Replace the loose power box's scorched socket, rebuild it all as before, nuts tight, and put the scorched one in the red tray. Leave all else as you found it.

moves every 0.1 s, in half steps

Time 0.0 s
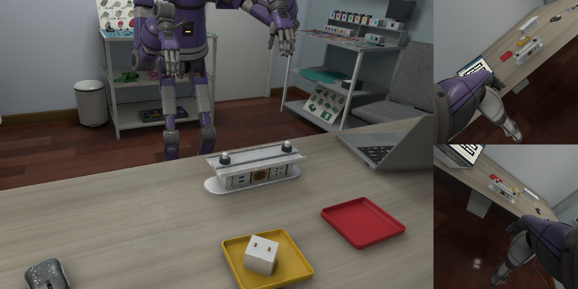C528 R459577550500600500528500404096t515488623i521606624m504606625r487607622e417584608 L555554548499600500471500596096t515512623i521394624m504394625r487393622e578544630

hold
R500508500e504508503 L500508500e496512497
R500524500e510524506 L500524500e493534494
R501538502e517540508 L498540501503500501500e491552491
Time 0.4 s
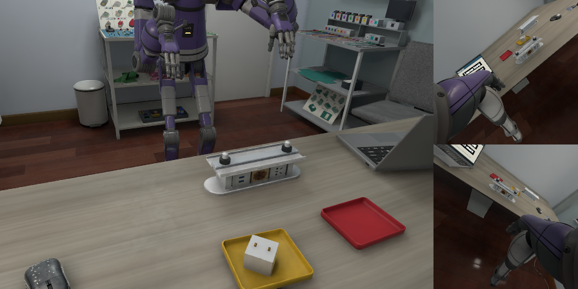C528 R459581550500600500528500404096t515488623i521606624m504606625r487607622e418586608 L555558548499600500471500596096t515512623i521394624m504394625r487393622e578547629

R501538502e520544504 L500540500e492556488
R499528498500500500500e524536504 L502526499500500500500e493546490
R500512496e542520513 L500510500497500499500e493528494
Re536506516 L500500500e495510498
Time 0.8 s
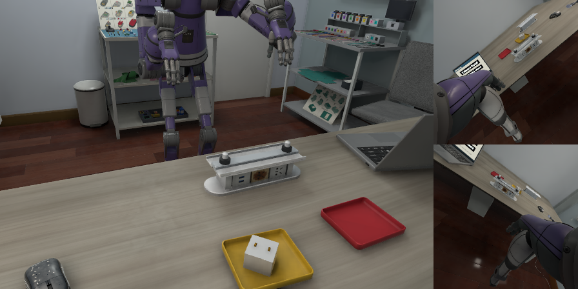C528 R459585549500600500528500404096t515488623i521606624m504606625r487607622e423594610 L555562548499600500471500596096t515512623i521394624m504394625r487393622e576557627

hold
hold
R500500500
hold
Li499500500m500505500r500501500
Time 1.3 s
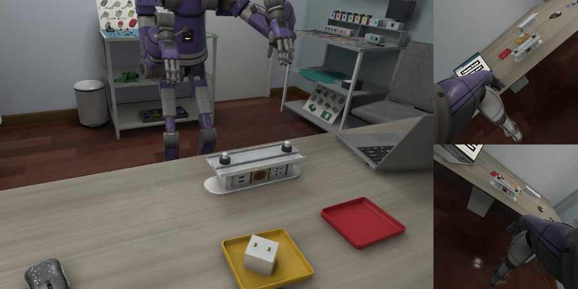C528 R459585549500600500528500404096t515488623i521606624m504606625r487607622e426594611 L555562548499600500471500596096t515512623i521394624m504394625r487393622e576557627

L500500500i497500500m500529496r500518501
Li496500500m501553477r501548490
Li495500500m502552460r502562461
Lm502531456r502544449
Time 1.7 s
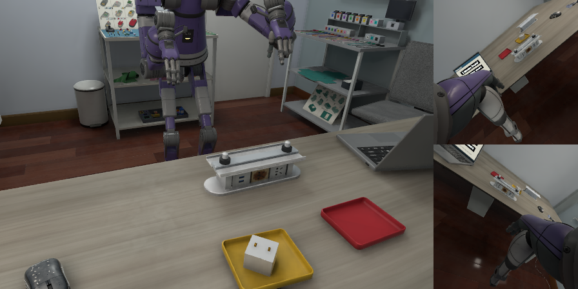C528 R459585549500600500528500404096t515488623i521606624m504606625r487607622e426594611 L555562548499600500471500596074t515512623i516395624m505451594r489453597e576557627

Lm501511472r502517457
hold
Lm500501496
hold
Lm500500499
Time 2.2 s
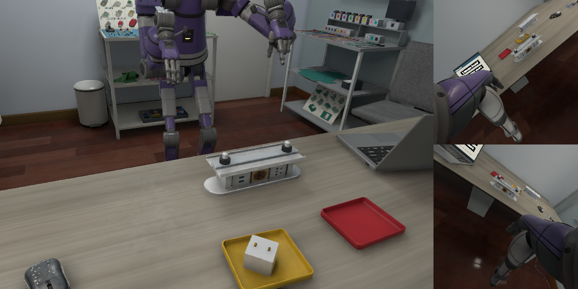C528 R459585549500600500528500404096t515488623i521606624m504606625r487607622e426594611 L555562548499600500471500596072t515512623i515395624m506457574r490460566e576557627

Ri499500500m500496500
Ri497500500m500476497r500484501
Ri496500500m501449480r500456492
Ri495500500m502445456r502438465
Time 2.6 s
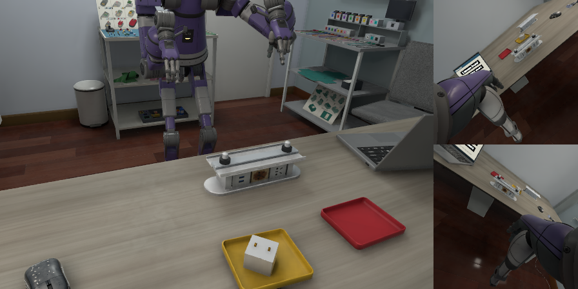C528 R459585549500600500528500404083t515488623i518605624m505566614r487574619e426594611 L555562548499600500471500596072t515512623i515395624m506457574r490460566e576557627

Rm502466457r503453448
Rm501488474r502479458
Rm501497492
Rm500499495r500499493
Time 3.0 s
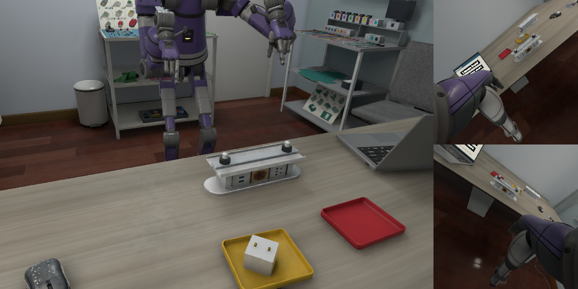C528 R459585549500600500528500404071t515488623i515605624m506543578r490540570e426594611 L555562548499600500471500596072t515512623i515395624m506457574r490460566e576557627

Rr500501496
Rt500502501i500494502r500501497 Lt500498501i500506502
R503496496500498500500t500507502i500487502m500500499 L490502498500502500500t500493502i500513502
R506492490500496500500t500512501i500484501e493496477 L477504498500506500500t500488501i500516501
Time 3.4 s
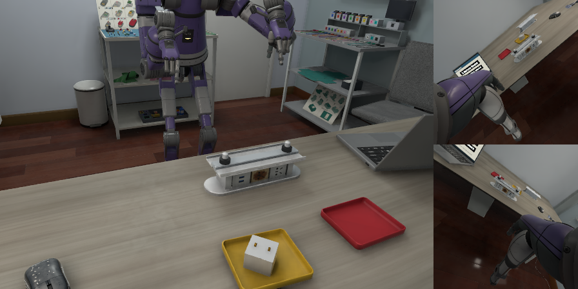C528 R460584549500600500529500404063t515492624i515595626m506543575r490540566e426593611 L554562548499600500472500596063t515508624i515405626m506457574r490460566e576557627

R514484482500492500500t500513501i500488500e486492456 L456506496500510500500t500487501i500512500
R517478474500488500500t500510500i500491500e483486440 L438510494500512500500i500510500
R524470467500484500500i500489500e485480425 L420512489500516500500t500495499i500511500
R530464460500480500500t500503498i500489500e469468406 L406516489500520500500t500497498i500511500
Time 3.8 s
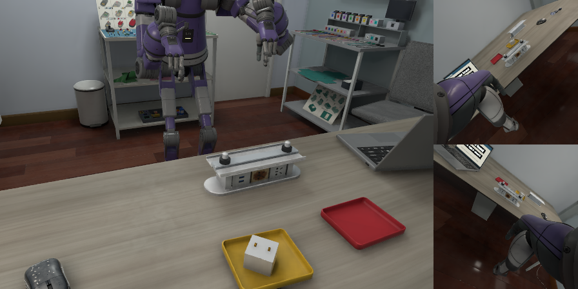C528 R464579543500600500538500407043t515504625i515581626m506543575r490540566e423591599 L540565547499600500482500598043t515496625i515419626m506457574r490460566e572559622

R532460456500478500500t500508499i500489499e461458399 L399516488500522500500t500492499i500511499
R530460455499478498500t500511500i500495500e467452407 L397516489500522500500t500490500i500505500
R528464460499480498500t500512500i500495500e487460431 L405514492500520500500t500488500i500505500
R524470467499484498500t500511500e496466449 L421512493500516500500t500489500
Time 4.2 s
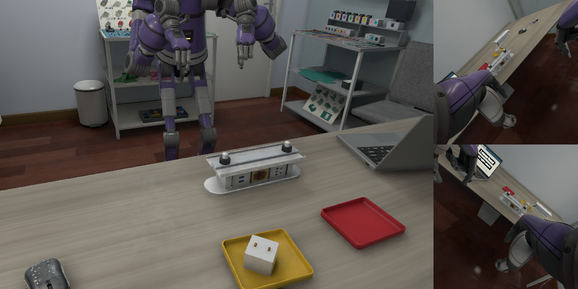C528 R470572535499600500551500414027t515516624i515573625m506543574r490540566e417582581 L520568544500600500496500600028t515485624i515427625m506457574r490460566e564563613

R519476475499488498500t500501500i500497500e495472462 L440510495500512500500t500497500
R512484483499492498500t501514498i502482496m500500498r500500498e492478473 L458506495500508500500t501487498i502517496m500500498r500500498
R505492491t500502500i500499500m500501500r501500500e493488486 L477504498500506500500t500498500i500501500m500499500r500500499
R503498496500498500500t500504500i500498500 Lt500492499i500506499
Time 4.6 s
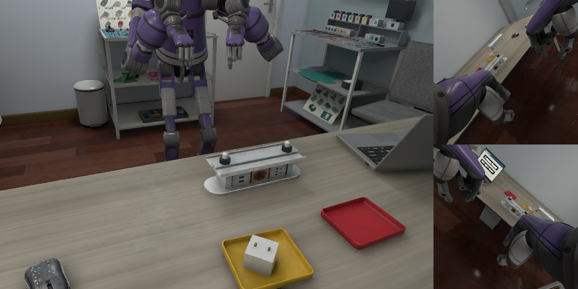C528 R472569532500600500555500416015t515524624i516565624m506544574r490540566e416577575 L513569544500600500502500600016t516476624i516435624m506456573r490460565e559564609

Rt500498501i499509502m500500501r500500501 Lt499502501i498492502m500500501r500500501
Rt500499500 Li499495501
hold
B503499501
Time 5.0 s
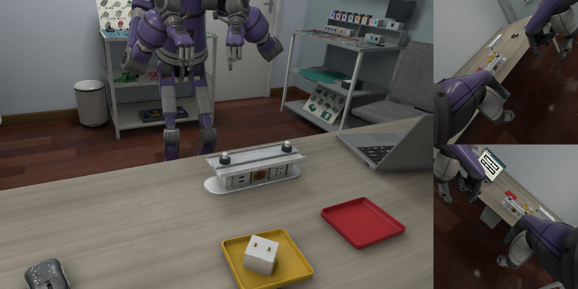C528 R472569532500600500555500417019t515523624i516571626m506544574r490540566e416577574 L513569544500600500502500600019t515477625i515430626m506457574r490460566e559564609

B510498502
B519496503
B528493505
B537491506
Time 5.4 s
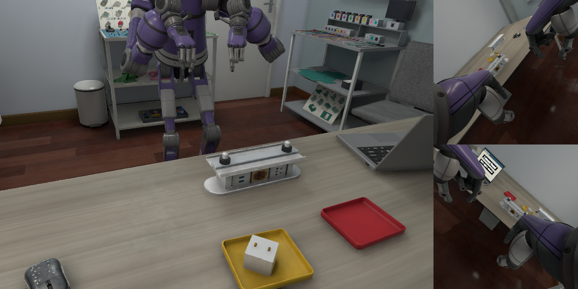C528 R474569523500600499556500417019t515523624i516571626m506544574r490540566e417577567 L515569536500600500501500600019t515477625i515429626m506457574r490460566e560564603

B545490508
B551489509
B556487510
B563486511
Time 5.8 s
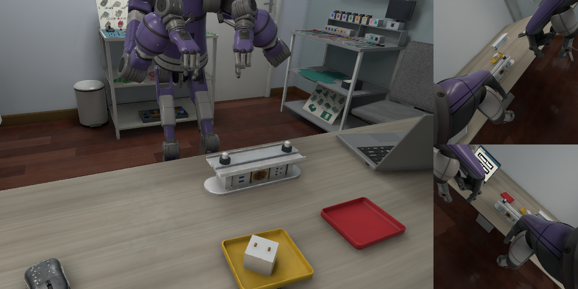C528 R479569502500600499558500419019t515523624i516571626m506544574r490540566e421577546 L519569515500600500498500600019t515477625i515429626m506457574r490460566e562564585

B568485512
B571484513
R502500499 B572484513
B573484513
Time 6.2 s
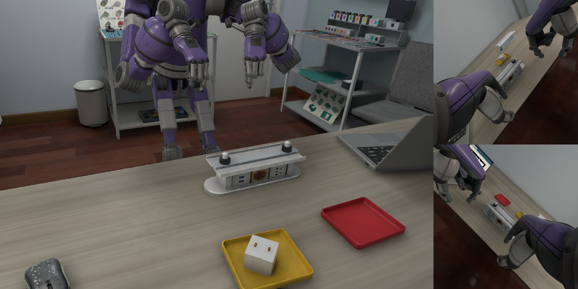C528 R487569472500600500561500421019t515523624i516571626m506544574r490540566e427577515 L526569487500600500495500600019t515477625i515429626m506457574r490460566e567564559

B571484512
B571484512
B569485512
B564486512
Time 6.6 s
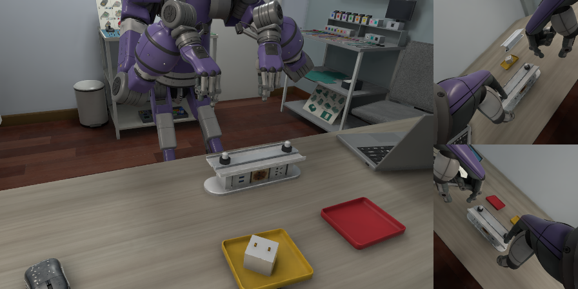C528 R495569444500600500564500423019t515523624i516571626m506544574r490540566e434577484 L534569460500600500491500600019t515477625i515429626m506457574r490460566e572564533

B561486511
B554487510
B547489508
B540491507
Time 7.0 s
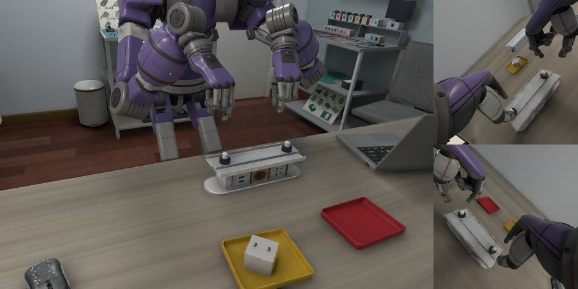C528 R502569423500600500566500425019t515523624i516571626m506544574r490540566e440577460 L541569440500600500489500599019t515477625i515429626m506457574r490460566e577564513

B532493505
B524495504
B515497503
hold
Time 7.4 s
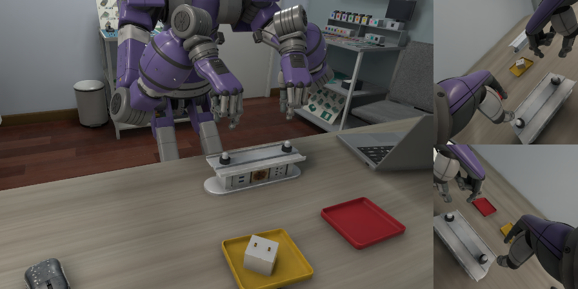C528 R505569414500600500567500426019t515523624i516571626m506544574r490540566e444577449 L544569432500600500487500599019t515477625i515429626m506457574r490460566e580564503

hold
hold
hold
hold
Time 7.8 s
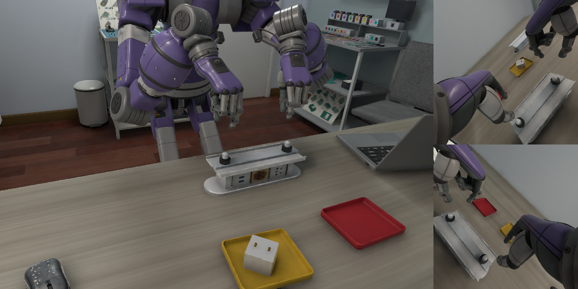C528 R505569415500600500567500426019t515523624i516571626m506544574r490540566e444577449 L544569432500600500487500599019t515477625i515429626m506457574r490460566e580564503

hold
L500500500
hold
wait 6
R500502500500504500500 L500502500500502500500
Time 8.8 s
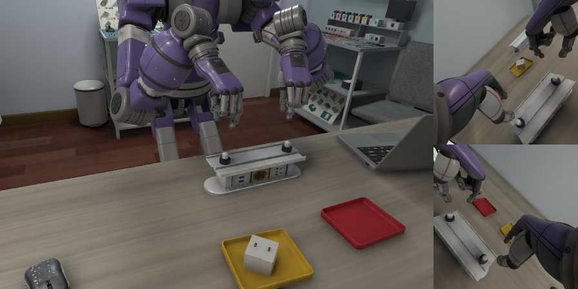C528 R505569414500600500567500425019t515523624i516571626m506544574r490540566e444577448 L544569432500600500488500599019t515477625i515429626m506457574r490460566e580564503

R501504502500510500500 L501504502500504500500
R501508502500518500500 L504508503500506500500
R501512502500524500500 L504508503500510500500
R504516503500530500500 L504512503500514500500
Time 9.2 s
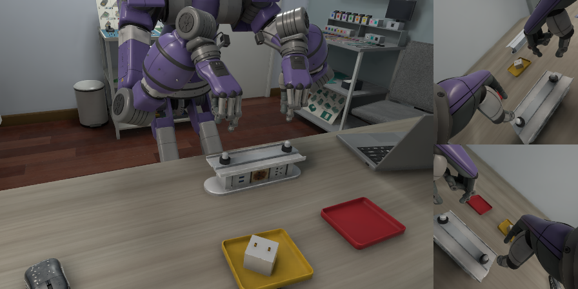C528 R505571415500600500556500417019t515523624i516571626m506544574r490540566e445578450 L544571432500600500493500600019t515477625i515429626m506457574r490460566e581565505

R504516503500536500500e504502505 L505514502500516500500
R504516503500538500500e476480474 L506518504500518500500
R503518501500538500500e449452442 L506520504500520500500
R503518501500536500500e443430425 L506520504500520500500
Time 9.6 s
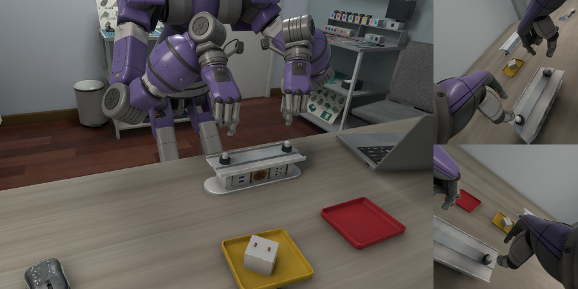C528 R506575415500600499532500405019t515523624i516571626m506544574r490540566e441575445 L545574433501600500507500600019t515477625i515429626m506457574r490460566e583565509

R501518502500538500500e455416424 L508520503500522500500
R502518504502538499500e471408430 L506522504501522502500
R502518504502538499500e486408438 L506522504501522502500
R501518502502540499500e499408445 L507522506498522501500
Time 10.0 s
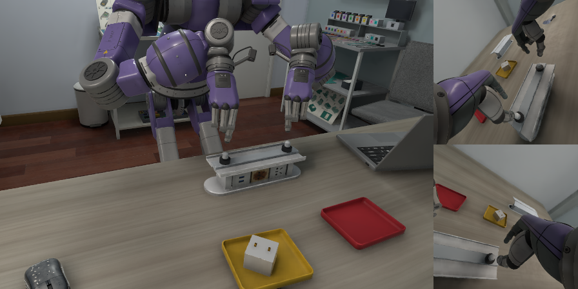C528 R506578416499600500506500400019t515523624i516571626m506544574r490540566e435557431 L547579434500600500522500598019t515477625i515429626m506457574r490460566e585565514

R501520502502540499500e513416456 L507522506500522500500
R504518503502538499500e522428467 L509520505500522500500
R504518503500538500500e530436475 L506520504500522500500
R502516504500538500500e533446480 L506518504500518500500
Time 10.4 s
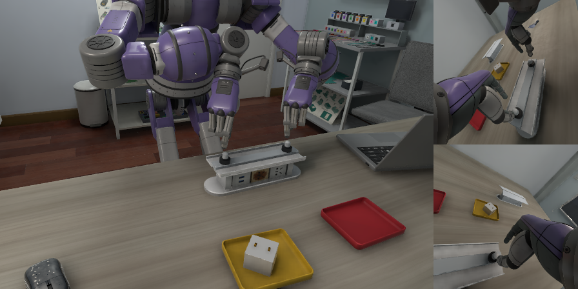C528 R507582416499600500478500402019t515523624i516571626m506544574r490540566e439541424 L548583435500600500537500593019t515477625i515429626m506457574r490460566e586565518

R502516504500538500500e535454486 L505516502500516500500
R501516502500534500500e532466492 L504514503500514500500
R503512501499528498500e524476495 L504510503500512500500
R503510501502520499500e519484498 L503508501500508500500
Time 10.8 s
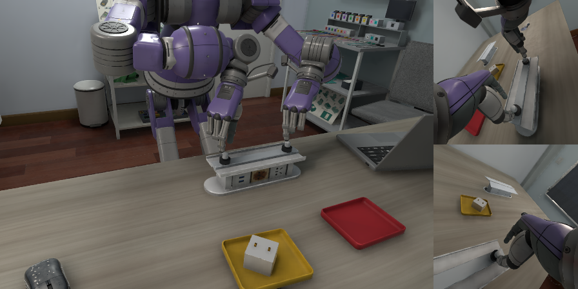C528 R507585417500600499457500410019t515523624i516571626m506544574r490540566e445534421 L549586435500600500546500589019t515477625i515429626m506457574r490460566e587565519

R501508502502514499500e513490498 L503506501500506500500
R500504500500508500500
hold
hold
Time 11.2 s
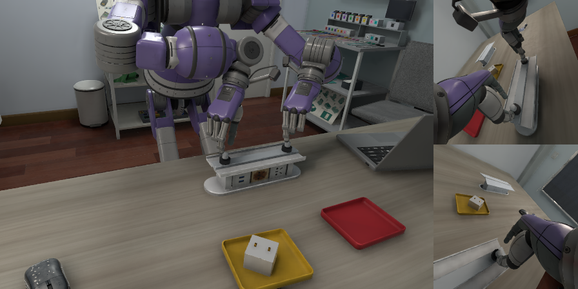C528 R507586417500600500452500412019t515523624i516571626m506544574r490540566e447533421 L549586436500600500547500588019t515477625i515429626m506457574r490460566e587565520

R501512502e502500499 L498510501
R499522503e502498499 L498522501
R499526503e502498499 L498528501
R500522500e504494500 L500524500
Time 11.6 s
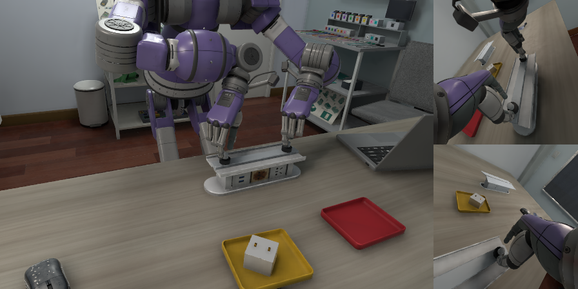C528 R507590417500600500453500412019t515523624i516571626m506544574r490540566e447532421 L549590436500600500547500588019t515477625i515429626m506457574r490460566e586566521

R500520500e504494500 L500520500
R500518500e504494500 L500520500
R500518500e504494498 L501520502500502500500
R500518500e504494498 L500518500
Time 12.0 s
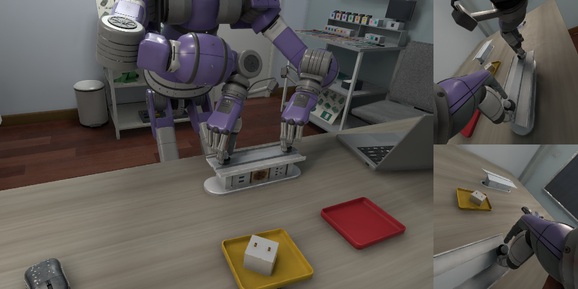C528 R507594417500600500453500412019t515523624i516571626m506544574r490540566e448531421 L549594436500600500548500588019t515477625i515429626m506457574r490460566e586567522

R500518500e506494499 L500516500
R500514500e506490499 L500514500
R500510500 L500510500
hold
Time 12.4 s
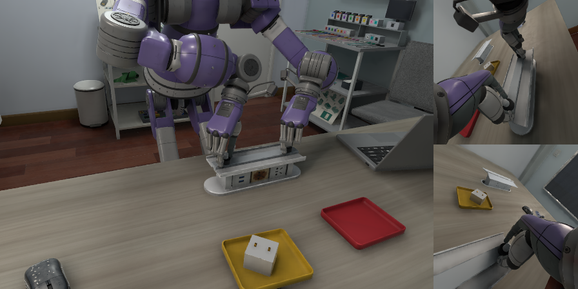C528 R507596417500600499453500412021t514522624i516572626m506544574r490540566e449529421 L549596436500600500548500588019t515477624i515429626m506457574r490460566e585568523

Ri499499499 L500510500
Rt501502500i499498499 Lt501500500
Rt501500500i499500499 Lt501502500i500498500
R500498500t502500501 L500506500
R500494500t502502500i500497499 L500502500t501498500i500504500
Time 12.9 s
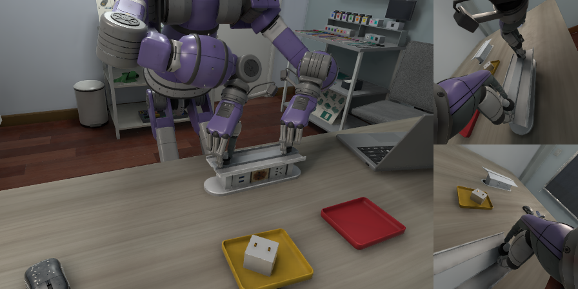C528 R507596417500600500453500412022t514522624i515573625m506544574r490540566e449529421 L549596436501600500548499588021t515478624i515428626m506457574r490460566e585568522

R500496500500498500500t502509499i501490499m500500498r500500498 L501500502498496501500t501496501i500506500
R500498500500494500500t502515497i502485498m500500497r500500497 L501500502498492501500t500496500i500506499
R500500500500492500500t501509498i501492499m500500497 L500502500501492502500t500495500i500500499
R499500498500492500500t501509498i500493498m500500497r500500497 L500502500501492502500t500494500
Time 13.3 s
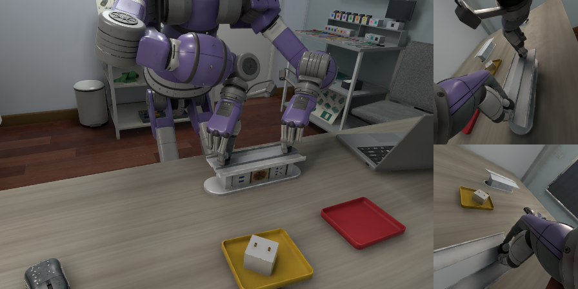C528 R507595417500600500457500410013t515527624i516566625m506544571r490540563e448529421 L549595436500600500544500590015t515474625i515432625m506457574r490460566e585568523

R499500498500492500500t501504499i500497499m500500497r500500497 L500502500500492500500i500499500
R499500498500484500500t501506499i500495499m500500497 L498502501500484500500t501497499i500502500
R501500497500448500500m500500497r500500497 L497502499500448500500t501491497i501509498m500500498r500500498
R499500498500410500500t500506499m500500497e431468495 L497502499500410500500t502485495i502515496m500500497r500500497
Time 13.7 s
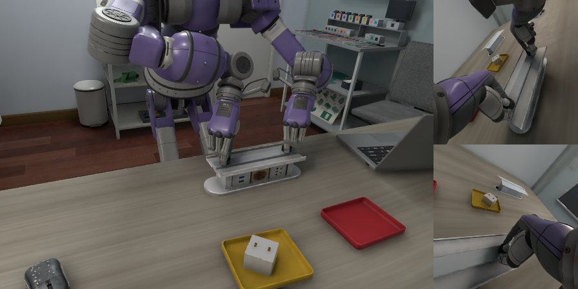C528 R507596417500600500481500402012t516527624i515565624m506544567r490541560e445528420 L550596436500600501520499598011t513472624i516434625m506457573r490460565e584570524

R497500499500388500500t500508499i501494499m500500497r500501497e411458498 L496502500499386498500t503484495i502515496m500500497
R497500499500382500500t498510498i501493499m500500497 L497500499499380498500t505484495m500500497r500500497
R498500501500380500500t497511497i501492498m500501498r500501498e400462512 L496498497497378499500m500500497r500500497
R497500499499382498500t498512497i502490497m500501498r500501498 L496498497497382499500m500500497
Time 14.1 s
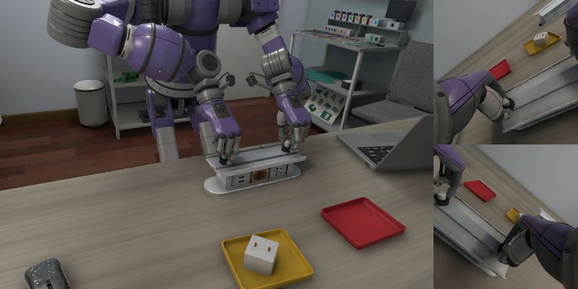C528 R507595417499600500558500419011t516528624i515565625m506544564r490542557e426520421 L549596436500600500442500581010t512471624i516435624m506457569r490460561e569580517

R499500498501408497500t498513496i502488496e442464514 L496498497499408498500t505484496m500500497r500500497e408528446
R498500496501432497500t498514496i502486496r500501499 L495496494497432499500e366540464
R499502498502446499500t498515496i502485496 L497498495500444500500t506483495m500500497r500499497e340540476
R499502498500448500500 L497500499500448500500e349524476
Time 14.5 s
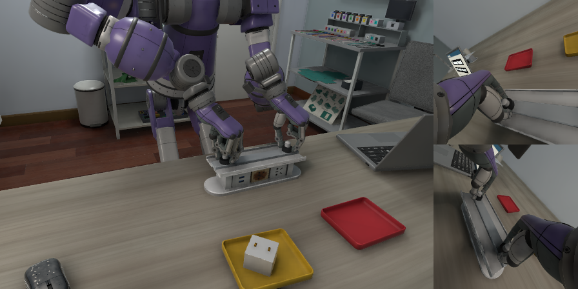C528 R507595417500600500589500455011t516529624i515565625m506545563r490543556e419513423 L549596436499600500410499545010t512471624i516435625m506457565r490459558e545588509

R499502498500454500500 L497500499502454499500e387504476
R499502498500466500500 L496500497501466497500m500499498r500499498e426496480
R499502498500480500500e511484499 L496500497502478499500
L497500499500490500500
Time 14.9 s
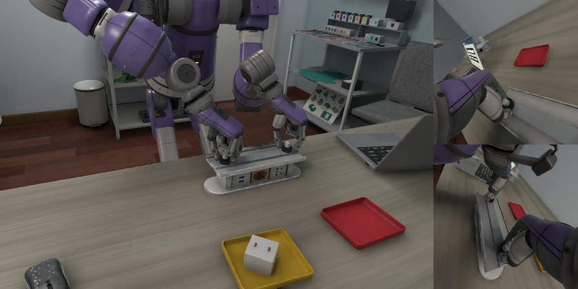C528 R507595417500600499597499476011t516529624i516564625m506545563r490543556e420507423 L549596436500600500403500525011t512471624i516434625m506456563r490458556e528588505

hold
hold
R499502498503508501500t498513496i502487496e487522502 L498500496500508500500t505487497i501512497m500499500r499499500
R499502498503522501500t499506499i501495499 L498500496500522500500t502494499i500505499r500499500e532502511
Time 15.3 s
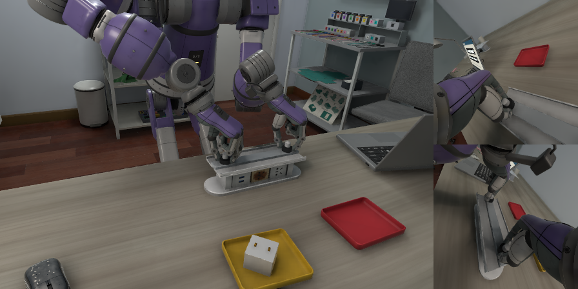C528 R507595417500600500596500472011t516529624i516564625m506545563r490543556e419508423 L549595436500600500404500528011t513471624i515434625m506455563r490457556e528588506

R499504498501554502500t501500500i500501500 L498500496500554500500t499500500i500499500m500501500r500501500e574508529
R499504498499586503500t501499500 L501502497501586502500t500501500i501499500m500501500r501501500
R498502496498610501500t501498500i499502500 L501500497501610502500t500502500i501499500e610502559
R501502497499616498500t501498500i500502500 L499500498501616502500t500502500i501499500e623488559
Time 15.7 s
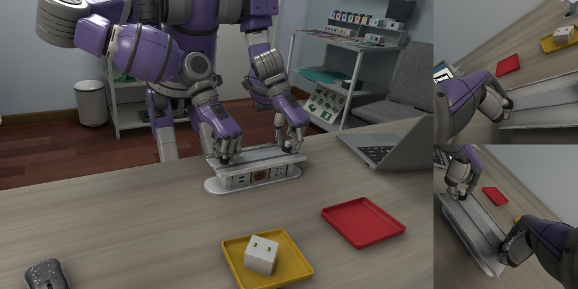C528 R507596417500600501563501422015t516526624i516567625m506545563r490543556e420520422 L549596436501600501437500578014t513473624i516432625m506456563r491458556e545589514

R502500499499620498500t500496500i500503500 L500500500500620500500t500503500i500498500
R503500501498620501500e604532486 L501498502499620503500i500499500
R501500502499614503500m500499503r500499502e609520493 L502496499499614503500t501503500m500500502r500500502
R503498501498602501500m500500506r500499505 L502498499499604503500i499499500m500501505r500501505
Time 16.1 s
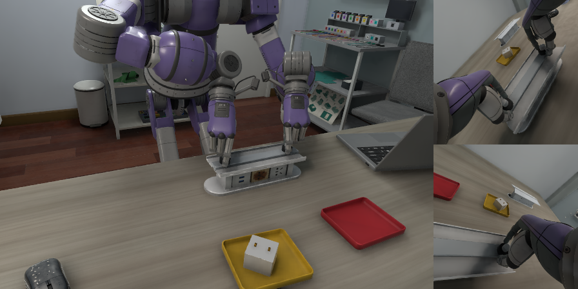C528 R507596417501600500486501401019t516523624i516570625m506544564r490542557e438527420 L549596436501600501514499599018t513476624i516431625m506456564r491458557e566583522

R501500502498582501500i499501500m500500506r500499505e571518504 L502498499499582503500t502502500m500501507r499501506
R501500502499558503500m500500506r500499506e552498502 L502498499499558503500m500501507r499501506
R500498500501532502500t499499500m500500505r500499505 L500498500499532503500i500499500m500500505r500501504
Rm500500502r500499504 Lm500500502r500500503
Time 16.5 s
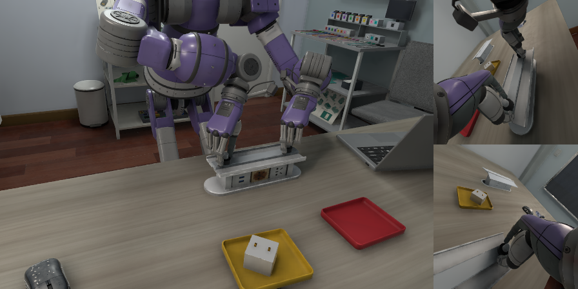C528 R507595417500600500452500412020t515522624i515571625m507544572r490541564e449528421 L549596436500600500548500588019t515477624i515429625m506457572r490460564e574578522

Rm500500502 L500500500m500499502
Rm500500502 Lr500500501
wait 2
R501500502
Rt500503500i500497500r500500501 Lt500499500i500502500m500500501r500500501
R501500502500496500500t500505500i500495500 L501500502500496500500t500496500i500504500
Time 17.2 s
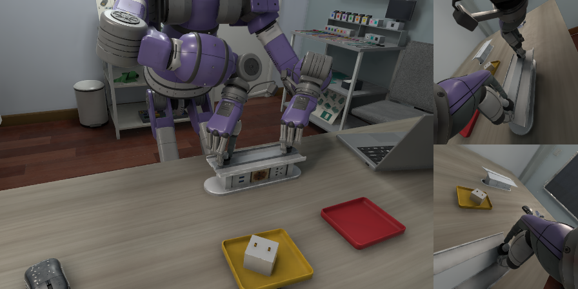C528 R507595417500600500453500412019t515523624i515571625m507544574r490540565e449529421 L549596436500600500547500588019t515477624i515429625m506457573r490460565e574578522

R500502500500494500500 L501500502500494500500
R500502500500492500500t500504500i500495500 L500502500500492500500i500504500
R500502500500492500500t500504500i500495500 L500502500500492500500t500497500i500505500
R500502500500490500500t500505500i500494500 L498502501500492500500i500505500
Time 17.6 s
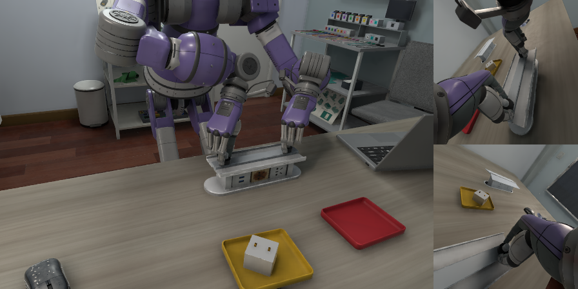C528 R507595417500600500457500410013t514527624i515566626m507544574r490540566e448528421 L549595436500600500543500590014t514473624i515432626m506457574r490460566e573579522

R500502500500484500500t501505500i500499500 L500502500502484499500t500502501i500506500
R500502500500448500500t501503499i501495499e464476495 L500502500502448499500i501507499
R499502498500410500500t501508498i502490497m500500498r500500498 L500502500502408499500t501499500i501504499
R499502498500388500500t501512496i503485495m500500497r500500497e408458497 L498502501500388500500t501493499i501507498m500500499r500500499
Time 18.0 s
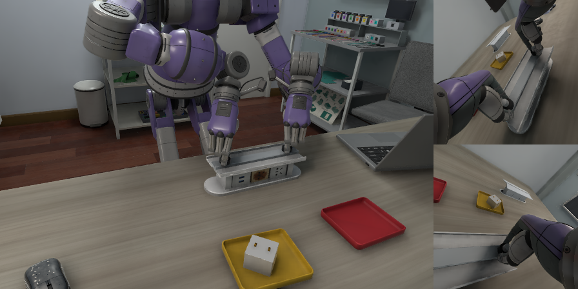C528 R507595417500600500491500400012t515528625i515565626m507544574r490540566e441524420 L549596436500600501509499600014t514475625i515434626m506457574r490460566e568582523

R498500501502384499500t500514496i502486496m500500497 L501500502499382498500t501488497i501511497m500500497r500500497
R501500502502380499500m500500497r500500497e400462512 L501500502499380498500t501487497i501514496
R498500501501382497500m500500497r500500497 L501500502501382497500t501489497i502514496m500500497r500500497e429510443
R498500501499398498500t500513497m500500497 L501498502501398497500m500500497r500500497
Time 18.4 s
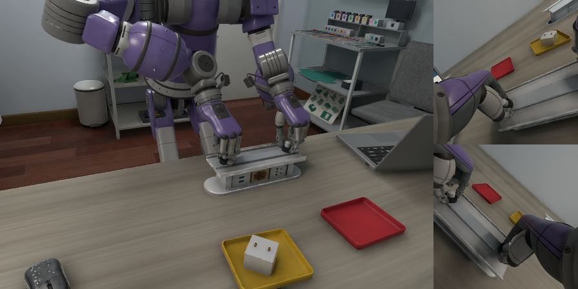C528 R507596417499600500567500426011t515528624i515564626m507544570r490540562e423516422 L549596436499600500433500574010t515471624i515435625m507457571r490460563e552588515

R498502501500412500500m500500497r500500497e473454508 L502498499499412498500m500500497e401506449
R500502500502422499500 L501498502500422500500t500490497m500500497r500500497e361506457
R500500500502446499500m500500497r500501497 L497500504502446499500t500488497m500500497e386500470
R500502500502474499500t500509498i502489497e509484500 L497500504504472498500t501491498i501510498
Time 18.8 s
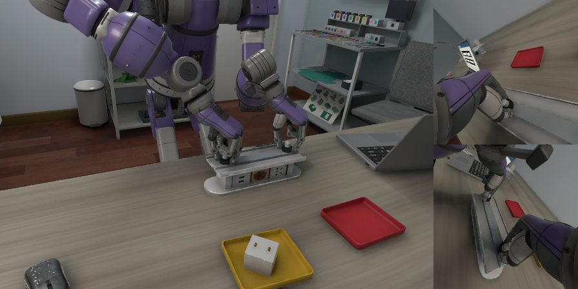C528 R507595417500600500596500471011t517528624i515565626m507544566r490541559e421506423 L549595436500600499404500529011t514471624i516435625m507456567r490460559e530588506

R502502504500504500500t499503499i501496499m500500501r500500501e485528501 L499500503502504499500t501498499i500504499m500500501r500500501e505500502
R500504504503532501500t499500500i500501500e475556503 L501502502500534500500t501501500i500500499m500500502e551506520
R499504503503570501500t499499500i500502500 L501502502500572500500t500502500i500499500e584510542
R500502500501602502500t500498500i500502500 L502502499502600499500t499503500i500499500e602506556
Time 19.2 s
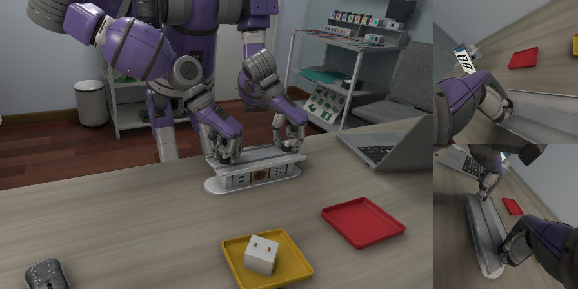C528 R507596418500600501589501454013t515528624i515567626m507544567r490541559e418514423 L549596436500600500412500547013t516473624i516434625m507456568r490460560e537589510

R501500497498620501500t501497500i500502500 L502500499500618500500t499503500i500498500e622492562
R501498497497622499500t500496500i500504500m500500501r500500501 L500500500500620500500t499504500i500497500
R501500497497620499500m500499503r500499504e595538486 L500500500501620502500
R500500500499622498500i500502500m500498504r500499505e608526491 L500498500499620503500i500498500m500500503r500500503
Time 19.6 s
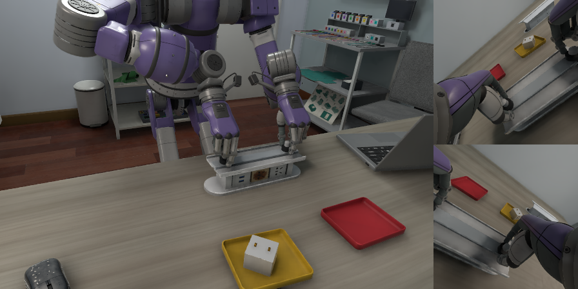C528 R507596417500600501526501403019t515524624i515571626m507544568r490540561e431525420 L549596436501600501475499597019t514477624i516431626m507456568r490460560e559586521

R502498499498622501500m499500505r500500504 L502496499499620503500t501500500m500500504r500500504
R502498499499614503500t500504500i500495500m499501504r500500503e597526505 L502496499499612503500t501497500i500504500m499500505r500500505
R500500500499570503500t500506500i500493500 L503496496497570504500t501495500i500505500
R498498501498524501500i500493500r500500501 L501498497497524504500t500499500i499506500m500500502
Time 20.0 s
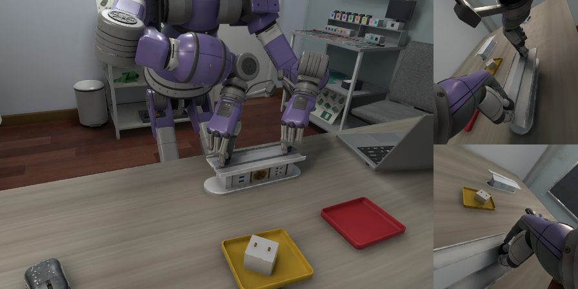C528 R507595417500600501456501410017t514524625i515569626m506544573r490540566e448529421 L549596436501600500544499590018t517477624i515431626m506457573r490460565e573578522

R498500501498498501500t501507500i500491499m500500501 L498500501498498501500t498496499i500505498
R498502501500494500500t502507500i501490499 L498500501500492500500t499491498i502509497m500500498r500500498
R500502500500492500500t501501499 L500500500500492500500t500484497i503515496m500500497r500500497
R500504500500484500500t501506498i501492498m500500499e490492498 L500502500501486502500i502513497m500500497r500500497
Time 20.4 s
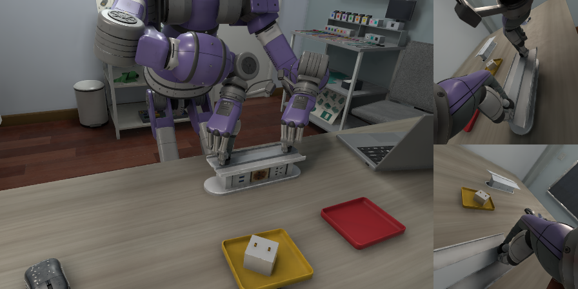C528 R507595417500600500459500409012t515527625i515565627m506544574r490540566e448528421 L549595436500600500541500591011t516472624i516435625m506457572r490460564e573579522

R500504500500450500500t501512497i502488496m500500497r500500498 L500502500500450500500m500500497r500500497
R500504500500410500500t501516496i502485495r500500497e433466494 L500502500500408500500m500500497r500500497
R500502500502384499500m500500497r500500497 L500502500500384500500i501510497m500500497
R500500500502378499500t501514496m500500497r500500497e394460506 L500502500500380500500m500500497r500500497
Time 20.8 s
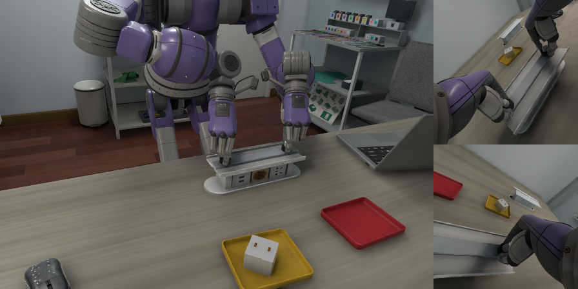C528 R507595417500600500510500400011t515528625i515563626m506544571r490540563e437523420 L549595436500600500490500600011t514472624i516436625m506457568r490460560e564584522

R500502500500378500500m500500497r500500497 L500502500502378499500
R500502500499384498500t500514496m500500497r500500497e416462515 L500502500502382499500t503489497m500500497r500499497e430508440
R498502501501396497500 L500502500501394497500
R498502501502412499500m500500497r500501497 L501500497499412498500e401506449
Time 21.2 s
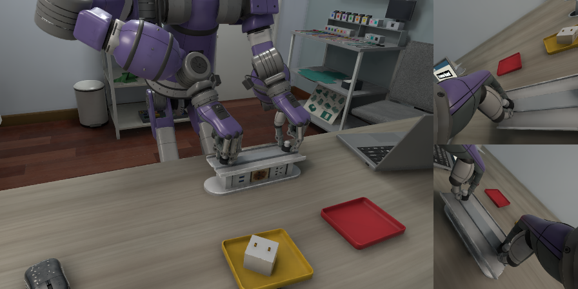C528 R507595417500600500579500439011t515528624i515564626m506544568r490540560e420515422 L549595436499600500421500561011t514472624i516436625m507456565r490459557e549587512

R498502501502424499500 L499500498499424498500m500499498r500499499e361506459
R498500501502446499500m500500497r500501498 L497502499502446499500e384500471
R500502500502472499500t500510498i502488497 L497502499502470499500t503491498i501507498
R501504502500504500500t499503499i501496499m500500501e487526502 L498502501501504497500t501498500i500503500m500501501e503500501
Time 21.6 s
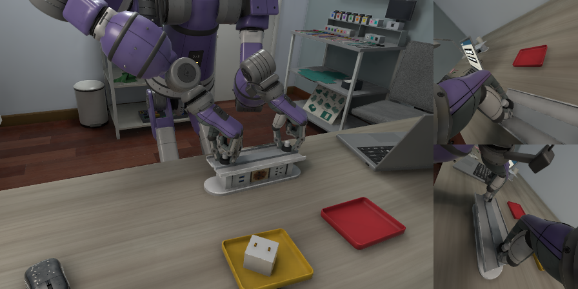C528 R507595417500600500596500473011t517528624i515564626m506544565r490541557e421506423 L549595436499600500404499527011t514472624i515435625m507456563r490458556e529588506

R499504503501532502500t498500500i500501500r500499501e475556503 L500500500499532498500t500502500i500501500r500501501e551504518
R497504504501568502500t499499500 L500502500500568500500t500502500i500500499e582508539
R500502500501596502500t500498500i500501500r500500501 L502502499500596500500t500503500i501499499e596506554
R501500497500614500500t501497500i500501500 L500502500500612500500t500503500e614494559
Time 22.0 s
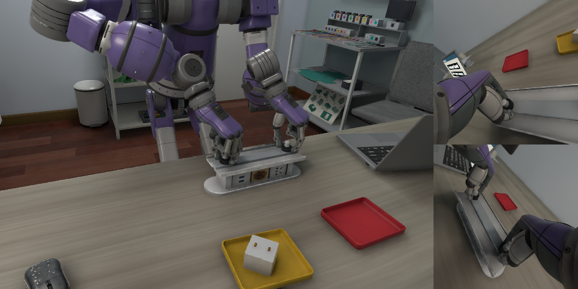C528 R507596418499600501578501438014t515527624i515567626m506544566r490540558e419518423 L549596436500600500422500563015t514475624i515434624m507457564r490459557e542589513

R500500496499620498500t500495500i500505499m500500501r500500501 L500500500500616500500
R502500499497622499500i500505499m500500502r500499504e597540485 L500500500501620502500i500499500m500500501r500500501
R502500499498620501500t500499500i500503499m500501504r500499506e610526490 L502498499499620503500i499498501m500500505r500501504
R502498499498618501500m500500506 L502498499499618503500m500500505r500501504
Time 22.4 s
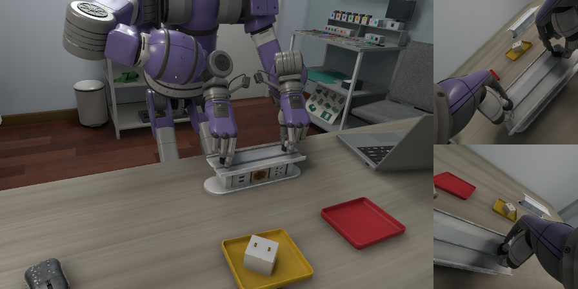C528 R507596417501600501507501400021t515522624i515572625m506544569r490540562e436526420 L549596436501600501493499600017t514476624i516432625m507457566r490459559e563585522

R500500500499614503500t500503500i500498500m500499506r500500504e599524504 L502496499499616503500t501498501m500500509r500501507
R501500502499572503500t500506500i500496500 L502496499499572503500t501496500i500504500
Ri500496500 Lt501500500r500500504
R500498500500500500500t501500500i500495500 L499500498498500501500t499496499i501505499m500499501
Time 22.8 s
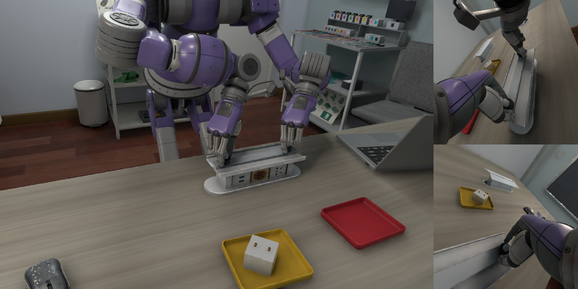C528 R507596417500600500455500411017t513525625i515571626m506543574r490540566e449529421 L549596436501600500545499589018t517476625i514430626m507457574r490460565e574578522

R499500498500492500500i500494500 L499500498498492501500t499491498i502509498m500500498r500499498
R499502498500492500500i500495500 L500502500500490500500t500488497i502511497m500500497r500500497
R500502500500488500500i500494500 L500502500500486500500t500491498i501509498m500500497r500500497
R500502500500452500500i501494500e469478495 L500502500500454500500t500491498i501509498m500500497r500500497
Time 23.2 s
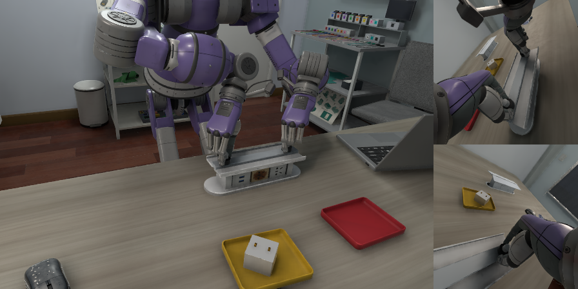C528 R507595417500600500460500408015t515524625i515565626m506543574r490540566e447529421 L549595436500600500539500592012t516472624i515435625m507457572r490460563e573579523

R500502500500412500500i501493500 L500502500502414499500t500489498i501509498m500500497r500500497
R499502503502386499500t501505499i501495498e406462498 L498502501500386500500t502489498i501509498m500500497r500500497
R499500503502382499500t501510498i501490497m500500497r500501498e399464506 L499500498500380500500t502488497i501510497m500500497r500500497
R501500502500380500500t501515497i502486495r500500497e401460511 L500500500500380500500t503488497m500500497
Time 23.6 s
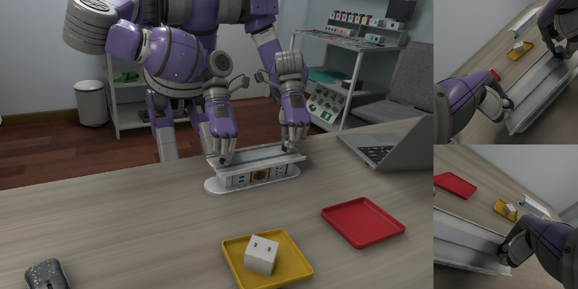C528 R507596417500600500529500404013t516526624i515564626m506543574r490540565e432521420 L549596436500600500471500596011t514472624i515436625m507457568r490460559e560586521

R501500502500382500500t500513497m500500497r500500497 L500500500500382500500t504488497m500500497r500499498e431510442
R498500501502398499500t500512497m500500497r500500497 L499500498501396497500
R498500501502412499500t500511497m500500497r500500497 L498500496499410498500m500500497r500499498e403504449
R498500501502422499500m500500497r500500497 L499500498499420498500e361506457
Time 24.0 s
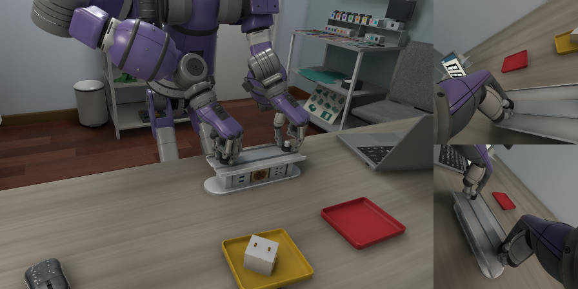C528 R507596417499600499586500449011t515528624i515564626m507544570r490540561e419514423 L549596436499600499414500551011t514472624i515436624m507457565r490459557e544588510

R498500501502442499500m500500497r500500497 L497500499502442499500e381500468
R500500500502468499500 L497500499502468499500m500498499r500498499e432494479
R501500502502486499500t499511497m500500497r500501498 L499500498501486497500
Re504500500
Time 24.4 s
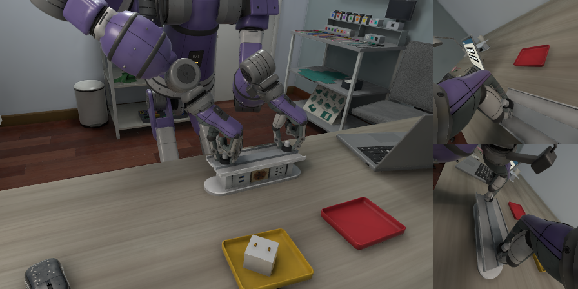C528 R507595417500600499597499476012t518528624i515565626m507544567r490540558e421506423 L549595436500600500403500525011t514471624i515435625m507455563r490457556e528588505

Rm500500497r500501498
L499502498500500500500
Rt499509498i502488497m500501499r500501499 Lt504491498i501509498
R502502504501514502500t500504499i501495499m500500501r500500501 L499500498500514500500t501497499i500503499e523504507
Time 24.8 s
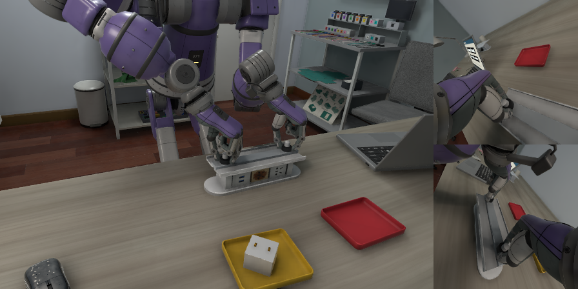C528 R507595417501600499597499476012t518528624i515565626m507544564r490542556e420507423 L549595436500600500403500524011t514471624i515435625m507455562r490456555e527588505

R500502504501534502500t500499500i500501500 L499500498500534500500t500501500i500499500e557508517
R499504503504568503500t500499500 L502502499500568500500t500502500i500499500e585510540
R500502500503598501500t501498500i500502500 L502502499500598500500t500502500i500499500e597508556
R501500497500616500500t501497500i500502500 L501500502500614500500t499502500i500498500e616494563
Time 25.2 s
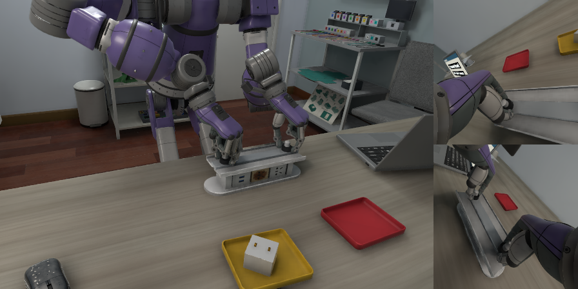C528 R507596417499600501579501438014t517526624i515567626m507544565r490541557e419517422 L549596436501600500422500562015t515474624i515433625m507455563r490456555e542589512

R502498499497622499500t501496500i500504500 L501500502501620502500t499501500
R502498499498618501500t500498500i500503499e597538485 L503500501501618502500i500499500e607472549
R502502499498620501500t499499500i500503499m500500504r500499503 L502500499499620503500t500502500i500499500m500501505r500502504
R501500497498620501500t498500500i500501499m500500506r500499505e606538499 L502498499499620503500t501502500i500499500m500502507r500503506
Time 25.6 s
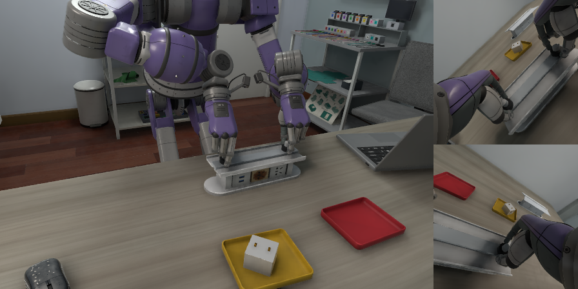C528 R507595417501600500506500400019t518523624i515571625m507544566r490541558e436526420 L549596436501600501495499600017t514475624i515431625m507455564r490457556e564584522

R500500500501612502500t497502500i500497500m499500509r500499508e593528505 L502498499499612503500t501498500i500501500m499501511r500503510
R501500502501574502500t498504500i500496500 L504496498499574503500t501496500i500504500
R501500502t499504500i500496500 L502496499499528503500t500501500
R498500501498500501500t500504500i500495500m500500501 L499500498499500503500t499496499i501504499m500500501r500500501
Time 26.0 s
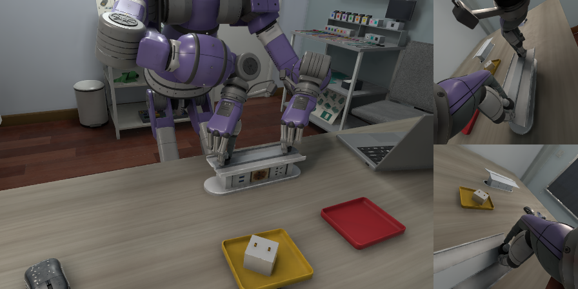C528 R507595417500600500455501411016t514525624i515569625m506543574r490540566e448530421 L549595436501600500545499589017t516475624i515432625m506456574r490460566e574578522

R497502499498492501500t501504500i500495500 L499502498498492501500t500491498i502508498m500500497r500500498
R500502500500490500500t500504500i500495500 L500502500500490500500t501487497i502511497r500500497
R500502500501486502500t501500500i500494500 L500500500500486500500m500500497r500500497
R499502498500454500500t500502499i500496499e471478496 L500502500500454500500i501510498m500500497r500500497
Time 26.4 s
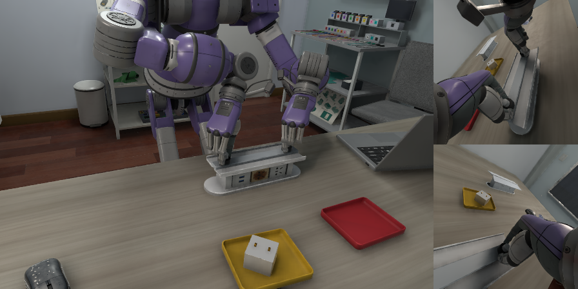C528 R507595417500600500461500408012t515527625i515565626m506543574r490540566e447529421 L549595436500600500539500592011t515472623i516435624m506456571r490460563e573579523

R502502499500412500500t500508498i501492498m500500498r500500499 L500502500500412500500t501489498m500500497r500500497
R500502500502388499500t501514496i502489496m500500497r500500497e411460498 L498502501502388499500m500500497r500500497e422544490
R500502500502382499500t501515496i502488496m500500497 L499500498502382499500t502488498i501509498m500500497r500500497
R500500500500380500500i502487496m500500497r500500497e400462512 L499500498500380500500
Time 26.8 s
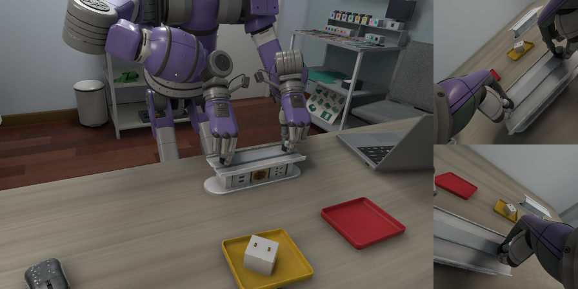C528 R507596417500600500530500405011t515528624i515564625m506543572r490540564e431522420 L549596436499600500470499596011t514472624i515436625m506456567r490460560e560586521

R498500501500384500500t500513497m500500497r500500497 L499502498499384498500t503489497m500500497r500499497e431508444
R500500500502396499500m500500497 L499502498501394497500
R500502500502412499500m500500497r500500497e469456510 L499500498501410497500e406506447
R498502501502422499500 L499500498499422498500t505488497m500499498r500499499e362506457
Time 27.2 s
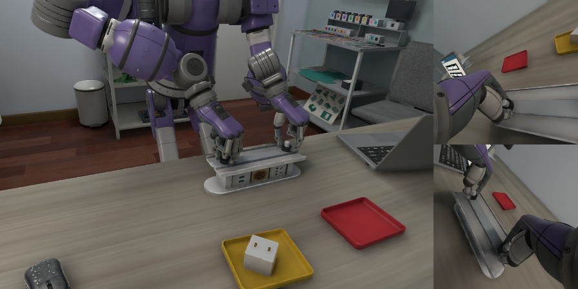C528 R507596417499600500586501449011t515528624i515564625m506544568r490540560e419514423 L549595436500600500414500551011t513472624i516436625m506456565r490459557e544588510

R499500498502442499500m500500497r500501497 L497502499502442499500e379500469
R500502500502470499500t500510498i502489497e504478500 L497502499502468499500t504490498i501507498
R501502502500500500500t499504499i501495499m500500499r500500501 L499500498502500499500t501497499i500503499m500500501
R499504503500528500500t498500500i500501500m500500502 L499500498499530498500t499501500i500501500m500501501r500501500e547504515
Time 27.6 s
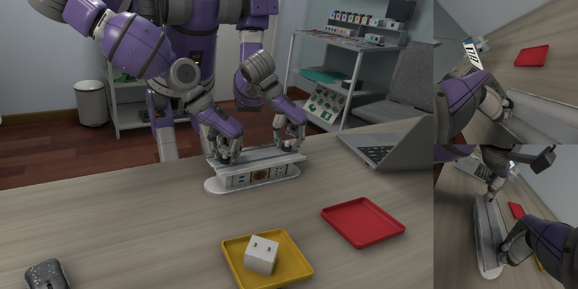C528 R507595417500600500596500473011t517528624i515565625m506544566r490541558e419508423 L549595436500600500404500527012t513471624i515434625m506455563r490458556e529588506

R499504503501566502500t498499500 L502502499500568500500t499502500i501500500e585508540
R500502500501598502500t500498500i500501500e517558494 L502502499500596500500t500503500i501499500e599506555
R501500497500618500500t501496500i500501500 L502502499500614500500t500503500e617496560
R503498496499622498500t500496500i500503500 L500500500500618500500i500498500
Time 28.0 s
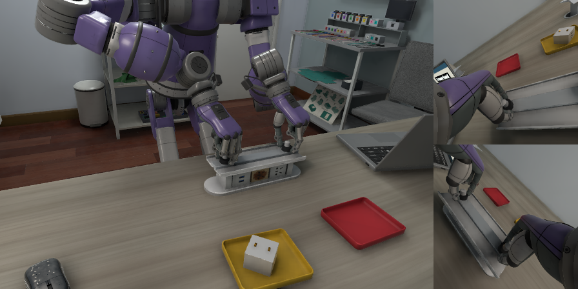C528 R507596418499600501564501423015t515526624i515568626m506544568r490540560e422519422 L549596436501600500436500577016t513475624i516433625m506456564r490459556e548589516

R501500497497620499500t500497500e595540486 L501500502501620502500e609472548
R501498497498620501500m500500502r500500502 L500498500501620502500t501501500m500500504r500500504
R502498499498618501500r500500504e604538500 L504498498499618503500i499498500m500500506r500501507
R501500502498616501500t500503500i500496499m500500506r500500506e597530505 L502498499499614503500t502498500i500501500m500500509r500501509
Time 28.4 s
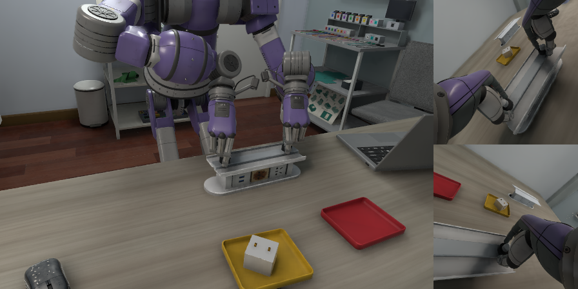C528 R507596417501600501487501401019t515523624i515571626m506544569r490540562e441527420 L549596436501600501514499599018t514476624i515431625m506456567r490460560e568582523

R500498500498578501500t500505500i500493499 L504496498497576504500t501496500i499504500m500500507r500500506
R502498499499528503500t500505500i500494500 L502496499499526503500t501501500
R498500501501498502500t501505500i500499500 L500500500498498501500t499497500i501504499m500500501
R500502500500492500500t501506500 L499502498500492500500t500491499i502508498m500500498r500500498
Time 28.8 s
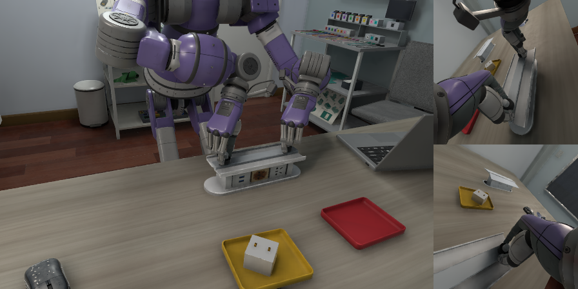C528 R507595417500600500456500410013t514527625i515566626m506543574r490540566e448529421 L549595436500600500544500590016t516475624i515433625m507457574r490460566e574578522

R500502500500492500500t501506500i500503500 L502502499500492500500t500486497i502512497m500500497r500500497
R499502498498486501500t501504499i500495499 L500502500500488500500m500500497
R498502496500452500500t501508498i501489498m500500498r500500498 L500502500500454500500t500488497i501511497m500500497r500500497
R500502496500412500500t502513496i502485496m500500497r500500497e433466494 L499502498502412499500m500500497r500500497e444536502
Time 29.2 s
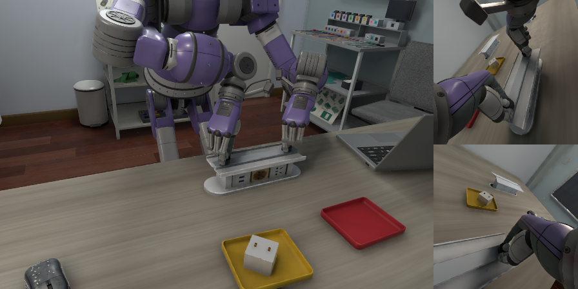C528 R507595417500600500470500405011t515528625i515566625m506544574r490540566e445528420 L549595436500600500530500595011t515472624i516436625m507456571r490460563e572580523

R499502498500388500500t501513496m500500497 L499502498502386499500t502488497m500500497
R499500498499382498500i502489497m500500497r500500497e401458505 L500502500500380500500m500500497r500500497
R500500500499378498500m500500497r500500497 L500502500499378498500
R500500500500380500500m500500497e410460516 L500500500499382498500m500500497r500499497e431510442
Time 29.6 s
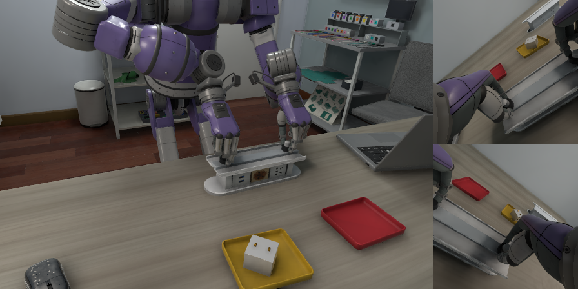C528 R507596417500600500548500412010t516529624i515565625m507544570r490541562e427520421 L549596436499600500452500588011t514472624i515436625m507456567r490460559e555587519

R500500500502394499500m500500497r500500497 L499500498501394497500
R500500500502408499500e467454509 L501500497499408498500m500500497e406504445
R500500500502418499500m500500497r500501497 L499500498500418500500t503488497m500499498r500499499e361506455
R499500498501442497500 L497500499502442499500e381500468
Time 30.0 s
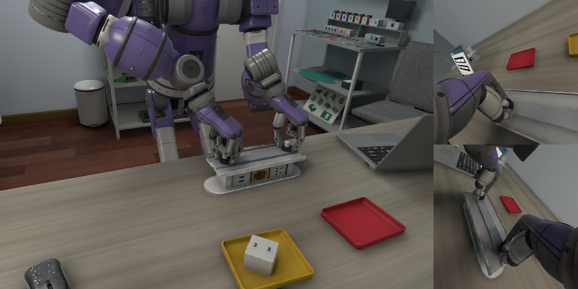C528 R507595417499600500592501462010t516529624i515566625m507544566r490541558e419511423 L549595436499600499408500539011t514472624i515436625m507456564r490458557e536589508

R502500499501470497500t500510497i502490497m500500498e509480500 L497500499502468499500t503490498i501508498
R501502502500500500500t499504499i501496499m500500501r500500501 L499502498501500497500t501497499i500504499e497500499
R501502502501528502500t498500500i500501500m500500502r500499501 L499502498499528498500t500501500i500501500m500501501r500501501e547506515
R501504502501566502500t499499500r500499501 L502502499500566500500t500502500i500499500e581510537
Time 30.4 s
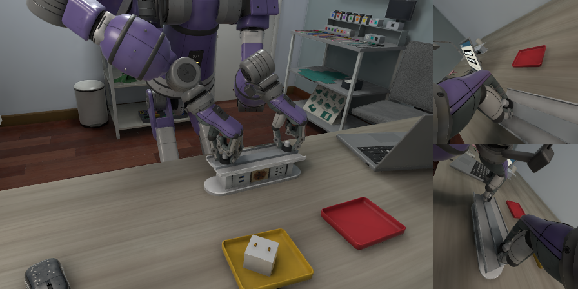C528 R507595417500600500594500466012t516528624i515566625m507544566r490541558e418511423 L549595436500600500406500533012t514472624i515434625m507456563r490458557e532589507

R500504500500598500500t500498500i500502500 L502502499500600500500t499503500e597508556
R498502496498616501500i500503500e547556487 L502502499500616500500t499503500i500499500e618494562
R500498496497622499500t500497500i500503500 L500500500500620500500t499502500i500499500
R504496498497622499500e600538486 L503498501501622502500
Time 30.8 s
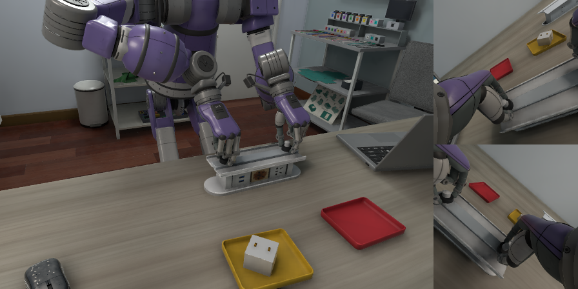C528 R507596417500600501546501411015t516526624i515569625m507544567r490541558e426522421 L549596436501600500454500589016t513475624i515433625m507456564r490459557e554588518

R502500499498620501500t500497500m500500503r500500503 L501498502501620502500t501501500i500498500m500500504r500501503
R502498499498620501500m500500505r500500505e606536499 L502498499499618503500t501501500i500498500m500500506r500501506
R500500500498614501500t500503500i500498500m499500507r500500507e599522504 L502498499499614503500t501498500i500501500m499500509r500501508
R502498499498572501500t500505500i500496500 L504496498497572504500t501495500i500504500
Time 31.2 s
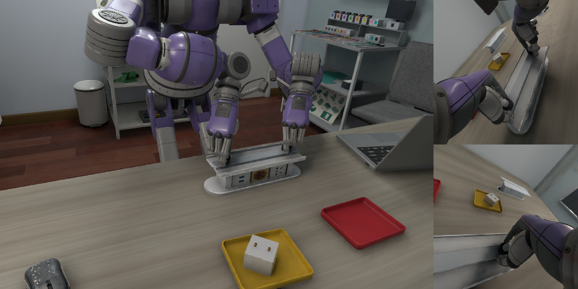C528 R507596417501600501467501406018t515524624i515570625m507543572r490540563e445528420 L549596436501600501533499594018t514476624i515431625m507457570r490460563e571580522

Ri500495500e529494502 L502496499499528503500t501500500
R498498501498502501500i500496499 L497500499498500501500t500497500
R498500501498492501500t503510498i501491498m500500498r500500498 L497502499500492500500t500493498i501508498m500500498r500499498
R500502500500490500500t502513497i501489497m500500497r500500497 L500502500500492500500t501488497i502510497m500500497r500500497
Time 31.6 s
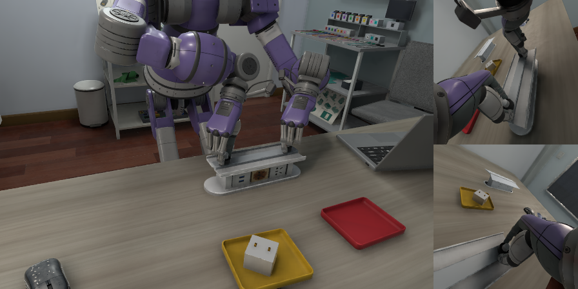C528 R507595418500600500457500410012t515527624i516567625m506543574r490540566e449527421 L549595436500600500543500590014t515474624i515434625m506457573r490460565e573579522

R501500497500486500500t501507498i500494499m500500497 L500502500500486500500t501488497i502511497m500500497r500500497
R501500497500454500500t501507498i500494499m500500497r500500497 L500502500500452500500i502511497m500500497r500500497
R501500497500414500500t501509498i501493498m500500497r500500497e438466494 L500502500502412499500m500500497r500500497
R499500498500388500500t501507499i501494499m500500497 L497502499500388500500t502489498m500500497r500500497
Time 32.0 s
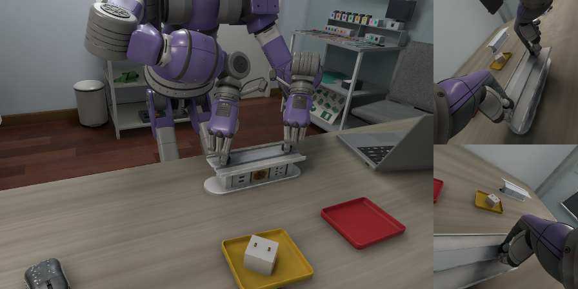C528 R507596417500600500488500401011t515528624i515565625m506544569r490541561e442524420 L549596436500600500512500599011t514472623i516436625m506457569r490460561e568582523

R499500498500380500500t501506499i501496499m500500497r500500497e396464505 L499500498500380500500m500500497r500500497
R500500500500380500500t500508498i501495499m500500497e397462511 L500500500500380500500
R500500500502380499500t500509497i501493498m500500497r500501497 L499500498502380499500t504489497m500500497r500499497e428510441
R500500500502394499500t500510497i501492498m500500497 L499500498501394497500
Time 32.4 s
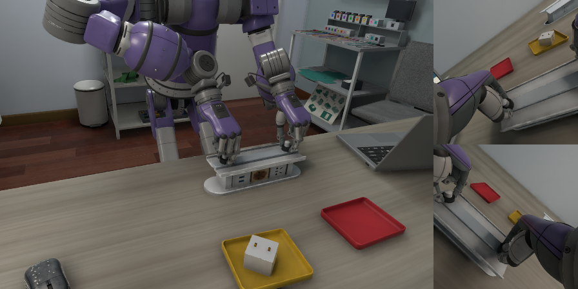C528 R507596418499600500565501424011t515529624i515566625m506544566r490541558e423516421 L549596436499600500435499576011t513472624i516436625m506457566r490459558e552588515

R502500499501410497500t500510497i502490497m500501498e468458511 L498500496499408498500e405506448
R500502500501420497500t500511497i502489497m500501498r500501499 L499500498499420498500i501509498m500499498r500499499e362508457
R499500498502442499500 L497500499502442499500e379500469
R502500499502466499500t500510498i502491498e513472500 L497500499502466499500t505488497m500499499r499498499
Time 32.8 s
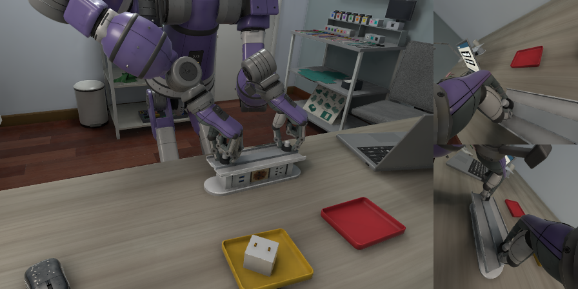C528 R507595417500600500595500470011t516529624i515566625m506545563r490542557e421506423 L549595436499600500405499530011t513471624i515435625m506456563r490458556e531588507

R503500501500486500500t499511497i502489497r499501499 L499500498501486497500e472496491
hold
L499502498500498500500
Rt499508498i501494498
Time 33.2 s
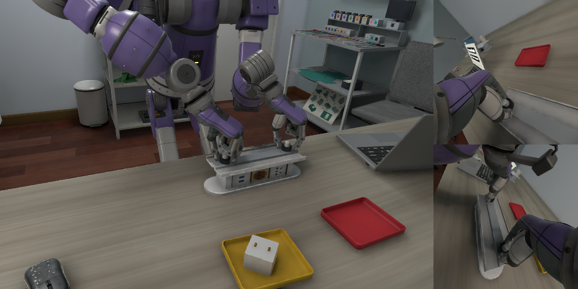C528 R507595417500600500597500476011t515529624i515565625m506545563r489543556e421506423 L549595436500600500403500524011t514471624i515435625m506455563r489457555e527588506

Rt499504499i501497499
R500502500500502500500i500498500m500500501r500500501 L499500498500502500500t504492498i501508498
R500502500500514500500t500501500i500499500e483530501 L499500498500516500500t501497499i500503499e528504507
R500502500500534500500t501500500i500499500m500500499r500500499 L499500498500536500500t500501500i500499500e561506517
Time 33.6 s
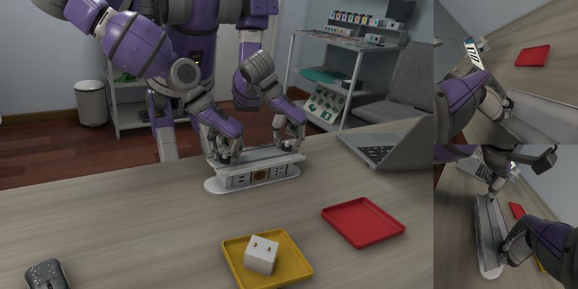C528 R507595417500600500596500473012t515528624i515565625m506545563r489543556e420508423 L549595436500600500404500527011t514471624i515434625m506455563r489457555e529588506

R500504500501568502500t501499500i500501500m500500499r500500499 L501502497500568500500e588508536
R499502498500598500500t501499500i500502500 L501502497500598500500t500502500i501499500e596506554
R498502496500616500500t501498500i500503500 L502502499501614502500t499502500i500498500e618494562
R501500497497620499500 L503500501501618502500i500498500
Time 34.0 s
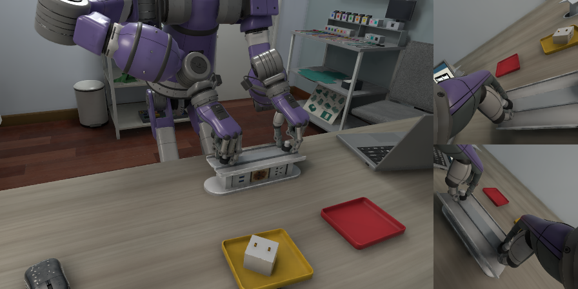C528 R507596417500600501564501423015t515526624i515568625m506545562r489543555e422520422 L549596436501600500437500577015t515474624i516433625m506455563r489457555e548589516

R503500501498620501500e597542485 L503498501501618502500t499501500
R500500500498618501500t500498500m500499505r500498504e606528490 L501498502499618503500
R500498500498620501500i500501501m500498507r500499505 L502498499498620501500m500500502r500501502
R502498499498614501500t499503500i499501501m500499511r501498510e597526505 L504498498499614503500t501499500i500501500m500501512r501503511
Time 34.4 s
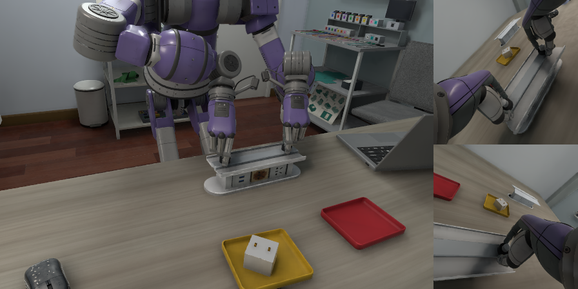C528 R507595417501600500486500401017t515524624i516569625m506543567r489542559e441527420 L549596436501600501515499599017t514475624i515431625m506455563r489457556e568583523

R501502502499576503500t500505500i500497500 L504498498499574503500t501496500i500504500m500501511
R500500500499528503500i500495500 Lt501501500i500501500
R498500501501498502500t501505500i500494500 L498500501498500501500t500497500i500504499r500500501
R500502500500492500500t501505500i500495500 L500500500500492500500t500493499i501508498m500500497r500500497
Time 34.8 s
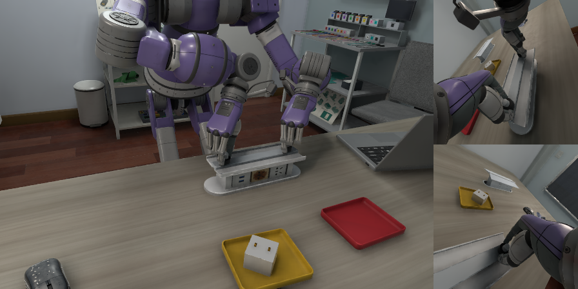C528 R507595417500600500456500410013t514527625i515567626m506543574r490540566e448529421 L549595436500600500545500590015t515475624i515432625m506457574r490460566e573579522

R500502500500492500500t501500500i500494500 L500502500500490500500t501495499i501505499
R500502500500486500500t501502499i500497499e492488497 L500502500500486500500t501495499i501506499m500500497r500500497
R499502498500452500500t501507498i501493498m500500499r500500499 L500502500500452500500t500494499i501506499m500500497r500500497
R500502500500412500500t501513497i502489497m500500497r500500497e433466494 L500502500500412500500t501492498i501507498m500500497
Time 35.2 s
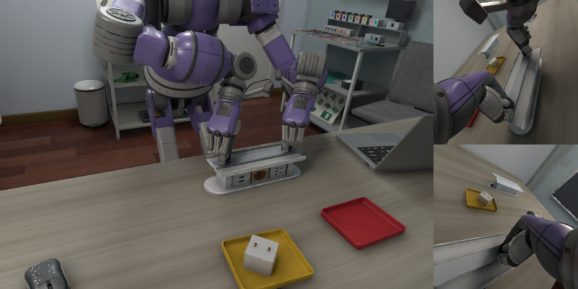C528 R507595417500600500471500404012t515527624i515565626m506543574r490541566e446527420 L549596436500600500529500596012t515472624i516435625m506457570r490460562e571580523

R500502500502388499500t500512497 L497502499500390500500t502491498i501507498m500500497r500500497
R500500500502384499500t500513497i502489497m500500497r500500497e401462505 L499500498500384500500t503490498i501508498m500500497r500500497
R500502500500382500500t500513496i502488496m500500497r500500497 L499500498500382500500i501509498m500500497
R500502500500382500500t500514496i502487496m500500497e413460517 L497500499500380500500t503488498i501510498m500500497r500499498e428510441
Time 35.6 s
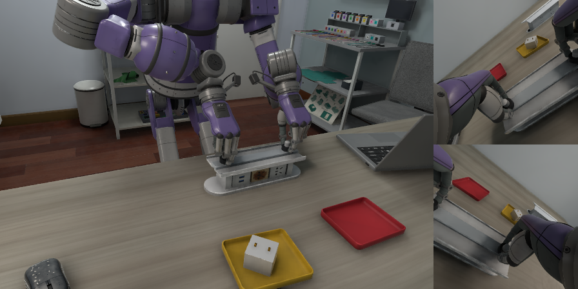C528 R507596417499600500548500412010t515528624i516564626m506543570r490541562e427519421 L549596436499600500452500588011t514472624i516436624m506457566r490460558e555587519

R497500499502394499500m500500497r500500497 L497500499501392497500
R499502498502408499500t500513497m500500497e468452511 L498500496499408498500t504488497m500499498r500499499e404504446
R500502500502420499500m500500497r500501497 L498500496499422498500e362508457
R500500500501442497500 L497500499502442499500m500499499r500499499e379500469
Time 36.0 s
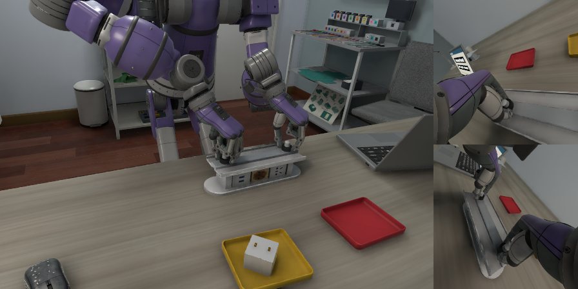C528 R507595417499600500592501461010t516529624i515565626m506543566r490541559e420510423 L549595436499600499408500539011t513472624i516436625m506456563r490458557e536589508

R500502500501468497500t499510497i502489497m500500498e509476500 L497502499502468499500t505490498i501508498
R501502502502500499500t499504499i501495499m500500501r500499500e487520502 L499502498502500499500t501497499i500504499
R500504500501528502500t499500500i500501500r500499501e477550502 L499500498502528499500t500501500i500501500r500501501e544504514
R498504501501564502500t500499500i500502500 L501502497500564500500t499502500i500499500e581506537
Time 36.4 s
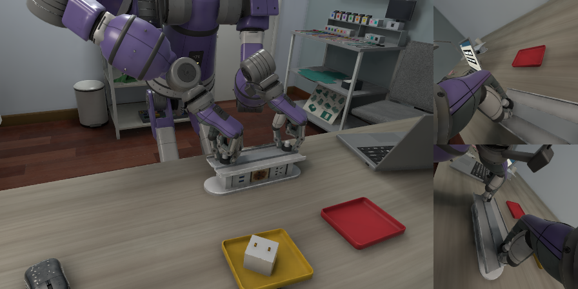C528 R507595418500600500594500466012t515527625i515565626m507543566r490541558e418511423 L549595436500600500406500534012t513472624i515434625m506455563r490458557e532589507

R499504498501594502500t501498500i500502500r500500501 L502502499500594500500t500503500i501499500e597506556
R498504496500614500500t501498500i500502500 L501502502500612500500t500502500i501498500e615498561
R501498497498618501500t500496500i500503500e576542484 L500500500500618500500t499503500i500498500
R502498499498622501500i500503500 L502500499501622502500t500503500m500501503r500500502
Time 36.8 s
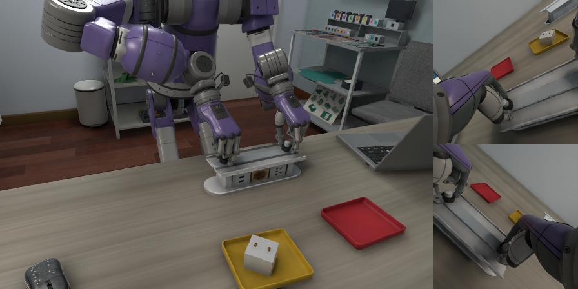C528 R507596417500600501549501413016t516525625i516568626m506543567r490541559e425523421 L549596436501600501451500587017t513475624i516432625m506455563r490459557e553588518

R504498498498622501500m500500502r500500502e609528488 L502498499499620503500t501502500i499498500m500501506r500501505
R502500499498620501500m500500505r500499504e611524496 L502498499499618503500r500501506
R502498499498616501500t499503500i499498500m500500507r500500507e599524504 L502498499499616503500t502498500i500502500m500500508r500501507
R501500502499578503500t499506500i499494500r500500505 L504496498499578503500t501495500i500505500
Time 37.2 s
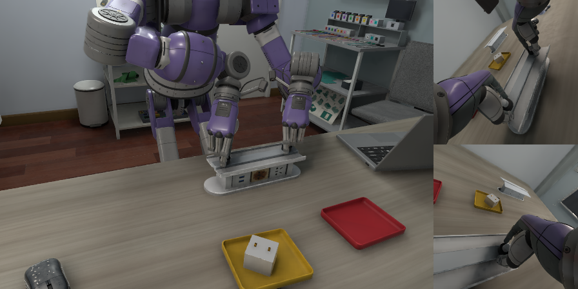C528 R507595417501600500467500406018t516523625i515571626m507543571r490540563e445528420 L549596436501600501532499595019t514477624i515430625m507457570r490460564e571580522

R501500502499530503500i500494500e528502502 Lt501498500
R498500501500500500500t501506500i501493500 L500500500498502501500i500503499
R497502499500492500500t502506500i501493500 L500502500498492501500t499492499i501509498m500500499r500499498
R500502500500492500500t501502499i500497499 L500502500500490500500t501488498i502512497m500500497r500500497
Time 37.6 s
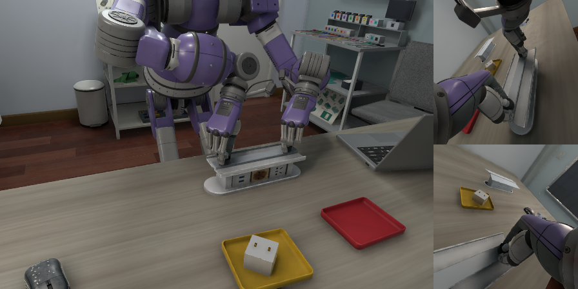C528 R507595417500600500457500410012t514527625i515566626m507543574r490540566e448529421 L549595436500600500543500590014t515474624i515434625m507456573r490460566e573579522

R502504499500488500500t501506498i501493498 L500502500500488500500t501487497i502513497r500500497
R502504499500456500500t501511497i501488496m500500497r500500497 L498502501500458500500t501488497i502513497m500500497r500500497
R499502498500414500500t501515496i502485495e438468494 L498502501500416500500t501488497m500500497r500500497
R500502500500388500500i502486496m500500497r500500497 L497502499500390500500m500500497r500500497
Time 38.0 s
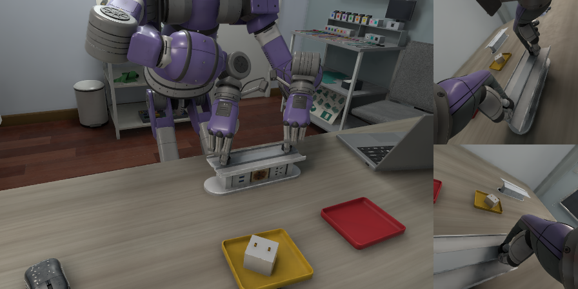C528 R507596417500600500487500401011t515528624i515564625m507544572r490540563e442525420 L549595436500600500513500599011t514472624i515436625m507456569r490460562e568582523

R500500500502384499500m500500497r500500497e400460503 L499502498500382500500t503488497m500500497r500500497
R500500500502380499500m500500497 L500502500500380500500
R500500500500382500500m500500497r500500497e410460516 L498502501502382499500m500500497r500499497e431510442
R500500500500392500500 L497500499502392499500
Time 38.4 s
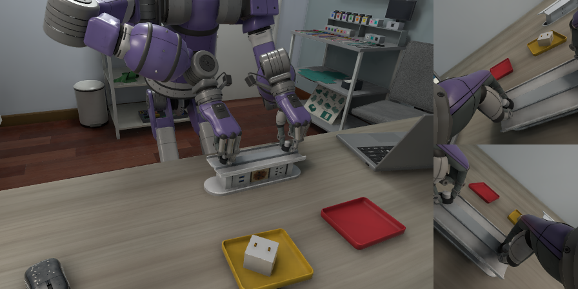C528 R507595417499600500564500423010t515528624i515564626m507544568r490540560e423518421 L549596436499600500436500577011t513472624i515436625m507456566r490459559e552588516

R498502501502408499500m500500497r500501497e467456509 L498500496499408498500t504488497m500500497e409502448
R498502501502418499500 L499500498499418498500m500499498r500499499e364506456
R499500498501440497500 L497502499502440499500e378500467
R500502500501466497500t499511497i502487496m500500498r500501499 L497502499502466499500t504489497i501509497
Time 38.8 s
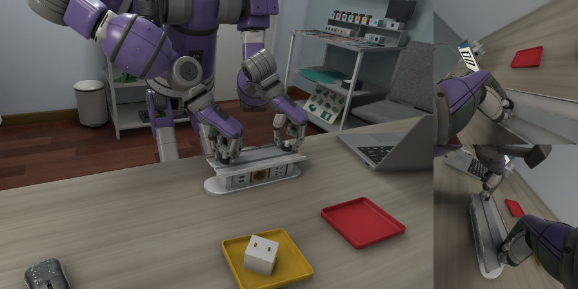C528 R507595417500600500595500470011t517529624i515565626m507544566r490541557e420508423 L549595436500600499405500530011t513472624i515436625m507455563r490458557e531588507

R501502502500498500500t498505499i501495499m500500499 L497502499502498499500t502496499i501504499
R501504502501526502500t498500500i500501500m500500501r500500501 L499502498500526500500t500501500i500501500m500501501r500501500e537504513
R498504501501562502500t499499500i500502500r500499501 L499502498500562500500t500502500i501500500e579508536
R499504498501596502500t500499500i500503500 L499502498500594500500t500503500i500499500
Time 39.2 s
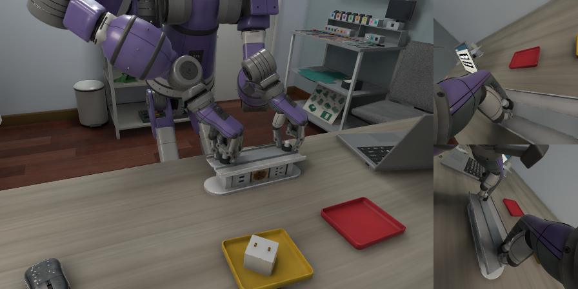C528 R507595418500600500590500456013t515527625i515567626m507544566r490542558e418512423 L549596436500600500411500545013t513474624i515434626m507456564r490459557e536589509

R501502497500618500500t501498500i500502500e541562489 L500502500500614500500t500503500i500499500e618498562
R501498497497620499500t501495500i500504500 L501500502500618500500t500504500i500497500
R502496499497620499500t500496500m500500502r500499504e595538486 L503498501501620502500t500503500i500497500m500500501r500500501e614472550
R502498499498620501500t500498500i500502500m500500506r500499506 L502498499499620503500t501501500m500500505r500501505
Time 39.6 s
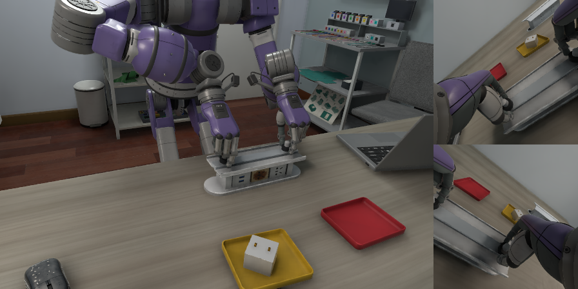C528 R507596417500600501529501404019t515523625i515571626m507544567r490541559e430523420 L549596436501600501471499596019t513478624i515431626m507456564r490459557e558587520

R501498497498622501500m499500506r500499506e606538499 L502498499499620503500i500498500m500500506r500501506
R500500500498618501500t500503500i500496500m499500506r500500505e597534505 L502498499499616503500t502498501i500503500m499500509r500501508
R500498500498582501500t500506500i500493500 L504496498499580503500t501495501i500506500r500500505
R501498502499532503500i500493500 Lt501495500
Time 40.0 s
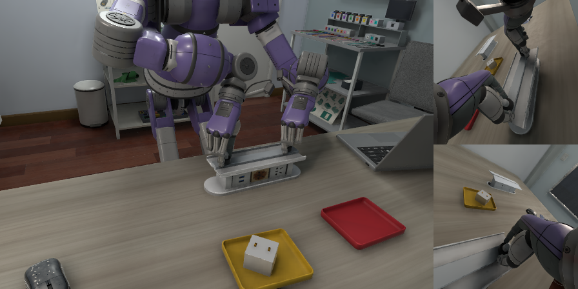C528 R507596417501600500457500410017t514524625i515570626m506543574r490540566e448530421 L549596436501600500543499590018t516477625i515431626m506457573r490460565e574578522

R500500500498500501500t501504499i500493498 L499500498498500501500t499497499i500504499
R498502501500494500500t502510498i501488497m500500498r500500498 L499500498498492501500t499492498i502509498m500500498r500500499
R500502500500492500500t502512497i502488496m500500497r500500497 L500502500500492500500t500485497i503516496m500500497r500500497
R500502500500488500500t502513497i502487497m500500497e495490498 L500502500500488500500t500490498i501511497m500500497
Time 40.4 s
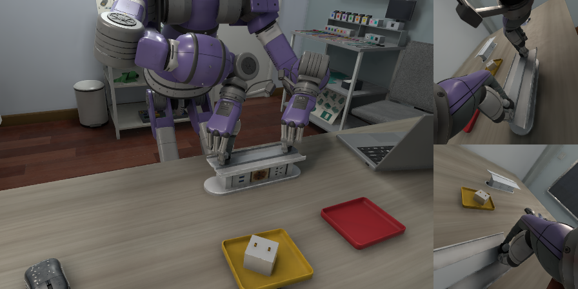C528 R507595417500600500459500409011t514528624i515565625m506543572r490540565e448529421 L549595436500600500541500591012t516473624i515435625m506457572r490460564e574578522

R499502498500458500500t502513497i502487497m500500497r500500497 L498502501500458500500t500490498i501511497m500500497r500500497
R501502497500416500500t501513497i501486497m500500497r500500497e439466493 L498504501500416500500t500489497i501511497m500500497r500500497e447536505
R502502499500388500500i502487496m500500497r500500497 L500502500502388499500t502488497i502512497m500500497
R500502500500380500500e400460503 L500502500500380500500m500500497r500500497
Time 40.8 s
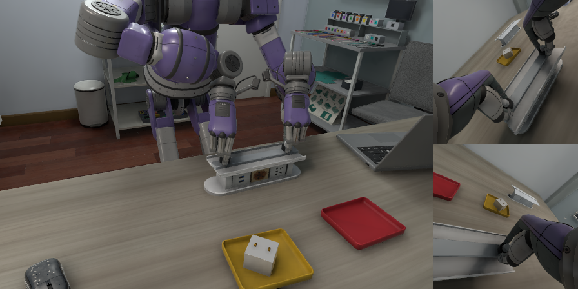C528 R507595417500600500507500400011t515528624i515564626m506544569r490540561e437524420 L549596436500600500494500600011t514472624i515436625m506457569r490460561e565584522

R500502500500380500500m500500497r500500497 L500502500500380500500m500500497
R500500500502382499500e410462516 L498502501500382500500t503488497m500500497r500499497e430510445
R500500500501394497500t500514496m500500497r500501497 L497500499502394499500
R500502500501410497500e467456509 L498500496501410497500m500499497e408502446
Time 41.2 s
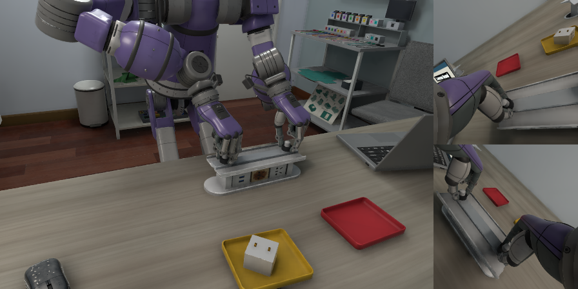C528 R507595417499600500577500436010t515528624i516564625m506544566r490541558e420516422 L549595436499600500423500564011t514472624i516436625m506457565r490459557e550588513

R498502501502420499500m500501497 L498500496501420497500t504488497r500499499e364506456
R500500500502440499500t501513497r500501499 L497502499502440499500e378500467
R500502500500466500500e509476500 L497502499502464499500e426496480
R501502502500486500500t499511497i502487496r499501499 L498502501502484499500t505488497r499499499
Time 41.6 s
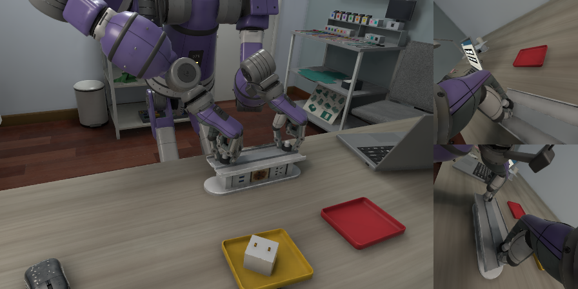C528 R507595417500600500597500474011t517529624i515565625m506545563r490542556e420507423 L549595436500600500403500526011t514472624i515436625m506456563r490458557e528588506

R500502500t498512496i502486496r499501499
L499502498500500500500
Rr500501500
hold
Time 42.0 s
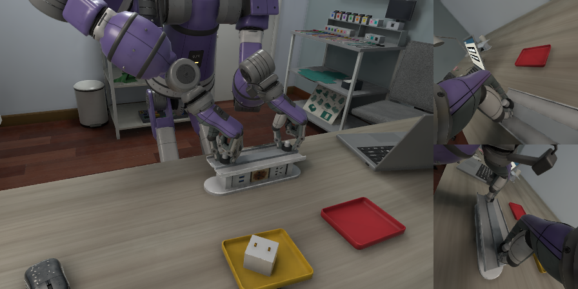C528 R507595417500600500597500476011t516529624i515564625m506545563r489543555e420507423 L549595436500600500403500524011t515472624i515436625m506456563r489457556e527588505

Rt499511498i502488497 Lt503490497i501510497
R500502500500512500500t500505499i501495499 L499502498500514500500t501496499i500504499e519502507
R500502500501530502500t500499500i500501500 L499502498500532500500t500501500i500499500e552506515
R498504501501564502500 L499502498500566500500t500501500e583508536
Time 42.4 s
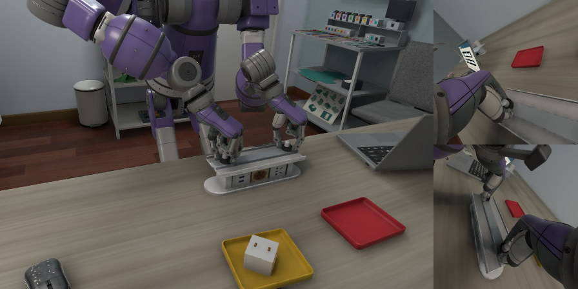C528 R507595417500600500593500463013t515527624i515565625m506545563r490543556e419510423 L549595436500600500407501538013t515473624i515434626m506456563r489457556e532588507

R500504500501596502500t501498500i500502500 L501502497502596499500t500502500i501499500e595508552
R498504496500616500500t501498500i500502500 L502502499500614500500t500502500i501498500e618496562
R501500497497622499500t501497500i500502500 L501500502501620502500t499504500i500497500
R502498499497622499500t500498500e597540485 L501498502501622502500e612472551
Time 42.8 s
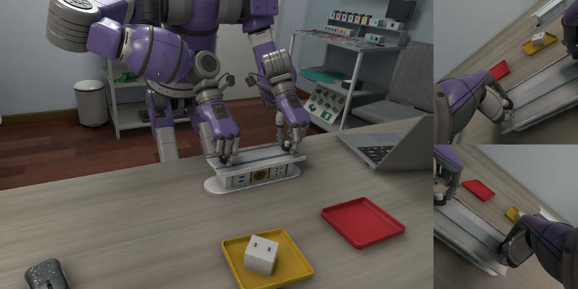C528 R507596417500600501538501408017t516525624i515569625m506545563r490543556e425522421 L549596436501600501462500592018t515476624i516431626m506456563r489457556e554588518

R502498499498620501500i500502500m500499504r500498503 L500498500499620503500t500502500i500498500m500501503r500501503
R501498497498618501500t499499500m500498507r500499505e603536498 L502498499499618503500i500499500m500500506r501502506
R500500500499614503500t499502500i500498500m500499511r500497510e597532505 L502498499499614503500t500498500i499503500m500501511r501502510
R501498502499580503500t499505500i500495500 L504496498499580503500t500495500i499506500
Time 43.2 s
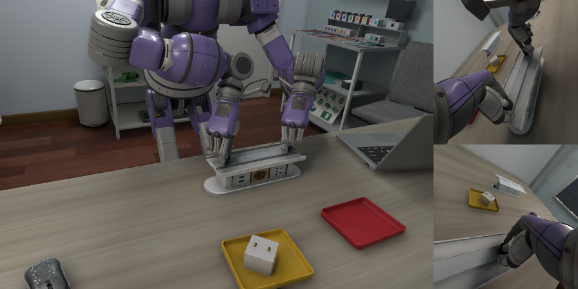C528 R507596417500600500460500408016t515524624i515569626m506543572r490540563e445529420 L549596436501600500540499592018t515476624i515431626m506457571r490460564e572580522

R503498501499532503500 L504498498499532503500m500500505
R500502500500500500500t501505500i500494500 L499500498498502501500t500496500i501502499
R500502500500492500500t501506500i500494500 L497502499498492501500t500496500
R500502500500490500500t501503500i500499500e496488497 L500502500500490500500t500497499i501507498
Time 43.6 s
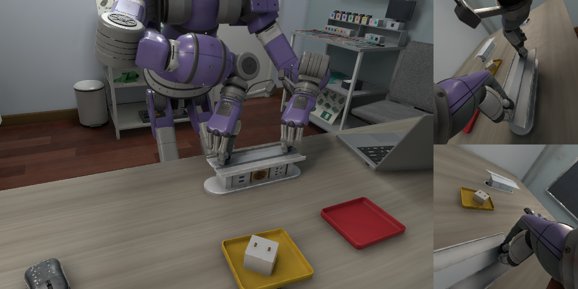C528 R507595417500600500457500410012t514527625i515566626m506543574r490540566e448530421 L549595436500600500542500591014t514474624i515433625m506457574r490460566e574578522

R500502500500488500500t501505498i501494498m500500499r500500499e495488498 L500502500501488502500t501492498i501512498m500500497r500500497
R499502498500456500500t501509497i501489496m500500497r500500497 L500502500500458500500t502488497i502516497
R499502498500416500500t501514496i502485495 L500502500502416499500m500500497r500500497e447534505
R500502500500390500500i502487496m500500497r501500497 L498502501502390499500t502488497i502513496m500500497r500500497
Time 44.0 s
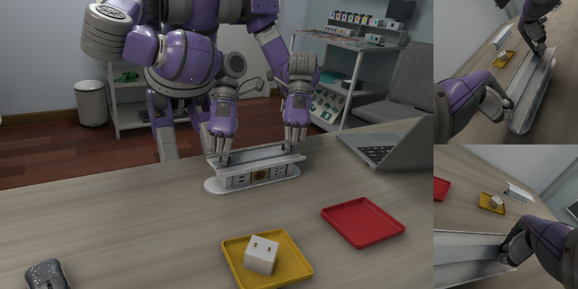C528 R507596417500600500496500400011t516528624i515564625m506543572r490540563e442526420 L549595436500600500504500600011t513472624i516437626m506457571r490459563e569582523

R500500500500380500500m500500497r501500497e400460503 L498502501500380500500m500500497r500500497
R500500500502380499500t499513497m500500497 L500502500499380498500t505488497m500500497r500500497
R500500500502380499500m500500497r500500497e410458516 L498502501502378499500m500500497r500500497e429512443
R500500500500394500500 L498500501502392499500
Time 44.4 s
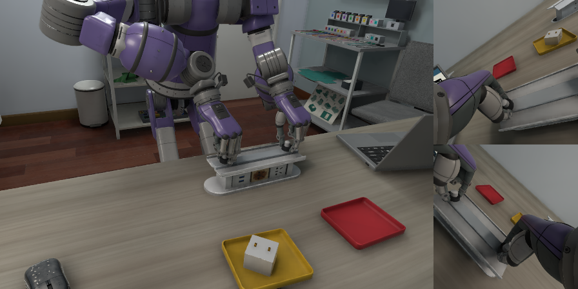C528 R507595417499600500571501429010t516528624i515564625m506544568r490540560e423518421 L549595436499600500429499571011t512472624i516437625m507456567r490459559e552588516

R500502500500406500500t498512497m500500497r500501497e465454510 L499500498499406498500m500500497r500499497e408502446
R498502501502418499500 L497500499499418498500e362508457
R497500499501440497500m500500497r500501498 L496500500502440499500e378500467
R500502500501466497500t498510497i502488497e509474500 L496502500502464499500t505489497i501510497m500499498r500499499e425494478
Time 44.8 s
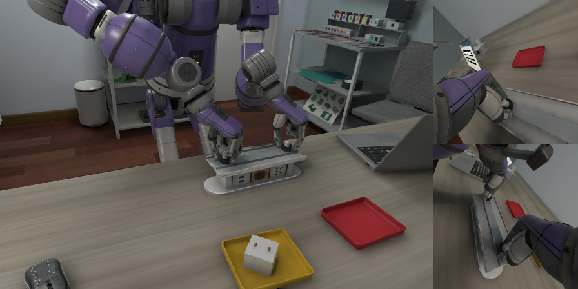C528 R507595417500600500596500472010t516529624i515565625m507544565r490541557e420509423 L549595436500600500404500528011t512472624i515436625m507456565r490458557e531588507

R501502502502498499500t499504499i501495499m500500499 L497502499502498499500t502496500i501505499m500499500e490500498
R500502500501526502500t500499500i500501500m500500502r500500501 L497502499502526499500t499501500i500501500m500500501r500500501e542504513
R500504500501562502500t501499500m500500502 L499502498502562499500t499502500i501500500r500501501e581508535
R499504498501596502500t501498500i500502500 L499502498500594500500t499503500i500500499e594508553
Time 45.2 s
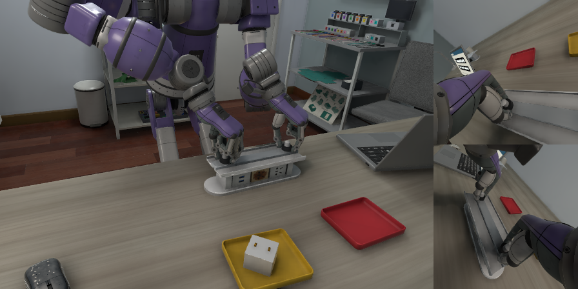C528 R507596418500600501586501448013t516527624i515566625m507543566r490541558e418513423 L549596436501600500415500553014t512474624i515434626m507456565r490458557e537589509

R498502496500616500500t502498500i500503500 L502502499500614500500t500503500i501499500e618498562
R501498497497620499500t501497500i500503500 L502500499501620502500t500504500i500498500
R502498499497620499500t500497500e595540486 L501498502501620502500t500503500i500498500e610474550
R502500499498620501500t499498500m500500503r500499503 L500498500499618503500t502501500i500497500m500501504r500501504
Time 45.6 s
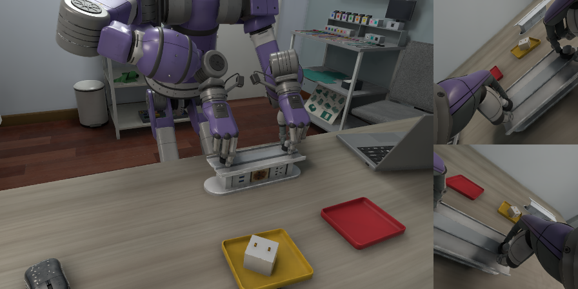C528 R507596417501600501519500402018t517524624i515570625m507544566r490541558e430524420 L549596436501600501482499598019t512478624i515432625m507456565r490459557e558587520

R501498497498620501500m500500505r500499505e606538499 L502498499499618503500m500500506r500501506
R500500500499616503500t499502500i500498500m500500507r500499507e601520503 L504498498499614503500t503498501i500502500m499500508r500501508
R500498500499580503500t499506500i500495500 L504496498497578504500t502495501i500505500
R503498501498532501500i500495500 L502496499499532503500t501498500m500500503
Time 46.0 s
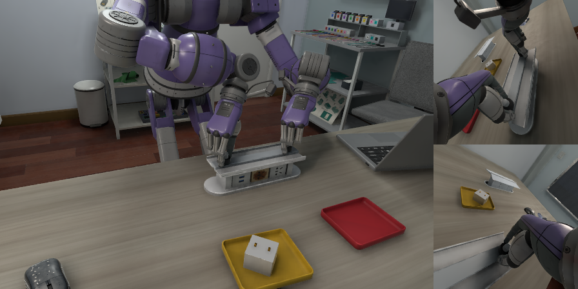C528 R507595417500600500455500411017t514524625i515570626m507543573r490540565e448528421 L549596436500600500545500589019t517477625i515430626m506457573r490460566e574578522

R500500500500500500500t501504499i500496499e504494500 L500500500500500500500t499496499i500505499
R498500501500492500500t502510498i501490498m500500499r500501499 L499502498500492500500t499489497i501512497m500500498r500499498
R500502500500492500500t502514496i501485496m500500497r500500497 L502502499500492500500t501486497i502515496m500500497r500500497
R502502499500490500500t502510498i501491498 L500502500500488500500t501487497m500500497
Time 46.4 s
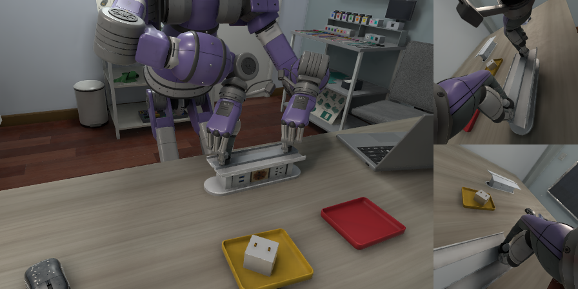C528 R507595417500600500459500409011t514528624i515565625m507543572r490540564e448527421 L549595436500600500541500591011t516472624i515435625m506457571r490460564e573578522

R501502497500456500500t502507499i501493499m500500497r500500497 L498502501500456500500m500500497r500500497
R499502498500416500500t502508498i502492498m500500497r500500497e438468494 L500502500500416500500m500500497r500500497
R499500498500390500500t501510498i501491498m500500497r500500497 L500502500500390500500m500500497r500500497
R500500500500382500500t500512497i501490497m500500497r500500497e400460503 L500502500500382500500m500500497r500500497
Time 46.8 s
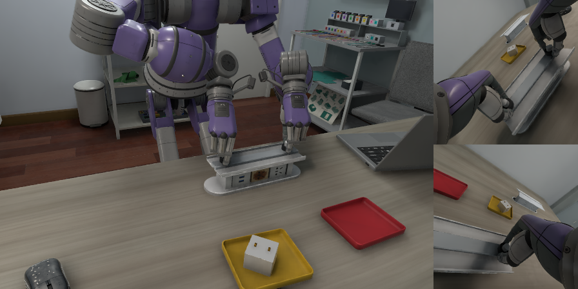C528 R507595417500600500517500401011t516528624i515564625m507544568r490540560e438523420 L549596436500600500483500599011t513472624i516436625m507457568r490460560e565584523

R502500499500378500500t499513497i501489497m500500497r500501497 L500502500500378500500
R502500499500382500500i502489497m500500497e412462515 L500500500502382499500t505488497m500500497r500499497e426514442
R500500500501394497500m500500497r500501498 L500500500502392499500
R500502500502408499500e467454509 L499500498499406498500e406504447
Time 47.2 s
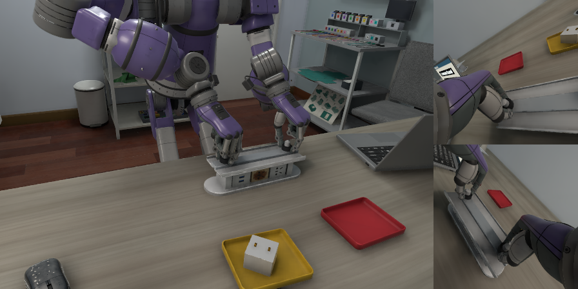C528 R507595417500600500582500442010t515529624i515565625m507544564r490541557e421515422 L549596436499600500419499558011t514472624i516436625m507457565r490459557e550588513

R500502500502420499500m500501498r499501499 L498500496499418498500i501511497m500499498r499499499e364506456
R500500500502442499500 L497500499502440499500e380500466
R500502500501466497500 L497500499502464499500e428496479
R503502501500484500500t498511497r500501499e506490499 L499502498501484497500t505489497m500499499r500499499
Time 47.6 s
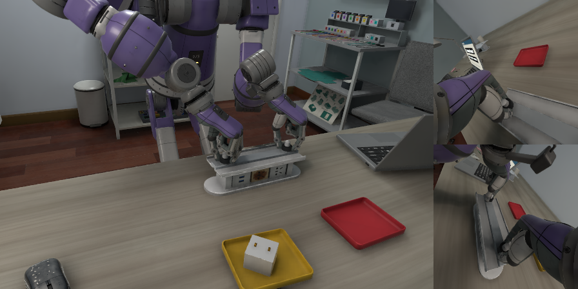C528 R507595417500600500597500475011t516529624i515565625m507545563r489542556e421505423 L549595436500600500403500525011t514471624i515435625m507456563r489458556e529588506

hold
hold
L499502498
L500500500
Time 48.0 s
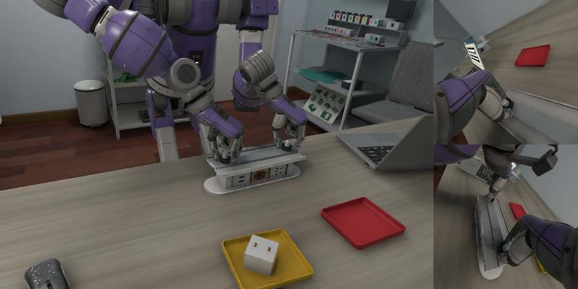C528 R507595417500600500597500476011t515529624i515565625m507545563r490543555e421506423 L549595436500600500403500524011t515471624i515435625m507455562r490457555e528588505

hold
hold
R500502500500500500500
L500500500
hold
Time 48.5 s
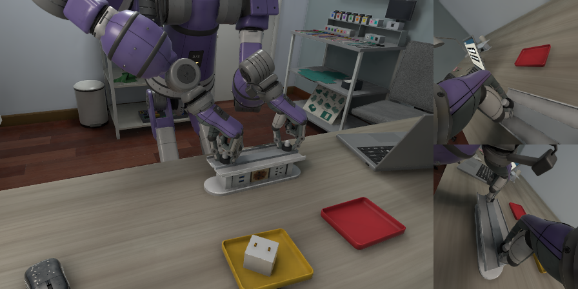C528 R507595417500600500597500476011t515529624i515565625m507545563r490543555e421506423 L549595436500600500403500524011t516471624i515435625m507455562r490457555e528588505

hold
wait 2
Rt499507498i501494498 L499502498t501494499i501506499
Rt500501500i500499500e494508501 L498502496t500499500i500501500
Rt500499500i500501500 Lt500501500i500499500
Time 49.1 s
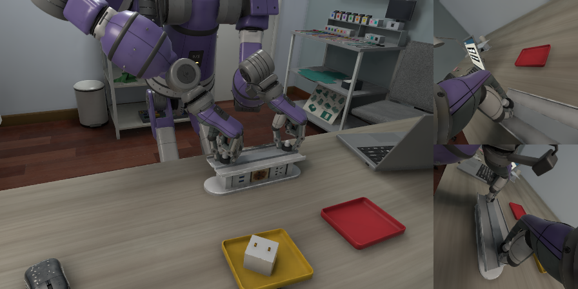C528 R507595417500600500597500476012t515528625i515565625m507545563r490543555e421506423 L549595436501600500403501524013t515472624i515434626m507455562r490457555e528588505

Rt500498500i500502500e489512501 L499500498t501502500i500499500
R500496500t500498500i500502500 L500496500t501502500i500498500e488498497
R500488500t500498500i500503500e488504503 L500488500t501503500i500498500e480496494
R499482498t500497500i500504500e488502503 L500482500i500497500e481494492
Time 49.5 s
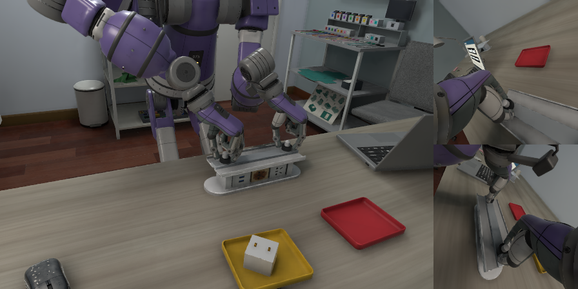C528 R507594417500600500597500476016t515525625i515568625m507545563r490543555e419508423 L549594436500600500403500524017t516475624i515432626m507455562r490457555e526588505

R500484500t500497500i500502500m500499504r500499503e488502503 L500484500t499502500m500501505r500502505e485494492
R500488500i500501500m500499507r500497506 L500490500m500502507r500501505e490496494
R500496500m500498507r500497507 L500496500t499501500i500499500m500501508r500501505
Ri500501500m499500506r500499506 Lm500501504r500501506
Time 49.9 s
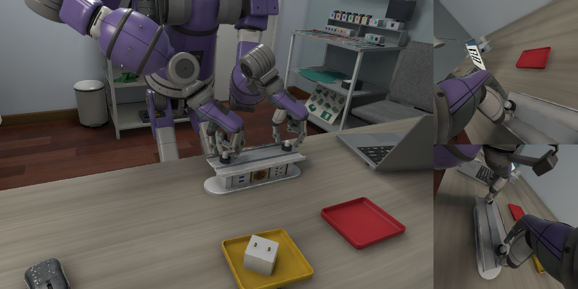C528 R507592417500600500597500476018t515523624i515570625m507543570r490540562e418508423 L549592436500600500403500524018t515476624i515430626m507457570r490459561e523587504

Rt500504500i500498500m499501505r500500505 Lt499498501i500504500m500500505r500501506
Rt500506500i500496500 Lt499496501i500506500
Lt500495500i500506500
Rt500505500i500496500m500500501 Lt500494500i500506500
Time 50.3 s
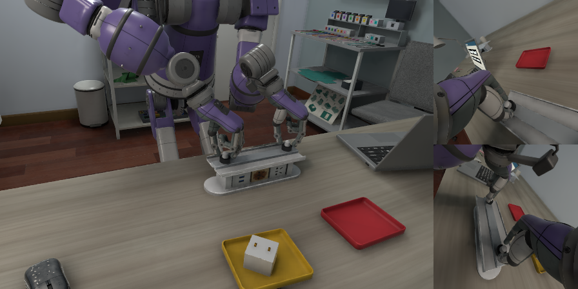C528 R507592417500600500597500476012t515528624i515567625m506544574r490540566e418508423 L549592436500600500403500524011t515472625i515435626m507457574r490460566e523587504

Rt500504500i500496500 Lt500494500i501506500
Rt500504500i500496500 Lt500495500i501506500
Rt500505500i500496500 Lt500494500i501507500
Rt500505500i500496500 Lt500494500i500502500
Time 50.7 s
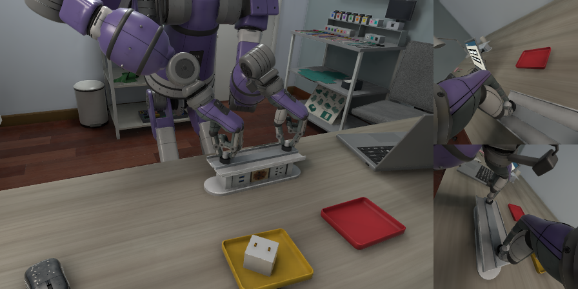C528 R507592417500600500597500476005t515533625i515562625m506544574r490540566e418508423 L549592436500600500403500524004t515467625i516440627m507457574r490460566e523587504

Rt500505500i500496500 Lt500497499i500505499
Rt500499499i500495500 Lt501493497i501509497m500500498r500500498
Rt500504499i500497499 Lt501491497i502511496m500500497r500500497
Rt501509497i501494497m500500498r500500498 Lt501491497m500500497
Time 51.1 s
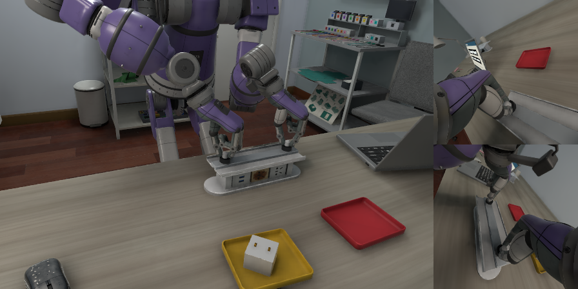C528 R507592417500600500597500476003t515533625i516560626m506544574r490540566e418508423 L549592436500600500403500524002t515466624i516441626m507457572r490459564e523587504

Rt501512497i501493497m500500497r500500497 Lt501490497i502512496m500500497r500500497
Lm500500497r500500497
Rm500500497r500500497 Lm500500497
Rt501509497m500500497r500500497 Lm500500497r500499497
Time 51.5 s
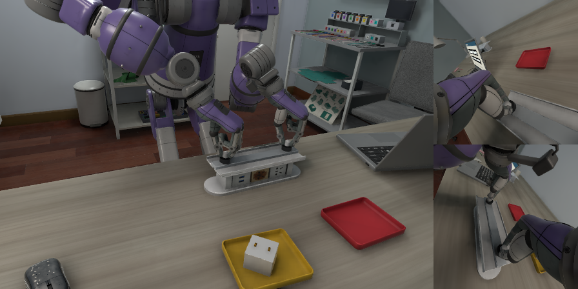C528 R507592417500600500597500476002t515535624i516560625m506544571r490540562e418508423 L549592436501600500403500524002t515465624i516441626m507456568r490459561e524587504

Rm500500497
Rm500500497r500501497 Lm500500497r500499497
R500498500 L500498500
R500496500m500500497r500501497e492510502 L500496500m500500497r500499498
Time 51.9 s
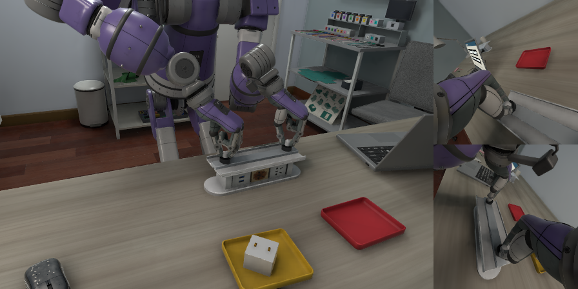C528 R507592417500600500597500476002t515535624i516560625m506544568r490541559e418508423 L549592436500600500403500524002t515466624i516442626m507456565r490458557e524587503

R500494500e492512502 L500494500
R500494500m500500497r500501498e492510502 L500494500e491498495
Lm500499499r500499499
Rm500501497r500501499
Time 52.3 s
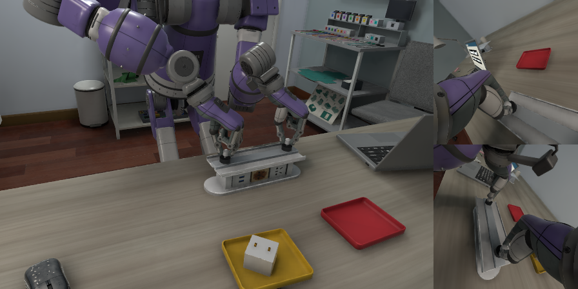C528 R507591417500600500597500476001t515536624i516560625m506544564r490542556e416510424 L549591436500600500403500524002t515466624i516442626m507456563r490457556e522587503

hold
hold
R501490497 L501490497
R500482491500504500500 L506482495500502500500e496492486
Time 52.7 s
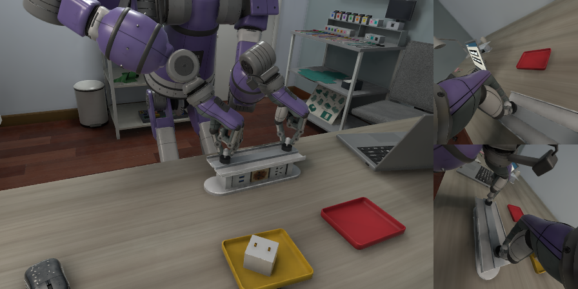C528 R507589417500600500597500476002t515536624i516560625m506545563r490543556e416509424 L549590436500600500403500524003t515466624i516442626m507455563r490457556e523586502

R497482475500510500500 L519482484500508500500e515492484
R495492456500514500500 L536492472500516500500e546494485
R494498430500522500500 L556498456500524500500e585490484
R494504412500530500500 L570502447500530500500e604486486
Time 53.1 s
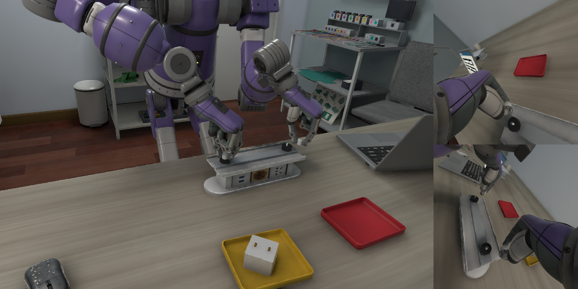C528 R506588406500600500593500464002t515536624i516560625m506545563r490543556e416508424 L558588429501600500407500536003t515466624i516442626m507455563r490457556e531585499

R492516404500536500500 L579514443498534501500e593484491
R492530404500538500500 L578528441498536501500e575486500
R492542413500534500500 L569542445498536501500e575484509
R493552424498530501500 L559552452498532501500e587482516
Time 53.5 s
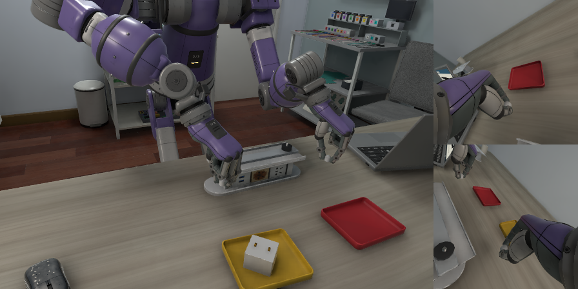C528 R505594388500600501581501442002t515536624i516560625m506545563r490543556e420512422 L573594418500600501419500558003t515466624i516442626m507455563r490457556e548581498

R495568447498522501500 L543568469498522501500e576486526
R497578470497512499500 L525580484498512501500e546498527
R498572490499504498500 L508574494e514508524
R499560498 L499562498
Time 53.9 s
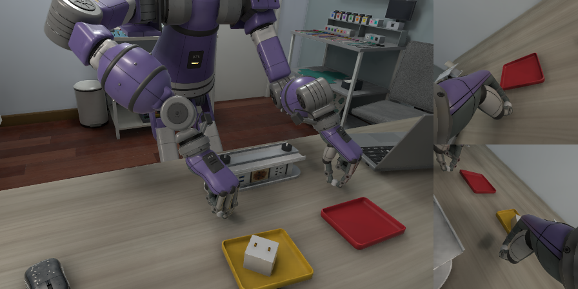C528 R504609382500600501577500436002t515536624i516560625m506545563r490543556e426521421 L577609414500600500423500564003t515466624i516442626m507455563r490457556e559580503

R500538500 L500540500
R500528500t501506498i501494498 L500528500t501493498i501508498
R500514500t500502500i500498500 L500514500t500497499i500503499
R500506500t500499500i500501500 Lt500501500i500499500
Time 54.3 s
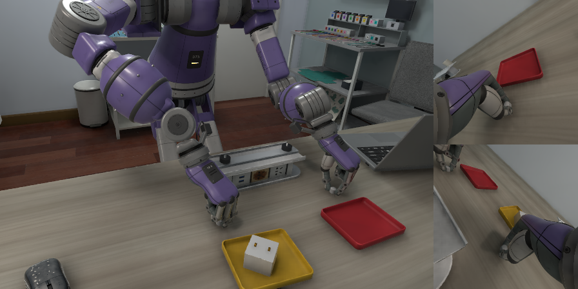C528 R504614382500600500577500436003t515535624i515561625m506545563r490543556e427525421 L577613414500600500423500564004t514467624i516442626m507455563r490457556e558581504

Rt500499500i500501500 Lt500501500
Rt500498500i500502500 Lt500501500i500498500
Rt500497500i500503500 Lt501502500i500497500
Rt500495500i500505500 Lt500505500i499492500m500500502r500501502
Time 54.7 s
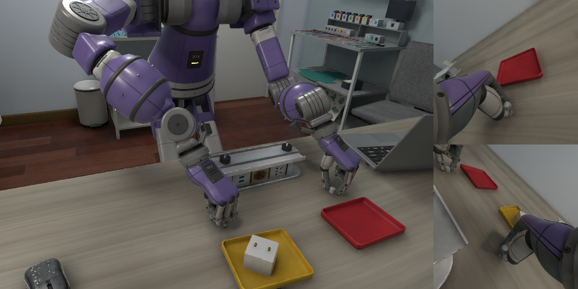C528 R504614382500600500577500436006t515533624i516563625m506545563r490543556e427525421 L577614414500600500423500564007t515469625i516440625m507455563r490457556e558581504

Rt500495500 Lt501507500i499490500r500501505
R500500500i499504500 L500500500t501504500i499494500m500501507r500501505
R500488500500504500500t500490500i499509500m500499505r500499504 L500490500500504500500t501508500i499491500m499500505r500501505
R500472500500510500500t500489500i499510500m500498507r500499505 L500474500500510500500t500507499i499491499m499500504r500501504
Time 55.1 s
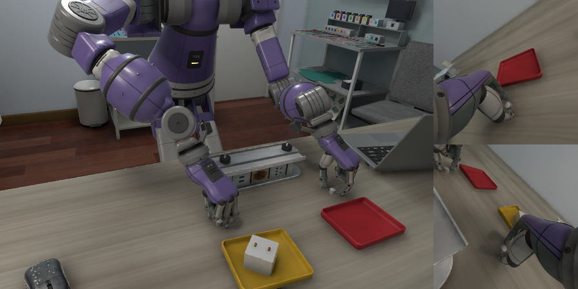C528 R504612382500600500575500434017t515525624i515571625m506544565r490542558e426525421 L577612414500600500425500566019t515477624i515430625m506456569r490458562e558581504

R502448499500518500500t500494500i500504500m500499508r500499505 L500448500500518500500t500503500i500495500m499499503r500502504
R502430499500524500500t500499500i500498500m500500506r500499505e483468501 L500428500500524500500t500499500i501501500m500500502
R501416502500532500500t500502500m500500504r500499505e489460501 L499416503500532500500m500500502r500501502
R500416509500536500500 L495416504500536500500i500503500m500500502
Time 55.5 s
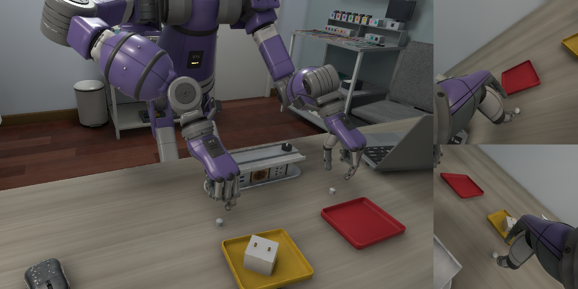C528 R504598382500600500562500421020t515522624i515571625m506543573r490540565e423519421 L577598415500600500438500579021t515478624i516428625m506456572r490460566e563578504

R501428517500536500500m500500502 L487428510500538500500m500500502
R503442525501538502500 L481442516500538500500m500500502
R504460531501538502500 L474460521501538502500
R505476539501538502500e520486495 L471474523501538502500
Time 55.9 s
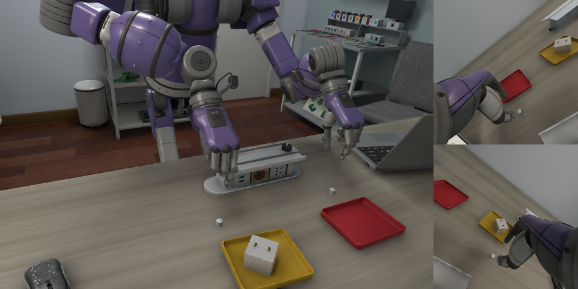C528 R505587388500600500538500408019t515523624i515571625m506543574r490540566e423515421 L573587418500600500462500592020t515477624i515429625m506456573r490460566e568575505

R506490546500538500500e526492494 L464488528500538500500m500500501
R505496548500538500500 L461496530500538500500
R505500553500538500500 L460500532500538500500
R504502551501538502500 L459502530501538502500
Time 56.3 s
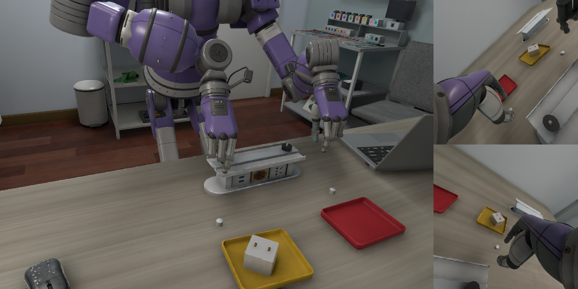C528 R505586398500600500512500401019t515523624i515571625m506543574r490540566e429514420 L565586424501600499488501599020t515477624i515429625m506456574r490460566e571576511

R505500548501536502500 L461502530501536502500
R505500548500538500500 L461500530501538502500
R504502547500538500500e549504497 L464500528502538499500
R505500544500538500500 L466500527500538500500
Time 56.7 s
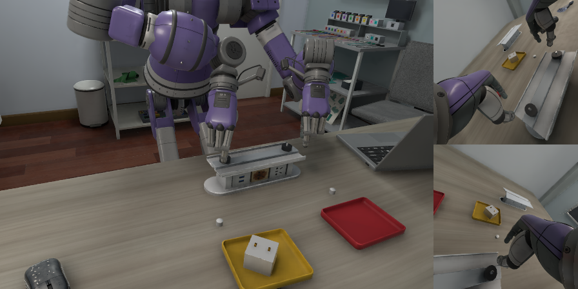C528 R506586408501600500485500401019t515523624i515571625m506543574r490540566e437516419 L557586430501600500515500599020t515477624i515429625m506456574r490460566e573577515

R504500540501538502500 L470500525501538502500
R503500539501538502500 L471500523501536502500
R502500532501534502500 L475500518500534500500
R504502527500528500500e537498503 L477500517500530500500
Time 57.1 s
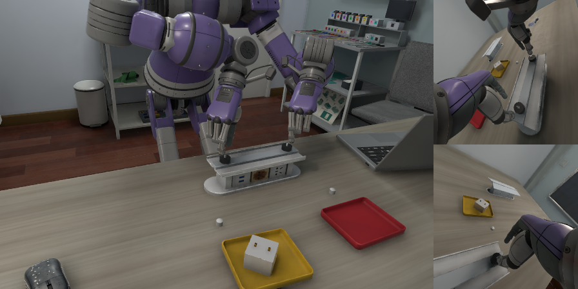C528 R507586415500600500461500408019t515523624i515571625m506543574r490540566e446518420 L551586435501600499539500592020t515477624i515429625m506456574r490460566e575576517

R502500519500520500500e528486502 L484500512501522502500
R502500513500514500500e523484502 L491500509501514502500
hold
R501500502 L498500501
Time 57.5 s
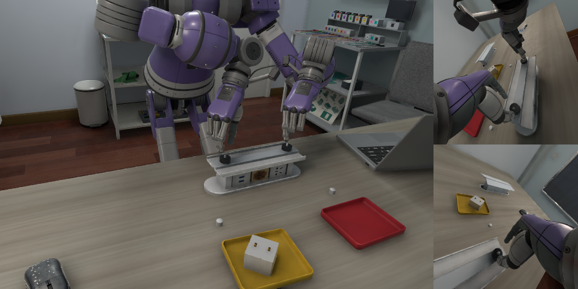C528 R507586417500600500453500412019t515523624i515571625m506543574r490540566e451516420 L549586436500600500547500588020t515477624i515429625m506456574r490460566e576576518

L499498498500500500500
hold
R500502500 L500502500
R500512500 L499512503
R500522500 L499522503
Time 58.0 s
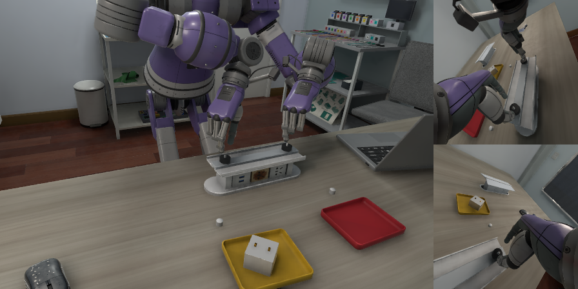C528 R507587417500600500453500412019t515523624i515571625m506543574r490540566e451516420 L549587436500600500547500588020t515477624i515429625m506456574r490460566e575576518

R500530500 L500530500
R500532500 L500532500
R500532500 L500532500
R500526500t500502500i500498500 L501526502500498500500t500498500i500502500
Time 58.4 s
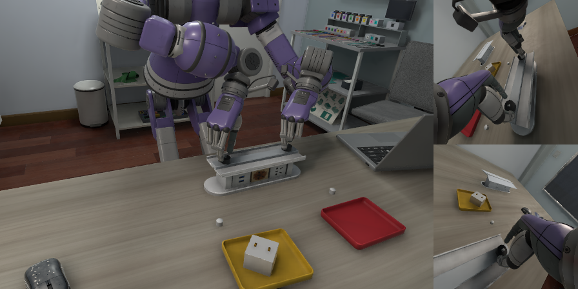C528 R507593417500600500453500412019t515523624i515571625m506543574r490540566e451520420 L549593436500600500547500588020t515477624i515429625m506456574r490460566e574578521

R500516500500496500500t500504500i500496500 L500514500500496500500t500495500i500504500
R500504500500494500500 L500506500500494500500i500505500
R500500500500492500500t500504500i500496500 L500500500500492500500t500496500i500505500
R500500500500492500500t500503500i500496500 L500500500500492500500t500496500i500505500
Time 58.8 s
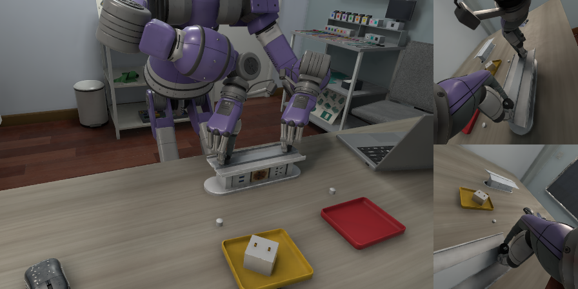C528 R507595417500600500456500410014t515526624i515567625m506543574r490540566e451521420 L549595436500600500544500590014t515473624i515433625m506456574r490460566e573579522

R500500500500492500500t500499500i500496500 L500500500500492500500t500499500i500501500
R500500500500484500500t500499500i500501500e490486498 L500500500500484500500t500495498i501506498m500500499r500500499
R499500498500448500500t501505499i501496499m500500499 L500500500502448499500t500490497i501510497m500500497r500500497
R500500500500410500500t501510498i502491498m500500497r500500497e431466495 L500500500502408499500t501488496i501512496
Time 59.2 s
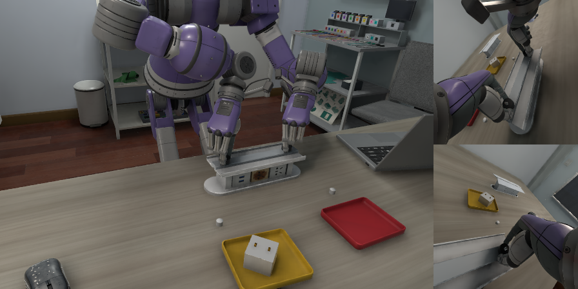C528 R507595417500600500473500404013t515526624i515566625m507543574r490540566e448519420 L549595436500600501527500596011t515471624i516435625m506456573r490460565e571581523

R498500501500388500500t501514497i502488497 L498500501499388498500t501489497m500500497r500500497
R498498501500382500500m500500497r500500497e401464505 L500500500499384498500t502489497i502512497m500500497r500500497
R498500501502380499500i501489497m500500497r500500497 L500500500499380498500m500500497
R498500501502382499500m500500497 L497498499500382500500m500500497r500499497e427510439
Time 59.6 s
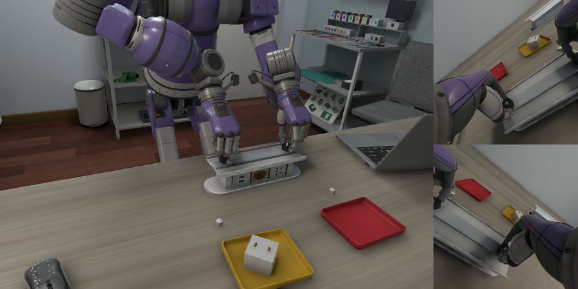C528 R507595417499600500551500414010t516528624i516564625m507543570r490541562e430512420 L549595436499600500449500586011t515471624i516435625m506456569r490460561e555588518

R497500499502388499500m500500497r500501497e431476517 L499498498499390498500e410504436
R498500501500394500500m500500497r500501497 L501498497501396497500m500500497r500499497e355506440
R499500498501420497500 L497500499502420499500e351502455
R498498496501454497500t500511497m500500497r500501497 L496502502504454498500t502487497i501510497m500500497r500499498e408492475
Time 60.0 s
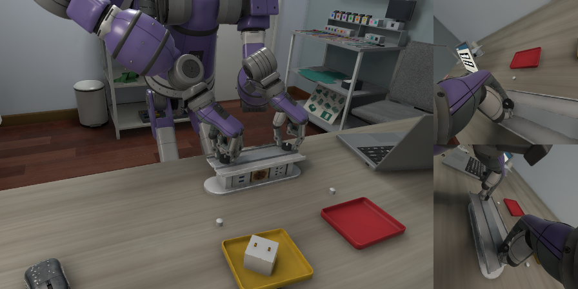C528 R507595418500600500595500468010t516529624i515565625m507544566r490542558e423504423 L549595436499600499405500532011t515472624i516436625m506456566r490459558e531588507

R500500496500480500500e507480501 L498502501502480499500
R501500497500494500500 Lm500499498r500499499
Ri502488496m500501498r500501499
hold
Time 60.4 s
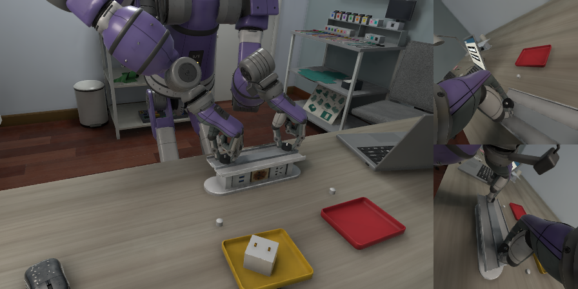C528 R507595418500600500597500477010t516529624i516565625m507544564r490543556e424502423 L549595436500600500403500523011t516470624i516435625m506455563r490458556e526588505

hold
R499498498
R499496498 L500498500
R499494498e494502501 L500494500e492498497
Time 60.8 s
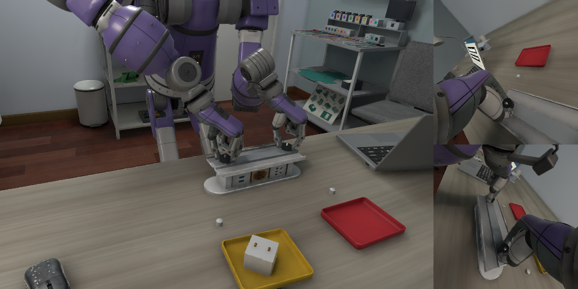C528 R507595417500600500597500476011t516528624i516564625m507545563r490543556e424502423 L549595436500600500403500523011t516471624i516435625m506455563r490458556e526588505

R499494498e492506502 L500494500e489498496
Re492504502 L499496498e492500497
hold
hold
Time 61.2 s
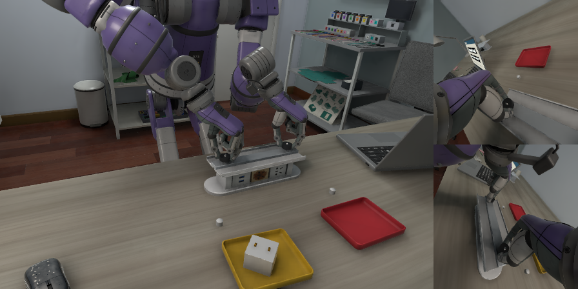C528 R507594417500600500597500476011t516528624i516564625m507545563r490543556e422503423 L549594436500600500403500523011t516471624i516435625m506455563r490458556e525588504

R499498498
hold
R499492498 L500492500
R500482500e493490503 L500482500e482494491
R498472496e489490505 L502474499500502500500e478492486
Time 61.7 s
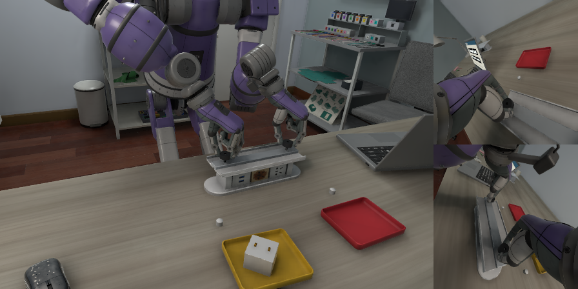C528 R507592417500600500597500476011t516528624i516564625m507545563r490543556e422502423 L549591436499600500403499523011t516471624i516435625m506455563r490458556e524587504

R496470491500504500500 L506474499502504499500e485492487
R491480480500510500500e480500505 L519480493501508497500e513494490
R487490468500516500500e473518504 L534488488499516498500e541498494
R481500456500522500500e467534505 L550498483500524500500e569502501
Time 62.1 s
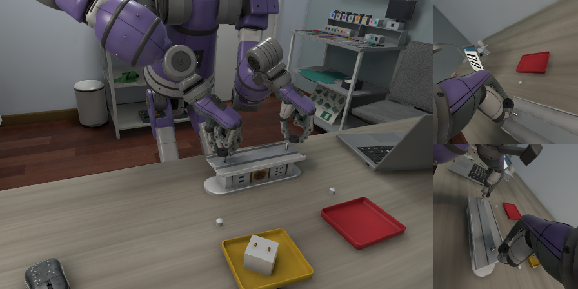C528 R505588412500600500595500469011t515528624i516564625m507545563r490543556e418502424 L554588435500600500405500532011t516471624i516435625m506455563r490458556e526586501

R475504443500528500500e465544505 L559504481500530500500e589502507
R471512439500534500500e468550506 L566514480500532500500e597500518
R470526437500536500500e478546504 L566526480500534500500e583500527
R473540442500534500500 L562540482498534501500e570500536
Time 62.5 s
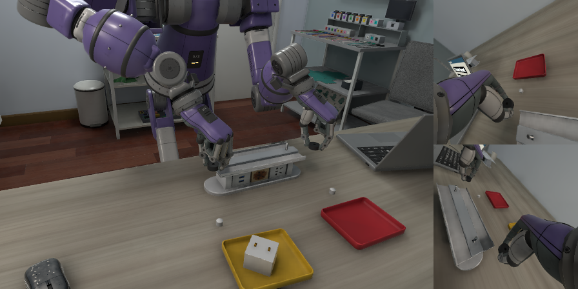C528 R499591400500600501585500447011t515528624i516564625m507545563r490543556e412511425 L567591430501600501415500553011t516471624i516435625m506455563r490458556e543586504

R478554449498532501500 L554552483498532501500e573500543
R486564465498522501500 L539564488498522501500e566498546
R491574482500512500500 L522574494500512500500e539502541
R497570493 L508574498
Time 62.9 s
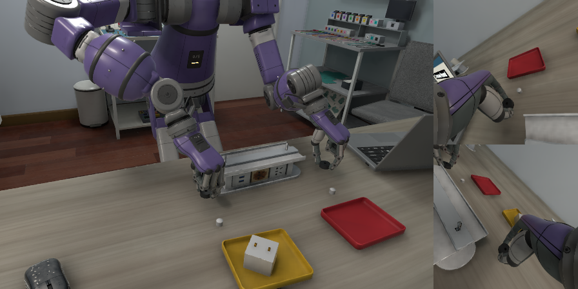C528 R497605394500600501577501436011t515528624i516564625m507545563r490543556e413519424 L574605428500600501423500564011t516471624i516435625m506455563r490458556e555586513

R499558498499502498500 L500562500498502501500
R500542500 L500544500
R500530500i501489497 L500532500t501490498r500499499
R500516500t500505499i500495499 L500516500500500500500t501495499i501506499
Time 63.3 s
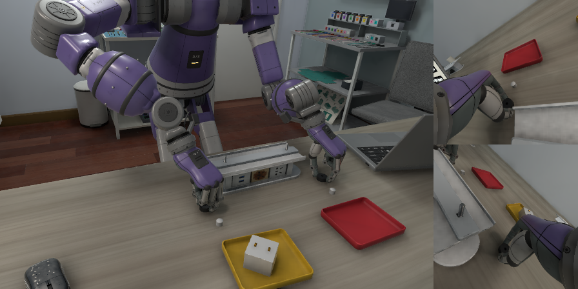C528 R497613393500600500577500436011t515528624i516564625m507545563r490543556e415526424 L574613428500600500423500564011t516471624i516435625m506455563r490457556e554587516

Rt500499500i501500500 Lt500500499i500499500r500501500
Ri501501500 Lt500501500r500501501
R500502500t500498500i500501500 L500502500t500501500i500498500
Rt500498500i500502500 Lt500501500i500497500
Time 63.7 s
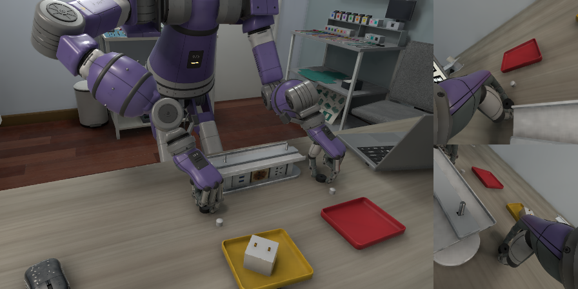C528 R497614393501600500577500436014t515527624i516566625m507545563r490543556e415526424 L574614428500600500423500564014t515473624i516434625m506455563r490458556e554588517

Rt500496500i500503500 Lt500502500i500496500
Ri500504500 Lt500503500i500495500
Rt500496500 Lt500502500i500495500
Ri500503500
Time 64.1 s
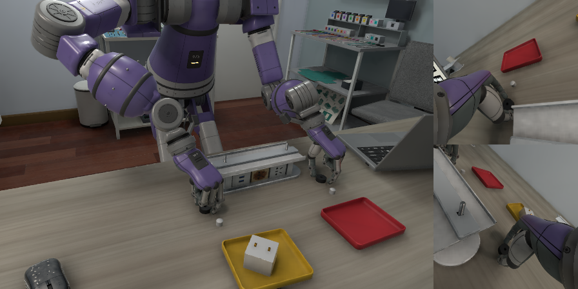C528 R496614393500600500577500436018t515524624i516569625m507545563r490543556e415526424 L574614428500600500423500564019t515476624i516429625m506455563r490458556e554588517

R500498500 L500496500
R500494500 L500486500
R500486500m500500501r500499501 L499468498t500501500m500501502r500501502
R502480499i499500500m500499506r500499505 L499450498i500501500m500501505r500501505
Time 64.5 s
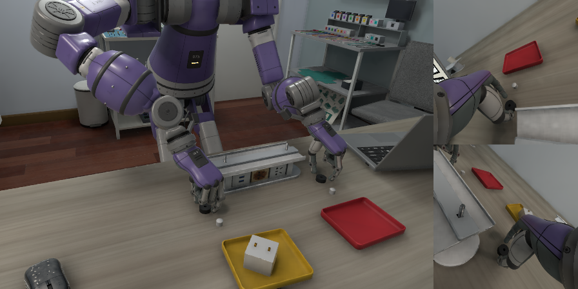C528 R496612393500600500577500436020t515522624i516571625m507544563r490543556e415526424 L574609428500600500423500564020t515476624i516428625m506456564r490458558e554587516

R500476500m500498507r500497506 L500436500t500502500m500500506r500502506
R500476500m500499507r500498507 L500434500i499501500m500500506r500501506
R500478500m499500506r500499505 L500444500m500500505r500501504
R500482500r500500504 L500458500m500501504r500500503
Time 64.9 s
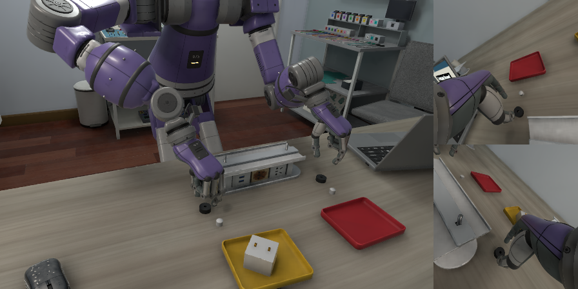C528 R497607393500600500577500436020t515522624i515571625m506543572r490540564e414523425 L574597428500600500423500564020t515477624i515428625m506456572r490460564e556585511

R500490500m500500502 L500476500m500501503
Rm500501501 Lm500500502
R500500500
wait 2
Lt500501501i500499501
Lt500508502i500490502
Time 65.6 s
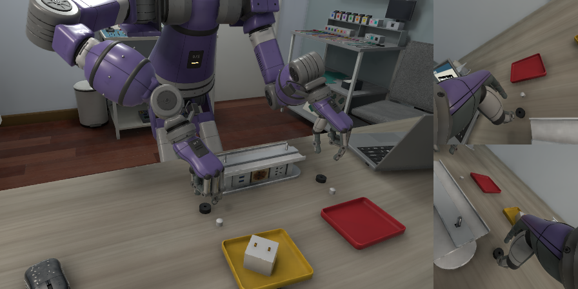C528 R497606393500600500577500436020t515522624i515571625m506544574r490540566e413522425 L574595428500600500423500564021t515478624i515428625m507456574r490460566e556584510

Lt500520502i500478501
Lt500529499i500472498
Lt500526497i500477497
hold
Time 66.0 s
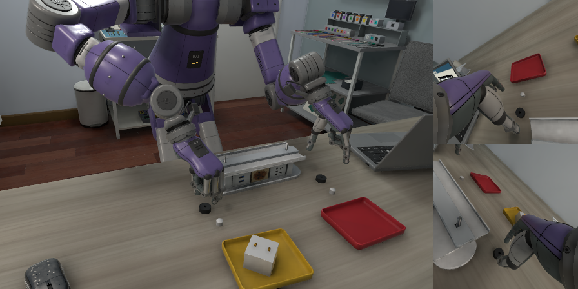C528 R497606393500600500577500436020t515522624i515571625m506544574r490540566e413522425 L574595428500600500423500564063t515505625i515399625m506456574r490460566e556584510

hold
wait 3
Ri500502501
Rt500493502i499509502
Rt500481502i499521502
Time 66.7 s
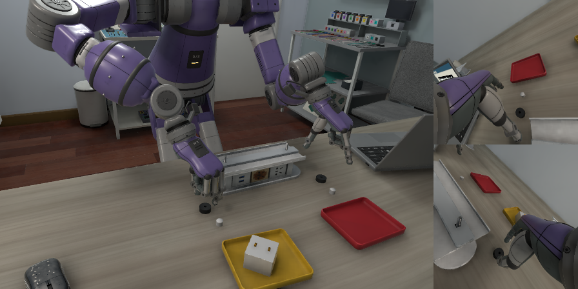C528 R497606393500600500577500436024t515521625i515575626m506544574r490540566e413522425 L574595428500600500423500564072t515512623i515395624m506456574r490460566e556584510

Rt500472500i500527499
Rt500474497i501524496
Rt500483497
hold
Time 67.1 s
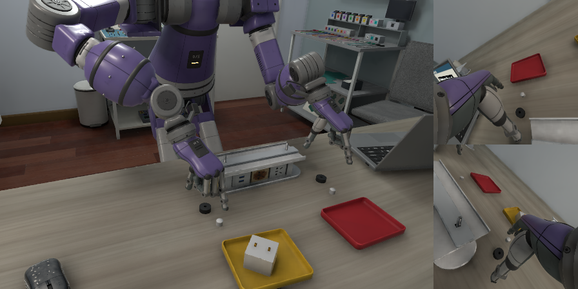C528 R497606393500600500577500436068t515491624i515603625m506544574r490540566e413522425 L574595428500600500423500564072t515512623i515395624m506456574r490460566e556584510

Ri500503499
hold
hold
R501494502t500509501i500494501e504490498 L498500501t500491502i500510502
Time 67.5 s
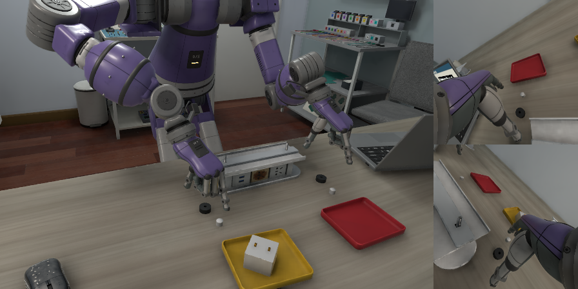C528 R497606393500600500577500436072t515488623i515606624m506544574r490540566e413522425 L574595428500600500423500564072t515512623i515395624m506456574r490460566e556584510

R502490504t500515502i500489502 L495498503500502500500t500485502i500515502
R503482505500504500500t500515499i500488501 L491498504500506500500t500486499i500515497
R502478508501506502500t500512494i500488495 L488500508500508500500t500490496i500511492
R503468512501508502500t501511487i500489490 L485498509500510500500t500492490i501511485
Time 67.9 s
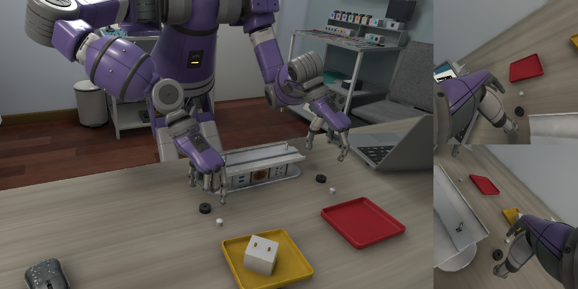C528 R497603394500600500575500434047t515505623i515590625m506544574r490540566e413520425 L572595429500600500425500567046t515496623i515413622m506456574r490460566e556584511

R503464516500510500500t501510484i501488483 L482498509500512500500t501489484i502511486
R506460522500512500500t501509488i501489487 L478496510501516502500t501490486i502510490
R508460527500516500500t501511494i501490493 L473496513501518502500t501489491i501508496
R511468532501520502500t500503498i500497498 L471496514503518501500t501491497i500503499e509504514
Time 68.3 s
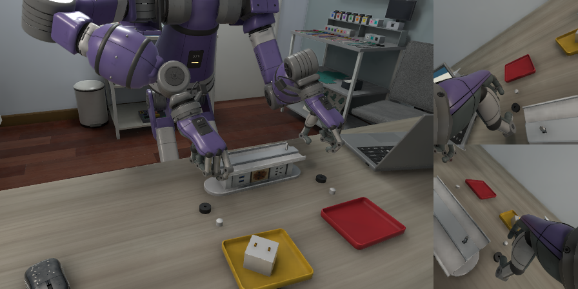C528 R498595399500600500569500428026t516518607i516575608m506544574r490540566e412518425 L568594431500600500433500574026t516483607i517427607m506456574r490460566e556585513

R509480533501520502500t500505499i500496499 L471496514502518499500t500496499i500503500
R510488535501520502500i500497500 L469496515500520500500t500498500
R510496535500520500500e521500492 L470496516501520502500t500499500
R510500535500520500500t500498500i500499500 L470496516501520502500t500502500i500501500
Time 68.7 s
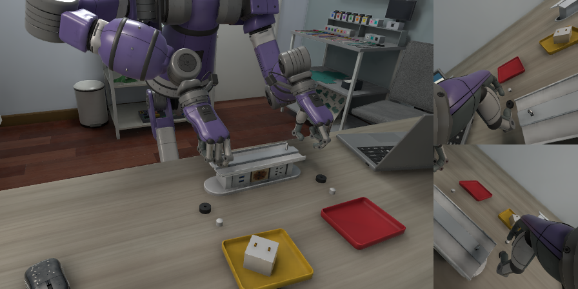C528 R500592406500600501558501418019t516523606i517571608m506544574r490540566e414518424 L562593434500600501443499582020t517478607i517430607m506456574r490460566e557586516

R511500532501520502500t500501500i500496499m500500499r500500499 L471496514501518502500t500498499i500504499m500500498r500500499
R509502529503518501500t500499500i500499499m500500501r500500501 L476498511501516502500t500499500i500500501m499500500r500500501
R507500525502516499500t500503499i500497499m500500499r500500499 L478498510503514501500i500499501
R506500522500512500500t501501500i500502500m500500501r500500501 L484498508500512500500m500500501
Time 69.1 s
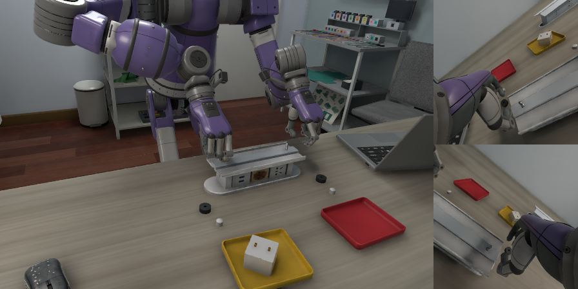C528 R502592412500600502546501411018t516523606i517569607m506544574r490540566e419519423 L556593437499600502454498589018t517477606i517430608m506456574r490460566e558587518

R504500518501510502500i500502501 L486498507500510500500i500499500
R504502514501506502500 L489498505500506500500
R504500509500504500500 L493498503500504500500
L496500502
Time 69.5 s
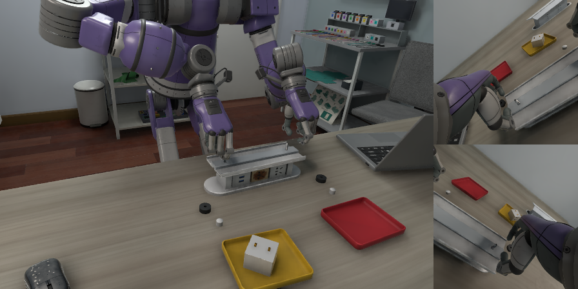C528 R502592415499600502542502409018t517524606i517571608m506544574r490540566e421520422 L554592438500600501458498591019t517477607i517430608m506456574r490460566e558587519

R500500500500502500500
hold
hold
R500510500 L500512500
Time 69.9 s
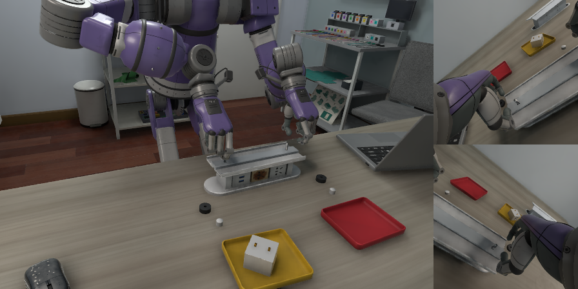C528 R502592415499600502541502409018t517524606i517571608m506544574r490540566e422520422 L554592438499600501459498591019t517477607i517430608m506456574r490460566e558587519

R500522500 L500524500
R500534500 L500534500
R500538500 L500536500
R500532500e506514499 L498532501
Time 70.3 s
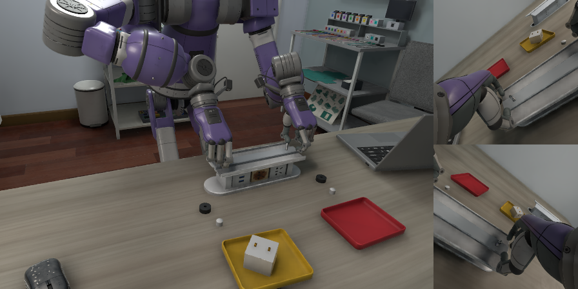C528 R502599415499600502541502409018t517524606i517571608m506544574r490540566e422524422 L554599438499600502459498591019t517477607i517430608m506456574r490460567e557588523

R498524501e506508499 L498524501
R500510500 L500512500
hold
R500500500
Rt500503500i500497500 Lt500497500i500503500
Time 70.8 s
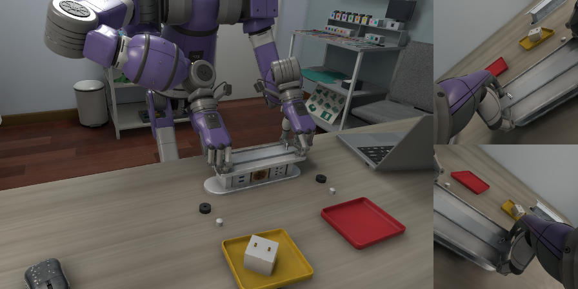C528 R502601415499600502541502409018t517524606i517571608m506544574r490540566e423525422 L554601438499600501459498591019t517477607i517430608m506456574r490460567e556589524

Rt500505500i500495500 Lt501495500i501505500
Ri500495500 Li501505500
Ri501495500 Li500505500
Rt500497500 Lt500502499i500501499
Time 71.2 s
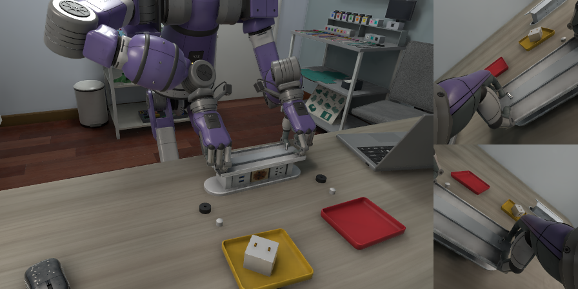C528 R502601415499600502541502409013t517526607i518565608m506544574r490540566e423525422 L554601438499600501459498591014t517474607i517434608m506456574r490460567e556589524

Rt500500499i501498498m500500499r500500499 Lt500499498i500503498m500500499r500500498
Rt500503498i500496497m500500497r500500497 Lt500498498m500500497r500500497
Ri500497498 Lt500497499i501504499
Rt500505498i500496499m500500497r500500497 L500498500t500496499i501505499m500500497r500500497
R500490500m500500497r500500497 L500490500m500500497r500500497
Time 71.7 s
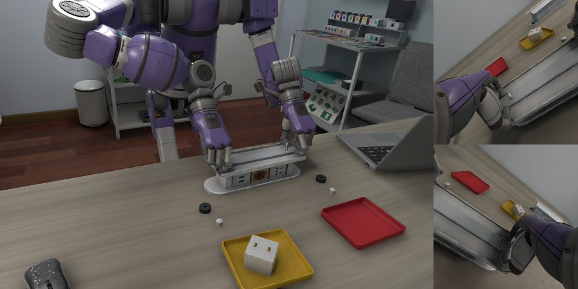C528 R502601415499600502541502409013t517527606i517566607m506544571r490540563e423525422 L554601438499600502459498591013t517473606i518434608m506456571r490460563e556589524

R500480500i501495499m500500497 L500480500i501506498m500500497
R500470500m500500497r500500497 L500468500m500500497r500500497
R500466500 L500466500
R502466499m500500497r500501497 L500466500m500500497r500499497
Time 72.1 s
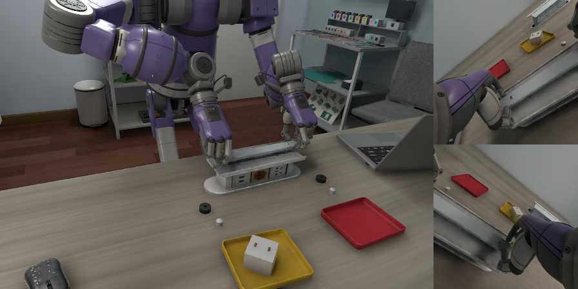C528 R502596415499600502541502409013t517527606i518566608m506544568r490540560e422522422 L554596438499600501459498591013t518473607i518434608m506456567r490460560e557588521

R502472499 L500472500
R500482500m500500497r500501498 Lm500500497r500499498
L500494500
R500500500m500501498r500501498 Lm500499498r500499498
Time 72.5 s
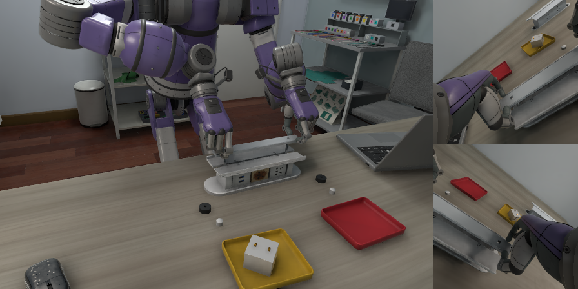C528 R502592415499600502541502409013t517527606i518566608m506544564r490542557e421520422 L554592438499600501459498591013t518473607i518434608m506456564r490459557e557587519

hold
R497500499 L497500499
R487498495 L487498495
R471496489e468488508 L469496490
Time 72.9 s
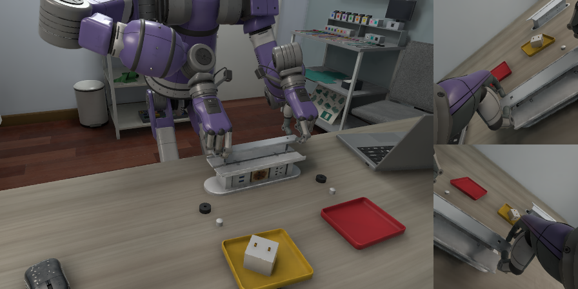C528 R501592415499600502541502409013t517527606i518566608m506545563r490542556e420520422 L553592438499600501459498591013t518473607i518434608m506455563r490458556e557587518

R448492483e442484518 L445492482e484494470
R425490478e420486531 L425490476e493486457
R407490471e400490545 L406488469e501476442
R396492467e395492558 L396490467e501470431
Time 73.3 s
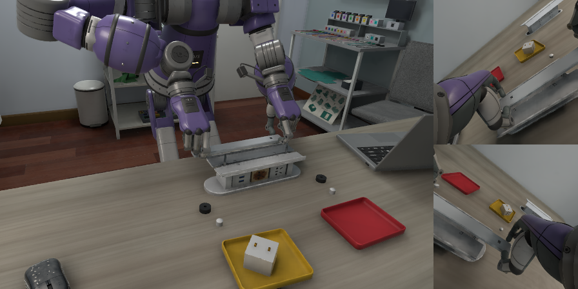C528 R487590410499600502541502409013t517527606i518566608m506545563r490542556e405518428 L539590433500600502459498591013t517473607i518434608m506455563r490458556e555585510

R391494465e396494569 L390492463e495464423
R389496466e402498577 L388496464e483462422
R389498466e413502579 L391498465e458472429
R388498464500500500500e422504583 L388498464e432480439
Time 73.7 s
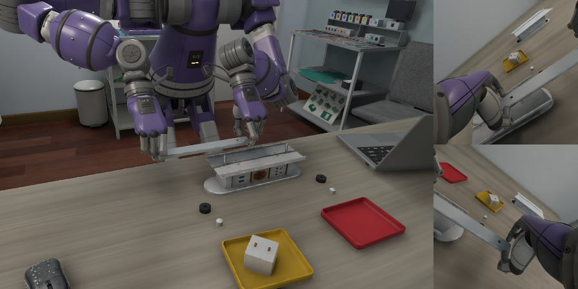C528 R465589403499600502541502409013t517527606i518566608m506545563r490542556e385517443 L516589426500600502459498591013t517473607i518434608m506455563r490458556e551578495

R388500464 L388498464e426476442
R388502464 L388500464e441460437
R390512463 L389510466e454450435
R398526466 L398526466e457448443
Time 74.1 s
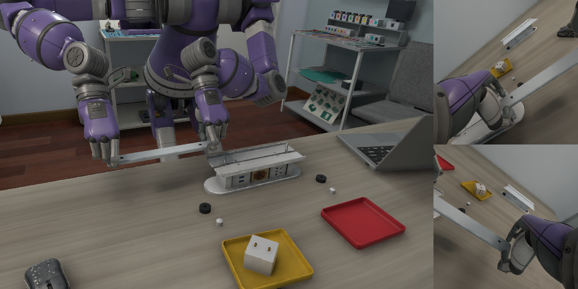C528 R442590395500600502541502409013t517527606i518566608m506545563r490542556e373519458 L493590418500600502459498591013t517473607i518434608m506455563r490458556e539571482

R415556474 L416554471500502500500e467458458
R438582481 L437580479e478470473
R466594489 L466592489498500501500e494484487
R488588494 L489588496498500501500e504492494
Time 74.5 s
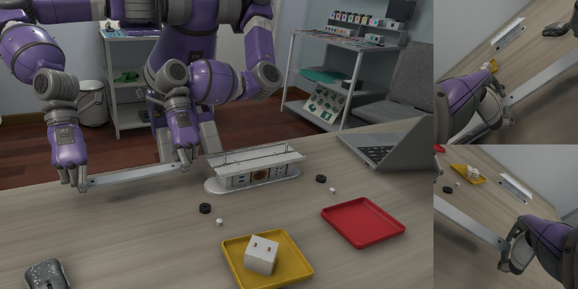C528 R428604391500600502541502409013t517527606i518566608m506545563r490542556e372520460 L480604414500600502459499591013t517473607i518434608m506455563r490458556e533564476

R498570501 L500570500e504500500
R501546502 L502546499
R500526500 L500526500
R500516500 L501516502
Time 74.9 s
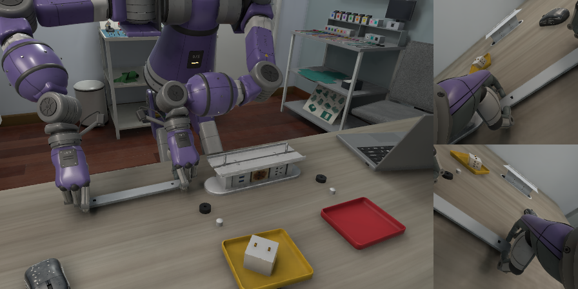C528 R428615391500600502541502409013t517527606i518566608m506545563r490542556e376522454 L480615414500600501459499591013t517473607i518434608m506455563r490458556e534565476

R500510500t501503499m500500499r500501500 L501510502
R500510500499500498500i501496498 L500510500t500498499i500505498r500499500
Rt500501499i500499499m501500500r500500501 L500506500t500499499i500502499
Rt499500500i500501500m500500501r500499500 L500502500500498500500t500501500i500499500r500501500
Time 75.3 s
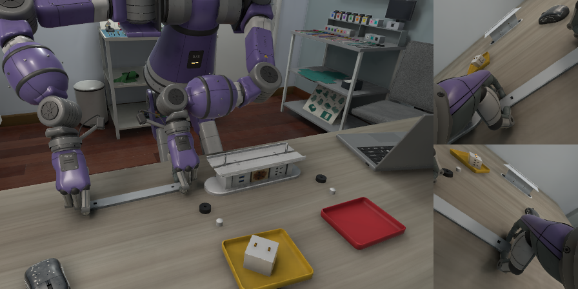C528 R428617391500600501541501409013t518527607i518566608m506545563r490543556e376522453 L479617414500600501459499591013t517473607i517434608m506455563r490457556e533565477

Rt499499500i499502501 Lt500502500i500498500r500501500
Rt499497500i499503501 Lt500503500i500497500
Rt500496500i500503500 Lt499504500i499495500m500501503r500501503
Rt500497500i500503500m500499504r500499504 Lt499502500m500501507r500501505
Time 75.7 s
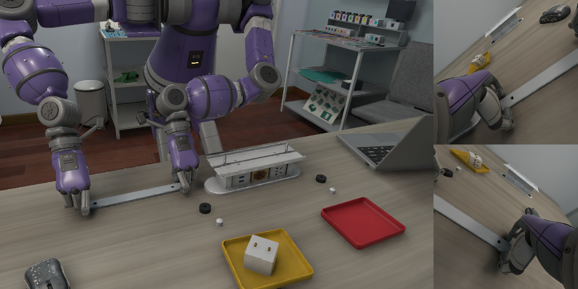C528 R428617391500600501541501409017t517525607i517569608m506545564r490542556e376522453 L480617414500600501458499591018t517476607i517431608m506455564r490458556e533565477

R502498499i500502499m500499507r500499505 L500498500i500498500m500502507r500500507
R502490499m500499507r500500507 L500488500m500500506r500501506
R501476502498500501500t500503500i500496500m500500507r500499507 L500472500t500497500i500504500m500500505r500501506
R501456502497500499500t500505500i500495500 L503450501t501495500i500506500e514468478
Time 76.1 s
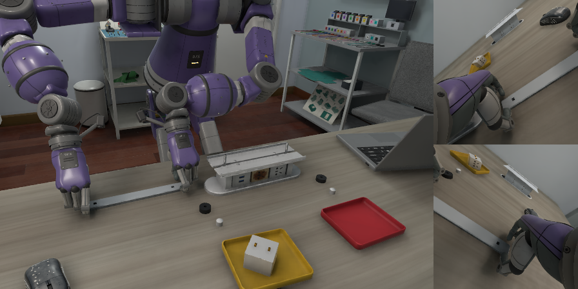C528 R428615391500600501541501409018t517524607i517570608m506544572r490541563e376522455 L480615414500600501458499591018t516476607i517430608m506457572r490460564e534565476

R506440504495500498500i500495500 L506432504e523454469
R522428509494500496500i501495500 L522418509497500499500i501506500e542442467
R539426521492500497500t500502500 L540416519496500497500e561440474
R561440531492500497500 L564432532496500497500t500498500e581446488
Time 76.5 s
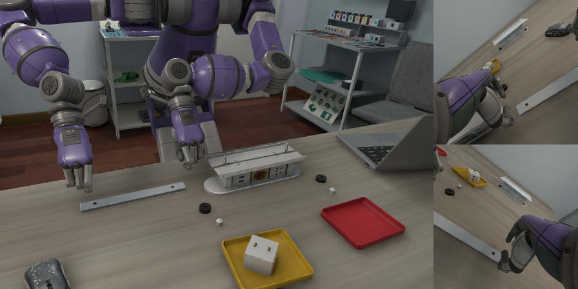C528 R432601393502600496541496409010t517528607i518563608m506544574r490540566e371520462 L484599416501600499458501591010t517472607i518437608m506457574r490460566e542554470

R577462537492500497500t501503500 L583458540494500496500t500498500e591470510
R589482540494500496500t500499499i500498499 L596480545494500496500t500497500e600490530
R591494543495500498500t500502498i500496498m500500498r500500499 L599494546494500496500t500500499i500502499r500500499e599498542
R589500544495500498500t500500499i500499500m500500501r501500500 L597500547494500496500t500499500i500500499e595498550
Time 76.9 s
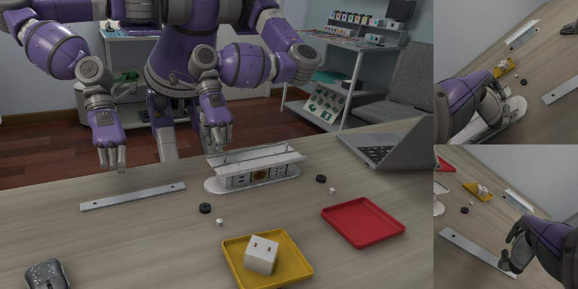C528 R449596401504600492541491409008t517530606i518561607m506544574r490540566e374520456 L502593424503600495459506591007t517469607i518438608m506457574r490460566e561550475

R592500545495498498500t500502500i500498500m500500499r500500499 L598502549491500495500t500499500e594496559
R591502543496500497500i499502501m500500501r500500501 L598502549491500495500i500499500e591492566
R594502544496500497500t500501501i500502500 L600502548492500497500e588488574
R591500543494500496500 L597500547494500496500r500500501e584484580
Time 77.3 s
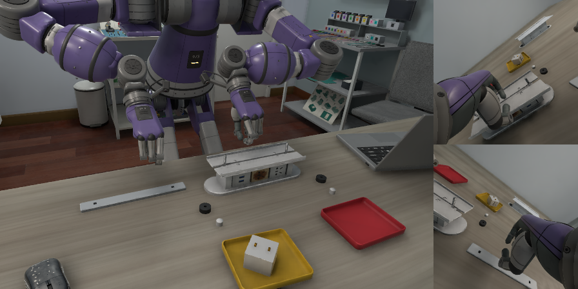C528 R468596410505599488541487410006t517532606i518562608m506544574r490540566e386521442 L522593434505599488459513590006t517468607i518438608m506457574r490460566e580548489

R589500544494500496500e580528436 L596500548494500496500e577490592
R589500544494500496500 L595500546492500497500e572486601
R589500542495500498500 L591502543492500497500
R577500537493500499500 L574502536494500496500
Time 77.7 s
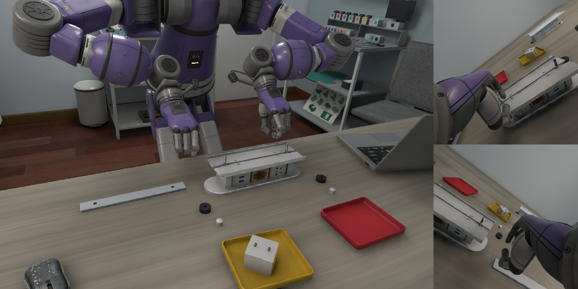C528 R486596419508598484540482410006t517532607i518562607m506544574r490540566e404527430 L541593443507598482460519589006t517468607i518438608m506457574r490460566e595545509

R563500530495500498500 L558504528496500497500
R546502523495500498500e560518478 L537512518
R531500514 L519520508497500499500
R517500508 L508516503
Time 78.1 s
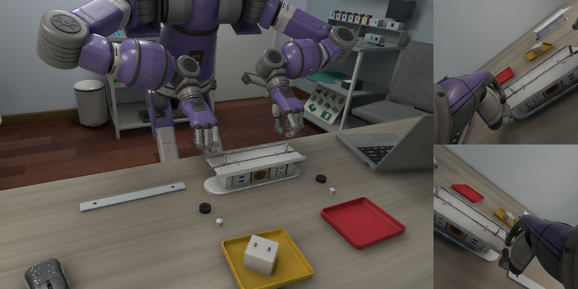C528 R497596424509598480540478411006t517532607i518562607m506544574r490540566e417532425 L550595448509598480460522589006t517468607i518438608m506457574r490460566e600543520

hold
L500500500
hold
L500502500
R500508500 L500508500
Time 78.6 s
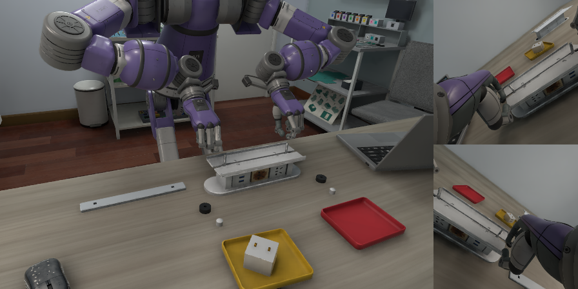C528 R498596424509598480540478411006t517532607i518562607m506544574r490540566e418532424 L551596448509598480460522589006t517468607i518438608m506457574r490460566e600544520

R500516500 L498516501
R500524500 L498522501
R500524500 L500524500e496506495
R500522500 L502522499
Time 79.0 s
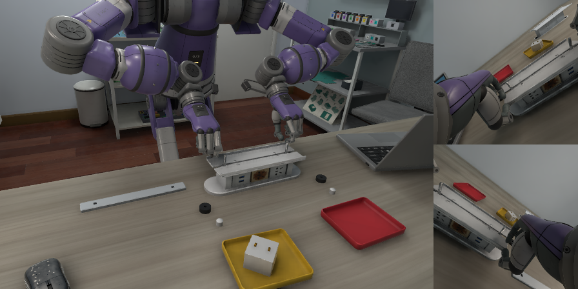C528 R498600424509598480540478411006t517532607i518562607m506544574r490540566e418534425 L550600448509598480460522589006t517468607i518438608m506457574r490460566e599545520

R500516500 L499516498
R498510501 L498510501
R500504500 L500504500
hold
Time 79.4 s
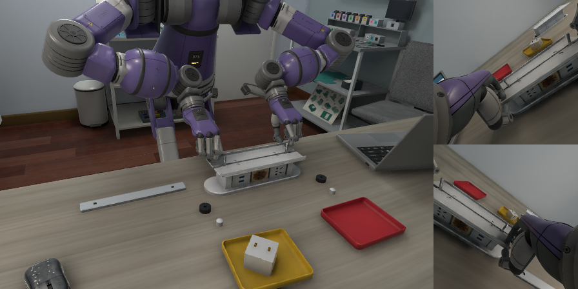C528 R497602424509598480540478411006t517532607i518562607m506544574r490540566e418536425 L550603448509598480460522589006t517468607i518438608m506457574r490460566e599546520

Rt500503500i500498500 Lt500497500i500503500
Rt500505500i500495500 Lt500495500i500505500
hold
Ri500495500 Li500505500
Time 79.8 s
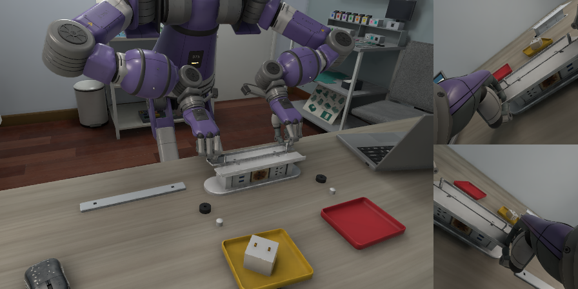C528 R498602424509598480540478411000t517536607i518559608m506544574r490540566e419536425 L550603448509598480460522589000t517464607i518442608m506457574r490460566e599546520

Ri500495500 Li500505500
Rt500501500i500495500 Lt500499500i501505500
Rt500502500i500495500 Lt500498500i500504500
Rt500503500 Lt500500499
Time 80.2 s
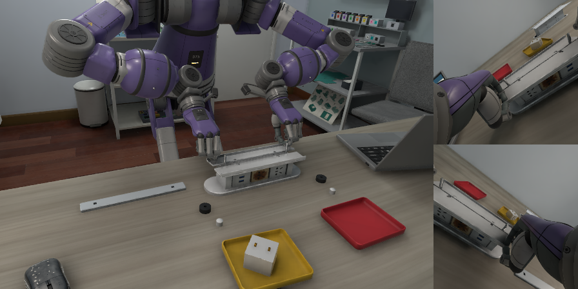C528 R498602424509598480540478411000t517537607i519554608m506544574r490540566e419536425 L550603448509598480460522589000t517463607i519447608m506457574r490460566e599546520

Rt500500499i500499499 Lt500499498i500502498r500500499
Rt501502498i501498498m500500499r500500498 Lt501497497i501503497m500500497r500500497
R500500500t501504497i501496497m500500497r500500497 L500498500
R500494500 L500492500t501496499i501504499m500500497r500500497
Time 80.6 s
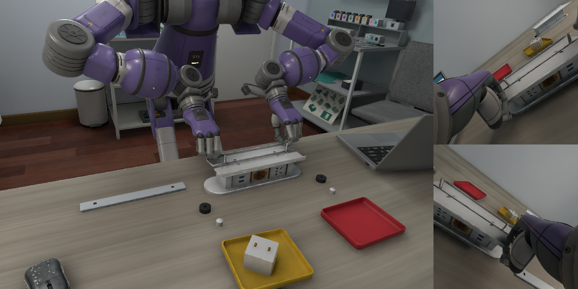C528 R498602424509598480540478411000t518538606i519553607m506544573r490540565e419536425 L550603448509598480460522589000t518463605i519448607m506457572r490460564e599546520

R500486500m500500497r500500497 L500486500m500500497r500500497
R499484503m500500497r500500497 L499484503m500500497
R498486505m500500497e498488496 L497486504t500495498i500504498m500500497r500500497
Rm500500497r500500497 L497492504m500500497r500499497
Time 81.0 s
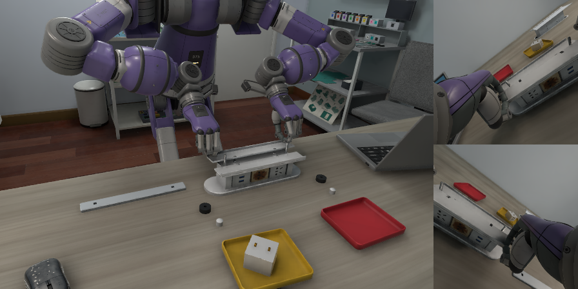C528 R497600424509598480540478411000t518538606i519552607m506544569r490540561e418534425 L550600448509598480460522589000t518463606i520448608m507457568r490460561e599545520

R499496503m500500497
Rm500500497r500501497 Lm500500497r500499497
hold
Rm500500497r500501498 L499500503
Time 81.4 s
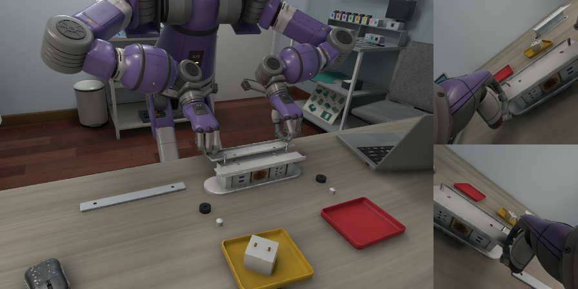C528 R497599425509598480540478411000t518538606i519552607m507544565r490541558e418534425 L550599448509598480460522589000t517463606i519448608m507457565r490459557e599545520

R495500509503498501500 L494498512505498502500i501505497m500499498r500499499
R489498523508498503500 L489498523508498503500
R480500538512500503500m500501499r500501499 L482498537511500504500
R479504545513500505500 L477504546513500505500
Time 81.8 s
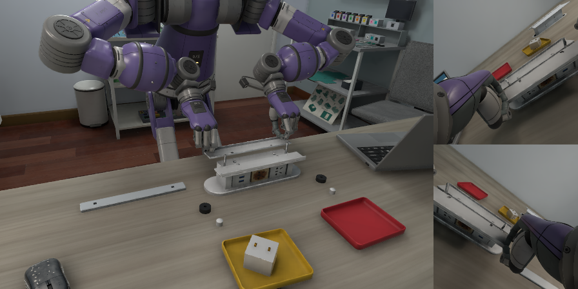C528 R495599429508599485541483410000t518538606i519552607m507544563r490542557e417534425 L548599453507599484459517590000t517463606i519448608m507456563r490458556e599545521

R481522540512500506500e499510503 L481520540512500503500e498506501
R489542527509500505500e504516503 L488540526511500504500e496512500
R494558512508500503500e506524504 L494556512508500503500e494518501
R499564503e505528506 L498562505505500502500e490522502
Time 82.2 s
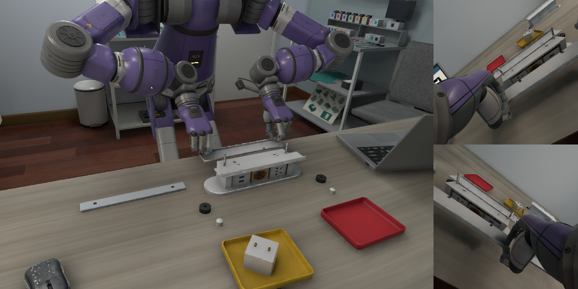C528 R492607435505600492541491409000t518538606i519552607m507545563r490543556e417537426 L545606459505600492459509591000t517463606i519448608m507456563r490458556e598548521

R500554500503500501500e507524506 L500552500503500501500e492518502
R500540500503500501500 L500540500
R500524500 L500526500
R500514500 L500516500
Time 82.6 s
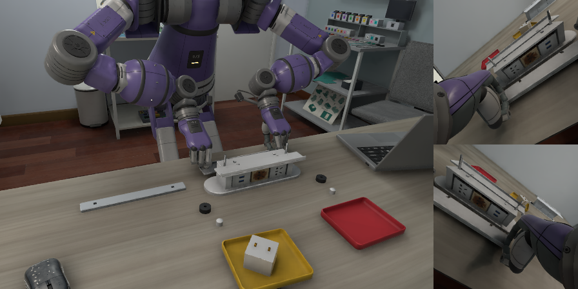C528 R492616435504600494541493409000t518538606i519552607m507545563r490543556e418541427 L545615459504600493458508591000t517463606i519448608m507456563r490458556e597551522

R500510500 L500510500
R500510500t500503499i500497499 L500510500t501496498i501504498r500499500
R500508500t500501500i500499500 Lt500499499i500501499r500499500
Rt500499500i500501500 Lt500501500i500499500r500501500
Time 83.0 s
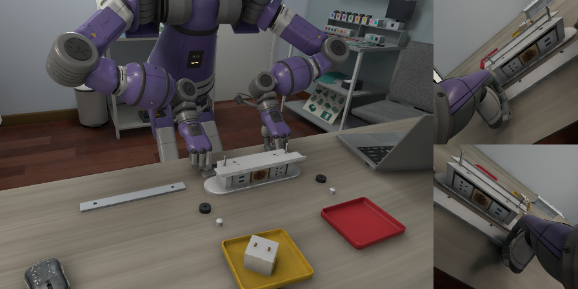C528 R492617435504600493541492409000t518538606i519552607m507545563r490543556e418543427 L545617459504600493459508591000t517463606i519448608m507456563r490457556e596552522

Rt500498500i500502500 Lt500502500r500501500
Rt500498500i500502500 Lt500502500i500498500
R500500500t500497500i500503500 Lt500503500i500497500
Rt500494501i499508500m500500502r500499502 Lt500505500i499493500m500500502r500500501
Rt500496500i498509500m500499506r500499505 Li499492500m500501506r500501505
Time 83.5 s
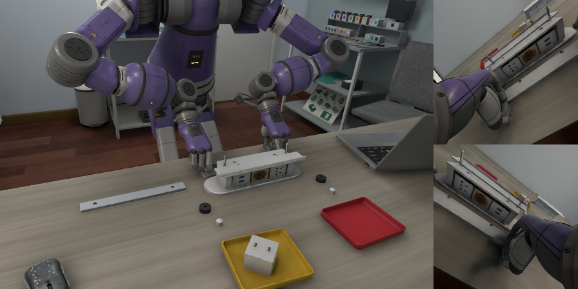C528 R492617435504600494541493409002t517534606i519557607m507545563r490542556e418543427 L545617459504600493459508591002t517467606i519444608m507456563r490458556e596552522

Rt500498500i499506500m500498507r500498506 Lt500502500m500502507
R500498500i500502501m500499507r500499506 L500498500m500501507r500501506
R500488500m500500506r500499505 L500488500503500501500t500499500m500500505r500501505
R500476500502500499500 L500476500m500499504
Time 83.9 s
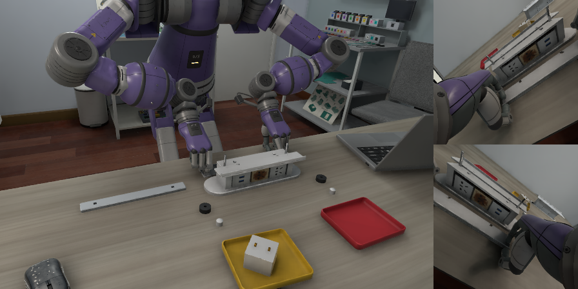C528 R492617435504600494541493409006t517532606i518563608m507543572r490540564e418542427 L545616459504600494458507591006t517469606i518438608m507457572r490460563e597551522

R500456500503500501500r500500502e494472492 L502456499503500501500r500500502
R503438496504500503500e494460487 L500440496504500503500r500500501
R508426485506500504500e494450487 L508428483506500504500
R512424470509500505500e492442488 L514426469508500503500
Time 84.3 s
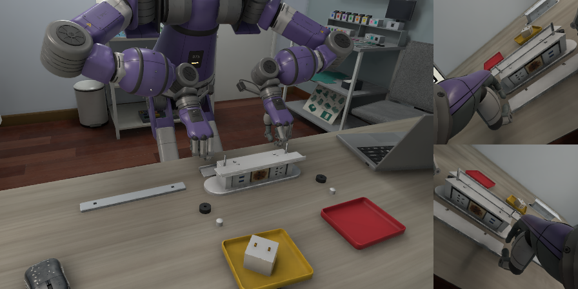C528 R493605434503600496541496409006t517532606i518563608m507543574r490540566e417535425 L545605458502600496458504591006t517468606i518438608m507456574r490460565e599546521

R522442448509500505500e499444489 L525444446511500504500
R533464429509500505500e510454489 L532466427512500506500
R540484415512500506500e519466489 L539484413510500506500
R541494410512500506500e528478489 L540494412509500505500
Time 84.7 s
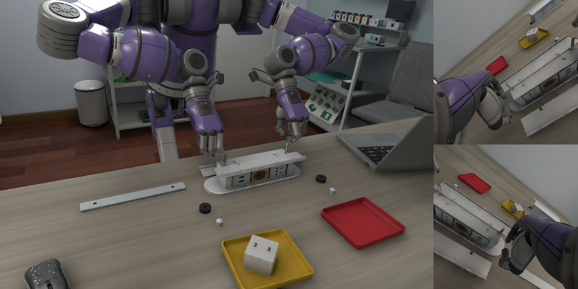C528 R499597421499600504541504409006t517532606i518563608m507543574r490540566e419525423 L552597445499600504458496591006t517468606i518438608m507456574r490460566e600539514

R537498419509500505500e531484490 L535498419509500505500
R530498433508500503500 L530500433509500505500
R523498450505500502500 L523500451506500504500
R515500466505500502500 L516498468504500503500
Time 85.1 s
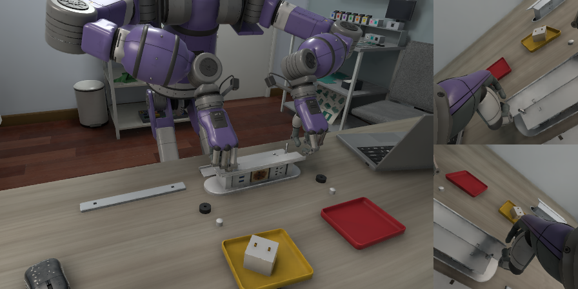C528 R505596407496599510541511410006t517532606i518563608m507543574r490540566e424523421 L558596431496599510459489590006t517468606i518438608m507456574r490460566e598537507

R508500483 L506500484
L502500495
hold
hold
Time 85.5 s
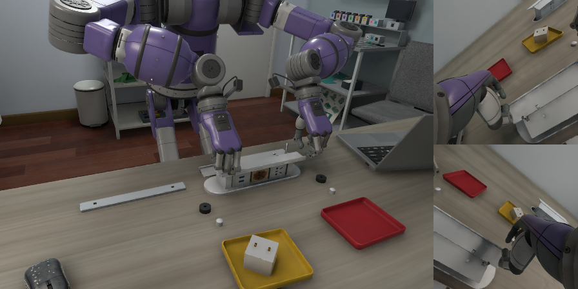C528 R506596405495599511541512410006t517532606i518563608m507543574r490540566e425523421 L559596429495599511459488590006t517468606i518438608m507456574r490460566e597537506

hold
hold
R498502501 L501502502
R498504501
L500502500
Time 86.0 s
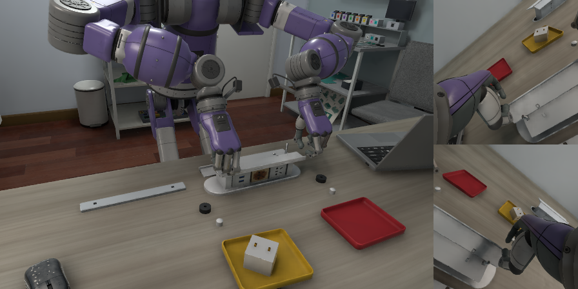C528 R506597405495599511541512410006t517532606i518563608m507543574r490540566e425523421 L559596429495599511459488590006t517468606i518438608m507456574r490460566e597537506

hold
hold
R500508500 L500508500e499496498
R500516500 L500516500
R500522500 L499520498
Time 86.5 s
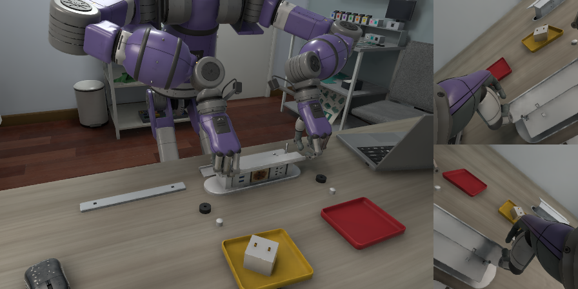C528 R506598405495599511541512410006t517532606i518563608m507543574r490540566e426524421 L559598429495599511459488590006t517468606i518438608m507456574r490460566e597537506

R500524500 L498524501
R500520500 L500520500
R500516500 L500516500
R500508500
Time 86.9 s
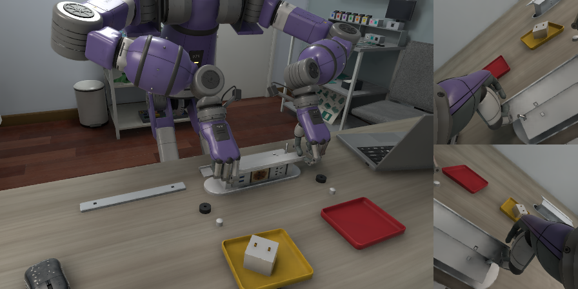C528 R506602405495599511541512410006t517532606i518563608m507543574r490540566e426526421 L559602429495599511459488590006t517468606i518438608m507456574r490460566e596539506

R500504500
L500500500
Rt500502501i500497500 Lt500497500i500503500
Rt500504501i500495500 Lt500495500i500505500
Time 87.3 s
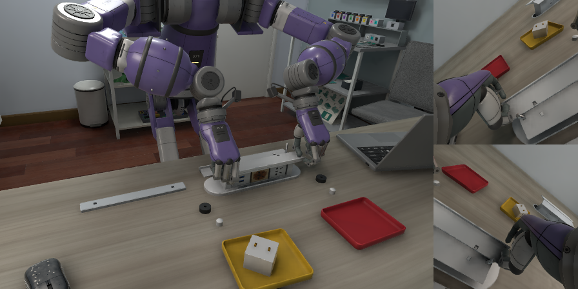C528 R506603405495599511541512410005t517532606i518562608m507543574r490540566e426526421 L559603429495599511459488590005t517468606i518438608m507456574r490460566e596539506

Ri500495500 Li500505500
Rt500503500i500495500 Li501505500
Ri500499500 Li501505500
Lt500499500i501505500
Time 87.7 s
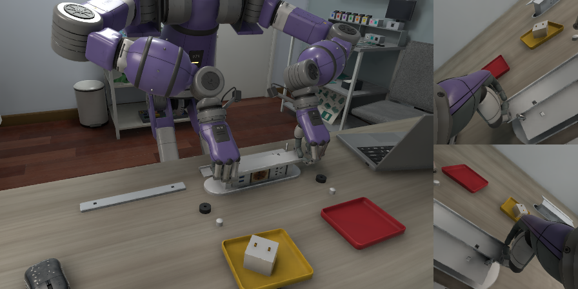C528 R506603405495599511541512410000t517537606i518557608m507543574r490540566e426526421 L559603429495599511459488590000t517463606i519445608m507456574r490460566e596539506

Rt500502500 Lt500498500i500504499
Rt500502500 Lt500497500i500501500
Rt500503500 Lt500496500
Rt500504500 Lt500500499i500502499
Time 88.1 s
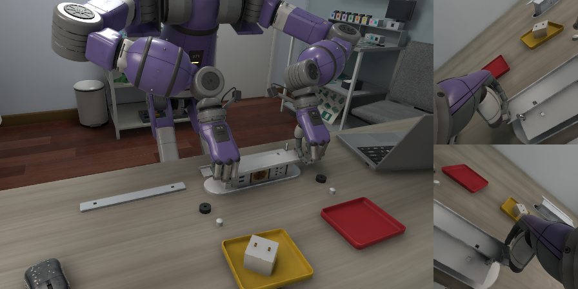C528 R506603405495599511541512410000t517539606i518558608m507543574r490540566e426526421 L559602429495599511459488590000t517461607i519446609m507456574r490460566e596539506

Rt500504500 Lt501498498i501505497m500500498r500500499
Rt500501500i500499499 Lt501497497i501506496m500500497r500500497
Rt501500498i501496498 Li501505497m500500497
R500494500t501503497i501494497m500500497r500500497 L500494500t501495497m500500497r500500497
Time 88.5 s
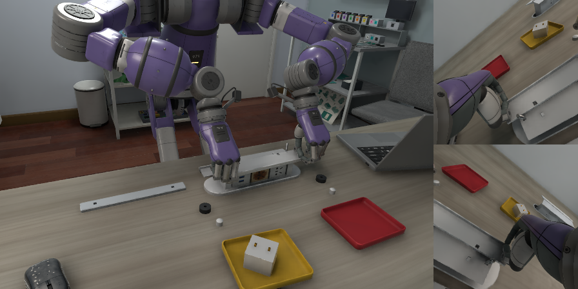C528 R506603405495599511541512410000t518541606i518557608m507543574r490540566e426526421 L559603429495599511459488590000t517462606i519448608m507456571r490460563e596539506

R500486500 L500488500m500500497r500500497
R501482497m500500497r500500497 L501484497m500500497
R502484495m500500497r500500497 L500484496t500496498m500500497r500499497
Rm500500497
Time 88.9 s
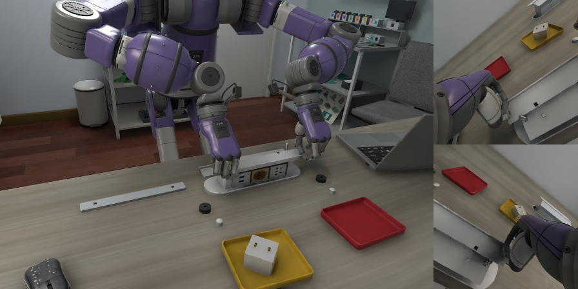C528 R506600405495599511541512410000t518541606i519555607m507544570r490540562e426525421 L559600429495599511459488590000t518462606i519448608m507456568r490460560e597538506

Rm500500497r500500497 L501496497m500500497r500499497
hold
Rm500500497r500501497 Lm500500497r500499498
hold
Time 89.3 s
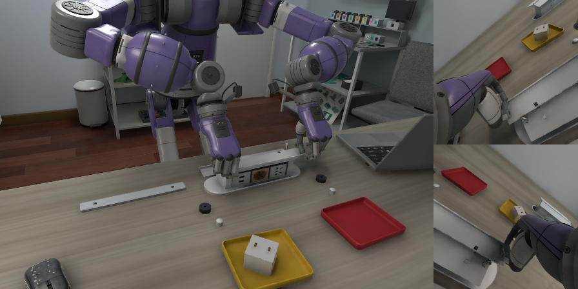C528 R506600404495599511541512410000t518541606i519555607m507544567r490541559e426525421 L559599428495599511459488590000t518462606i519448608m507456564r490458557e597538506

hold
Rm500501498r500501498 L500498500m500499499r500499499
hold
hold
hold
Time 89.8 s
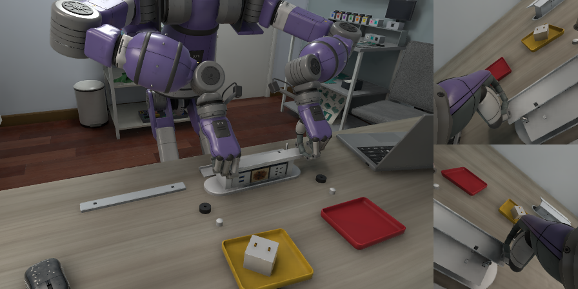C528 R506600404495599511541512410000t518541606i519555607m507545564r490542556e426525421 L559599428495599511459488590000t518462606i519448608m507455563r490457556e597538506

R506498488497500499500 L505498487497502499500
R513498472495500498500e512494497 L511498473496502495500
R522498452491500495500e520496495 L520498453493500494500
R527502441490500494500e522502496 L526500439490500494500e487498473
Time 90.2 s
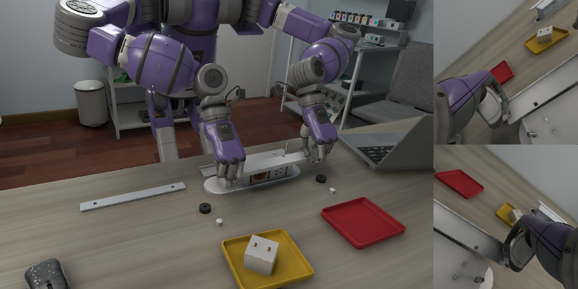C528 R509600398497600507541507409000t518541606i519555607m507545564r490542556e428524421 L562599421498600507459492591000t517462606i519448608m507455563r490457556e596538504

R527516441490500494500 L527514436488500494500e484506475
R523534450491500495500 L522532448489502496500e483514479
R513556472492500497500 L512556470492500497500e483528488
R506564488494500496500 L504566489494500496500e485532496
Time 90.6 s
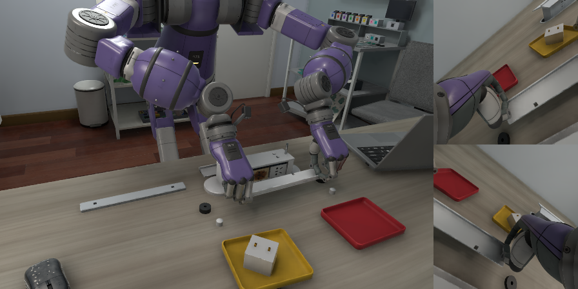C528 R513607389500600502541502409000t518541606i519555607m507545564r490542556e433529421 L566607412500600502459499591000t517462606i519448608m507455563r490457556e592540499

R500558500 L500558500
R501546502496502497500 L499544503
R501528502 L498526501
R500516500 L498516501
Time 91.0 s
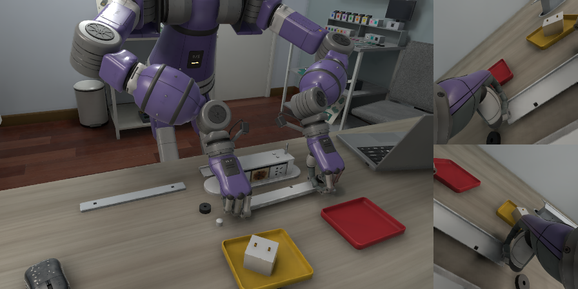C528 R513616389502600500541499409000t518541606i519555607m507545564r490542556e435535422 L566614412501600500459500591000t517462606i519448608m507455563r490457556e590545499

R500510500 L497512499
R500510500t500503499i500497499m500500499r500501500 L500510500t501497498i501504498
R500506500500498500500t500501500i500499500m500500499 L500506500t500499499i500501499
Rt500499500i500501500m500500501r500499500 Lt500501500i500499500
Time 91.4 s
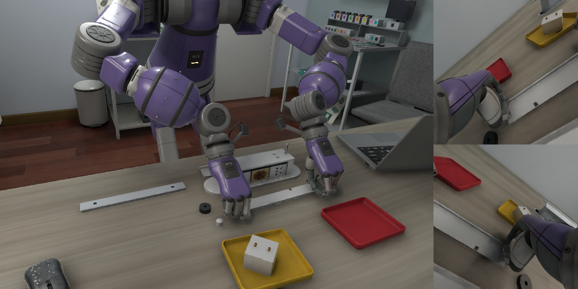C528 R513617389502600500541499409000t517541606i519555608m507545563r490543556e435536422 L566616412501600500459500591000t517462606i519448608m507455563r490457556e590546499

Rt500498500i500502500m500500501r500499500 Lt500502500i500498500
Rt500497500i500502500 Lt500503500i500497500
Rt500497500i499503500 Lt500506500i499492500m500501504r500502504
Rt500494501i499505500m500499502r500500502 Li499492500m500501506r500501505
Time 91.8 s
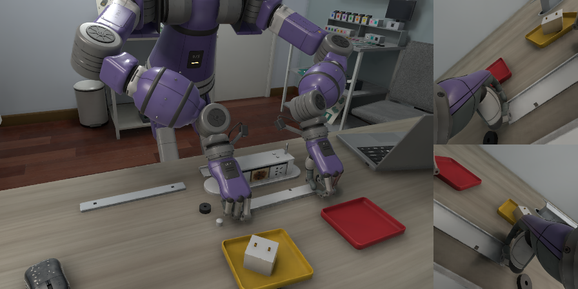C528 R513617389502600500541499409000t517538606i518559607m507545564r490542556e435536422 L566616412501600500459500591003t517466606i519442608m507456565r490458558e590546499

Rm500499505r500499505 Lm499500507r500501505
Rt500495500m500499507r500498506 Lm499500506r500501506
Rt500497500m499500506r500498506 Lm500500505
Rm499500505r500500505 Lm500500502r500501504
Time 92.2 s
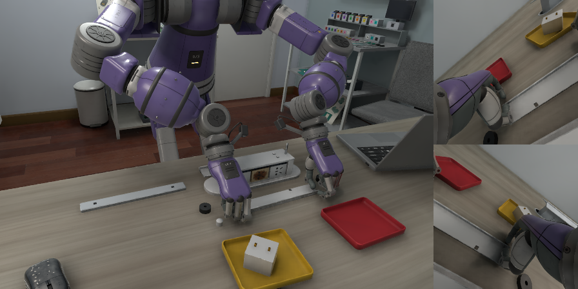C528 R513617389502600500541499409005t517532606i518562608m506543571r490540563e435536422 L566616412501600500459500591006t517468606i518438608m506456572r490460564e590546499

Rm500500502 Lm500500502
R500498500m500500502r500500502
hold
Rr500500501 Lm500500501
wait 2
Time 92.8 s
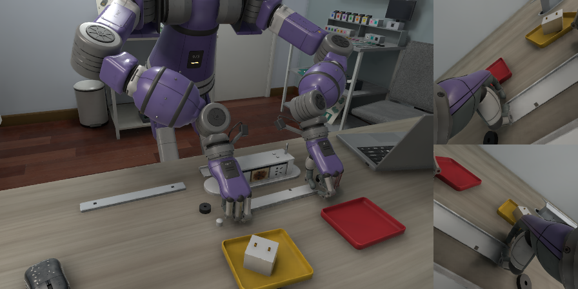C528 R513617389502600500541499409006t517532606i518562608m506543573r490540566e435536422 L566616412501600500459500591006t517468606i518438608m506457574r490460566e590546499

R500492500 L500490500
R500482500 L500478500
R502470499 L500460500
R502464499 L498452501
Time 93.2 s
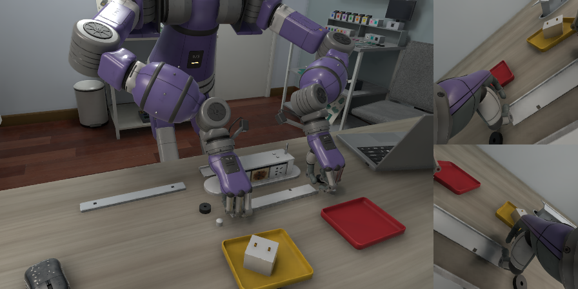C528 R513613389502600500541499409006t517532606i518562608m506543573r490540566e434534422 L566611412501600500459500591006t517468606i518438608m506457574r490460566e591544499

R500466500 L500456500
R501476502e498480496 L500470500
R500486500 L500484500500500500500
hold
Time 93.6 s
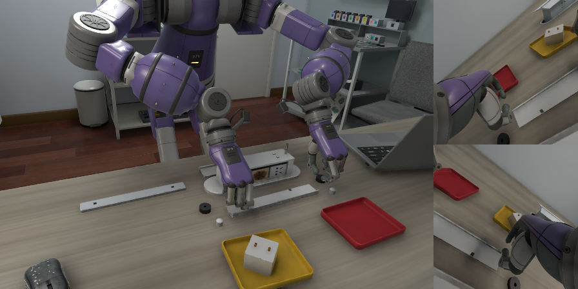C528 R514608389502600500541499409006t517532606i518562608m506543573r490540566e433531421 L566605412501600500459501591006t517468606i518438608m506457574r490460566e592541500

L500500500
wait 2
Lt501503505i499496506m500500504
Lt500514514i498482515m499498520
Lt501531518i500468517m498477542
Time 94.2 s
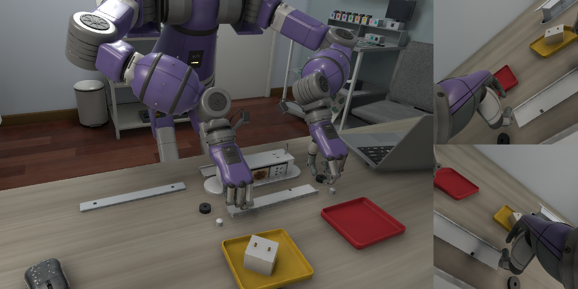C528 R513608389502600500541499409006t517532606i518562608m506543573r490540566e433531421 L566605412501600500459501591021t518477616i516426620m506457588r490460566e592542500

Lt499535512i506467509m500445544
Lt499528503i505479501m499447528
Lt497514499i506488498m502464508
Lt498507499m501483501
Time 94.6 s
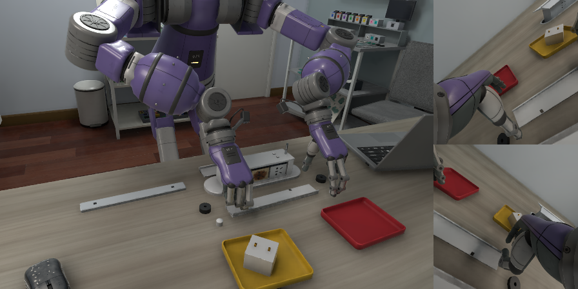C528 R513608389502600500541499409006t517532606i518562608m506543573r490540566e433531421 L566605412501600500459501591096t516510624i523395624m505401625r490460566e592542500

Lm501491500
hold
Ri500500501
Rt500497505i499504507m500500505
Rt500485514i500517515m499504521
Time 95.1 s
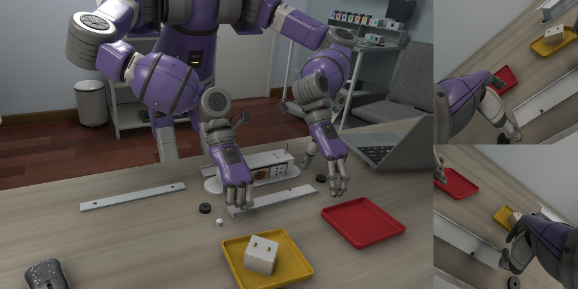C528 R514608389502600500541499409007t517531607i518564610m506543575r490540566e433531421 L566605412501600500459501591096t515512623i524394624m506394625r490460566e592542500

Rt500472518i502532516m498525543
Rt499463511i503535508m499550545
Ri505521502m501557528
Rt498485499i505509499m502537507
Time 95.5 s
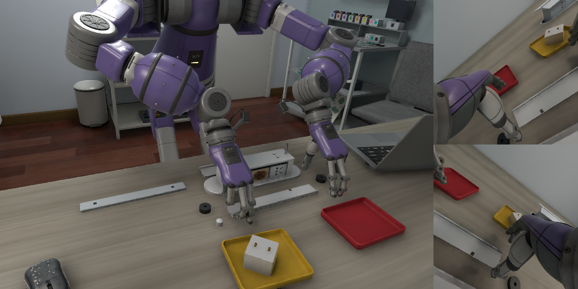C528 R514608389502600500541499409085t517495624i520602625m505588626r490540566e433531421 L566605412501600500459501591096t515512623i524394624m506394625r490460566e592542500

Rt498493499i504504499m502519500
hold
hold
R500486500t500506501i500495501m500498500 L500488500t500492501i500505501m500502500
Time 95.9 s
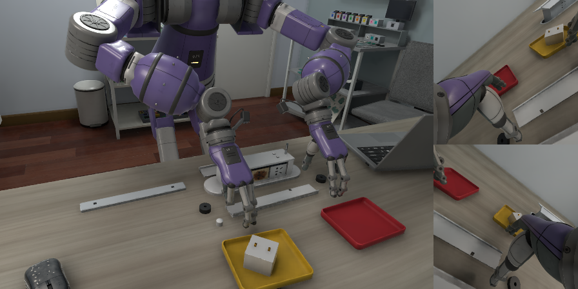C528 R514608389502600500541499409096t515488623i524606624m507607626r490540566e433531421 L566605412501600500459501591096t515512623i524394624m506394625r490460566e592542500

R500470500t500512501i500488501m500491499 L498472501t500487501i500511501m500508500e506482499
R501448506t500515501i500485501m500488500 L492450506499500503500t500484501i500515501m500512500e512472501
R502434519503500496500t500512500i500488500m500488500 L480438514498500505500t500493500i500512500m500512500
R506430546505500491500t500505500i500495500m500489500 L460442528494500512500t499494500i500505500m500511500
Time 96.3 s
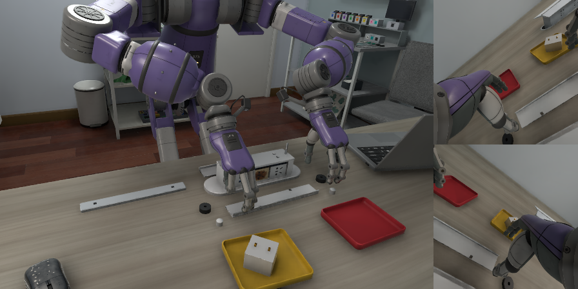C528 R514599390503600500541499409074t515503624i524590625m507595625r490540566e431526421 L564596414500600499459501591075t516497624i524409625m506405625r490460566e594537500

R509438571508500485500t500503500i500497500m500495500 L438452542492500517500i500503500m500505500
R513460593510500480500t500502500i500499500m499500500e473492504 L424474554492500521500t500498500i500501500m501500500
R513484598510500480500t500501500m500498500e480506505 L420492555491500524500t500494500i500503500m500501500
R513498593511500481500e486516504 L425502553492500521500t500499500i500501500m500503500
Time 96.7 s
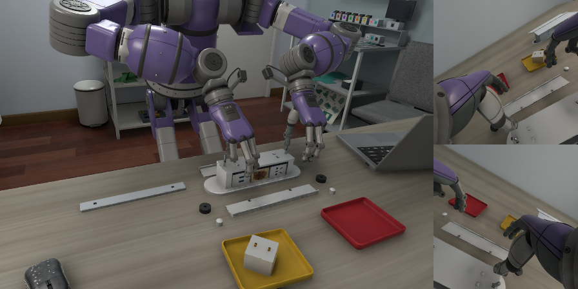C528 R516590408515599506541499409067t515506624i524588625m506590625r490540566e425525421 L549590423486599493459501591068t515494624i524412625m506410625r490460566e597538506

R512500581509500482500e491518504 L435502544493500519500m500503500
R509502562507500488500e495518503 L452502534496500515500
R506500541505498491500 L466500522496500511500
R503502521 L484500512
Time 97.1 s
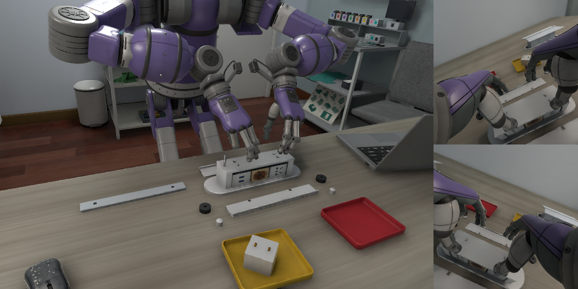C528 R519590421525596511541500409066t515506624i524588625m507587625r490540566e424528422 L538590430476596489459500591066t515493624i524413625m506412625r490460566e597542509

R501500506
hold
hold
R500516500 L500516500
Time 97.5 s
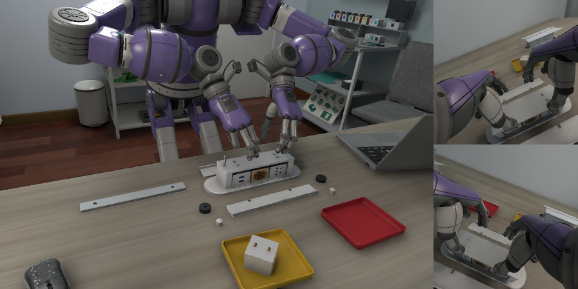C528 R519590422525596511542500409066t515506624i524588625m507587625r490540566e424528422 L538590431475596488459500591066t515493624i524413625m506412625r490460566e597542509

R499530503 L498530501
R497544504500502500500 L497544504e495514504
R499546503 L499546503
R499540503 L501540502
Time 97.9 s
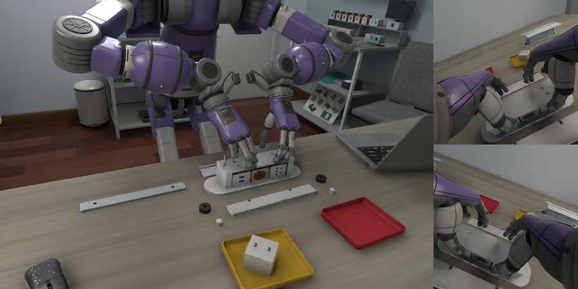C528 R518599423525596511541500409066t515506624i524588625m507587625r490540566e424533423 L537599431475596489459500591066t515493624i524413625m506412625r490460566e596545510

R501528502 L500528500
R500514500 L500514500
hold
hold
Rt500503500i500497500m500497500 Lt500497500i500503500m500503500
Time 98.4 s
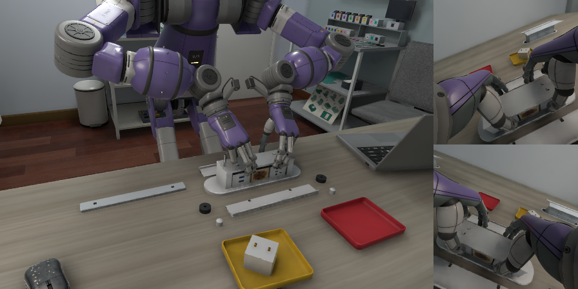C528 R518601423525596511541500409066t515506624i524587625m507587625r490540566e425536424 L537601431475596489459500591066t515493624i524413625m506412625r490460566e595547510

Rt500505500i500495500m500495500 Lt500494500i500505500m500505500
Rt500505500i500495500m500495500 Lm500505500
Rt500505500i500495500m500495500 Lt500495500i500505500m500505500
Rt500504500i500499500m499500500 Lt500500501i500505500m500505500
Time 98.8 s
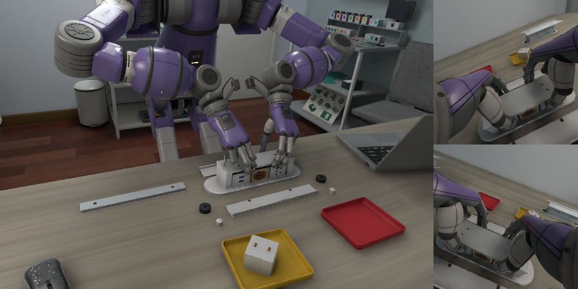C528 R518601423525596511541500409056t515512624i524583625m506583625r490540566e425536424 L537601431475596489459500591056t515489624i524418626m506418626r490460566e595547510

Rt500504500i500501500m500501500 Lt500499500i500501500m500501500
Rt500503500i500498500m500498500 Lt501494500i499502500m500502500r500500499
Rt500506500i499495500m500495500r500500498 Lt501488499i499503500m500503499r500500497
R500498500t500509499i499493500m500493499r500500497 Li499504500m500504499
R500490500m500494499r500500497 L500492500i500506500m500506499r500500497
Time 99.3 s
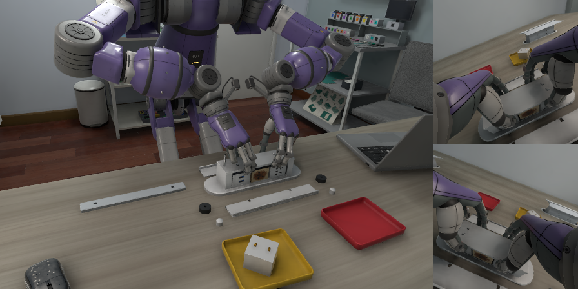C528 R518601423525596511541500409054t515513624i523582626m506582626r490540564e425536424 L537601431475596489459500591054t515487624i523418626m506418625r490460563e595547510

R500482500t501510499i500494499r500500497 L500482500t500490499r500500497
R500472500m500494499r500500497e499476494 L500472500
R500468500r500500497 L500468500r500499497
R500466500r500500497 L500466500
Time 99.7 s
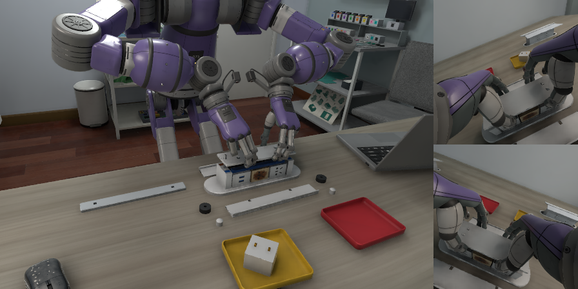C528 R518596423525596511541500409053t515513624i524582625m506581625r490540560e424532423 L537596431475596488459500591054t515487624i524419626m506419625r490459559e596545510

R500468500 L500466500r500499497
R500470500r500501497 L500470500
R500476500 L500476500
R500486500 L500486500r500499498
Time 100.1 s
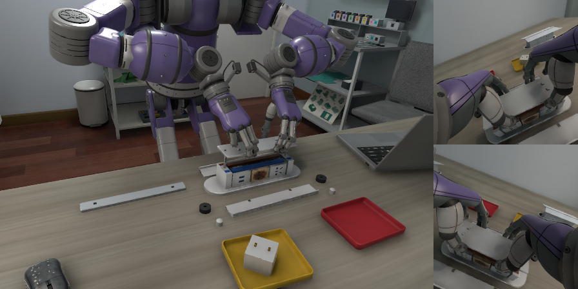C528 R518590423525596511541500409053t515513624i524582625m506581625r490541557e424529422 L537590431475596488459500591054t515487624i524419626m506419625r490458557e597543509

Rr500501499
hold
hold
R487498495 L487498495e496494486
R471494489 L469496490
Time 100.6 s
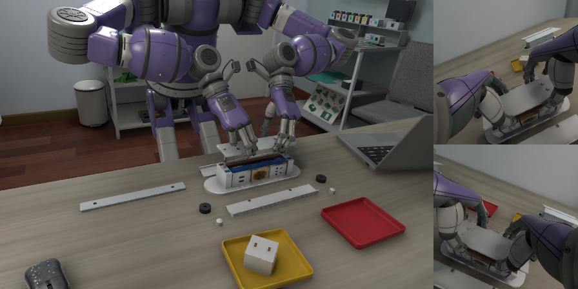C528 R517589422525596511541500409053t515513624i524581625m506581625r490542556e423528422 L536589431475596488459500591054t515487624i524419626m506419625r490458556e596542508

R445492482 L445492482
R425492476 L425492478
R409490470e403476537 L409490470500502500500e445514420
R398490466e395472550 L398490466e430512413
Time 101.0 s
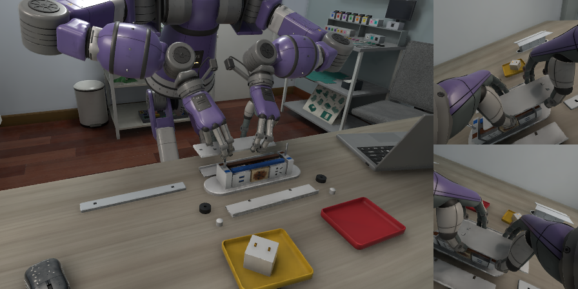C528 R501588417525596511541500409053t515513624i524581625m506581625r490542556e407525427 L520588425475596489459500591054t515487624i524419626m506419625r490458556e588545496

R393492464e396476560 L393492464e421512416
R391494465e403480570 L391494465e412512422
R388498464e410484576 L389498466e406510427
R390500463e421486577 L389498466e401506436
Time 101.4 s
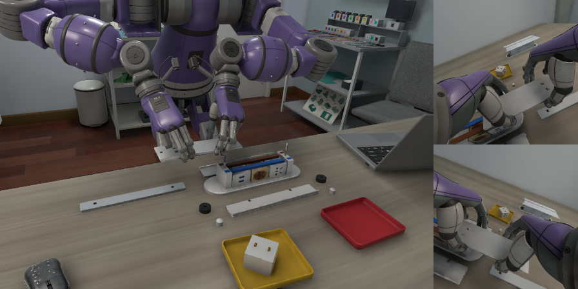C528 R478587410525596511541500409053t516513624i524581625m506581625r490542556e387521441 L497587418475596489460500591054t515487624i524419626m506419625r490458556e571547479

R390500463 L388500464e398504444
R393500464 L393502464e398500453
R394508464 L393510466e396502463
R397522465 L396520467e397504473
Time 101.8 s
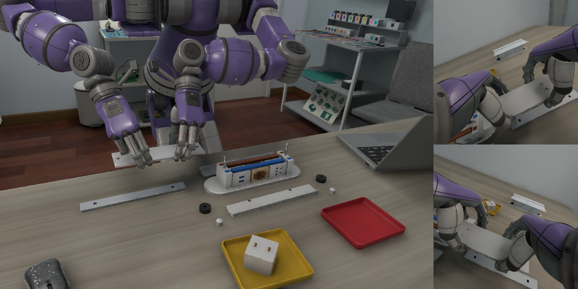C528 R456588402525596511541500409053t515513624i524581625m506581625r490542556e374519456 L475588410475596489459500591054t515487624i524418626m506419625r490458556e549547469

R411548471 L412548473e408516488
R432574479 L432574479e428528501
R461588487 L461588487e451536512
R483584492 L484584494e470544521
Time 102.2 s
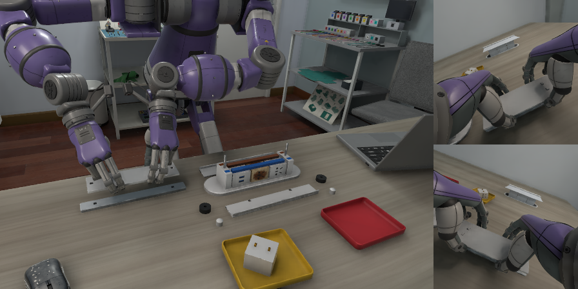C528 R444603398525596511541500409053t515513624i524581625m506581625r490542556e373520459 L463602406476596489459500591054t515487624i524418626m506419625r490458556e533552468

R496564497 L497566499e485546525
R498546501 L500550500
R500526500 L500528500
R500516500 L500516500
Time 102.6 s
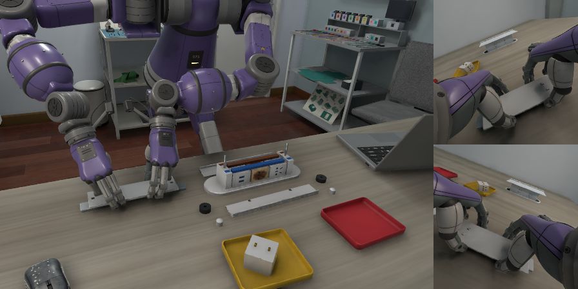C528 R444611398525596511541500409053t515513624i524581625m506581625r490542556e375522455 L463611406475596489460500591054t515487624i524418626m506419625r490458556e531558471

R500512500 L501512502
R500510500t501508499i500496500m500496499r500501499 L500512500t500492499i500504499m500504499r500499500
Rt500503500i500499500m500499500r500501500 Lt500497500i500501500m500501500r500499500
Rt500499500i500501500m500501500r500499500 Lt500501500i500499500m500499500r500501500
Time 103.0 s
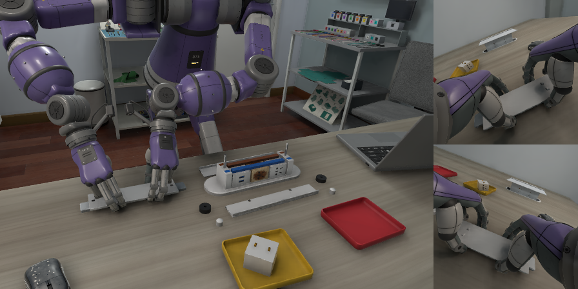C528 R444613398525596511541500409055t515511624i524581625m506581625r490543556e376523454 L463613406475596489460500591055t515488624i524418626m506418625r490457555e530559472

Rt500499500i500502500m500502500r500499501 Lt500501500i500498500m500498500r500501500
Rt500499500i500502500m500503500 L502500499500498500500t500502500i500498500m500498500
Rt500498500i500503500m500503500 Lt500502500i500497500m500497500
Rt500496500i500505500m500506500r500500501 Lt500505500i500496500m500495500r500500502
Ri500504500m500506500r500499505 Lt500504500m500496500r500501505
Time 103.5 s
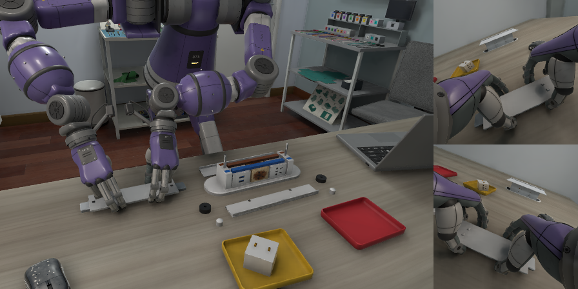C528 R444613398525596511541500409061t515509624i524585625m507584625r490542557e376523454 L463613406475596489459500591062t515491624i524414626m506415625r490458556e530559472

Rm500506500r500499505 Lr500501505
Rr500499506 Lr500501506
Rr500499505 L500494500r500501505
Rm499501501 L500484500r500501504
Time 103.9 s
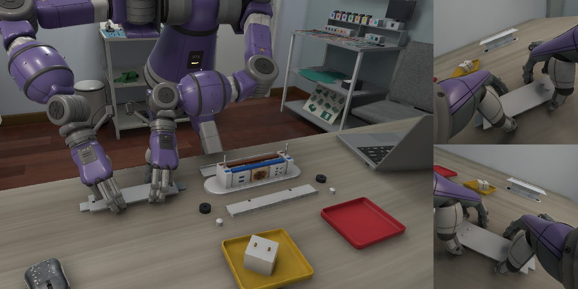C528 R444613398525596511541500409067t515506624i524587625m507589625r490540564e376523454 L463613406475596489459500591066t515494624i524413626m506412625r490459563e530559472

Rm499500501 L500472500r500500503
L500464500
R500502500m500499500 L500466500
Rm500499500 L500474500
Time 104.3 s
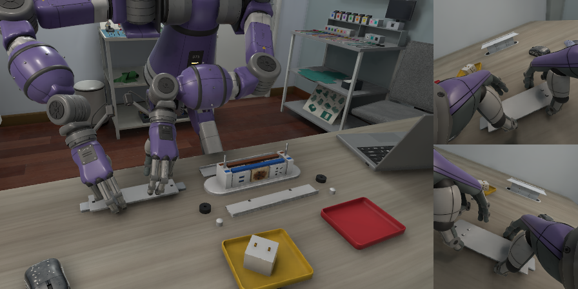C528 R444613398525596511541500409067t515506624i524587625m506589625r490540566e376523454 L463606406475596488459500591066t515494624i524413626m506412625r490459566e531557471

L500486500
Rm500499500
Rm500498500
L500500500
hold
Lt500502500i499498500
Rm499498500 Lt500507501i499492501m499495501r500502511
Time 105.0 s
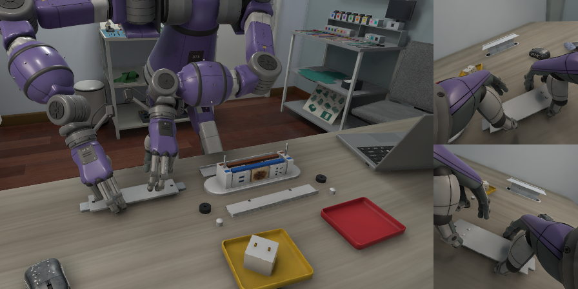C528 R444613398525596511541500409067t515506624i524587625m506588625r490540566e376523454 L463604406475596489459500591067t515494624i524412626m506412625r490459566e531557471

Lt500513500i498486500m499488501r499495535
Lt500515499i498486499m498484500r498460553
Lt500511498i498491498m498487499r496433542
hold
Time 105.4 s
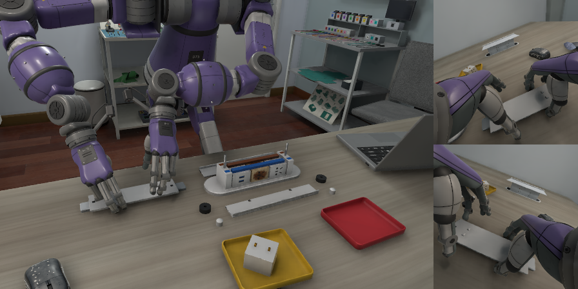C528 R444613398525596511541500409066t515506624i524587625m506588625r490540566e376523454 L463604406475596489459500591096t515510624i521396625m504397626r487425621e531557471

Rm500498501 Lr501473501
Lr501491498
R500500500t500501500i500499500m500499500 Lt500498501i500502501m500502500r501499499
R501490502m500498500 L508496503t500492501i500508501m500508500r500505499
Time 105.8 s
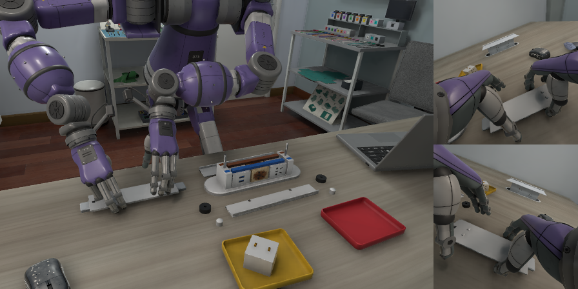C528 R444613398525596511541500409066t515506624i524587625m506587626r490540566e376523454 L463604406475596489459500591096t515512623i521395625m504394625r487395622e531557471

R503476501 L518490505t500489501i500511501m500512500r500511500
R507454501m500499500 L534482511t500487501i500512500m500512500r500511500e542492500
R516436506499500503500m500501500 L547476515499500503500i500510500m500512500r500511500e559492503
R542432513 L565472520i500504500m500505500r500504500e573494510
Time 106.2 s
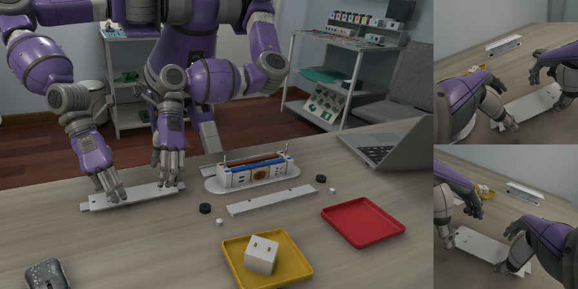C528 R445605398525596511541500409064t515507624i524587625m506586626r490540566e374521457 L469601408475596488459501591073t515497626i521410626m504409625r487409622e539556471

R568436521499500503500 L578470525499500503500t500497498i500504500m500505500r500504500e585496517
R588458527499498503500 L585474526t500502500m500502500e589496524
R599480531499500503500 L588480527499500503500t500496501i500506500m500504500e591494532
R605496535499500503500 L591486528t500497500i500501500m500501500r500501500e591494539
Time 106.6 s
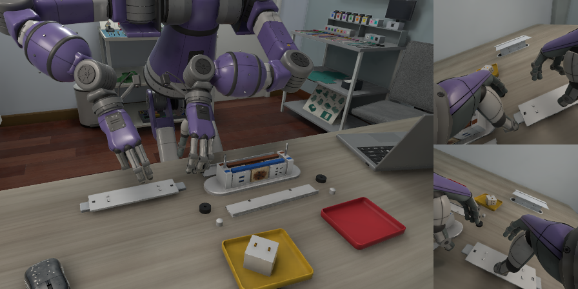C528 R461595404522597510541500409064t515507624i524587625m506586625r490540566e377521452 L486596414473595487459501591067t515496625i521415626m504414625r487412622e557555476

R607500534 L593492529502500504500e590494546
R605500535499500503500 L594498531502502504500t501494500i500501500m500501500e587494554
R602498534 L591498530499502503500t500501500i500499500m500499500e583490558
R605500535 L594502531499500503500t500501500e579488564
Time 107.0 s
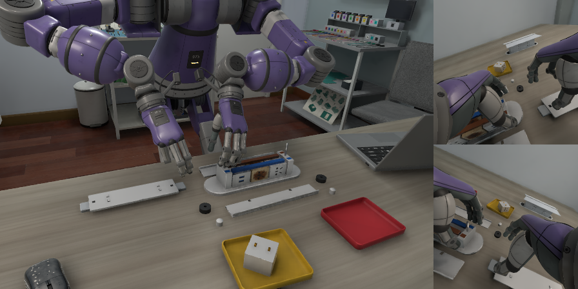C528 R483595411521597509541500409064t515507624i524587625m506587625r490540566e391524437 L505594420471595487459500591060t515490625i521416626m504415625r487413622e575554487

R602502534499500503500 L591502528e574486567
R602500534 L591500528499500503500e568482570
R605500535 L591500528499500503500e564478574
R594500531499500503500 L581500526e552478568
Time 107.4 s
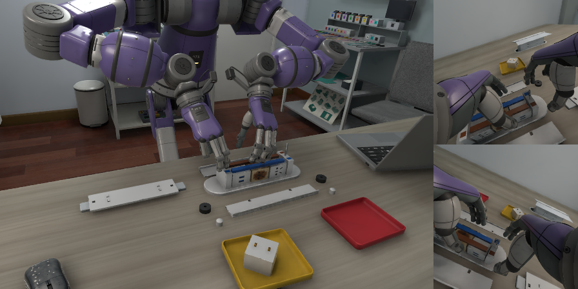C528 R504595418520598509541500409064t515507624i524587625m506587625r490540566e412528426 L523595426469594486459500591064t515493625i521414626m504414625r487413622e589550501

R581500526 L565500520e540480556
R558500519 L545502516501500502500e529486542
R539500513 L532500511
R519500507 L516500506
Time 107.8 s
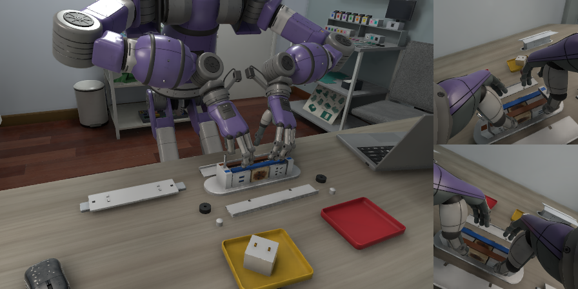C528 R517595422518598509541500409064t515507624i524587625m506587625r490540566e426530422 L534594430468594486459500591064t515493625i521414626m504414625r487413622e595547511

hold
R500500500
L500500500
hold
R500510500 L502510499
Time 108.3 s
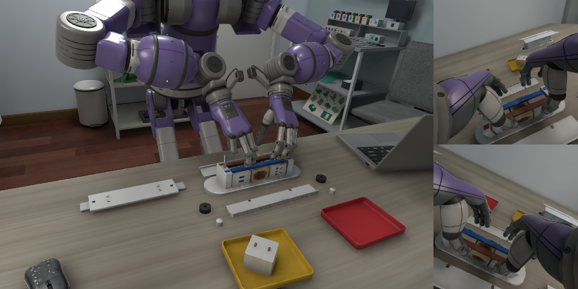C528 R518595423519598509541500409064t515507624i524587625m506587625r490540566e427530422 L535594430468594486459500591064t515493625i521414626m504414625r487413622e596547511

R500522500 L499524498
R500538500 L499538498
R499544498 L500544500
R499544498498500501500e506520504 L501544502
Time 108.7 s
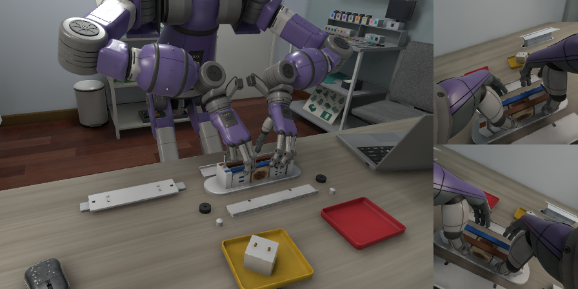C528 R518602422519598509541500409064t515507624i524587625m506587625r490540566e428535423 L535601430468594486459500591064t515493625i521414626m504414625r487413622e594550512

R500534500 L500534500
R500518500 L502518499
R500508500 L500508500
hold
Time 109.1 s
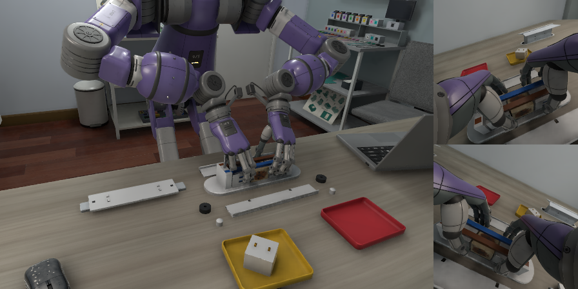C528 R518606422518598508541500409064t515507624i524587625m506587625r490540566e428537423 L535606430468594486459500591064t515493625i521414626m504414625r487413622e593552513

Rt500503500i500497500m500498500 Li500501500m500502500r500502500
Rt500505500i500494500m500495500 Lt500497500i500504500m500505500r500505500
Rt500505500i500494500
Rt500505500i500494500m500495500 Li500504500m500505500r500505500
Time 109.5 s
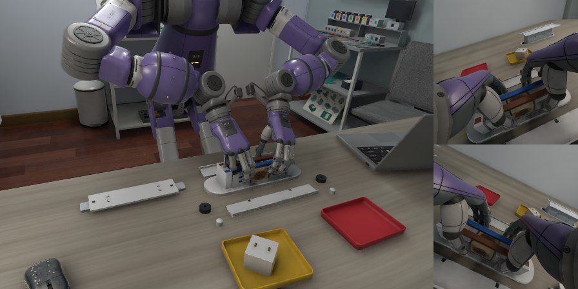C528 R518606422518598508541500409055t515512624i524581625m506582626r490540566e428537423 L535606430468594486459500591058t515490625i521418626m504418625r488417622e593552513

Rt500504500i500495500m500495500 Lt500497500i500505500m500505500r500505500
Rt500504500i500495500m500495500 Li500505500m500505500r500505500
Rt500504500i500501500m500495500 Lt500497500i500505500m500505500r500505500
Rt500503500i499499500m500498499 Lt500496500i500500499m500499500r500505500
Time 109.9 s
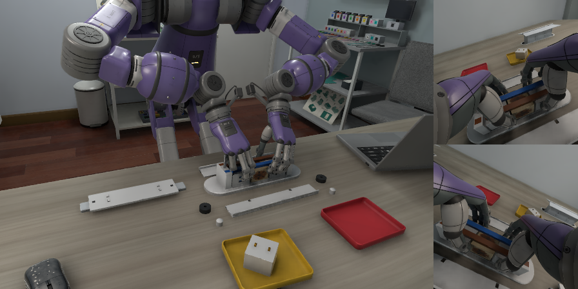C528 R518606422518598508541500409050t515514624i524579625m506578626r490540566e429537423 L535606430468594486459500591051t515488625i521422626m504422626r487422622e593552513

Rt500511499i499495500m500495499r500500498 Li500499500m500499500r500500499
Rt501519497i499490499m500491497r500500497 Lt500496500
Rt501522496i499489499m500489497 Lt500494499i500505500m500504499r500501499
Rt502522496i499488498m500488497r500500497 Lt501486498i500510499m500506499
Rr500500497 Lt501480496i500514498m500508498r500503500
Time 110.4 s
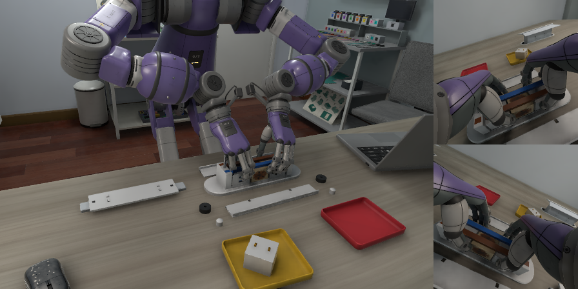C528 R518606422518598508541500409047t515516624i524577625m506577625r490540562e428537423 L535606430468594486459500591048t515484625i521422626m504422625r487422621e593552513

R500494500 Lr500504500
R500488500r500501497 Lt501479496i499514498m500509499
R500482500
R500478500 Lr501504500
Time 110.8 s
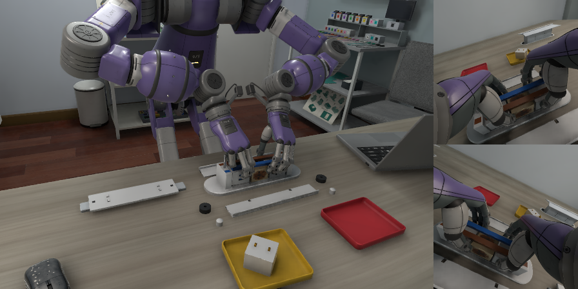C528 R518605422518598508541500409047t515515624i524577625m506577625r490541559e428536423 L535606430468594486459500591046t515484624i521423626m504423626r487422622e593552513

R500476500r500501498 Lm501509498
R500480500
R500488500
Rr500501499
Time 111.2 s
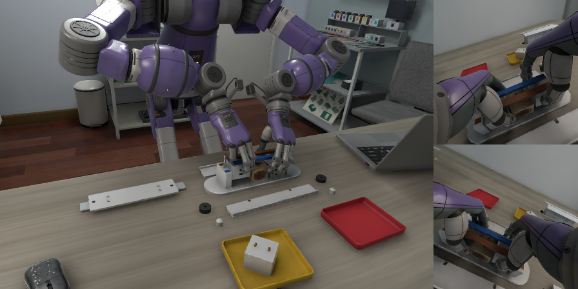C528 R518601422518598508541500409047t515515624i524577625m506577625r490542557e428534423 L535606430468594486459500591046t515484625i521423626m504423626r488423622e593552513

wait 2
Lt500488498i500507499m500505499r500502500
Lt500499500i500501500m500501500r500501500
Lt500501500i500499500m500499500r500499500
R500498500 L500498500t500501500i500499500m500498500r500498500
R500488500 L500488500t500502500i500498500m500498500r500497500
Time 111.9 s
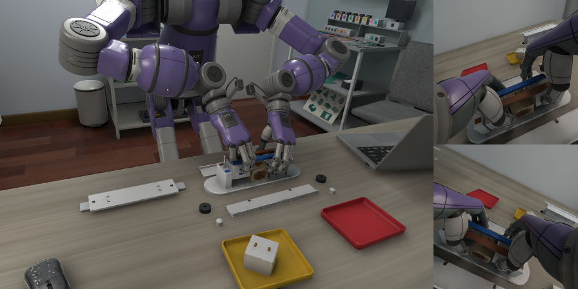C528 R518601422518598508541500409047t515515624i524577625m506577625r490543556e428534423 L535606430468594486459500591050t515486625i521421626m504421626r488421622e593552513

R500476500 L500476500t500503500i500498500m500498500r500497500
R500460500e497472495 L500460500t500507500i500492500m500493500r500493500e510478493
R500446500e497464493 L500446500i500493500e512470492
R500438500e496462495 L500440500e512470492
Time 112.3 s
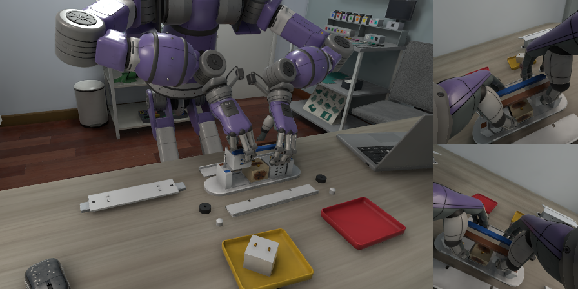C528 R518592422518598508541500409047t515515624i524577625m506577625r490543556e427529422 L535597430468594486459500591063t515492625i521414626m504414626r488414622e595548512

R500438500e494464496 L500440500e510472493
R501454502 L500454500
R497466499 L499464498
R487482495 L500482500
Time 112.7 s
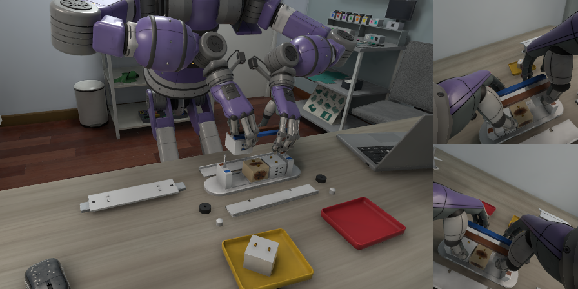C528 R517583422518598508541500409047t515515624i524577625m506577625r490543556e426524421 L535588430468594486459500591065t515493625i521413626m504414626r488414622e596544510

R473492489
R452496478 L500500500
R433496470
R416496462e407484533
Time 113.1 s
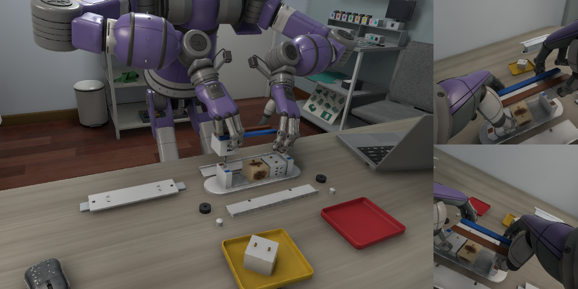C528 R507582417518598508541500409047t515515624i524577625m506577625r490543556e416523424 L535588430468594486459500591065t515493625i521413626m504414626r488414622e596543510

R405496454e399480543
R407496440e408484548
R416496429e422486546
R428498417 L496504497501500497500
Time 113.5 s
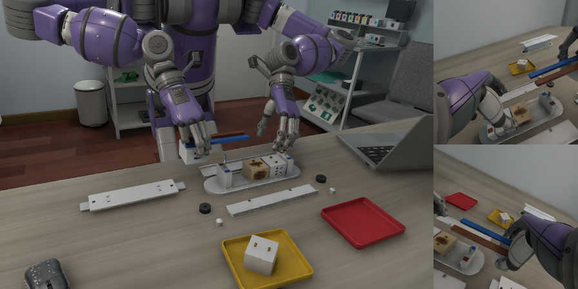C528 R488582404518598508541500409047t515515624i524577625m506577625r490543556e397519433 L535588430468594486459500591065t515493625i521413626m504414626r488414622e596543510

R437500413 L491506495503500492500
R447498416 L485510492507500486500
R456500426 L481516492508500481500
R467498445 L473520489510500475500
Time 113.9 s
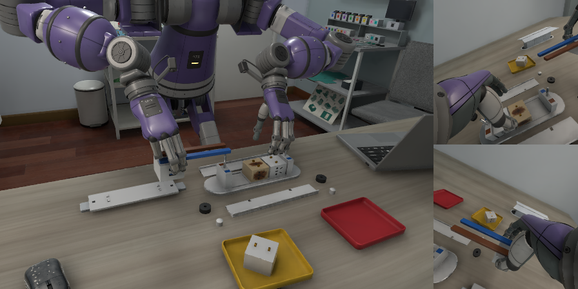C528 R478582388518598508541500409047t515515624i524577625m506577625r490543556e392519437 L532590428478597490459500591065t515493625i521413626m504414626r488414622e593545504

R479500466 L469522486511500473500
R489498481 L470520488511500473500e452498432
L473518490510500475500
R500498500 L481512493507500481500
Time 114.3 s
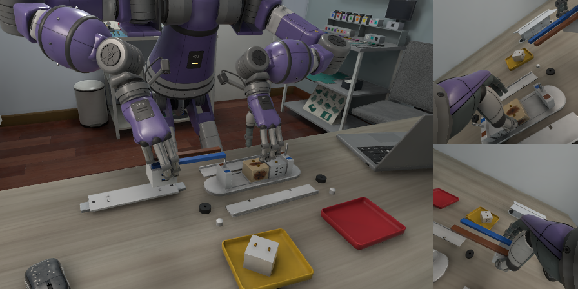C528 R476582384518598508541500409047t515515624i524577625m506577625r490543556e391518437 L526595426497600498459500591065t515493625i521413626m504413626r488414622e584545491

L487510495506500488500
hold
L499502498501500497500
L500500500
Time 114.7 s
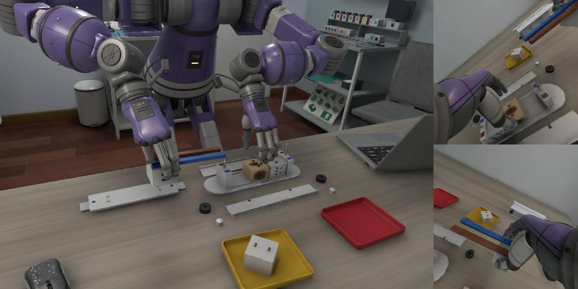C528 R476582385518598508541500409047t515515624i524577625m506577625r490543556e391518437 L526596426501600500459500591065t515493625i521413626m504413626r488414622e581545487

hold
L500502500
L500512500
L500526500
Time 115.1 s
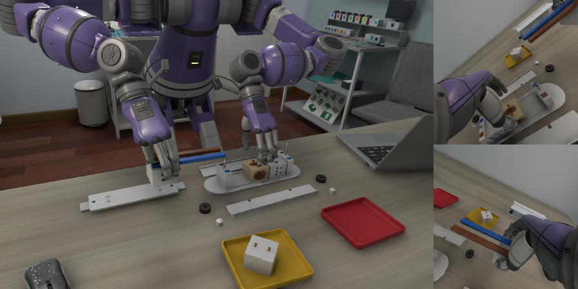C528 R476582385518598508541500409047t515515624i524577625m506577625r490543556e391518437 L526597426501600500459500591065t515493625i521413626m504413626r488414622e581546487

L500538500
L500544500
L500540500
L500532500
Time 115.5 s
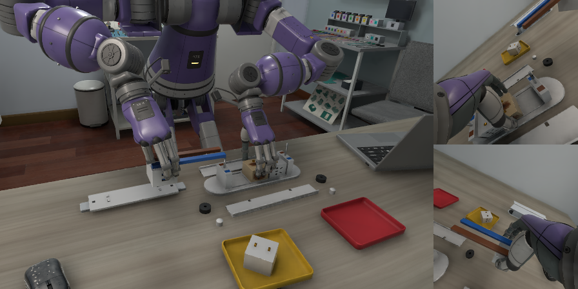C528 R476582385518598508541500409047t515515624i524577625m506577625r490543556e391518437 L526605426501600500459500591065t515493625i521413626m504413626r488414622e580550489

L500518500
hold
L500502500
Lt500497500i500502500m500503500r500502500
Lt500495500i500504500m500505500r500504500
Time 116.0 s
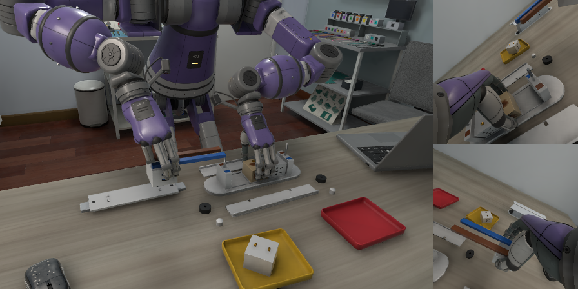C528 R476582385518598508541500409047t515515624i524577625m506577625r490543556e391518437 L526607426501600500459500591062t515492625i521414626m504415626r488414622e579551489

Lm500505500r500505500
Lt500496500i500504500m500506500r500505500
Lt500496500i500504500m500506500r500505500
Lt500496500i500504500m500506500r500505500
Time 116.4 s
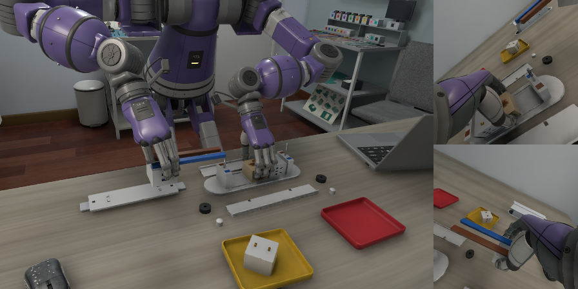C528 R476582385518598508541500409047t515515624i524577625m506577625r490543556e391518437 L526607426501600500459500591051t515487625i521420626m504422626r488421622e579551489

Lt500496500i500505500m500501500r500505500
Rt501523495i500489498m499490498 Lt500501500i500505500m500501499r500506500
Li500502500r500500499
Lt500493499i500503499m500504499r500502499
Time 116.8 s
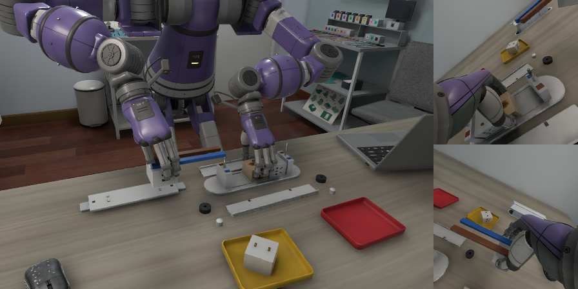C528 R476582385518598508541500409046t515516624i524577625m506577625r490543556e391518437 L526607425501600500459500591051t515488625i521423626m504422625r488423622e579551489

Lt501485498i500506499m500505499
Lt501480497i500509499m500507499
L501498502t501482498i500509499
L500494500t501482497i500510498m500508498e503490496
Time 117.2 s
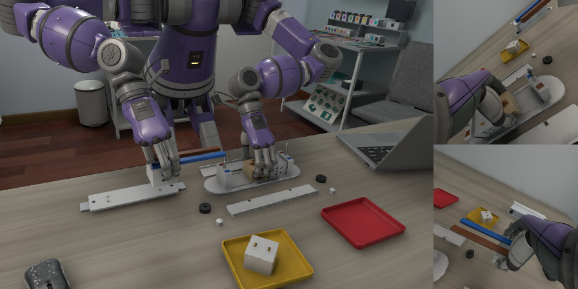C528 R476582385518598508541500409046t515516624i524577625m506578625r490543556e391518437 L526607426501600500459500591047t516485624i521423625m504423626r487423622e579551489

L500488500
L498484501
L500484500
hold
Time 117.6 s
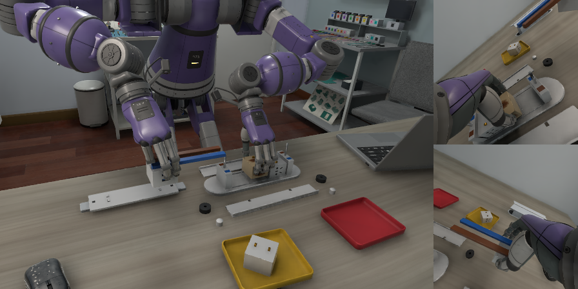C528 R476582385518598508541500409046t515516624i524577625m506578625r490543556e391518437 L526604426500600500459500591047t516485624i521423625m504424625r487423621e580549488

hold
L500498500
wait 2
L500500500
Rt503522496m500489498 L500492500
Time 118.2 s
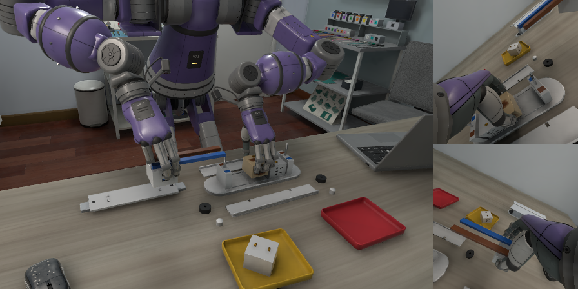C528 R476582385518598508541500409046t515516624i524577625m506578626r490543556e391518437 L526604426501600500459500591047t516485624i521423625m504424625r487423621e580549488

L500480500
L502460499t499482497r500502500
L504444498
L519442493e517464499
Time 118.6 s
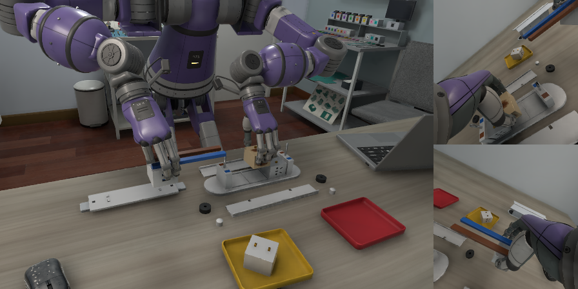C528 R476582385518598508541500409047t516516624i524577625m506577626r490543556e391518437 L526595425500600500459501591047t515485624i521423625m504424625r487423622e581546488

L541458485501502502500
L566478476501504502500
L584494467500504500500
L597500463500504500500
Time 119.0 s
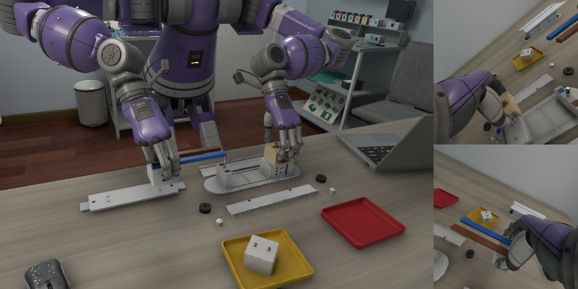C528 R476582385518598508541500409047t516516624i524577625m506577626r490543556e391518437 L541591420500600500461500592047t515485624i521423625m504424625r487423622e587541492

L601502461500504500500
L605502459500504500500e526480527
L605502459500504500500e522478523
L599502462e517484518
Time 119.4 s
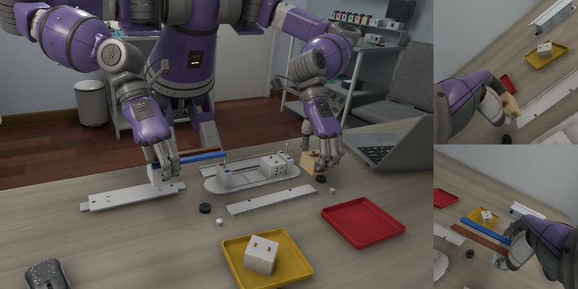C528 R476582385518598508541500409047t516516624i524577625m506577626r490543556e391518437 L562592412500600501464499593047t515485624i521423625m504424625r487423622e593537498

L590502466497504499500e512486512
L572502475e508490507
L551498481e502496504
L528500489500500500500
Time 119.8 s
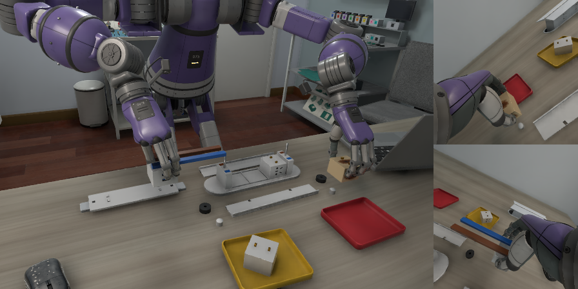C528 R476581385518598508541500409047t516516624i524577625m506577626r490543556e391518437 L576592407500600500466500594047t515485624i521423625m504424625r487423622e595535500

L513500494
hold
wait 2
L498500501
hold
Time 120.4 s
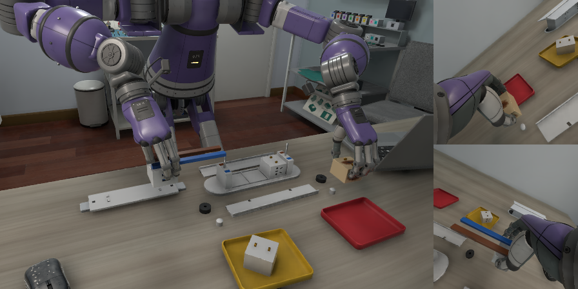C528 R476582385518598508541500409047t516516624i524577625m506577626r490543556e391518437 L577592406500600500466500594047t515485624i521423625m504424625r487423622e594535500

R499500503 B501500500
R499500507 B503499500
R497500512 B506498500
R497500517 B509498500
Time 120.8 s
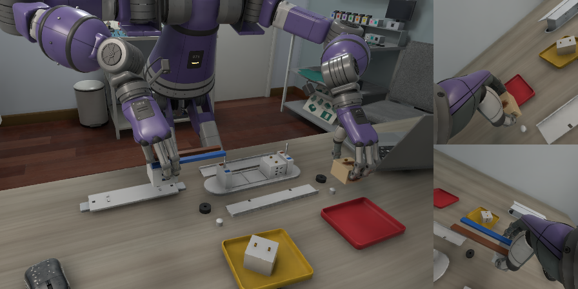C528 R476582385518598508541500409047t516516624i524577625m506577626r490543556e391518436 L577592405500600500466500594047t515485624i521423625m504424625r487423622e595535499

R496500520 B511498500
R496500524 B512497500
R496500529 B514496500
R492500530 B515496500
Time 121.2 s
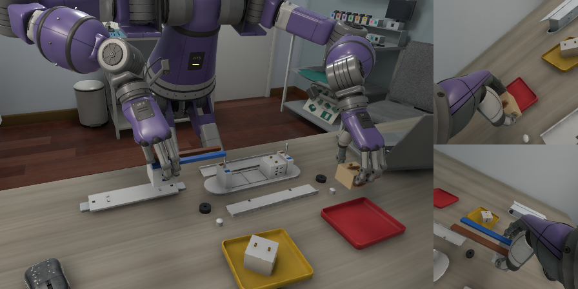C528 R476582385518598508541500409047t516516624i524577625m506577626r490543556e389519433 L578592400500600500466500594047t515485624i521423625m504424625r487423622e596535494

R495498531t501522495 B515496500
R496498533 B515496500
R496500533 B516496500
R493500532 B516496499
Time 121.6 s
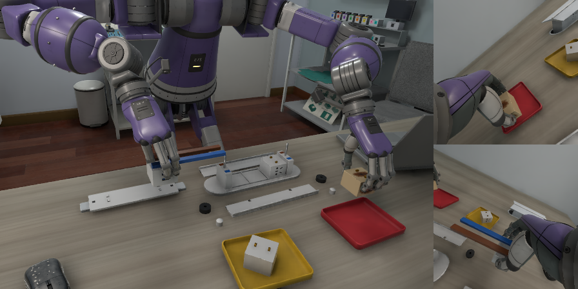C528 R476582385518598508541499409046t516516624i524577625m506577626r490543556e388519430 L579592393500600500466500594047t515485624i521423625m504424625r487423622e597535488

R495500527 B514497499
R495498527 B513497500
R496498524 B511497500
R496500520 B509498500
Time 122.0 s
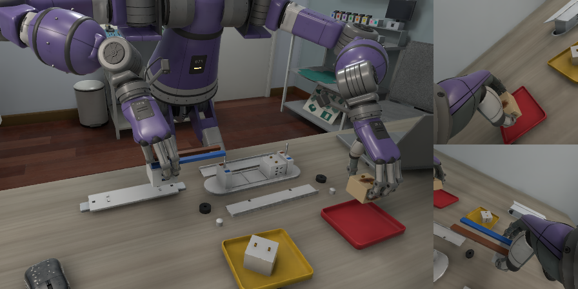C528 R476582385518598508541500409046t516516624i524577625m506577626r490543556e386519427 L580592388500600500466500594047t515485624i521423625m504424625r487423622e598535482

R498500514502500499500 B507498500
R500498509 B505499500
R500498504
hold
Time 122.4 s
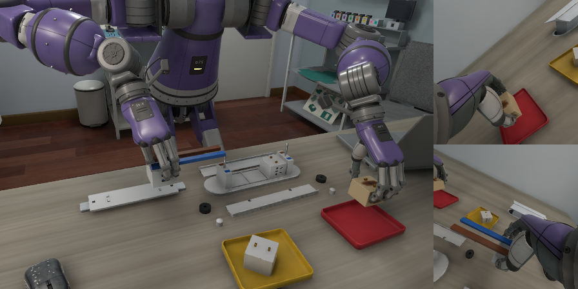C528 R476582384518598508541500409046t516516624i524577625m506577626r490543556e386519425 L580592386500600500466500594047t515485624i521423625m504424625r487423622e598535480

hold
hold
hold
L501512502
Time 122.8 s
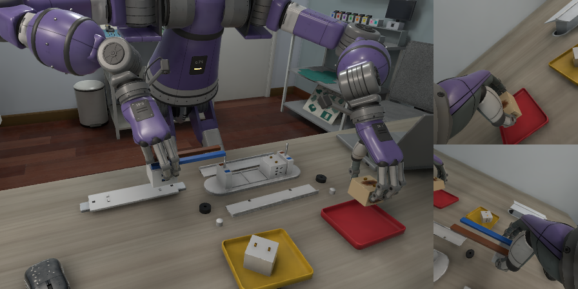C528 R476582385518598508541500409046t516516624i524577625m506577626r490543556e386519426 L580592386500600500466500594047t515485624i521423625m504424625r487423622e598535480

L504526503
L504548505
L506560504
L504560503
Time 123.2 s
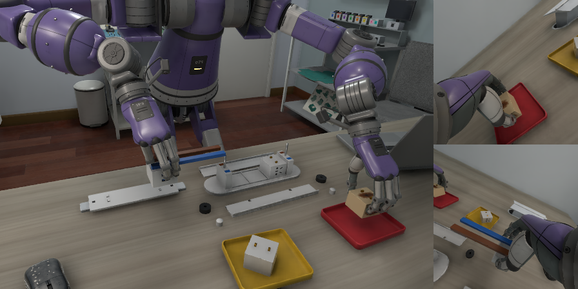C528 R476582385518598508541500409046t516516624i524577625m506577626r490543556e386519425 L581602387500600500466500594047t515485624i521423625m504424625r487423622e597539480

L503546501
L500532500
L500520500t500486498i499507499m501506499
L500510500t500495500i500502500m500502500r500501500
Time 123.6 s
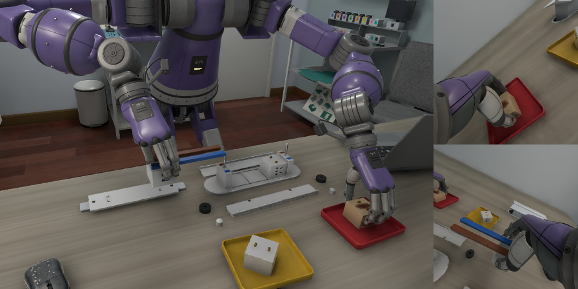C528 R476582385518598508541500409046t516516624i524577625m506577626r490543556e386519425 L581608387500600500466500594047t515486624i521423625m504423625r487423622e596543480

Lt500501500i500499500m500499500r500499500
Lt500501500i500499500m500499500r500498500
Lt500501500i500498500m500498500r500497500
L500486500t500502500i500498500m500497500r500497500
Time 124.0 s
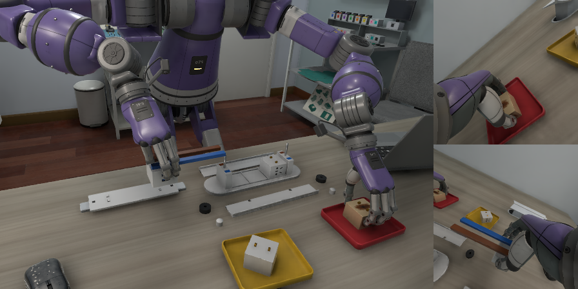C528 R476582385518598508541500409046t515516624i524577625m506577626r490543556e386519425 L581608387500600500466500594052t515488625i521421625m504421625r487421622e596543480

L500470500t500505500i500494500m500494500r500493500
L500448500t500507500i500491500m500491500r500490500e512470501
L501436502r500492500
L500442500
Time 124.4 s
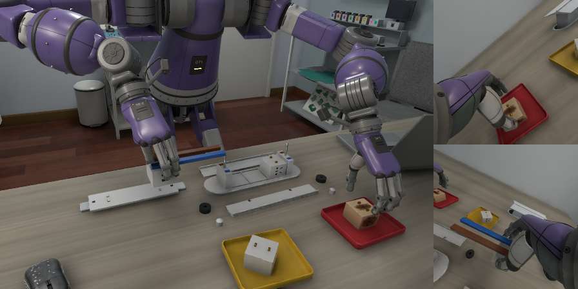C528 R476582385518598508541500409046t515516624i524577625m506577626r490543556e386519425 L581597387500600500466500594067t515494625i521413625m504413625r487412622e598538480

L498458501
L500478500
hold
hold
hold
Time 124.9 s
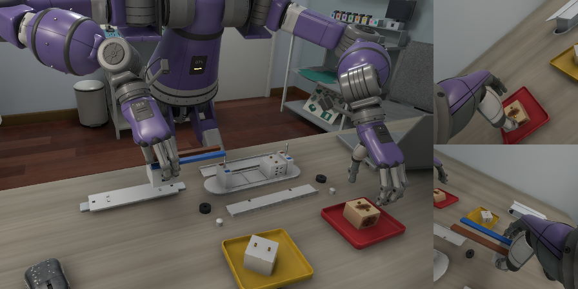C528 R476582385518598508541500409046t516516624i524577625m506577626r490543556e386519425 L581593387500600500466500594068t515495625i521412625m504412625r487411622e598536481

hold
Lt500502500i501497501m500498500r500501500
Lt500507500i501491501m501494500r500516496
Lt500513499i502487500m501488500r501540479
Lt500514499i502489499m502485500r503545455
Lt500511498i502492498m502488499r503529452
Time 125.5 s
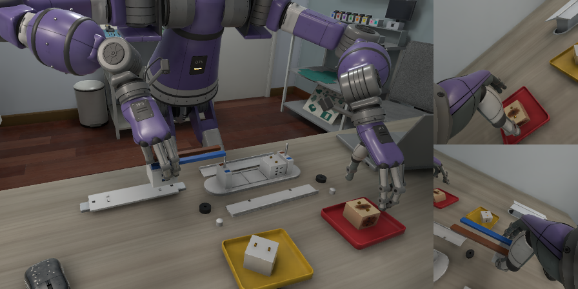C528 R476582385518598508541500409046t515516624i524577625m506577626r490543556e386519425 L581593387500600500466500594093t515507624i523399625m505400626r488451599e598536481

Lt500505499m501493500
Lr500501488
Lm500499500r500500496
L497500499t500497501i500507501m500503500
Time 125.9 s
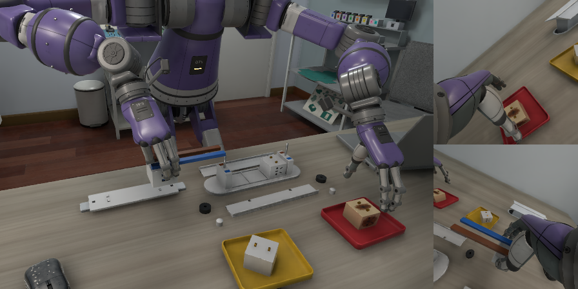C528 R476582385518598508541500409046t516516624i524577625m506577626r490543556e386519425 L581593387500600500466500594096t515512623i524395624m506393626r490460568e598536481

L489500496498496501500t500492501i500513501m500509499
L480502490497492504500t500488501i500515501m500512500
L465502481495486504500t500488500i500506500m500512500
L450504475494480507500t500491500i500504500m500506500
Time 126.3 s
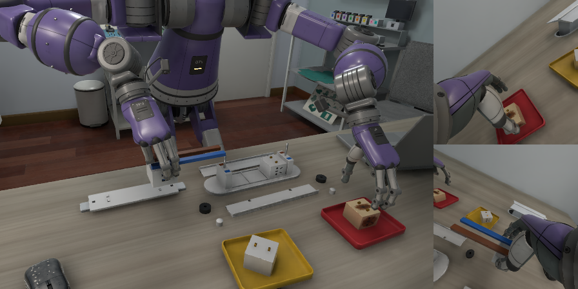C528 R476582385518598508541500409046t516516624i524577625m506577626r490543556e386519425 L577594385498600498461501592078t515500624i524410625m506405625r490460567e597537478

L434506467493474508500i500502500m500505500e463516455
L426508464491470509500t500496500i500503500m500502500r500500499e456518448
L417506460489466510500t500491500i500505500m500504500r500500498e445522444
L417508460489466510500t500498500i500501500m500501500r500500499e439526445
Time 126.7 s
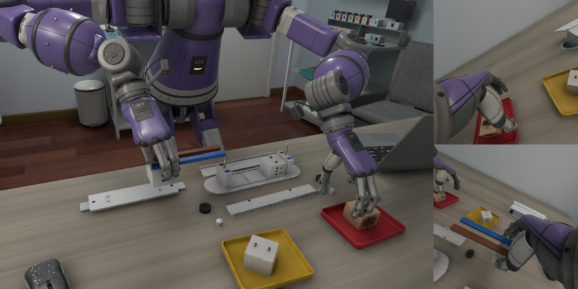C528 R476582385518598508541500409046t515516624i524577625m506577626r490543556e386519425 L562595377493599491443503582067t515493624i524413625m506410625r490460566e588541468

L419504461489468510500t500502500i500499500m500501500r500500501e435520447
L420508462490468511500r500500501
L419506461490466511500
L419508461491466509500
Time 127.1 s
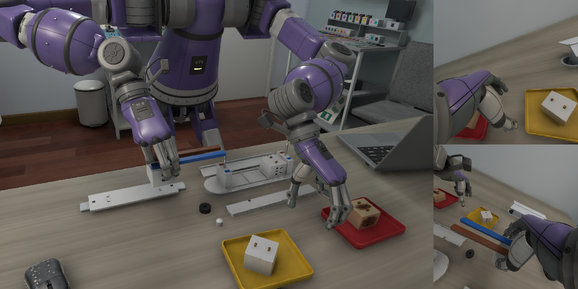C528 R476582385518598508541500409046t516516624i524577625m506577626r490543556e386519425 L546596369488598482425503566068t515494624i524412625m506411625r490460566e574546458

L417506460489468510500
L418508461489468510500e405504458
L427506466491472509500e411492462
L440504471493476508500e423482468
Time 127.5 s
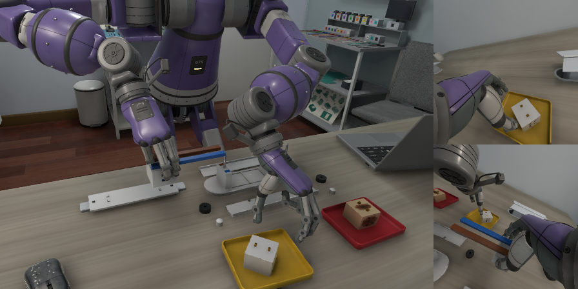C528 R476582385518598508541500409046t516516624i524577625m506577626r490543556e386519425 L529598360487595473412501547068t515495624i524412625m506411625r490460566e554547449

L457504478494482505500e442482476
L471502485495488504500e459484484
L486500493
L495500498500498500500
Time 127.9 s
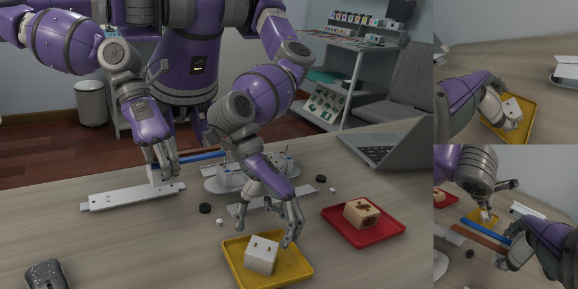C528 R476582385518598508541500409046t516516624i524577625m506577626r490543556e386519425 L523598356486594469408500539068t515495624i524412625m506411625r490460566e545544445

hold
L500500500
L502502499
L504510498
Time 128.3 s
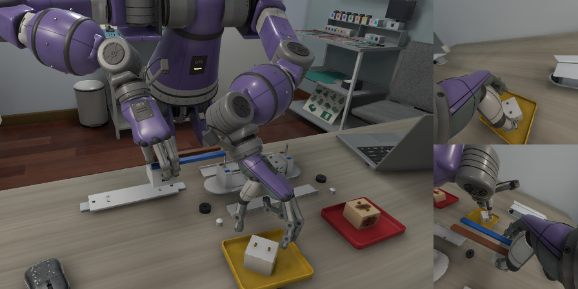C528 R476582385518598508541500409046t516516624i524577625m506577626r490543556e386519425 L523598356487594469408500538068t515495624i524412625m506411625r490460566e545544445

Rt502522496i498488498m500489496 L505522497
L504534498500498500500
L502540499
L500538500
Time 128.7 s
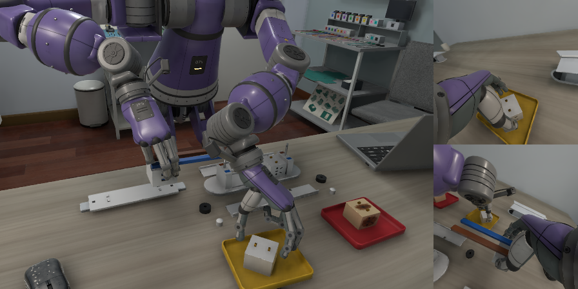C528 R476582385518598508541500409046t516515624i524577625m506577625r490543556e386519425 L523605356487594469407500538068t515495624i524412625m506411625r490460566e542546446

L503530501
L500518500
hold
hold
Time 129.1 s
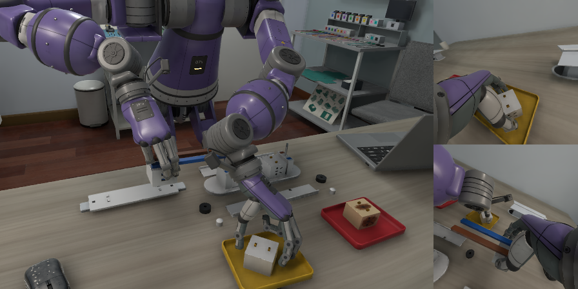C528 R476582385518598508541500409047t516515624i524577625m506577625r490543556e386519425 L524609356487594469407500538068t515495624i524412625m506411625r490460566e540548446

Lt500497500i500503500m500503500
Lt500495500i500505500m500505500
Lt500495500i500505500m500505500
Lt500495500i500505500m500505500
Lt500495500i500505500m500505500
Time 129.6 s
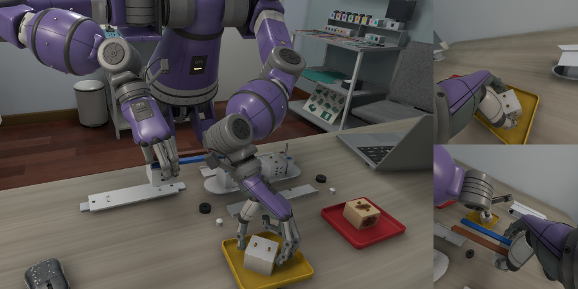C528 R476582385518598508541500409047t516515624i524577625m506577625r490543556e386519425 L524609356487594469407500538058t515490624i524418625m506417625r490460566e540548446

Li500505500m500505500
Lt500496500i500505500m500505500
Lt500496500i500505500m500505500
Lt500501500i500499500m500505500
Lt500494500i500502500m500502500r500500499
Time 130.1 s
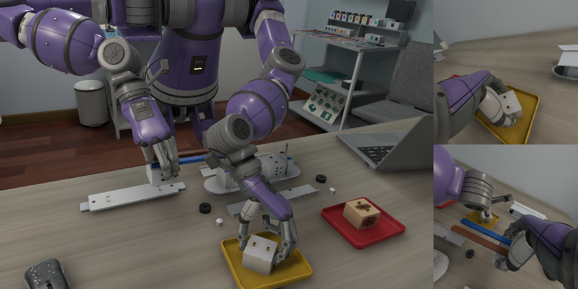C528 R476582385518598508541500409047t516515624i524577625m506577625r490543556e386519425 L524609356487594469407500538050t515487625i524422625m506423625r490460566e540548446

Lt501487498i499505499m500504498r500500497
Lt501480497i499509499m500506498
L500498500t501482497m500507498r500500497
L500488500t501482497i499510499m500509498r500500497
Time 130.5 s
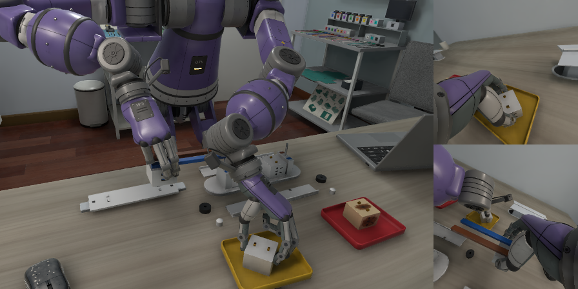C528 R476582385518598508541500409047t516515624i524577625m506577625r490543556e386519425 L524609356487594469407500538047t515485624i524423625m506422625r490460563e541548446

L500478500
Rt501523496i499489498m499490498 L500474500r500500497
L500474500
L502482499r500499497
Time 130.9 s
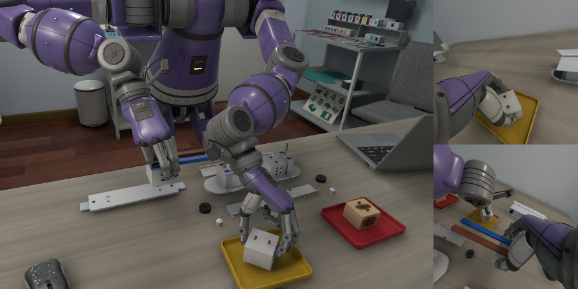C528 R476582385518598508541500409047t515515624i524577625m506577625r490543556e386519425 L523604356487594469407500538047t515485624i524423626m506423625r490460559e543546446

hold
hold
Lr500499498
L498498501
L500492500500504500500
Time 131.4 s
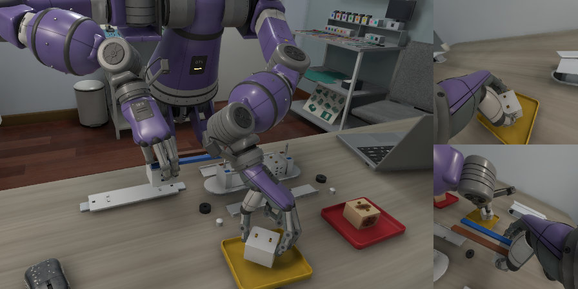C528 R476582385518598508541500409047t515515624i524577625m506577625r490543556e386519425 L524603356487594469407500538047t515485624i524423626m506423625r490458556e543546446

L501482502500510500500r500499499
L503472507500518500500e546488503
L505464515500524500500e564486510
L509464533500530500500e585490520
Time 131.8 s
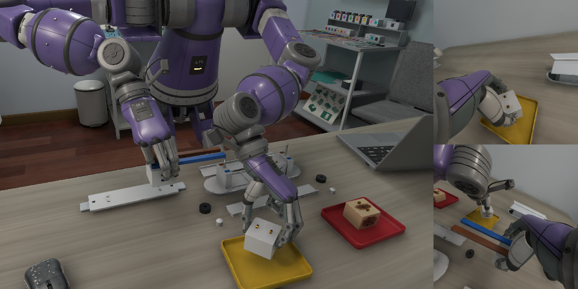C528 R476582385518598508541500409047t515515624i524577625m506577625r490543556e386519425 L524598358484594470412500548047t515485624i524423626m506423625r490457555e551544447

L511468557501534502500e600496534
L516478581501536502500e607502549
L519488597500534500500e606504561
L519498606500534500500e600504568
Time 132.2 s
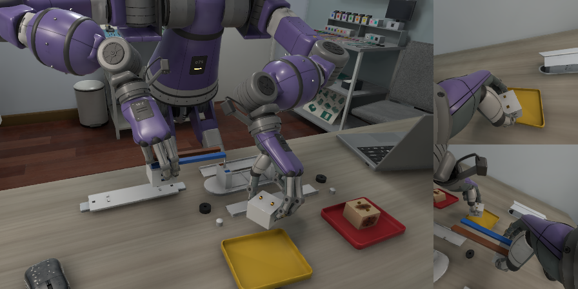C528 R476582385519598508541500409047t515515624i524577625m506577625r490543556e386519426 L526593372477594474426501567047t515485624i524423626m506423625r490457555e572544456

L520502608501532502500e591502572
L519502606503534501500e582496576
L517502602503534501500e573492576
L516500590502532499500e565488571
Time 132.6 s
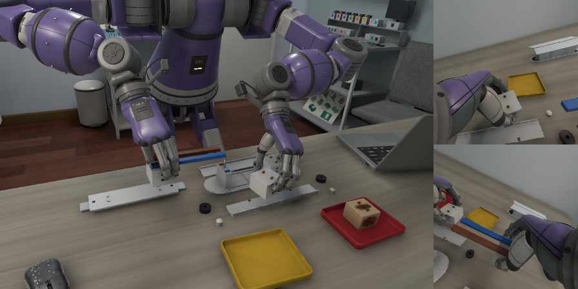C528 R476582385519598508541500409047t515515624i524577625m506577625r490543556e386519426 L530593394472594480444500583047t515485624i524423626m506423625r490457555e589544471

L513502575502530499500
Rt500522496 L509500551501522502500
L507502534501516502500
L503500516
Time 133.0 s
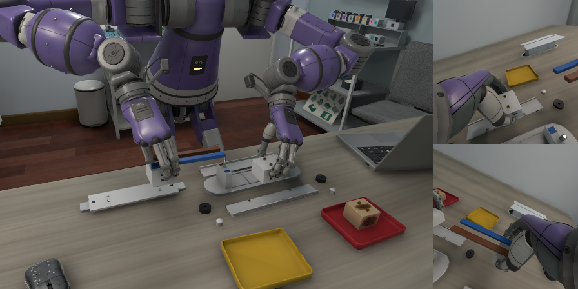C528 R476582385519598508541500409047t514515624i524577625m506577625r490543556e386519426 L532593406469594485458500591047t515485624i524423626m506423625r490457555e597542482

L501500506
hold
hold
hold
R500500496 B498501500
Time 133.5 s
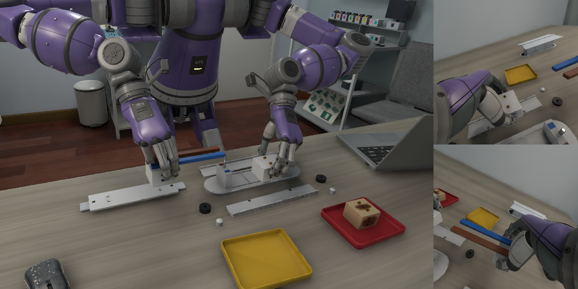C528 R476582385518598508541500409047t514515624i524577625m506577625r490543556e386519425 L532593407468594486459500591047t515485624i524423626m506423625r490457555e597542482

R502500490 B495501500
R502498486t503522496 B493502500
R503498483 B491502500
R505498478 B489503500
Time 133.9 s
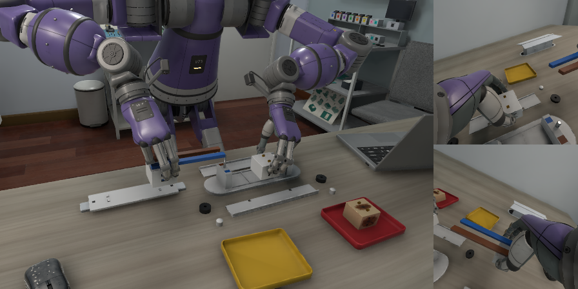C528 R476582384519598509541500409047t515515624i524577625m506577625r490543556e387519427 L531593410468594486459500591047t515485624i524423626m506423625r490457555e597542485

R505498473 B487503500
R505498473 B485504500
R504500471 B484504500
R505500469 B484504500
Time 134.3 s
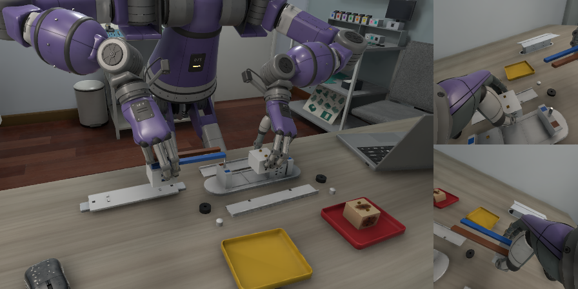C528 R476582385518598509541500409047t515515624i524577625m506577625r490543556e388519430 L530593417469594486459500591047t515485624i524423626m506423625r490457555e596542491

R505498469 B485504500
R505500469 B485504500
R506500471 B485503500
R505498473 B486503500
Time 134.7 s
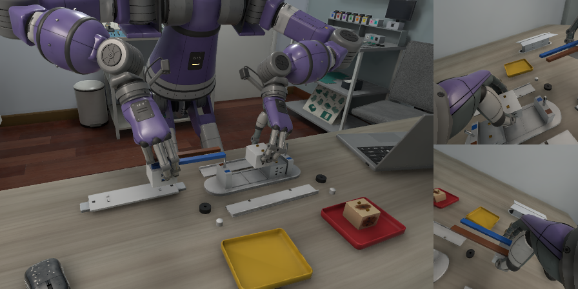C528 R476582385518598509541500409047t515515624i524577625m506577625r490543556e390520434 L529593423468594486459500591047t515485624i524423626m506423625r490457555e595542497

R504498476 B488503500
R502500477 B489503500
R505500482 B491502500
R501500488 B493502500
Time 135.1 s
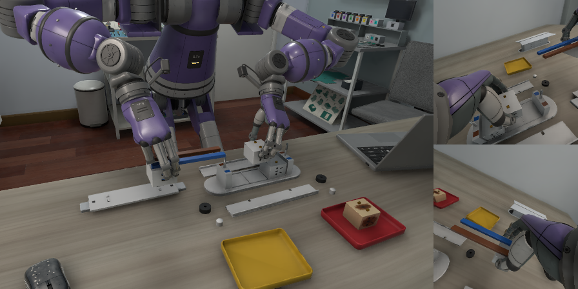C528 R476582385518598508541500409047t515515624i524577625m506577625r490543556e391520437 L528593427469594486459500591047t515485624i524423626m506423625r490457555e594542502

R501498493
R500500496
hold
hold
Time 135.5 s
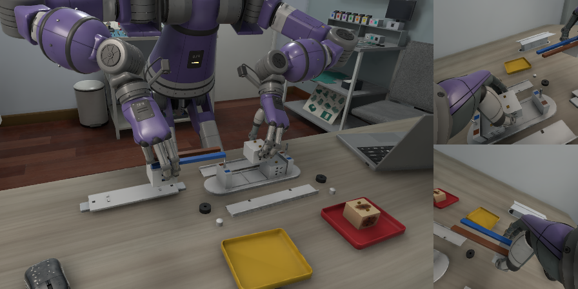C528 R476582385518598508541500409047t515515624i524577625m506577625r490543556e391520437 L528593427468594486459500591047t515485624i524423626m506423625r490457555e594542503

hold
hold
hold
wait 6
L502506499499500503500
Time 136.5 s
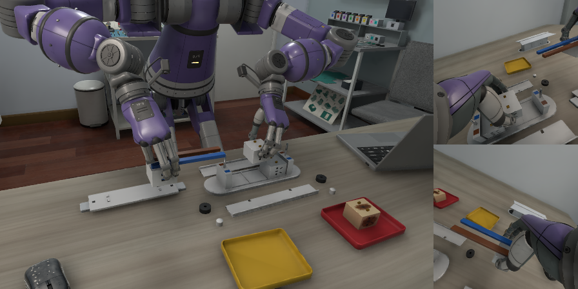C528 R476582385518598508541500409047t515515624i524577625m506577625r490543556e391520437 L528593428469594486459500591047t515485624i524423626m506423625r490457555e594542503

L503514496498500505500
L503520496499498507500
L503522496
L502528499
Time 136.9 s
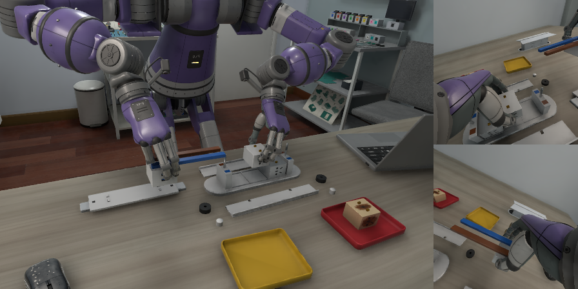C528 R476582385518598508541500409047t515515624i524577625m506577625r490543556e391520437 L528597427465593485459499591047t515485624i524423626m506423625r490457555e594544504

L500536500
L500536500
L498532501499500503500
L498522501502500510500
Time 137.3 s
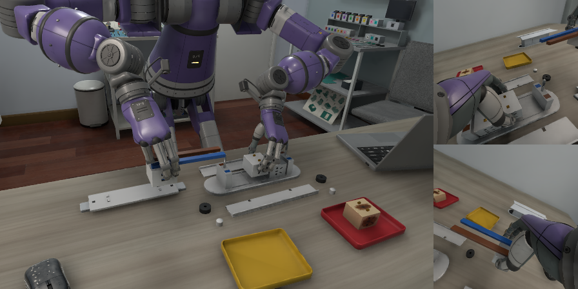C528 R476582385518598508541500409047t515515624i524577625m506577625r490543556e391520437 L528604427465592485459499591047t515485624i524423626m506423625r490457555e592548505

L499512503503500516500
L500508500503500512500e505496506
L501508502503500505500e503496501
L498506501
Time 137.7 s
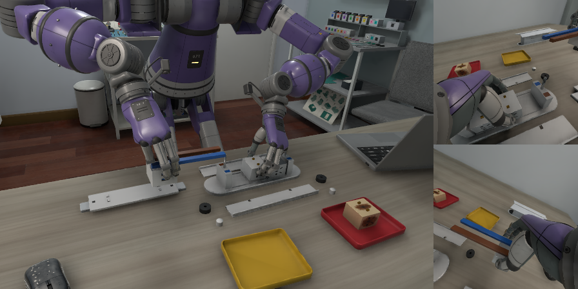C528 R476582385518598508541500409047t515515624i524577625m506577625r490543556e391520437 L528606427458590487459494591047t515485624i524423626m506423625r490457555e593548507

L500502500
L504500498
L507500497
L508500498
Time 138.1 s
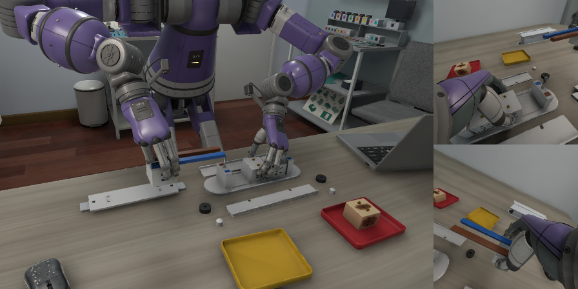C528 R476582385518598508541500409047t515515624i524577625m506577625r490543556e391520437 L528606427458590487459493591047t515485624i524423626m506423625r490457555e593548507

L508500498
L508500498
L506500499499500498500
L502502499497500493500
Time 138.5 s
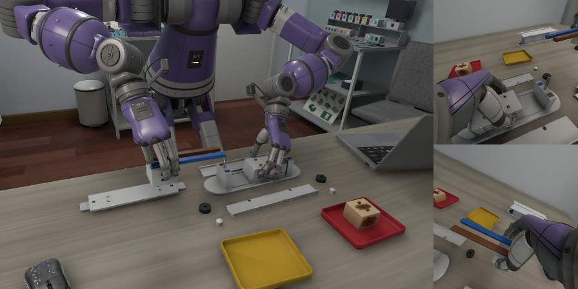C528 R476582385518598508541500409047t515515624i524577625m506577625r490543556e391520437 L530606427458590487459494591047t516485624i524423626m506423625r490457555e593548507

L498504501497500488500
L494504501497500488500
L494504501498500492500
L494504501498500496500
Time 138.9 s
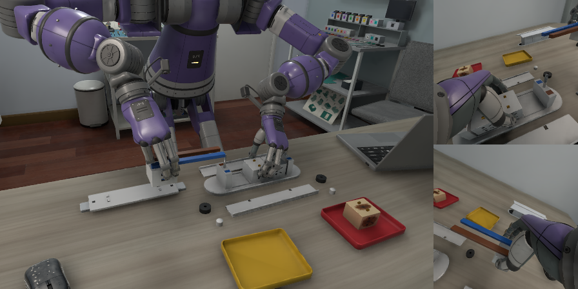C528 R476582385518598508541500409047t515515624i524577625m506577625r490543556e391520437 L529607427464592485459499591047t516485624i524423626m506423625r490457555e592549506

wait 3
Lt500491499i500505499m500504499
Lt501500500i500501500m500501500
Lt500501500i500499500m500499500
L498498501t500501500i500498500m500498500
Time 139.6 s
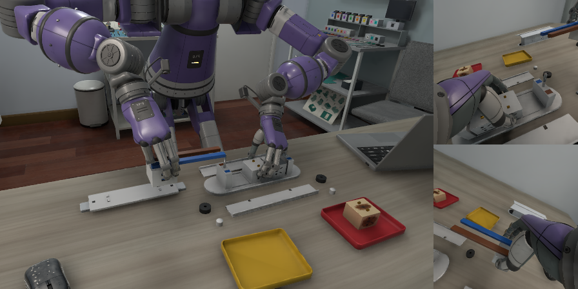C528 R476582385518598508541500409047t515515624i524577625m506577625r490543556e391520437 L529607427465592485459499591050t515487624i524422626m506422625r490457555e592550506

L498488501t500501500i500498500m500498500
L500472500t500502500i500497500m500497500
L500450500t500507500i500493500m500493500r500501504e509470491
R501498502 L504432498t500505500r500501505
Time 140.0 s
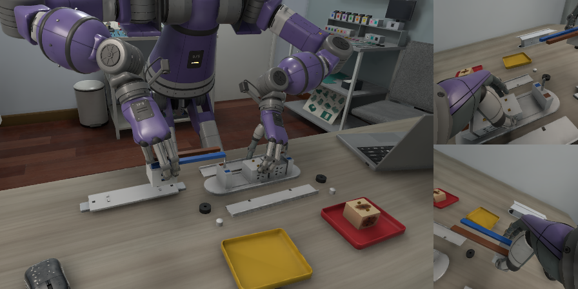C528 R476582385518598508541500409047t515515624i524577625m506577625r490543556e391520437 L528602427465592485459499591057t515489624i524418626m506418625r490458556e593547505

R508500512 L519432498502500495500r500501505
R516500525 L538440495505500491500t500495500i500503500m500504500r500502508
R528500546501500497500 L559462494507500486500t500489500i500510500m500510500
R538498562503498496500 L577484490508500483500t500487500i500511500m500512500
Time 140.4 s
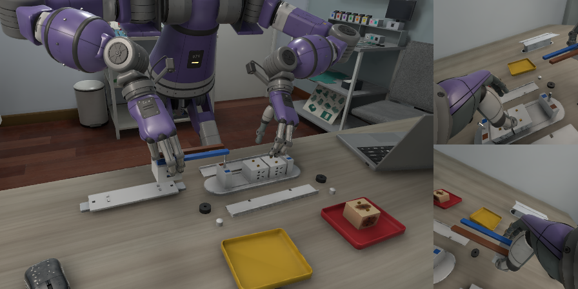C528 R479582390519598508541500409047t515515624i524577625m506577625r490543556e391520437 L535590426470594487459500591055t515488624i524418626m506419625r490460565e596539506

R548498579 L594496489508500481500t500489500i500512500m500512500r500500501e520464519
R559498587503498496500 L602496487509500478500t500490500i500513500m500512500e517464516
R570500588 L596496488508502479500t500491500i500513500m500512500e514470516
R581500579504500498500 L583498489507502481500t500490500i500506500m500510500e511476515
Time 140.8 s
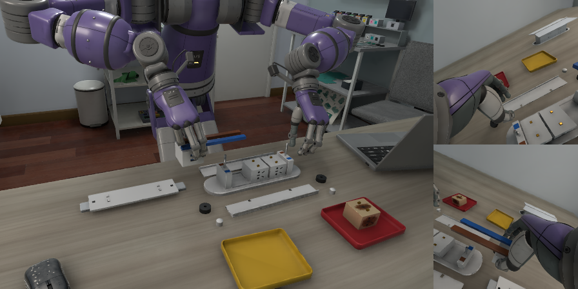C528 R490582407521597510541501409047t515515624i524577625m506577625r490543556e396522434 L555589424484598493459500591025t515475625i524434626m506434625r490460566e600532509

R592500565 L563502492507500486500t500491500i500506500m500505500
R597500551e599512451 L541500494505500491500t500496500m500503500
R591502543e598510458 L521500497t500500499i500502500m500501500
R578502534e587508470 Lt500495499i499504499m500504499r500500499
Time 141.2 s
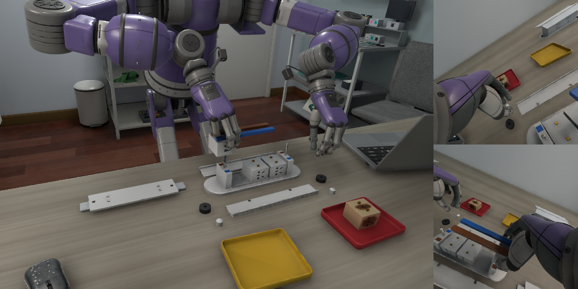C528 R509582418521597511541502409047t515515624i524577625m506577625r490543556e414525425 L565589423490599496460500591013t515467624i524440626m506440625r490460566e601530511

R558508525e564512481 Lt500498500i500501500m500501500r500499500
R536516516e542516491
R517534508e519522498 Li500499500
R505548502e505526502 Lm500499500
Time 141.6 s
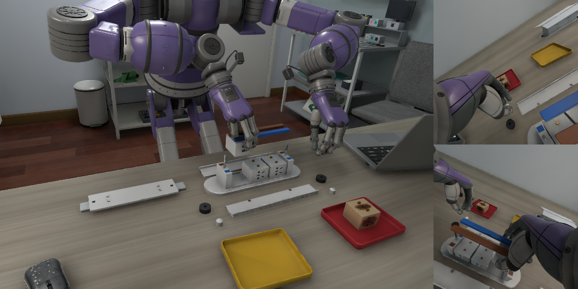C528 R518585422521597511541502409047t515515624i524577625m506577625r490543556e424528422 L565589423491599496459500591009t515465624i524441626m506441625r490459566e601530511

R497548499e500526504 Lr500501500
R497538499499500498500e500520504
R498520501
R500508500
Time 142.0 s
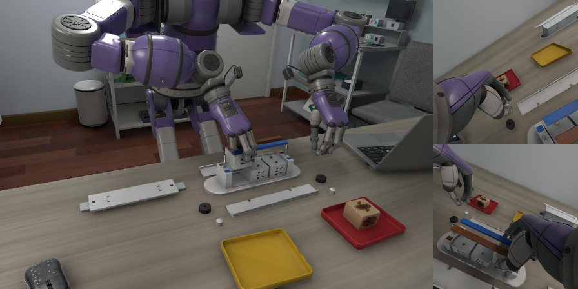C528 R518594422522597511541501409047t515515624i524577625m506577625r490543556e424532423 L565589423491599496459500591010t515466624i523441625m506441625r490460566e601530511

R500500500
hold
hold
R502502499499500503500
R504508500t501523496m500491499
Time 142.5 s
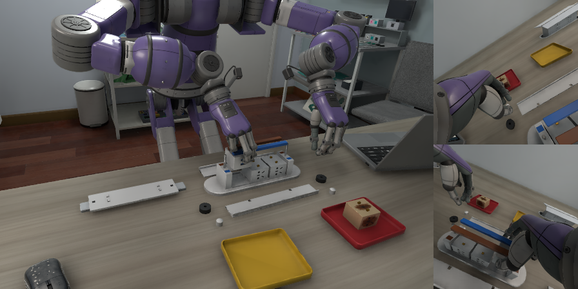C528 R518594422521597511541501409047t515515624i524577625m506577625r490543556e425532423 L565589423491599496459500591010t515466624i523441625m506441625r490460566e601530511

R503518501499500503500
R500526500
R500530500
R500528500t502522496m500489498
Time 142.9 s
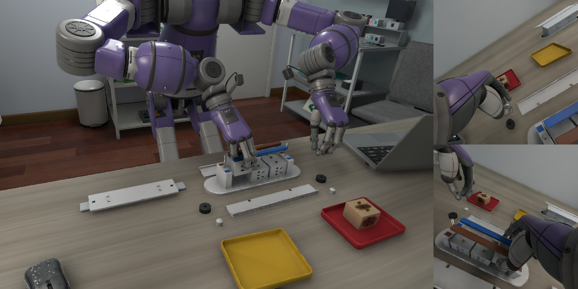C528 R518599422520597510541501409047t514516624i524577625m506578626r490543556e426535423 L565589423491599496459500591010t515466624i523441625m506441625r490460566e601530511

R500516500
hold
hold
hold
R500506500497500504500
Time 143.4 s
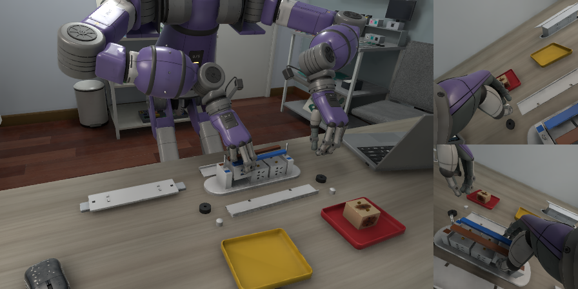C528 R518601422520597510541501409046t514516624i524577625m506577626r490543556e426536424 L565589423491599496459500591010t515466624i523441625m506441625r490460566e601530511

R500510500496502506500
R501514502495502509500
R498514501495502509500
R501514502
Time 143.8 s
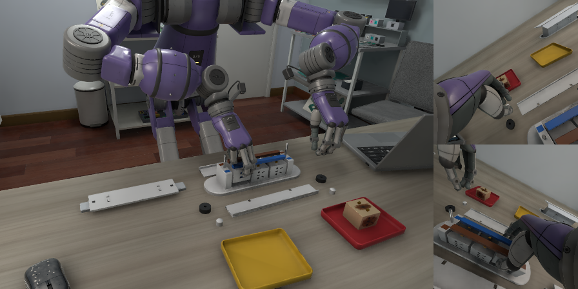C528 R518604422515599507540501409046t514516624i524577625m506577626r490543556e429538423 L565589423491599496459500591010t515466624i523441625m506441625r490460566e601530511

R500510500
R500510500
R500508500
R500508500501500497500
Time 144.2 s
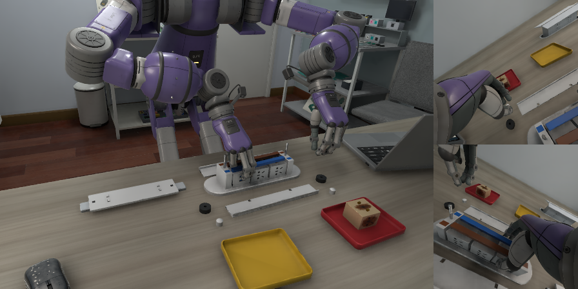C528 R518606422514599507540500408046t514516624i524577625m506577626r490543556e430539424 L565589423491599496459500591010t515466624i523441625m506441625r490460566e601530511

R500506500503500496500
R500506500503500496500
R500508500
R500508500501500497500e496498500
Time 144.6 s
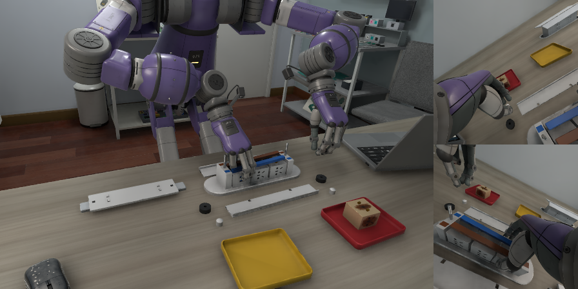C528 R518606422517598508540500408046t514515624i524577625m506577626r490543556e428540424 L565589423491599496459500591010t515466624i523441625m506441625r490460566e601530511

R498510501503500496500t503523496m499490497
hold
hold
R497510499
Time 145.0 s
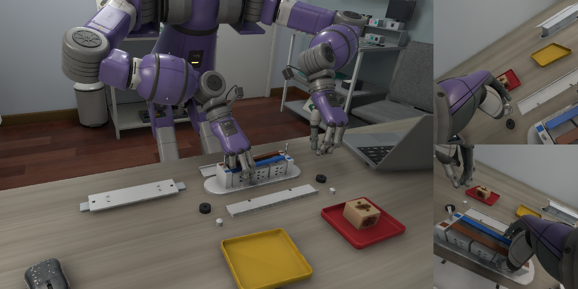C528 R518606422519598509540500408046t515515624i524577625m505577626r490543556e428539424 L565589423491599496459500591010t515466624i523441625m506441625r490460566e601530511

hold
R496510497
R501510497
hold
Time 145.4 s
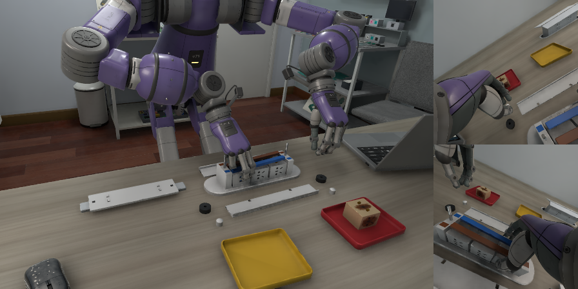C528 R518606422519598509541500409046t515515624i524576625m505576626r490543556e427539424 L565589423491599496459500591010t515466624i523441625m506441625r490460566e601530511

R504508498
R503508501
R502508504
R500508504
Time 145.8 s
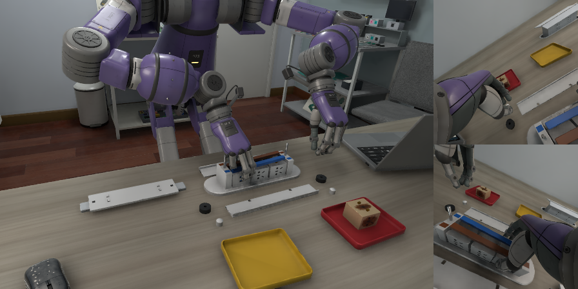C528 R518606422519598509540501408046t515515624i523576625m505576625r490543556e428539424 L565589423491599496459500591010t515466624i523441625m506441625r490460566e601530511

R498508505
R497510504
R496510502
R496510500
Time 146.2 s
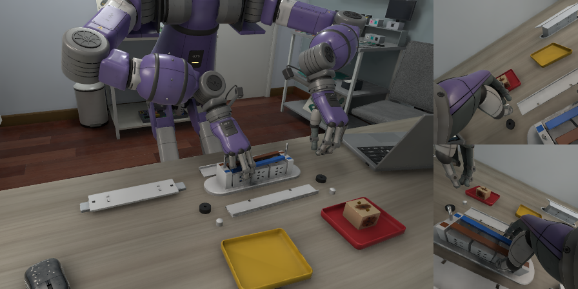C528 R518606422519598509540500408046t515515624i524577625m505577626r490543556e427539424 L565589423491599496459500591010t515466624i523441625m506441625r490460566e601530511

hold
R498508501
R500508500
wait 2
R500502500
R500494500
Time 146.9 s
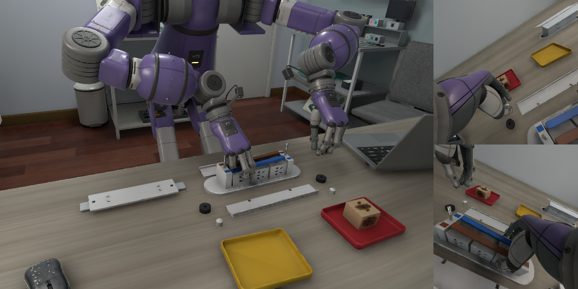C528 R518606422518598509540501408047t515515624i524576625m505577626r490543556e427539424 L565589423491599496459500591010t515466624i523441625m506441625r490460566e601530511

R500488500
R500480500
R500480500
R500482500
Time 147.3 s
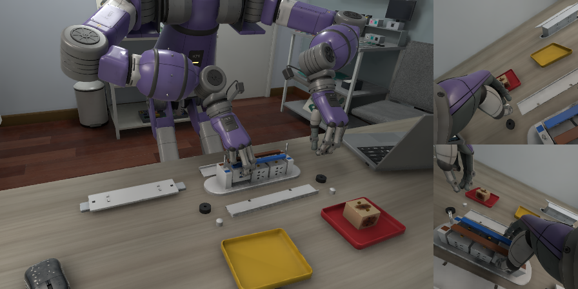C528 R518603422518598509540501408047t515515625i523577625m505577626r490543556e427538424 L565589423491599496459500591010t515466624i523441625m506441625r490460566e601530511

R500488500
hold
hold
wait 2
R500506500500498504500
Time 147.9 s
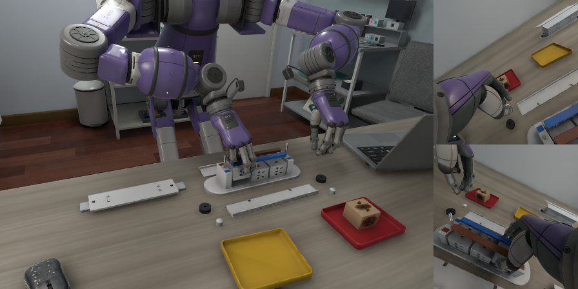C528 R518602422518598509540501408047t515515625i523577625m505577626r490543556e427537424 L565589423491599496459500591010t515466624i523441625m506441625r490460566e601530511

R500512500499496507500e514494496
R500514500499496507500
R501512502
R501512502t501523496
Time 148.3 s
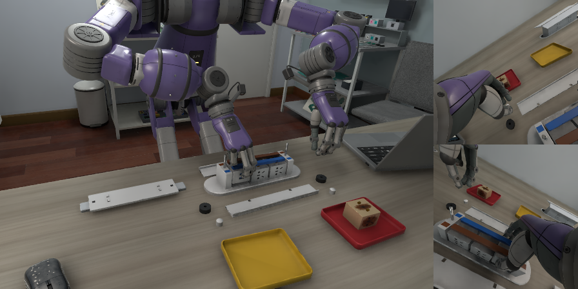C528 R518604422514599509542502409047t515515625i523577625m505577626r490543556e429537423 L565589423491599496459500591010t515466624i523441625m506441625r490460566e601530511

R500512500
R500508500
R500506500501500497500
R500504500503500496500
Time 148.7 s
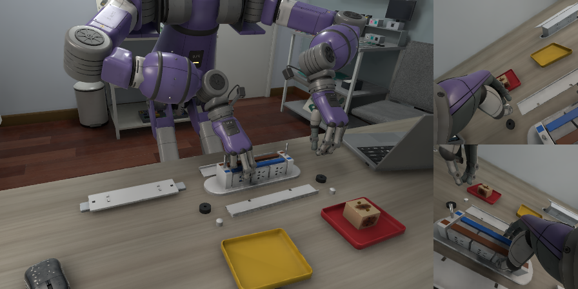C528 R518606422515598509542502409047t515515625i523577625m505577626r490543556e429538424 L565589423491599496459500591010t515466624i523441625m506441625r490460566e601530511

R499504498502500495500
R500504500
R500506500501500497500
hold
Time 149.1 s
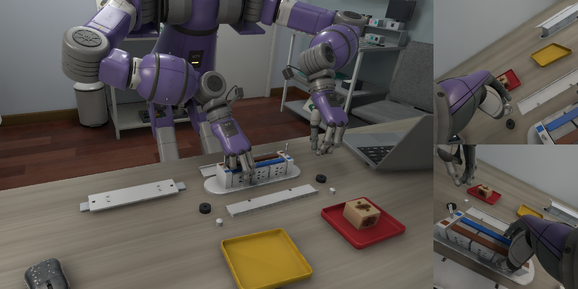C528 R518607422517598510542502409047t515515625i523577625m505577625r490543556e428539424 L565589423491599496459500591010t515466624i523441625m506441625r490460566e601530511

R500504500502500499500
hold
hold
L486500504497500504500
L470500507495500509500
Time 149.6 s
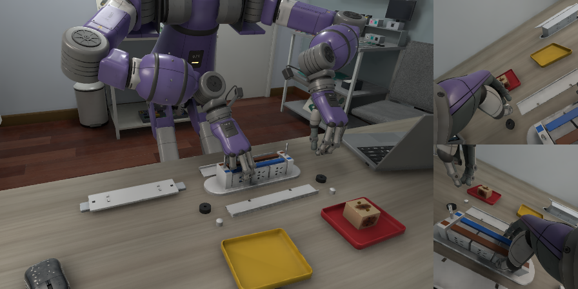C528 R518607422518598510542502409047t515515625i523577625m505576625r490543556e427539424 L564589423490599495459500591010t515466624i523441625m506441625r490460566e601530511

L449498513492500517500
L429498518490500525500
L413498521486500531500
L405500523485500534500
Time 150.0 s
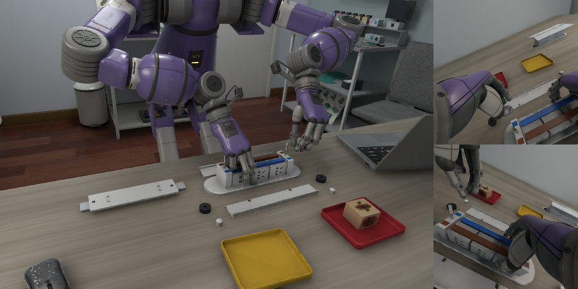C528 R518607422518598510542502409047t515515625i523577625m505577625r490543556e427539424 L550589426474596488459500591010t515466624i523441625m506441625r490460566e601534513

L415508520488500530500e494532505
L433520516491500524500
Rt500523495m501491498 L460538510493500514500
R500506500t500517497i500492499m501493499 L480552505497500508500
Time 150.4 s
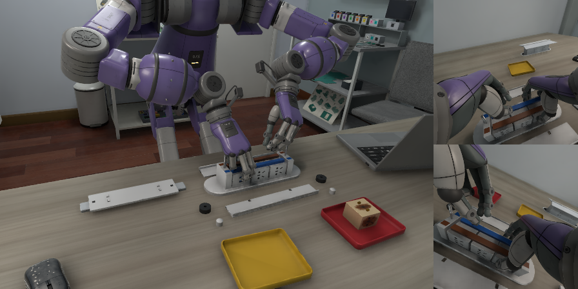C528 R518607422518598510542502409047t515515625i523577625m505577625r490543556e427539424 L535592430459589481459500591010t515466624i523441625m506441625r490460566e599541514

Rt500506500i500497500m500498500 L496550500
Rt500499500i500501500m499500500 L498542501
Rt500499500i500502500m499501500 L502530499
Rt500499500i500502500m500502500 L501526502
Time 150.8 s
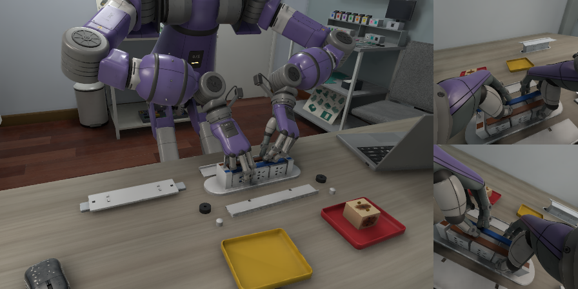C528 R518607422518598510542502409050t515513625i524578625m505578626r490543556e427539424 L534599429458588480459501591009t515466624i523441625m506442623r490460566e597546515

Rt500498500i500502500m500503500 L502532504
Rt500495500i500505500m500506500r500499501 L501536506
Rt500493500i500508500m500509500r500499505 L502538508m500497504
Rt500495500m501507500r500499505 L502536508t498501500
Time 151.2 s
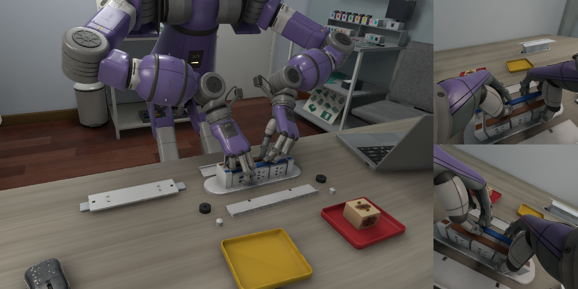C528 R518607422518598510542502409060t515508625i524583625m505584626r490542558e427539424 L534600429458588479460502592007t517464624i523441625m506444621r490460566e597547515

R501500497r500499506 Lt497502500m499496505
R501498497r500499505 L502534508m499495506
R499486498501500497500r500499504 L502524508t496502500m499494506e499500498
R498472496500502496500 L502512510t496502501m499493507e501494497
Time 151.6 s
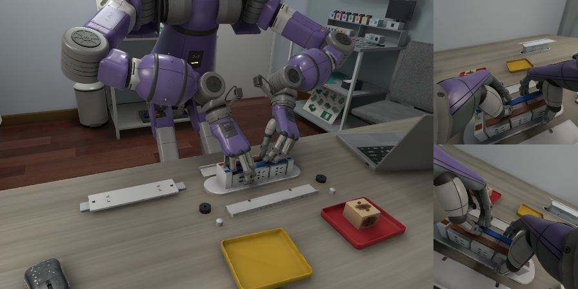C528 R518606422518598511542502409067t515506625i524587625m506588626r490541565e427539424 L534600428458588479460502592008t516465624i523441625m506444622r490460566e597546514

R496456497501502493500r500500501 L502494508m500492508e504488498
R496448497500502491500t500501500r500500501 L501478506t500500501m500491507
R496452497500502491500 L501470502t502499500m500492505
R495464498501502493500 L500468500m500499500
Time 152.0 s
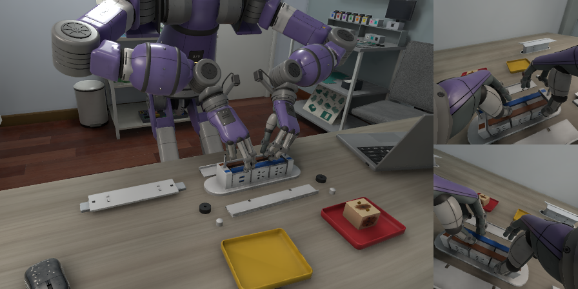C528 R517597422524597511541500409066t515506625i524587625m506588626r490540566e423535424 L534596430458589481459500591014t514467625i523441625m506435630r490460566e598543514

R496480497 L500480500m500504497
L500492500m500505496
R500500500 Lm500504497
hold
R497500499 L498500501t500502500i500498500m500498499
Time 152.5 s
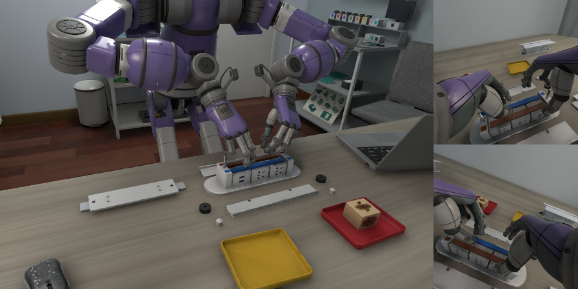C528 R517594421525596511541500409066t515506625i524587625m506588626r490540566e421534424 L534593430458589481459500591010t515466625i523441625m506440626r490460566e599542514

R487502495e487490502 L489496496t500508500i500492500m500492500
R472504491 L477492493501500497500t500513500i500487500m500487500
R448506483 L457486485t500517500i500483500m500484500
R427508477 L438482481502500495500t500518500i500483500m500483500
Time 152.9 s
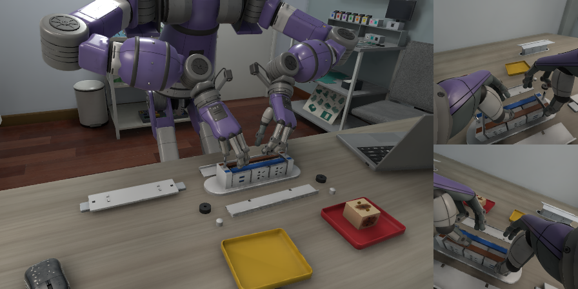C528 R511595420525596511540500409066t515506625i524587625m506588626r490540566e415532426 L530592428459589482459500591035t515478625i523428625m506428625r490460566e596543510

R409508470 L422480475503500492500t500516500i500485500m500485500e457506419
R398510466 L409480472503500492500e442504406
R390512463 L401484469503500492500e430504403
R393512464 L401488469503500492500e421506411
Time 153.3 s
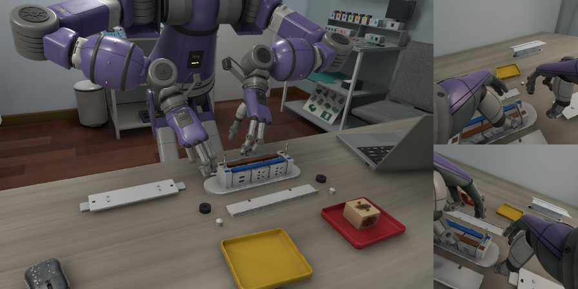C528 R491597413525596511541499409066t515506625i524587625m506588626r490540566e396529435 L513588423463592483459500591065t515493625i524413626m506413625r490460566e586544492

R392510463 L400496470503500492500e412506416
R393510464 L401502469503500492500e408506426
R393512466 L402514471503500492500e404508437
R393512464 L404522470503500492500e400510448
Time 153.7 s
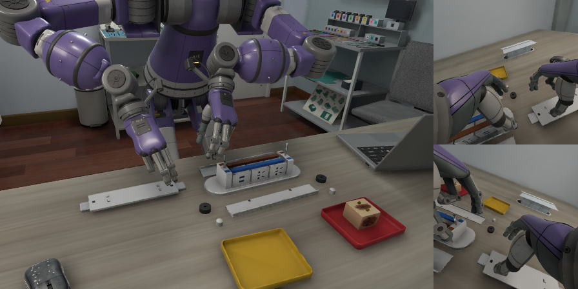C528 R469599405525596511541500409066t515506625i524587625m506588626r490540566e382524447 L493588416469594486459500591066t515494625i524413625m506413625r490460566e567545476

R393512464 L407536471504500494500e398516457
R393510464 L412544473504500494500e403518468
R403508468 L428546479502500495500e417518479
R416508471 L441544483500500496500e429526494
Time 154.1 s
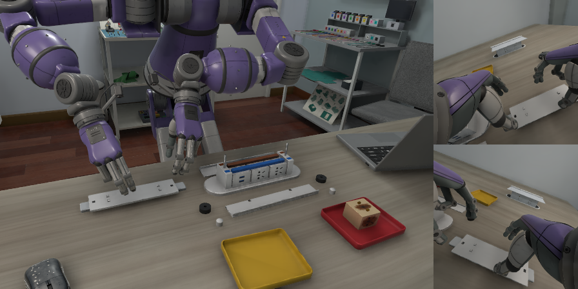C528 R447601398526596511540499408066t515506625i524587625m506588626r490540566e374521458 L475597411473596489459499591066t515494625i524413625m506413625r490460566e547549469

R440506480 L461534487e449530504
R458504487 L473524490499500498500e463526506
R480504494 L487512495e482514504
R495502498
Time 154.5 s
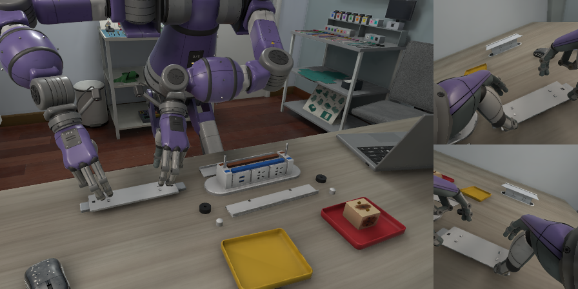C528 R438602395526596511540499409066t515506625i524587625m506588626r490540566e372520461 L468602409475596488459500591066t515494625i524413625m506413625r490460566e539553470

R500500500
R500500500
hold
R500502500 L500502500
R505508502 L495510498
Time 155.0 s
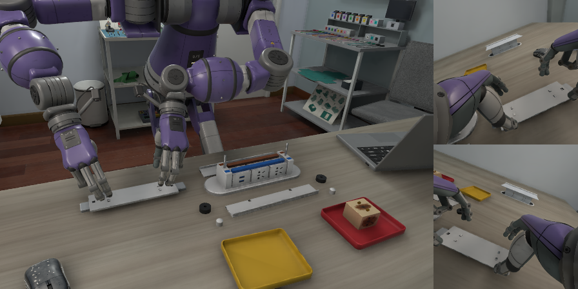C528 R438602395525596511540500409066t515506625i524587625m506588626r490540566e372520460 L468602409475596488459501591066t515494625i524413625m506413625r490460566e539553470

R512518506 L488518494
R520528510 L481528492
R523534511 L478532491
R521536512 L479534492e469520510
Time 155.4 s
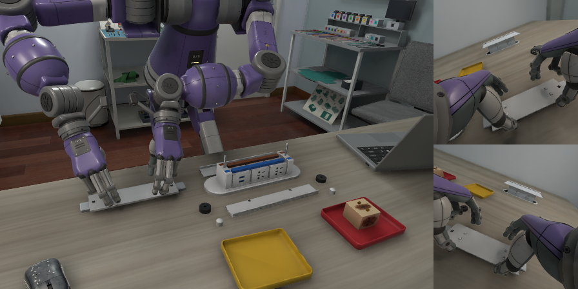C528 R442608397525596511541500409066t515506625i524587625m506588626r490540566e374521458 L465608407475596488459500591066t515494625i524413625m506413625r490460566e534555470

R517532508 L482532495e472528515
R509526505 L489526496e482522513
R504520503 L497522499e491514509
R500512500 L502512499500500500500
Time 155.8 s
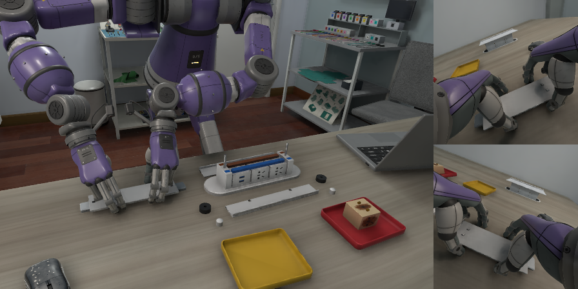C528 R444613398525596511541499409066t515506625i524587625m506587625r490540566e376523455 L463613406475596488459501591066t515494625i524413625m506413625r490460566e530560473

hold
hold
Rt500502500i500496500m500497500 Lt500499500i500502500m500503500
Rt500504500i500494500m500495500 Lt500497500i500505500m500505500
Ri500494500
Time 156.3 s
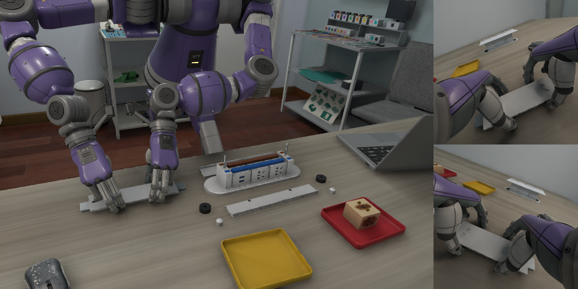C528 R444613397526596510540499409062t515508625i524584625m507586625r490540566e376523454 L463613406475596488459501591064t515493625i523415625m507414625r490460566e530560473

Rt500504500i500494500m500495500 Lt500497500i500505500m500505500
Rt500504500i500495500m500495500 Lt500497500i500505500m500505500
Rt500499500i500500501 Lt500497500i500505500m500505500
Ri500501500m499495500 Lt500501500i501500500m500505501
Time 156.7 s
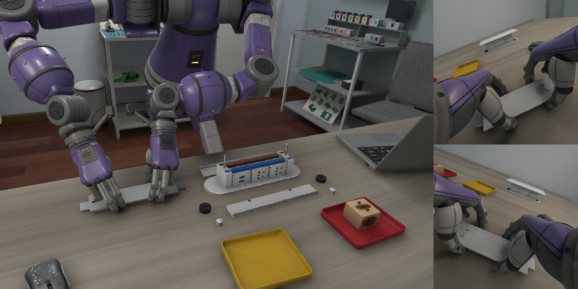C528 R444613397526596510540499409057t515509625i524581626m507581625r490540566e376523454 L463613406475596488459501591056t515491625i524420626m507420625r490460566e530560473

Rm499495500 Li500499500m500505501
Rm499499501
Rt501505500i500498500m500499500r500500499 Lt500496500i500502500m499501500
Rt501510500i499495500m500498500r500500497 Lt501491500i500505500m499502499r500499498
Rt501512499m500497499 Lt501488499i500506499m499504498r500500497
Ri500495500m500495499r500500497 L500502500t501490499r500500497
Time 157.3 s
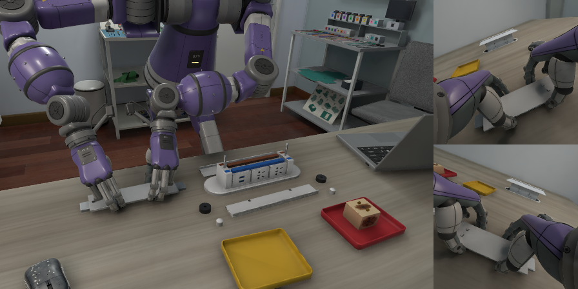C528 R444613398526596510541499409054t515510625i523579625m507580625r490540564e376523454 L463613406475596488459501591054t515490625i524421626m506421625r490460564e530560473

R500496500t500511499m500494499r500500497 L500496500t500490499i499506499m500506499r500500497
R500488500t500510499i500494499 L500488500r500500497
R500482500r500500497 L500482500r500500497
R501480502 L500480500r500500497
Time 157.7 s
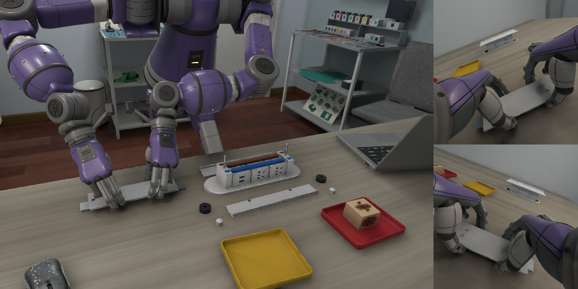C528 R444611398525596511540500409054t515510624i524579625m507579625r490540560e375523455 L463611406475596489459500591054t515490624i524421625m506421625r490460561e530559472

Rr500501497
R500496500 Lr500499497
L500500500
Ri499495500r500501498
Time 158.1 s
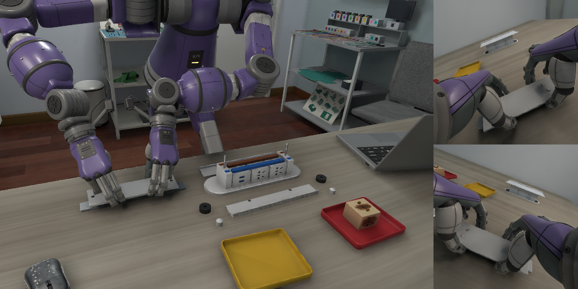C528 R444610398525596511540500409054t515510624i524579625m507579625r490541558e375522456 L463610406475596489459500591054t515490624i524421625m506422625r490459557e531559472

R500498500t501513499i499494500 L500498500t501487499i500507500m500506499r500499499
R500488500t501519498i499491499m499491498r500501499 L500488500t501481498i499509499m500509498r500498499
R500472500t501520498 L500472500t501480498i499510499
R503450501t501521498i499490499m500489498r500501500 L503452501t501479498i499511499m500511498
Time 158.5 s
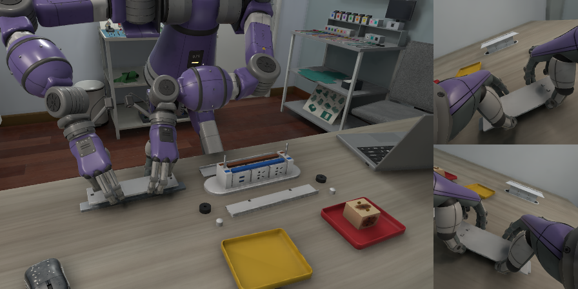C528 R444607398525596511540500409053t515511624i524578625m506579625r490543556e374522457 L463607406475596488459500591053t515490624i524422625m507422625r490457556e531558472

R508434503 L508434503e517474485
R527422510 L527422510e539466484
R550424516 L547422515e562452482
R575438522 L575438522e585458493
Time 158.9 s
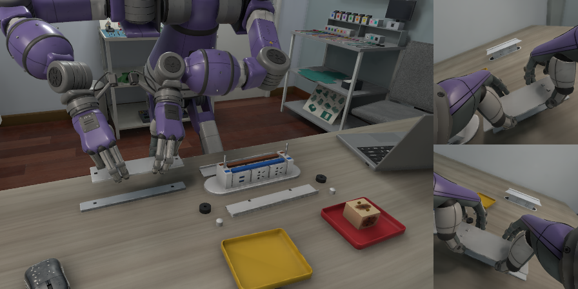C528 R449592399525596511540499409053t515511624i524578625m507579625r490543556e372519461 L468592408475596488459501591053t515490625i524422626m507422626r490457556e539551468

R591464528 L591464528e595478510
R601484532 L601486532e600496528
R603496531 L601498532e598500538
R603500531 L601500532e596502548
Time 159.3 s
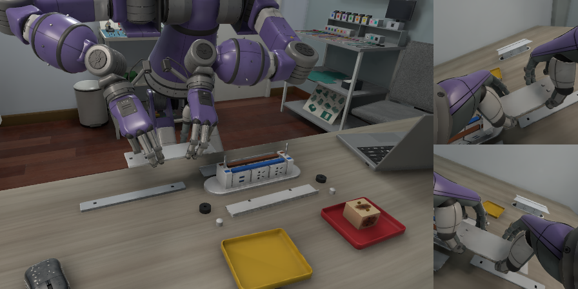C528 R468587406525596511540500409053t514511624i523578626m507579625r490543556e379521451 L487587414475596488459501591053t515490625i524422626m507422626r490457556e558549473

R604500533e565510427 L604502533e591510557
R602500534e574510427 L602502534e589506562
R605500535 L604502533e587496567
R601500532 L601500532e582486570
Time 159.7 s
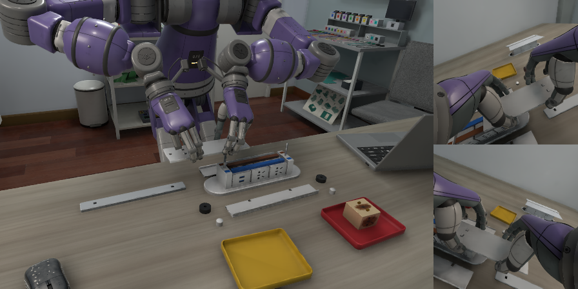C528 R489588412525596511540500409053t514511625i523578626m507579625r490543556e393523436 L508588421475596488459501591053t515490625i524422626m507422626r490457556e577549486

R601500532 L601500532e578484576
R599500533 L599502533e572482577
R591500530 L591500528e561480573
R575500524 L575502524e546480565
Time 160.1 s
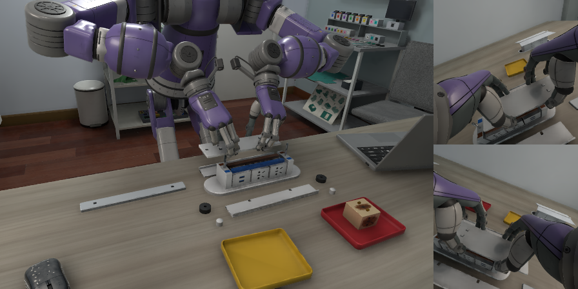C528 R509588419525596511540500408053t514511625i523578626m507579625r490543556e413526425 L528588428475596488459500591053t515490625i524422626m507422626r490457556e591546501

R562502519 L560504518
R538512511 L536512512
R519522507 L519520507
R505516502 L505514502
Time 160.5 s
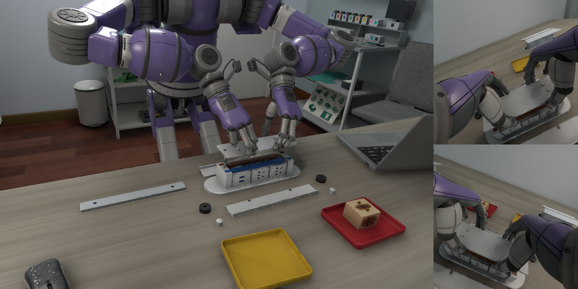C528 R518590422525596511540500409053t514511625i523578626m507579625r490543556e423529423 L537590431475596488459500591053t515490625i524422626m507422626r490457556e596544510

L501506502
hold
R500500500
L500502500
R500502500498500501500 L501504497500502500500
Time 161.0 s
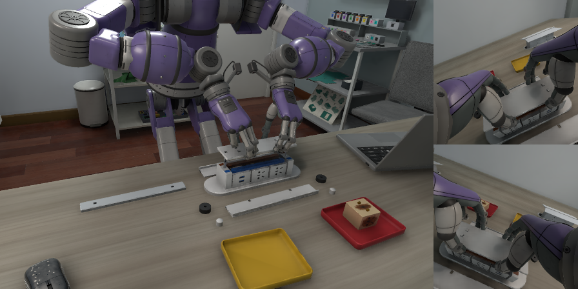C528 R519591422525596511540500409053t514511625i523578626m507579625r490543556e423530423 L538591431475596488459500591053t515490625i524422626m507422626r490457556e596544510

R502504499496500500500 L501504497497502499500
L502504499
R500504500 L500504500
R500502500
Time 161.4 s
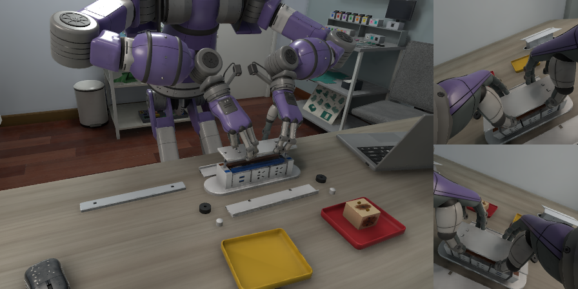C528 R519591422525596509540498409052t515511625i523578626m507579625r490543556e424531423 L538592430475596487460502591053t515490625i524422626m507422626r490457556e596545511

R502502499 L501502497
L502500499
R503500501 L501500502
R501500502
R499500503 L499502503
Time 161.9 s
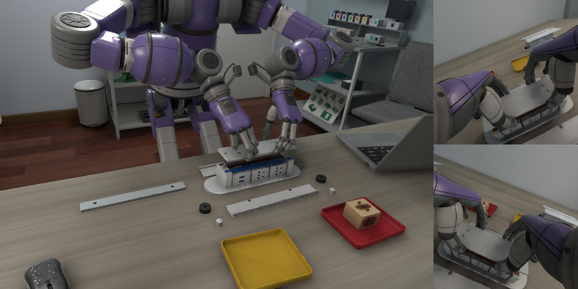C528 R519592422525596509540498409052t514511625i523578626m507578625r490543556e424531423 L538592430475596487460502591053t515490625i524422626m507422626r490457556e596545511

L496502502
R497502499
L498500496
R500502496 L500500496
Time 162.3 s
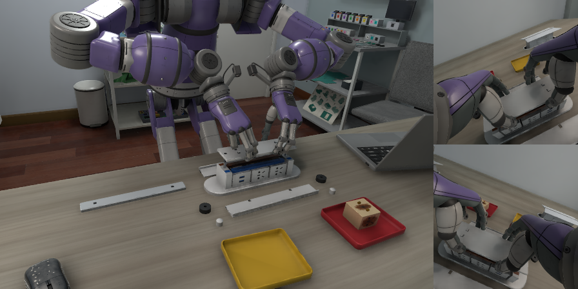C528 R518592422526596509540498409052t515511625i523578626m507579625r490543556e424531423 L538592430475596487460502591053t515490625i524422626m507422626r490457556e596545511

R503500496 L503500496
R504500500 L504500500
R503502501 L503502501
R501506502 L501504502
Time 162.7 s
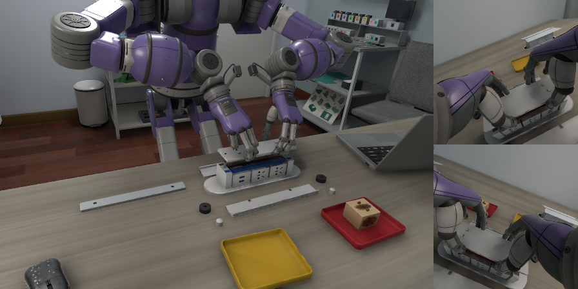C528 R519592422525596509540498409053t515510625i523578626m507578625r490543556e424531423 L538592430475596487460502591053t515490625i524423626m507422626r490457556e596545511

L498506501
hold
hold
hold
R500502500
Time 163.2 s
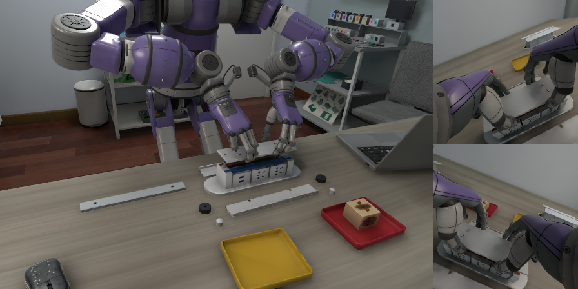C528 R519593422525596509540498409052t514511625i523578626m507578625r490543556e424532423 L538593430475596487460502591053t515490625i524422626m507422626r490457556e596546511

R500506500 L500504500
R500508500 L500508500
R500508500 L500510500
R500508500 L500510500
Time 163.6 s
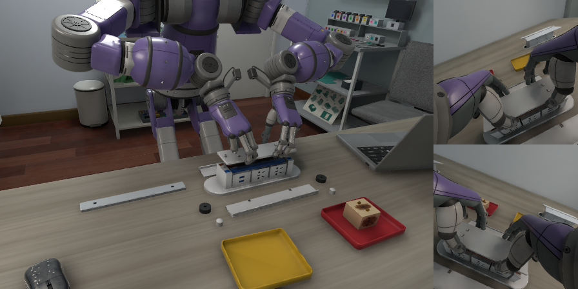C528 R519594422525596509540498409052t515511625i523578626m507578625r490543556e424532423 L538594430475596487460502591053t515490625i524422626m507422626r490457556e596546511

R500510500 L500510500
R500510500 L500510500
R501510502 L500508500
R500508500 L500506500
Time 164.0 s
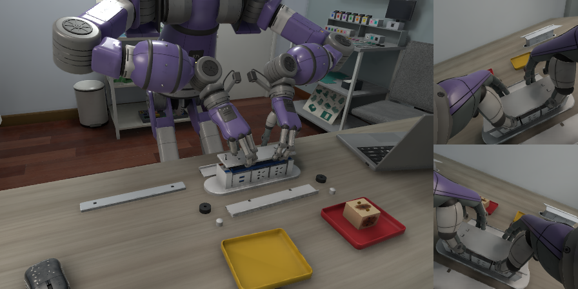C528 R519596422525596509540498409052t515511625i523578626m507578625r490543556e424534423 L538596430475596487460502591053t515490625i524423626m507422626r490457556e595547511

L497504499
R499502498 L499502498
R502502499 L502502499
L503502501
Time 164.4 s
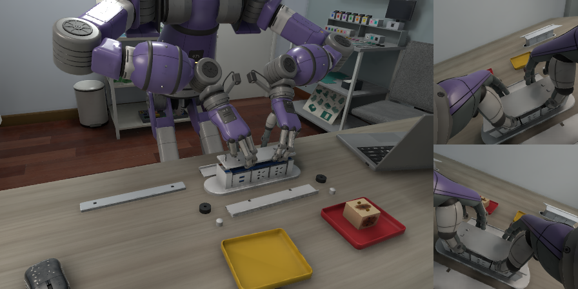C528 R519597422525596509540498409052t515511625i523578626m507578625r490543556e424534424 L538597430475596487460502592053t515490625i524423626m507422626r490457556e595548511

R504500503 L504502503
R502500504 L502502504
R499500503 L499502503
hold
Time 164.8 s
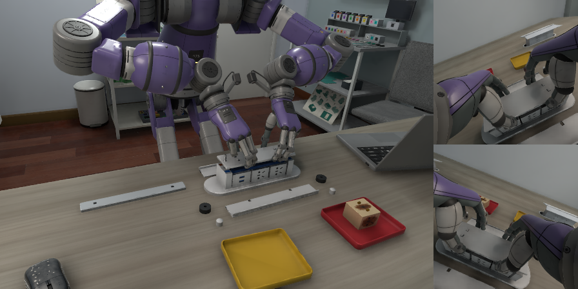C528 R519597422526596509540498409052t514511625i523578626m507578625r490543556e424534424 L538597431475596487460502591053t515490625i524422626m507422626r490457556e595548512

R498502501 L497500499
R499502498 L497502499
R500504500 L500504500
R502506499 L502506499
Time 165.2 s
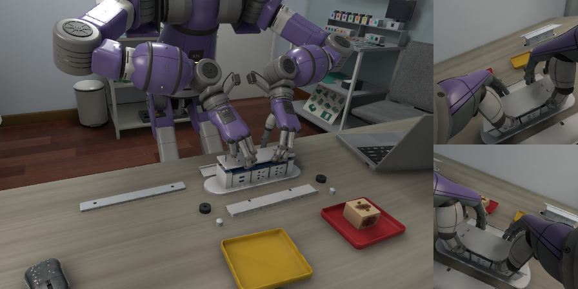C528 R519598422525596509540498409052t515511625i523578626m507578625r490543556e424535424 L538598431475596487460502591053t515490625i524422626m507422626r490457556e595548512

R502508499 L502508499
R500510500 L500510500
R500510500 L500510500
R500510500 L500510500
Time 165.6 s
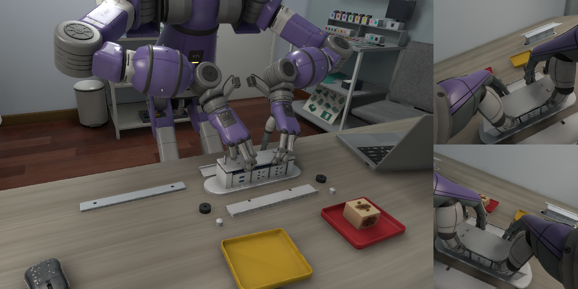C528 R519599422525596509540498409052t515511625i523578626m507578625r490543556e424536424 L538600430475596487460502591053t515490625i524422626m507422626r490457556e595549512

R500510500 L500510500
R501508502 L500508500
Re505496497
Le504494498
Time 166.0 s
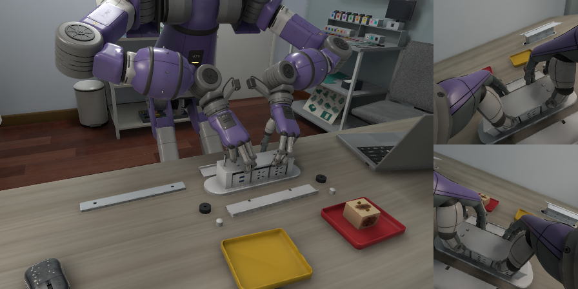C528 R519601422526596509540498408052t514511625i523578626m507578625r490543556e425536424 L538601430475596487460502591053t515490625i524422626m507422626r490457556e594550512

R500500500
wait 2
Rt500511499i500495499m500495498 Lt500489499i500505499m499505498
Rt499500500i500499500m500499500 Lt500501500i500501500m500501500
Rt500499500i500501500m500501500 Li500499500m500499500
Rt500499500i500502500m500502500 L500498500t500501500i500498500m500498500
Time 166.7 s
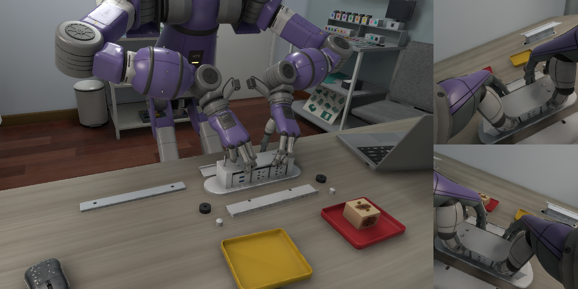C528 R519601422526596509540498409055t514509625i524579626m507579626r490543556e425536424 L538601430475596487460502591056t515492625i524422626m507422626r490457556e595549512

R500490500t500499500i500502500m500502500 L500490500t500501500i500497500m500497500
R500476500t500498500i500503500m500503500 L500476500t500502500i500497500m500497500
R500460500t500495500i500507500m500507500r500498504 L500460500t500505500i500492500m500492500r500501504
R500448500t501498500r500499505 L500450500t500502500r500501505
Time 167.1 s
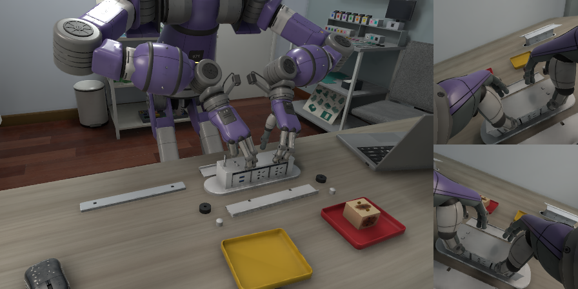C528 R519596422525596509540498409062t514506625i524583626m507584626r490543557e424534423 L538596430475596487460502592063t515495625i524417626m507417626r490457557e595547511

R500444500r500499505 L500444500t500499500r500501505
R500446500r500499505e499466494 L501446502t500498500m500499500r500501505e510470493
R500456500r500499504e500470496 L498454501r500501504
R500468500r500499504e501480497 L500468500r500501504
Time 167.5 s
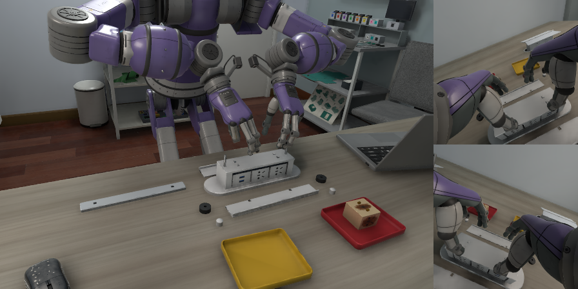C528 R519585422525596509540498409067t515506625i524587625m507588625r490541564e423528422 L538586431475596487460502591067t515494625i524412626m507412626r490459564e597542510

R500482500e499490498 L500482500
L500494500
hold
hold
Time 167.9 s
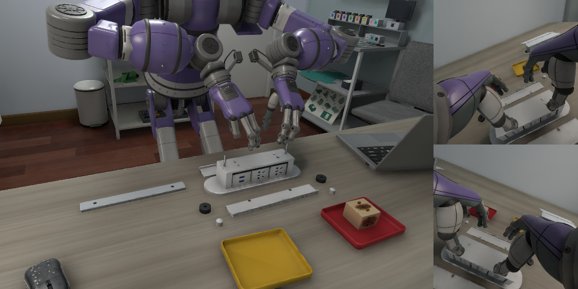C528 R519583422525596509540498409067t515506625i524587625m507588625r490540566e423526422 L538583431475596487460502592067t515494625i524412626m507413626r490459566e597541509

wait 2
Lt500502500i499498500m499505498
Lt500507500i496491500m498522490
Lt500514499i494486499m499536472
Lt500515499i493486498m500536460
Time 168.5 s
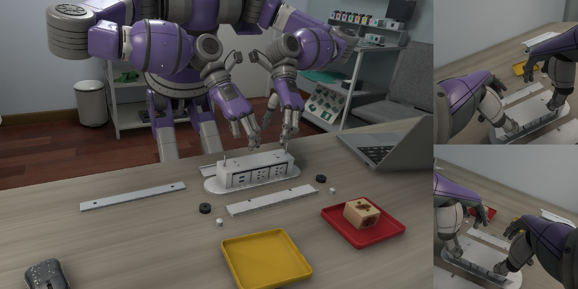C528 R519583422525596509540498409067t515506625i524587625m507588625r490540566e423526422 L538583431475596487460502592066t515501625i521403626m506436614r490459566e597541509

Lt500511498i498491498m499521464
Li498495499m501508478
Li498499499m501501491
Li497500500m501500495
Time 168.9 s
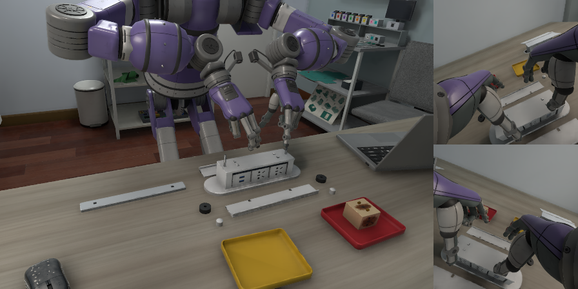C528 R519583422525596509540498409067t515506625i524587625m507588625r490540566e423526422 L538583431475596487460502592071t515512623i517394624m506457577r490459566e597541509

Lt500501500
hold
Rt500499500i499503500m499494499 Lt501501500
Rt500493500i497509500m498478490 Lt500500501
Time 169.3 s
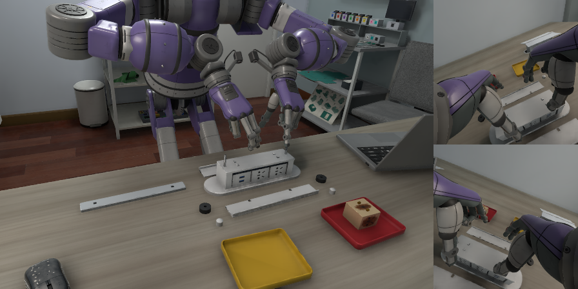C528 R519583422525596509540498409067t515506625i523588626m507587625r490540566e423526422 L538583431475596487460502592072t515512623i515395624m506456574r490459566e597541509

Rt500487500i494515500m498463472
Rt500484498i493514498m500464459
Rt500489498i496509498m498481464
Rm500493480
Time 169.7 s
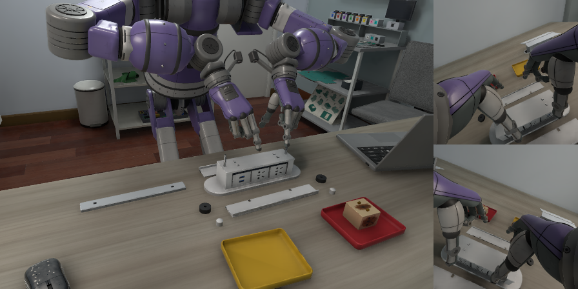C528 R519583422525596509540498409070t515490623i517604624m505545585r490540566e423526422 L538583431475596487460502592072t515512623i515395624m506456574r490459566e597541509

Ri498502500m501498493
Rm501499495
hold
Rt500508502i499497501 Lt500494502i500502501
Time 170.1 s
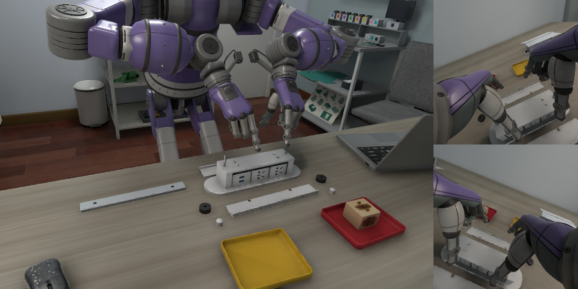C528 R519583422525596509540498409071t515488623i516605624m506544575r490540566e423526422 L538583431475596487460502592072t515512623i515395624m506456574r490459566e597541509

R500500496t500513501i499493501 L504500498t500488502i500508502
R499500489501500502500t500515500i499488501 L508500494502500499500t500486501i500511501
R499500483500500504500t500512496i500488499 L515498489503500496500i500513500
R496500478501500506500t500510490i500489493 L518498487505500496500t500493496i500511494
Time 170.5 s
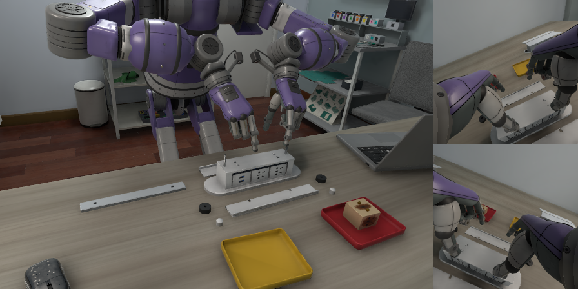C528 R519583420524597509541498409049t515504623i515592625m506544574r490540566e423526422 L539583430476596488460501592051t516498625i515407625m506456574r490459566e597541509

R494500469502500508500t501512484i501488485 L525500484506500495500t500492490i500512486
R495498462501500511500t501509486i501489484 L530500479508500494500t500489483i501511484
R495498456499500512500t501511491i501490489 L536498474509500491500t500491485i501510488
R495500452500498513500t500510497i501490496 L540498472509500491500t500490491i501510495
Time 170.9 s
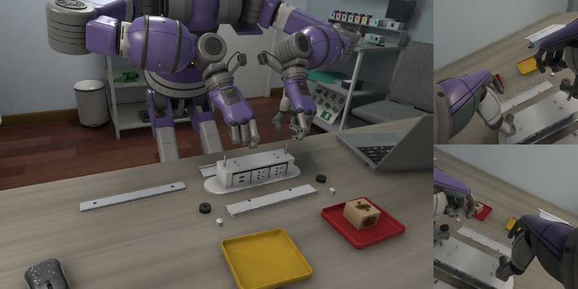C528 R517583413517598510540502409028t516517607i516577608m506544574r490540566e424524422 L546583426481598494460498592031t516485609i516423609m506456574r490459566e597538507

R492500451502498513500t501511499i501490499e512478497 L542500471509500491500t501489497i501510499
R492500451502498513500t501509500i501489500 L540502472511500490500t501489499i501512500
R492506451500500513500i501495500 L540506472511500490500t501491500i500505500
R494514454500500513500i500495500 L536514474509500491500i501505500
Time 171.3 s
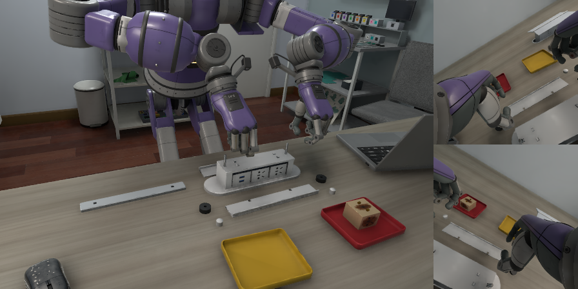C528 R515584403508599511541506409010t517529606i518565608m506544574r490540566e426520421 L554584420487599501460493591012t517473606i517435608m506457574r490459566e596536503

R495524461501500511500t500498500i500499500 L534524478507500492500t501496500
R495530467500498509500t500498499i501495499m500500499r500500499 L527530483506500495500t500505499e494498487
R497540475t500501500i500498500m501500500r500499500 L520538486505500496500t500501498i501506498m500500498r500500498
R497544479500500504500t500501499i500498499m501500500r500499500 L517542490503500496500t500498500i500501500m500500501r500501500
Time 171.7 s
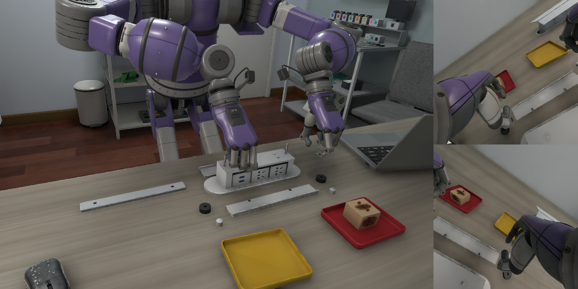C528 R514590396501599511541509409009t518529606i518561607m506543574r490540566e430522421 L560590416491599506459491591011t517473606i518439608m506456574r490459566e595536501

R499550483500500504500t500505498i500496498m500500498r500500498 L514552491503500496500t500497500m500500501r500500501
R499552483500500504500t500501500i500501500m499500500r500501500 L514552491503500496500t500498501r500500501
R498552486500500504500t500503500i500498500m499500500r500501500e516518501 L512552492503500496500t500498500
R498550486t500500501i500503501m500500502r500500501e516516501 L512550492503500496500
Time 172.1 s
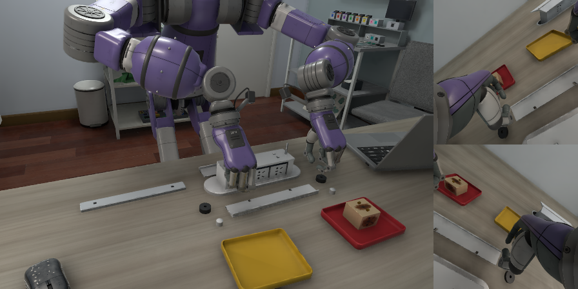C528 R514600392498599511541511409005t517532606i518561607m506543573r490541565e433527421 L563600415493599509459489591007t517469606i518439608m506457574r490460566e592540500

R498546487499500503500t500500501m500500501r500500501 L510546493
R497542488499500503500 L510540493502500499500
R498530492499500503500 L508530494501500497500
R498526492499500503500 L506526495
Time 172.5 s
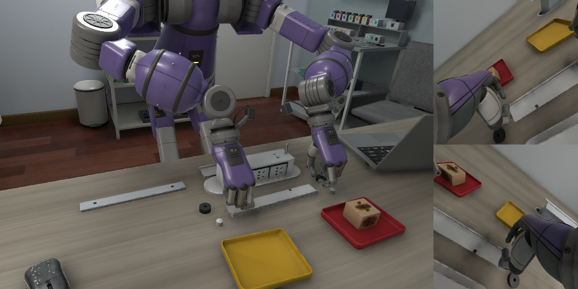C528 R513609390496599511541512409006t517532607i518562607m506543574r490541566e435531421 L565609414494599510459488591006t517468606i518438608m506457574r490460566e590544498

R499520494 L503520496502500499500
R500514496 L504514498
hold
hold
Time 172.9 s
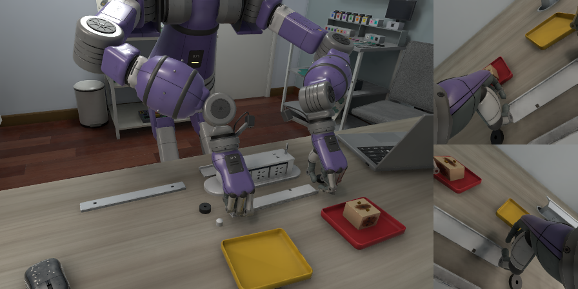C528 R513612389495599511541512409006t517532607i518563607m506543574r490541566e436532421 L566612413495599511459488590006t517468606i518438608m506457574r490460566e589545498

L500500500
R500500500
R500502500 L500502500
R500508500 L500508500
R500516500500498500500 L501516502500498500500
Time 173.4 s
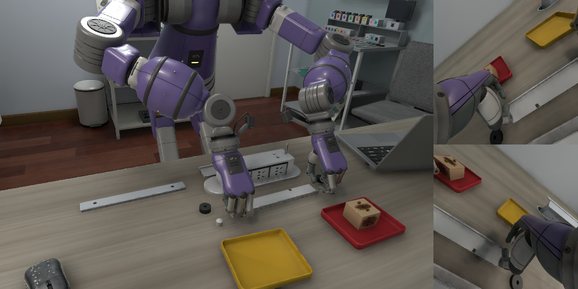C528 R513613389495599511541511409006t517532607i518563607m506543574r490541566e437533422 L566613413495599511459488590006t517468606i518438608m506457574r490460566e589545498

R502522499 L499522503
R502524499 L498524501
R500522500 L500520500
R499516498 L500516500
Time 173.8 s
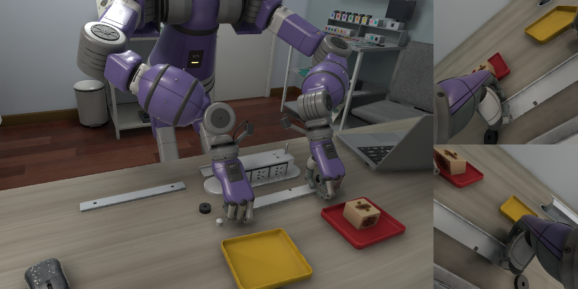C528 R513617389495599511542512410006t517532607i518563607m506543574r490541566e438535422 L566617413495599511458488590006t517468606i518438608m506457574r490460566e588547498

R500508500 L500510500
R500504500 L500504500
hold
Rt500503500i500498500 Lt500498500i500502500
Rt500505500i500496500 Lt500495500i500505500
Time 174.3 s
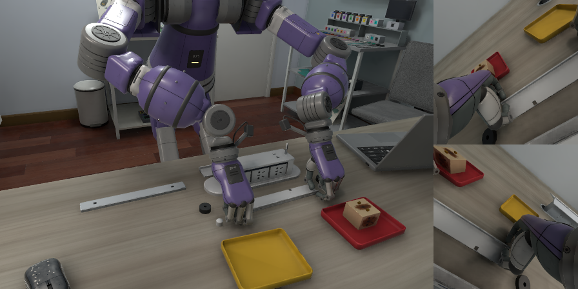C528 R513618389495599510542511410005t517532606i518562607m506543574r490541566e438536422 L566618413495599511458488590005t517468606i518439608m506457574r490460566e588548498

Ri500496500
Ri500496500 Li500505500
Ri500496500 Li500505500
Ri500501500 Lt500499500i500499500
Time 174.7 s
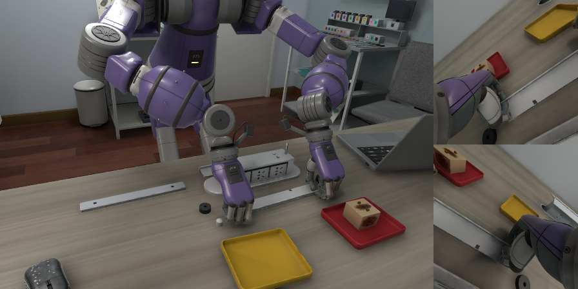C528 R513618389495599510542511410000t517537606i518558608m506543574r490541566e438536422 L566618413495599511458488590000t517463606i519444608m506457574r490460566e588548498

Rt500501501i500501500 Lt500498501i500498500
Rt500502501
Lt500497501
Rt500503500 Lt501496500
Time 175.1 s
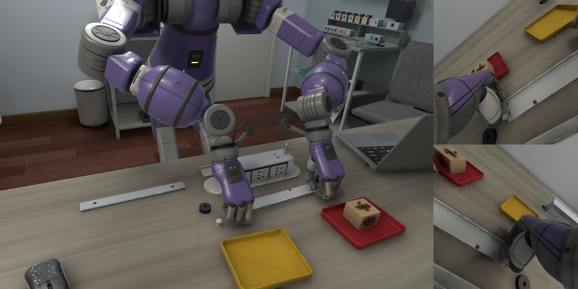C528 R513618389495599510542511410000t517539606i518559608m506543574r490541566e438536422 L566618413495599511458488590000t517461606i519443608m506456574r490460566e588548498

Rt500503500 Lt500496500
Lt500500499i500502499
Rt500502501 Lt501499498i501505497m500500497r500500498
Rt500499500i500498499 Lt501498498i501506497r500500497
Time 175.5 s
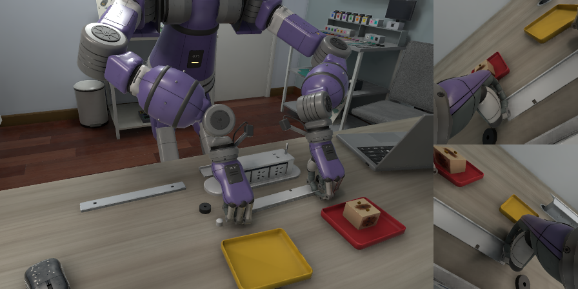C528 R513618389495599510542511410000t517542606i518559608m506543574r490541566e438536422 L566618413495599511458488590000t517459606i519443608m507456574r490460566e588548498

Rt501501499i501496498m500500497r500500497 Lm500500497r500500497
Ri501495498 Lm500500497r500500497
R500500500t501502499m500500497r500500497 Lm500500497r500500497
R501494502m500500497r500500497 L500494500m500500497r500500497
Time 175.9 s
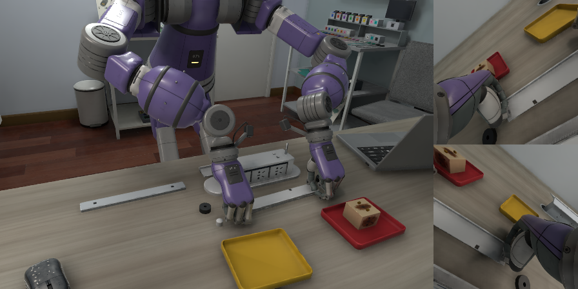C528 R513618389495599510542511410000t518542605i519557607m506543571r490541563e438536422 L566618413495599511458488590000t518459605i519444607m507456570r490460561e588548498

R500486500t500502499m500500497 L500486500m500500497r500500497e505488497
R502480499t500503499m500500497r500500497 L500480500
R500482500m500500497r500500497e500484496 L500482500m500500497r500499497
R500488500m500500497 L500488500
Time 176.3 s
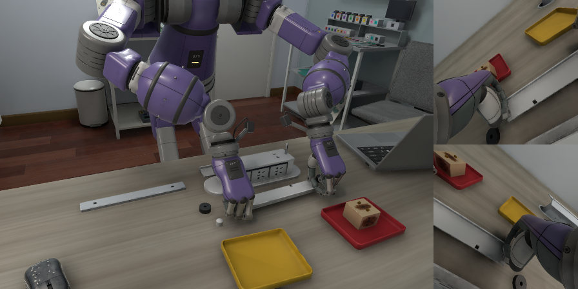C528 R513615389495599511542512410000t518542605i519557607m506544568r490541560e437534422 L566615413495599511458488590000t518459605i519444607m507456566r490459558e589546498

Rm500500497r500501497 Lm500500497
R500500500 Lm500499498r500499499
Ri500496498m500501498
R500498500m500501498r500501499 L500498500
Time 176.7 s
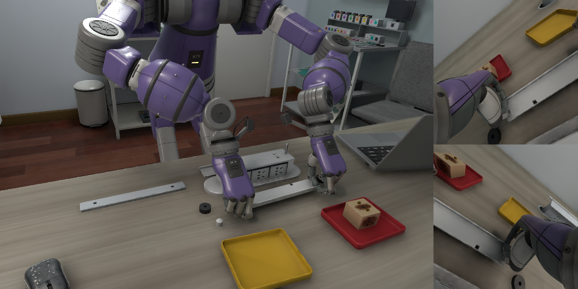C528 R513614389495599511542511410000t517542605i519557607m506544564r490542557e437533422 L566614413495599511458488590000t518459605i519444607m507455563r490458556e589546498

R499488503 L497488504499500498500
R496474506 L496476506
R493456514497500499500 L494458512497500499500
R492444519495500498500 L493444519495500498500
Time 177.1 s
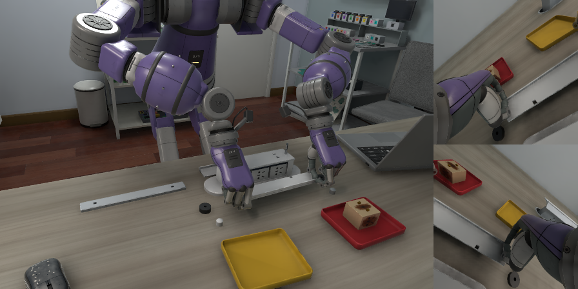C528 R512608391496599509542510410000t517542605i519557607m506545563r490542556e435531421 L565608415496599509458490590000t518459605i519444607m507455563r490458556e590544499

R487446528494500496500 L489444527494500496500
R483456539491500495500 L484456536491502495500
R477476550488502494500e462490505 L478474548488502494500e522490534
R477490555488502494500 L476490553488502494500
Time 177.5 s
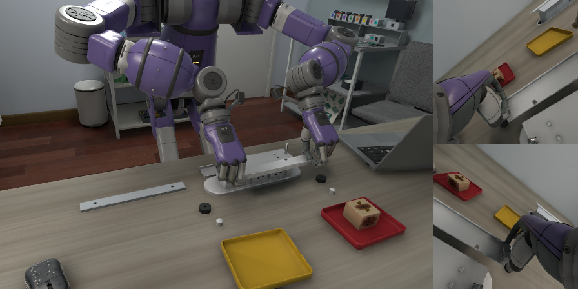C528 R509600399500600502541502409000t517542605i519557607m506545563r490542556e427528422 L562600423500600502459498591000t518459605i519444607m507455563r490458556e595541505

R478498548491502495500 L479496545491502495500
R484500536494502496500 L484500532494502496500
R493502519 L492500515
R498502505
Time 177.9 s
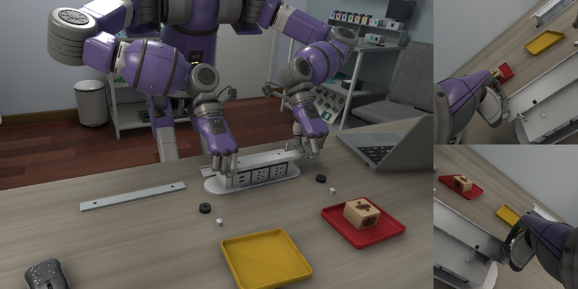C528 R506600405502600498540497408000t517542605i519557607m506545563r490542556e423529423 L559600428502600498460503591000t518459605i519444607m507455563r490458556e597542510

R500500500 L500500500500500500500
hold
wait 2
R501504502 L500504500
R500508504501502502500 L502508499501502502500
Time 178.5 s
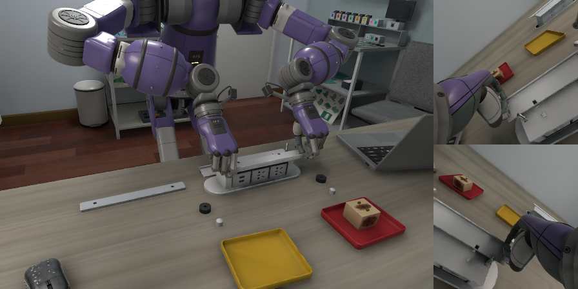C528 R506600405502600498540498408000t517542605i519557607m506545563r490542556e423529423 L559600429502600498460503591000t518459605i519444607m507455563r490458556e597542510

R498510505 L500510500
R499508503 L500508500
R498506501 L498506501
R499504503 L499504503
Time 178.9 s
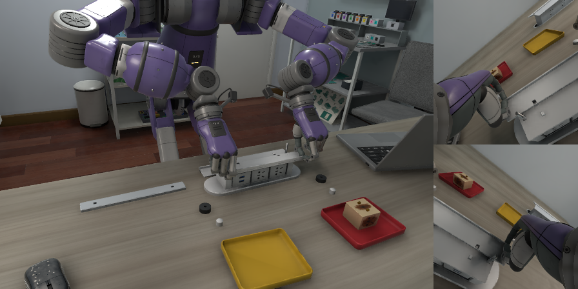C528 R506602406501600498539498408000t517542605i519557608m506545563r490542556e423530423 L559602429501600498460502592000t518459605i519444608m507455563r490458556e597543510

R500502504 L498502505
R500502504
hold
R500502500 L499502498
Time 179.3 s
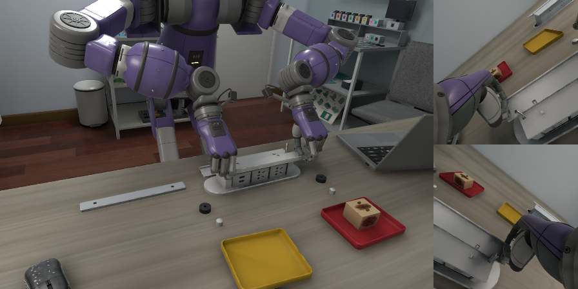C528 R506602406501600498539498408000t517542605i519557608m506545563r490542556e423530423 L559602429501600498460502592000t518459605i519445608m507455563r490458556e597543511

hold
R501502497 L499502498
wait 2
L500500500
hold
Ri501497498r500501500 Li501503498r500499500
Rt500501500i500499500r500501500 Lt500499500i500501500r500499500
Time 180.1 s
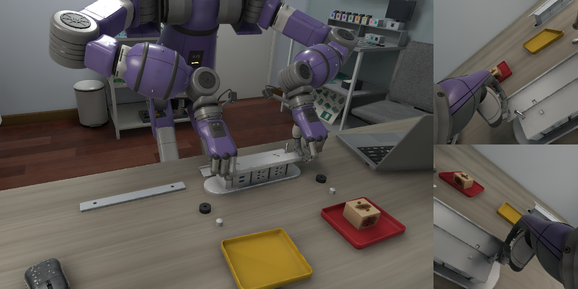C528 R506602406501600499539498408000t517542605i519557608m506545563r490543556e423531423 L559602429501600498460502592000t518459605i519444608m507455563r490458556e597543510

Rt500499500i500501500r500499500 Lt500501500i500499500r500501500
R500498500t500498500r500499500 L500498500t500502500r500501500
Rt500497500i500502500 L500496500t500502500i500498500
R500498500t500497500i500503500 Lt500503500i499497500
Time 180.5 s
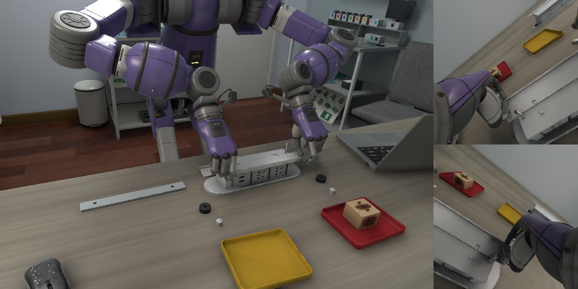C528 R506602406501600498539498408000t517540605i518558608m506545563r490542556e423531423 L559602429501600498460502592000t518461605i519443608m507455563r490458556e597543510

Rt500494501i499505500m500500502r500500502 Lt500506501i499495500m500501502r500500502
Rt500494501i499503500m500499506r500499505 Lm500501506r500501505
Rt500494501m500498507r500499505 Lt500505501r500501505
R498498501m500499507r500499506 L500498500m500500506r500501506
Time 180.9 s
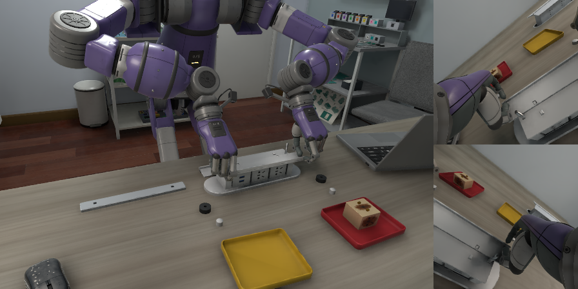C528 R506602406501600498539498408004t517534606i518562608m506543568r490541560e423530423 L559602429501600498460502592004t518466606i518438608m507457568r490459560e597543510

R499486503496500497500m500500505r500499505 L499486503496500497500m500500505r500501505
R497476508492498497500m500500502e491488500 L497476508494500496500m500500504
R490472525489498496500m500501502e483486501 L488474526491498495500r500500502
R479478545489500496500r500500501 L480478547489498496500m499500502
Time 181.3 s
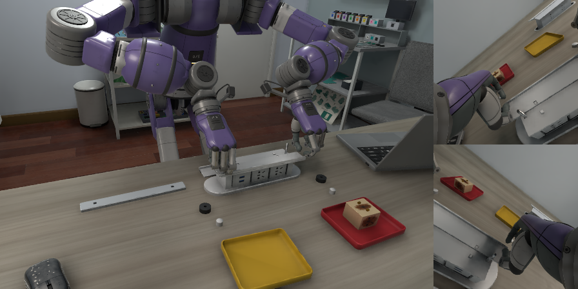C528 R505598408503600494540493409005t517532606i518562608m506543573r490540565e421529423 L558598431503600494460506591006t517468606i518438608m507457573r490460565e598542512

R470488567489500496500 L469488570489500496500
R463502581489498496500m500500501 L462502584489500496500m500500501e508512540
R461522587489498496500 L460522589489498496500e500524538
R460542588489500496500 L460542589489498496500e494538538
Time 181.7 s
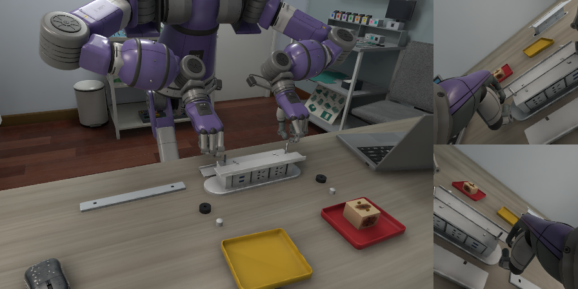C528 R498598423506599486540485410006t517532606i518562608m506543574r490540566e417533425 L551598447506599486460515590006t517468606i518438608m506457574r490460566e599545520

R468556573491500495500 L468558573491500495500e489544534
R478560552492498497500 L475562554492500497500e486540527
R486552531 L483552535495500498500
R492538519497500499500 L490538520
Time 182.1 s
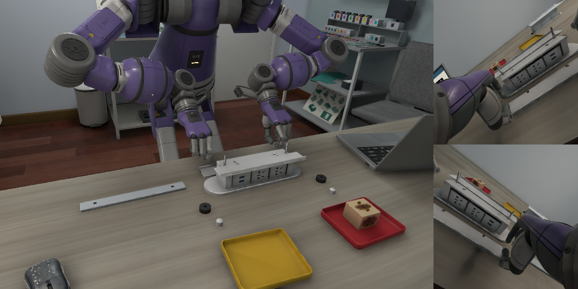C528 R493609434509598481541479411006t517532606i518562608m506543574r490540566e417544429 L545609459509598480460521589006t517468606i518438608m507457574r490460566e597553526

R495518509 L497520508
L499508503
hold
hold
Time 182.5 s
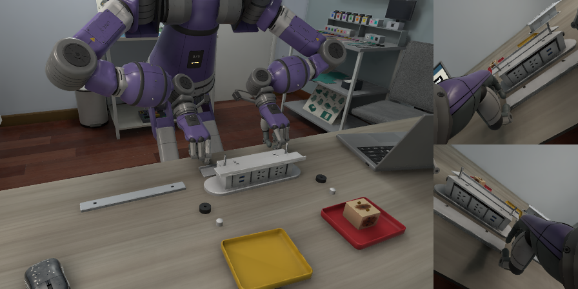C528 R492612436509598480540478411006t517532606i518562608m506543574r490540566e417546429 L545612460509598480460521589006t517468606i518438608m507457574r490460566e596554527

R500508500 L500508500500498500500
R500516500500498500500e506502499 L499516503
R500522500 L499522503
R500524500 L499524503
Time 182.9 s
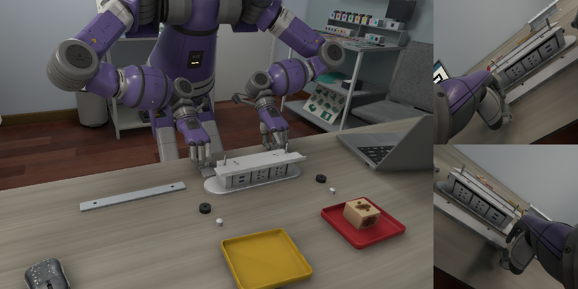C528 R492615435509598480541478411006t517532606i518562608m506543574r490540566e417546429 L545615460509598480459522589006t517468606i518438608m507457574r490460566e595556527

R500522500 L498522501
R500516500 L498516501
R500508500 L500508500
hold
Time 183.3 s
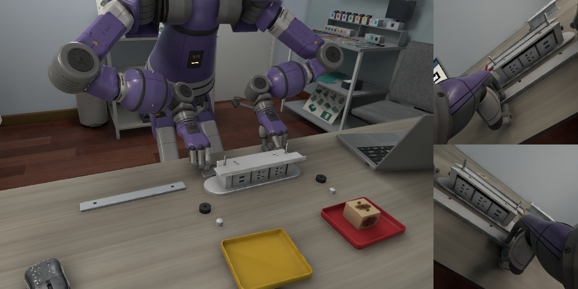C528 R492617436510598480541478411005t517532606i518562608m506543574r490540566e417548430 L544617460509598480459521589006t517468606i518438608m507457574r490460566e595557527

hold
Rt500502501i500497500 Lt500497500i500503500
Rt501504500i501495500 Lt500495500i501505500
Ri501495500 Li501505500
Ri501495500 Li501505500
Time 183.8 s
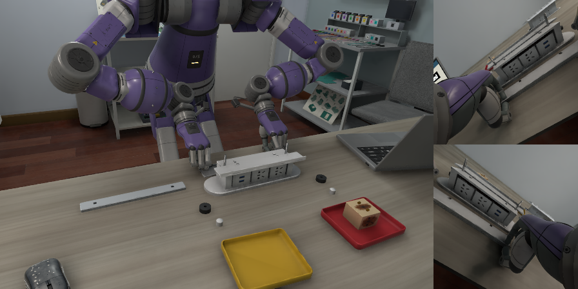C528 R492617436509598480541478411000t518536606i519558608m506543574r490540566e417548430 L544618460509598481459521589000t517464606i519443608m507457574r490460566e595557527

Rt500502500i500495500 Li500505500
Ri500495500 Lt500499500i500505500
Rt500502500i501495500 Lt500498500i500504500
Rt500503500 Lt500502500i500501500
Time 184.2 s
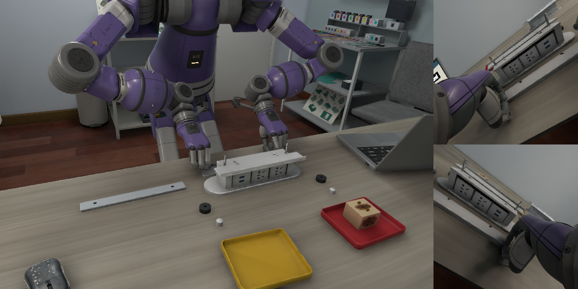C528 R492617435510598480541478411000t518537607i519553608m506543574r490540566e417548430 L545617460509598480459522589000t517463607i519447608m507457574r490460566e595557527

Rt500499499i500499499 Lt500500499i500502499m500500499
Rt500502498i500497498m500500498r500500498 Lt501497497i501504497m500500497r500500497
Rt500503497i500496497m500500497r500500497
R500496500m500500497 L500494500t501496498i501504499m500500497r500500497
R500488500t501504498i501497499m500500497r500500497 L500486500m500500497r500500497
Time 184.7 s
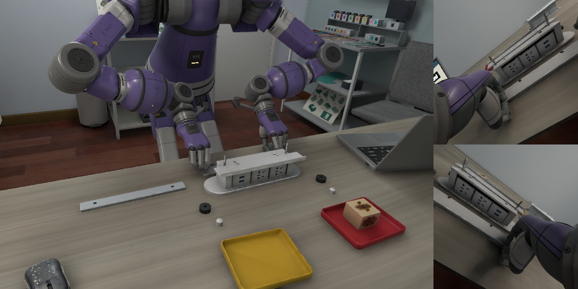C528 R492617436509598480541478411000t518537606i519552607m506543571r490540563e417548430 L545617460509598481459521589000t518463606i520448606m507457571r490460563e595557527

R500482500m500500497r500500497 L500480500m500500497
R500482500m500500497 L500482500t500495498m500500497r500500497
R500488500t500505498i500497499m500500497r500500497 L500488500
Li500504498m500500497r500499497
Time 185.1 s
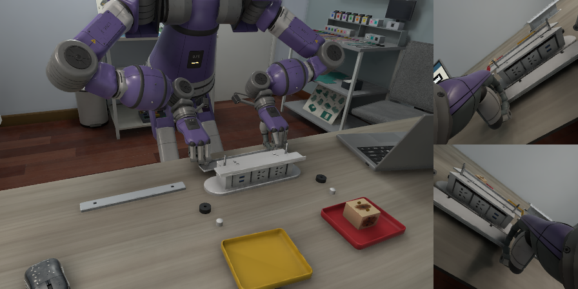C528 R492614436510598480541478411000t518537606i520552607m507544568r490540560e417547430 L545614460509598480459521589000t518463606i520448607m507457568r490459559e595556528

Rm500500497r500501497
Lm500500497r500499498
R500498500m500500497r500501498 L499498498
R501488497 L501490497m500499498r500499499
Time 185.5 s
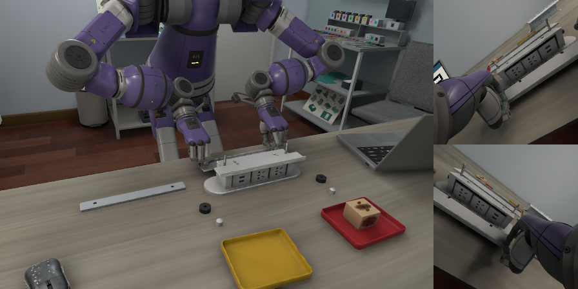C528 R492614436509598480541478411000t518537606i519552607m507544564r490541557e417547430 L545614460509598480459521589000t518463606i519449607m507457564r490458557e595556527

R502476495501500502500e501482493 L502476495e505486491
R505460491503500501500m500501499r500502499e499470489 L505460491503500501500
R506448488504500503500e497464488 L507448488504500500500
R508446483505500502500e495464489 L508446483505500502500
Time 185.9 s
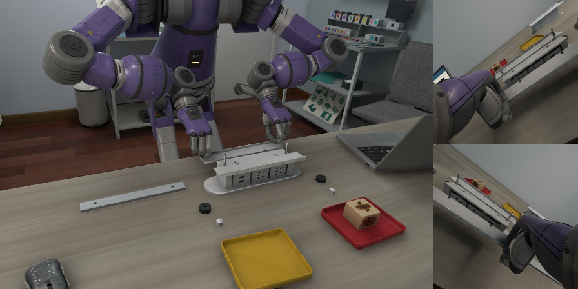C528 R493605434508598482541480411000t518537606i519552607m507544563r490543555e416542428 L546605458509598482459520589000t518463606i519449607m507456563r490457556e597552525

R509456478506500504500e495464489 L509456478508500503500
R515472466511500504500e500466491 L515470466511500504500
R518488458513502505500e500470491 L520486458513500505500
R517496461512502506500e505478491 L519496460512500506500
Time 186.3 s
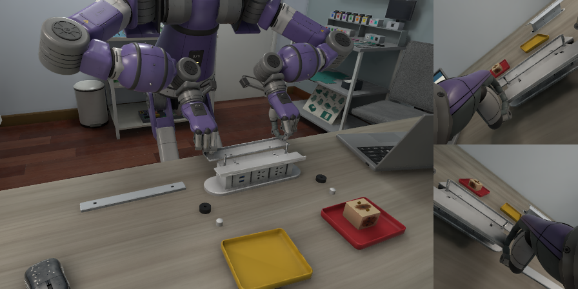C528 R496600427505599490541488410000t518537606i519552607m507545563r490543555e416535426 L549600451505599490459511590000t518463606i519449607m507456563r490457556e599547521

R512496470508500503500e506482495 L514496469508502503500
R508498485 L508498483
R502500495502500499500 L502498495501500502500
hold
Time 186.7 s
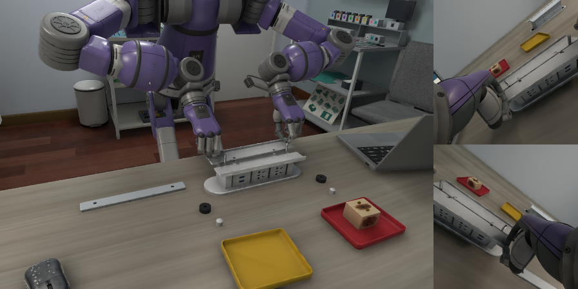C528 R497600424504600492541491409000t518537606i519552607m507545563r490543555e417532425 L550600448504600492459508591000t518463606i519449607m507456563r490457556e599545519

L500500500500500500500
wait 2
R500502500 L502504499
R502506499498500501500 L502508499498500501500
R502508499 L502510499
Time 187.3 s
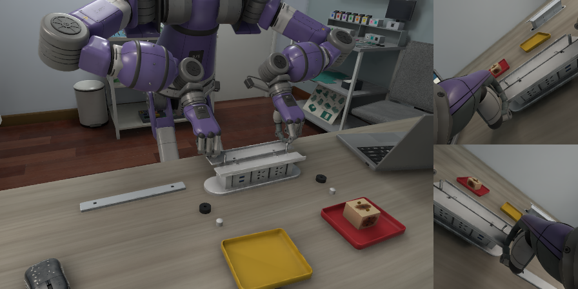C528 R497601424504600492541491409000t518537606i519552607m507545563r490543555e417533425 L550600448504600492459509591000t518463606i519449607m507456563r490457556e599546520

R502508499 L502510499
L501506497
R501504497
R500502496 L501500497
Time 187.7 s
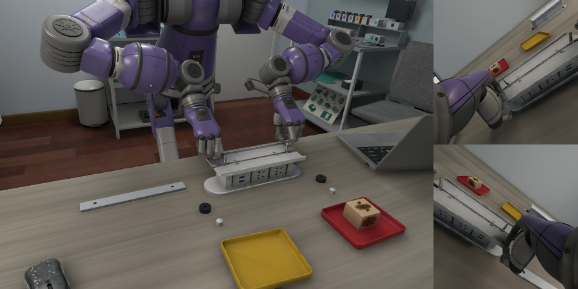C528 R498602424504600492541491409000t518537606i519552607m507545563r490543555e417534425 L550602448504600492459509591000t518463606i519449607m507456563r490457556e599546520

R502500495 L502500495
R501500497 L501500497
R500500500
R500502500 L500502500
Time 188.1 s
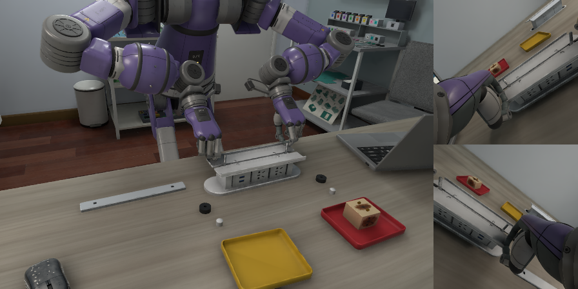C528 R498602424504600491541491409000t518537606i519551607m507545563r490543555e417534425 L550602448504600492459509591000t518463606i519449607m507456563r490457556e599546520

L500502500
R500502500
hold
hold
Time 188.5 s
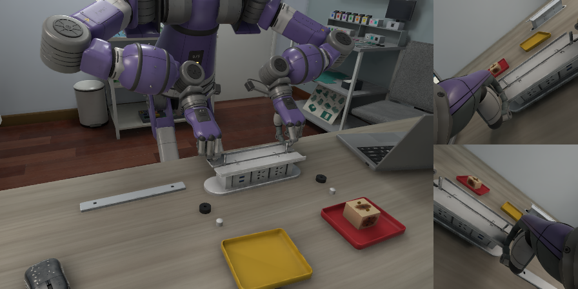C528 R498602424504600491541490409000t518537606i519551607m507545563r490543555e417534425 L550602448504600492459509591000t518463606i519449607m507456563r490457556e599546520

hold
Rt500503499i500498499 Lt500497499i500502499
Rt500499500i500499500 Lt500501500i500501500
R500500500i500501500 Li500499500
R500498500t500498500i500502500 L500498500t500502500i500498500
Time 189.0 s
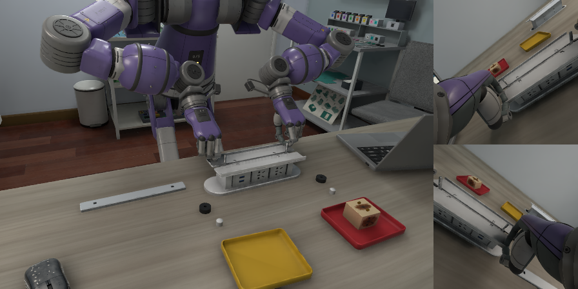C528 R498602424504600492541491409000t518536606i519552607m507545563r490543555e417534425 L550602448504600492459509591000t517464607i519448608m507456563r490457556e599546520

Rt500498500i500503500 L500496500t500502500i500497500
R500498500t500497500i499503500 Lt500503500i499497500
Rt500495500i499508500m500499504r500498504 Lt500505500i499492500m500501504r500501504
Rt500497500m500498507r500497506 Lt500503500i499492500m500501507r500502506
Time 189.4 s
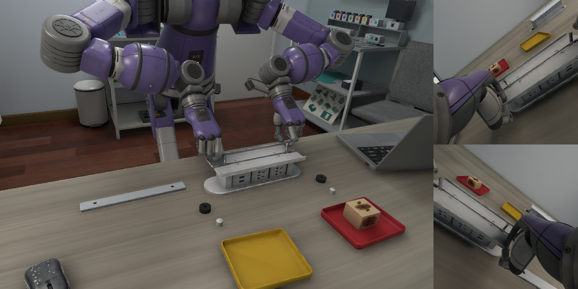C528 R498602424504600492541491409004t517532606i518558607m507544565r490542558e417534425 L550602448504600492459509591004t517468606i518442607m507456565r490458558e599546520

Rt500499500i499506500m500498507r500498507 Lt500501500m500501507r500502506
Rm500500506r500499506 Lm499500506r500501505
R500498500t500499500i499503500m500501505r500500504 Lt500501500i499498500m499500504r500500504
R499490498501500502500t499493500i499507500r500500503 L500490500t500507500i499493500m500500502
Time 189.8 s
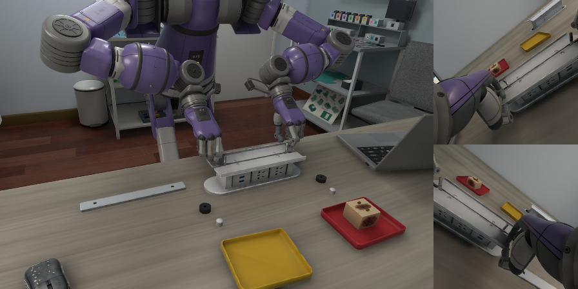C528 R498602424504600492541491409007t517531606i518564607m507543573r490541565e417534425 L550602448504600492459509591007t517469606i518437608m506457573r490460565e599546520

R496478497504500503500t499491501i499508500 L498474501t499508501i499492500m500500502
R483474492 L488450494503500501500
R464476484504500500500t500497500 L474436488505500502500t500503500e496476460
R443484474504500500500 L449440476505500502500t500501499e479486428
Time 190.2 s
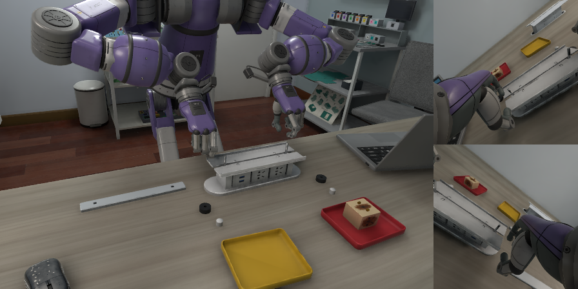C528 R493597421503600494541494409019t517523607i517571608m507543574r490541566e412530426 L547591446503600493459507591018t517477607i517429608m506457574r490459566e599543516

R428492465503500501500 L421458464505500502500e459502404
R416500462504500503500 L406480456e439518394
R409500457 L400492452503500501500e426520395
R406500456503500501500 L396500452503500501500e415520401
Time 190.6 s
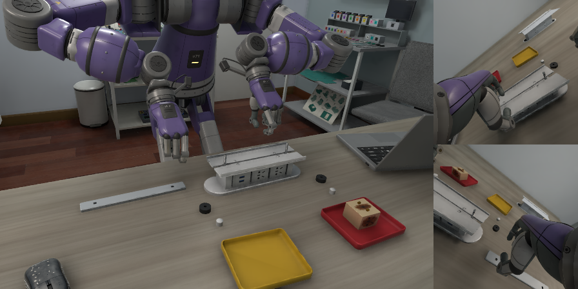C528 R475596413502600496541496409019t517523606i517571608m507543574r490541566e395525435 L528587437502600496459504591019t517477606i517429608m506457574r490459566e588545496

R403500453503502501500 L393500451503502501500e408516408
R404500455503502501500 L396502452503500501500e408512422
R402504456503500501500 L396506452503500501500e403510431
R406510456503500501500 L398516453503500501500e405512443
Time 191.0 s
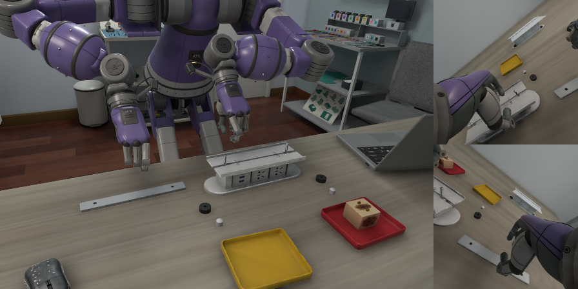C528 R456597404501600498541498409019t517523606i517571608m507543574r490541566e380521449 L506588427501600499459502591019t517477606i517429608m506457574r490459566e568548478

R406516456503500501500 L401530454504502503500e406514456
R409526457504500503500 L406548456e408518468
R412534460 L417560460501500502500e414522481
R420540462503500501500 L426570464501500502500e420524489
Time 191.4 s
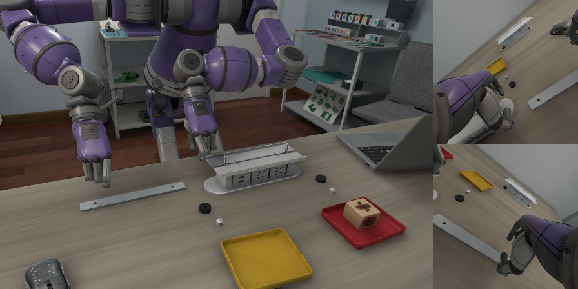C528 R437603395500600500541500409019t517523606i517571608m507543574r490541566e374520458 L488598418500600501459499591019t517477606i517429608m506457574r490459566e549551471

R435538469503502501500 L440566471e434522496
R451532477 L455554479
R466524485501500502500 L471540485501500502500
R483512492 L485522492
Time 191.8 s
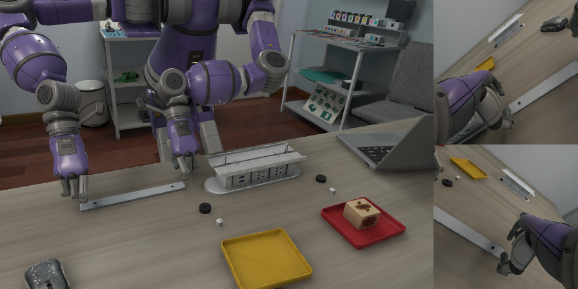C528 R428609391499600502541502409019t517523606i517571608m507543574r490541566e373521458 L479608414500600502459498591019t517477606i517429608m506457574r490459566e537555470

hold
R500500500
hold
hold
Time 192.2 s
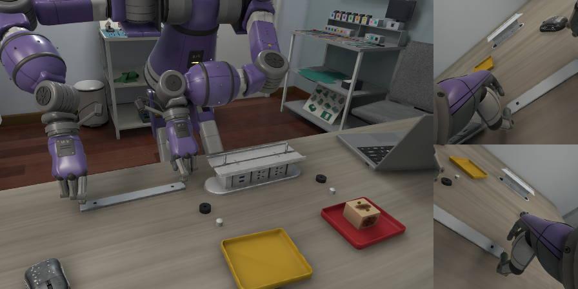C528 R428609391499600502541502409019t517523606i517571608m507543574r490541566e374521458 L479609414499600502459498591019t517477606i517429608m506457574r490459566e536555470

R500508500 L503510501
R503520501 L503520501
R503532501 L503532501
R503538501 L503536501
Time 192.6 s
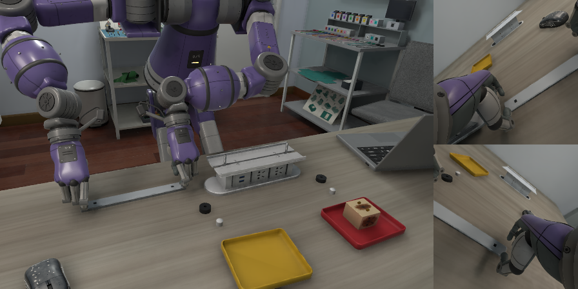C528 R428613391499600501541502409019t517523606i517571608m507543574r490541566e375522456 L479613414500600502459498591019t517477606i517429608m506457574r490459566e536557471

R502532499 L501532502
R503524501 L501524502
R500514500 L500514500
hold
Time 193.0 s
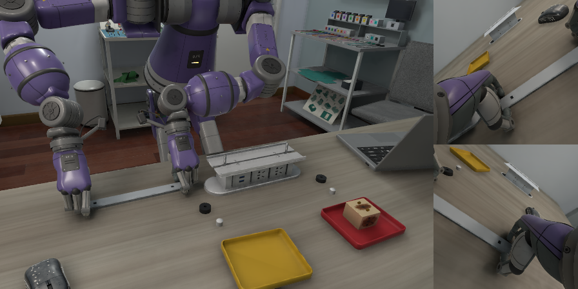C528 R428618391499600502541502409019t517523606i517571608m507543574r490541566e376523454 L479618414499600502459498591019t517477606i517429608m506457574r490459566e535559473

hold
Rt500502500i500498500 Lt500499500i500502500
Rt501505500i501495500 Lt501495500i501505500
hold
Ri500495500 Li500505500
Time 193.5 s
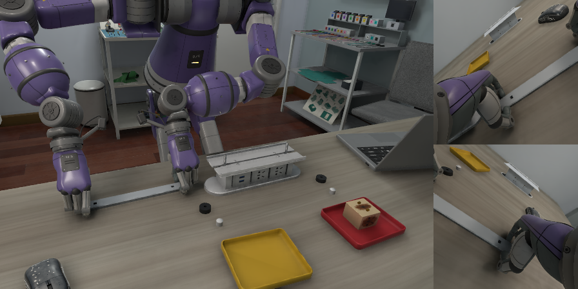C528 R428618391499600501541502409013t518527607i517566608m507543574r490541566e376523454 L479618414499600502459498591013t518473607i517434608m506457574r490459566e535559473

Rt500499500i500498500 Lt500499500
Rt499499499i500498499 Lt499501499i500502499m500500499
Rt500502498i501497498m500500497r500500497 Lt500498499i501504498m500500497r500500497
hold
Rt500504499i500496499m500500497r500500497 Lt501495499i501505499m500500497r500500497
R500494500t500504499i500495499m500500497r500500497 L500494500t500495498m500500497r500500497
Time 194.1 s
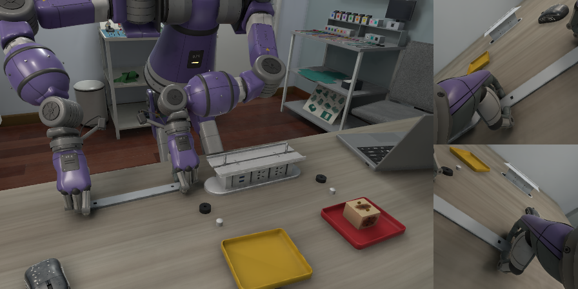C528 R428618391499600501541502409013t517527606i518566607m507544571r490541563e376523454 L479618414499600502459498591013t517473607i518435608m506457571r490459563e535559473

R500488500m500500497 L500488500m500500497
R500482500i501495498m500500497r500500497 L500482500m500500497r500500497
R500482500 L500482500i501505497m500500497r500500497
R500486500m500500497r500501497 L500486500
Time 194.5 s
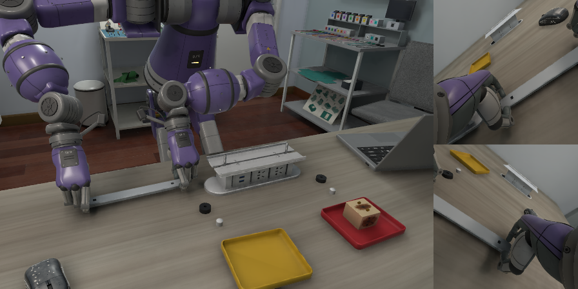C528 R428615391499600502541502409013t517527607i517566608m507544568r490541560e375522455 L479615414499600502459498591012t517473607i518434608m506457567r490459559e536558472

Lt500496498m500500497r500499498
hold
Rm500501498r500501498
Li500506498m500499498r500499499
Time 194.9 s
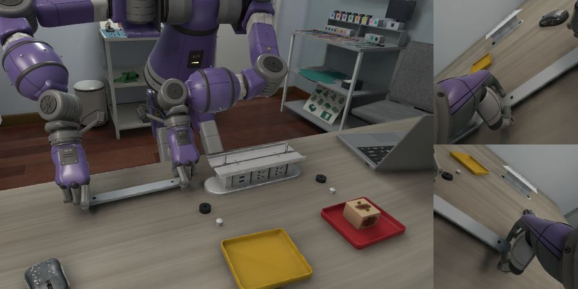C528 R428614391499600501541502409013t517527607i518566608m507544564r490542557e375522456 L479614414499600502459498591012t518473607i518434608m506457564r490458557e536558472

R500490500 L500490500
R500476500 L500476500
R500454500 L502454499
R503436501 L503436501
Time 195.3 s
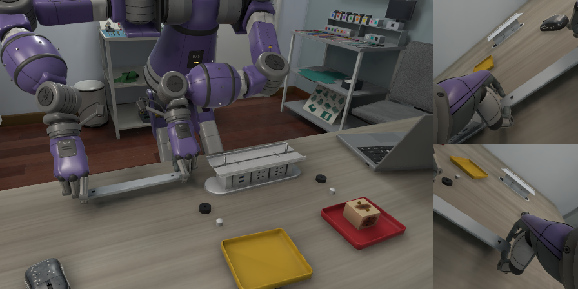C528 R428607391499600501541502409013t517527607i518566608m507545564r490542556e374521458 L480607414499600502459498591013t517473607i517434608m506456563r490458557e537557471

R518420505 L518420505
R536414512 L536414512e548452484
R563426521 L563428521e574450492
R583452527 L583452527e588468509
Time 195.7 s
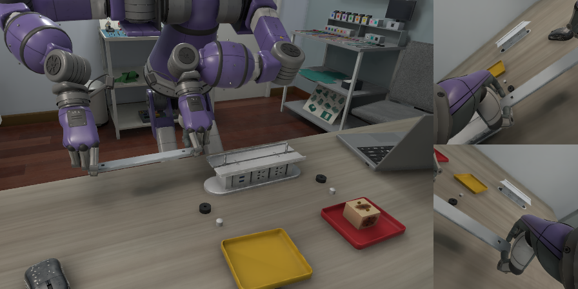C528 R437592394499600501541502409013t517527607i518566608m507545564r490542556e372519461 L488592417499600502459498591013t517473607i517434608m506456563r490458557e546549469

R599476531 L599478531e599488526
R603490531 L604490533e600496539
R601498532e546498434 L602500534e596498548
R605500535 L607502534e595494557
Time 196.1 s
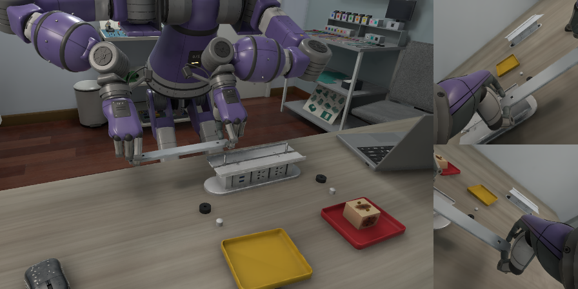C528 R458590401499600501541502409013t517527607i518566608m507545564r490542556e379519450 L509590424499600502459498591013t517473607i517434608m506456563r490458557e566547476

R604500533 L604502533e590492564
R604502533 L604500533e585488568
R604500533 L602502534e582486574
R603500535 L604502533e576490581
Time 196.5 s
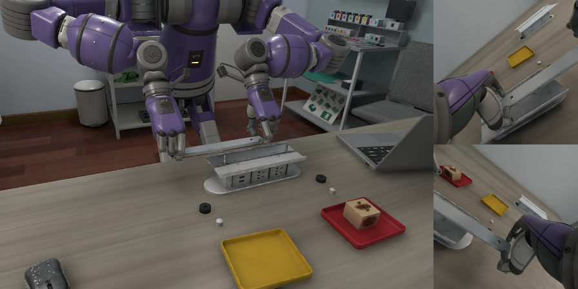C528 R479590408499600501541502409013t517527607i518566608m507545564r490542556e394519435 L531590431499600502459498591013t518473607i517434608m506456563r490458557e584545491

R599500533 L599500531e567492586
R597500532 L596500530e561486586
R581500526 L581500526
R568502521 L568502521
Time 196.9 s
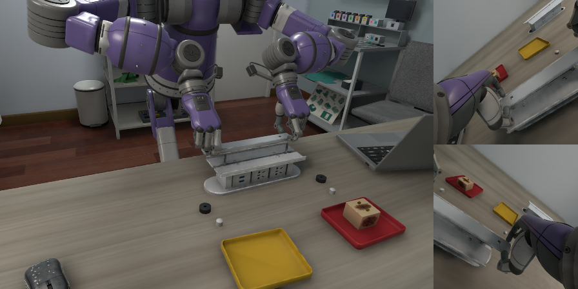C528 R498590414499600502541502409013t517527607i518566608m507545564r490542556e413521425 L549590437499600502459498591013t517473607i517434608m506456563r490458557e596542507

R543510515 L542510513
R523518507 L523520507
R508518503 L508518503
hold
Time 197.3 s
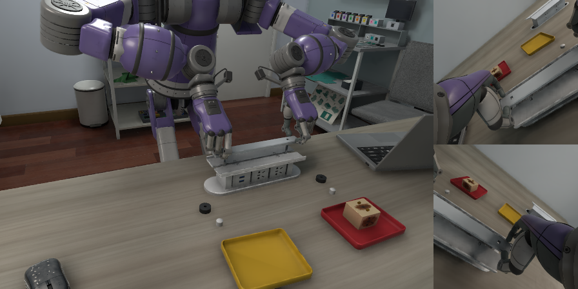C528 R502593415499600502541502409013t517527607i518566608m507545564r490542556e420524423 L553593439499600502459498591013t517473607i517434608m506456563r490458557e598542513

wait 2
R500500500 L500500500
R502504499 L502504499
R502506499 L501506497
R499506498 L501504497500502500500
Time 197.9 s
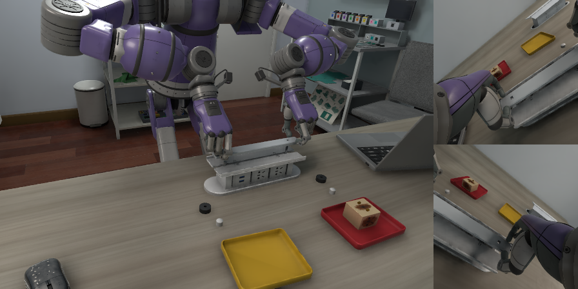C528 R502594415499600502541502409013t517527607i518566608m507545564r490542556e421524423 L554594438500600502459498591013t517473607i517434608m506456563r490458557e598542513

L499502498
R502502499 L502502499
R503500501500502500500
R503500501 L503500501
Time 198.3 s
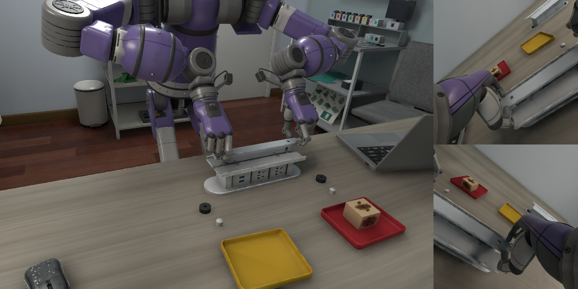C528 R502594415499600502540502408013t517527607i518566608m507545564r490542556e421525423 L554594438500600502460498592013t518473607i517434608m506456563r490458557e598542514

R502500504 L502500504
R499502503 L499502503
R497502504 L497502504
R497502499 L497502499
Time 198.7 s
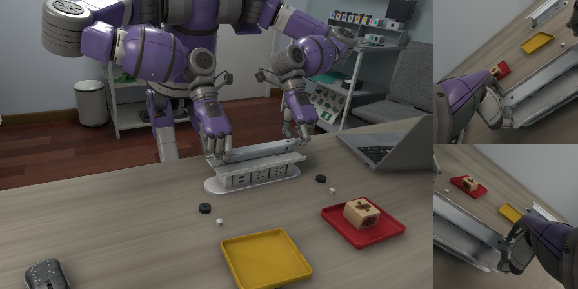C528 R502594415499600502540502408013t517527607i518566608m507545564r490542556e421525423 L554594438500600502460498592013t518473607i517434608m506456563r490458557e598543514

hold
R499502498 L499502498
R502504499 L500504500
R502508499 L503508501
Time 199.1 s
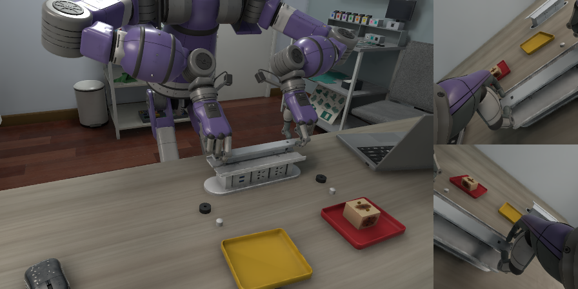C528 R502595415499600502540502408013t517527607i518566608m507545564r490542556e421525423 L554595438500600502460498592013t518473607i517434608m506456563r490458557e598543514

R500510500 L501510502
R500510500 L500510500
R500510500 L500510500
R500508500 L500510500
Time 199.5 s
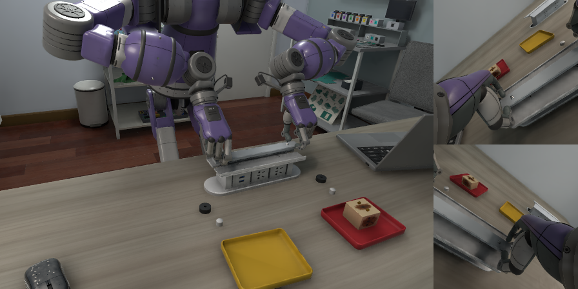C528 R502597415499600502540502408013t517527607i518566608m507545564r490542556e421526423 L554597438500600502460498592013t518473607i517434608m506456563r490458557e598544514

R500508500 L500510500
R500510500 L500508500
R500510500 L500508500
R499506498 L499506498
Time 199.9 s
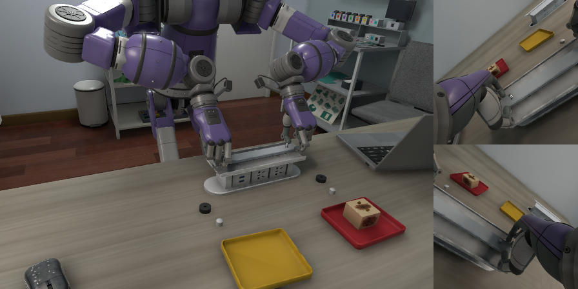C528 R502599415499600502540502408013t517527607i518566608m507545564r490542556e421528423 L554599438500600502460498592013t518473607i517434608m506456563r490458557e598545514

hold
R501500497 L501502497
R503500501 L503500501
R503502501
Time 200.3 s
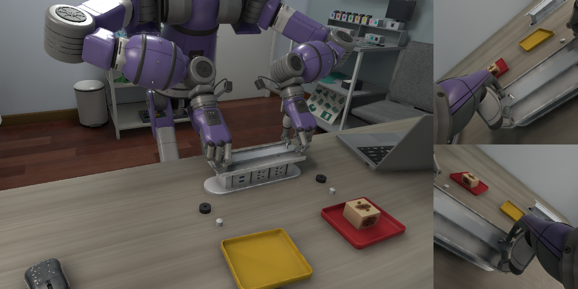C528 R502599415499600502540502408013t517527607i518566608m507545564r490542556e421528423 L554599438500600502460498592013t518473607i517434608m506456563r490458557e597545514

R501502502 L502500504
R499502503 L499502503
L498502501
R497500499 L497502499
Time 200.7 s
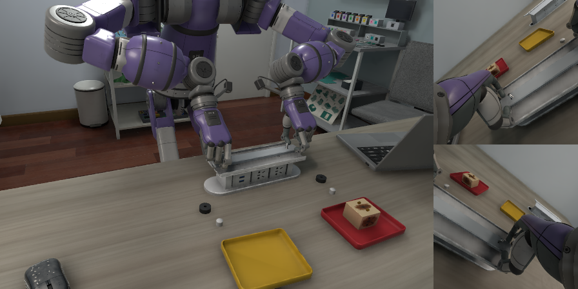C528 R502599415499600502540502408013t517527607i518566608m507545564r490542556e421528423 L554600438500600502460498592013t518473607i517434608m506456563r490458557e597545514

R497502499 L497502499
R499504498 L500504500
R502506499 L502506499
R502506499 L502506499
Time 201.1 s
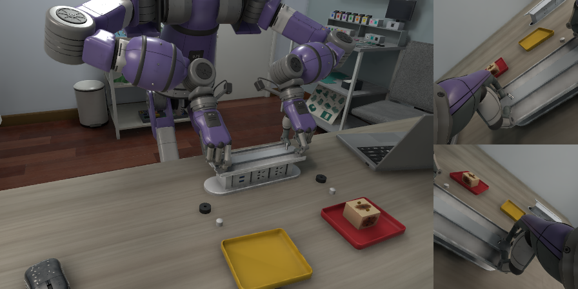C528 R502600415499600502540502408013t517527607i518566608m507545564r490542556e421529423 L554601438500600502460498592013t518473607i517434608m506456563r490458557e597546514

R500506500 L500506500
hold
hold
Rt501503498m500500499r500501500 Lt499496498i501505498m500499500r500499499
Rt500501499i500498499 L500502500500498500500t499498499i500502499
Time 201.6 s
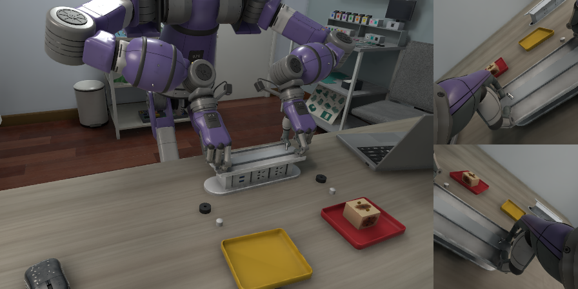C528 R502601415499600501540502408013t517527607i518566608m507545563r490543556e421529423 L554601438500600502460498592013t518473607i517434608m506455563r490457556e597546514

Rt500499500i500501500m500500501r500499500 Lt500501500i500499500m500501500r500501500
R500500500m500500501r500499500 L500500500500500500500m500501500r500501501
R500488500t500498500i500502500 L500490500t500503500i500498500e504488498
R500474500t499497500i499504500m500499503r500499503 L500476500t500503500i500497500m500500501
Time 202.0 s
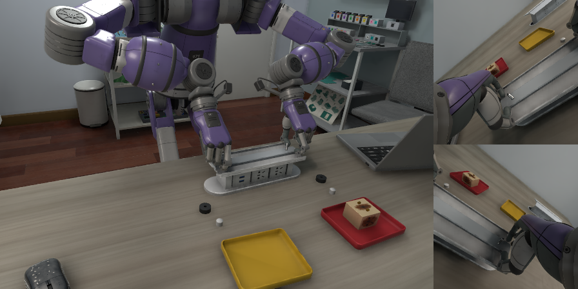C528 R502599415499600502540502408015t517525607i518567608m507545564r490542556e421529423 L554600438500600502460498591016t518475607i517433608m506456563r490458557e597545514

R500458500m500500506r500499505e498470496 L500458500t499503500i499496500m500500505r500501504
R500450500m500499507r500498507 L501448502m500501507r500502506
R500450500i500501500m500500506r500499506 L503450501m500501507r500502506
R500462500m500500504r500499505 L500464500m500500506r500501505
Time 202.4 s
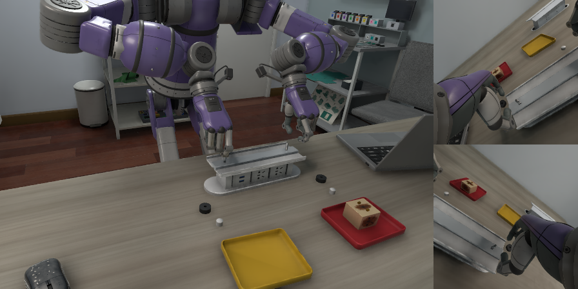C528 R502590415499600501540502408018t516523607i517570608m507544572r490540564e420523423 L554590438500600501460498591019t517477607i517430608m506457570r490460563e599541514

R500482500 L499482498
Lm500499503r500500502
Rm500500501 L500498500
Lr500500501
hold
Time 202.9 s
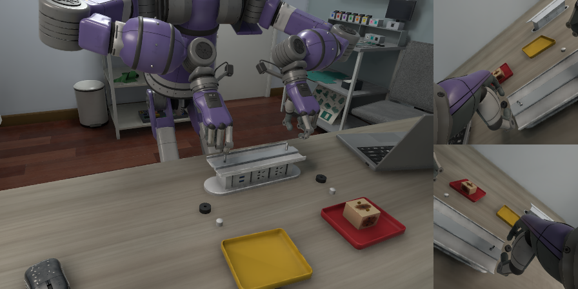C528 R502589415499600502540502408019t516523607i517570608m507544574r490540566e420522423 L554589438500600502460498591020t517477607i517429608m506456574r490460566e599540513

Lt500502504i499496506
Lt501510513i498486514
Lt501523517i498473516
Lt499529512i500471509
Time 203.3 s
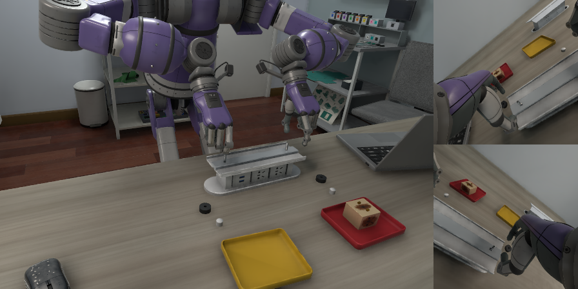C528 R502589415499600502540502408019t516523607i517570608m507544574r490540566e420522423 L554589438500600502460498591047t518494623i514407625m506456574r490460566e599540513

Lt500524503i501482501
Lt498513499i501493499
hold
hold
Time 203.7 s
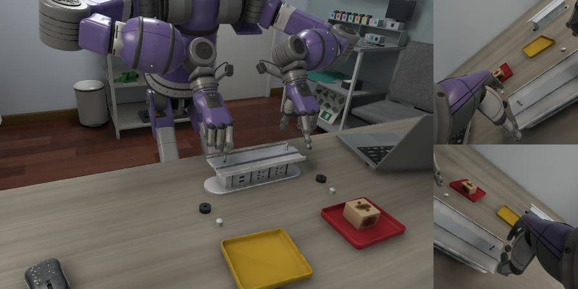C528 R502589415499600502540502408019t516523607i517570608m507544574r490540566e420522423 L554589438500600502460498591071t516512623i515395624m506456574r490460566e599540513

hold
Rt501498504i499504506
Rt501489513i498514515
Rt500476517i498527516
Rt499469511i499529508
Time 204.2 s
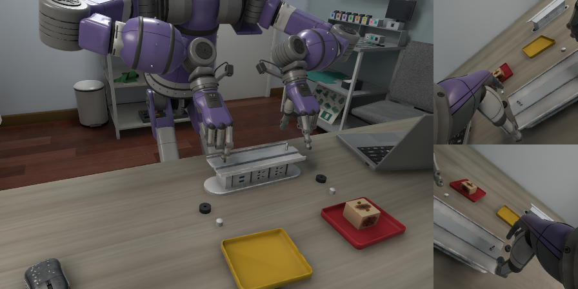C528 R502589415499600502540502408038t517512620i515586623m507544574r490540566e420522423 L554589438500600502460498591072t515512623i515395624m506456574r490460566e599540513

Ri501518501
Rt499489499i501508499
Rt499495499
hold
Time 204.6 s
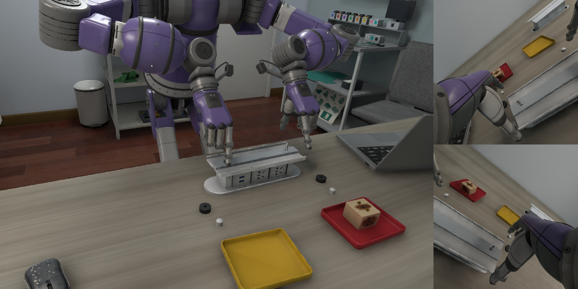C528 R502589415499600502540502408071t515488623i515606624m507544574r490540566e420522423 L554589438500600502460498591072t515512623i515395624m506456574r490460566e599540513

hold
R498502496500498500500t500508501i500497501 L504500498500498500500t500493501i500502501
R497504493500496500500t500512502i500492502 L507500497500496500500t500487501i500508501
R496508486500492500500t500512501i500489502 L513500494500492500500t500485501i500511501
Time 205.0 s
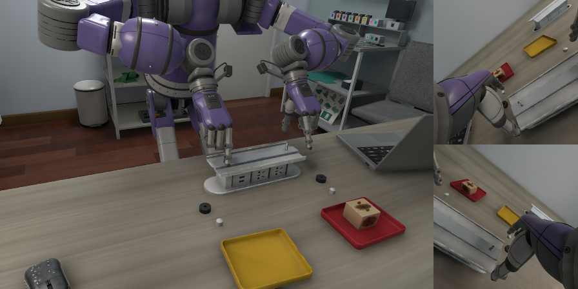C528 R502589414499600502542502409060t515497625i515600625m507544574r490540566e419522423 L555589438500600502458498591059t516502624i515401625m506456574r490460566e599540513

R494512483500490500500t500512500i500487501 L519500493500488500500t500487500i500512500
R492518477500488500500t500510500i500489500 L524500491500484500500t500487500i500513500
R490522474499484498500t500511500i500490500 L528500489500482500500t499486500i499513500
R490524469499482498500t500513500i500490500 L533500485500480500500t500487500i500513500e499494494
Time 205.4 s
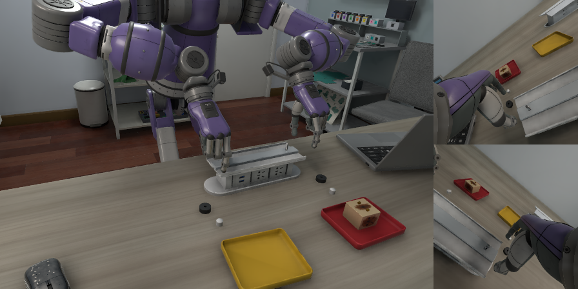C528 R500593409499600501551501414039t515510625i515586626m507544574r490540566e416523424 L560589436499600502448498585034t515486624i515417625m506456574r490460566e599541513

R488526466500480500500t500512500i500490500 L537502485497476499500t500495500i500512500e499494494
R487528462500478500500i500490500 L537504485497476499500t500498500i500505500
R486530460499478498500t500500499i500498500 L537512485499476498500t500499500i500504500
R486530460499478498500t500506499i500493499m500500498r500501498 L537528485499476498500t500498500
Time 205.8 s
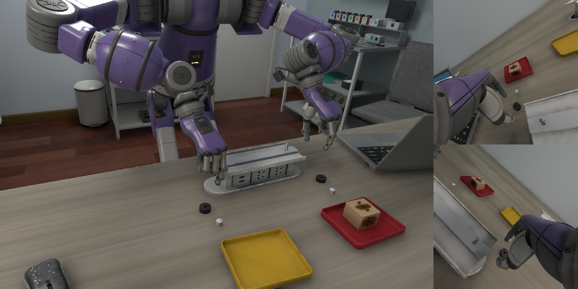C528 R498599402500600501563501423026t515519624i515576626m507544574r490540566e412524426 L568590433500600501434499575026t515481624i515426625m506456574r490460566e598540511

R487528462497480499500t500502500i500497500m499500500r500501500 L533542486499478498500i500503500
R488526466497482499500i500495499e498498501 L526552490500484500500t500493499i500508499m500500497r500499498
R489522472499484498500i499500500m500500501r500500501 L520552491498488501500t500499500i500501500m500501500r500499500
R493516477500486500500 L514546493497490499500m500500501r500500501
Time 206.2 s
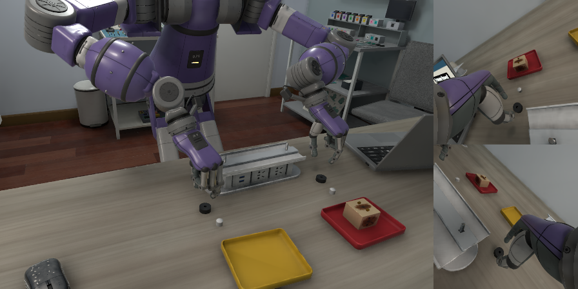C528 R495604395500600500573500431022t515521624i515572625m506544574r490541566e411524426 L573601430499600500426500567020t515478624i515430625m506457573r490459565e596544511

R493514481500488500500i500501500 L512538497499492498500
R496510486500492500500 L507526497
R495508489500494500500 L505520497500498500500
hold
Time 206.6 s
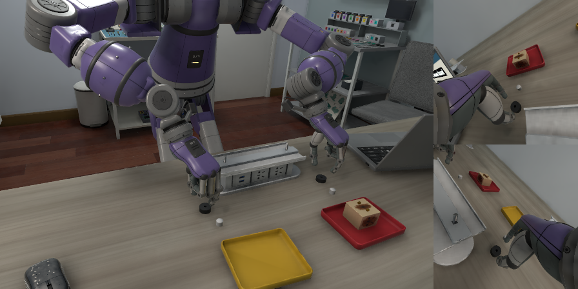C528 R495606392500600500577500436022t515521624i515573625m506544574r490541566e411523426 L575606430500600500424500565022t515479624i515428625m506456574r490460566e595547510

hold
hold
R503510501 L499510498
R507522501 L496520495
R508530503 L494530492
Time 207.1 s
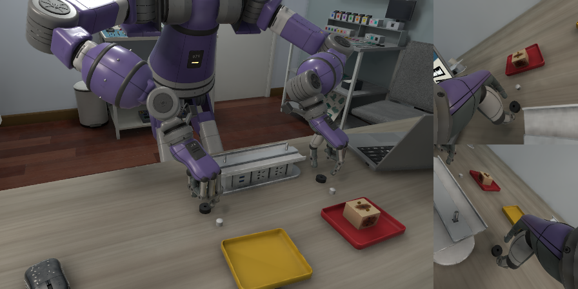C528 R495608392500600500577500436022t515521624i515573625m506544574r490541566e412525425 L574608429500600500424500565022t515479624i515428625m506456574r490460566e594548510

R507530501 L494530492e490508489
R504526500 L497526495
R502520499 L499518498
L498512501
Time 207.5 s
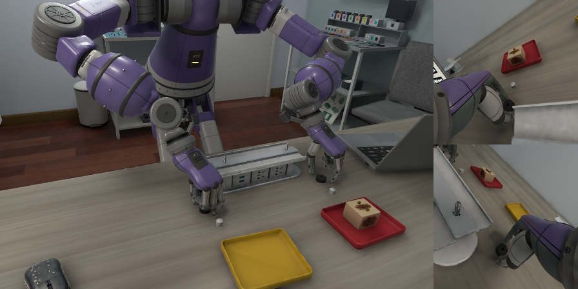C528 R496613392500600500577500436022t515521624i515573625m506544574r490541566e414528425 L574613428500600500424500565022t515479624i515428625m506456574r490460566e593550509

hold
hold
R500502500t500503500i500499500 Lt500497500i500502500
Rt500505500i500496500 Lt500495500i500504500
Lt500495500
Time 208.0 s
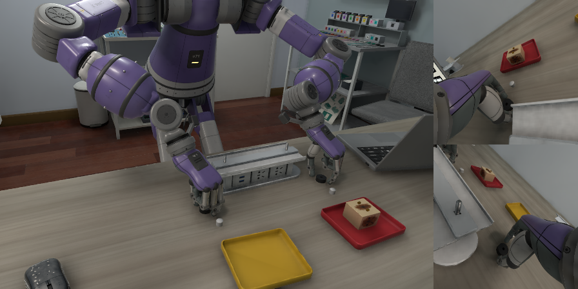C528 R496614392500600500577500436020t515523625i515572625m506544574r490541566e414528425 L573614428500600500424500565019t515477624i515429625m506456574r490460566e593550509

Rt500505500i500496500 Lt500495500i500504500
Rt500505500i500496500 Lt500496500i500504500
Rt500505500 Lt500496500i500504500
Rt500505500i500496500 Lt500496500i500504500
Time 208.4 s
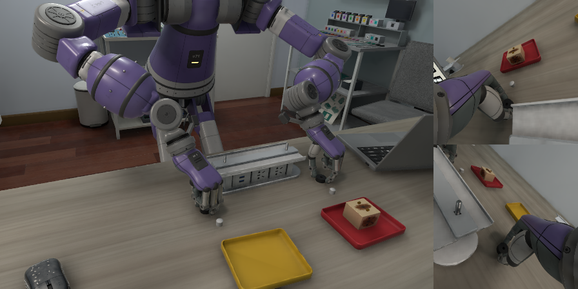C528 R496613392500600500577500436013t515527625i516567625m506544574r490541566e414528425 L573614428500600500424500565012t515472625i515433626m506456574r490460566e593550509

Rt500506499i500496500 Lt500498499i500502499r500500499
Rt500502499i500499500 Lt500494498i500506498m500500498r500500498
Rt500506498i500496499m500500499r500500499 Lt501489497i501510497m500500497r500500497
Rt501510497i501492497m500500497r500500497 Lm500500497r500500497
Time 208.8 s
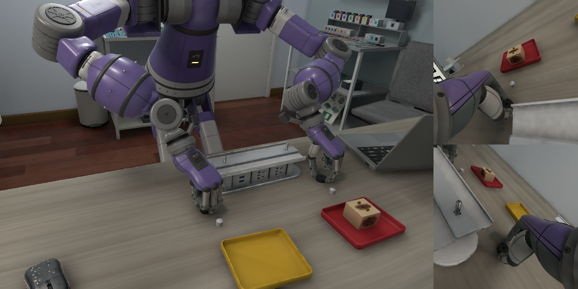C528 R496613392500600500577500436011t515529624i515566625m506544573r490541565e414528425 L573614428500600500424500565011t515471624i515434625m506456572r490460564e593550509

Rt501512497i501490497 Li502510497m500500497r500500497
R500500500m500500497r500500497 Lm500500497r500500497
R500494500m500500497r500500497 L500494500m500500497r500500497
R500486500m500500497 L500486500i501510498m500500497r500500497
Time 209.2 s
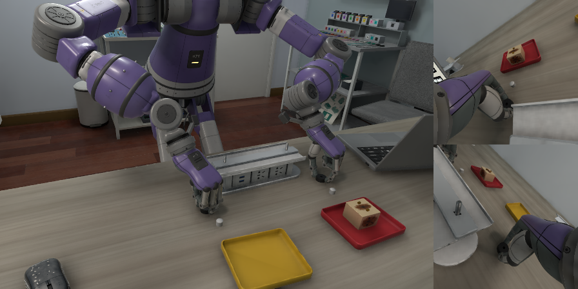C528 R496613392500600500577500436010t515530624i515566625m507544569r490541561e414528425 L573613428500600500424500565010t515471624i516435625m506456569r490460560e593550509

R500480500m500500497r500500497 L502480499
R500480500 L500480500m500500497r500499497
R500486500m500500497r500501497
L500496500m500500497
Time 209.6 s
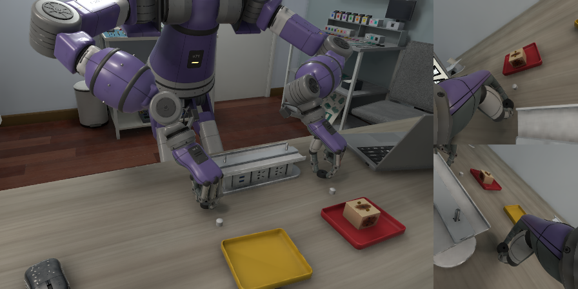C528 R496610393500600500577500436010t515530624i515566625m507544566r490541558e413526425 L573610428500600500424500565011t515471624i516434625m506456565r490459557e593549509

R500500500t500510497m500500497r500501498 Lr500499499
L500500500
R500498500i502490497m500501498r500501499 L500498500500498500500m500499499r500499499
R502490504500498500500 L496488502
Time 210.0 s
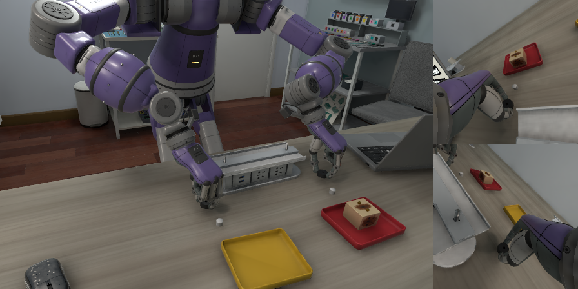C528 R496609393500600500577500436010t515530624i515566625m507545563r490542556e413526425 L574609428500600500423500564011t515471624i516434625m506456563r490458556e593549509

R503476507500496500500 L493476503500496500500
R505456511500494500500e493468499 L488456503500494500500
R507438514500492500500e489458501 L485440505500492500500e505478487
R510424522500488500500e486452504 L478424506500488500500e504472480
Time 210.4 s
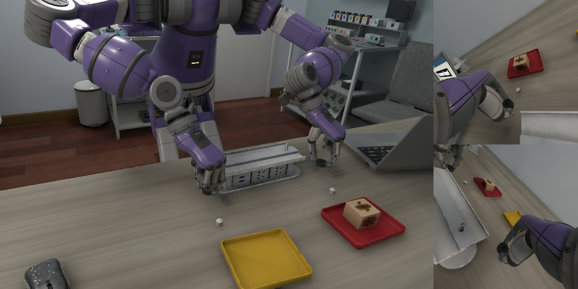C528 R497600395500600500580500440011t515529624i516565625m507545563r490543556e412521425 L571600429500600500420500561011t515471624i516434625m506455563r490458556e594547507

R514416529500484500500e485450505 L471416509500484500500
R518428542500478500500 L459428515500478500500
R523448553500472500500 L449446518502472499500
R526474561502468499500 L441472519503468501500e468492446
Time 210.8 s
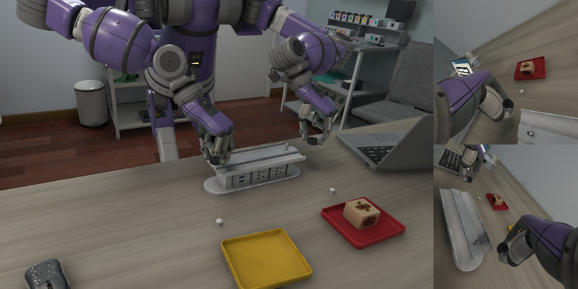C528 R501586404500600499589499454011t515529624i516565625m507545563r490543556e410513426 L562586432500600499411500546011t515471624i516434625m506455563r490458556e592544501

R529496561503468501500 L438496518503468501500e467484445
R527508558500470500500 L443510516500470500500e471474447
R523514549500474500500 L451514514500474500500e475466452
R514512535500480500500 L466512512500480500500e480468463
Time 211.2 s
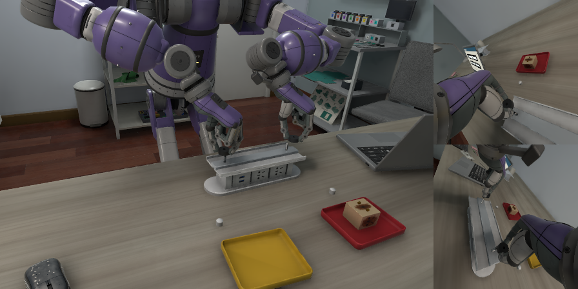C528 R506588415500600500596500472011t515529624i516565625m507545563r490543556e413512425 L551588435500600499404500528011t515471624i516434625m506455563r490458556e586539490

R511510524502486499500t502511498i501490498 L477508508502486499500e486478476
R506506513 L489506505e491490486
hold
R500500500500500500500
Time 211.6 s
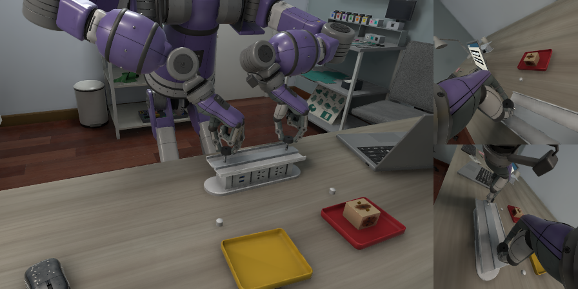C528 R507589418500600500597500477010t516530624i515566625m507545563r490543556e414512424 L549589436500600500403500523011t515471624i516434625m506455563r490458556e584536487

hold
L499500498
R497502499 L498502496
R496506500 L498506496e497492495
R496508500 L499508498e500486496
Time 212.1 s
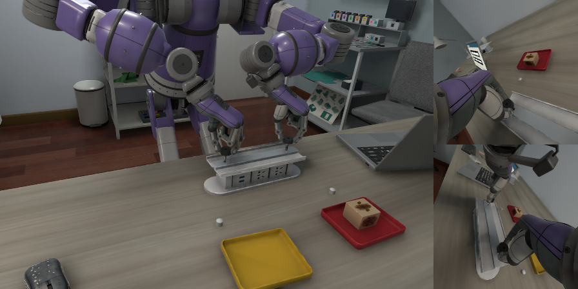C528 R507589417500600500597500477010t516530624i515566625m507545563r490543556e414512425 L549589436500600500403500524011t515471624i516434625m506455563r490458556e584536486

R497506499 L499506498e503484496
R499506498 L500506500e501488497
R500506500 L500506500e501490497
R500506500 Le501492497
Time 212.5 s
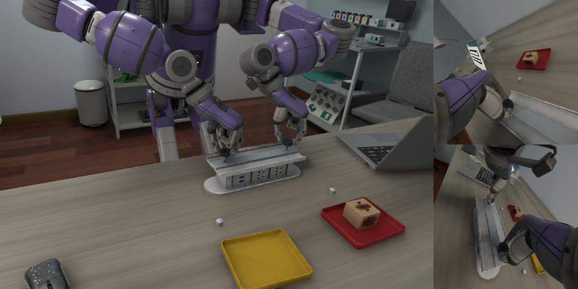C528 R507590417500600500597500477010t516530624i515566625m507545563r490543556e414513425 L549591436500600500403500524011t515471624i516434625m506455563r490458556e584533485

hold
hold
hold
R500510500t500510497i501488497 L500510500t502489497i501511497r499499500
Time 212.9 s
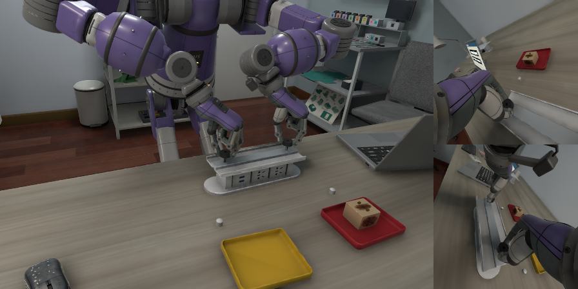C528 R507591417500600500597500477010t516530624i515566625m507545563r490543556e414513424 L549591436500600500403500524011t515471624i516435625m506455563r490458556e584533485

R500520500 L500520500t502488497e499498498
R500522500t501511497 L500522500e499498498
R500516500i502487496 L500514500t501488497
R500508500500504500500 L500508500498504501500
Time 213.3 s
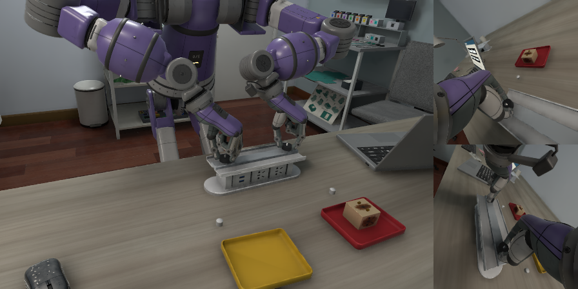C528 R507595417500600500597500477010t515530624i515566625m507545563r490543556e415515424 L549595436500600500403500524011t516471624i515435625m506455563r489457556e584533485

R500504500500506500500 L500504500498506501500
R498502501500508500500 L500502500500508500500
R498502501500508500500 L499502498500508500500
R498502501500508500500 L499502498500508500500
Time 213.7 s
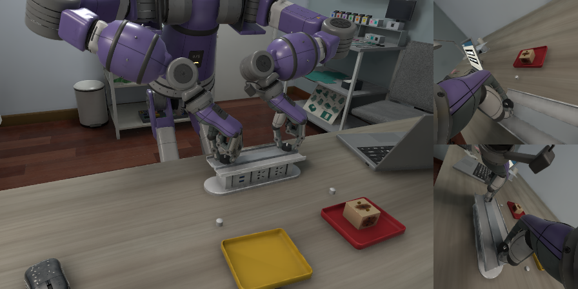C528 R507595417500600500596500472010t515530624i515566625m507545563r490543556e414517424 L549595436500600500404500528011t516471624i515435625m506455563r489457556e584533486

R498502501501516502500 L500502500500516500500
R499504503501550502500e497546504 L502502499500550500500
R499504503501586502500 L501502497500588500500
R500502500500610500500 L502502499500610500500e559460569
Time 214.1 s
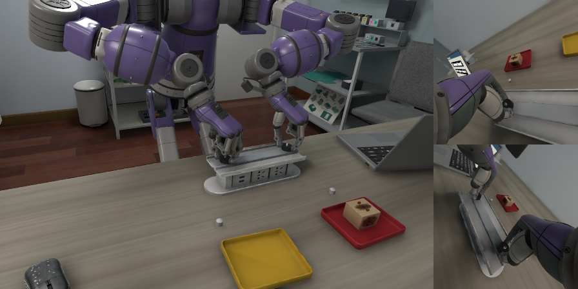C528 R506595417499600501582501442010t514531624i515567625m507545563r490543556e415524425 L549595436500600500419500558011t515471624i515435625m506455563r489457556e590530491

R500502500497618499500 L502502499500616500500
R499502498497620499500e592544485 L502502499500618500500e553462584
R499502498500620500500e609528486 L501502497500620500500
R501502497500610500500 L501502497501610502500
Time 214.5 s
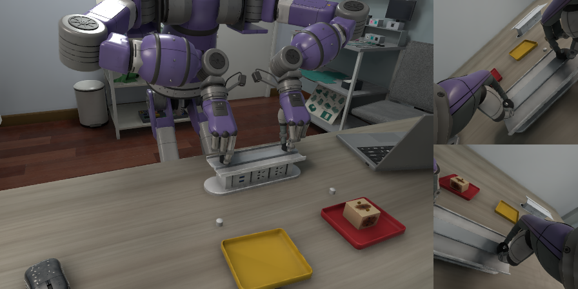C528 R506595418501600501514500401010t515530624i515565625m507545563r490543556e431532422 L549595436500600500487500599011t516471624i515435625m506455563r489457556e600521506

R499502498499602503500e593524500 L502502499501602502500
R500502500499582503500e578506501 L501502497499584503500
R500502500499554503500e553490499 L501502497498554501500t499487496
R499500498t501508498i501494499e525480497 L501502497498522501500t499492498i501506498
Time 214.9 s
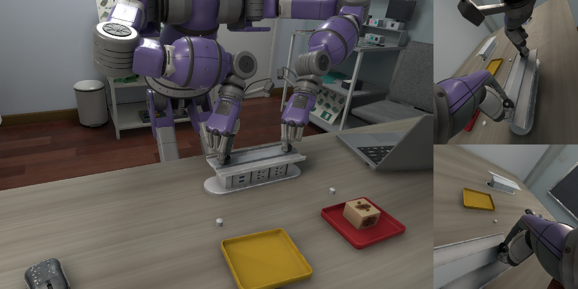C528 R507595418500600500457500410011t515529625i515565625m507545563r490543556e446534422 L549595436500600500543500590011t517472624i515436625m506455563r489457556e601512509

R499500498500488500500t500501500i500499500e501466493 L501502497500488500500t499499500i500501500
R499502498500456500500t500499500i500501500 L499504498500458500500t499500500i500499500e507550514
R499502498500418500500t500499500i500501500e441458492 L499504498502420499500t500501500i500498500
R499502498500394500500t500498500i500502500 L501500497500392500500t501501500i500497500
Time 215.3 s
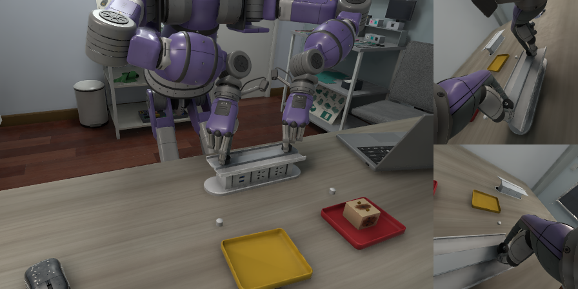C528 R507595417500600500482500402014t516527625i515566625m507545563r490543556e442527420 L549595436500600501519499598014t516473625i515434625m506455563r489457556e602519510

R499500498500382500500t499498500i500503500 L500498496497380499500t501502500i500497500
R500498500500380500500t499498500i500503500 L499498498497380499500t501502500i500497500
R500498500500378500500m500500501 L497498499497378499500t501502499i500499500e446542415
R500498500502384499500t500498499m500499505r500498505 L500498500499384498500t500502499m500501503r500501503e438528412
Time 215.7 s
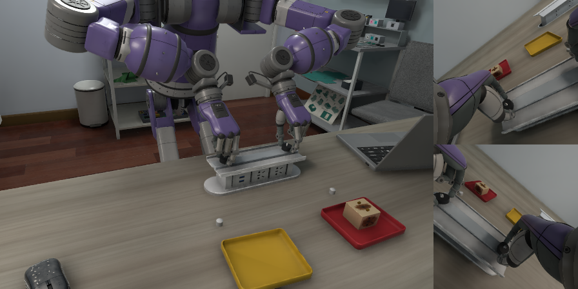C528 R506595417499600500560501420018t515524625i515570625m507545563r490543556e422521422 L549595436499600500440499580018t516476625i515431625m506455563r489457556e595529498

R500498500501392497500m500498507r500497506 L498498501499394498500t499501500i500499500m500501507r501502506
R501498502501402497500t500503500m499499510r500498509e489438505 L498500501501404497500t498499500m500501511r501503510e442514434
R503498501501436497500t500505500i500496500 L499502503501434497500t499496500i500503500e460494453
R506498499i500501500 L502502504499472498500t499495500
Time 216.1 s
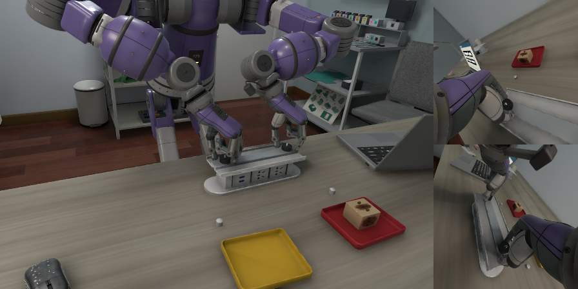C528 R506595417499600500596501473016t515526624i515570625m506543573r490540565e418511423 L549595436500600500404500527017t515476624i515430625m507457573r490460565e584532485

R504502500499500498500t500505500 L502504504500500500500e500482496
R503502501499508498500t500504500 L501502502500508500500t500496500i500503500e504478498
R500502500500510500500t501500500i500499500 L500500500502510499500t500496500i500504500e504482498
R500502500500510500500t501505498i501494499m500500499r500500499 L500500500502510499500t500501500i500499500
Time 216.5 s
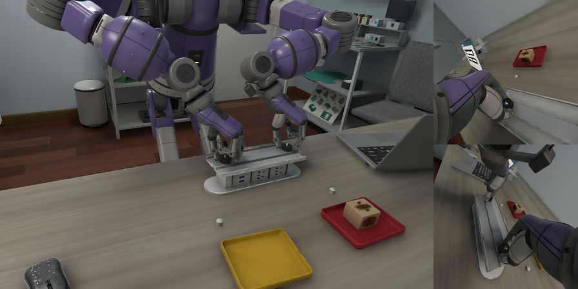C528 R507595418500600500596500471014t514528625i515572625m506544574r490540566e418512423 L549595436500600500404500530012t515472624i515433625m507457574r490460566e584528485

R501504502500538500500t501509497i501490498m500500497r500500497e488548503 L502502499500538500500t500496499i501504499m500500499r500500499
R501504502500578500500t502512497i501488498 L502502499500578500500t500491498i501509498m500500497r500500497
R501502502500606500500m500500497r500500497 L503500501500606500500t501487497i502512497
R502500499499618498500i501490498m500500497r500500497e560552487 L503500501500616500500t500488497m500500497r500500497
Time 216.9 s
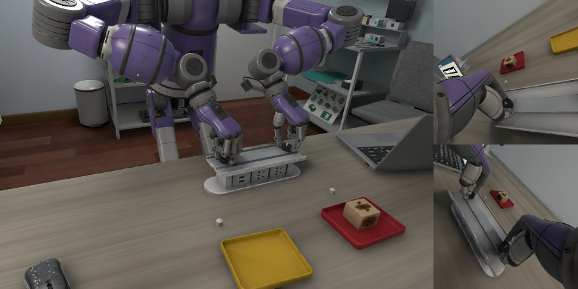C528 R507596418499600500573501431009t513531623i515567625m506543571r490540563e418522423 L549596436500600500428500569011t516471624i515435625m507456572r490460564e592525492

R502500499499618498500t503511497i501489497m500500497r500500497 L503500501500616500500t500487497i502512497m500500497r500500497
R502500499498618501500m500500497r500500497e604534486 L502500499500618500500m500500497r500500497
R502500499498614501500m500500497r500501497e607526492 L502500499501614502500i501512497m500500497r500500497
R502500499498606501500e598522498 L501502502501606502500m500500497r500500497e514448535
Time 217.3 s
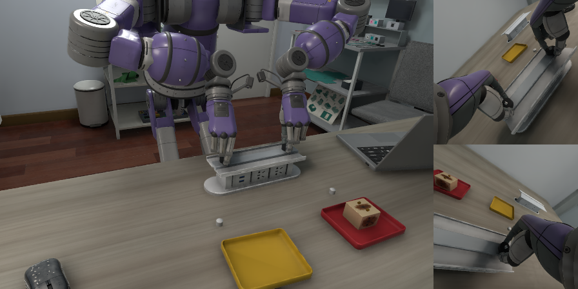C528 R507596418500600501499501400009t514530624i515566625m506544567r490540559e437530421 L549596436501600501502499600010t516470624i516434625m507456569r490460560e601518507

R500500500498590501500m500500497r500501498e580508502 L500502500499590503500
R500500500499564503500e558494501 L502500499499562503500m500500497r500499498
R500500500499532503500t502508498i501493499 L502502499499530503500t499492498i502509498m500500498e495482494
R499500498500496500500t501502500i500498500m500500501 L498502501500494500500t498497499i500503499m500500501r500500501
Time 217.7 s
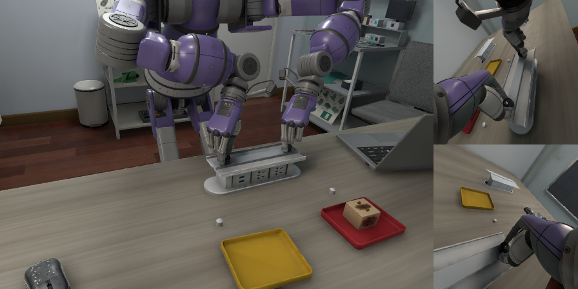C528 R507595418500600500455500411010t512530624i515566625m506544564r490541557e448530421 L549595436500600500545500589010t518471625i515435625m507456565r490459558e600508508

R499500498500464500500t501499500i500501500m500500502r500500501e475482494 L498504501502464499500t499500500i500499500
R499502498500428500500t501499500i500501500 L498504501502428499500t499501500i500498500e509570514
R500500500500404500500t500499500i500502500 L502502499500402500500t501502500i500497500
R500500500500388500500t499499500e410460501 L505502497499384498500t501502500i500497500
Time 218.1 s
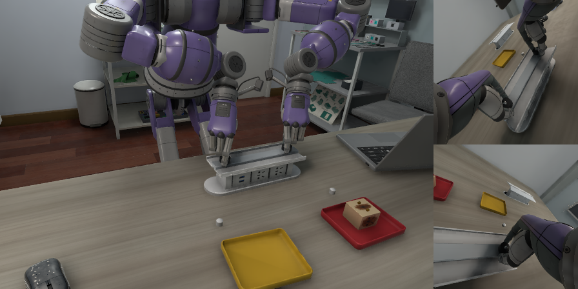C528 R507596418500600500497500400013t515527624i515568625m506543566r490541558e439525420 L549596437500600501503499600014t516472625i515431625m507456567r490460559e601520509

R498500501500384500500i500501500 L502498495497382499500t501504500i500497500
R498498501502382499500e403460515 L498498496497380499500t500503500e452538417
R500498500502382499500t501497500m500500503r500499503 L499498498499382498500t499503500i500499500m500500504r500500503e439526409
R500498500502384499500m500500504r500499504 L500498500499384498500i500501500m500500505r500500505
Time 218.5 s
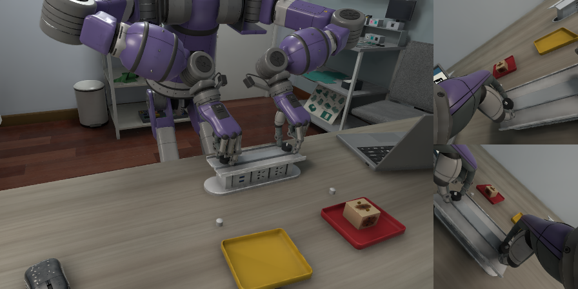C528 R507596418499600500571501430015t514527624i515570625m506543567r490541559e421517422 L549596436499600500429499570019t517476625i515429625m507456568r490460560e593528494

R500500500501392497500t502501500m500500507r500499507e490430507 L500498500499394498500t499498500m499500506r500500506e437516428
R501498497500428496500t501505500i500501500m500500506 L498500501501428497500t499494500i500505500e456498448
R503496496i500501500e503474501
R502498499500500500500t499504499i501496499e494510501 L500500500500498500500t500494500i500505500m500500501r500500501
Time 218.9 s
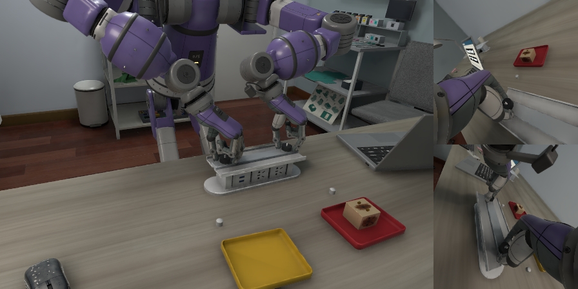C528 R507596418500600500597500475018t517525625i515573625m506543574r490540565e420507423 L549596436500600500403500526014t514474625i515432625m506457573r490460565e584530484

R503498501500508500500t499508498i502490499m500501498r500500498e487524502 L502500499500508500500t501493499i500505500
R502498499500510500500t499513496i502485497m500500497r500500497 L502500499500508500500t501493500i500501500
R499502498500510500500t500511497m500500497r500500497 L500502500500508500500t500495499i500504499
R500504500501536502500t500509498i500493499m500500497r500500497 L500502500500538500500t501490497i501508498m500500498r500500498
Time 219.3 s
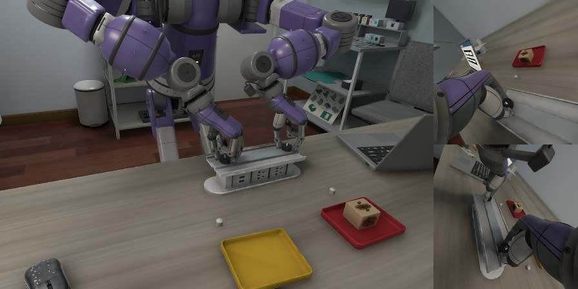C528 R507595418500600500595500469010t516529624i516566624m506543571r490540563e418511423 L549595436500600500405500531011t515471625i515433626m506457574r490460566e585529485

R500502500501576502500m500500497r500500497e501554497 L502502499500578500500t501486495i502514496m500500497r500500497e542472542
R499502498500608500500t501510498i501493499m500500497 L502500499500606500500m500500497
R499502498497618499500t502510497i501491497m500500497r500500497e559550485 L502500499500616500500m500500497r500500497e562462579
R499502498497620499500t502512497i501489497m500500497 L502500499500620500500m500500497r500500497
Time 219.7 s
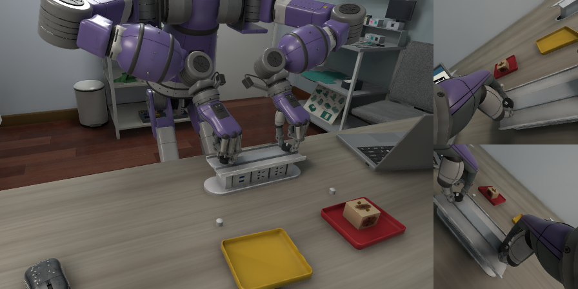C528 R507595418500600501558500418010t515530624i516566625m506543568r490540560e423521422 L549596436500600500442500582010t515471625i515435625m506457571r490460563e594523496

R499502498498622501500m500500497r500501497e606532485 L502500499500620500500m500500497e545460581
R499500498501616502500e608524494 L500500500501616502500t500486496m500500497r500500497
R500500500501606502500m500501498 L500502500501608502500
R498502501499592503500m500501498r500501499e575528504 L500500500501594502500m500500497r500499497
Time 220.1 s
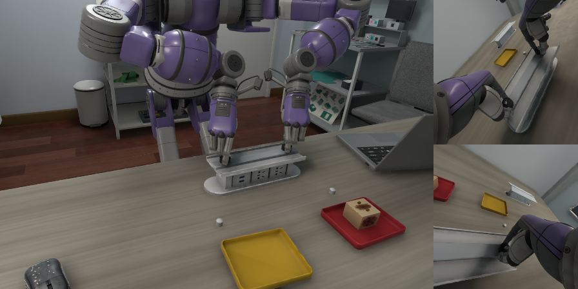C528 R507595418501600501480501402010t516530624i516566625m506544565r490541557e442528420 L549596437501600501520499598010t515470624i515434625m506456567r490460559e601514508

R498502501498560501500 L502500499499560503500
R498502501498530501500e525498501 L499500498499530503500t499487496m500500497
R496502500500512500500t504512497m500501499r499501499 Lm500499498r500499499
hold
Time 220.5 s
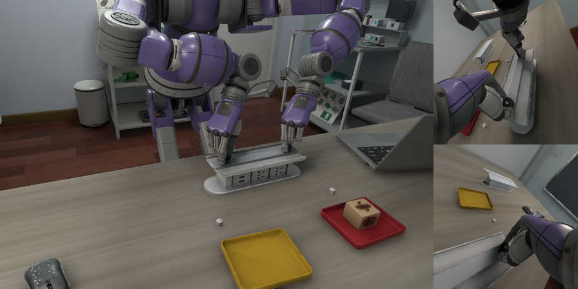C528 R507595418501600500453500412010t515530624i516566625m506545563r490542556e449529421 L549595436500600499547501588010t517470624i515434625m506456564r490458557e600506507

R498502501
Lm500499499r499499499
R500500500500500500500
hold
hold
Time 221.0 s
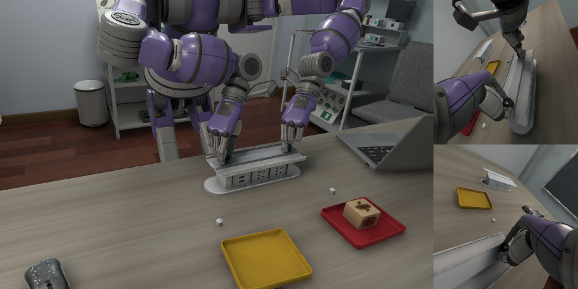C528 R507595418501600500452500412010t516530624i515566625m506545562r489543555e449529421 L549595436500600500547500589011t517470624i515435625m506455562r489457556e600506507

hold
R500500500500500500500
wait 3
R498500501500482500500t500510498i501490498 L497502499500486500500t500488497i502510498e509532514
R497502499501460502500t500504499i500496499 L496502502502464499500t500495499i501504499
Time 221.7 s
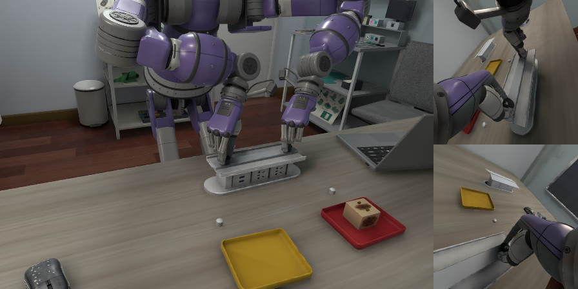C528 R507595418501600500459500409011t517530624i515567625m506545562r489543555e449529421 L549595436499600500541500591011t516471625i515435625m506455562r489457556e600508508

R497502499501430502500t500499500i501500500e449474495 L499504503502432499500t501500500i500499500e515584522
R497502499500404500500i501501500 L500504500500404500500t502501500i500498500
R497502499499388498500t499498500i501502500e408462501 L502500499497386499500t502502500
R498502501500380500500t499498500i500502500 L501498497497380499500t501502500i500498500
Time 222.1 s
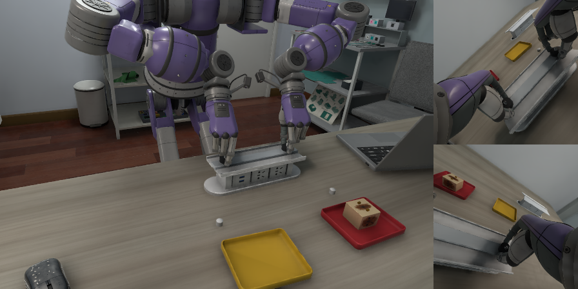C528 R507596418500600500525500403014t518527624i516569625m506545562r489543555e435523420 L549596437499600500476500597015t517473625i515432626m506455562r489457556e600523507

R498500501500382500500t498498500e405462514 L501498497499380498500t501503500i500497500e452538417
R500500500500380500500 L500500500499378498500t500503500i499497500m500500501e440526406
R499500498502386499500t499497500m500499505r500498505 L499498498499386498500t499503500i499499500m500501505r500502505
R500500500502388499500t499501500i499500500m500498512r501497511e486426509 L500498500501388497500t498498500i500501500m500502512r501503510e435516422
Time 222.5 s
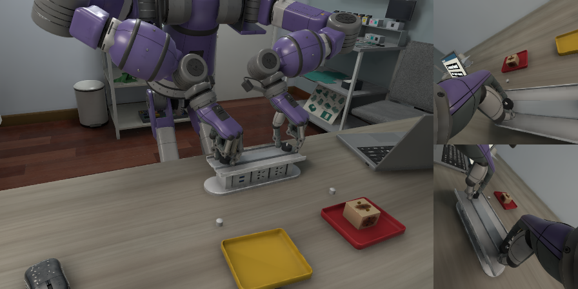C528 R507596418498600500588502453017t516525624i515570625m506545565r489541558e420514423 L549596436499600500412499548019t516476625i515429625m506456565r489458558e590530491

R501496497500424496500t499505500i499501500r501498510 L501500502501422497500t498494500i500506500e452498445
R503494496500470496500t499505500e501474502 L502498499501468497500
R502498499501500497500t499503499i501496499 L503500501500498500500t500494500i500506500
R502500499500508500500t499508498i502491499m500500498r500500498 L502500499500508500500t501493500i500502500
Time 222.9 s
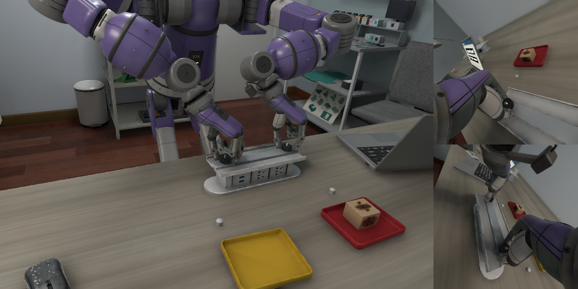C528 R507595418500600500596500473015t516527624i515571625m506543574r490540566e420508423 L549595436499600500404499527012t514472625i515433626m506457574r490460566e584530485

R499500498500508500500t499509497i501490498m500500497r500500497e492518502 L500500500499510498500t501497499i501504499
R499502498500510500500t499509498i501491499m500500497r500500497 L500502500500510500500t501492498i501508498m500500499r500500499
R500504500501538502500t500509498i501493499m500500497r500500497 L502502499500536500500t501488496i502513496m500500497r500500497
R501502502501576502500m500500497r500500497 L502502499500576500500t501486496i502514496
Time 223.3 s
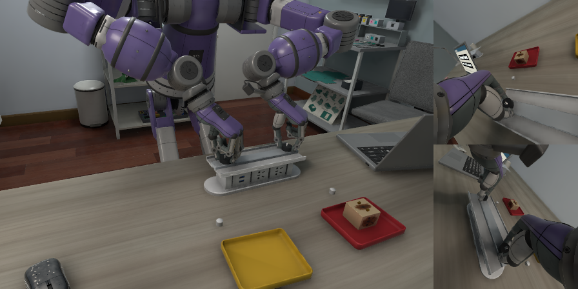C528 R507595418500600500589501455010t515529624i516566625m507543570r490540562e418512423 L549596436500600500411500546010t515471625i515435625m507457572r490460564e586528486

R499502498500606500500t502511497i501492498m500500497r500500497e527558492 L502500499500604500500t500486496i502514496m500500497r500500497e557464564
R499502498499616498500t503511497i501491498m500500497r500500497 L502500499500616500500m500500497r500500497
R501502497498620501500i501490497m500500497r500501497e589540482 L502500499500620500500m500500497e555460584
R502502499498618501500m500500497e604532486 L500500500500618500500m500500497r500500497
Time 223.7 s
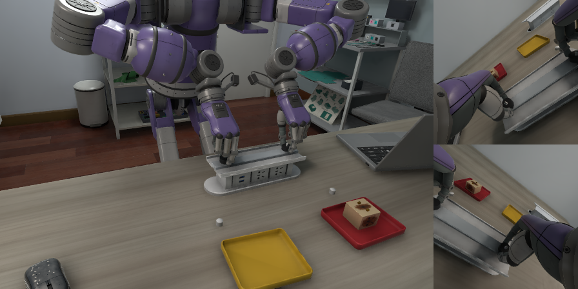C528 R507596418500600501529501404010t516530624i516566625m507543566r490541558e427523421 L549596436500600500472500596010t515471625i515435625m507457569r490460560e597521501

R500500500498618501500m500500497r500501498e609524493 L500500500501616502500
R500500500498608501500 L500502500501606502500m500500497r500499497
R498500501499592503500i501491498m500501499r500501499e575528504 L500500500501590502500
R498500501501558502500e548512504 L502500499499558503500m500500497
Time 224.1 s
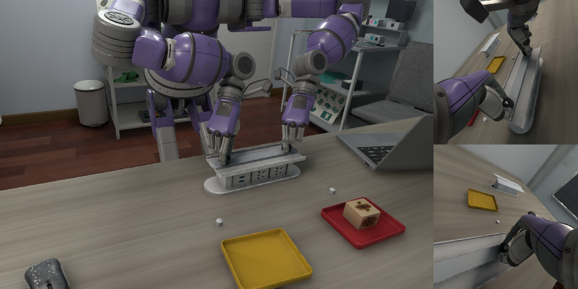C528 R507595418500600500461500408010t515530624i516566625m507544563r490542557e446529421 L549595436501600500540500592010t516471625i515434625m507457566r490459557e601511508

Rt501507498i500494498 Lt500491498i502509498m500500499
R497502499500492500500t502502500i500498500m500499500 L498502501500492500500t499498500i500502500m500500501r500500501
R497502499498462501500t501499500i500501500r500499500e478480495 L496504502502462499500t499501500i500499500e510552517
R499502498500426500500t500498500i500501500 L498504501502426499500t500502500i500498500
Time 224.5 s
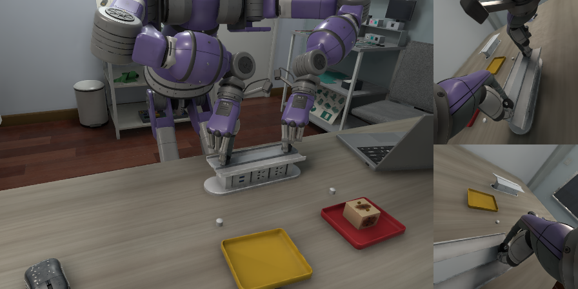C528 R507595418500600500471500404012t518528624i516567625m507543563r490542557e446527421 L549595437500600500530500595012t515472625i515433626m507457566r490459558e601512509

R500502500500398500500t498498500i500502500e423462496 L502504499500398500500t501502500i500497500
R498502501500384500500t498498500 L501498497498382501500t500503500i500498500
R498500501500382500500e402460509 L501496497497380499500t500505500i500497500m500500502r500501502
R498500501500378500500i500499500 L499498498497378499500m500500505r500501505
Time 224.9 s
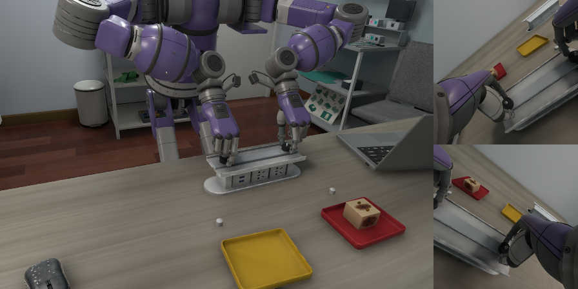C528 R507596418499600500547501412015t516526624i516568625m507543563r490541557e430520421 L549596437499600500452499588018t515476625i515429626m507457567r490460559e598524502

R501498502500378500500t500498500i499500500m500500504r500499504e422456517 L499498498499380498500t500502500i500499500m500500506r500501506e438534410
R499498503500382500500t499497500i499501500m500500506r500499505e455444512 L499500498499386498500m499500505r500500505e435528418
R501498502501390497500t499501500i499502500m500501510r500499509 L499498498499392498500t499495500i500504500m499500504r500500504e438520430
R502496499500430496500t499504500 L500500500499430498500t499493500i500506500
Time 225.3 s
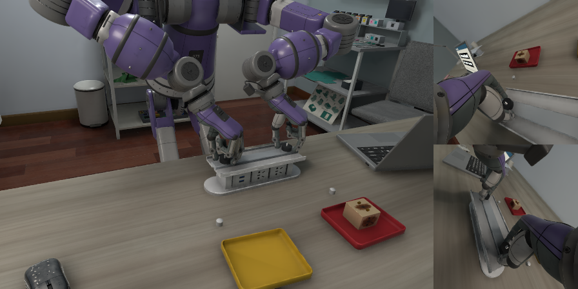C528 R507596418499600500595501470017t516524624i514571625m507543572r490540564e421509423 L549596436499600500405499530017t515475625i515430626m506457574r490460566e586530487

R501494497500476496500 Lt500493500i500506500
R500498500499500498500t499504499i501496500r500501501e487514502 L501500502502502499500t501493499i500507499e496502497
R500498500500508500500t499508498i502491499m500500498r500501498e483526501 L500500500500508500500t501492499i500507499e503492501
R500502500500508500500t501512497i502486497m500500497r500500497e489520501 L500500500500510500500t501496499i500504499
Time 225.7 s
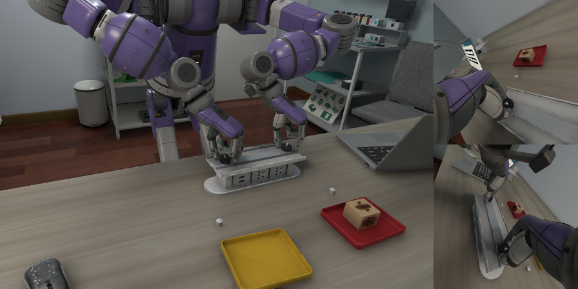C528 R507595418500600500596500471013t515528624i515568625m507544573r490541565e420508423 L549595436500600500404500529011t514471625i515434626m506457574r490460566e584530485

R500502500500512500500t500509498i501490498m500500497r500500497e494520501 L502500499500512500500t501492498i501508498m500500499r500499499
R499504503501544502500t500509498i501490498m500500497r500500497 L502502499500544500500t501487496i502513496m500500497r500500497
R501502502501584502500t501510497i501492498m500500497r500500497e503560496 L502502499500584500500t501485496i502515496
R500502500500610500500t503512497i501490498m500500497r500500497e535556490 L502500499500610500500t501486496i502513497m500500497r500500497e559462569
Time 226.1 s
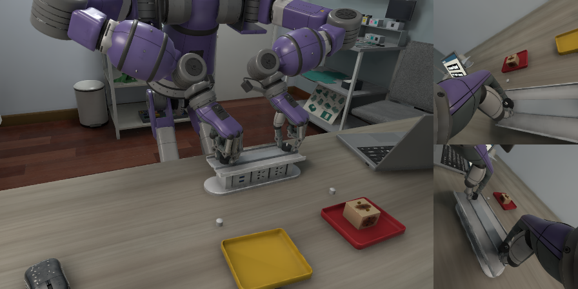C528 R507595418499600501577501436010t514530623i515566625m507544569r490540561e418516423 L549596436500600500424500565010t515471625i515435625m506457572r490460564e589527490

R502502499497618499500m500500497r500500497 L502500499500616500500t501485495i502513496m500500497r500500497
R502502499497620499500m500500497r500501497e590540484 L500500500500618500500m500500497r500500497e556462586
R500502500498620501500e605534488 L500500500501620502500t500485496m500500497r500500497
R500500500498610501500m500500497r500501498e601524494 L500500500501610502500m500500497r500500497
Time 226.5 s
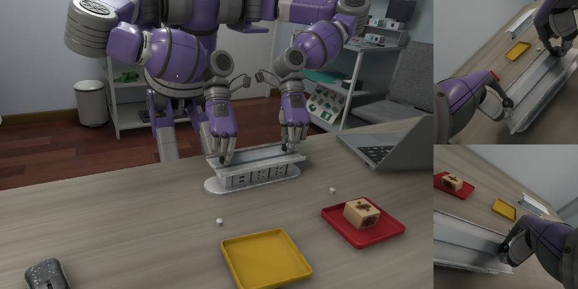C528 R507595418501600500506500400010t515530624i515566625m507544565r490541558e434524420 L549596436501600501495499600010t515470624i515435625m506457568r490460560e600519505

R500502500498604501500 L500502500501602502500
R500502500501588502500e573524505 L500500500499586503500i502514496m500500497r500499498e498440501
R500500500501556502500m500501499r499501499 L501500497499556503500
Rt502507498i501494498r500501499e521494501 L499502498501522502500t500492498i501509498e497484493
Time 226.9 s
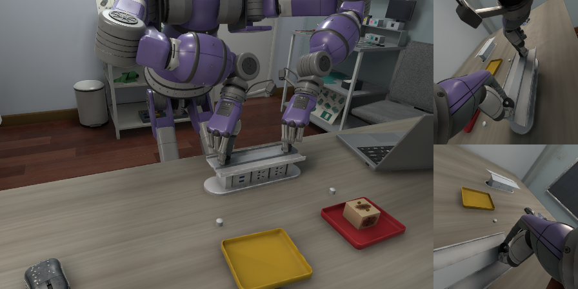C528 R507595418500600500455500411010t515530624i515566625m507544563r490542556e448529421 L549595436500600500545500589010t517471625i515435625m506457565r490459558e600509508

R498502501500488500500t500501500i500499500m500500501r500500501 L498502501500490500500t499499500i500501500m500500501r500501501
R500502500500456500500t500499500i500501500m500499501r501499501 L496504502500458500500t499501500i500499500m500500502
R500502500500422500500t500498500i500501500e444470493 L496504502502422499500t500501500i500498500e507572510
R499502498500398500500t499498500i500501500 L499502498500394500500t502502500i500498500
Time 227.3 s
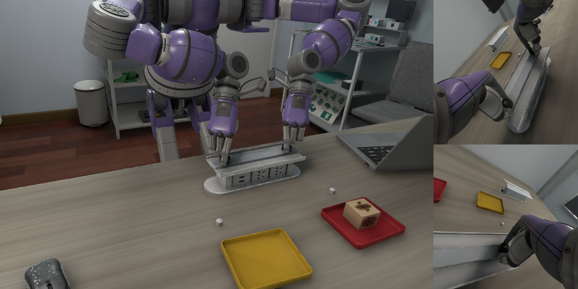C528 R507596418500600500491500400014t516527624i515568625m507544564r491542557e444525420 L549596437500600501511499599013t515472625i515432626m506457566r490460559e601517510

R497500499500384500500t499498500i500502500e406460502 L503500496498380501500t502503500i500498500
R498498501500382500500t499498500 L503496496497380499500t500505500i500496500m500500502r500500502
R500498500500382500500i500501500m500500501r500500501e408462515 L501498497497380499500i500497500m500501503r500500505e449536416
R500500500502380499500t500498500m500500505r500499504 L499498498499378498500i500499500m500502504r500500505e436526406
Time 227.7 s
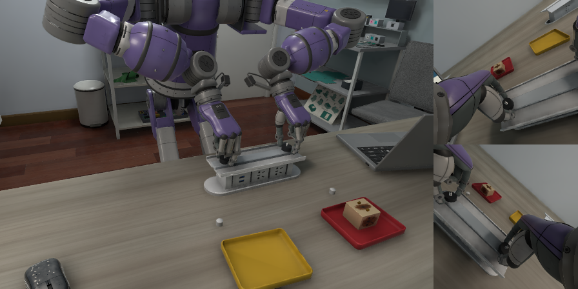C528 R507596418499600500567501425016t515525624i515569625m507544565r491541558e425518421 L549596436499600500434499575019t516477625i515428626m506457569r490460562e595527498

R500500500502382499500t500498500i500501500m500500506r499499506e459438512 L499498498499380498500i500501500m500500505r500500505e433526414
R500498500501394497500t500502500i500497500m499500509r499499508 L500496500499394498500t499494500i500505500m500499505e436512426
R501496497500440496500t500504500i501500500 L501500502501438497500t499493500i500507500
R503496496500482496500i501500500r500500503e498488501 Lt499493499i500502499
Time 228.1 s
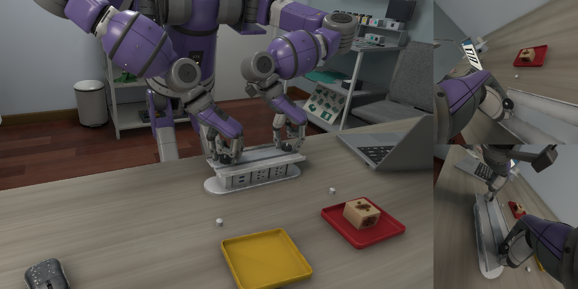C528 R507596418500600500597500474018t516524624i515572626m506543574r490540566e422505423 L549595436499600500404499526014t514473625i515432626m506457574r490460566e585529485

R502498499500504500500t499504499i501495499m500500501 L500500500499502498500t500493499
R500500500500508500500t500508498i501489498m500500497r500500497e487522502 L500500500499508498500t501496500
R500502500500508500500t500511497i501485497e487524502 L502500499500508500500t501495498i501507499m500500499
R498502501500518500500m500500497r500500497e487528502 L502500499500518500500t501490497i501512498m500500497r500499498
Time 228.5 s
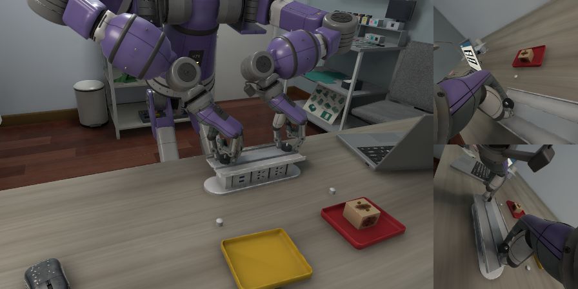C528 R507595418500600500595500469011t515529623i515566625m506543571r490540564e419509423 L549595436500600500405500531011t515471625i515434625m506457574r490460566e585529485

R499504503501556502500t501506499i501494499m500500497r500500497 L502502499500556500500t501487496i501514497r500500497e532478529
R501504502501594502500m500500497 L502500499500594500500t501490497i501508498m500500497
R499502498500614500500t502507499i501493499m500500497r500500497e543556488 L502500499500614500500t501489497i502509498m500500497r500500497e562458575
R499502498499618498500t503507498i501491497m500500497r500501497 L502500499500618500500t501487497i502510498m500500497r500500497
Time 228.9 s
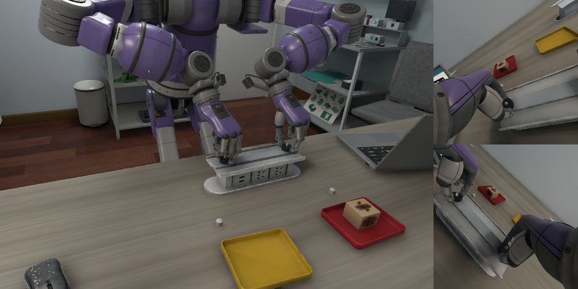C528 R507595418500600501558500418010t515529624i516566625m506543568r490540560e422519422 L549596436500600500443500582011t516471624i516435625m506457570r490460562e593524494

R500502500497620499500t502509498i501489497m500500497e595538486 L500500500500618500500t500486496i501511497m500500497e553462584
R500502500498618501500i501490497m500500497r500501497e608528489 L500500500501618502500i501511497m500500497r500500497
R500500500499614503500m500500497e607524496 L500502500501614502500m500500497
R500500500501602502500m500501498r500501498 L498502501501602502500t500487497m500500497r500499497
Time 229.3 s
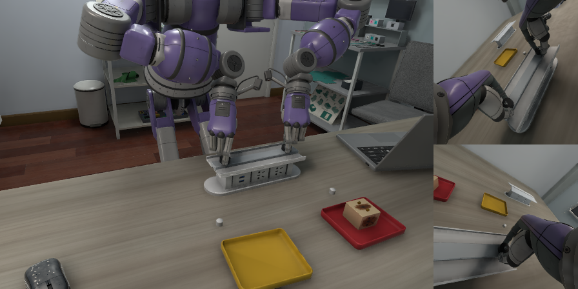C528 R507595418501600500480500402010t515529624i516565625m506543564r490542557e441525420 L549596436501600501520499598010t516470624i515435625m507457566r490460558e601515508

R498502501501578502500 L500500500499578503500
R498502501498542501500e533512504 L500500500499544503500i502513497m500499498
R498500501498518501500 L500502500498520501500t498488496r500499499
L498502501500506500500
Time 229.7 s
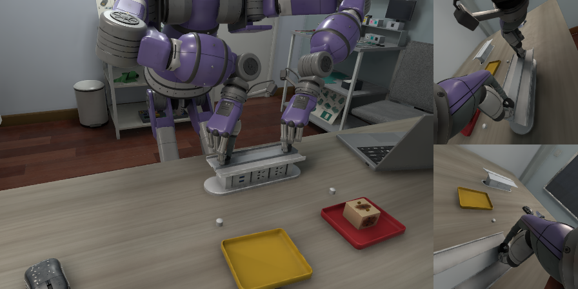C528 R507595418501600500453500412011t515529624i516565625m506544563r490542556e449529421 L549595436500600499547501588010t517471624i515435625m507456563r490458557e600507507

Lt498489497i502511497m500499499r499499499
Lt498487496i502512496r499499499
Rt501509498i500492498m500501499r500501499 Lt498488497i502511497
R500502500500488500500t500504499i500496499 L498502501502490499500t499495499i501505499e507524510
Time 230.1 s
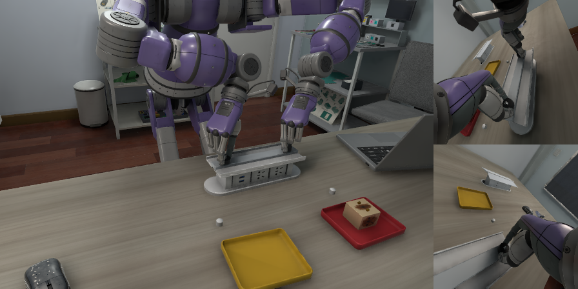C528 R507595418500600500453500412011t515529624i516565625m506545563r490543556e449529421 L549595436500600500547500589011t516471624i515435625m507455563r489457555e600507507

R500502500500470500500t500499500i500501500m500499500r500499500 L498502501502472499500t501500500i500500501m500501501r501501501
R498502501501440502500m500499501r500499501 L498504501502442499500t501501500i500498500e513578523
R500502500501408502500t499498500i500501500 L500504500500410500500t501501500i500498500
R500502500500388500500t499498500i501501500e411460498 L504504498498388501500t501502500i500497500
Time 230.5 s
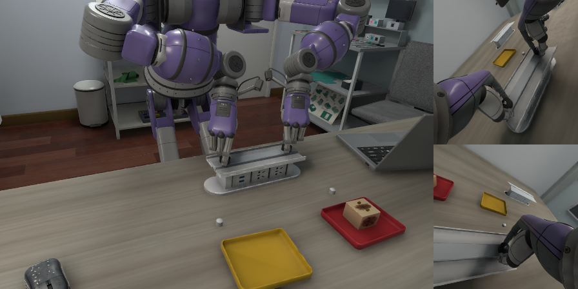C528 R507596418499600500499500400014t516527624i515568625m506544563r490542556e441526420 L549596437500600501501499600014t516473625i515432625m507456564r490458556e602520510

R500500500499382498500t499499500 L503498496497382499500t501504500i500497500
R498498501500382500500e400460512 L499496498497382499500e454540420
R498498501500382500500t499498500i499500500m500499504r500499503 L497498499499382498500t500503500m500500503r500501503e441528408
R500498500502384499500i499500500m500499505r500499505 L499498498499384498500t499501500m500500506r500501505e437526413
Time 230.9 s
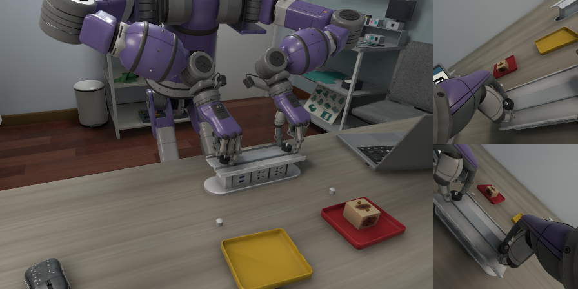C528 R507596418499600500573501432015t515526624i516569625m506543566r490541558e423518422 L549596436499600500427499568019t516477625i515429625m507456565r490459558e594528497

R501500502502384499500i499500500e474432510 L500498500499386498500m500501507r500501506e434524421
R502496499501412497500t500503501i500502501m500500508r500499507 L498500501501412497500t499494500i500505500m500500508r500501507e447506439
R503494496500456496500
R501498497501492497500t499501500i500498500e492504502 L500498500500492500500t500494500i500505500
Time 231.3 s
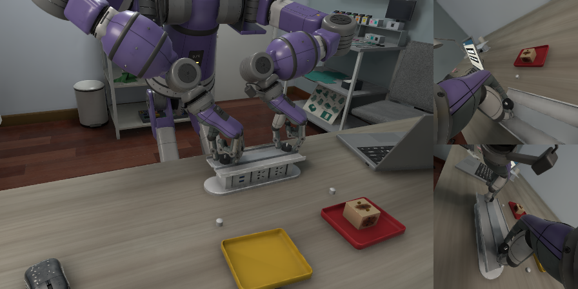C528 R507595418500600500597500474017t516525625i515572626m506543574r490540566e421506423 L549595436500600500403500526014t514474625i515432626m507456574r490460566e584530484

R500500500500506500500t499508498i501490498m500501500r500500499 L500500500500506500500t501493500i500506500
R500502500500510500500t500512497i502485497m500500497r500500497 L500500500500508500500t501497500i500501500
R500502500500510500500t500514497i502484497 L500500500500510500500t501495498i501506498m500500499
R498504501500526500500i501489497m500500497r500500497 L502502499500528500500t501490497i502511497m500500497r500500498e513484514
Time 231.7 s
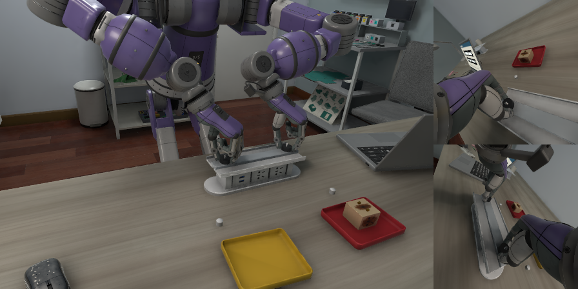C528 R507595418500600500595500468010t515529624i516565625m506543571r490540563e419510423 L549595436500600500405500532012t515471625i515434625m507456574r490460566e585530485

R499504503501564502500t501512497m500500497r500500497 L501502497500566500500t501487496i502514496r500500497
R500504500501600502500m500500497 L502500499500598500500t500490498i501509498m500500497e552462559
R499502498500616500500m500500497r500501497 L500500500500614500500t500494499i500505499m500500497r500500497
R499502498497620499500e577546486 L500500500500616500500t500493498i501506498m500500497r500500497e559464583
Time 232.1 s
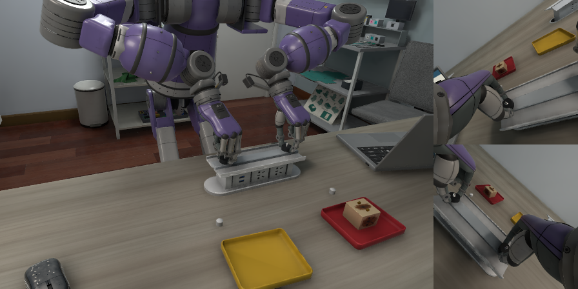C528 R507595418500600501554501416010t515530624i515566625m506543568r490541559e422520422 L549596436500600500447500585011t515471625i515435625m507456570r490460562e594524496

R499502498497620499500m500500497r500501497 L500500500501618502500t500491498i501508498m500500497r500500497
R499502498498616501500e606526490 L500500500501614502500t500490497i502509497m500500497r500500497e534458568
R500500500498608501500m500500497r500501498 L500502500501606502500t500489497i502511497m500500497r500499497
R498500501499600503500e586524504 L500502500501598502500t500488497i502512497m500500497e504438509
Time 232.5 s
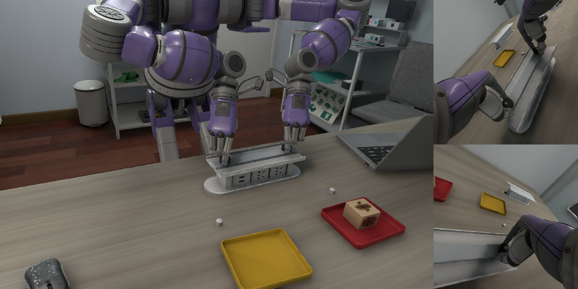C528 R507595418501600500479500402010t515530624i515566625m507543564r490542557e441527420 L549596437500600501522499598011t516470624i515434625m507456566r490459558e601516508

R498502501501572502500 L500500500499570503500i502513497m500500497r500499498
R498502501500540500500t501509498i501491498m500501499r500501499e535504503 L499500498498540501500t499488496
R498502501498504501500t501504499i500496499 L497502499500504500500t498491497i502510497m499500500r500500501
R498502501498474501500t502500500i500501500m500500501r500499500 L496502502502476499500t498499499i501503499m499500504r500501505
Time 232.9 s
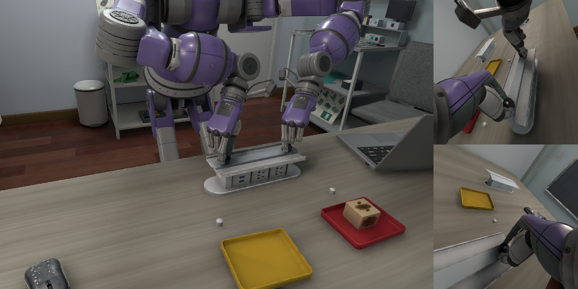C528 R507595418500600500458500409011t514529624i515566625m506544563r490543556e449528421 L549595436500600499542500591011t518471624i515435625m506456564r490459558e600508508

R498502501500438500500t502499500m500499501r500499501e457476494 L496504502503440501500t497505500i500496500m500500509r500501508e509572518
R497502499500408500500t500498500i500501500 L498502501500408500500t498506500i500495500
R499500498500390500500t499498500i500502500e413460499 L502500499498388501500t500506500i500495500m500500505r500500504
R500500500500380500500t499498500 L500496496497380499500t500503500m500500502
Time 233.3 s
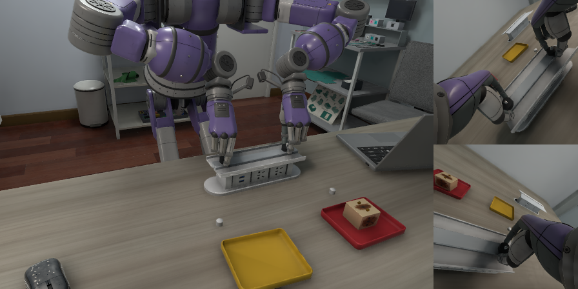C528 R507596418500600500521500402014t515527624i515569625m507543564r490542557e437523420 L549596437499600500479499598020t515477624i515429625m507456573r490460565e601522508

R500498500500378500500e400460512 L498498496497378499500i500499500m500500502e453542418
R498498501500380500500t500497500m500500504r500499503 L499498498499380498500i500501500e441528408
R500498500502382499500m500500506r500499505 L502498499499382498500e437524413
R501500502502384499500m500500506r500499505e478430510 L500498500499386498500e434522421
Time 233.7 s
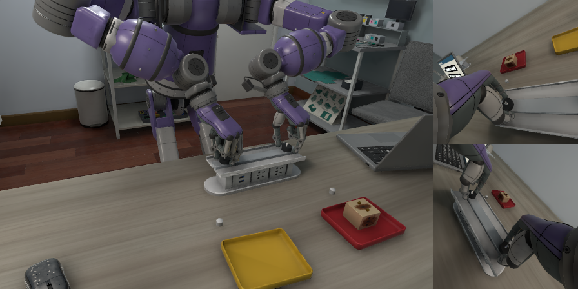C528 R507596418498600500586502449017t515524624i515570625m507543569r490541560e420514422 L549596436499600500414499551020t515478624i515429625m507456574r490460566e590529492

R502496499500414496500t500504500i500497500m500501507r500499507 L499498498499414498500t501496500i500504500e449506442
R503494496i500501500 Lt500496500
R502498499501494497500t499501500e492504502 L501498502501492497500t500496500i500504500
R500500500500508500500t499506499i501494499m500500499r500501500e483524501 L501500502502506499500t500496500i500505500
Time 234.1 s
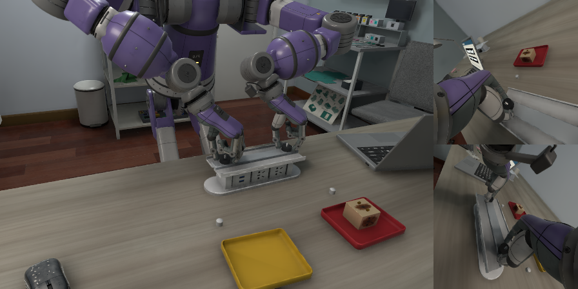C528 R507596418500600500596500473017t516525624i515571625m507544574r490540566e421506423 L549596436500600500404500527014t515474624i515433625m507456574r490460566e584529484

R500500500500510500500t500511497i502489498m500500497r500500497e483524501 L500500500500508500500t500496500
R499500498500508500500t501513497i502486498 L499500498500508500500t500496500i500503500
R501502502500530500500i501491498m500500497r500500497 L500500500500532500500t500498499i500504499
R501504502501568502500i501491498m500500497r500500497 L502500499500570500500t501494498i501509497m500500498r500500498e538472538
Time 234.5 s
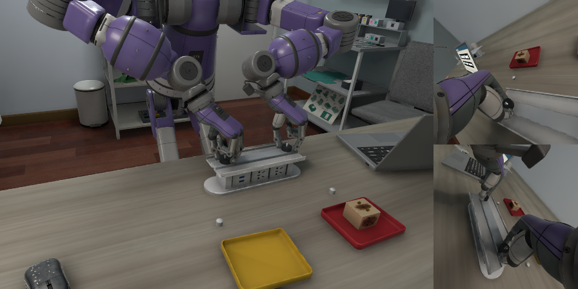C528 R507595418500600500590500457010t514529624i516565624m507543570r490540563e418511423 L549595436500600500410500544012t515472624i515434626m507456574r490460566e586528486

R500502500500600500500t501511498i501491498m500500497e519560493 L502502499500600500500t501489497i502513496m500500497r500500497
R499502498498614501500t503511497m500500497r500500497 L500500500500612500500t500488497m500500497
R500502500497620499500i501490498m500500497r500501497e581542484 L500500500500616500500m500500497r500500497e557464584
R500502500498622501500 L500500500501620502500m500500497r500500497
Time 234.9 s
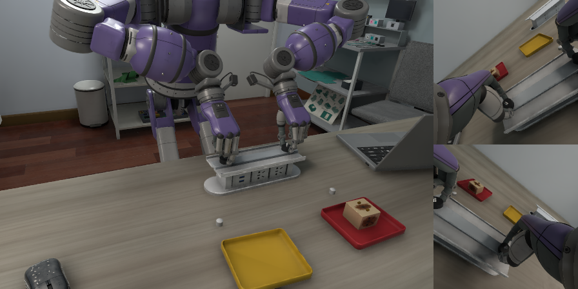C528 R507595418501600500533500406010t515530624i516566625m507544567r490541559e427522421 L549596436501600500467500595011t516471624i515435625m507456570r490460562e597521500

R500502500498618501500m500500497r500501497e607526492 L500500500501616502500m500500497e535456565
R500502500500610500500 L501502502501608502500i502512497m500500497r500500497
R500500500498598501500e581524504 L501500502501598502500e499434507
R498500501501568502500m500501498r500501499 L500500500499568503500m500500497r500499497
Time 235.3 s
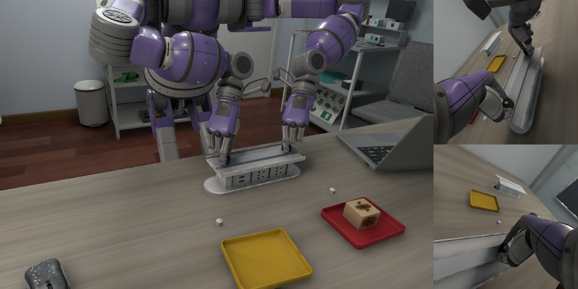C528 R507595418501600500462500407010t515529624i516566625m507544564r490542556e445528421 L549595436501600500539500592011t516471624i515434625m507456567r490460559e601511508

R498502501501534502500t502508498i501493498m500501499e532500503 L499500498499534503500t500492498i502510497r500499499
R498502501500498500500t501503499i500498499e512494501 L498502501501496502500t499497499i501503499m500500501r500500501e507522510
R500502500498468501500t500499500i500501500m500499501r500499501e483482497 L496502502503468501500t498500500i500499500e515558522
R500502500500432500500i500501500 L499504503502432499500t499500500e513582523
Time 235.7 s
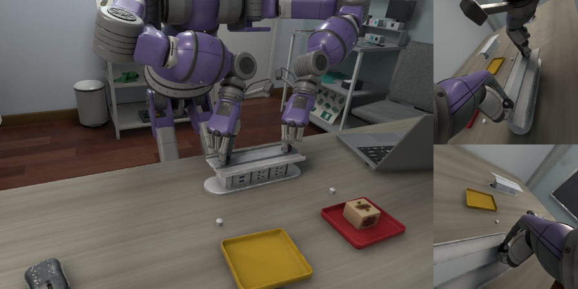C528 R507595418500600500468500405012t516529624i516567625m507544564r490542556e447527421 L549595437500600500532500595013t515472624i515433625m507456567r490460559e601512509

R499502498500402500500t499498500i500501500 L500502500502402499500t500501500i500498500
R497500499500386500500t499498500i500501500e410462501 L501500497499384498500t500503500i500498500
R498498501500384500500i500501500 L503496496497382499500i500498500
R500498500500380500500t499499500e404458512 L501498497497380499500i500498500e451540419
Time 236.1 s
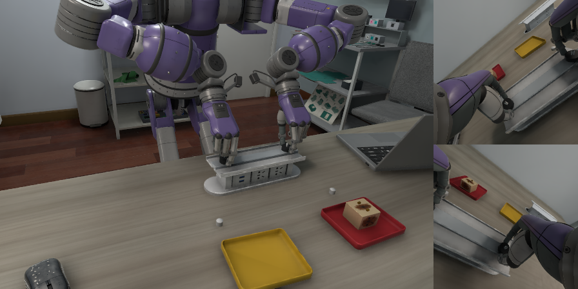C528 R507596418499600500544500410015t515526624i516569625m507543564r490541557e431520420 L549595436499600500456499590016t515475624i515430626m507456567r490460559e598525504

R500500500500378500500t500498500m500500504r500499503 L499500498499380498500t500502500m500500503r500500503e441526408
R500498500502380499500m500500505r500499504 L499500498499382498500m499500505r500500505
R499498503502386499500t500500501i499500500m499500509r500499509e491426509 L500500500501388497500t500499500i500502500m499500506r500500506e435518422
R502494499500426496500t500503500i499501500r500500507 L499500503502426499500t500496500i500505500e456500450
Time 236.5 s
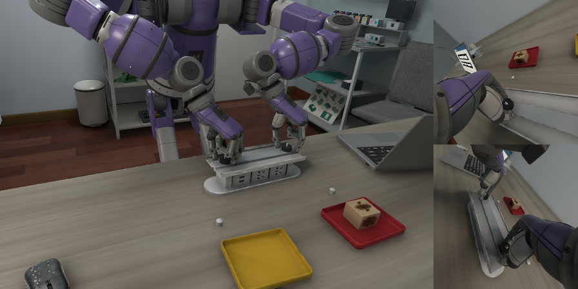C528 R507596418499600500595501469017t516525624i515571625m506543571r490540564e420509423 L549596436499600500405499532017t515475624i515430626m506456573r490460565e587531488

R504496498500472496500t500504500e504474500 L500498500i500506500
R502500499502500499500t500503499i501496499r500500501e487514502 L500500500499500498500t500496501i500506500m500500501
R499500498500508500500t500507498i501491498m500501499r500500498e483524501 L500500500499508498500t500499500i500506500
R499502498500510500500t500510498i502488498m500500497r500500497 L500500500500510500500i500503499
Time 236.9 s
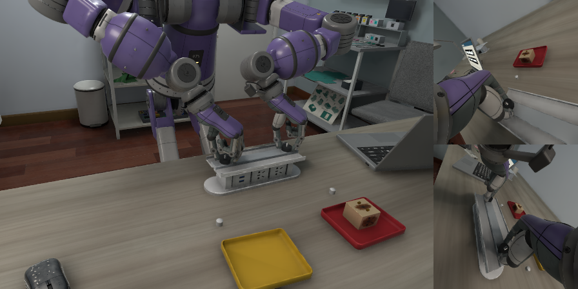C528 R507595418500600500596500471012t516528623i516567624m506543573r490540565e420508423 L549595436500600499404500529012t515473625i515434626m506456574r490460566e584530485

R500502500500512500500t500510498i501490498r500500497 L500502500502512499500t500495498i501507498m500500499r500500499
R499502503501542502500i501491498m500500497r500500497 L500502500502544499500t501489497i502511496m500500497r500500497
R499502503501584502500m500500497r500500497e503560496 L499502498500584500500t501487497i502513496e546468547
R500502500500612500500t502511497i501491498m500500497r500500497 L502500499501610502500m500500497r500500497
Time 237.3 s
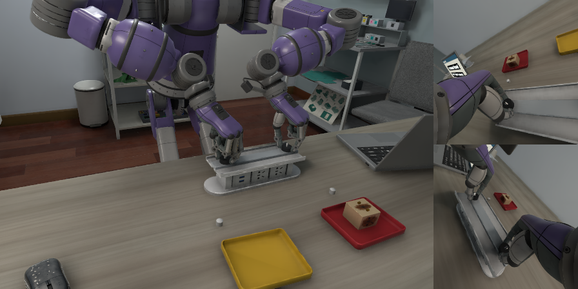C528 R507595418499600501577501437010t514530623i516566624m506543569r490540561e419515423 L549596436500600500423500564011t515471624i515436625m506456572r490460563e589527489

R501502497497620499500t503510498i501490498m500500497r500501497e567548484 L500500500501618502500m500500497r500500497e562460584
R499500498497620499500 L500500500500618500500m500500497
R499500498498620501500m500500497r500501497e603534489 L500500500500618500500t500488497m500500497r500500497e542460575
R500502500501616502500e606526494 L500502500501614502500
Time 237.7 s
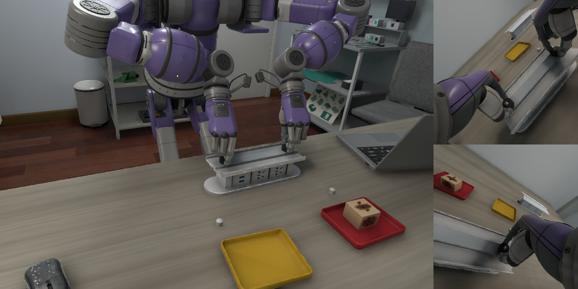C528 R507595418501600500504500400010t515529624i516566625m506543565r490542558e434524420 L549596436501600501497500600010t516471624i515435625m506456568r490460559e600519505

R500502500499604503500 L499502503501604502500m500500497r500499497
R498502501498584501500m500501498r500501499e569526505 L500500500499584503500
R498502501498554501500 L502500499499554503500i502514496m500500497
R498502501500524500500 L500500500501524502500t499489497m500500497r499499499
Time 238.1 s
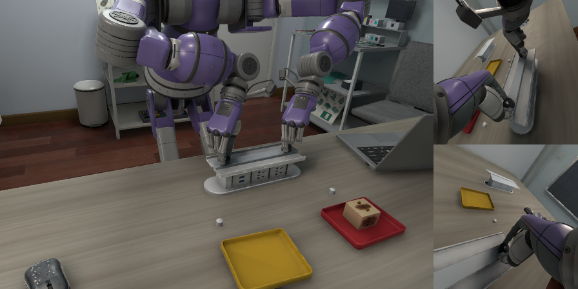C528 R507595418500600500455500411011t514529624i516566625m506544563r490542556e448529421 L549595436500600499545501589011t517471624i515435625m506456565r490459557e600509508

R498502501501508502500t505510497m500501499r500501499 Lt497491497i502513497m500499498
Lt498489497i502514496r499499499
L500502500m500499499r500499499
Rt502512497i500489497
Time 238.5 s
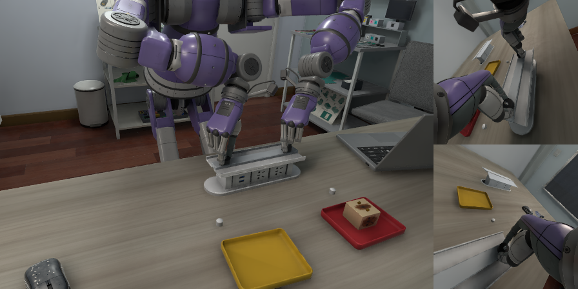C528 R507595418500600500453500412011t517529624i516566625m506545562r490543555e449529421 L549595436500600500547501588011t516471624i515435625m506455563r490457556e600507507

R500502500
hold
hold
R500502500500482500500t502511498i502490498 L500502500500484500500t499489497i502512497
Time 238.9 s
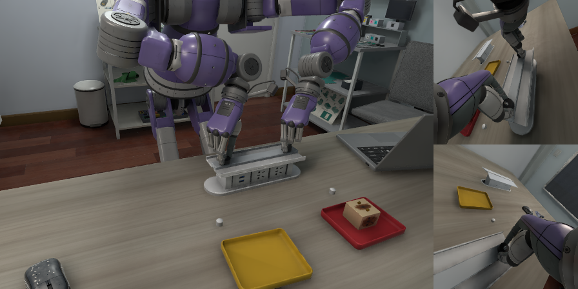C528 R507595418500600500453500412011t516530624i515566625m506545562r490543555e449529421 L549595436500600500546500589011t516471624i515436625m506455562r490457556e600507507

R500502500500462500500t501505499i501496499 L498502501502464499500t500495499i501505499
R499502498500430500500t499500500i500500499e448474493 L499504503502432499500t501500500i500499500e511576519
R499502498500404500500t499498500i500501500 L500504500500404500500t502501500i500499500
R499502498500388500500t498498500i500501500e407460500 L502502499497386499500t502502500i500499500
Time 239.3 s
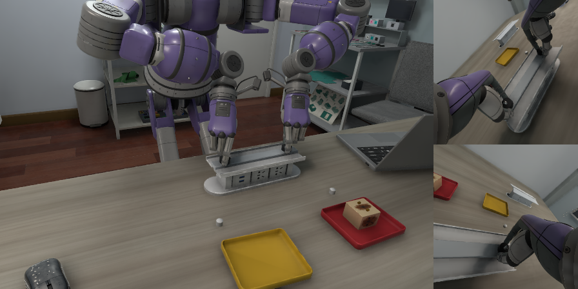C528 R507596418499600500503500400014t518528624i515568625m506545562r490543555e440525420 L549596437499600501496499600014t515472624i515433626m506455562r490457556e601520510

R500500500500380500500t499498499i500502500 L501498497497380499500t501503500i500499500
R498500501502378499500t499499500e399460515 L499496498499380498500t501504500i500498500e452536417
R498500501501378497500t499499500i500499500e413456517 L499498498500380500500i500498500e439526407
R500498500501382497500t499498500i500500501m500499504r500498504 L499498498499384498500t500502500m500501504r500502504e435524414
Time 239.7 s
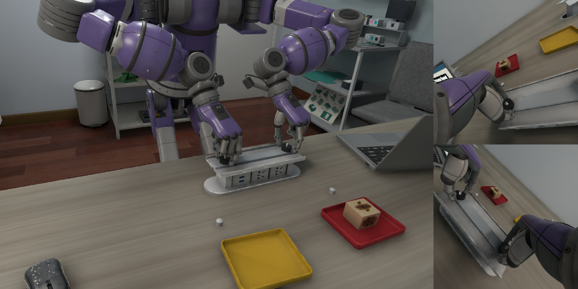C528 R507596418499600500576501435016t517526624i515569625m506545562r490543556e422517422 L549596436499600500424499564019t516476624i515431626m506455562r490457556e593528495

R501498502501384497500t498500501i500501501m500498512r500497511 L500500500499388498500t499499500i500502500m500502512r500503510e436526426
R502494499498420496500t499504500m500499511 L498498501501422497500t499495500i500506500m500501511r500502510
R502494499498468496500i501500500r500499506e501478502 Le477502475
R500498500500500500500t499504499i501494499 L498500501500498500500t500495500i500501499
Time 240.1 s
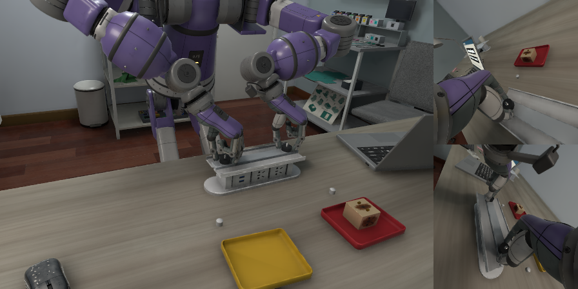C528 R507596418500600499596500474017t517526625i515572626m506543573r490540566e421507423 L549595436500600500403500526014t515474624i515434626m506456574r490460566e584531485

R502500499502508499500t499509498i502489498m500500499r500500498e487524502 L500500500500508500500t500495500
R502500499502508499500t500512497i502484497m500500497r500500497 L500500500500510500500t500497499i500508498r500500499
R500502500500510500500t500510497i501488497m500500497r500500497 L501500497500510500500t500492498i501513498m500500497r500500497
R499504503501536502500m500500497r500500497 L502502499500538500500i501511498
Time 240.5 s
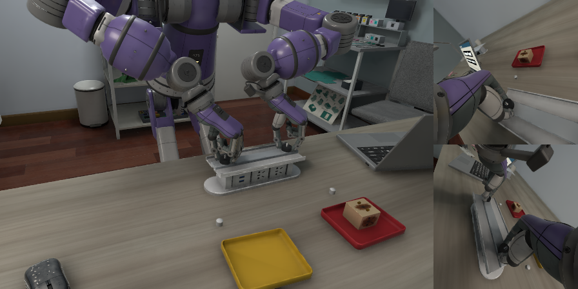C528 R507595418500600500594500466010t515529624i515565625m506543571r490540563e419510423 L549595436500600500406500534012t515472624i515435625m507456572r490459564e585530486

R498504501501576502500i501492498m500500497r500500497e499558498 L500502500500578500500t500493498i501509498m500500497r500500497
R497502499500606500500t502511497i501491498m500500497r500500497e527558492 L500502500500604500500m500500497r500500497e559466563
R499502498497618499500m500500497r500501497 L500500500500616500500t501491498m500500497
R499500498498622501500t502509498m500500497r500501497e588542485 L500500500500620500500t501490498i502510498m500500497r500500497e555464584
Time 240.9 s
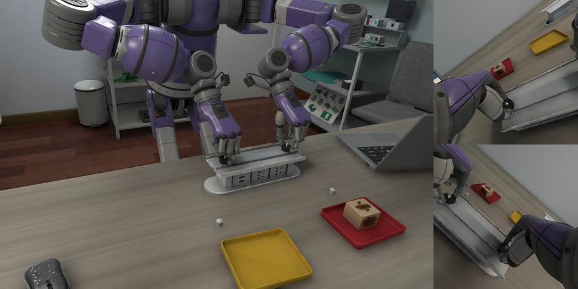C528 R507596418500600500549500413010t515529623i515566625m506543567r490541559e423521422 L549595436500600500452500588012t515473624i515436625m507456569r490459561e595524497

R500502500498622501500m500500497r500501497e604534486 L501502502501620502500t501489497i502511497m500500497r500499497
R500502500498616501500e609522493 L501502502501614502500t501488497i502513497m500500497
R500500500498602501500m500501498r500501498 L499502503501602502500t501487497i502514496m500500497r500499497
R498500501501590502500 L498502501501592502500t500488497m500500497e498436501
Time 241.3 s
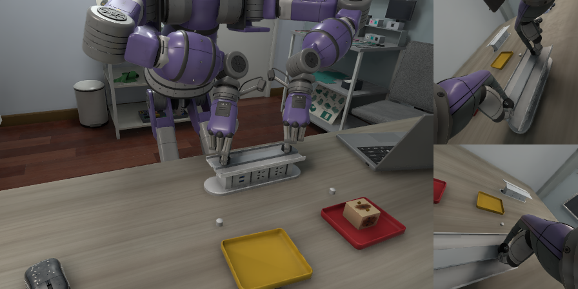C528 R507595417501600500473500404011t515529624i515565625m506544564r490542556e443527420 L549595436501600500527500596011t515471624i515435626m507456565r490458557e601515509

R498500501501560502500e546516505 L500502500501560502500t500489497r500499498
R498502501501528502500t501507498i501493498r500501500 L500502500501528502500t500492498i502511497e493480490
R498502501498494501500t500502500i500498500r500500501 L498502501501494502500t499497499i501503499m500500501r500500501
R498502501500464500500t500499500i500501500 L497504504501464502500t499500500i500499500
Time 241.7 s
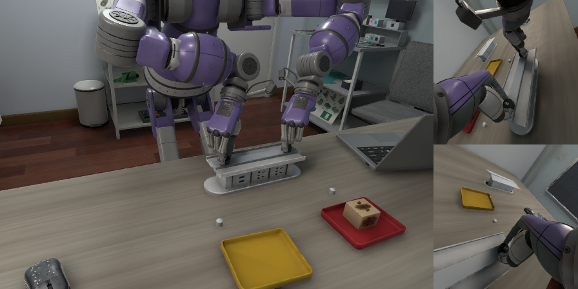C528 R507595418500600500460500408011t516529624i515566625m506544563r490542556e448528421 L549595436500600499540501592012t516473624i515435625m507456564r490458557e601510509

R498502501500428500500t500498500i500501500r500499500e449470491 L499504503502428499500t499500500i500498500e508570512
R498502501500400500500t499497500i500501500 L500504500502402499500t500501500i499497500
R500500500500384500500i500502500e404458499 L503500496500384500500t500503500i500498500
R500496500500382500500t499498500 L503496496497380499500t500504500i500496500m500500502r500501502
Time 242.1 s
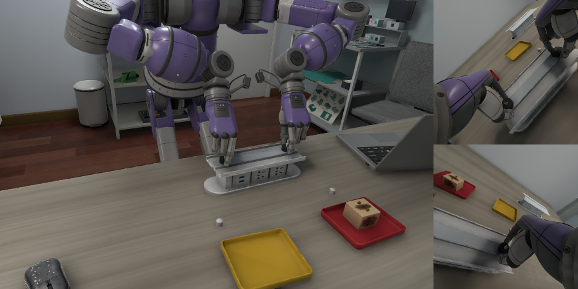C528 R507596418500600500526500404015t516526624i515569625m506544563r490542556e435522420 L549596436499600501474499597016t515474624i515431626m507456565r490458557e600523507

R500498500500378500500m500499501r500500501e403460515 L501498497497378499500m500501506r500501505e449538416
R500500500502380499500t500498500m500499505r500499505 L499498498499378498500i500499500m500500506r500501506e439528407
R500500500502382499500i500501500m500499507r500499505e449444513 L499498498499382498500t500501500m499500506r500501505
R499500503501390497500t500501500i500499500m500500509r500499509 L498498501501390497500t500498500i500503500m499500505r500501504e436516424
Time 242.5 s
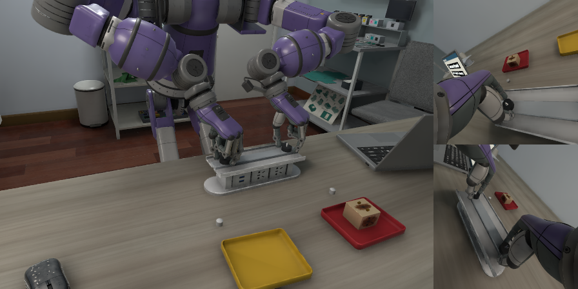C528 R507596418498600500589502454017t515524624i515570625m506543569r490541561e420513423 L549596436499600500412499547019t515476624i515429626m506457572r490460564e590530491

R501496497500428496500t500504500i500501500 L499500503502426499500t500495500i500507500e456500450
R503494496500472496500r500500504 L499496498499470498500
R502500499500500500500e494514501 L500500500499500498500t500496500i501507499
R500500500500508500500t499504500e483524501 L500500500502508499500t500496500i501508499
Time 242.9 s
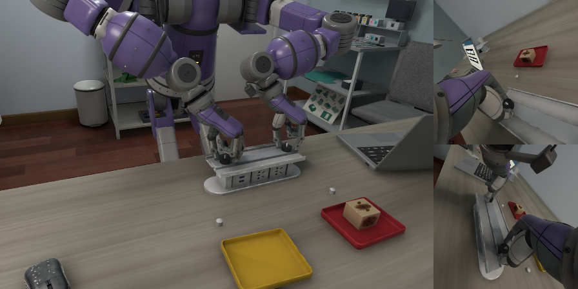C528 R507595418500600500596500473015t515527624i515571625m506543574r490540566e421507423 L549595436500600499404500528012t515472624i515434626m506457574r490460566e584529485

R499502498500510500500t499501500e487524502 L500502500502508499500t500498499i500506498
R499502498500512500500t500503499i500496499e494520501 L500502500500510500500t500493498i501510497m500500498r500499498
R501502502501540502500t500507498i501491498m500500497r500500497 L500502500500542500500t501488497i502514496m500500497r500500497
R499502503500580500500t501511497i502488497e503556496 L500500500500580500500t500487497m500500497e546472545
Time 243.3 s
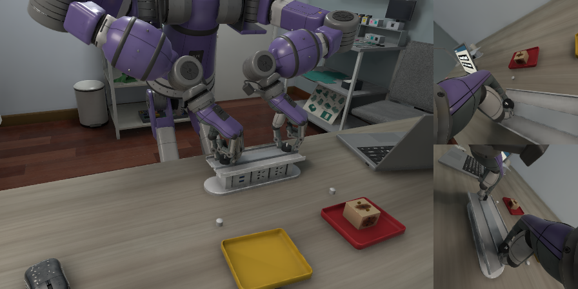C528 R507596418499600500589501454011t514529623i515567624m506543572r490540564e418512423 L549596436500600500412500547011t516471624i515435625m506457572r490460564e586528486

R500500500499610498500t501509498i501491498m500500497r500500497 L502500499500608500500t500488497i502514496m500500497r500500497
R502500499499620498500m500500497r500500497e564550485 L500500500500618500500m500500497r500500497e561460582
R502500499499622498500t502509498i501491498m500500497 L500500500500620500500m500500497
R502500499498618501500m500500497r500500497e605532488 L500502500501618502500m500500497r500499497e543460577
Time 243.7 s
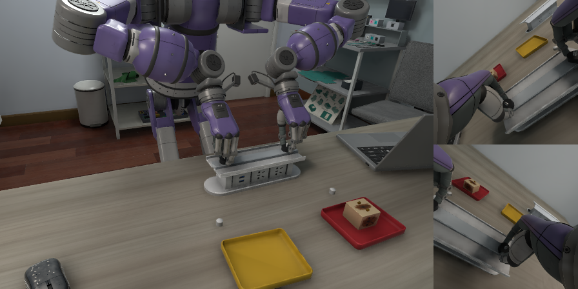C528 R507596418501600501527501404010t514530623i516566624m507543568r490540561e428523421 L549596436501600500473500596011t515471624i515436625m506456569r490460560e597521501

R500500500498616501500t503511497i501491498m500500497r500501497e608524494 L501502502501614502500
R500498500498608501500 L501502502501606502500m500500497r500499497
R499498498498590501500m500500497r500501497e573526505 L501502502501588502500
R500500500499558503500t502509498i501492499m500500497 L502500499499556503500m500500497r500499498
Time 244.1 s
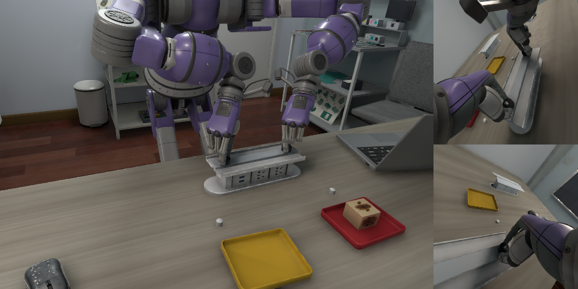C528 R507596418501600500460500409010t513530624i516566624m507544565r490542557e446528421 L549595436500600500541500591011t517471624i515435626m506456566r490459557e601510508

R500500500499522503500t501505499i500496499m500500499r500500499e522496501 Lt499493498i501509498m500500499r500499499e497486495
R500500500500488500500t502501500i500499500m500500501r500500501 L498502501501490502500t498499500i500502500m500500501r500500501e509528514
R499502498500456500500t502499500i500501500m500500502r500500502 L496504502503458501500t498500500i500499500m500500502e513566523
R497500499500424500500t501499500i500501500 L499504503504422498500t499501500i500498500
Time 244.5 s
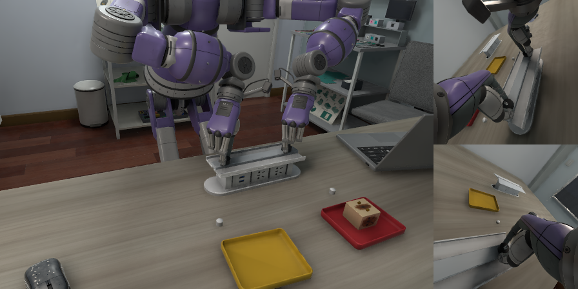C528 R507595418500600500473500404012t515528624i516567625m507544565r490542558e446527420 L549595437500600500528500596013t515472624i515433626m506457566r490458558e602514510

R499500498500398500500t500499500i500502500e421462497 L502502499502396499500t500502500i500498500
R498500501500384500500 L503500496497382499500t500503500i500499500
R498500501500382500500e398460508 L501498497497382499500t500503500i500498500
R500500500500382500500t499501499i500498499 L499498498497380499500m500500501r500501501
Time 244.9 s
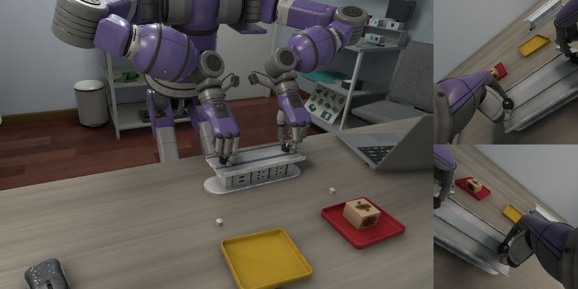C528 R507596418499600500550500413014t515527624i516569625m507544566r490542559e429519421 L549596437499600500451499587017t515475624i515430626m506456566r490458558e598526503

R500498500502380499500t500498500i500499500m500500503r500499503e426454517 L499498498499380498500t500502500i500498499m500500504r500501504e437530408
R499500503502382499500t500497500i499501500m500500505r500499504e459438512 L499498498499382498500m500500505r500501506e433524414
R501498502501394497500t500500501m500500508r500499507 L499498498501394497500t500496500i500506499m500500507r500500507e438506425
R501496497500438496500t501506499i500496499m500500504r500500504 L498500501502438499500t500495500i500505500r500500505
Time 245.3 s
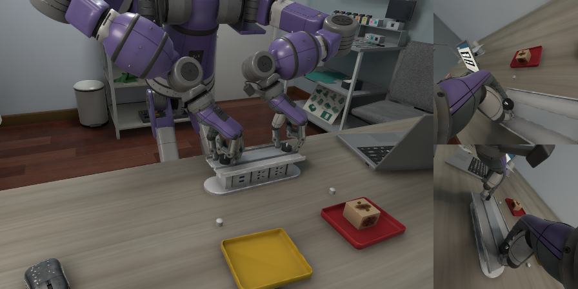C528 R507596418499600500596501471018t516525624i514571625m507543572r490540564e421508423 L549596436499600500404500529015t515474624i515431625m506457573r490460565e586531487

R503496496500482496500t501512498i502490499m500500499r500500499e498490501 L500498500502482499500
R500498500500504500500i502488498e486522502 L501500502500504500500t500495500i500504500
R500500500500508500500t499513497i502489498m500500497r500500497 L500500500499508498500t501495500i500501500
R502502499500510500500i501492498m500500497r500500497 L501500497500508500500t500499500
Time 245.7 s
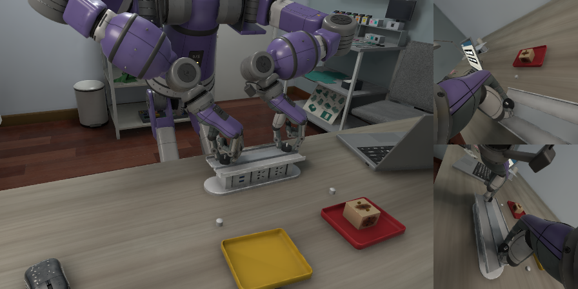C528 R507595418500600500596500471010t516529624i516566624m507543569r490541562e420508423 L549595436500600500404500530012t515471625i515433626m506457575r490460566e585531485

R500502500500518500500t500507498i501495499m500500497 L502500499500518500500t501495498i501506498m500500499r500500499
R499504503501556502500t500509498i501494499m500500497r500501497 L502500499500556500500t501491497i502512497m500500497r500500497e528474527
R500502500501594502500t501510497i501492498m500500497r500501497 L502502499500594500500t501487496i502513496
R499502498500618500500t503512497i501491498m500500497e543558488 L502500499500616500500i502512497m500500497r500500497e562458575
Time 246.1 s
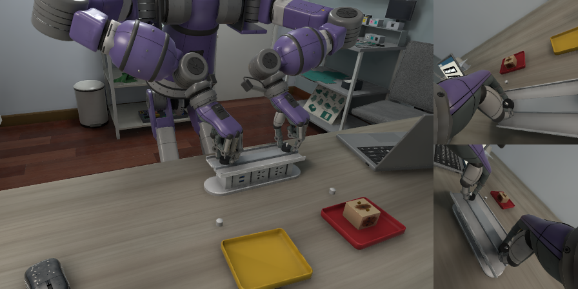C528 R507596418499600501573501432010t515530624i516566625m507543565r490542558e419516423 L549596436500600500428500569010t515471624i515435625m506457572r490460564e590526491

R501502497497620499500t503511497r500501498 L500500500500618500500m500500497r500500497
R501500497497620499500m500501498r500501498e595538486 L500500500500618500500m500500497e550462583
R499500498498618501500e604530491 L500500500501614502500i501511497m500500497r500500497
R499500498498610501500e600524497 L500502500501608502500m500500497r500499497
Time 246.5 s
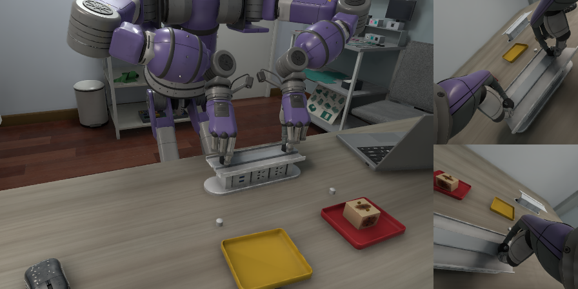C528 R507596418501600500500500400010t516530624i516566625m507544563r490543556e435524420 L549596436501600500501500600010t515471624i515435625m507456568r490459560e600518506

R500500500498604501500 L500502500501602502500
R500500500499578503500e564524505 L500500500501578502500m500500497r500499497
R498500501501546502500t502507499i500495499m500501499r500501500 L502500499499546503500
R497500499500520500500t504506499i499496499m500501500 L500500500501520502500t498488497m500500497r500499498
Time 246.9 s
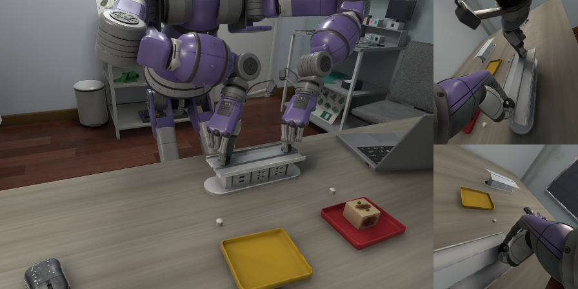C528 R507595418500600500454500411011t516529624i516566625m507545563r490543556e449529421 L549595436499600499546501589010t517471624i515435625m507456565r490458557e600509508

R498502501500508500500t503507498i499494498 L498502501500508500500
Rt503509497i500493498
Rt502511497i501492498 Li502512497m500499499r500499499
Ri501491498 Lt499489497
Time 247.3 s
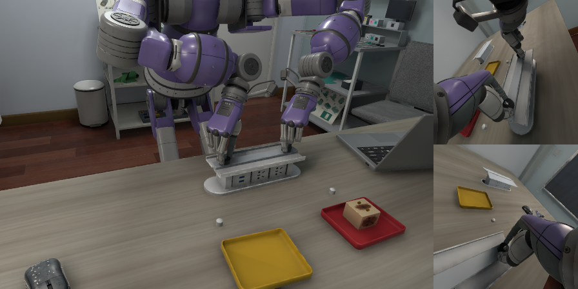C528 R507595418500600500453500412011t517530624i515566625m507545563r490543556e449529421 L549595436500600499547501588011t516471624i515435625m507456563r490457556e600508507

R500502500500490500500t500505499i500496499 L500502500502490499500t500495499i501506499
R500502500500476500500t499500500i499500500 L500502500502476499500t500501500i500499500m500501501r500501501
R499502498500450500500t499498500i500501500 L498502501502450499500
R499502498500422500500t499498500i500502500e442468494 L500502500500422500500t501501500i500498500
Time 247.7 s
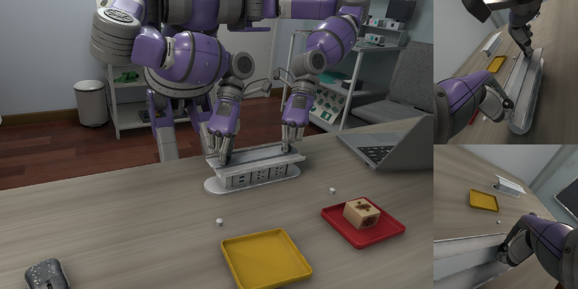C528 R507595418500600500475500403013t519529624i515568625m507545563r490543556e446528421 L549595437500600501525499597013t515472624i515433625m507457564r490458556e601513509

R497502499500402500500t499497500 L502502499500402500500t501502500i500497500
R498500501500394500500e410462501 L501500497497394499500t500503500i500498500e479546455
R498500501500392500500 L499498498497392499500t500503500i500498500
R500498500499390498500t499498500m500499503r500499502e411464513 L499498498499392498500i500499500m500500503r500501503e454534422
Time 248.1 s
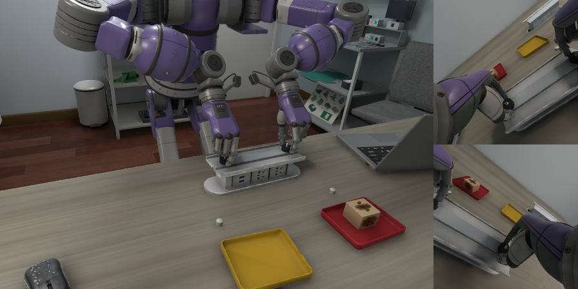C528 R507596418499600500546501411016t517526624i515569625m507545563r490543556e430521421 L549596436499600500453500588017t515475624i515430625m507457564r490458556e598523502

R500498500499390498500t498498500m500498507r500499505 L499498498500392500500t500502500m500500506r500501505
R500498500502390499500r500499505e449450513 L497500499500394500500m500500506r500502506e440532424
R500498500501416497500t498504501i500497501m499500508r500498508 L498500501501418497500t500495500i500504500m500500508r500501507
R501494497t499504501i500502501r500498506
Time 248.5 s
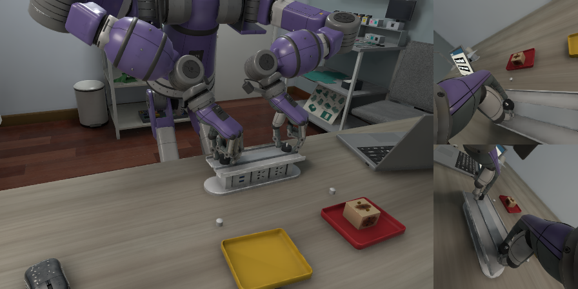C528 R507596418500600500590500457015t515526624i515569625m506543572r490541564e419512423 L549595436500600499409500542015t515474624i515432625m507457572r490460564e588529488

R502498499499494498500t499504500 L498500501502494499500i500505500
R502498499500508500500t500506500 L500500500500508500500t499500500i500505500
R500500500500510500500t500503499i500495499 L500500500500510500500t500499500i500501500
R500500500500508500500t501510497i501488497m500500498r500500498 L500500500500510500500t500493498i501506498m499500499r500500499
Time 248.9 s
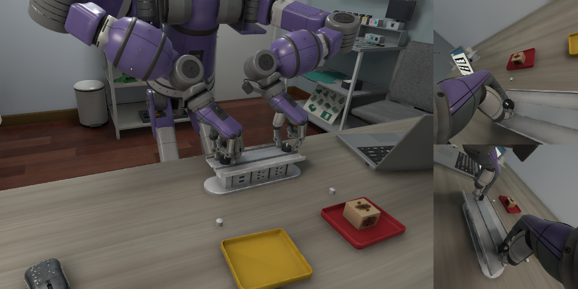C528 R507596418500600500589500454012t515529625i515569625m506544574r490540566e418513423 L549595436500600500411500546013t515473625i515434626m507457574r490460566e587530488

R500500500500528500500t502515495i502483496m500500497r500500497 L500502500500530500500t501486496i502512496m500500497r500500497
R502500499500566500500t502517495i503484496m500500497e521530492 L500502500500566500500t501483495i503516495e538476542
R502500499500594500500i502485496m500500497r500500497 L500500500500594500500m500500497r500500497
R502500499500606500500m500500497r500500497e570536485 L502500499500606500500i502516495m500500497r500500497e554464576
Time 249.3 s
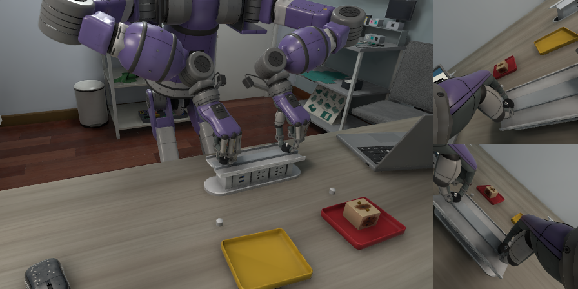C528 R507596418500600501557500418009t512530624i516565625m506544570r490540562e422518422 L549596436500600500443500582010t517471624i516435625m507457571r490460562e594526496

R502500499500606500500t505517495m500500497 L502500499501604502500m500500497
R500500500498606501500m500500497r500500497e593532491 L500500500501606502500t499484495m500500497r500500497e540462570
R500500500498604501500 L500502500501606502500
R500500500499600503500t507517495m500500497r500501497e583532503 L498502501500600500500t496484495m500500497r500499497e514448524
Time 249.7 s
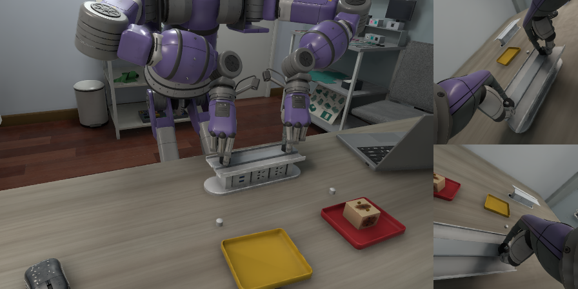C528 R507596418501600500487500401009t510530624i516565625m506544566r490540559e439525420 L549596436500600501513499599010t520471624i515435625m507457568r490460559e601518509

R497500499501586502500 L498500501500584500500
R498500501501558502500t509517495m500500497r500501498e544510504 L498500501500558500500t494485496m500500497r500499498
R496500502498530501500 L497500499499530503500e497480495
Re511494499
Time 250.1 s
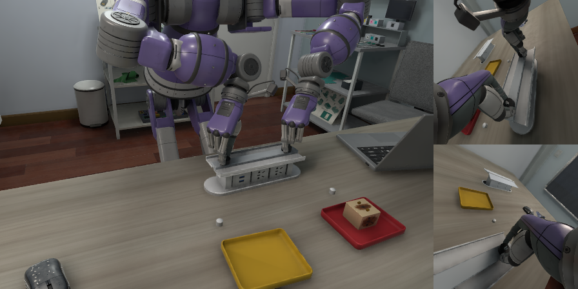C528 R507596418500600499453499412009t510530624i516565625m506544563r490542556e449529421 L549595436499600499546501589010t521471624i515435625m507457564r490458557e601510508

Rt511517495i501487496m500501499r500502499 Lt492484495i503517495m500499498r500499499
hold
hold
hold
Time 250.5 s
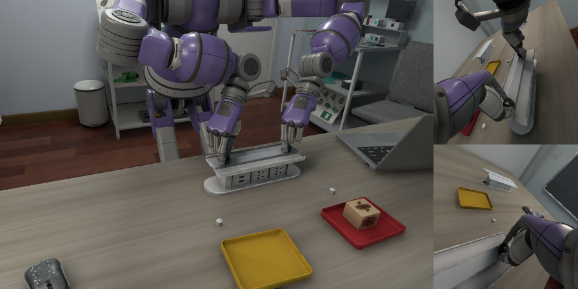C528 R507596418500600499453499412010t511530624i517565625m506545562r490544556e450528421 L549595436499600500546501589010t519471624i515435625m507456563r490457556e601510508

Rt510516495i501488496 Lt494486495i503515495m500499500r500499500e500510500
Rt505507499i500495499 Lt496494498i501507498
Rt499500500i500501500 Lt501500500i500499500m500501500r500501500e502516504
Rt500499500 Lt500501500m500501500r500501500
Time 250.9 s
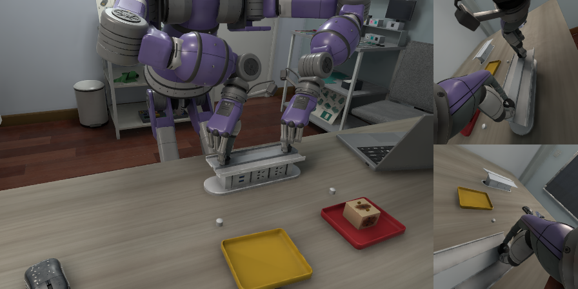C528 R507595418500600499453499412012t511528624i517566625m506545562r490544556e449528421 L549595436499600500547501589012t520472624i515434625m507456563r490457556e601511509

Rt500499500i500502500 Lt500501500i500498500
Rt501498500i500502500 Lt499502500i500498500
Rt501496499i500504500 Lt499503500i500496500
Ri500505500 Lt497505500i500494500m500501505r500501504
Rt500498500 Lt496505500i500494501m500501508r500501505
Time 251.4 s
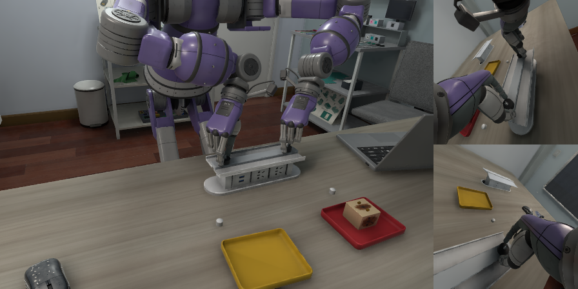C528 R507596418500600499453499412018t512524624i517571625m506545562r490544556e450528421 L549596436499600500547500588019t518476624i515429625m507457565r490459558e601512509

Rt503501501i498500501m500499512r500497511 Lt496499500i500500501m499500511r500502509
R502496499502496499500i498498501 L500496500500496500500t498494499i501504499m499499507
R500492500500490500500t503501500i499496500 L502494499500492500500t499487498i501511498m500499501r500500502
R500484500500482500500t502504499i500496499r500500502 L500490500500484500500t500482496i502516496m500500497r500500497
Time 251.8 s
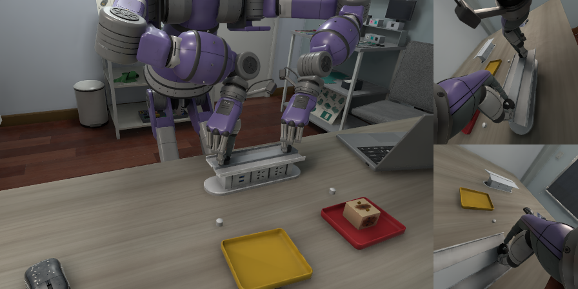C528 R507595418500600500457500410016t514526624i515569626m506544574r490540566e449527421 L549595436500600500543500590013t516472624i516433625m506456572r490460564e601512510

R500480500500476500500t501500500 L500486500500476500500t501484496i502514497
R500474496500468500500 L501482497500468500500t500487497i501512497m500500497r500500497
R498474490500464500500 L506482495500464500500t500491498i500508498m500500497r500500497
R497478484500464500500 L514486491500462500500t499512503i498490503m500501503r500500505
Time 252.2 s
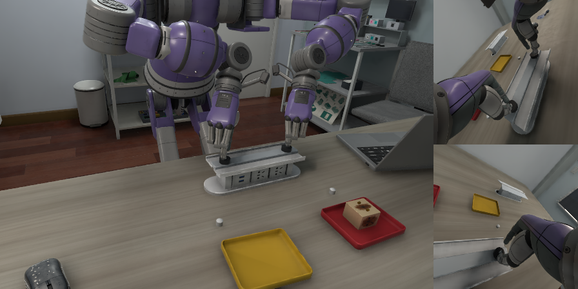C528 R507589416500600500479500402015t515526624i515568625m506544574r490540566e444523420 L550591436499600500522500598000t516461622i516444622m506457568r490460560e602515512

R497482475500464500500 L520488486499462498500t499516503
R496488473500468500500 L520494486499468498500t499512502i499491502r500500505
L511496490t500504500m500499502
L503500496500496500500
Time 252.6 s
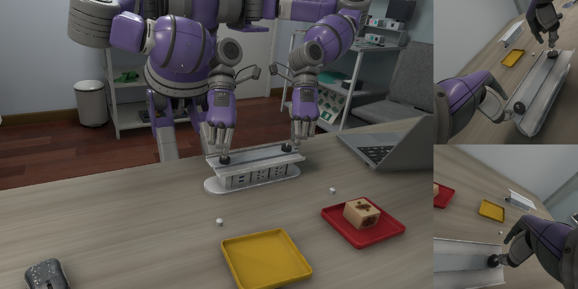C528 R506587413500600500496500400015t515526624i515568625m506544574r490540566e436520420 L553590433500600500504500600015t515475624i515433625m506457573r490460566e602517511

R503500501500500500500 Lm500499501
hold
R500500500
L500500500
R500500496500496500500 L504500498500496500500
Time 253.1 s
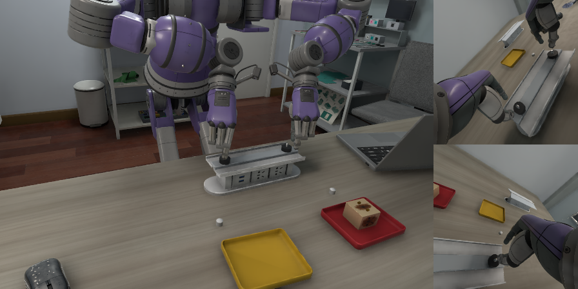C528 R506587413500600500496500400015t515526624i515568625m506544574r490540566e437520420 L553590433500600500504500600015t515475624i515432625m506457574r490460566e602517511

R500500491500492500500 L506500495500492500500
R496500482500486500500 L513500490500486500500
R494500474500480500500 L520500486500480500500
R495500465500472500500 L527500483500472500500
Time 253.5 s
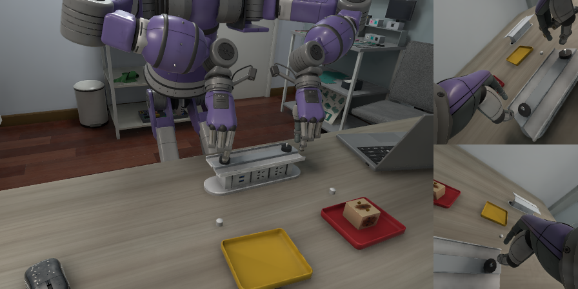C528 R506587408500600500508500400015t515526624i515568625m506544574r490540566e433519420 L556590431500600500493500600015t515475624i515432625m506457574r490460566e602518510

R495500461500468500500 L530500479500468500500
R495500456500464500500 L533500476500464500500
R494500454500464500500e461490507 L535500475500464500500
R494500454500462500500e460488508 L535500475500462500500
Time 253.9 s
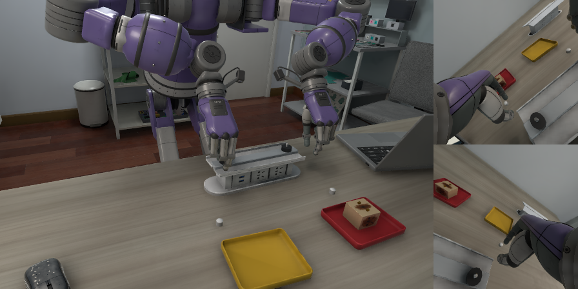C528 R505588399499600500532500405015t515526624i515568625m506544574r490540566e425517421 L563590426500600500468500595015t515475624i515432625m506457574r490460566e600519507

R492500455501462497500e468490508 L535500475499462498500
R493508457501464497500 L533508476499464498500
R492520455500464500500 L535516477500464500500e485508472
R494536454500464500500 L535530477500464500500e484512470
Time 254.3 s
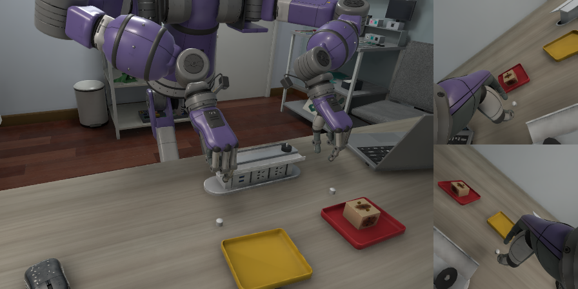C528 R503590390499600500556500417015t515526624i515568625m506544574r490540566e419516423 L570592421499600500444500583015t515475624i515432625m506457574r490460566e598520502

R495548456499464498500 L535540475500464500500
R495560461499466498500 L532550478500466500500
R496560464499470498500 L526550481499470498500
R496552473500478500500 L520544486499478498500
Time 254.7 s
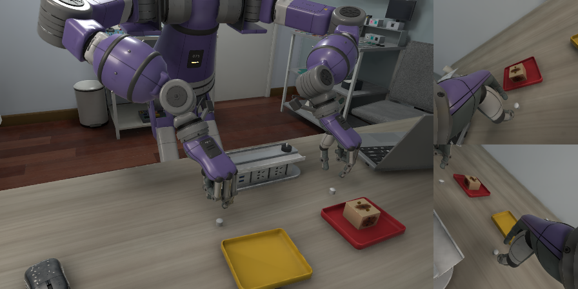C528 R503602382500600500573500432015t515526624i515568625m506544574r490540566e421521422 L576602417500600500427500568015t515475624i515432625m506457574r490460566e594526496

R496538482500486500500e518508496 L515534489499486498500
R498522490500492500500 L508520494500492500500
hold
R500502500
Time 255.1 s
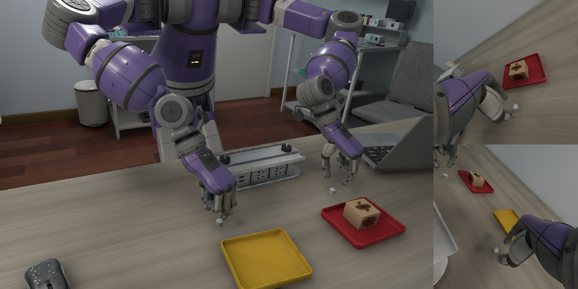C528 R502606380500600500577500436015t515526624i515568625m506544574r490540566e423522422 L578606416500600500423500564015t515475624i515432625m506457574r490460566e592529494

hold
hold
R503508501 L499506498
R507518506 L494516496
R510526506 L490526494
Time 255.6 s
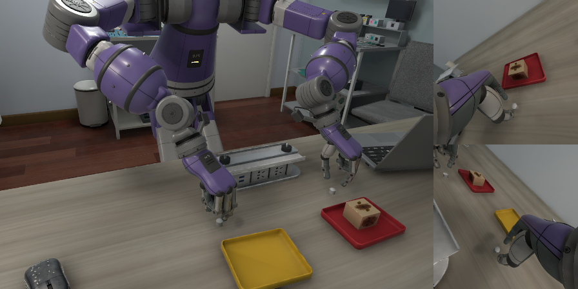C528 R503608381500600501576500436015t515526624i515568625m506544574r490540566e424523422 L577607416500600500423500564015t515475624i515432625m506457574r490460566e591530494

R512528506 L490530494
R507528506 L493528494
R504522503 L497522499
R500514500 L500514500e496502495
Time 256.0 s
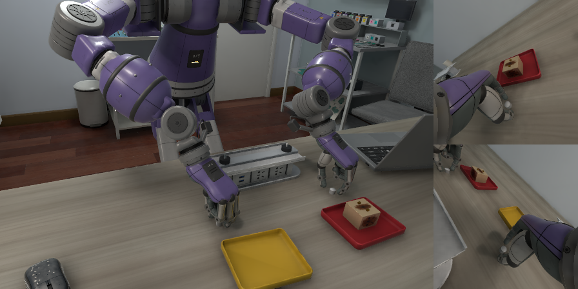C528 R504613382500600501577500436015t515526624i515568625m506544574r490540566e426527422 L576613415500600500424500564015t515475624i515432625m506457574r490460566e589533492

hold
R500502500
Rt500501500i500501500 Li500501500
Rt500505500i500497500 Lt500496500i500505500
hold
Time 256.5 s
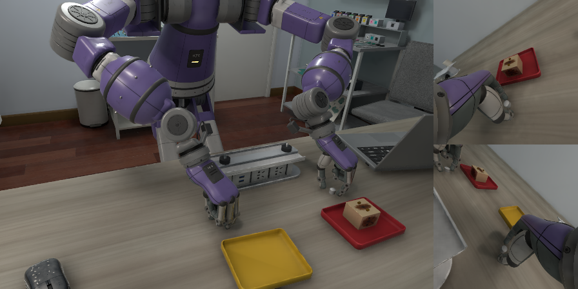C528 R504614382500600500577500436014t515526625i516568625m506544574r490540566e426527422 L576614415500600500424500564014t515474624i515433625m506457574r490460566e589533492

Rt500505500 Lt500496500i500505500
Rt500505500i500497501 Lt500496500i501505500
Rt500505500i500497501 Li501505500
Rt500506500i500496500 Lt500497500i501505500
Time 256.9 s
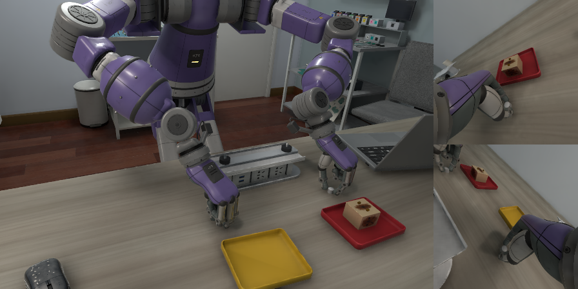C528 R504613382500600500577500436007t515532625i516564626m506544574r490540566e426527422 L576614415500600500424500564006t515469624i516440626m506457574r490460566e589533492

Rt500505500i500493500 Lt500496500i500505500
Rt500505500i501493500 Lt500499500i500502499
Rt500503499i500496499 Lt500495499i500506498m500500499r500500499
Rt500507497i501493497m500500498r500500498 Lt500492497i501509496m500500497r500500497
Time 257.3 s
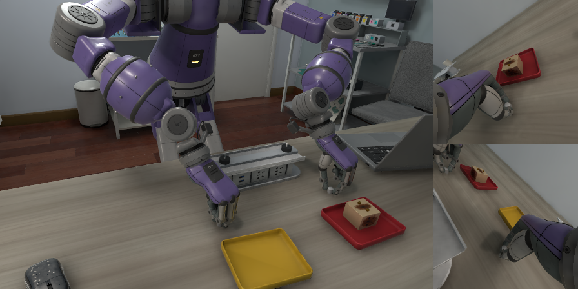C528 R505613382501600500577500436003t515535625i516561627m506544574r490540566e426527422 L576614415500600500424500564004t515468625i516442626m506456574r490460566e589533492

Rt501510496i501491496m500500497r500500497 Li501508497
Rr500500497 Lt501491497i502509497m500500497r500500497
R498496501t501510497i502490497m500500497r500500497 L500494500i501508498m500500497r500500497
R498488501m500500497r500500497 L500488500t501491498m500500497
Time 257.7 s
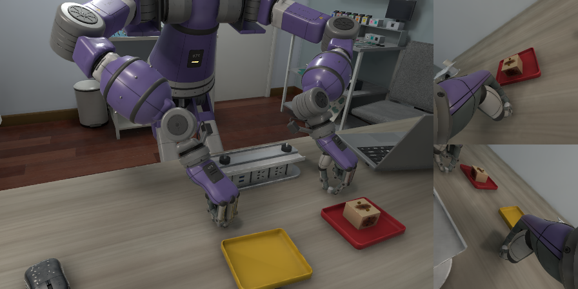C528 R504613382500600500577500436001t515536624i515561626m506544571r490541562e426527422 L576613415500600500424500564003t515467624i516443625m506456570r490460562e589533492

R500482500m500500497r500500497 L500482500m500500497r500500497
R502480499 L500480500
R502484499i501490497m500500497r500501497 L500486500m500500497r500499497
hold
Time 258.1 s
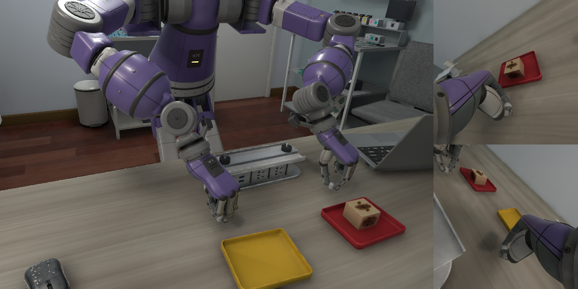C528 R504610382500600500576500436002t515536624i516561626m506544568r490541559e425525422 L576610415500600500424500564003t515467624i516442626m506456567r490460559e590531492

L500498500
Rm500500497r500501498 Lm500500497r500499498
hold
R499492503 L498494501
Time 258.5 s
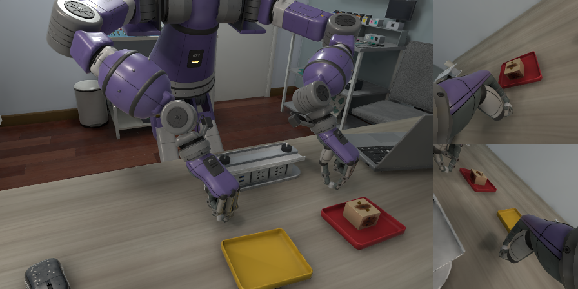C528 R504610382500600500576500436002t515536624i516561626m506544565r490542556e425525422 L576610415500600500424500564003t515467624i516442626m507456564r490458556e590531492

R499480507m500501498r500501499 L495482504m500499499r500498499
R500462513 L489462510
R503444521e483466501 L484444514e512468507
R502428528e479456503 L479428517e512460507
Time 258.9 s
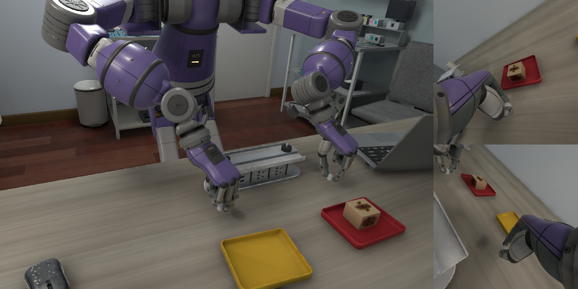C528 R504603384500600500576500436002t515536624i516561626m506545563r490543555e422521422 L574603416500600500424500564004t515467624i516442626m507455563r490456555e592527493

R503418534e476454505 L474420521e514454511
R505424548e475460507 L464424528
R504442565 L452442538
R506464579 L441464548
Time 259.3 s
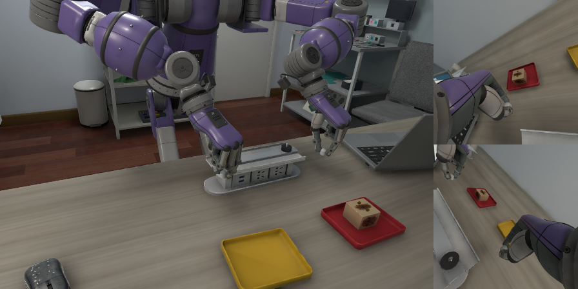C528 R505588394500600500576500436002t515536624i516561626m506545563r490543555e417513424 L567588422500600499424500564004t515467624i516442626m507455563r490456555e594519495

R507490590 L433488554
R508506587 L433504554
R507512581 L437514550
R507512561e507508497 L454514537e488508484
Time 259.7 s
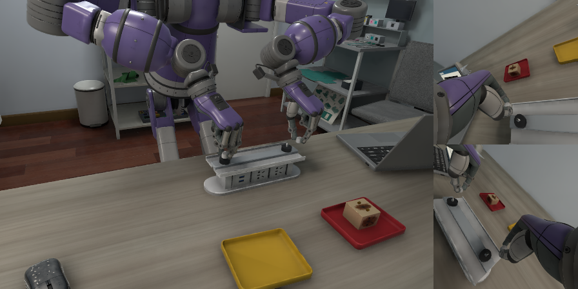C528 R506587411500600500576500435002t515536624i516561626m506545563r490543555e415515424 L554587433500600500424500564004t515467624i516442626m507455563r490456555e593521494

R503512543 L468512526
R501508522 L482508513
hold
R501500502
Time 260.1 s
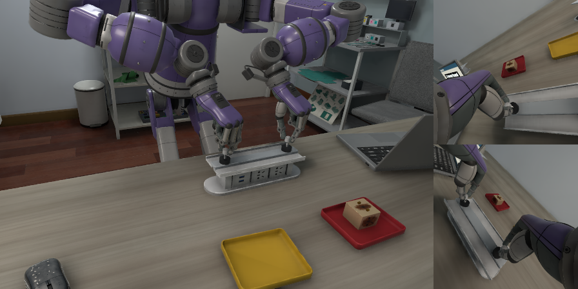C528 R507589417500600500576500436002t515536624i516561626m506545563r490543555e416516424 L549589436500600500423500564004t515467624i516442626m507455563r490456555e591522492

hold
hold
R498502501
R496506502 L500504496
R497508504 L500506496
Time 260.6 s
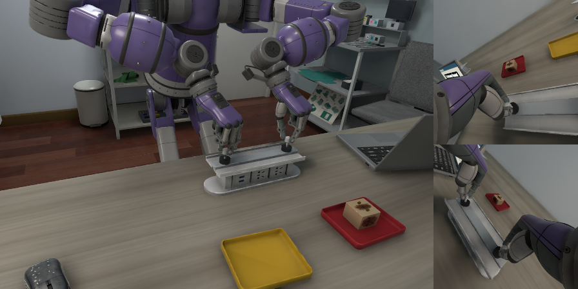C528 R507589418500600500576500436002t515536624i516561626m506545563r490543555e416516424 L549589436500600500423500564004t515467624i516442626m507455563r490456555e591522492

R499508503 L501508497
R500508500 L500506500
R500508500 L500506500
L500504500
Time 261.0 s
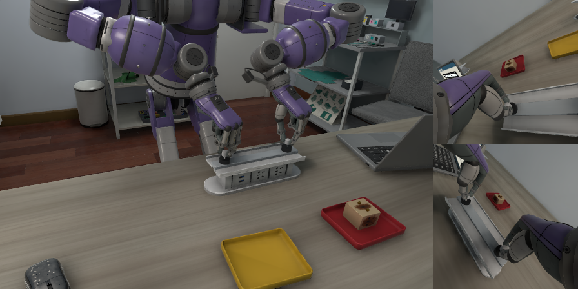C528 R506591418500600500577500436002t515536624i516561626m506545563r490543555e416518424 L549590436500600500424500564004t515467624i516442626m507455563r490456555e591523492

hold
hold
R500504500t502511497i502488497 L500504500t502490497i502511496
R500506500t501509497i501490497 L500506500t501491498i501509497
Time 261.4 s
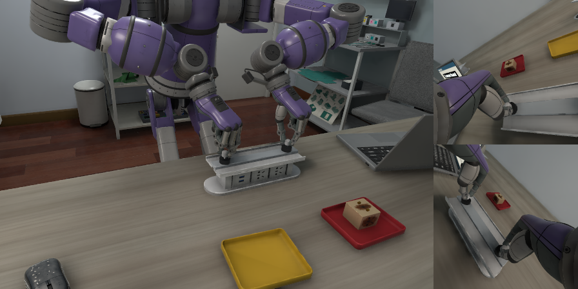C528 R506591418500600500577500436002t515536624i516561626m506545563r490543555e416518424 L549591436500600500424500564004t515467624i516443626m507455563r490456555e591523492

Rt500503499i500496499 Lt500497499i500503499
Rt500499500i500500499 Lt500501500i500499500
Rt500498500i500501500 Lt500501500i500498500
Rt500498500i500502500 Lt500502500i500498500
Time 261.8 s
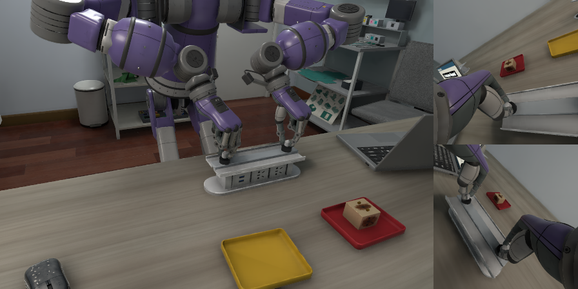C528 R506592418500600500577500436004t515535624i515563626m506545563r490543555e417518424 L549592436500600500424500564006t515469624i516441626m507455563r490456555e591524492

R499492498t500498500i500502500 L501492502t500502500i500498500
R501484497t500497500i500504500 L501486502t500504500i499496500
R504480498t500496500i500502500m500500501r500499501 L501480502t500502500i499495500m500501503r500501503
R504482498m500498504r500498505 L499482503t500501500m500502504r500501505
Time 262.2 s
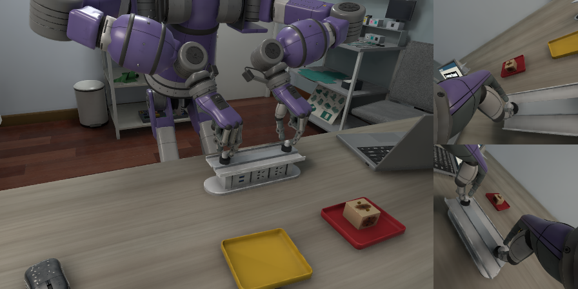C528 R507589418500600500576500436009t515531624i515566626m506545563r490543556e416517424 L549589436500600500424500564011t515472624i515437626m507455563r490457556e591523492

Ri500499500m500497506r500497506 L501488502t500499500m500501508r500501505
Rt500499500m500499505r500498506 L500496500m500500505r500501505
R500500500t500499500m500500503r500499506 Lm500500503r500501505
Rt500503500i500496500m500501506r500500505 Lt500497500i500504500m499500505r500502505
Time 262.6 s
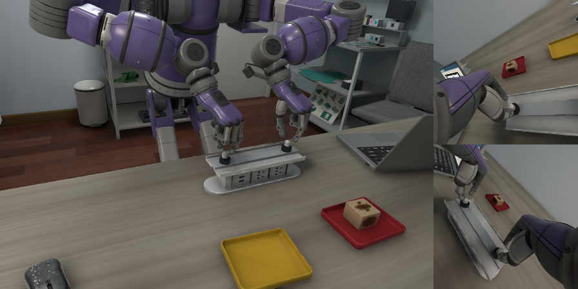C528 R507588417500600500577500436010t515529624i515565626m506543569r490540563e416516424 L549588436500600500424500564011t515471624i515435626m507456570r490458563e592522492

Rt500505500i500493500 Lt500495500i501506500
Li501507500
Rt500504500i501493500 Lt500496500i501507500
Rt500504500i501493500 Lt500496500i501506500
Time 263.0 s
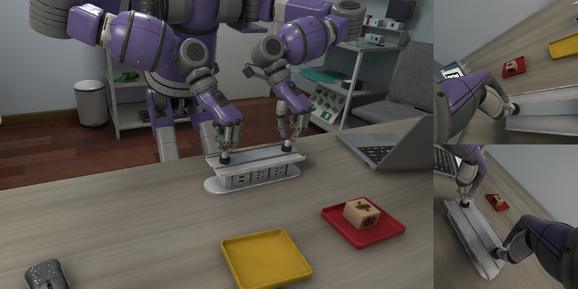C528 R507588417500600500577500436002t515534624i516558626m506544574r490540566e416516424 L549588436500600500424500564002t515466624i516442626m506457575r490460566e592522492

Rt500504500i501493499 Lt500496500i501507499
Rt500504500i501494499 Lt500496500
Rt500504500 Lt500496500
Rt500504500 L500502500t500496500
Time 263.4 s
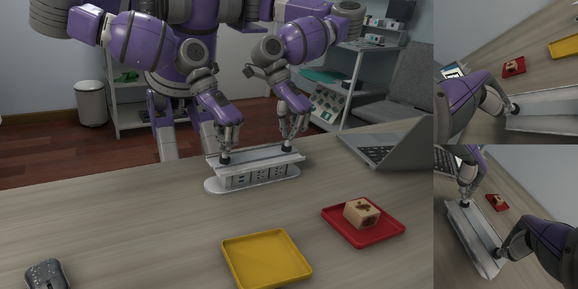C528 R507588417500600500577500436000t515538625i517552626m506544574r490540566e416516424 L549588436500600500424500564000t515462624i517448625m506457575r490460566e592522492

Rt500503500 L500508500t500495500i500501500
Rt500506498i501493498m500500499r500500499 L500514500t500497499i500502499m500500499
Rt500505498i501494498m500500497r500500497 L500516500t501492497i501508497m500500498r500500498
L500518500t501488495i502513495m501500497r500500497
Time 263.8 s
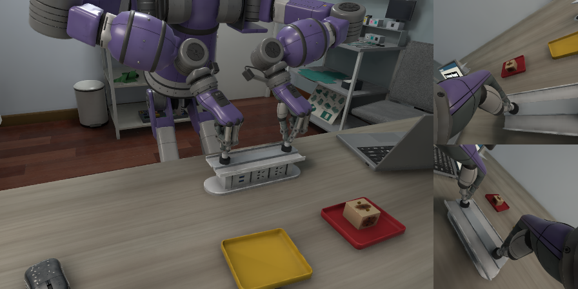C528 R507588418500600500577500436000t515540625i517551626m506544573r490540565e416516424 L549589436500600500423500564000t515460624i517448625m506457574r490460566e591523492

Rm500500497r500500497 L500524500t501487495i502514495m501500497
Rm500500497r500501497 L501530502m500500497r500500497e496510497
R501508497 L501536502m500500497r500500497e496510495
R501514497 L500540504m500500497
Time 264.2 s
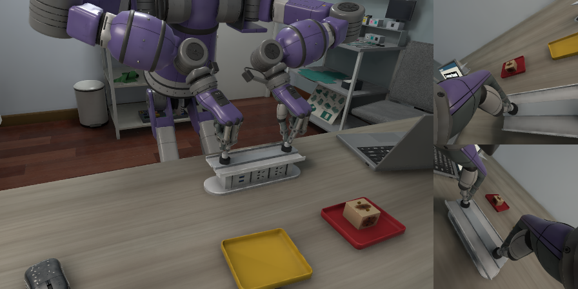C528 R507588418500600500577500436000t515540624i517551625m507544569r490541561e416516424 L549590436500600498423501564000t514460624i517449625m506457570r490460562e591523492

R501520497 L500542504m500500497r500499497
R503522496
R501528497t500504498 Lt503487496m500500497r500499497
R498530496t500507498i501492497e508508498
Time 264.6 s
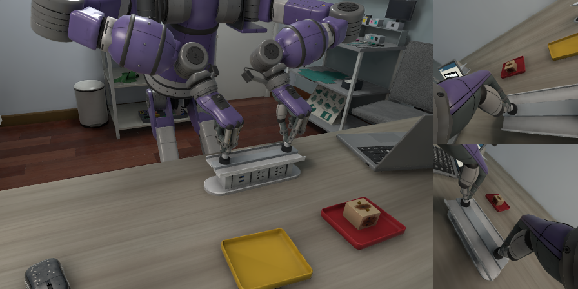C528 R507590418501600499577499436000t515539624i517551625m507544569r490541561e417518424 L549590436500600498423501564000t513459624i517449625m506456567r490459558e591523492

R496536497i501492497 Lm500500497r500499498
R497542499t501509498i501492497m500500499r500500499
R495544498
Lm500499499r500499499
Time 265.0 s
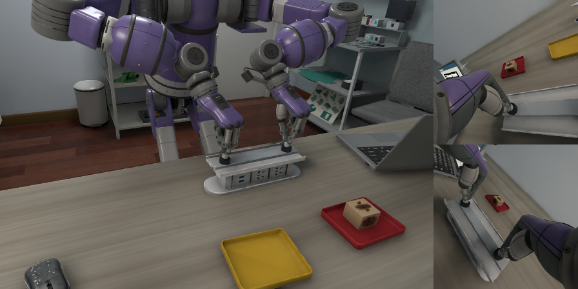C528 R508590418502600499577497436000t514538625i517550625m507544568r490541560e417518423 L549590436500600498423502564000t513459624i517449625m506456564r490458556e591523492

hold
hold
R495536498 L502532504t503489496i502512495
R495526498 L502524504t503489497i502511496
R493516499 L502514504t503490497
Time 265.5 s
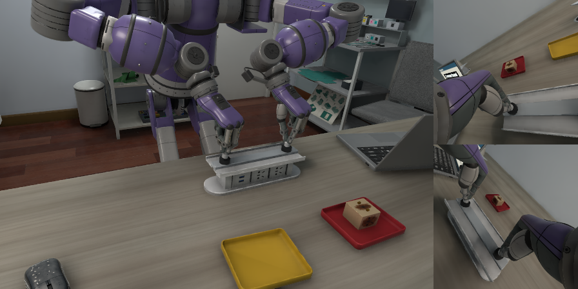C528 R508590418501600499577499436000t515539625i517550625m507544568r490541560e417517423 L549590436500600499423501564000t514459624i517449625m506455563r490457556e591523492

R494504501m500500499 L500502504i502510496
R496496500r500501499 L500494504t502491497
R496490500 L499490503
R497490499t501503498i501498499m500500501r500500501 L498490501t501497499i500503499m500500502r500501502
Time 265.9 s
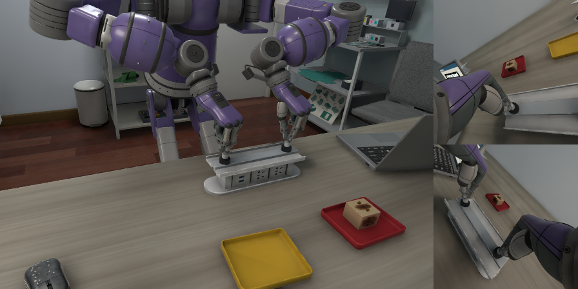C528 R507588418500600500577500436000t515540625i517550625m507544567r490542559e416517424 L549588436500600500424500564000t515459624i517449625m506455563r490457556e592522492

Rt500493500i499509501m500500505r500499504 Lt501507500i499492500m500501507r500501505
Rt500487500i498516500m500500506r500499505 Lt500514500i498484500m500501508r500503507
Rt500487500i498516500m500500506r500499505 Lt500514500i498485500r500502507
Rm500500502 Lr500501505
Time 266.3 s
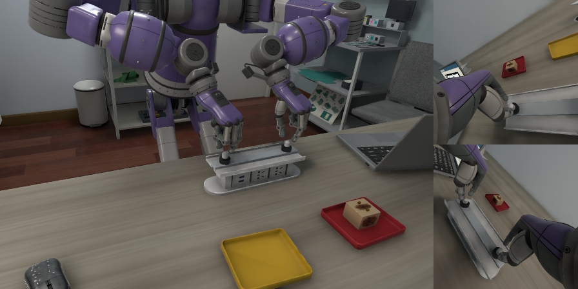C528 R507588418500600500577500436011t515528624i515566625m507544574r490540565e416516424 L549588436500600500424500564012t515472624i515435625m506456571r490460564e592522492

Rm500500501 Lm500500502r500500503
Ri500501500 Lm500500502r500500502
R500504500 L500502500i500499500m500500502
R500510500 L500510500m500500502
R500520500 L500520500
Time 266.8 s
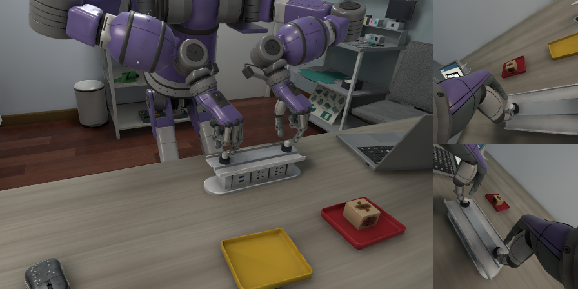C528 R507588418500600500577500436015t515526624i515568625m507544574r490540566e416516424 L549588436500600500424500564015t515474624i515432625m507457574r490460566e592522492

R501524502 L500526500
R500524500 L500524500
R500516500
L500506500
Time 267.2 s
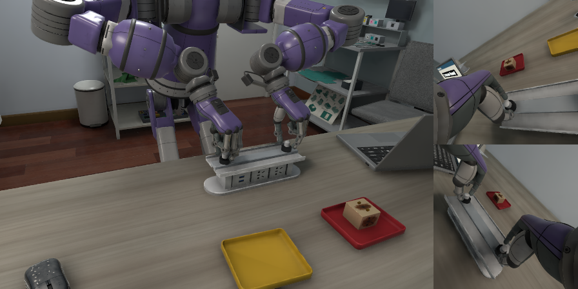C528 R507593418500600500576500436015t515526624i515568625m507544574r490540566e417519424 L549593436500600500423500564015t515475624i515432625m507457574r490460566e591525492

hold
Rt500502500i500497500 Lt500498500i500503500
Rt500504500i500495500 Lt500496500i500505500
Ri500495500 Li500505500
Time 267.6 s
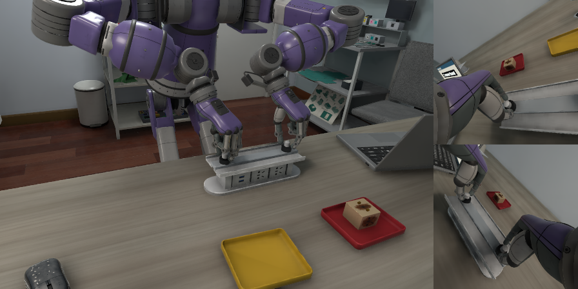C528 R507593418500600500577500436011t515528624i515564626m507544574r490540566e417519424 L549593436500600500424500564011t515472624i515435625m507457574r490460566e591525492

Rt500504500i500495500 Lt500496500i500505500
Rt500503500i500495500 Lt500497500i500505500
Rt500503500i501495500 Lt500497500i501505500
Rt500503500i501494500 Lt500497500i501506500
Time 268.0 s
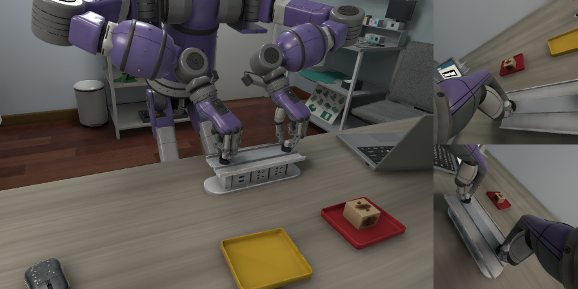C528 R507593418500600500577500436005t515532624i516560626m507544574r490540566e417519424 L549593436500600500424500564005t515468624i516440626m507457574r490460566e591525492

Rt500503500i500499499 Lt500497501i500501500
Rt500501500i500500499 Lt500496500
Rt500503499i501493498 Lt500498499i501506498
Rt500507498i502488497m500500497r500500497 Lt501495498i502511497m500500497r500500498
Lt501494497i502513496r500500497
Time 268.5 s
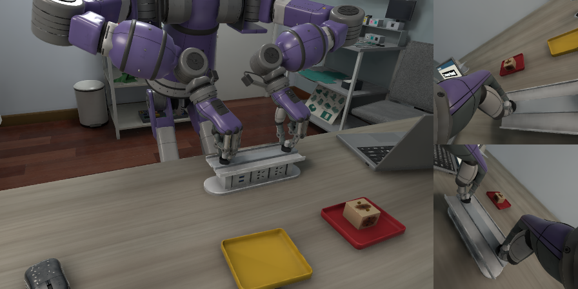C528 R507593418500600500576500436003t515534624i516559626m507544573r490540565e417519424 L549593436500600500423500564003t515467624i516441626m507456574r490460566e591525492

Rm500500497r500500497 Lt501493498i502511497m500500497
Rm500500497r500500497 Lt500492498m500500497r500500497
Rm500500497 Lm500500497r500500497
Rm500500497r500500497 Lm500500497
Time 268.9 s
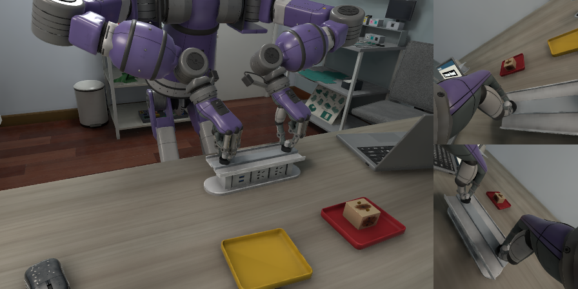C528 R507593417500600500576500436003t515534624i516559626m507544569r490540561e417519424 L549593436500600500423500564003t515467624i516442626m507456570r490460562e591525492

Lm500500497r500500497
Rt501507498m500500497r500501497
L498498501m500500497r500499497
L498496501
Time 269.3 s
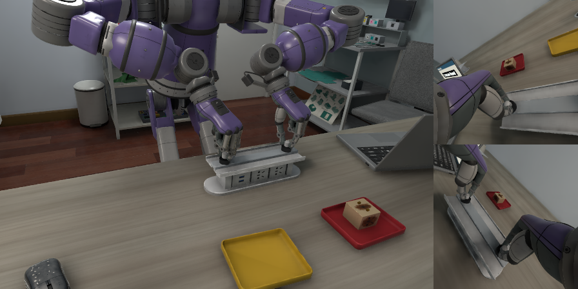C528 R507593417500600500576500436003t516534624i516559626m507544566r490541558e417519424 L549593436500600500423500564003t515467624i516442626m507456566r490459558e591525492

Rm500500497r500501498 L498494501m500500497r500499498
R500500500 L500500500
hold
L498500501m500499499r500499499
hold
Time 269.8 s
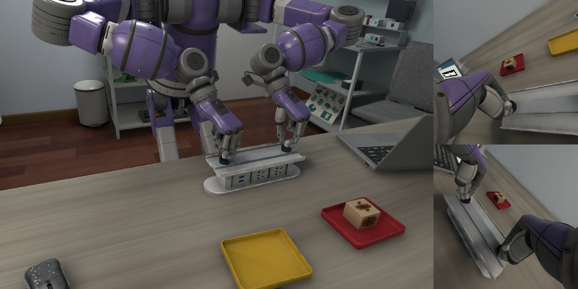C528 R507593417500600500576500436003t516533624i516559626m507544563r490542556e417519424 L549593436500600500423500564003t515467624i516442626m507456563r490458556e591525492

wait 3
R498498501
R498494501
R500492500
R500500500 L500500500
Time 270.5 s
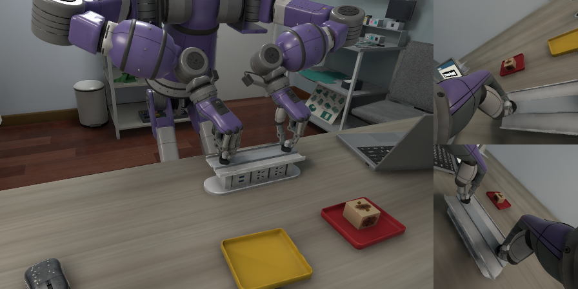C528 R507592417500600501576500436003t516533624i516559626m507544563r490542556e417519424 L549593436500600500423500564003t515467624i516442626m507455563r490458556e591525492

hold
hold
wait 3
R499502503 L498500501
R497502504t500506499i501493498m500501500r500501500 L496500502t501494498i501508497r500499500
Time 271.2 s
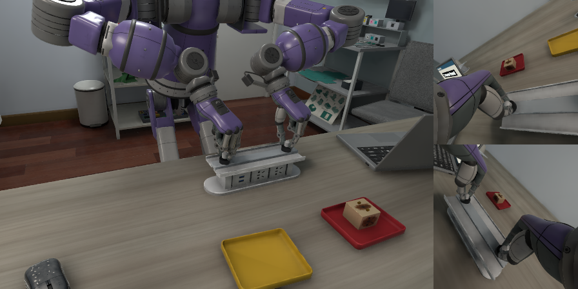C528 R507593417500600500576500436003t516533624i516558626m507544563r490542556e417519424 L549593436500600500423500564003t515467624i516442626m507455563r490458556e591525492

Rt500502499i500498499m500501500 Lt500498499i500503499r500499500
Rt500499500i500501500m500499500r500499500 L496500502500500500500t500501500i500499500r500501500
Rt500498500m500499500r500499500 Lt500502500i500499500r500501500
Rt500497500i500501500 Lt500502500i500499500
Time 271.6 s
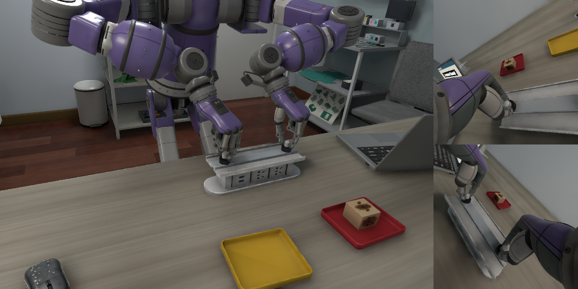C528 R507593418500600500576500436005t516532624i516561626m507544563r490542556e417519424 L549593436500600500423500564006t515468624i516439626m507455563r490458556e591525492

Rt500497500i500501500 Lt500503500i500499499
Rt500496500i500503499 L500500500t500505500i500495499m500500502r500500502
Rt500498500i500503499 Lt500503500i499495499m500500504r500501505
Lt500501500m500501504r500502506
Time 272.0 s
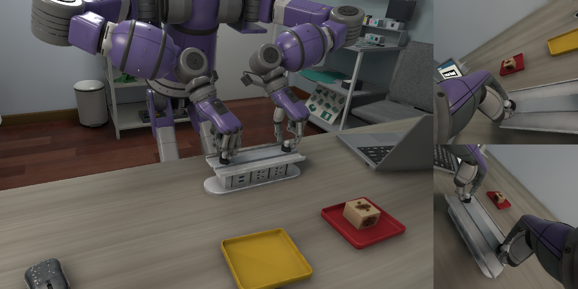C528 R507593418500600500577500436010t516529624i516564625m507544563r490542556e417519424 L548593436500600500423500564012t515472624i516434625m507455566r490459559e591525492

Ri499503500m500500502r500499502 Li499500500m500503505r500502506
R500498500i500501500m500500506r500499505 L502498499m500501505r500501505
R500492500r500500507 L500488500m500500503
R500482500t500496500i500503500r500499506 L501472502t500504500i500497500m500500502
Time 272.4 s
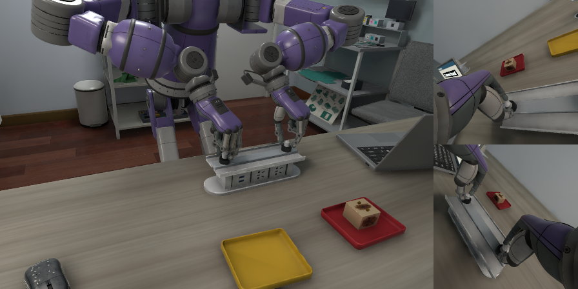C528 R507592418500600500577500436011t516529624i516565625m507544568r490541562e416519424 L549591436500600500423500564011t515472624i515434625m507457571r490460565e591525492

R500468500t500491500i500509500m499500502r500499505 L504452503500504500500t500509500i500491500m499500502r500500501
R496458500498504501500t500486500i500514500m499500502 L507442506500510500500t500514500i500486500
R490448498498510501500t500483500i500517500r500500502 L513444509499520498500t500517500i500483500m500500502
R483446497500516500500t500482500i500517500m500500504 L518456514500528500500t500518500i500483500m500499502e530464545
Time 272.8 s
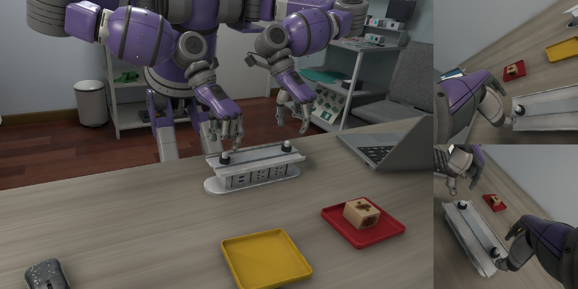C528 R505583417500600500573500432036t515512624i515582625m506544571r490540566e415515424 L550580438500600500430501572036t515488624i515418626m506457573r490460566e594519496

R475448494500520500500t500482500i500517500m500500504 L520462515500534500500t500518500i500483500
R471454494500524500500t500482500i500516500e480474509 L523464516500536500500t500518500i500483499
R468456493501526502500t500484498i500515498e482470509 L523462516502536499500t500516499i500485498
R469458495501526502500t500490498 L523464516502536499500
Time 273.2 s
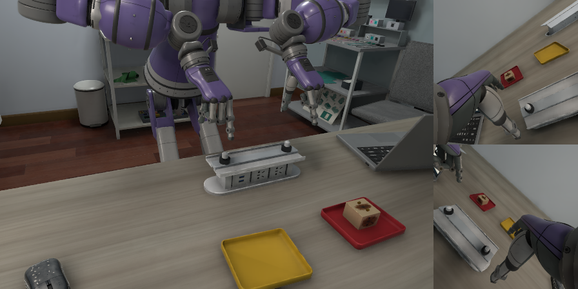C528 R499573416500600500561500421067t515491624i515603625m506544574r490540566e411510426 L555573441501600500450500587069t515510624i515396624m506456574r490460566e601513508

R472464493500524500500 L520466515500532500500
R480470494500518500500 L517470512500528500500
R485478496500514500500 L513480509501520502500
R490486498500508500500 L510488506501514502500
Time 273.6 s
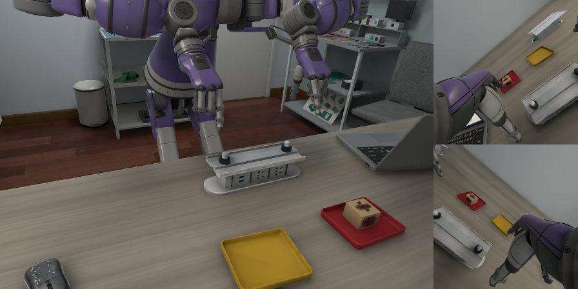C528 R495567415500600500551500414070t515488623i515602625m506544574r490540566e408507428 L558567444500600500466500594072t515512623i515394624m506456574r490460566e604511519

R496494500501504502500 L505494502
R497498499 L502496499500502500500
L500500500
hold
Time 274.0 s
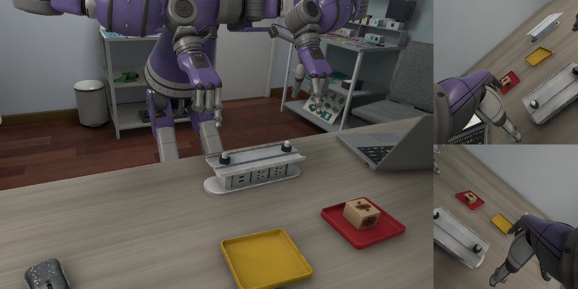C528 R495567415500600500550500413070t515488623i515602625m506544574r490540566e408507428 L559567444500600500468500595072t515512623i515394624m506456574r490460566e605511521

hold
hold
hold
hold
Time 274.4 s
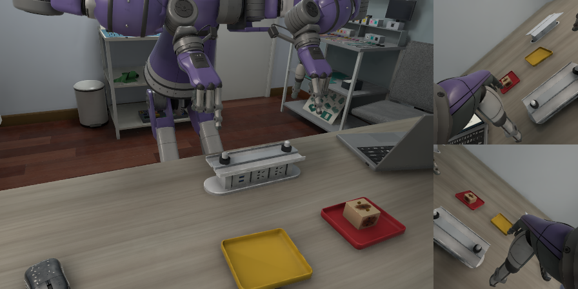C528 R495567415500600500550500413070t515488623i515602625m506544574r490540566e408507428 L559567444500600500468500595072t515512623i515394624m506456574r490460566e605511521

hold
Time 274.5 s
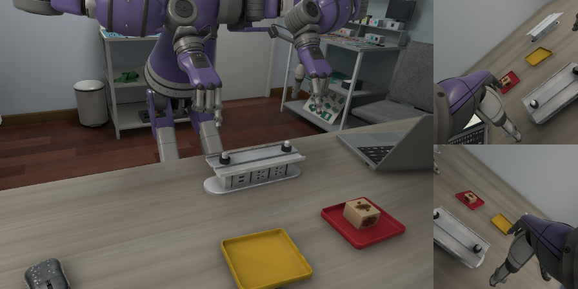C528 R495567415500600500550500413070t515488623i515602625m506544574r490540566e408507428 L559567444500600500468500595072t515512623i515394624m506456574r490460566e605511521

hold
hold
hold
hold
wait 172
done
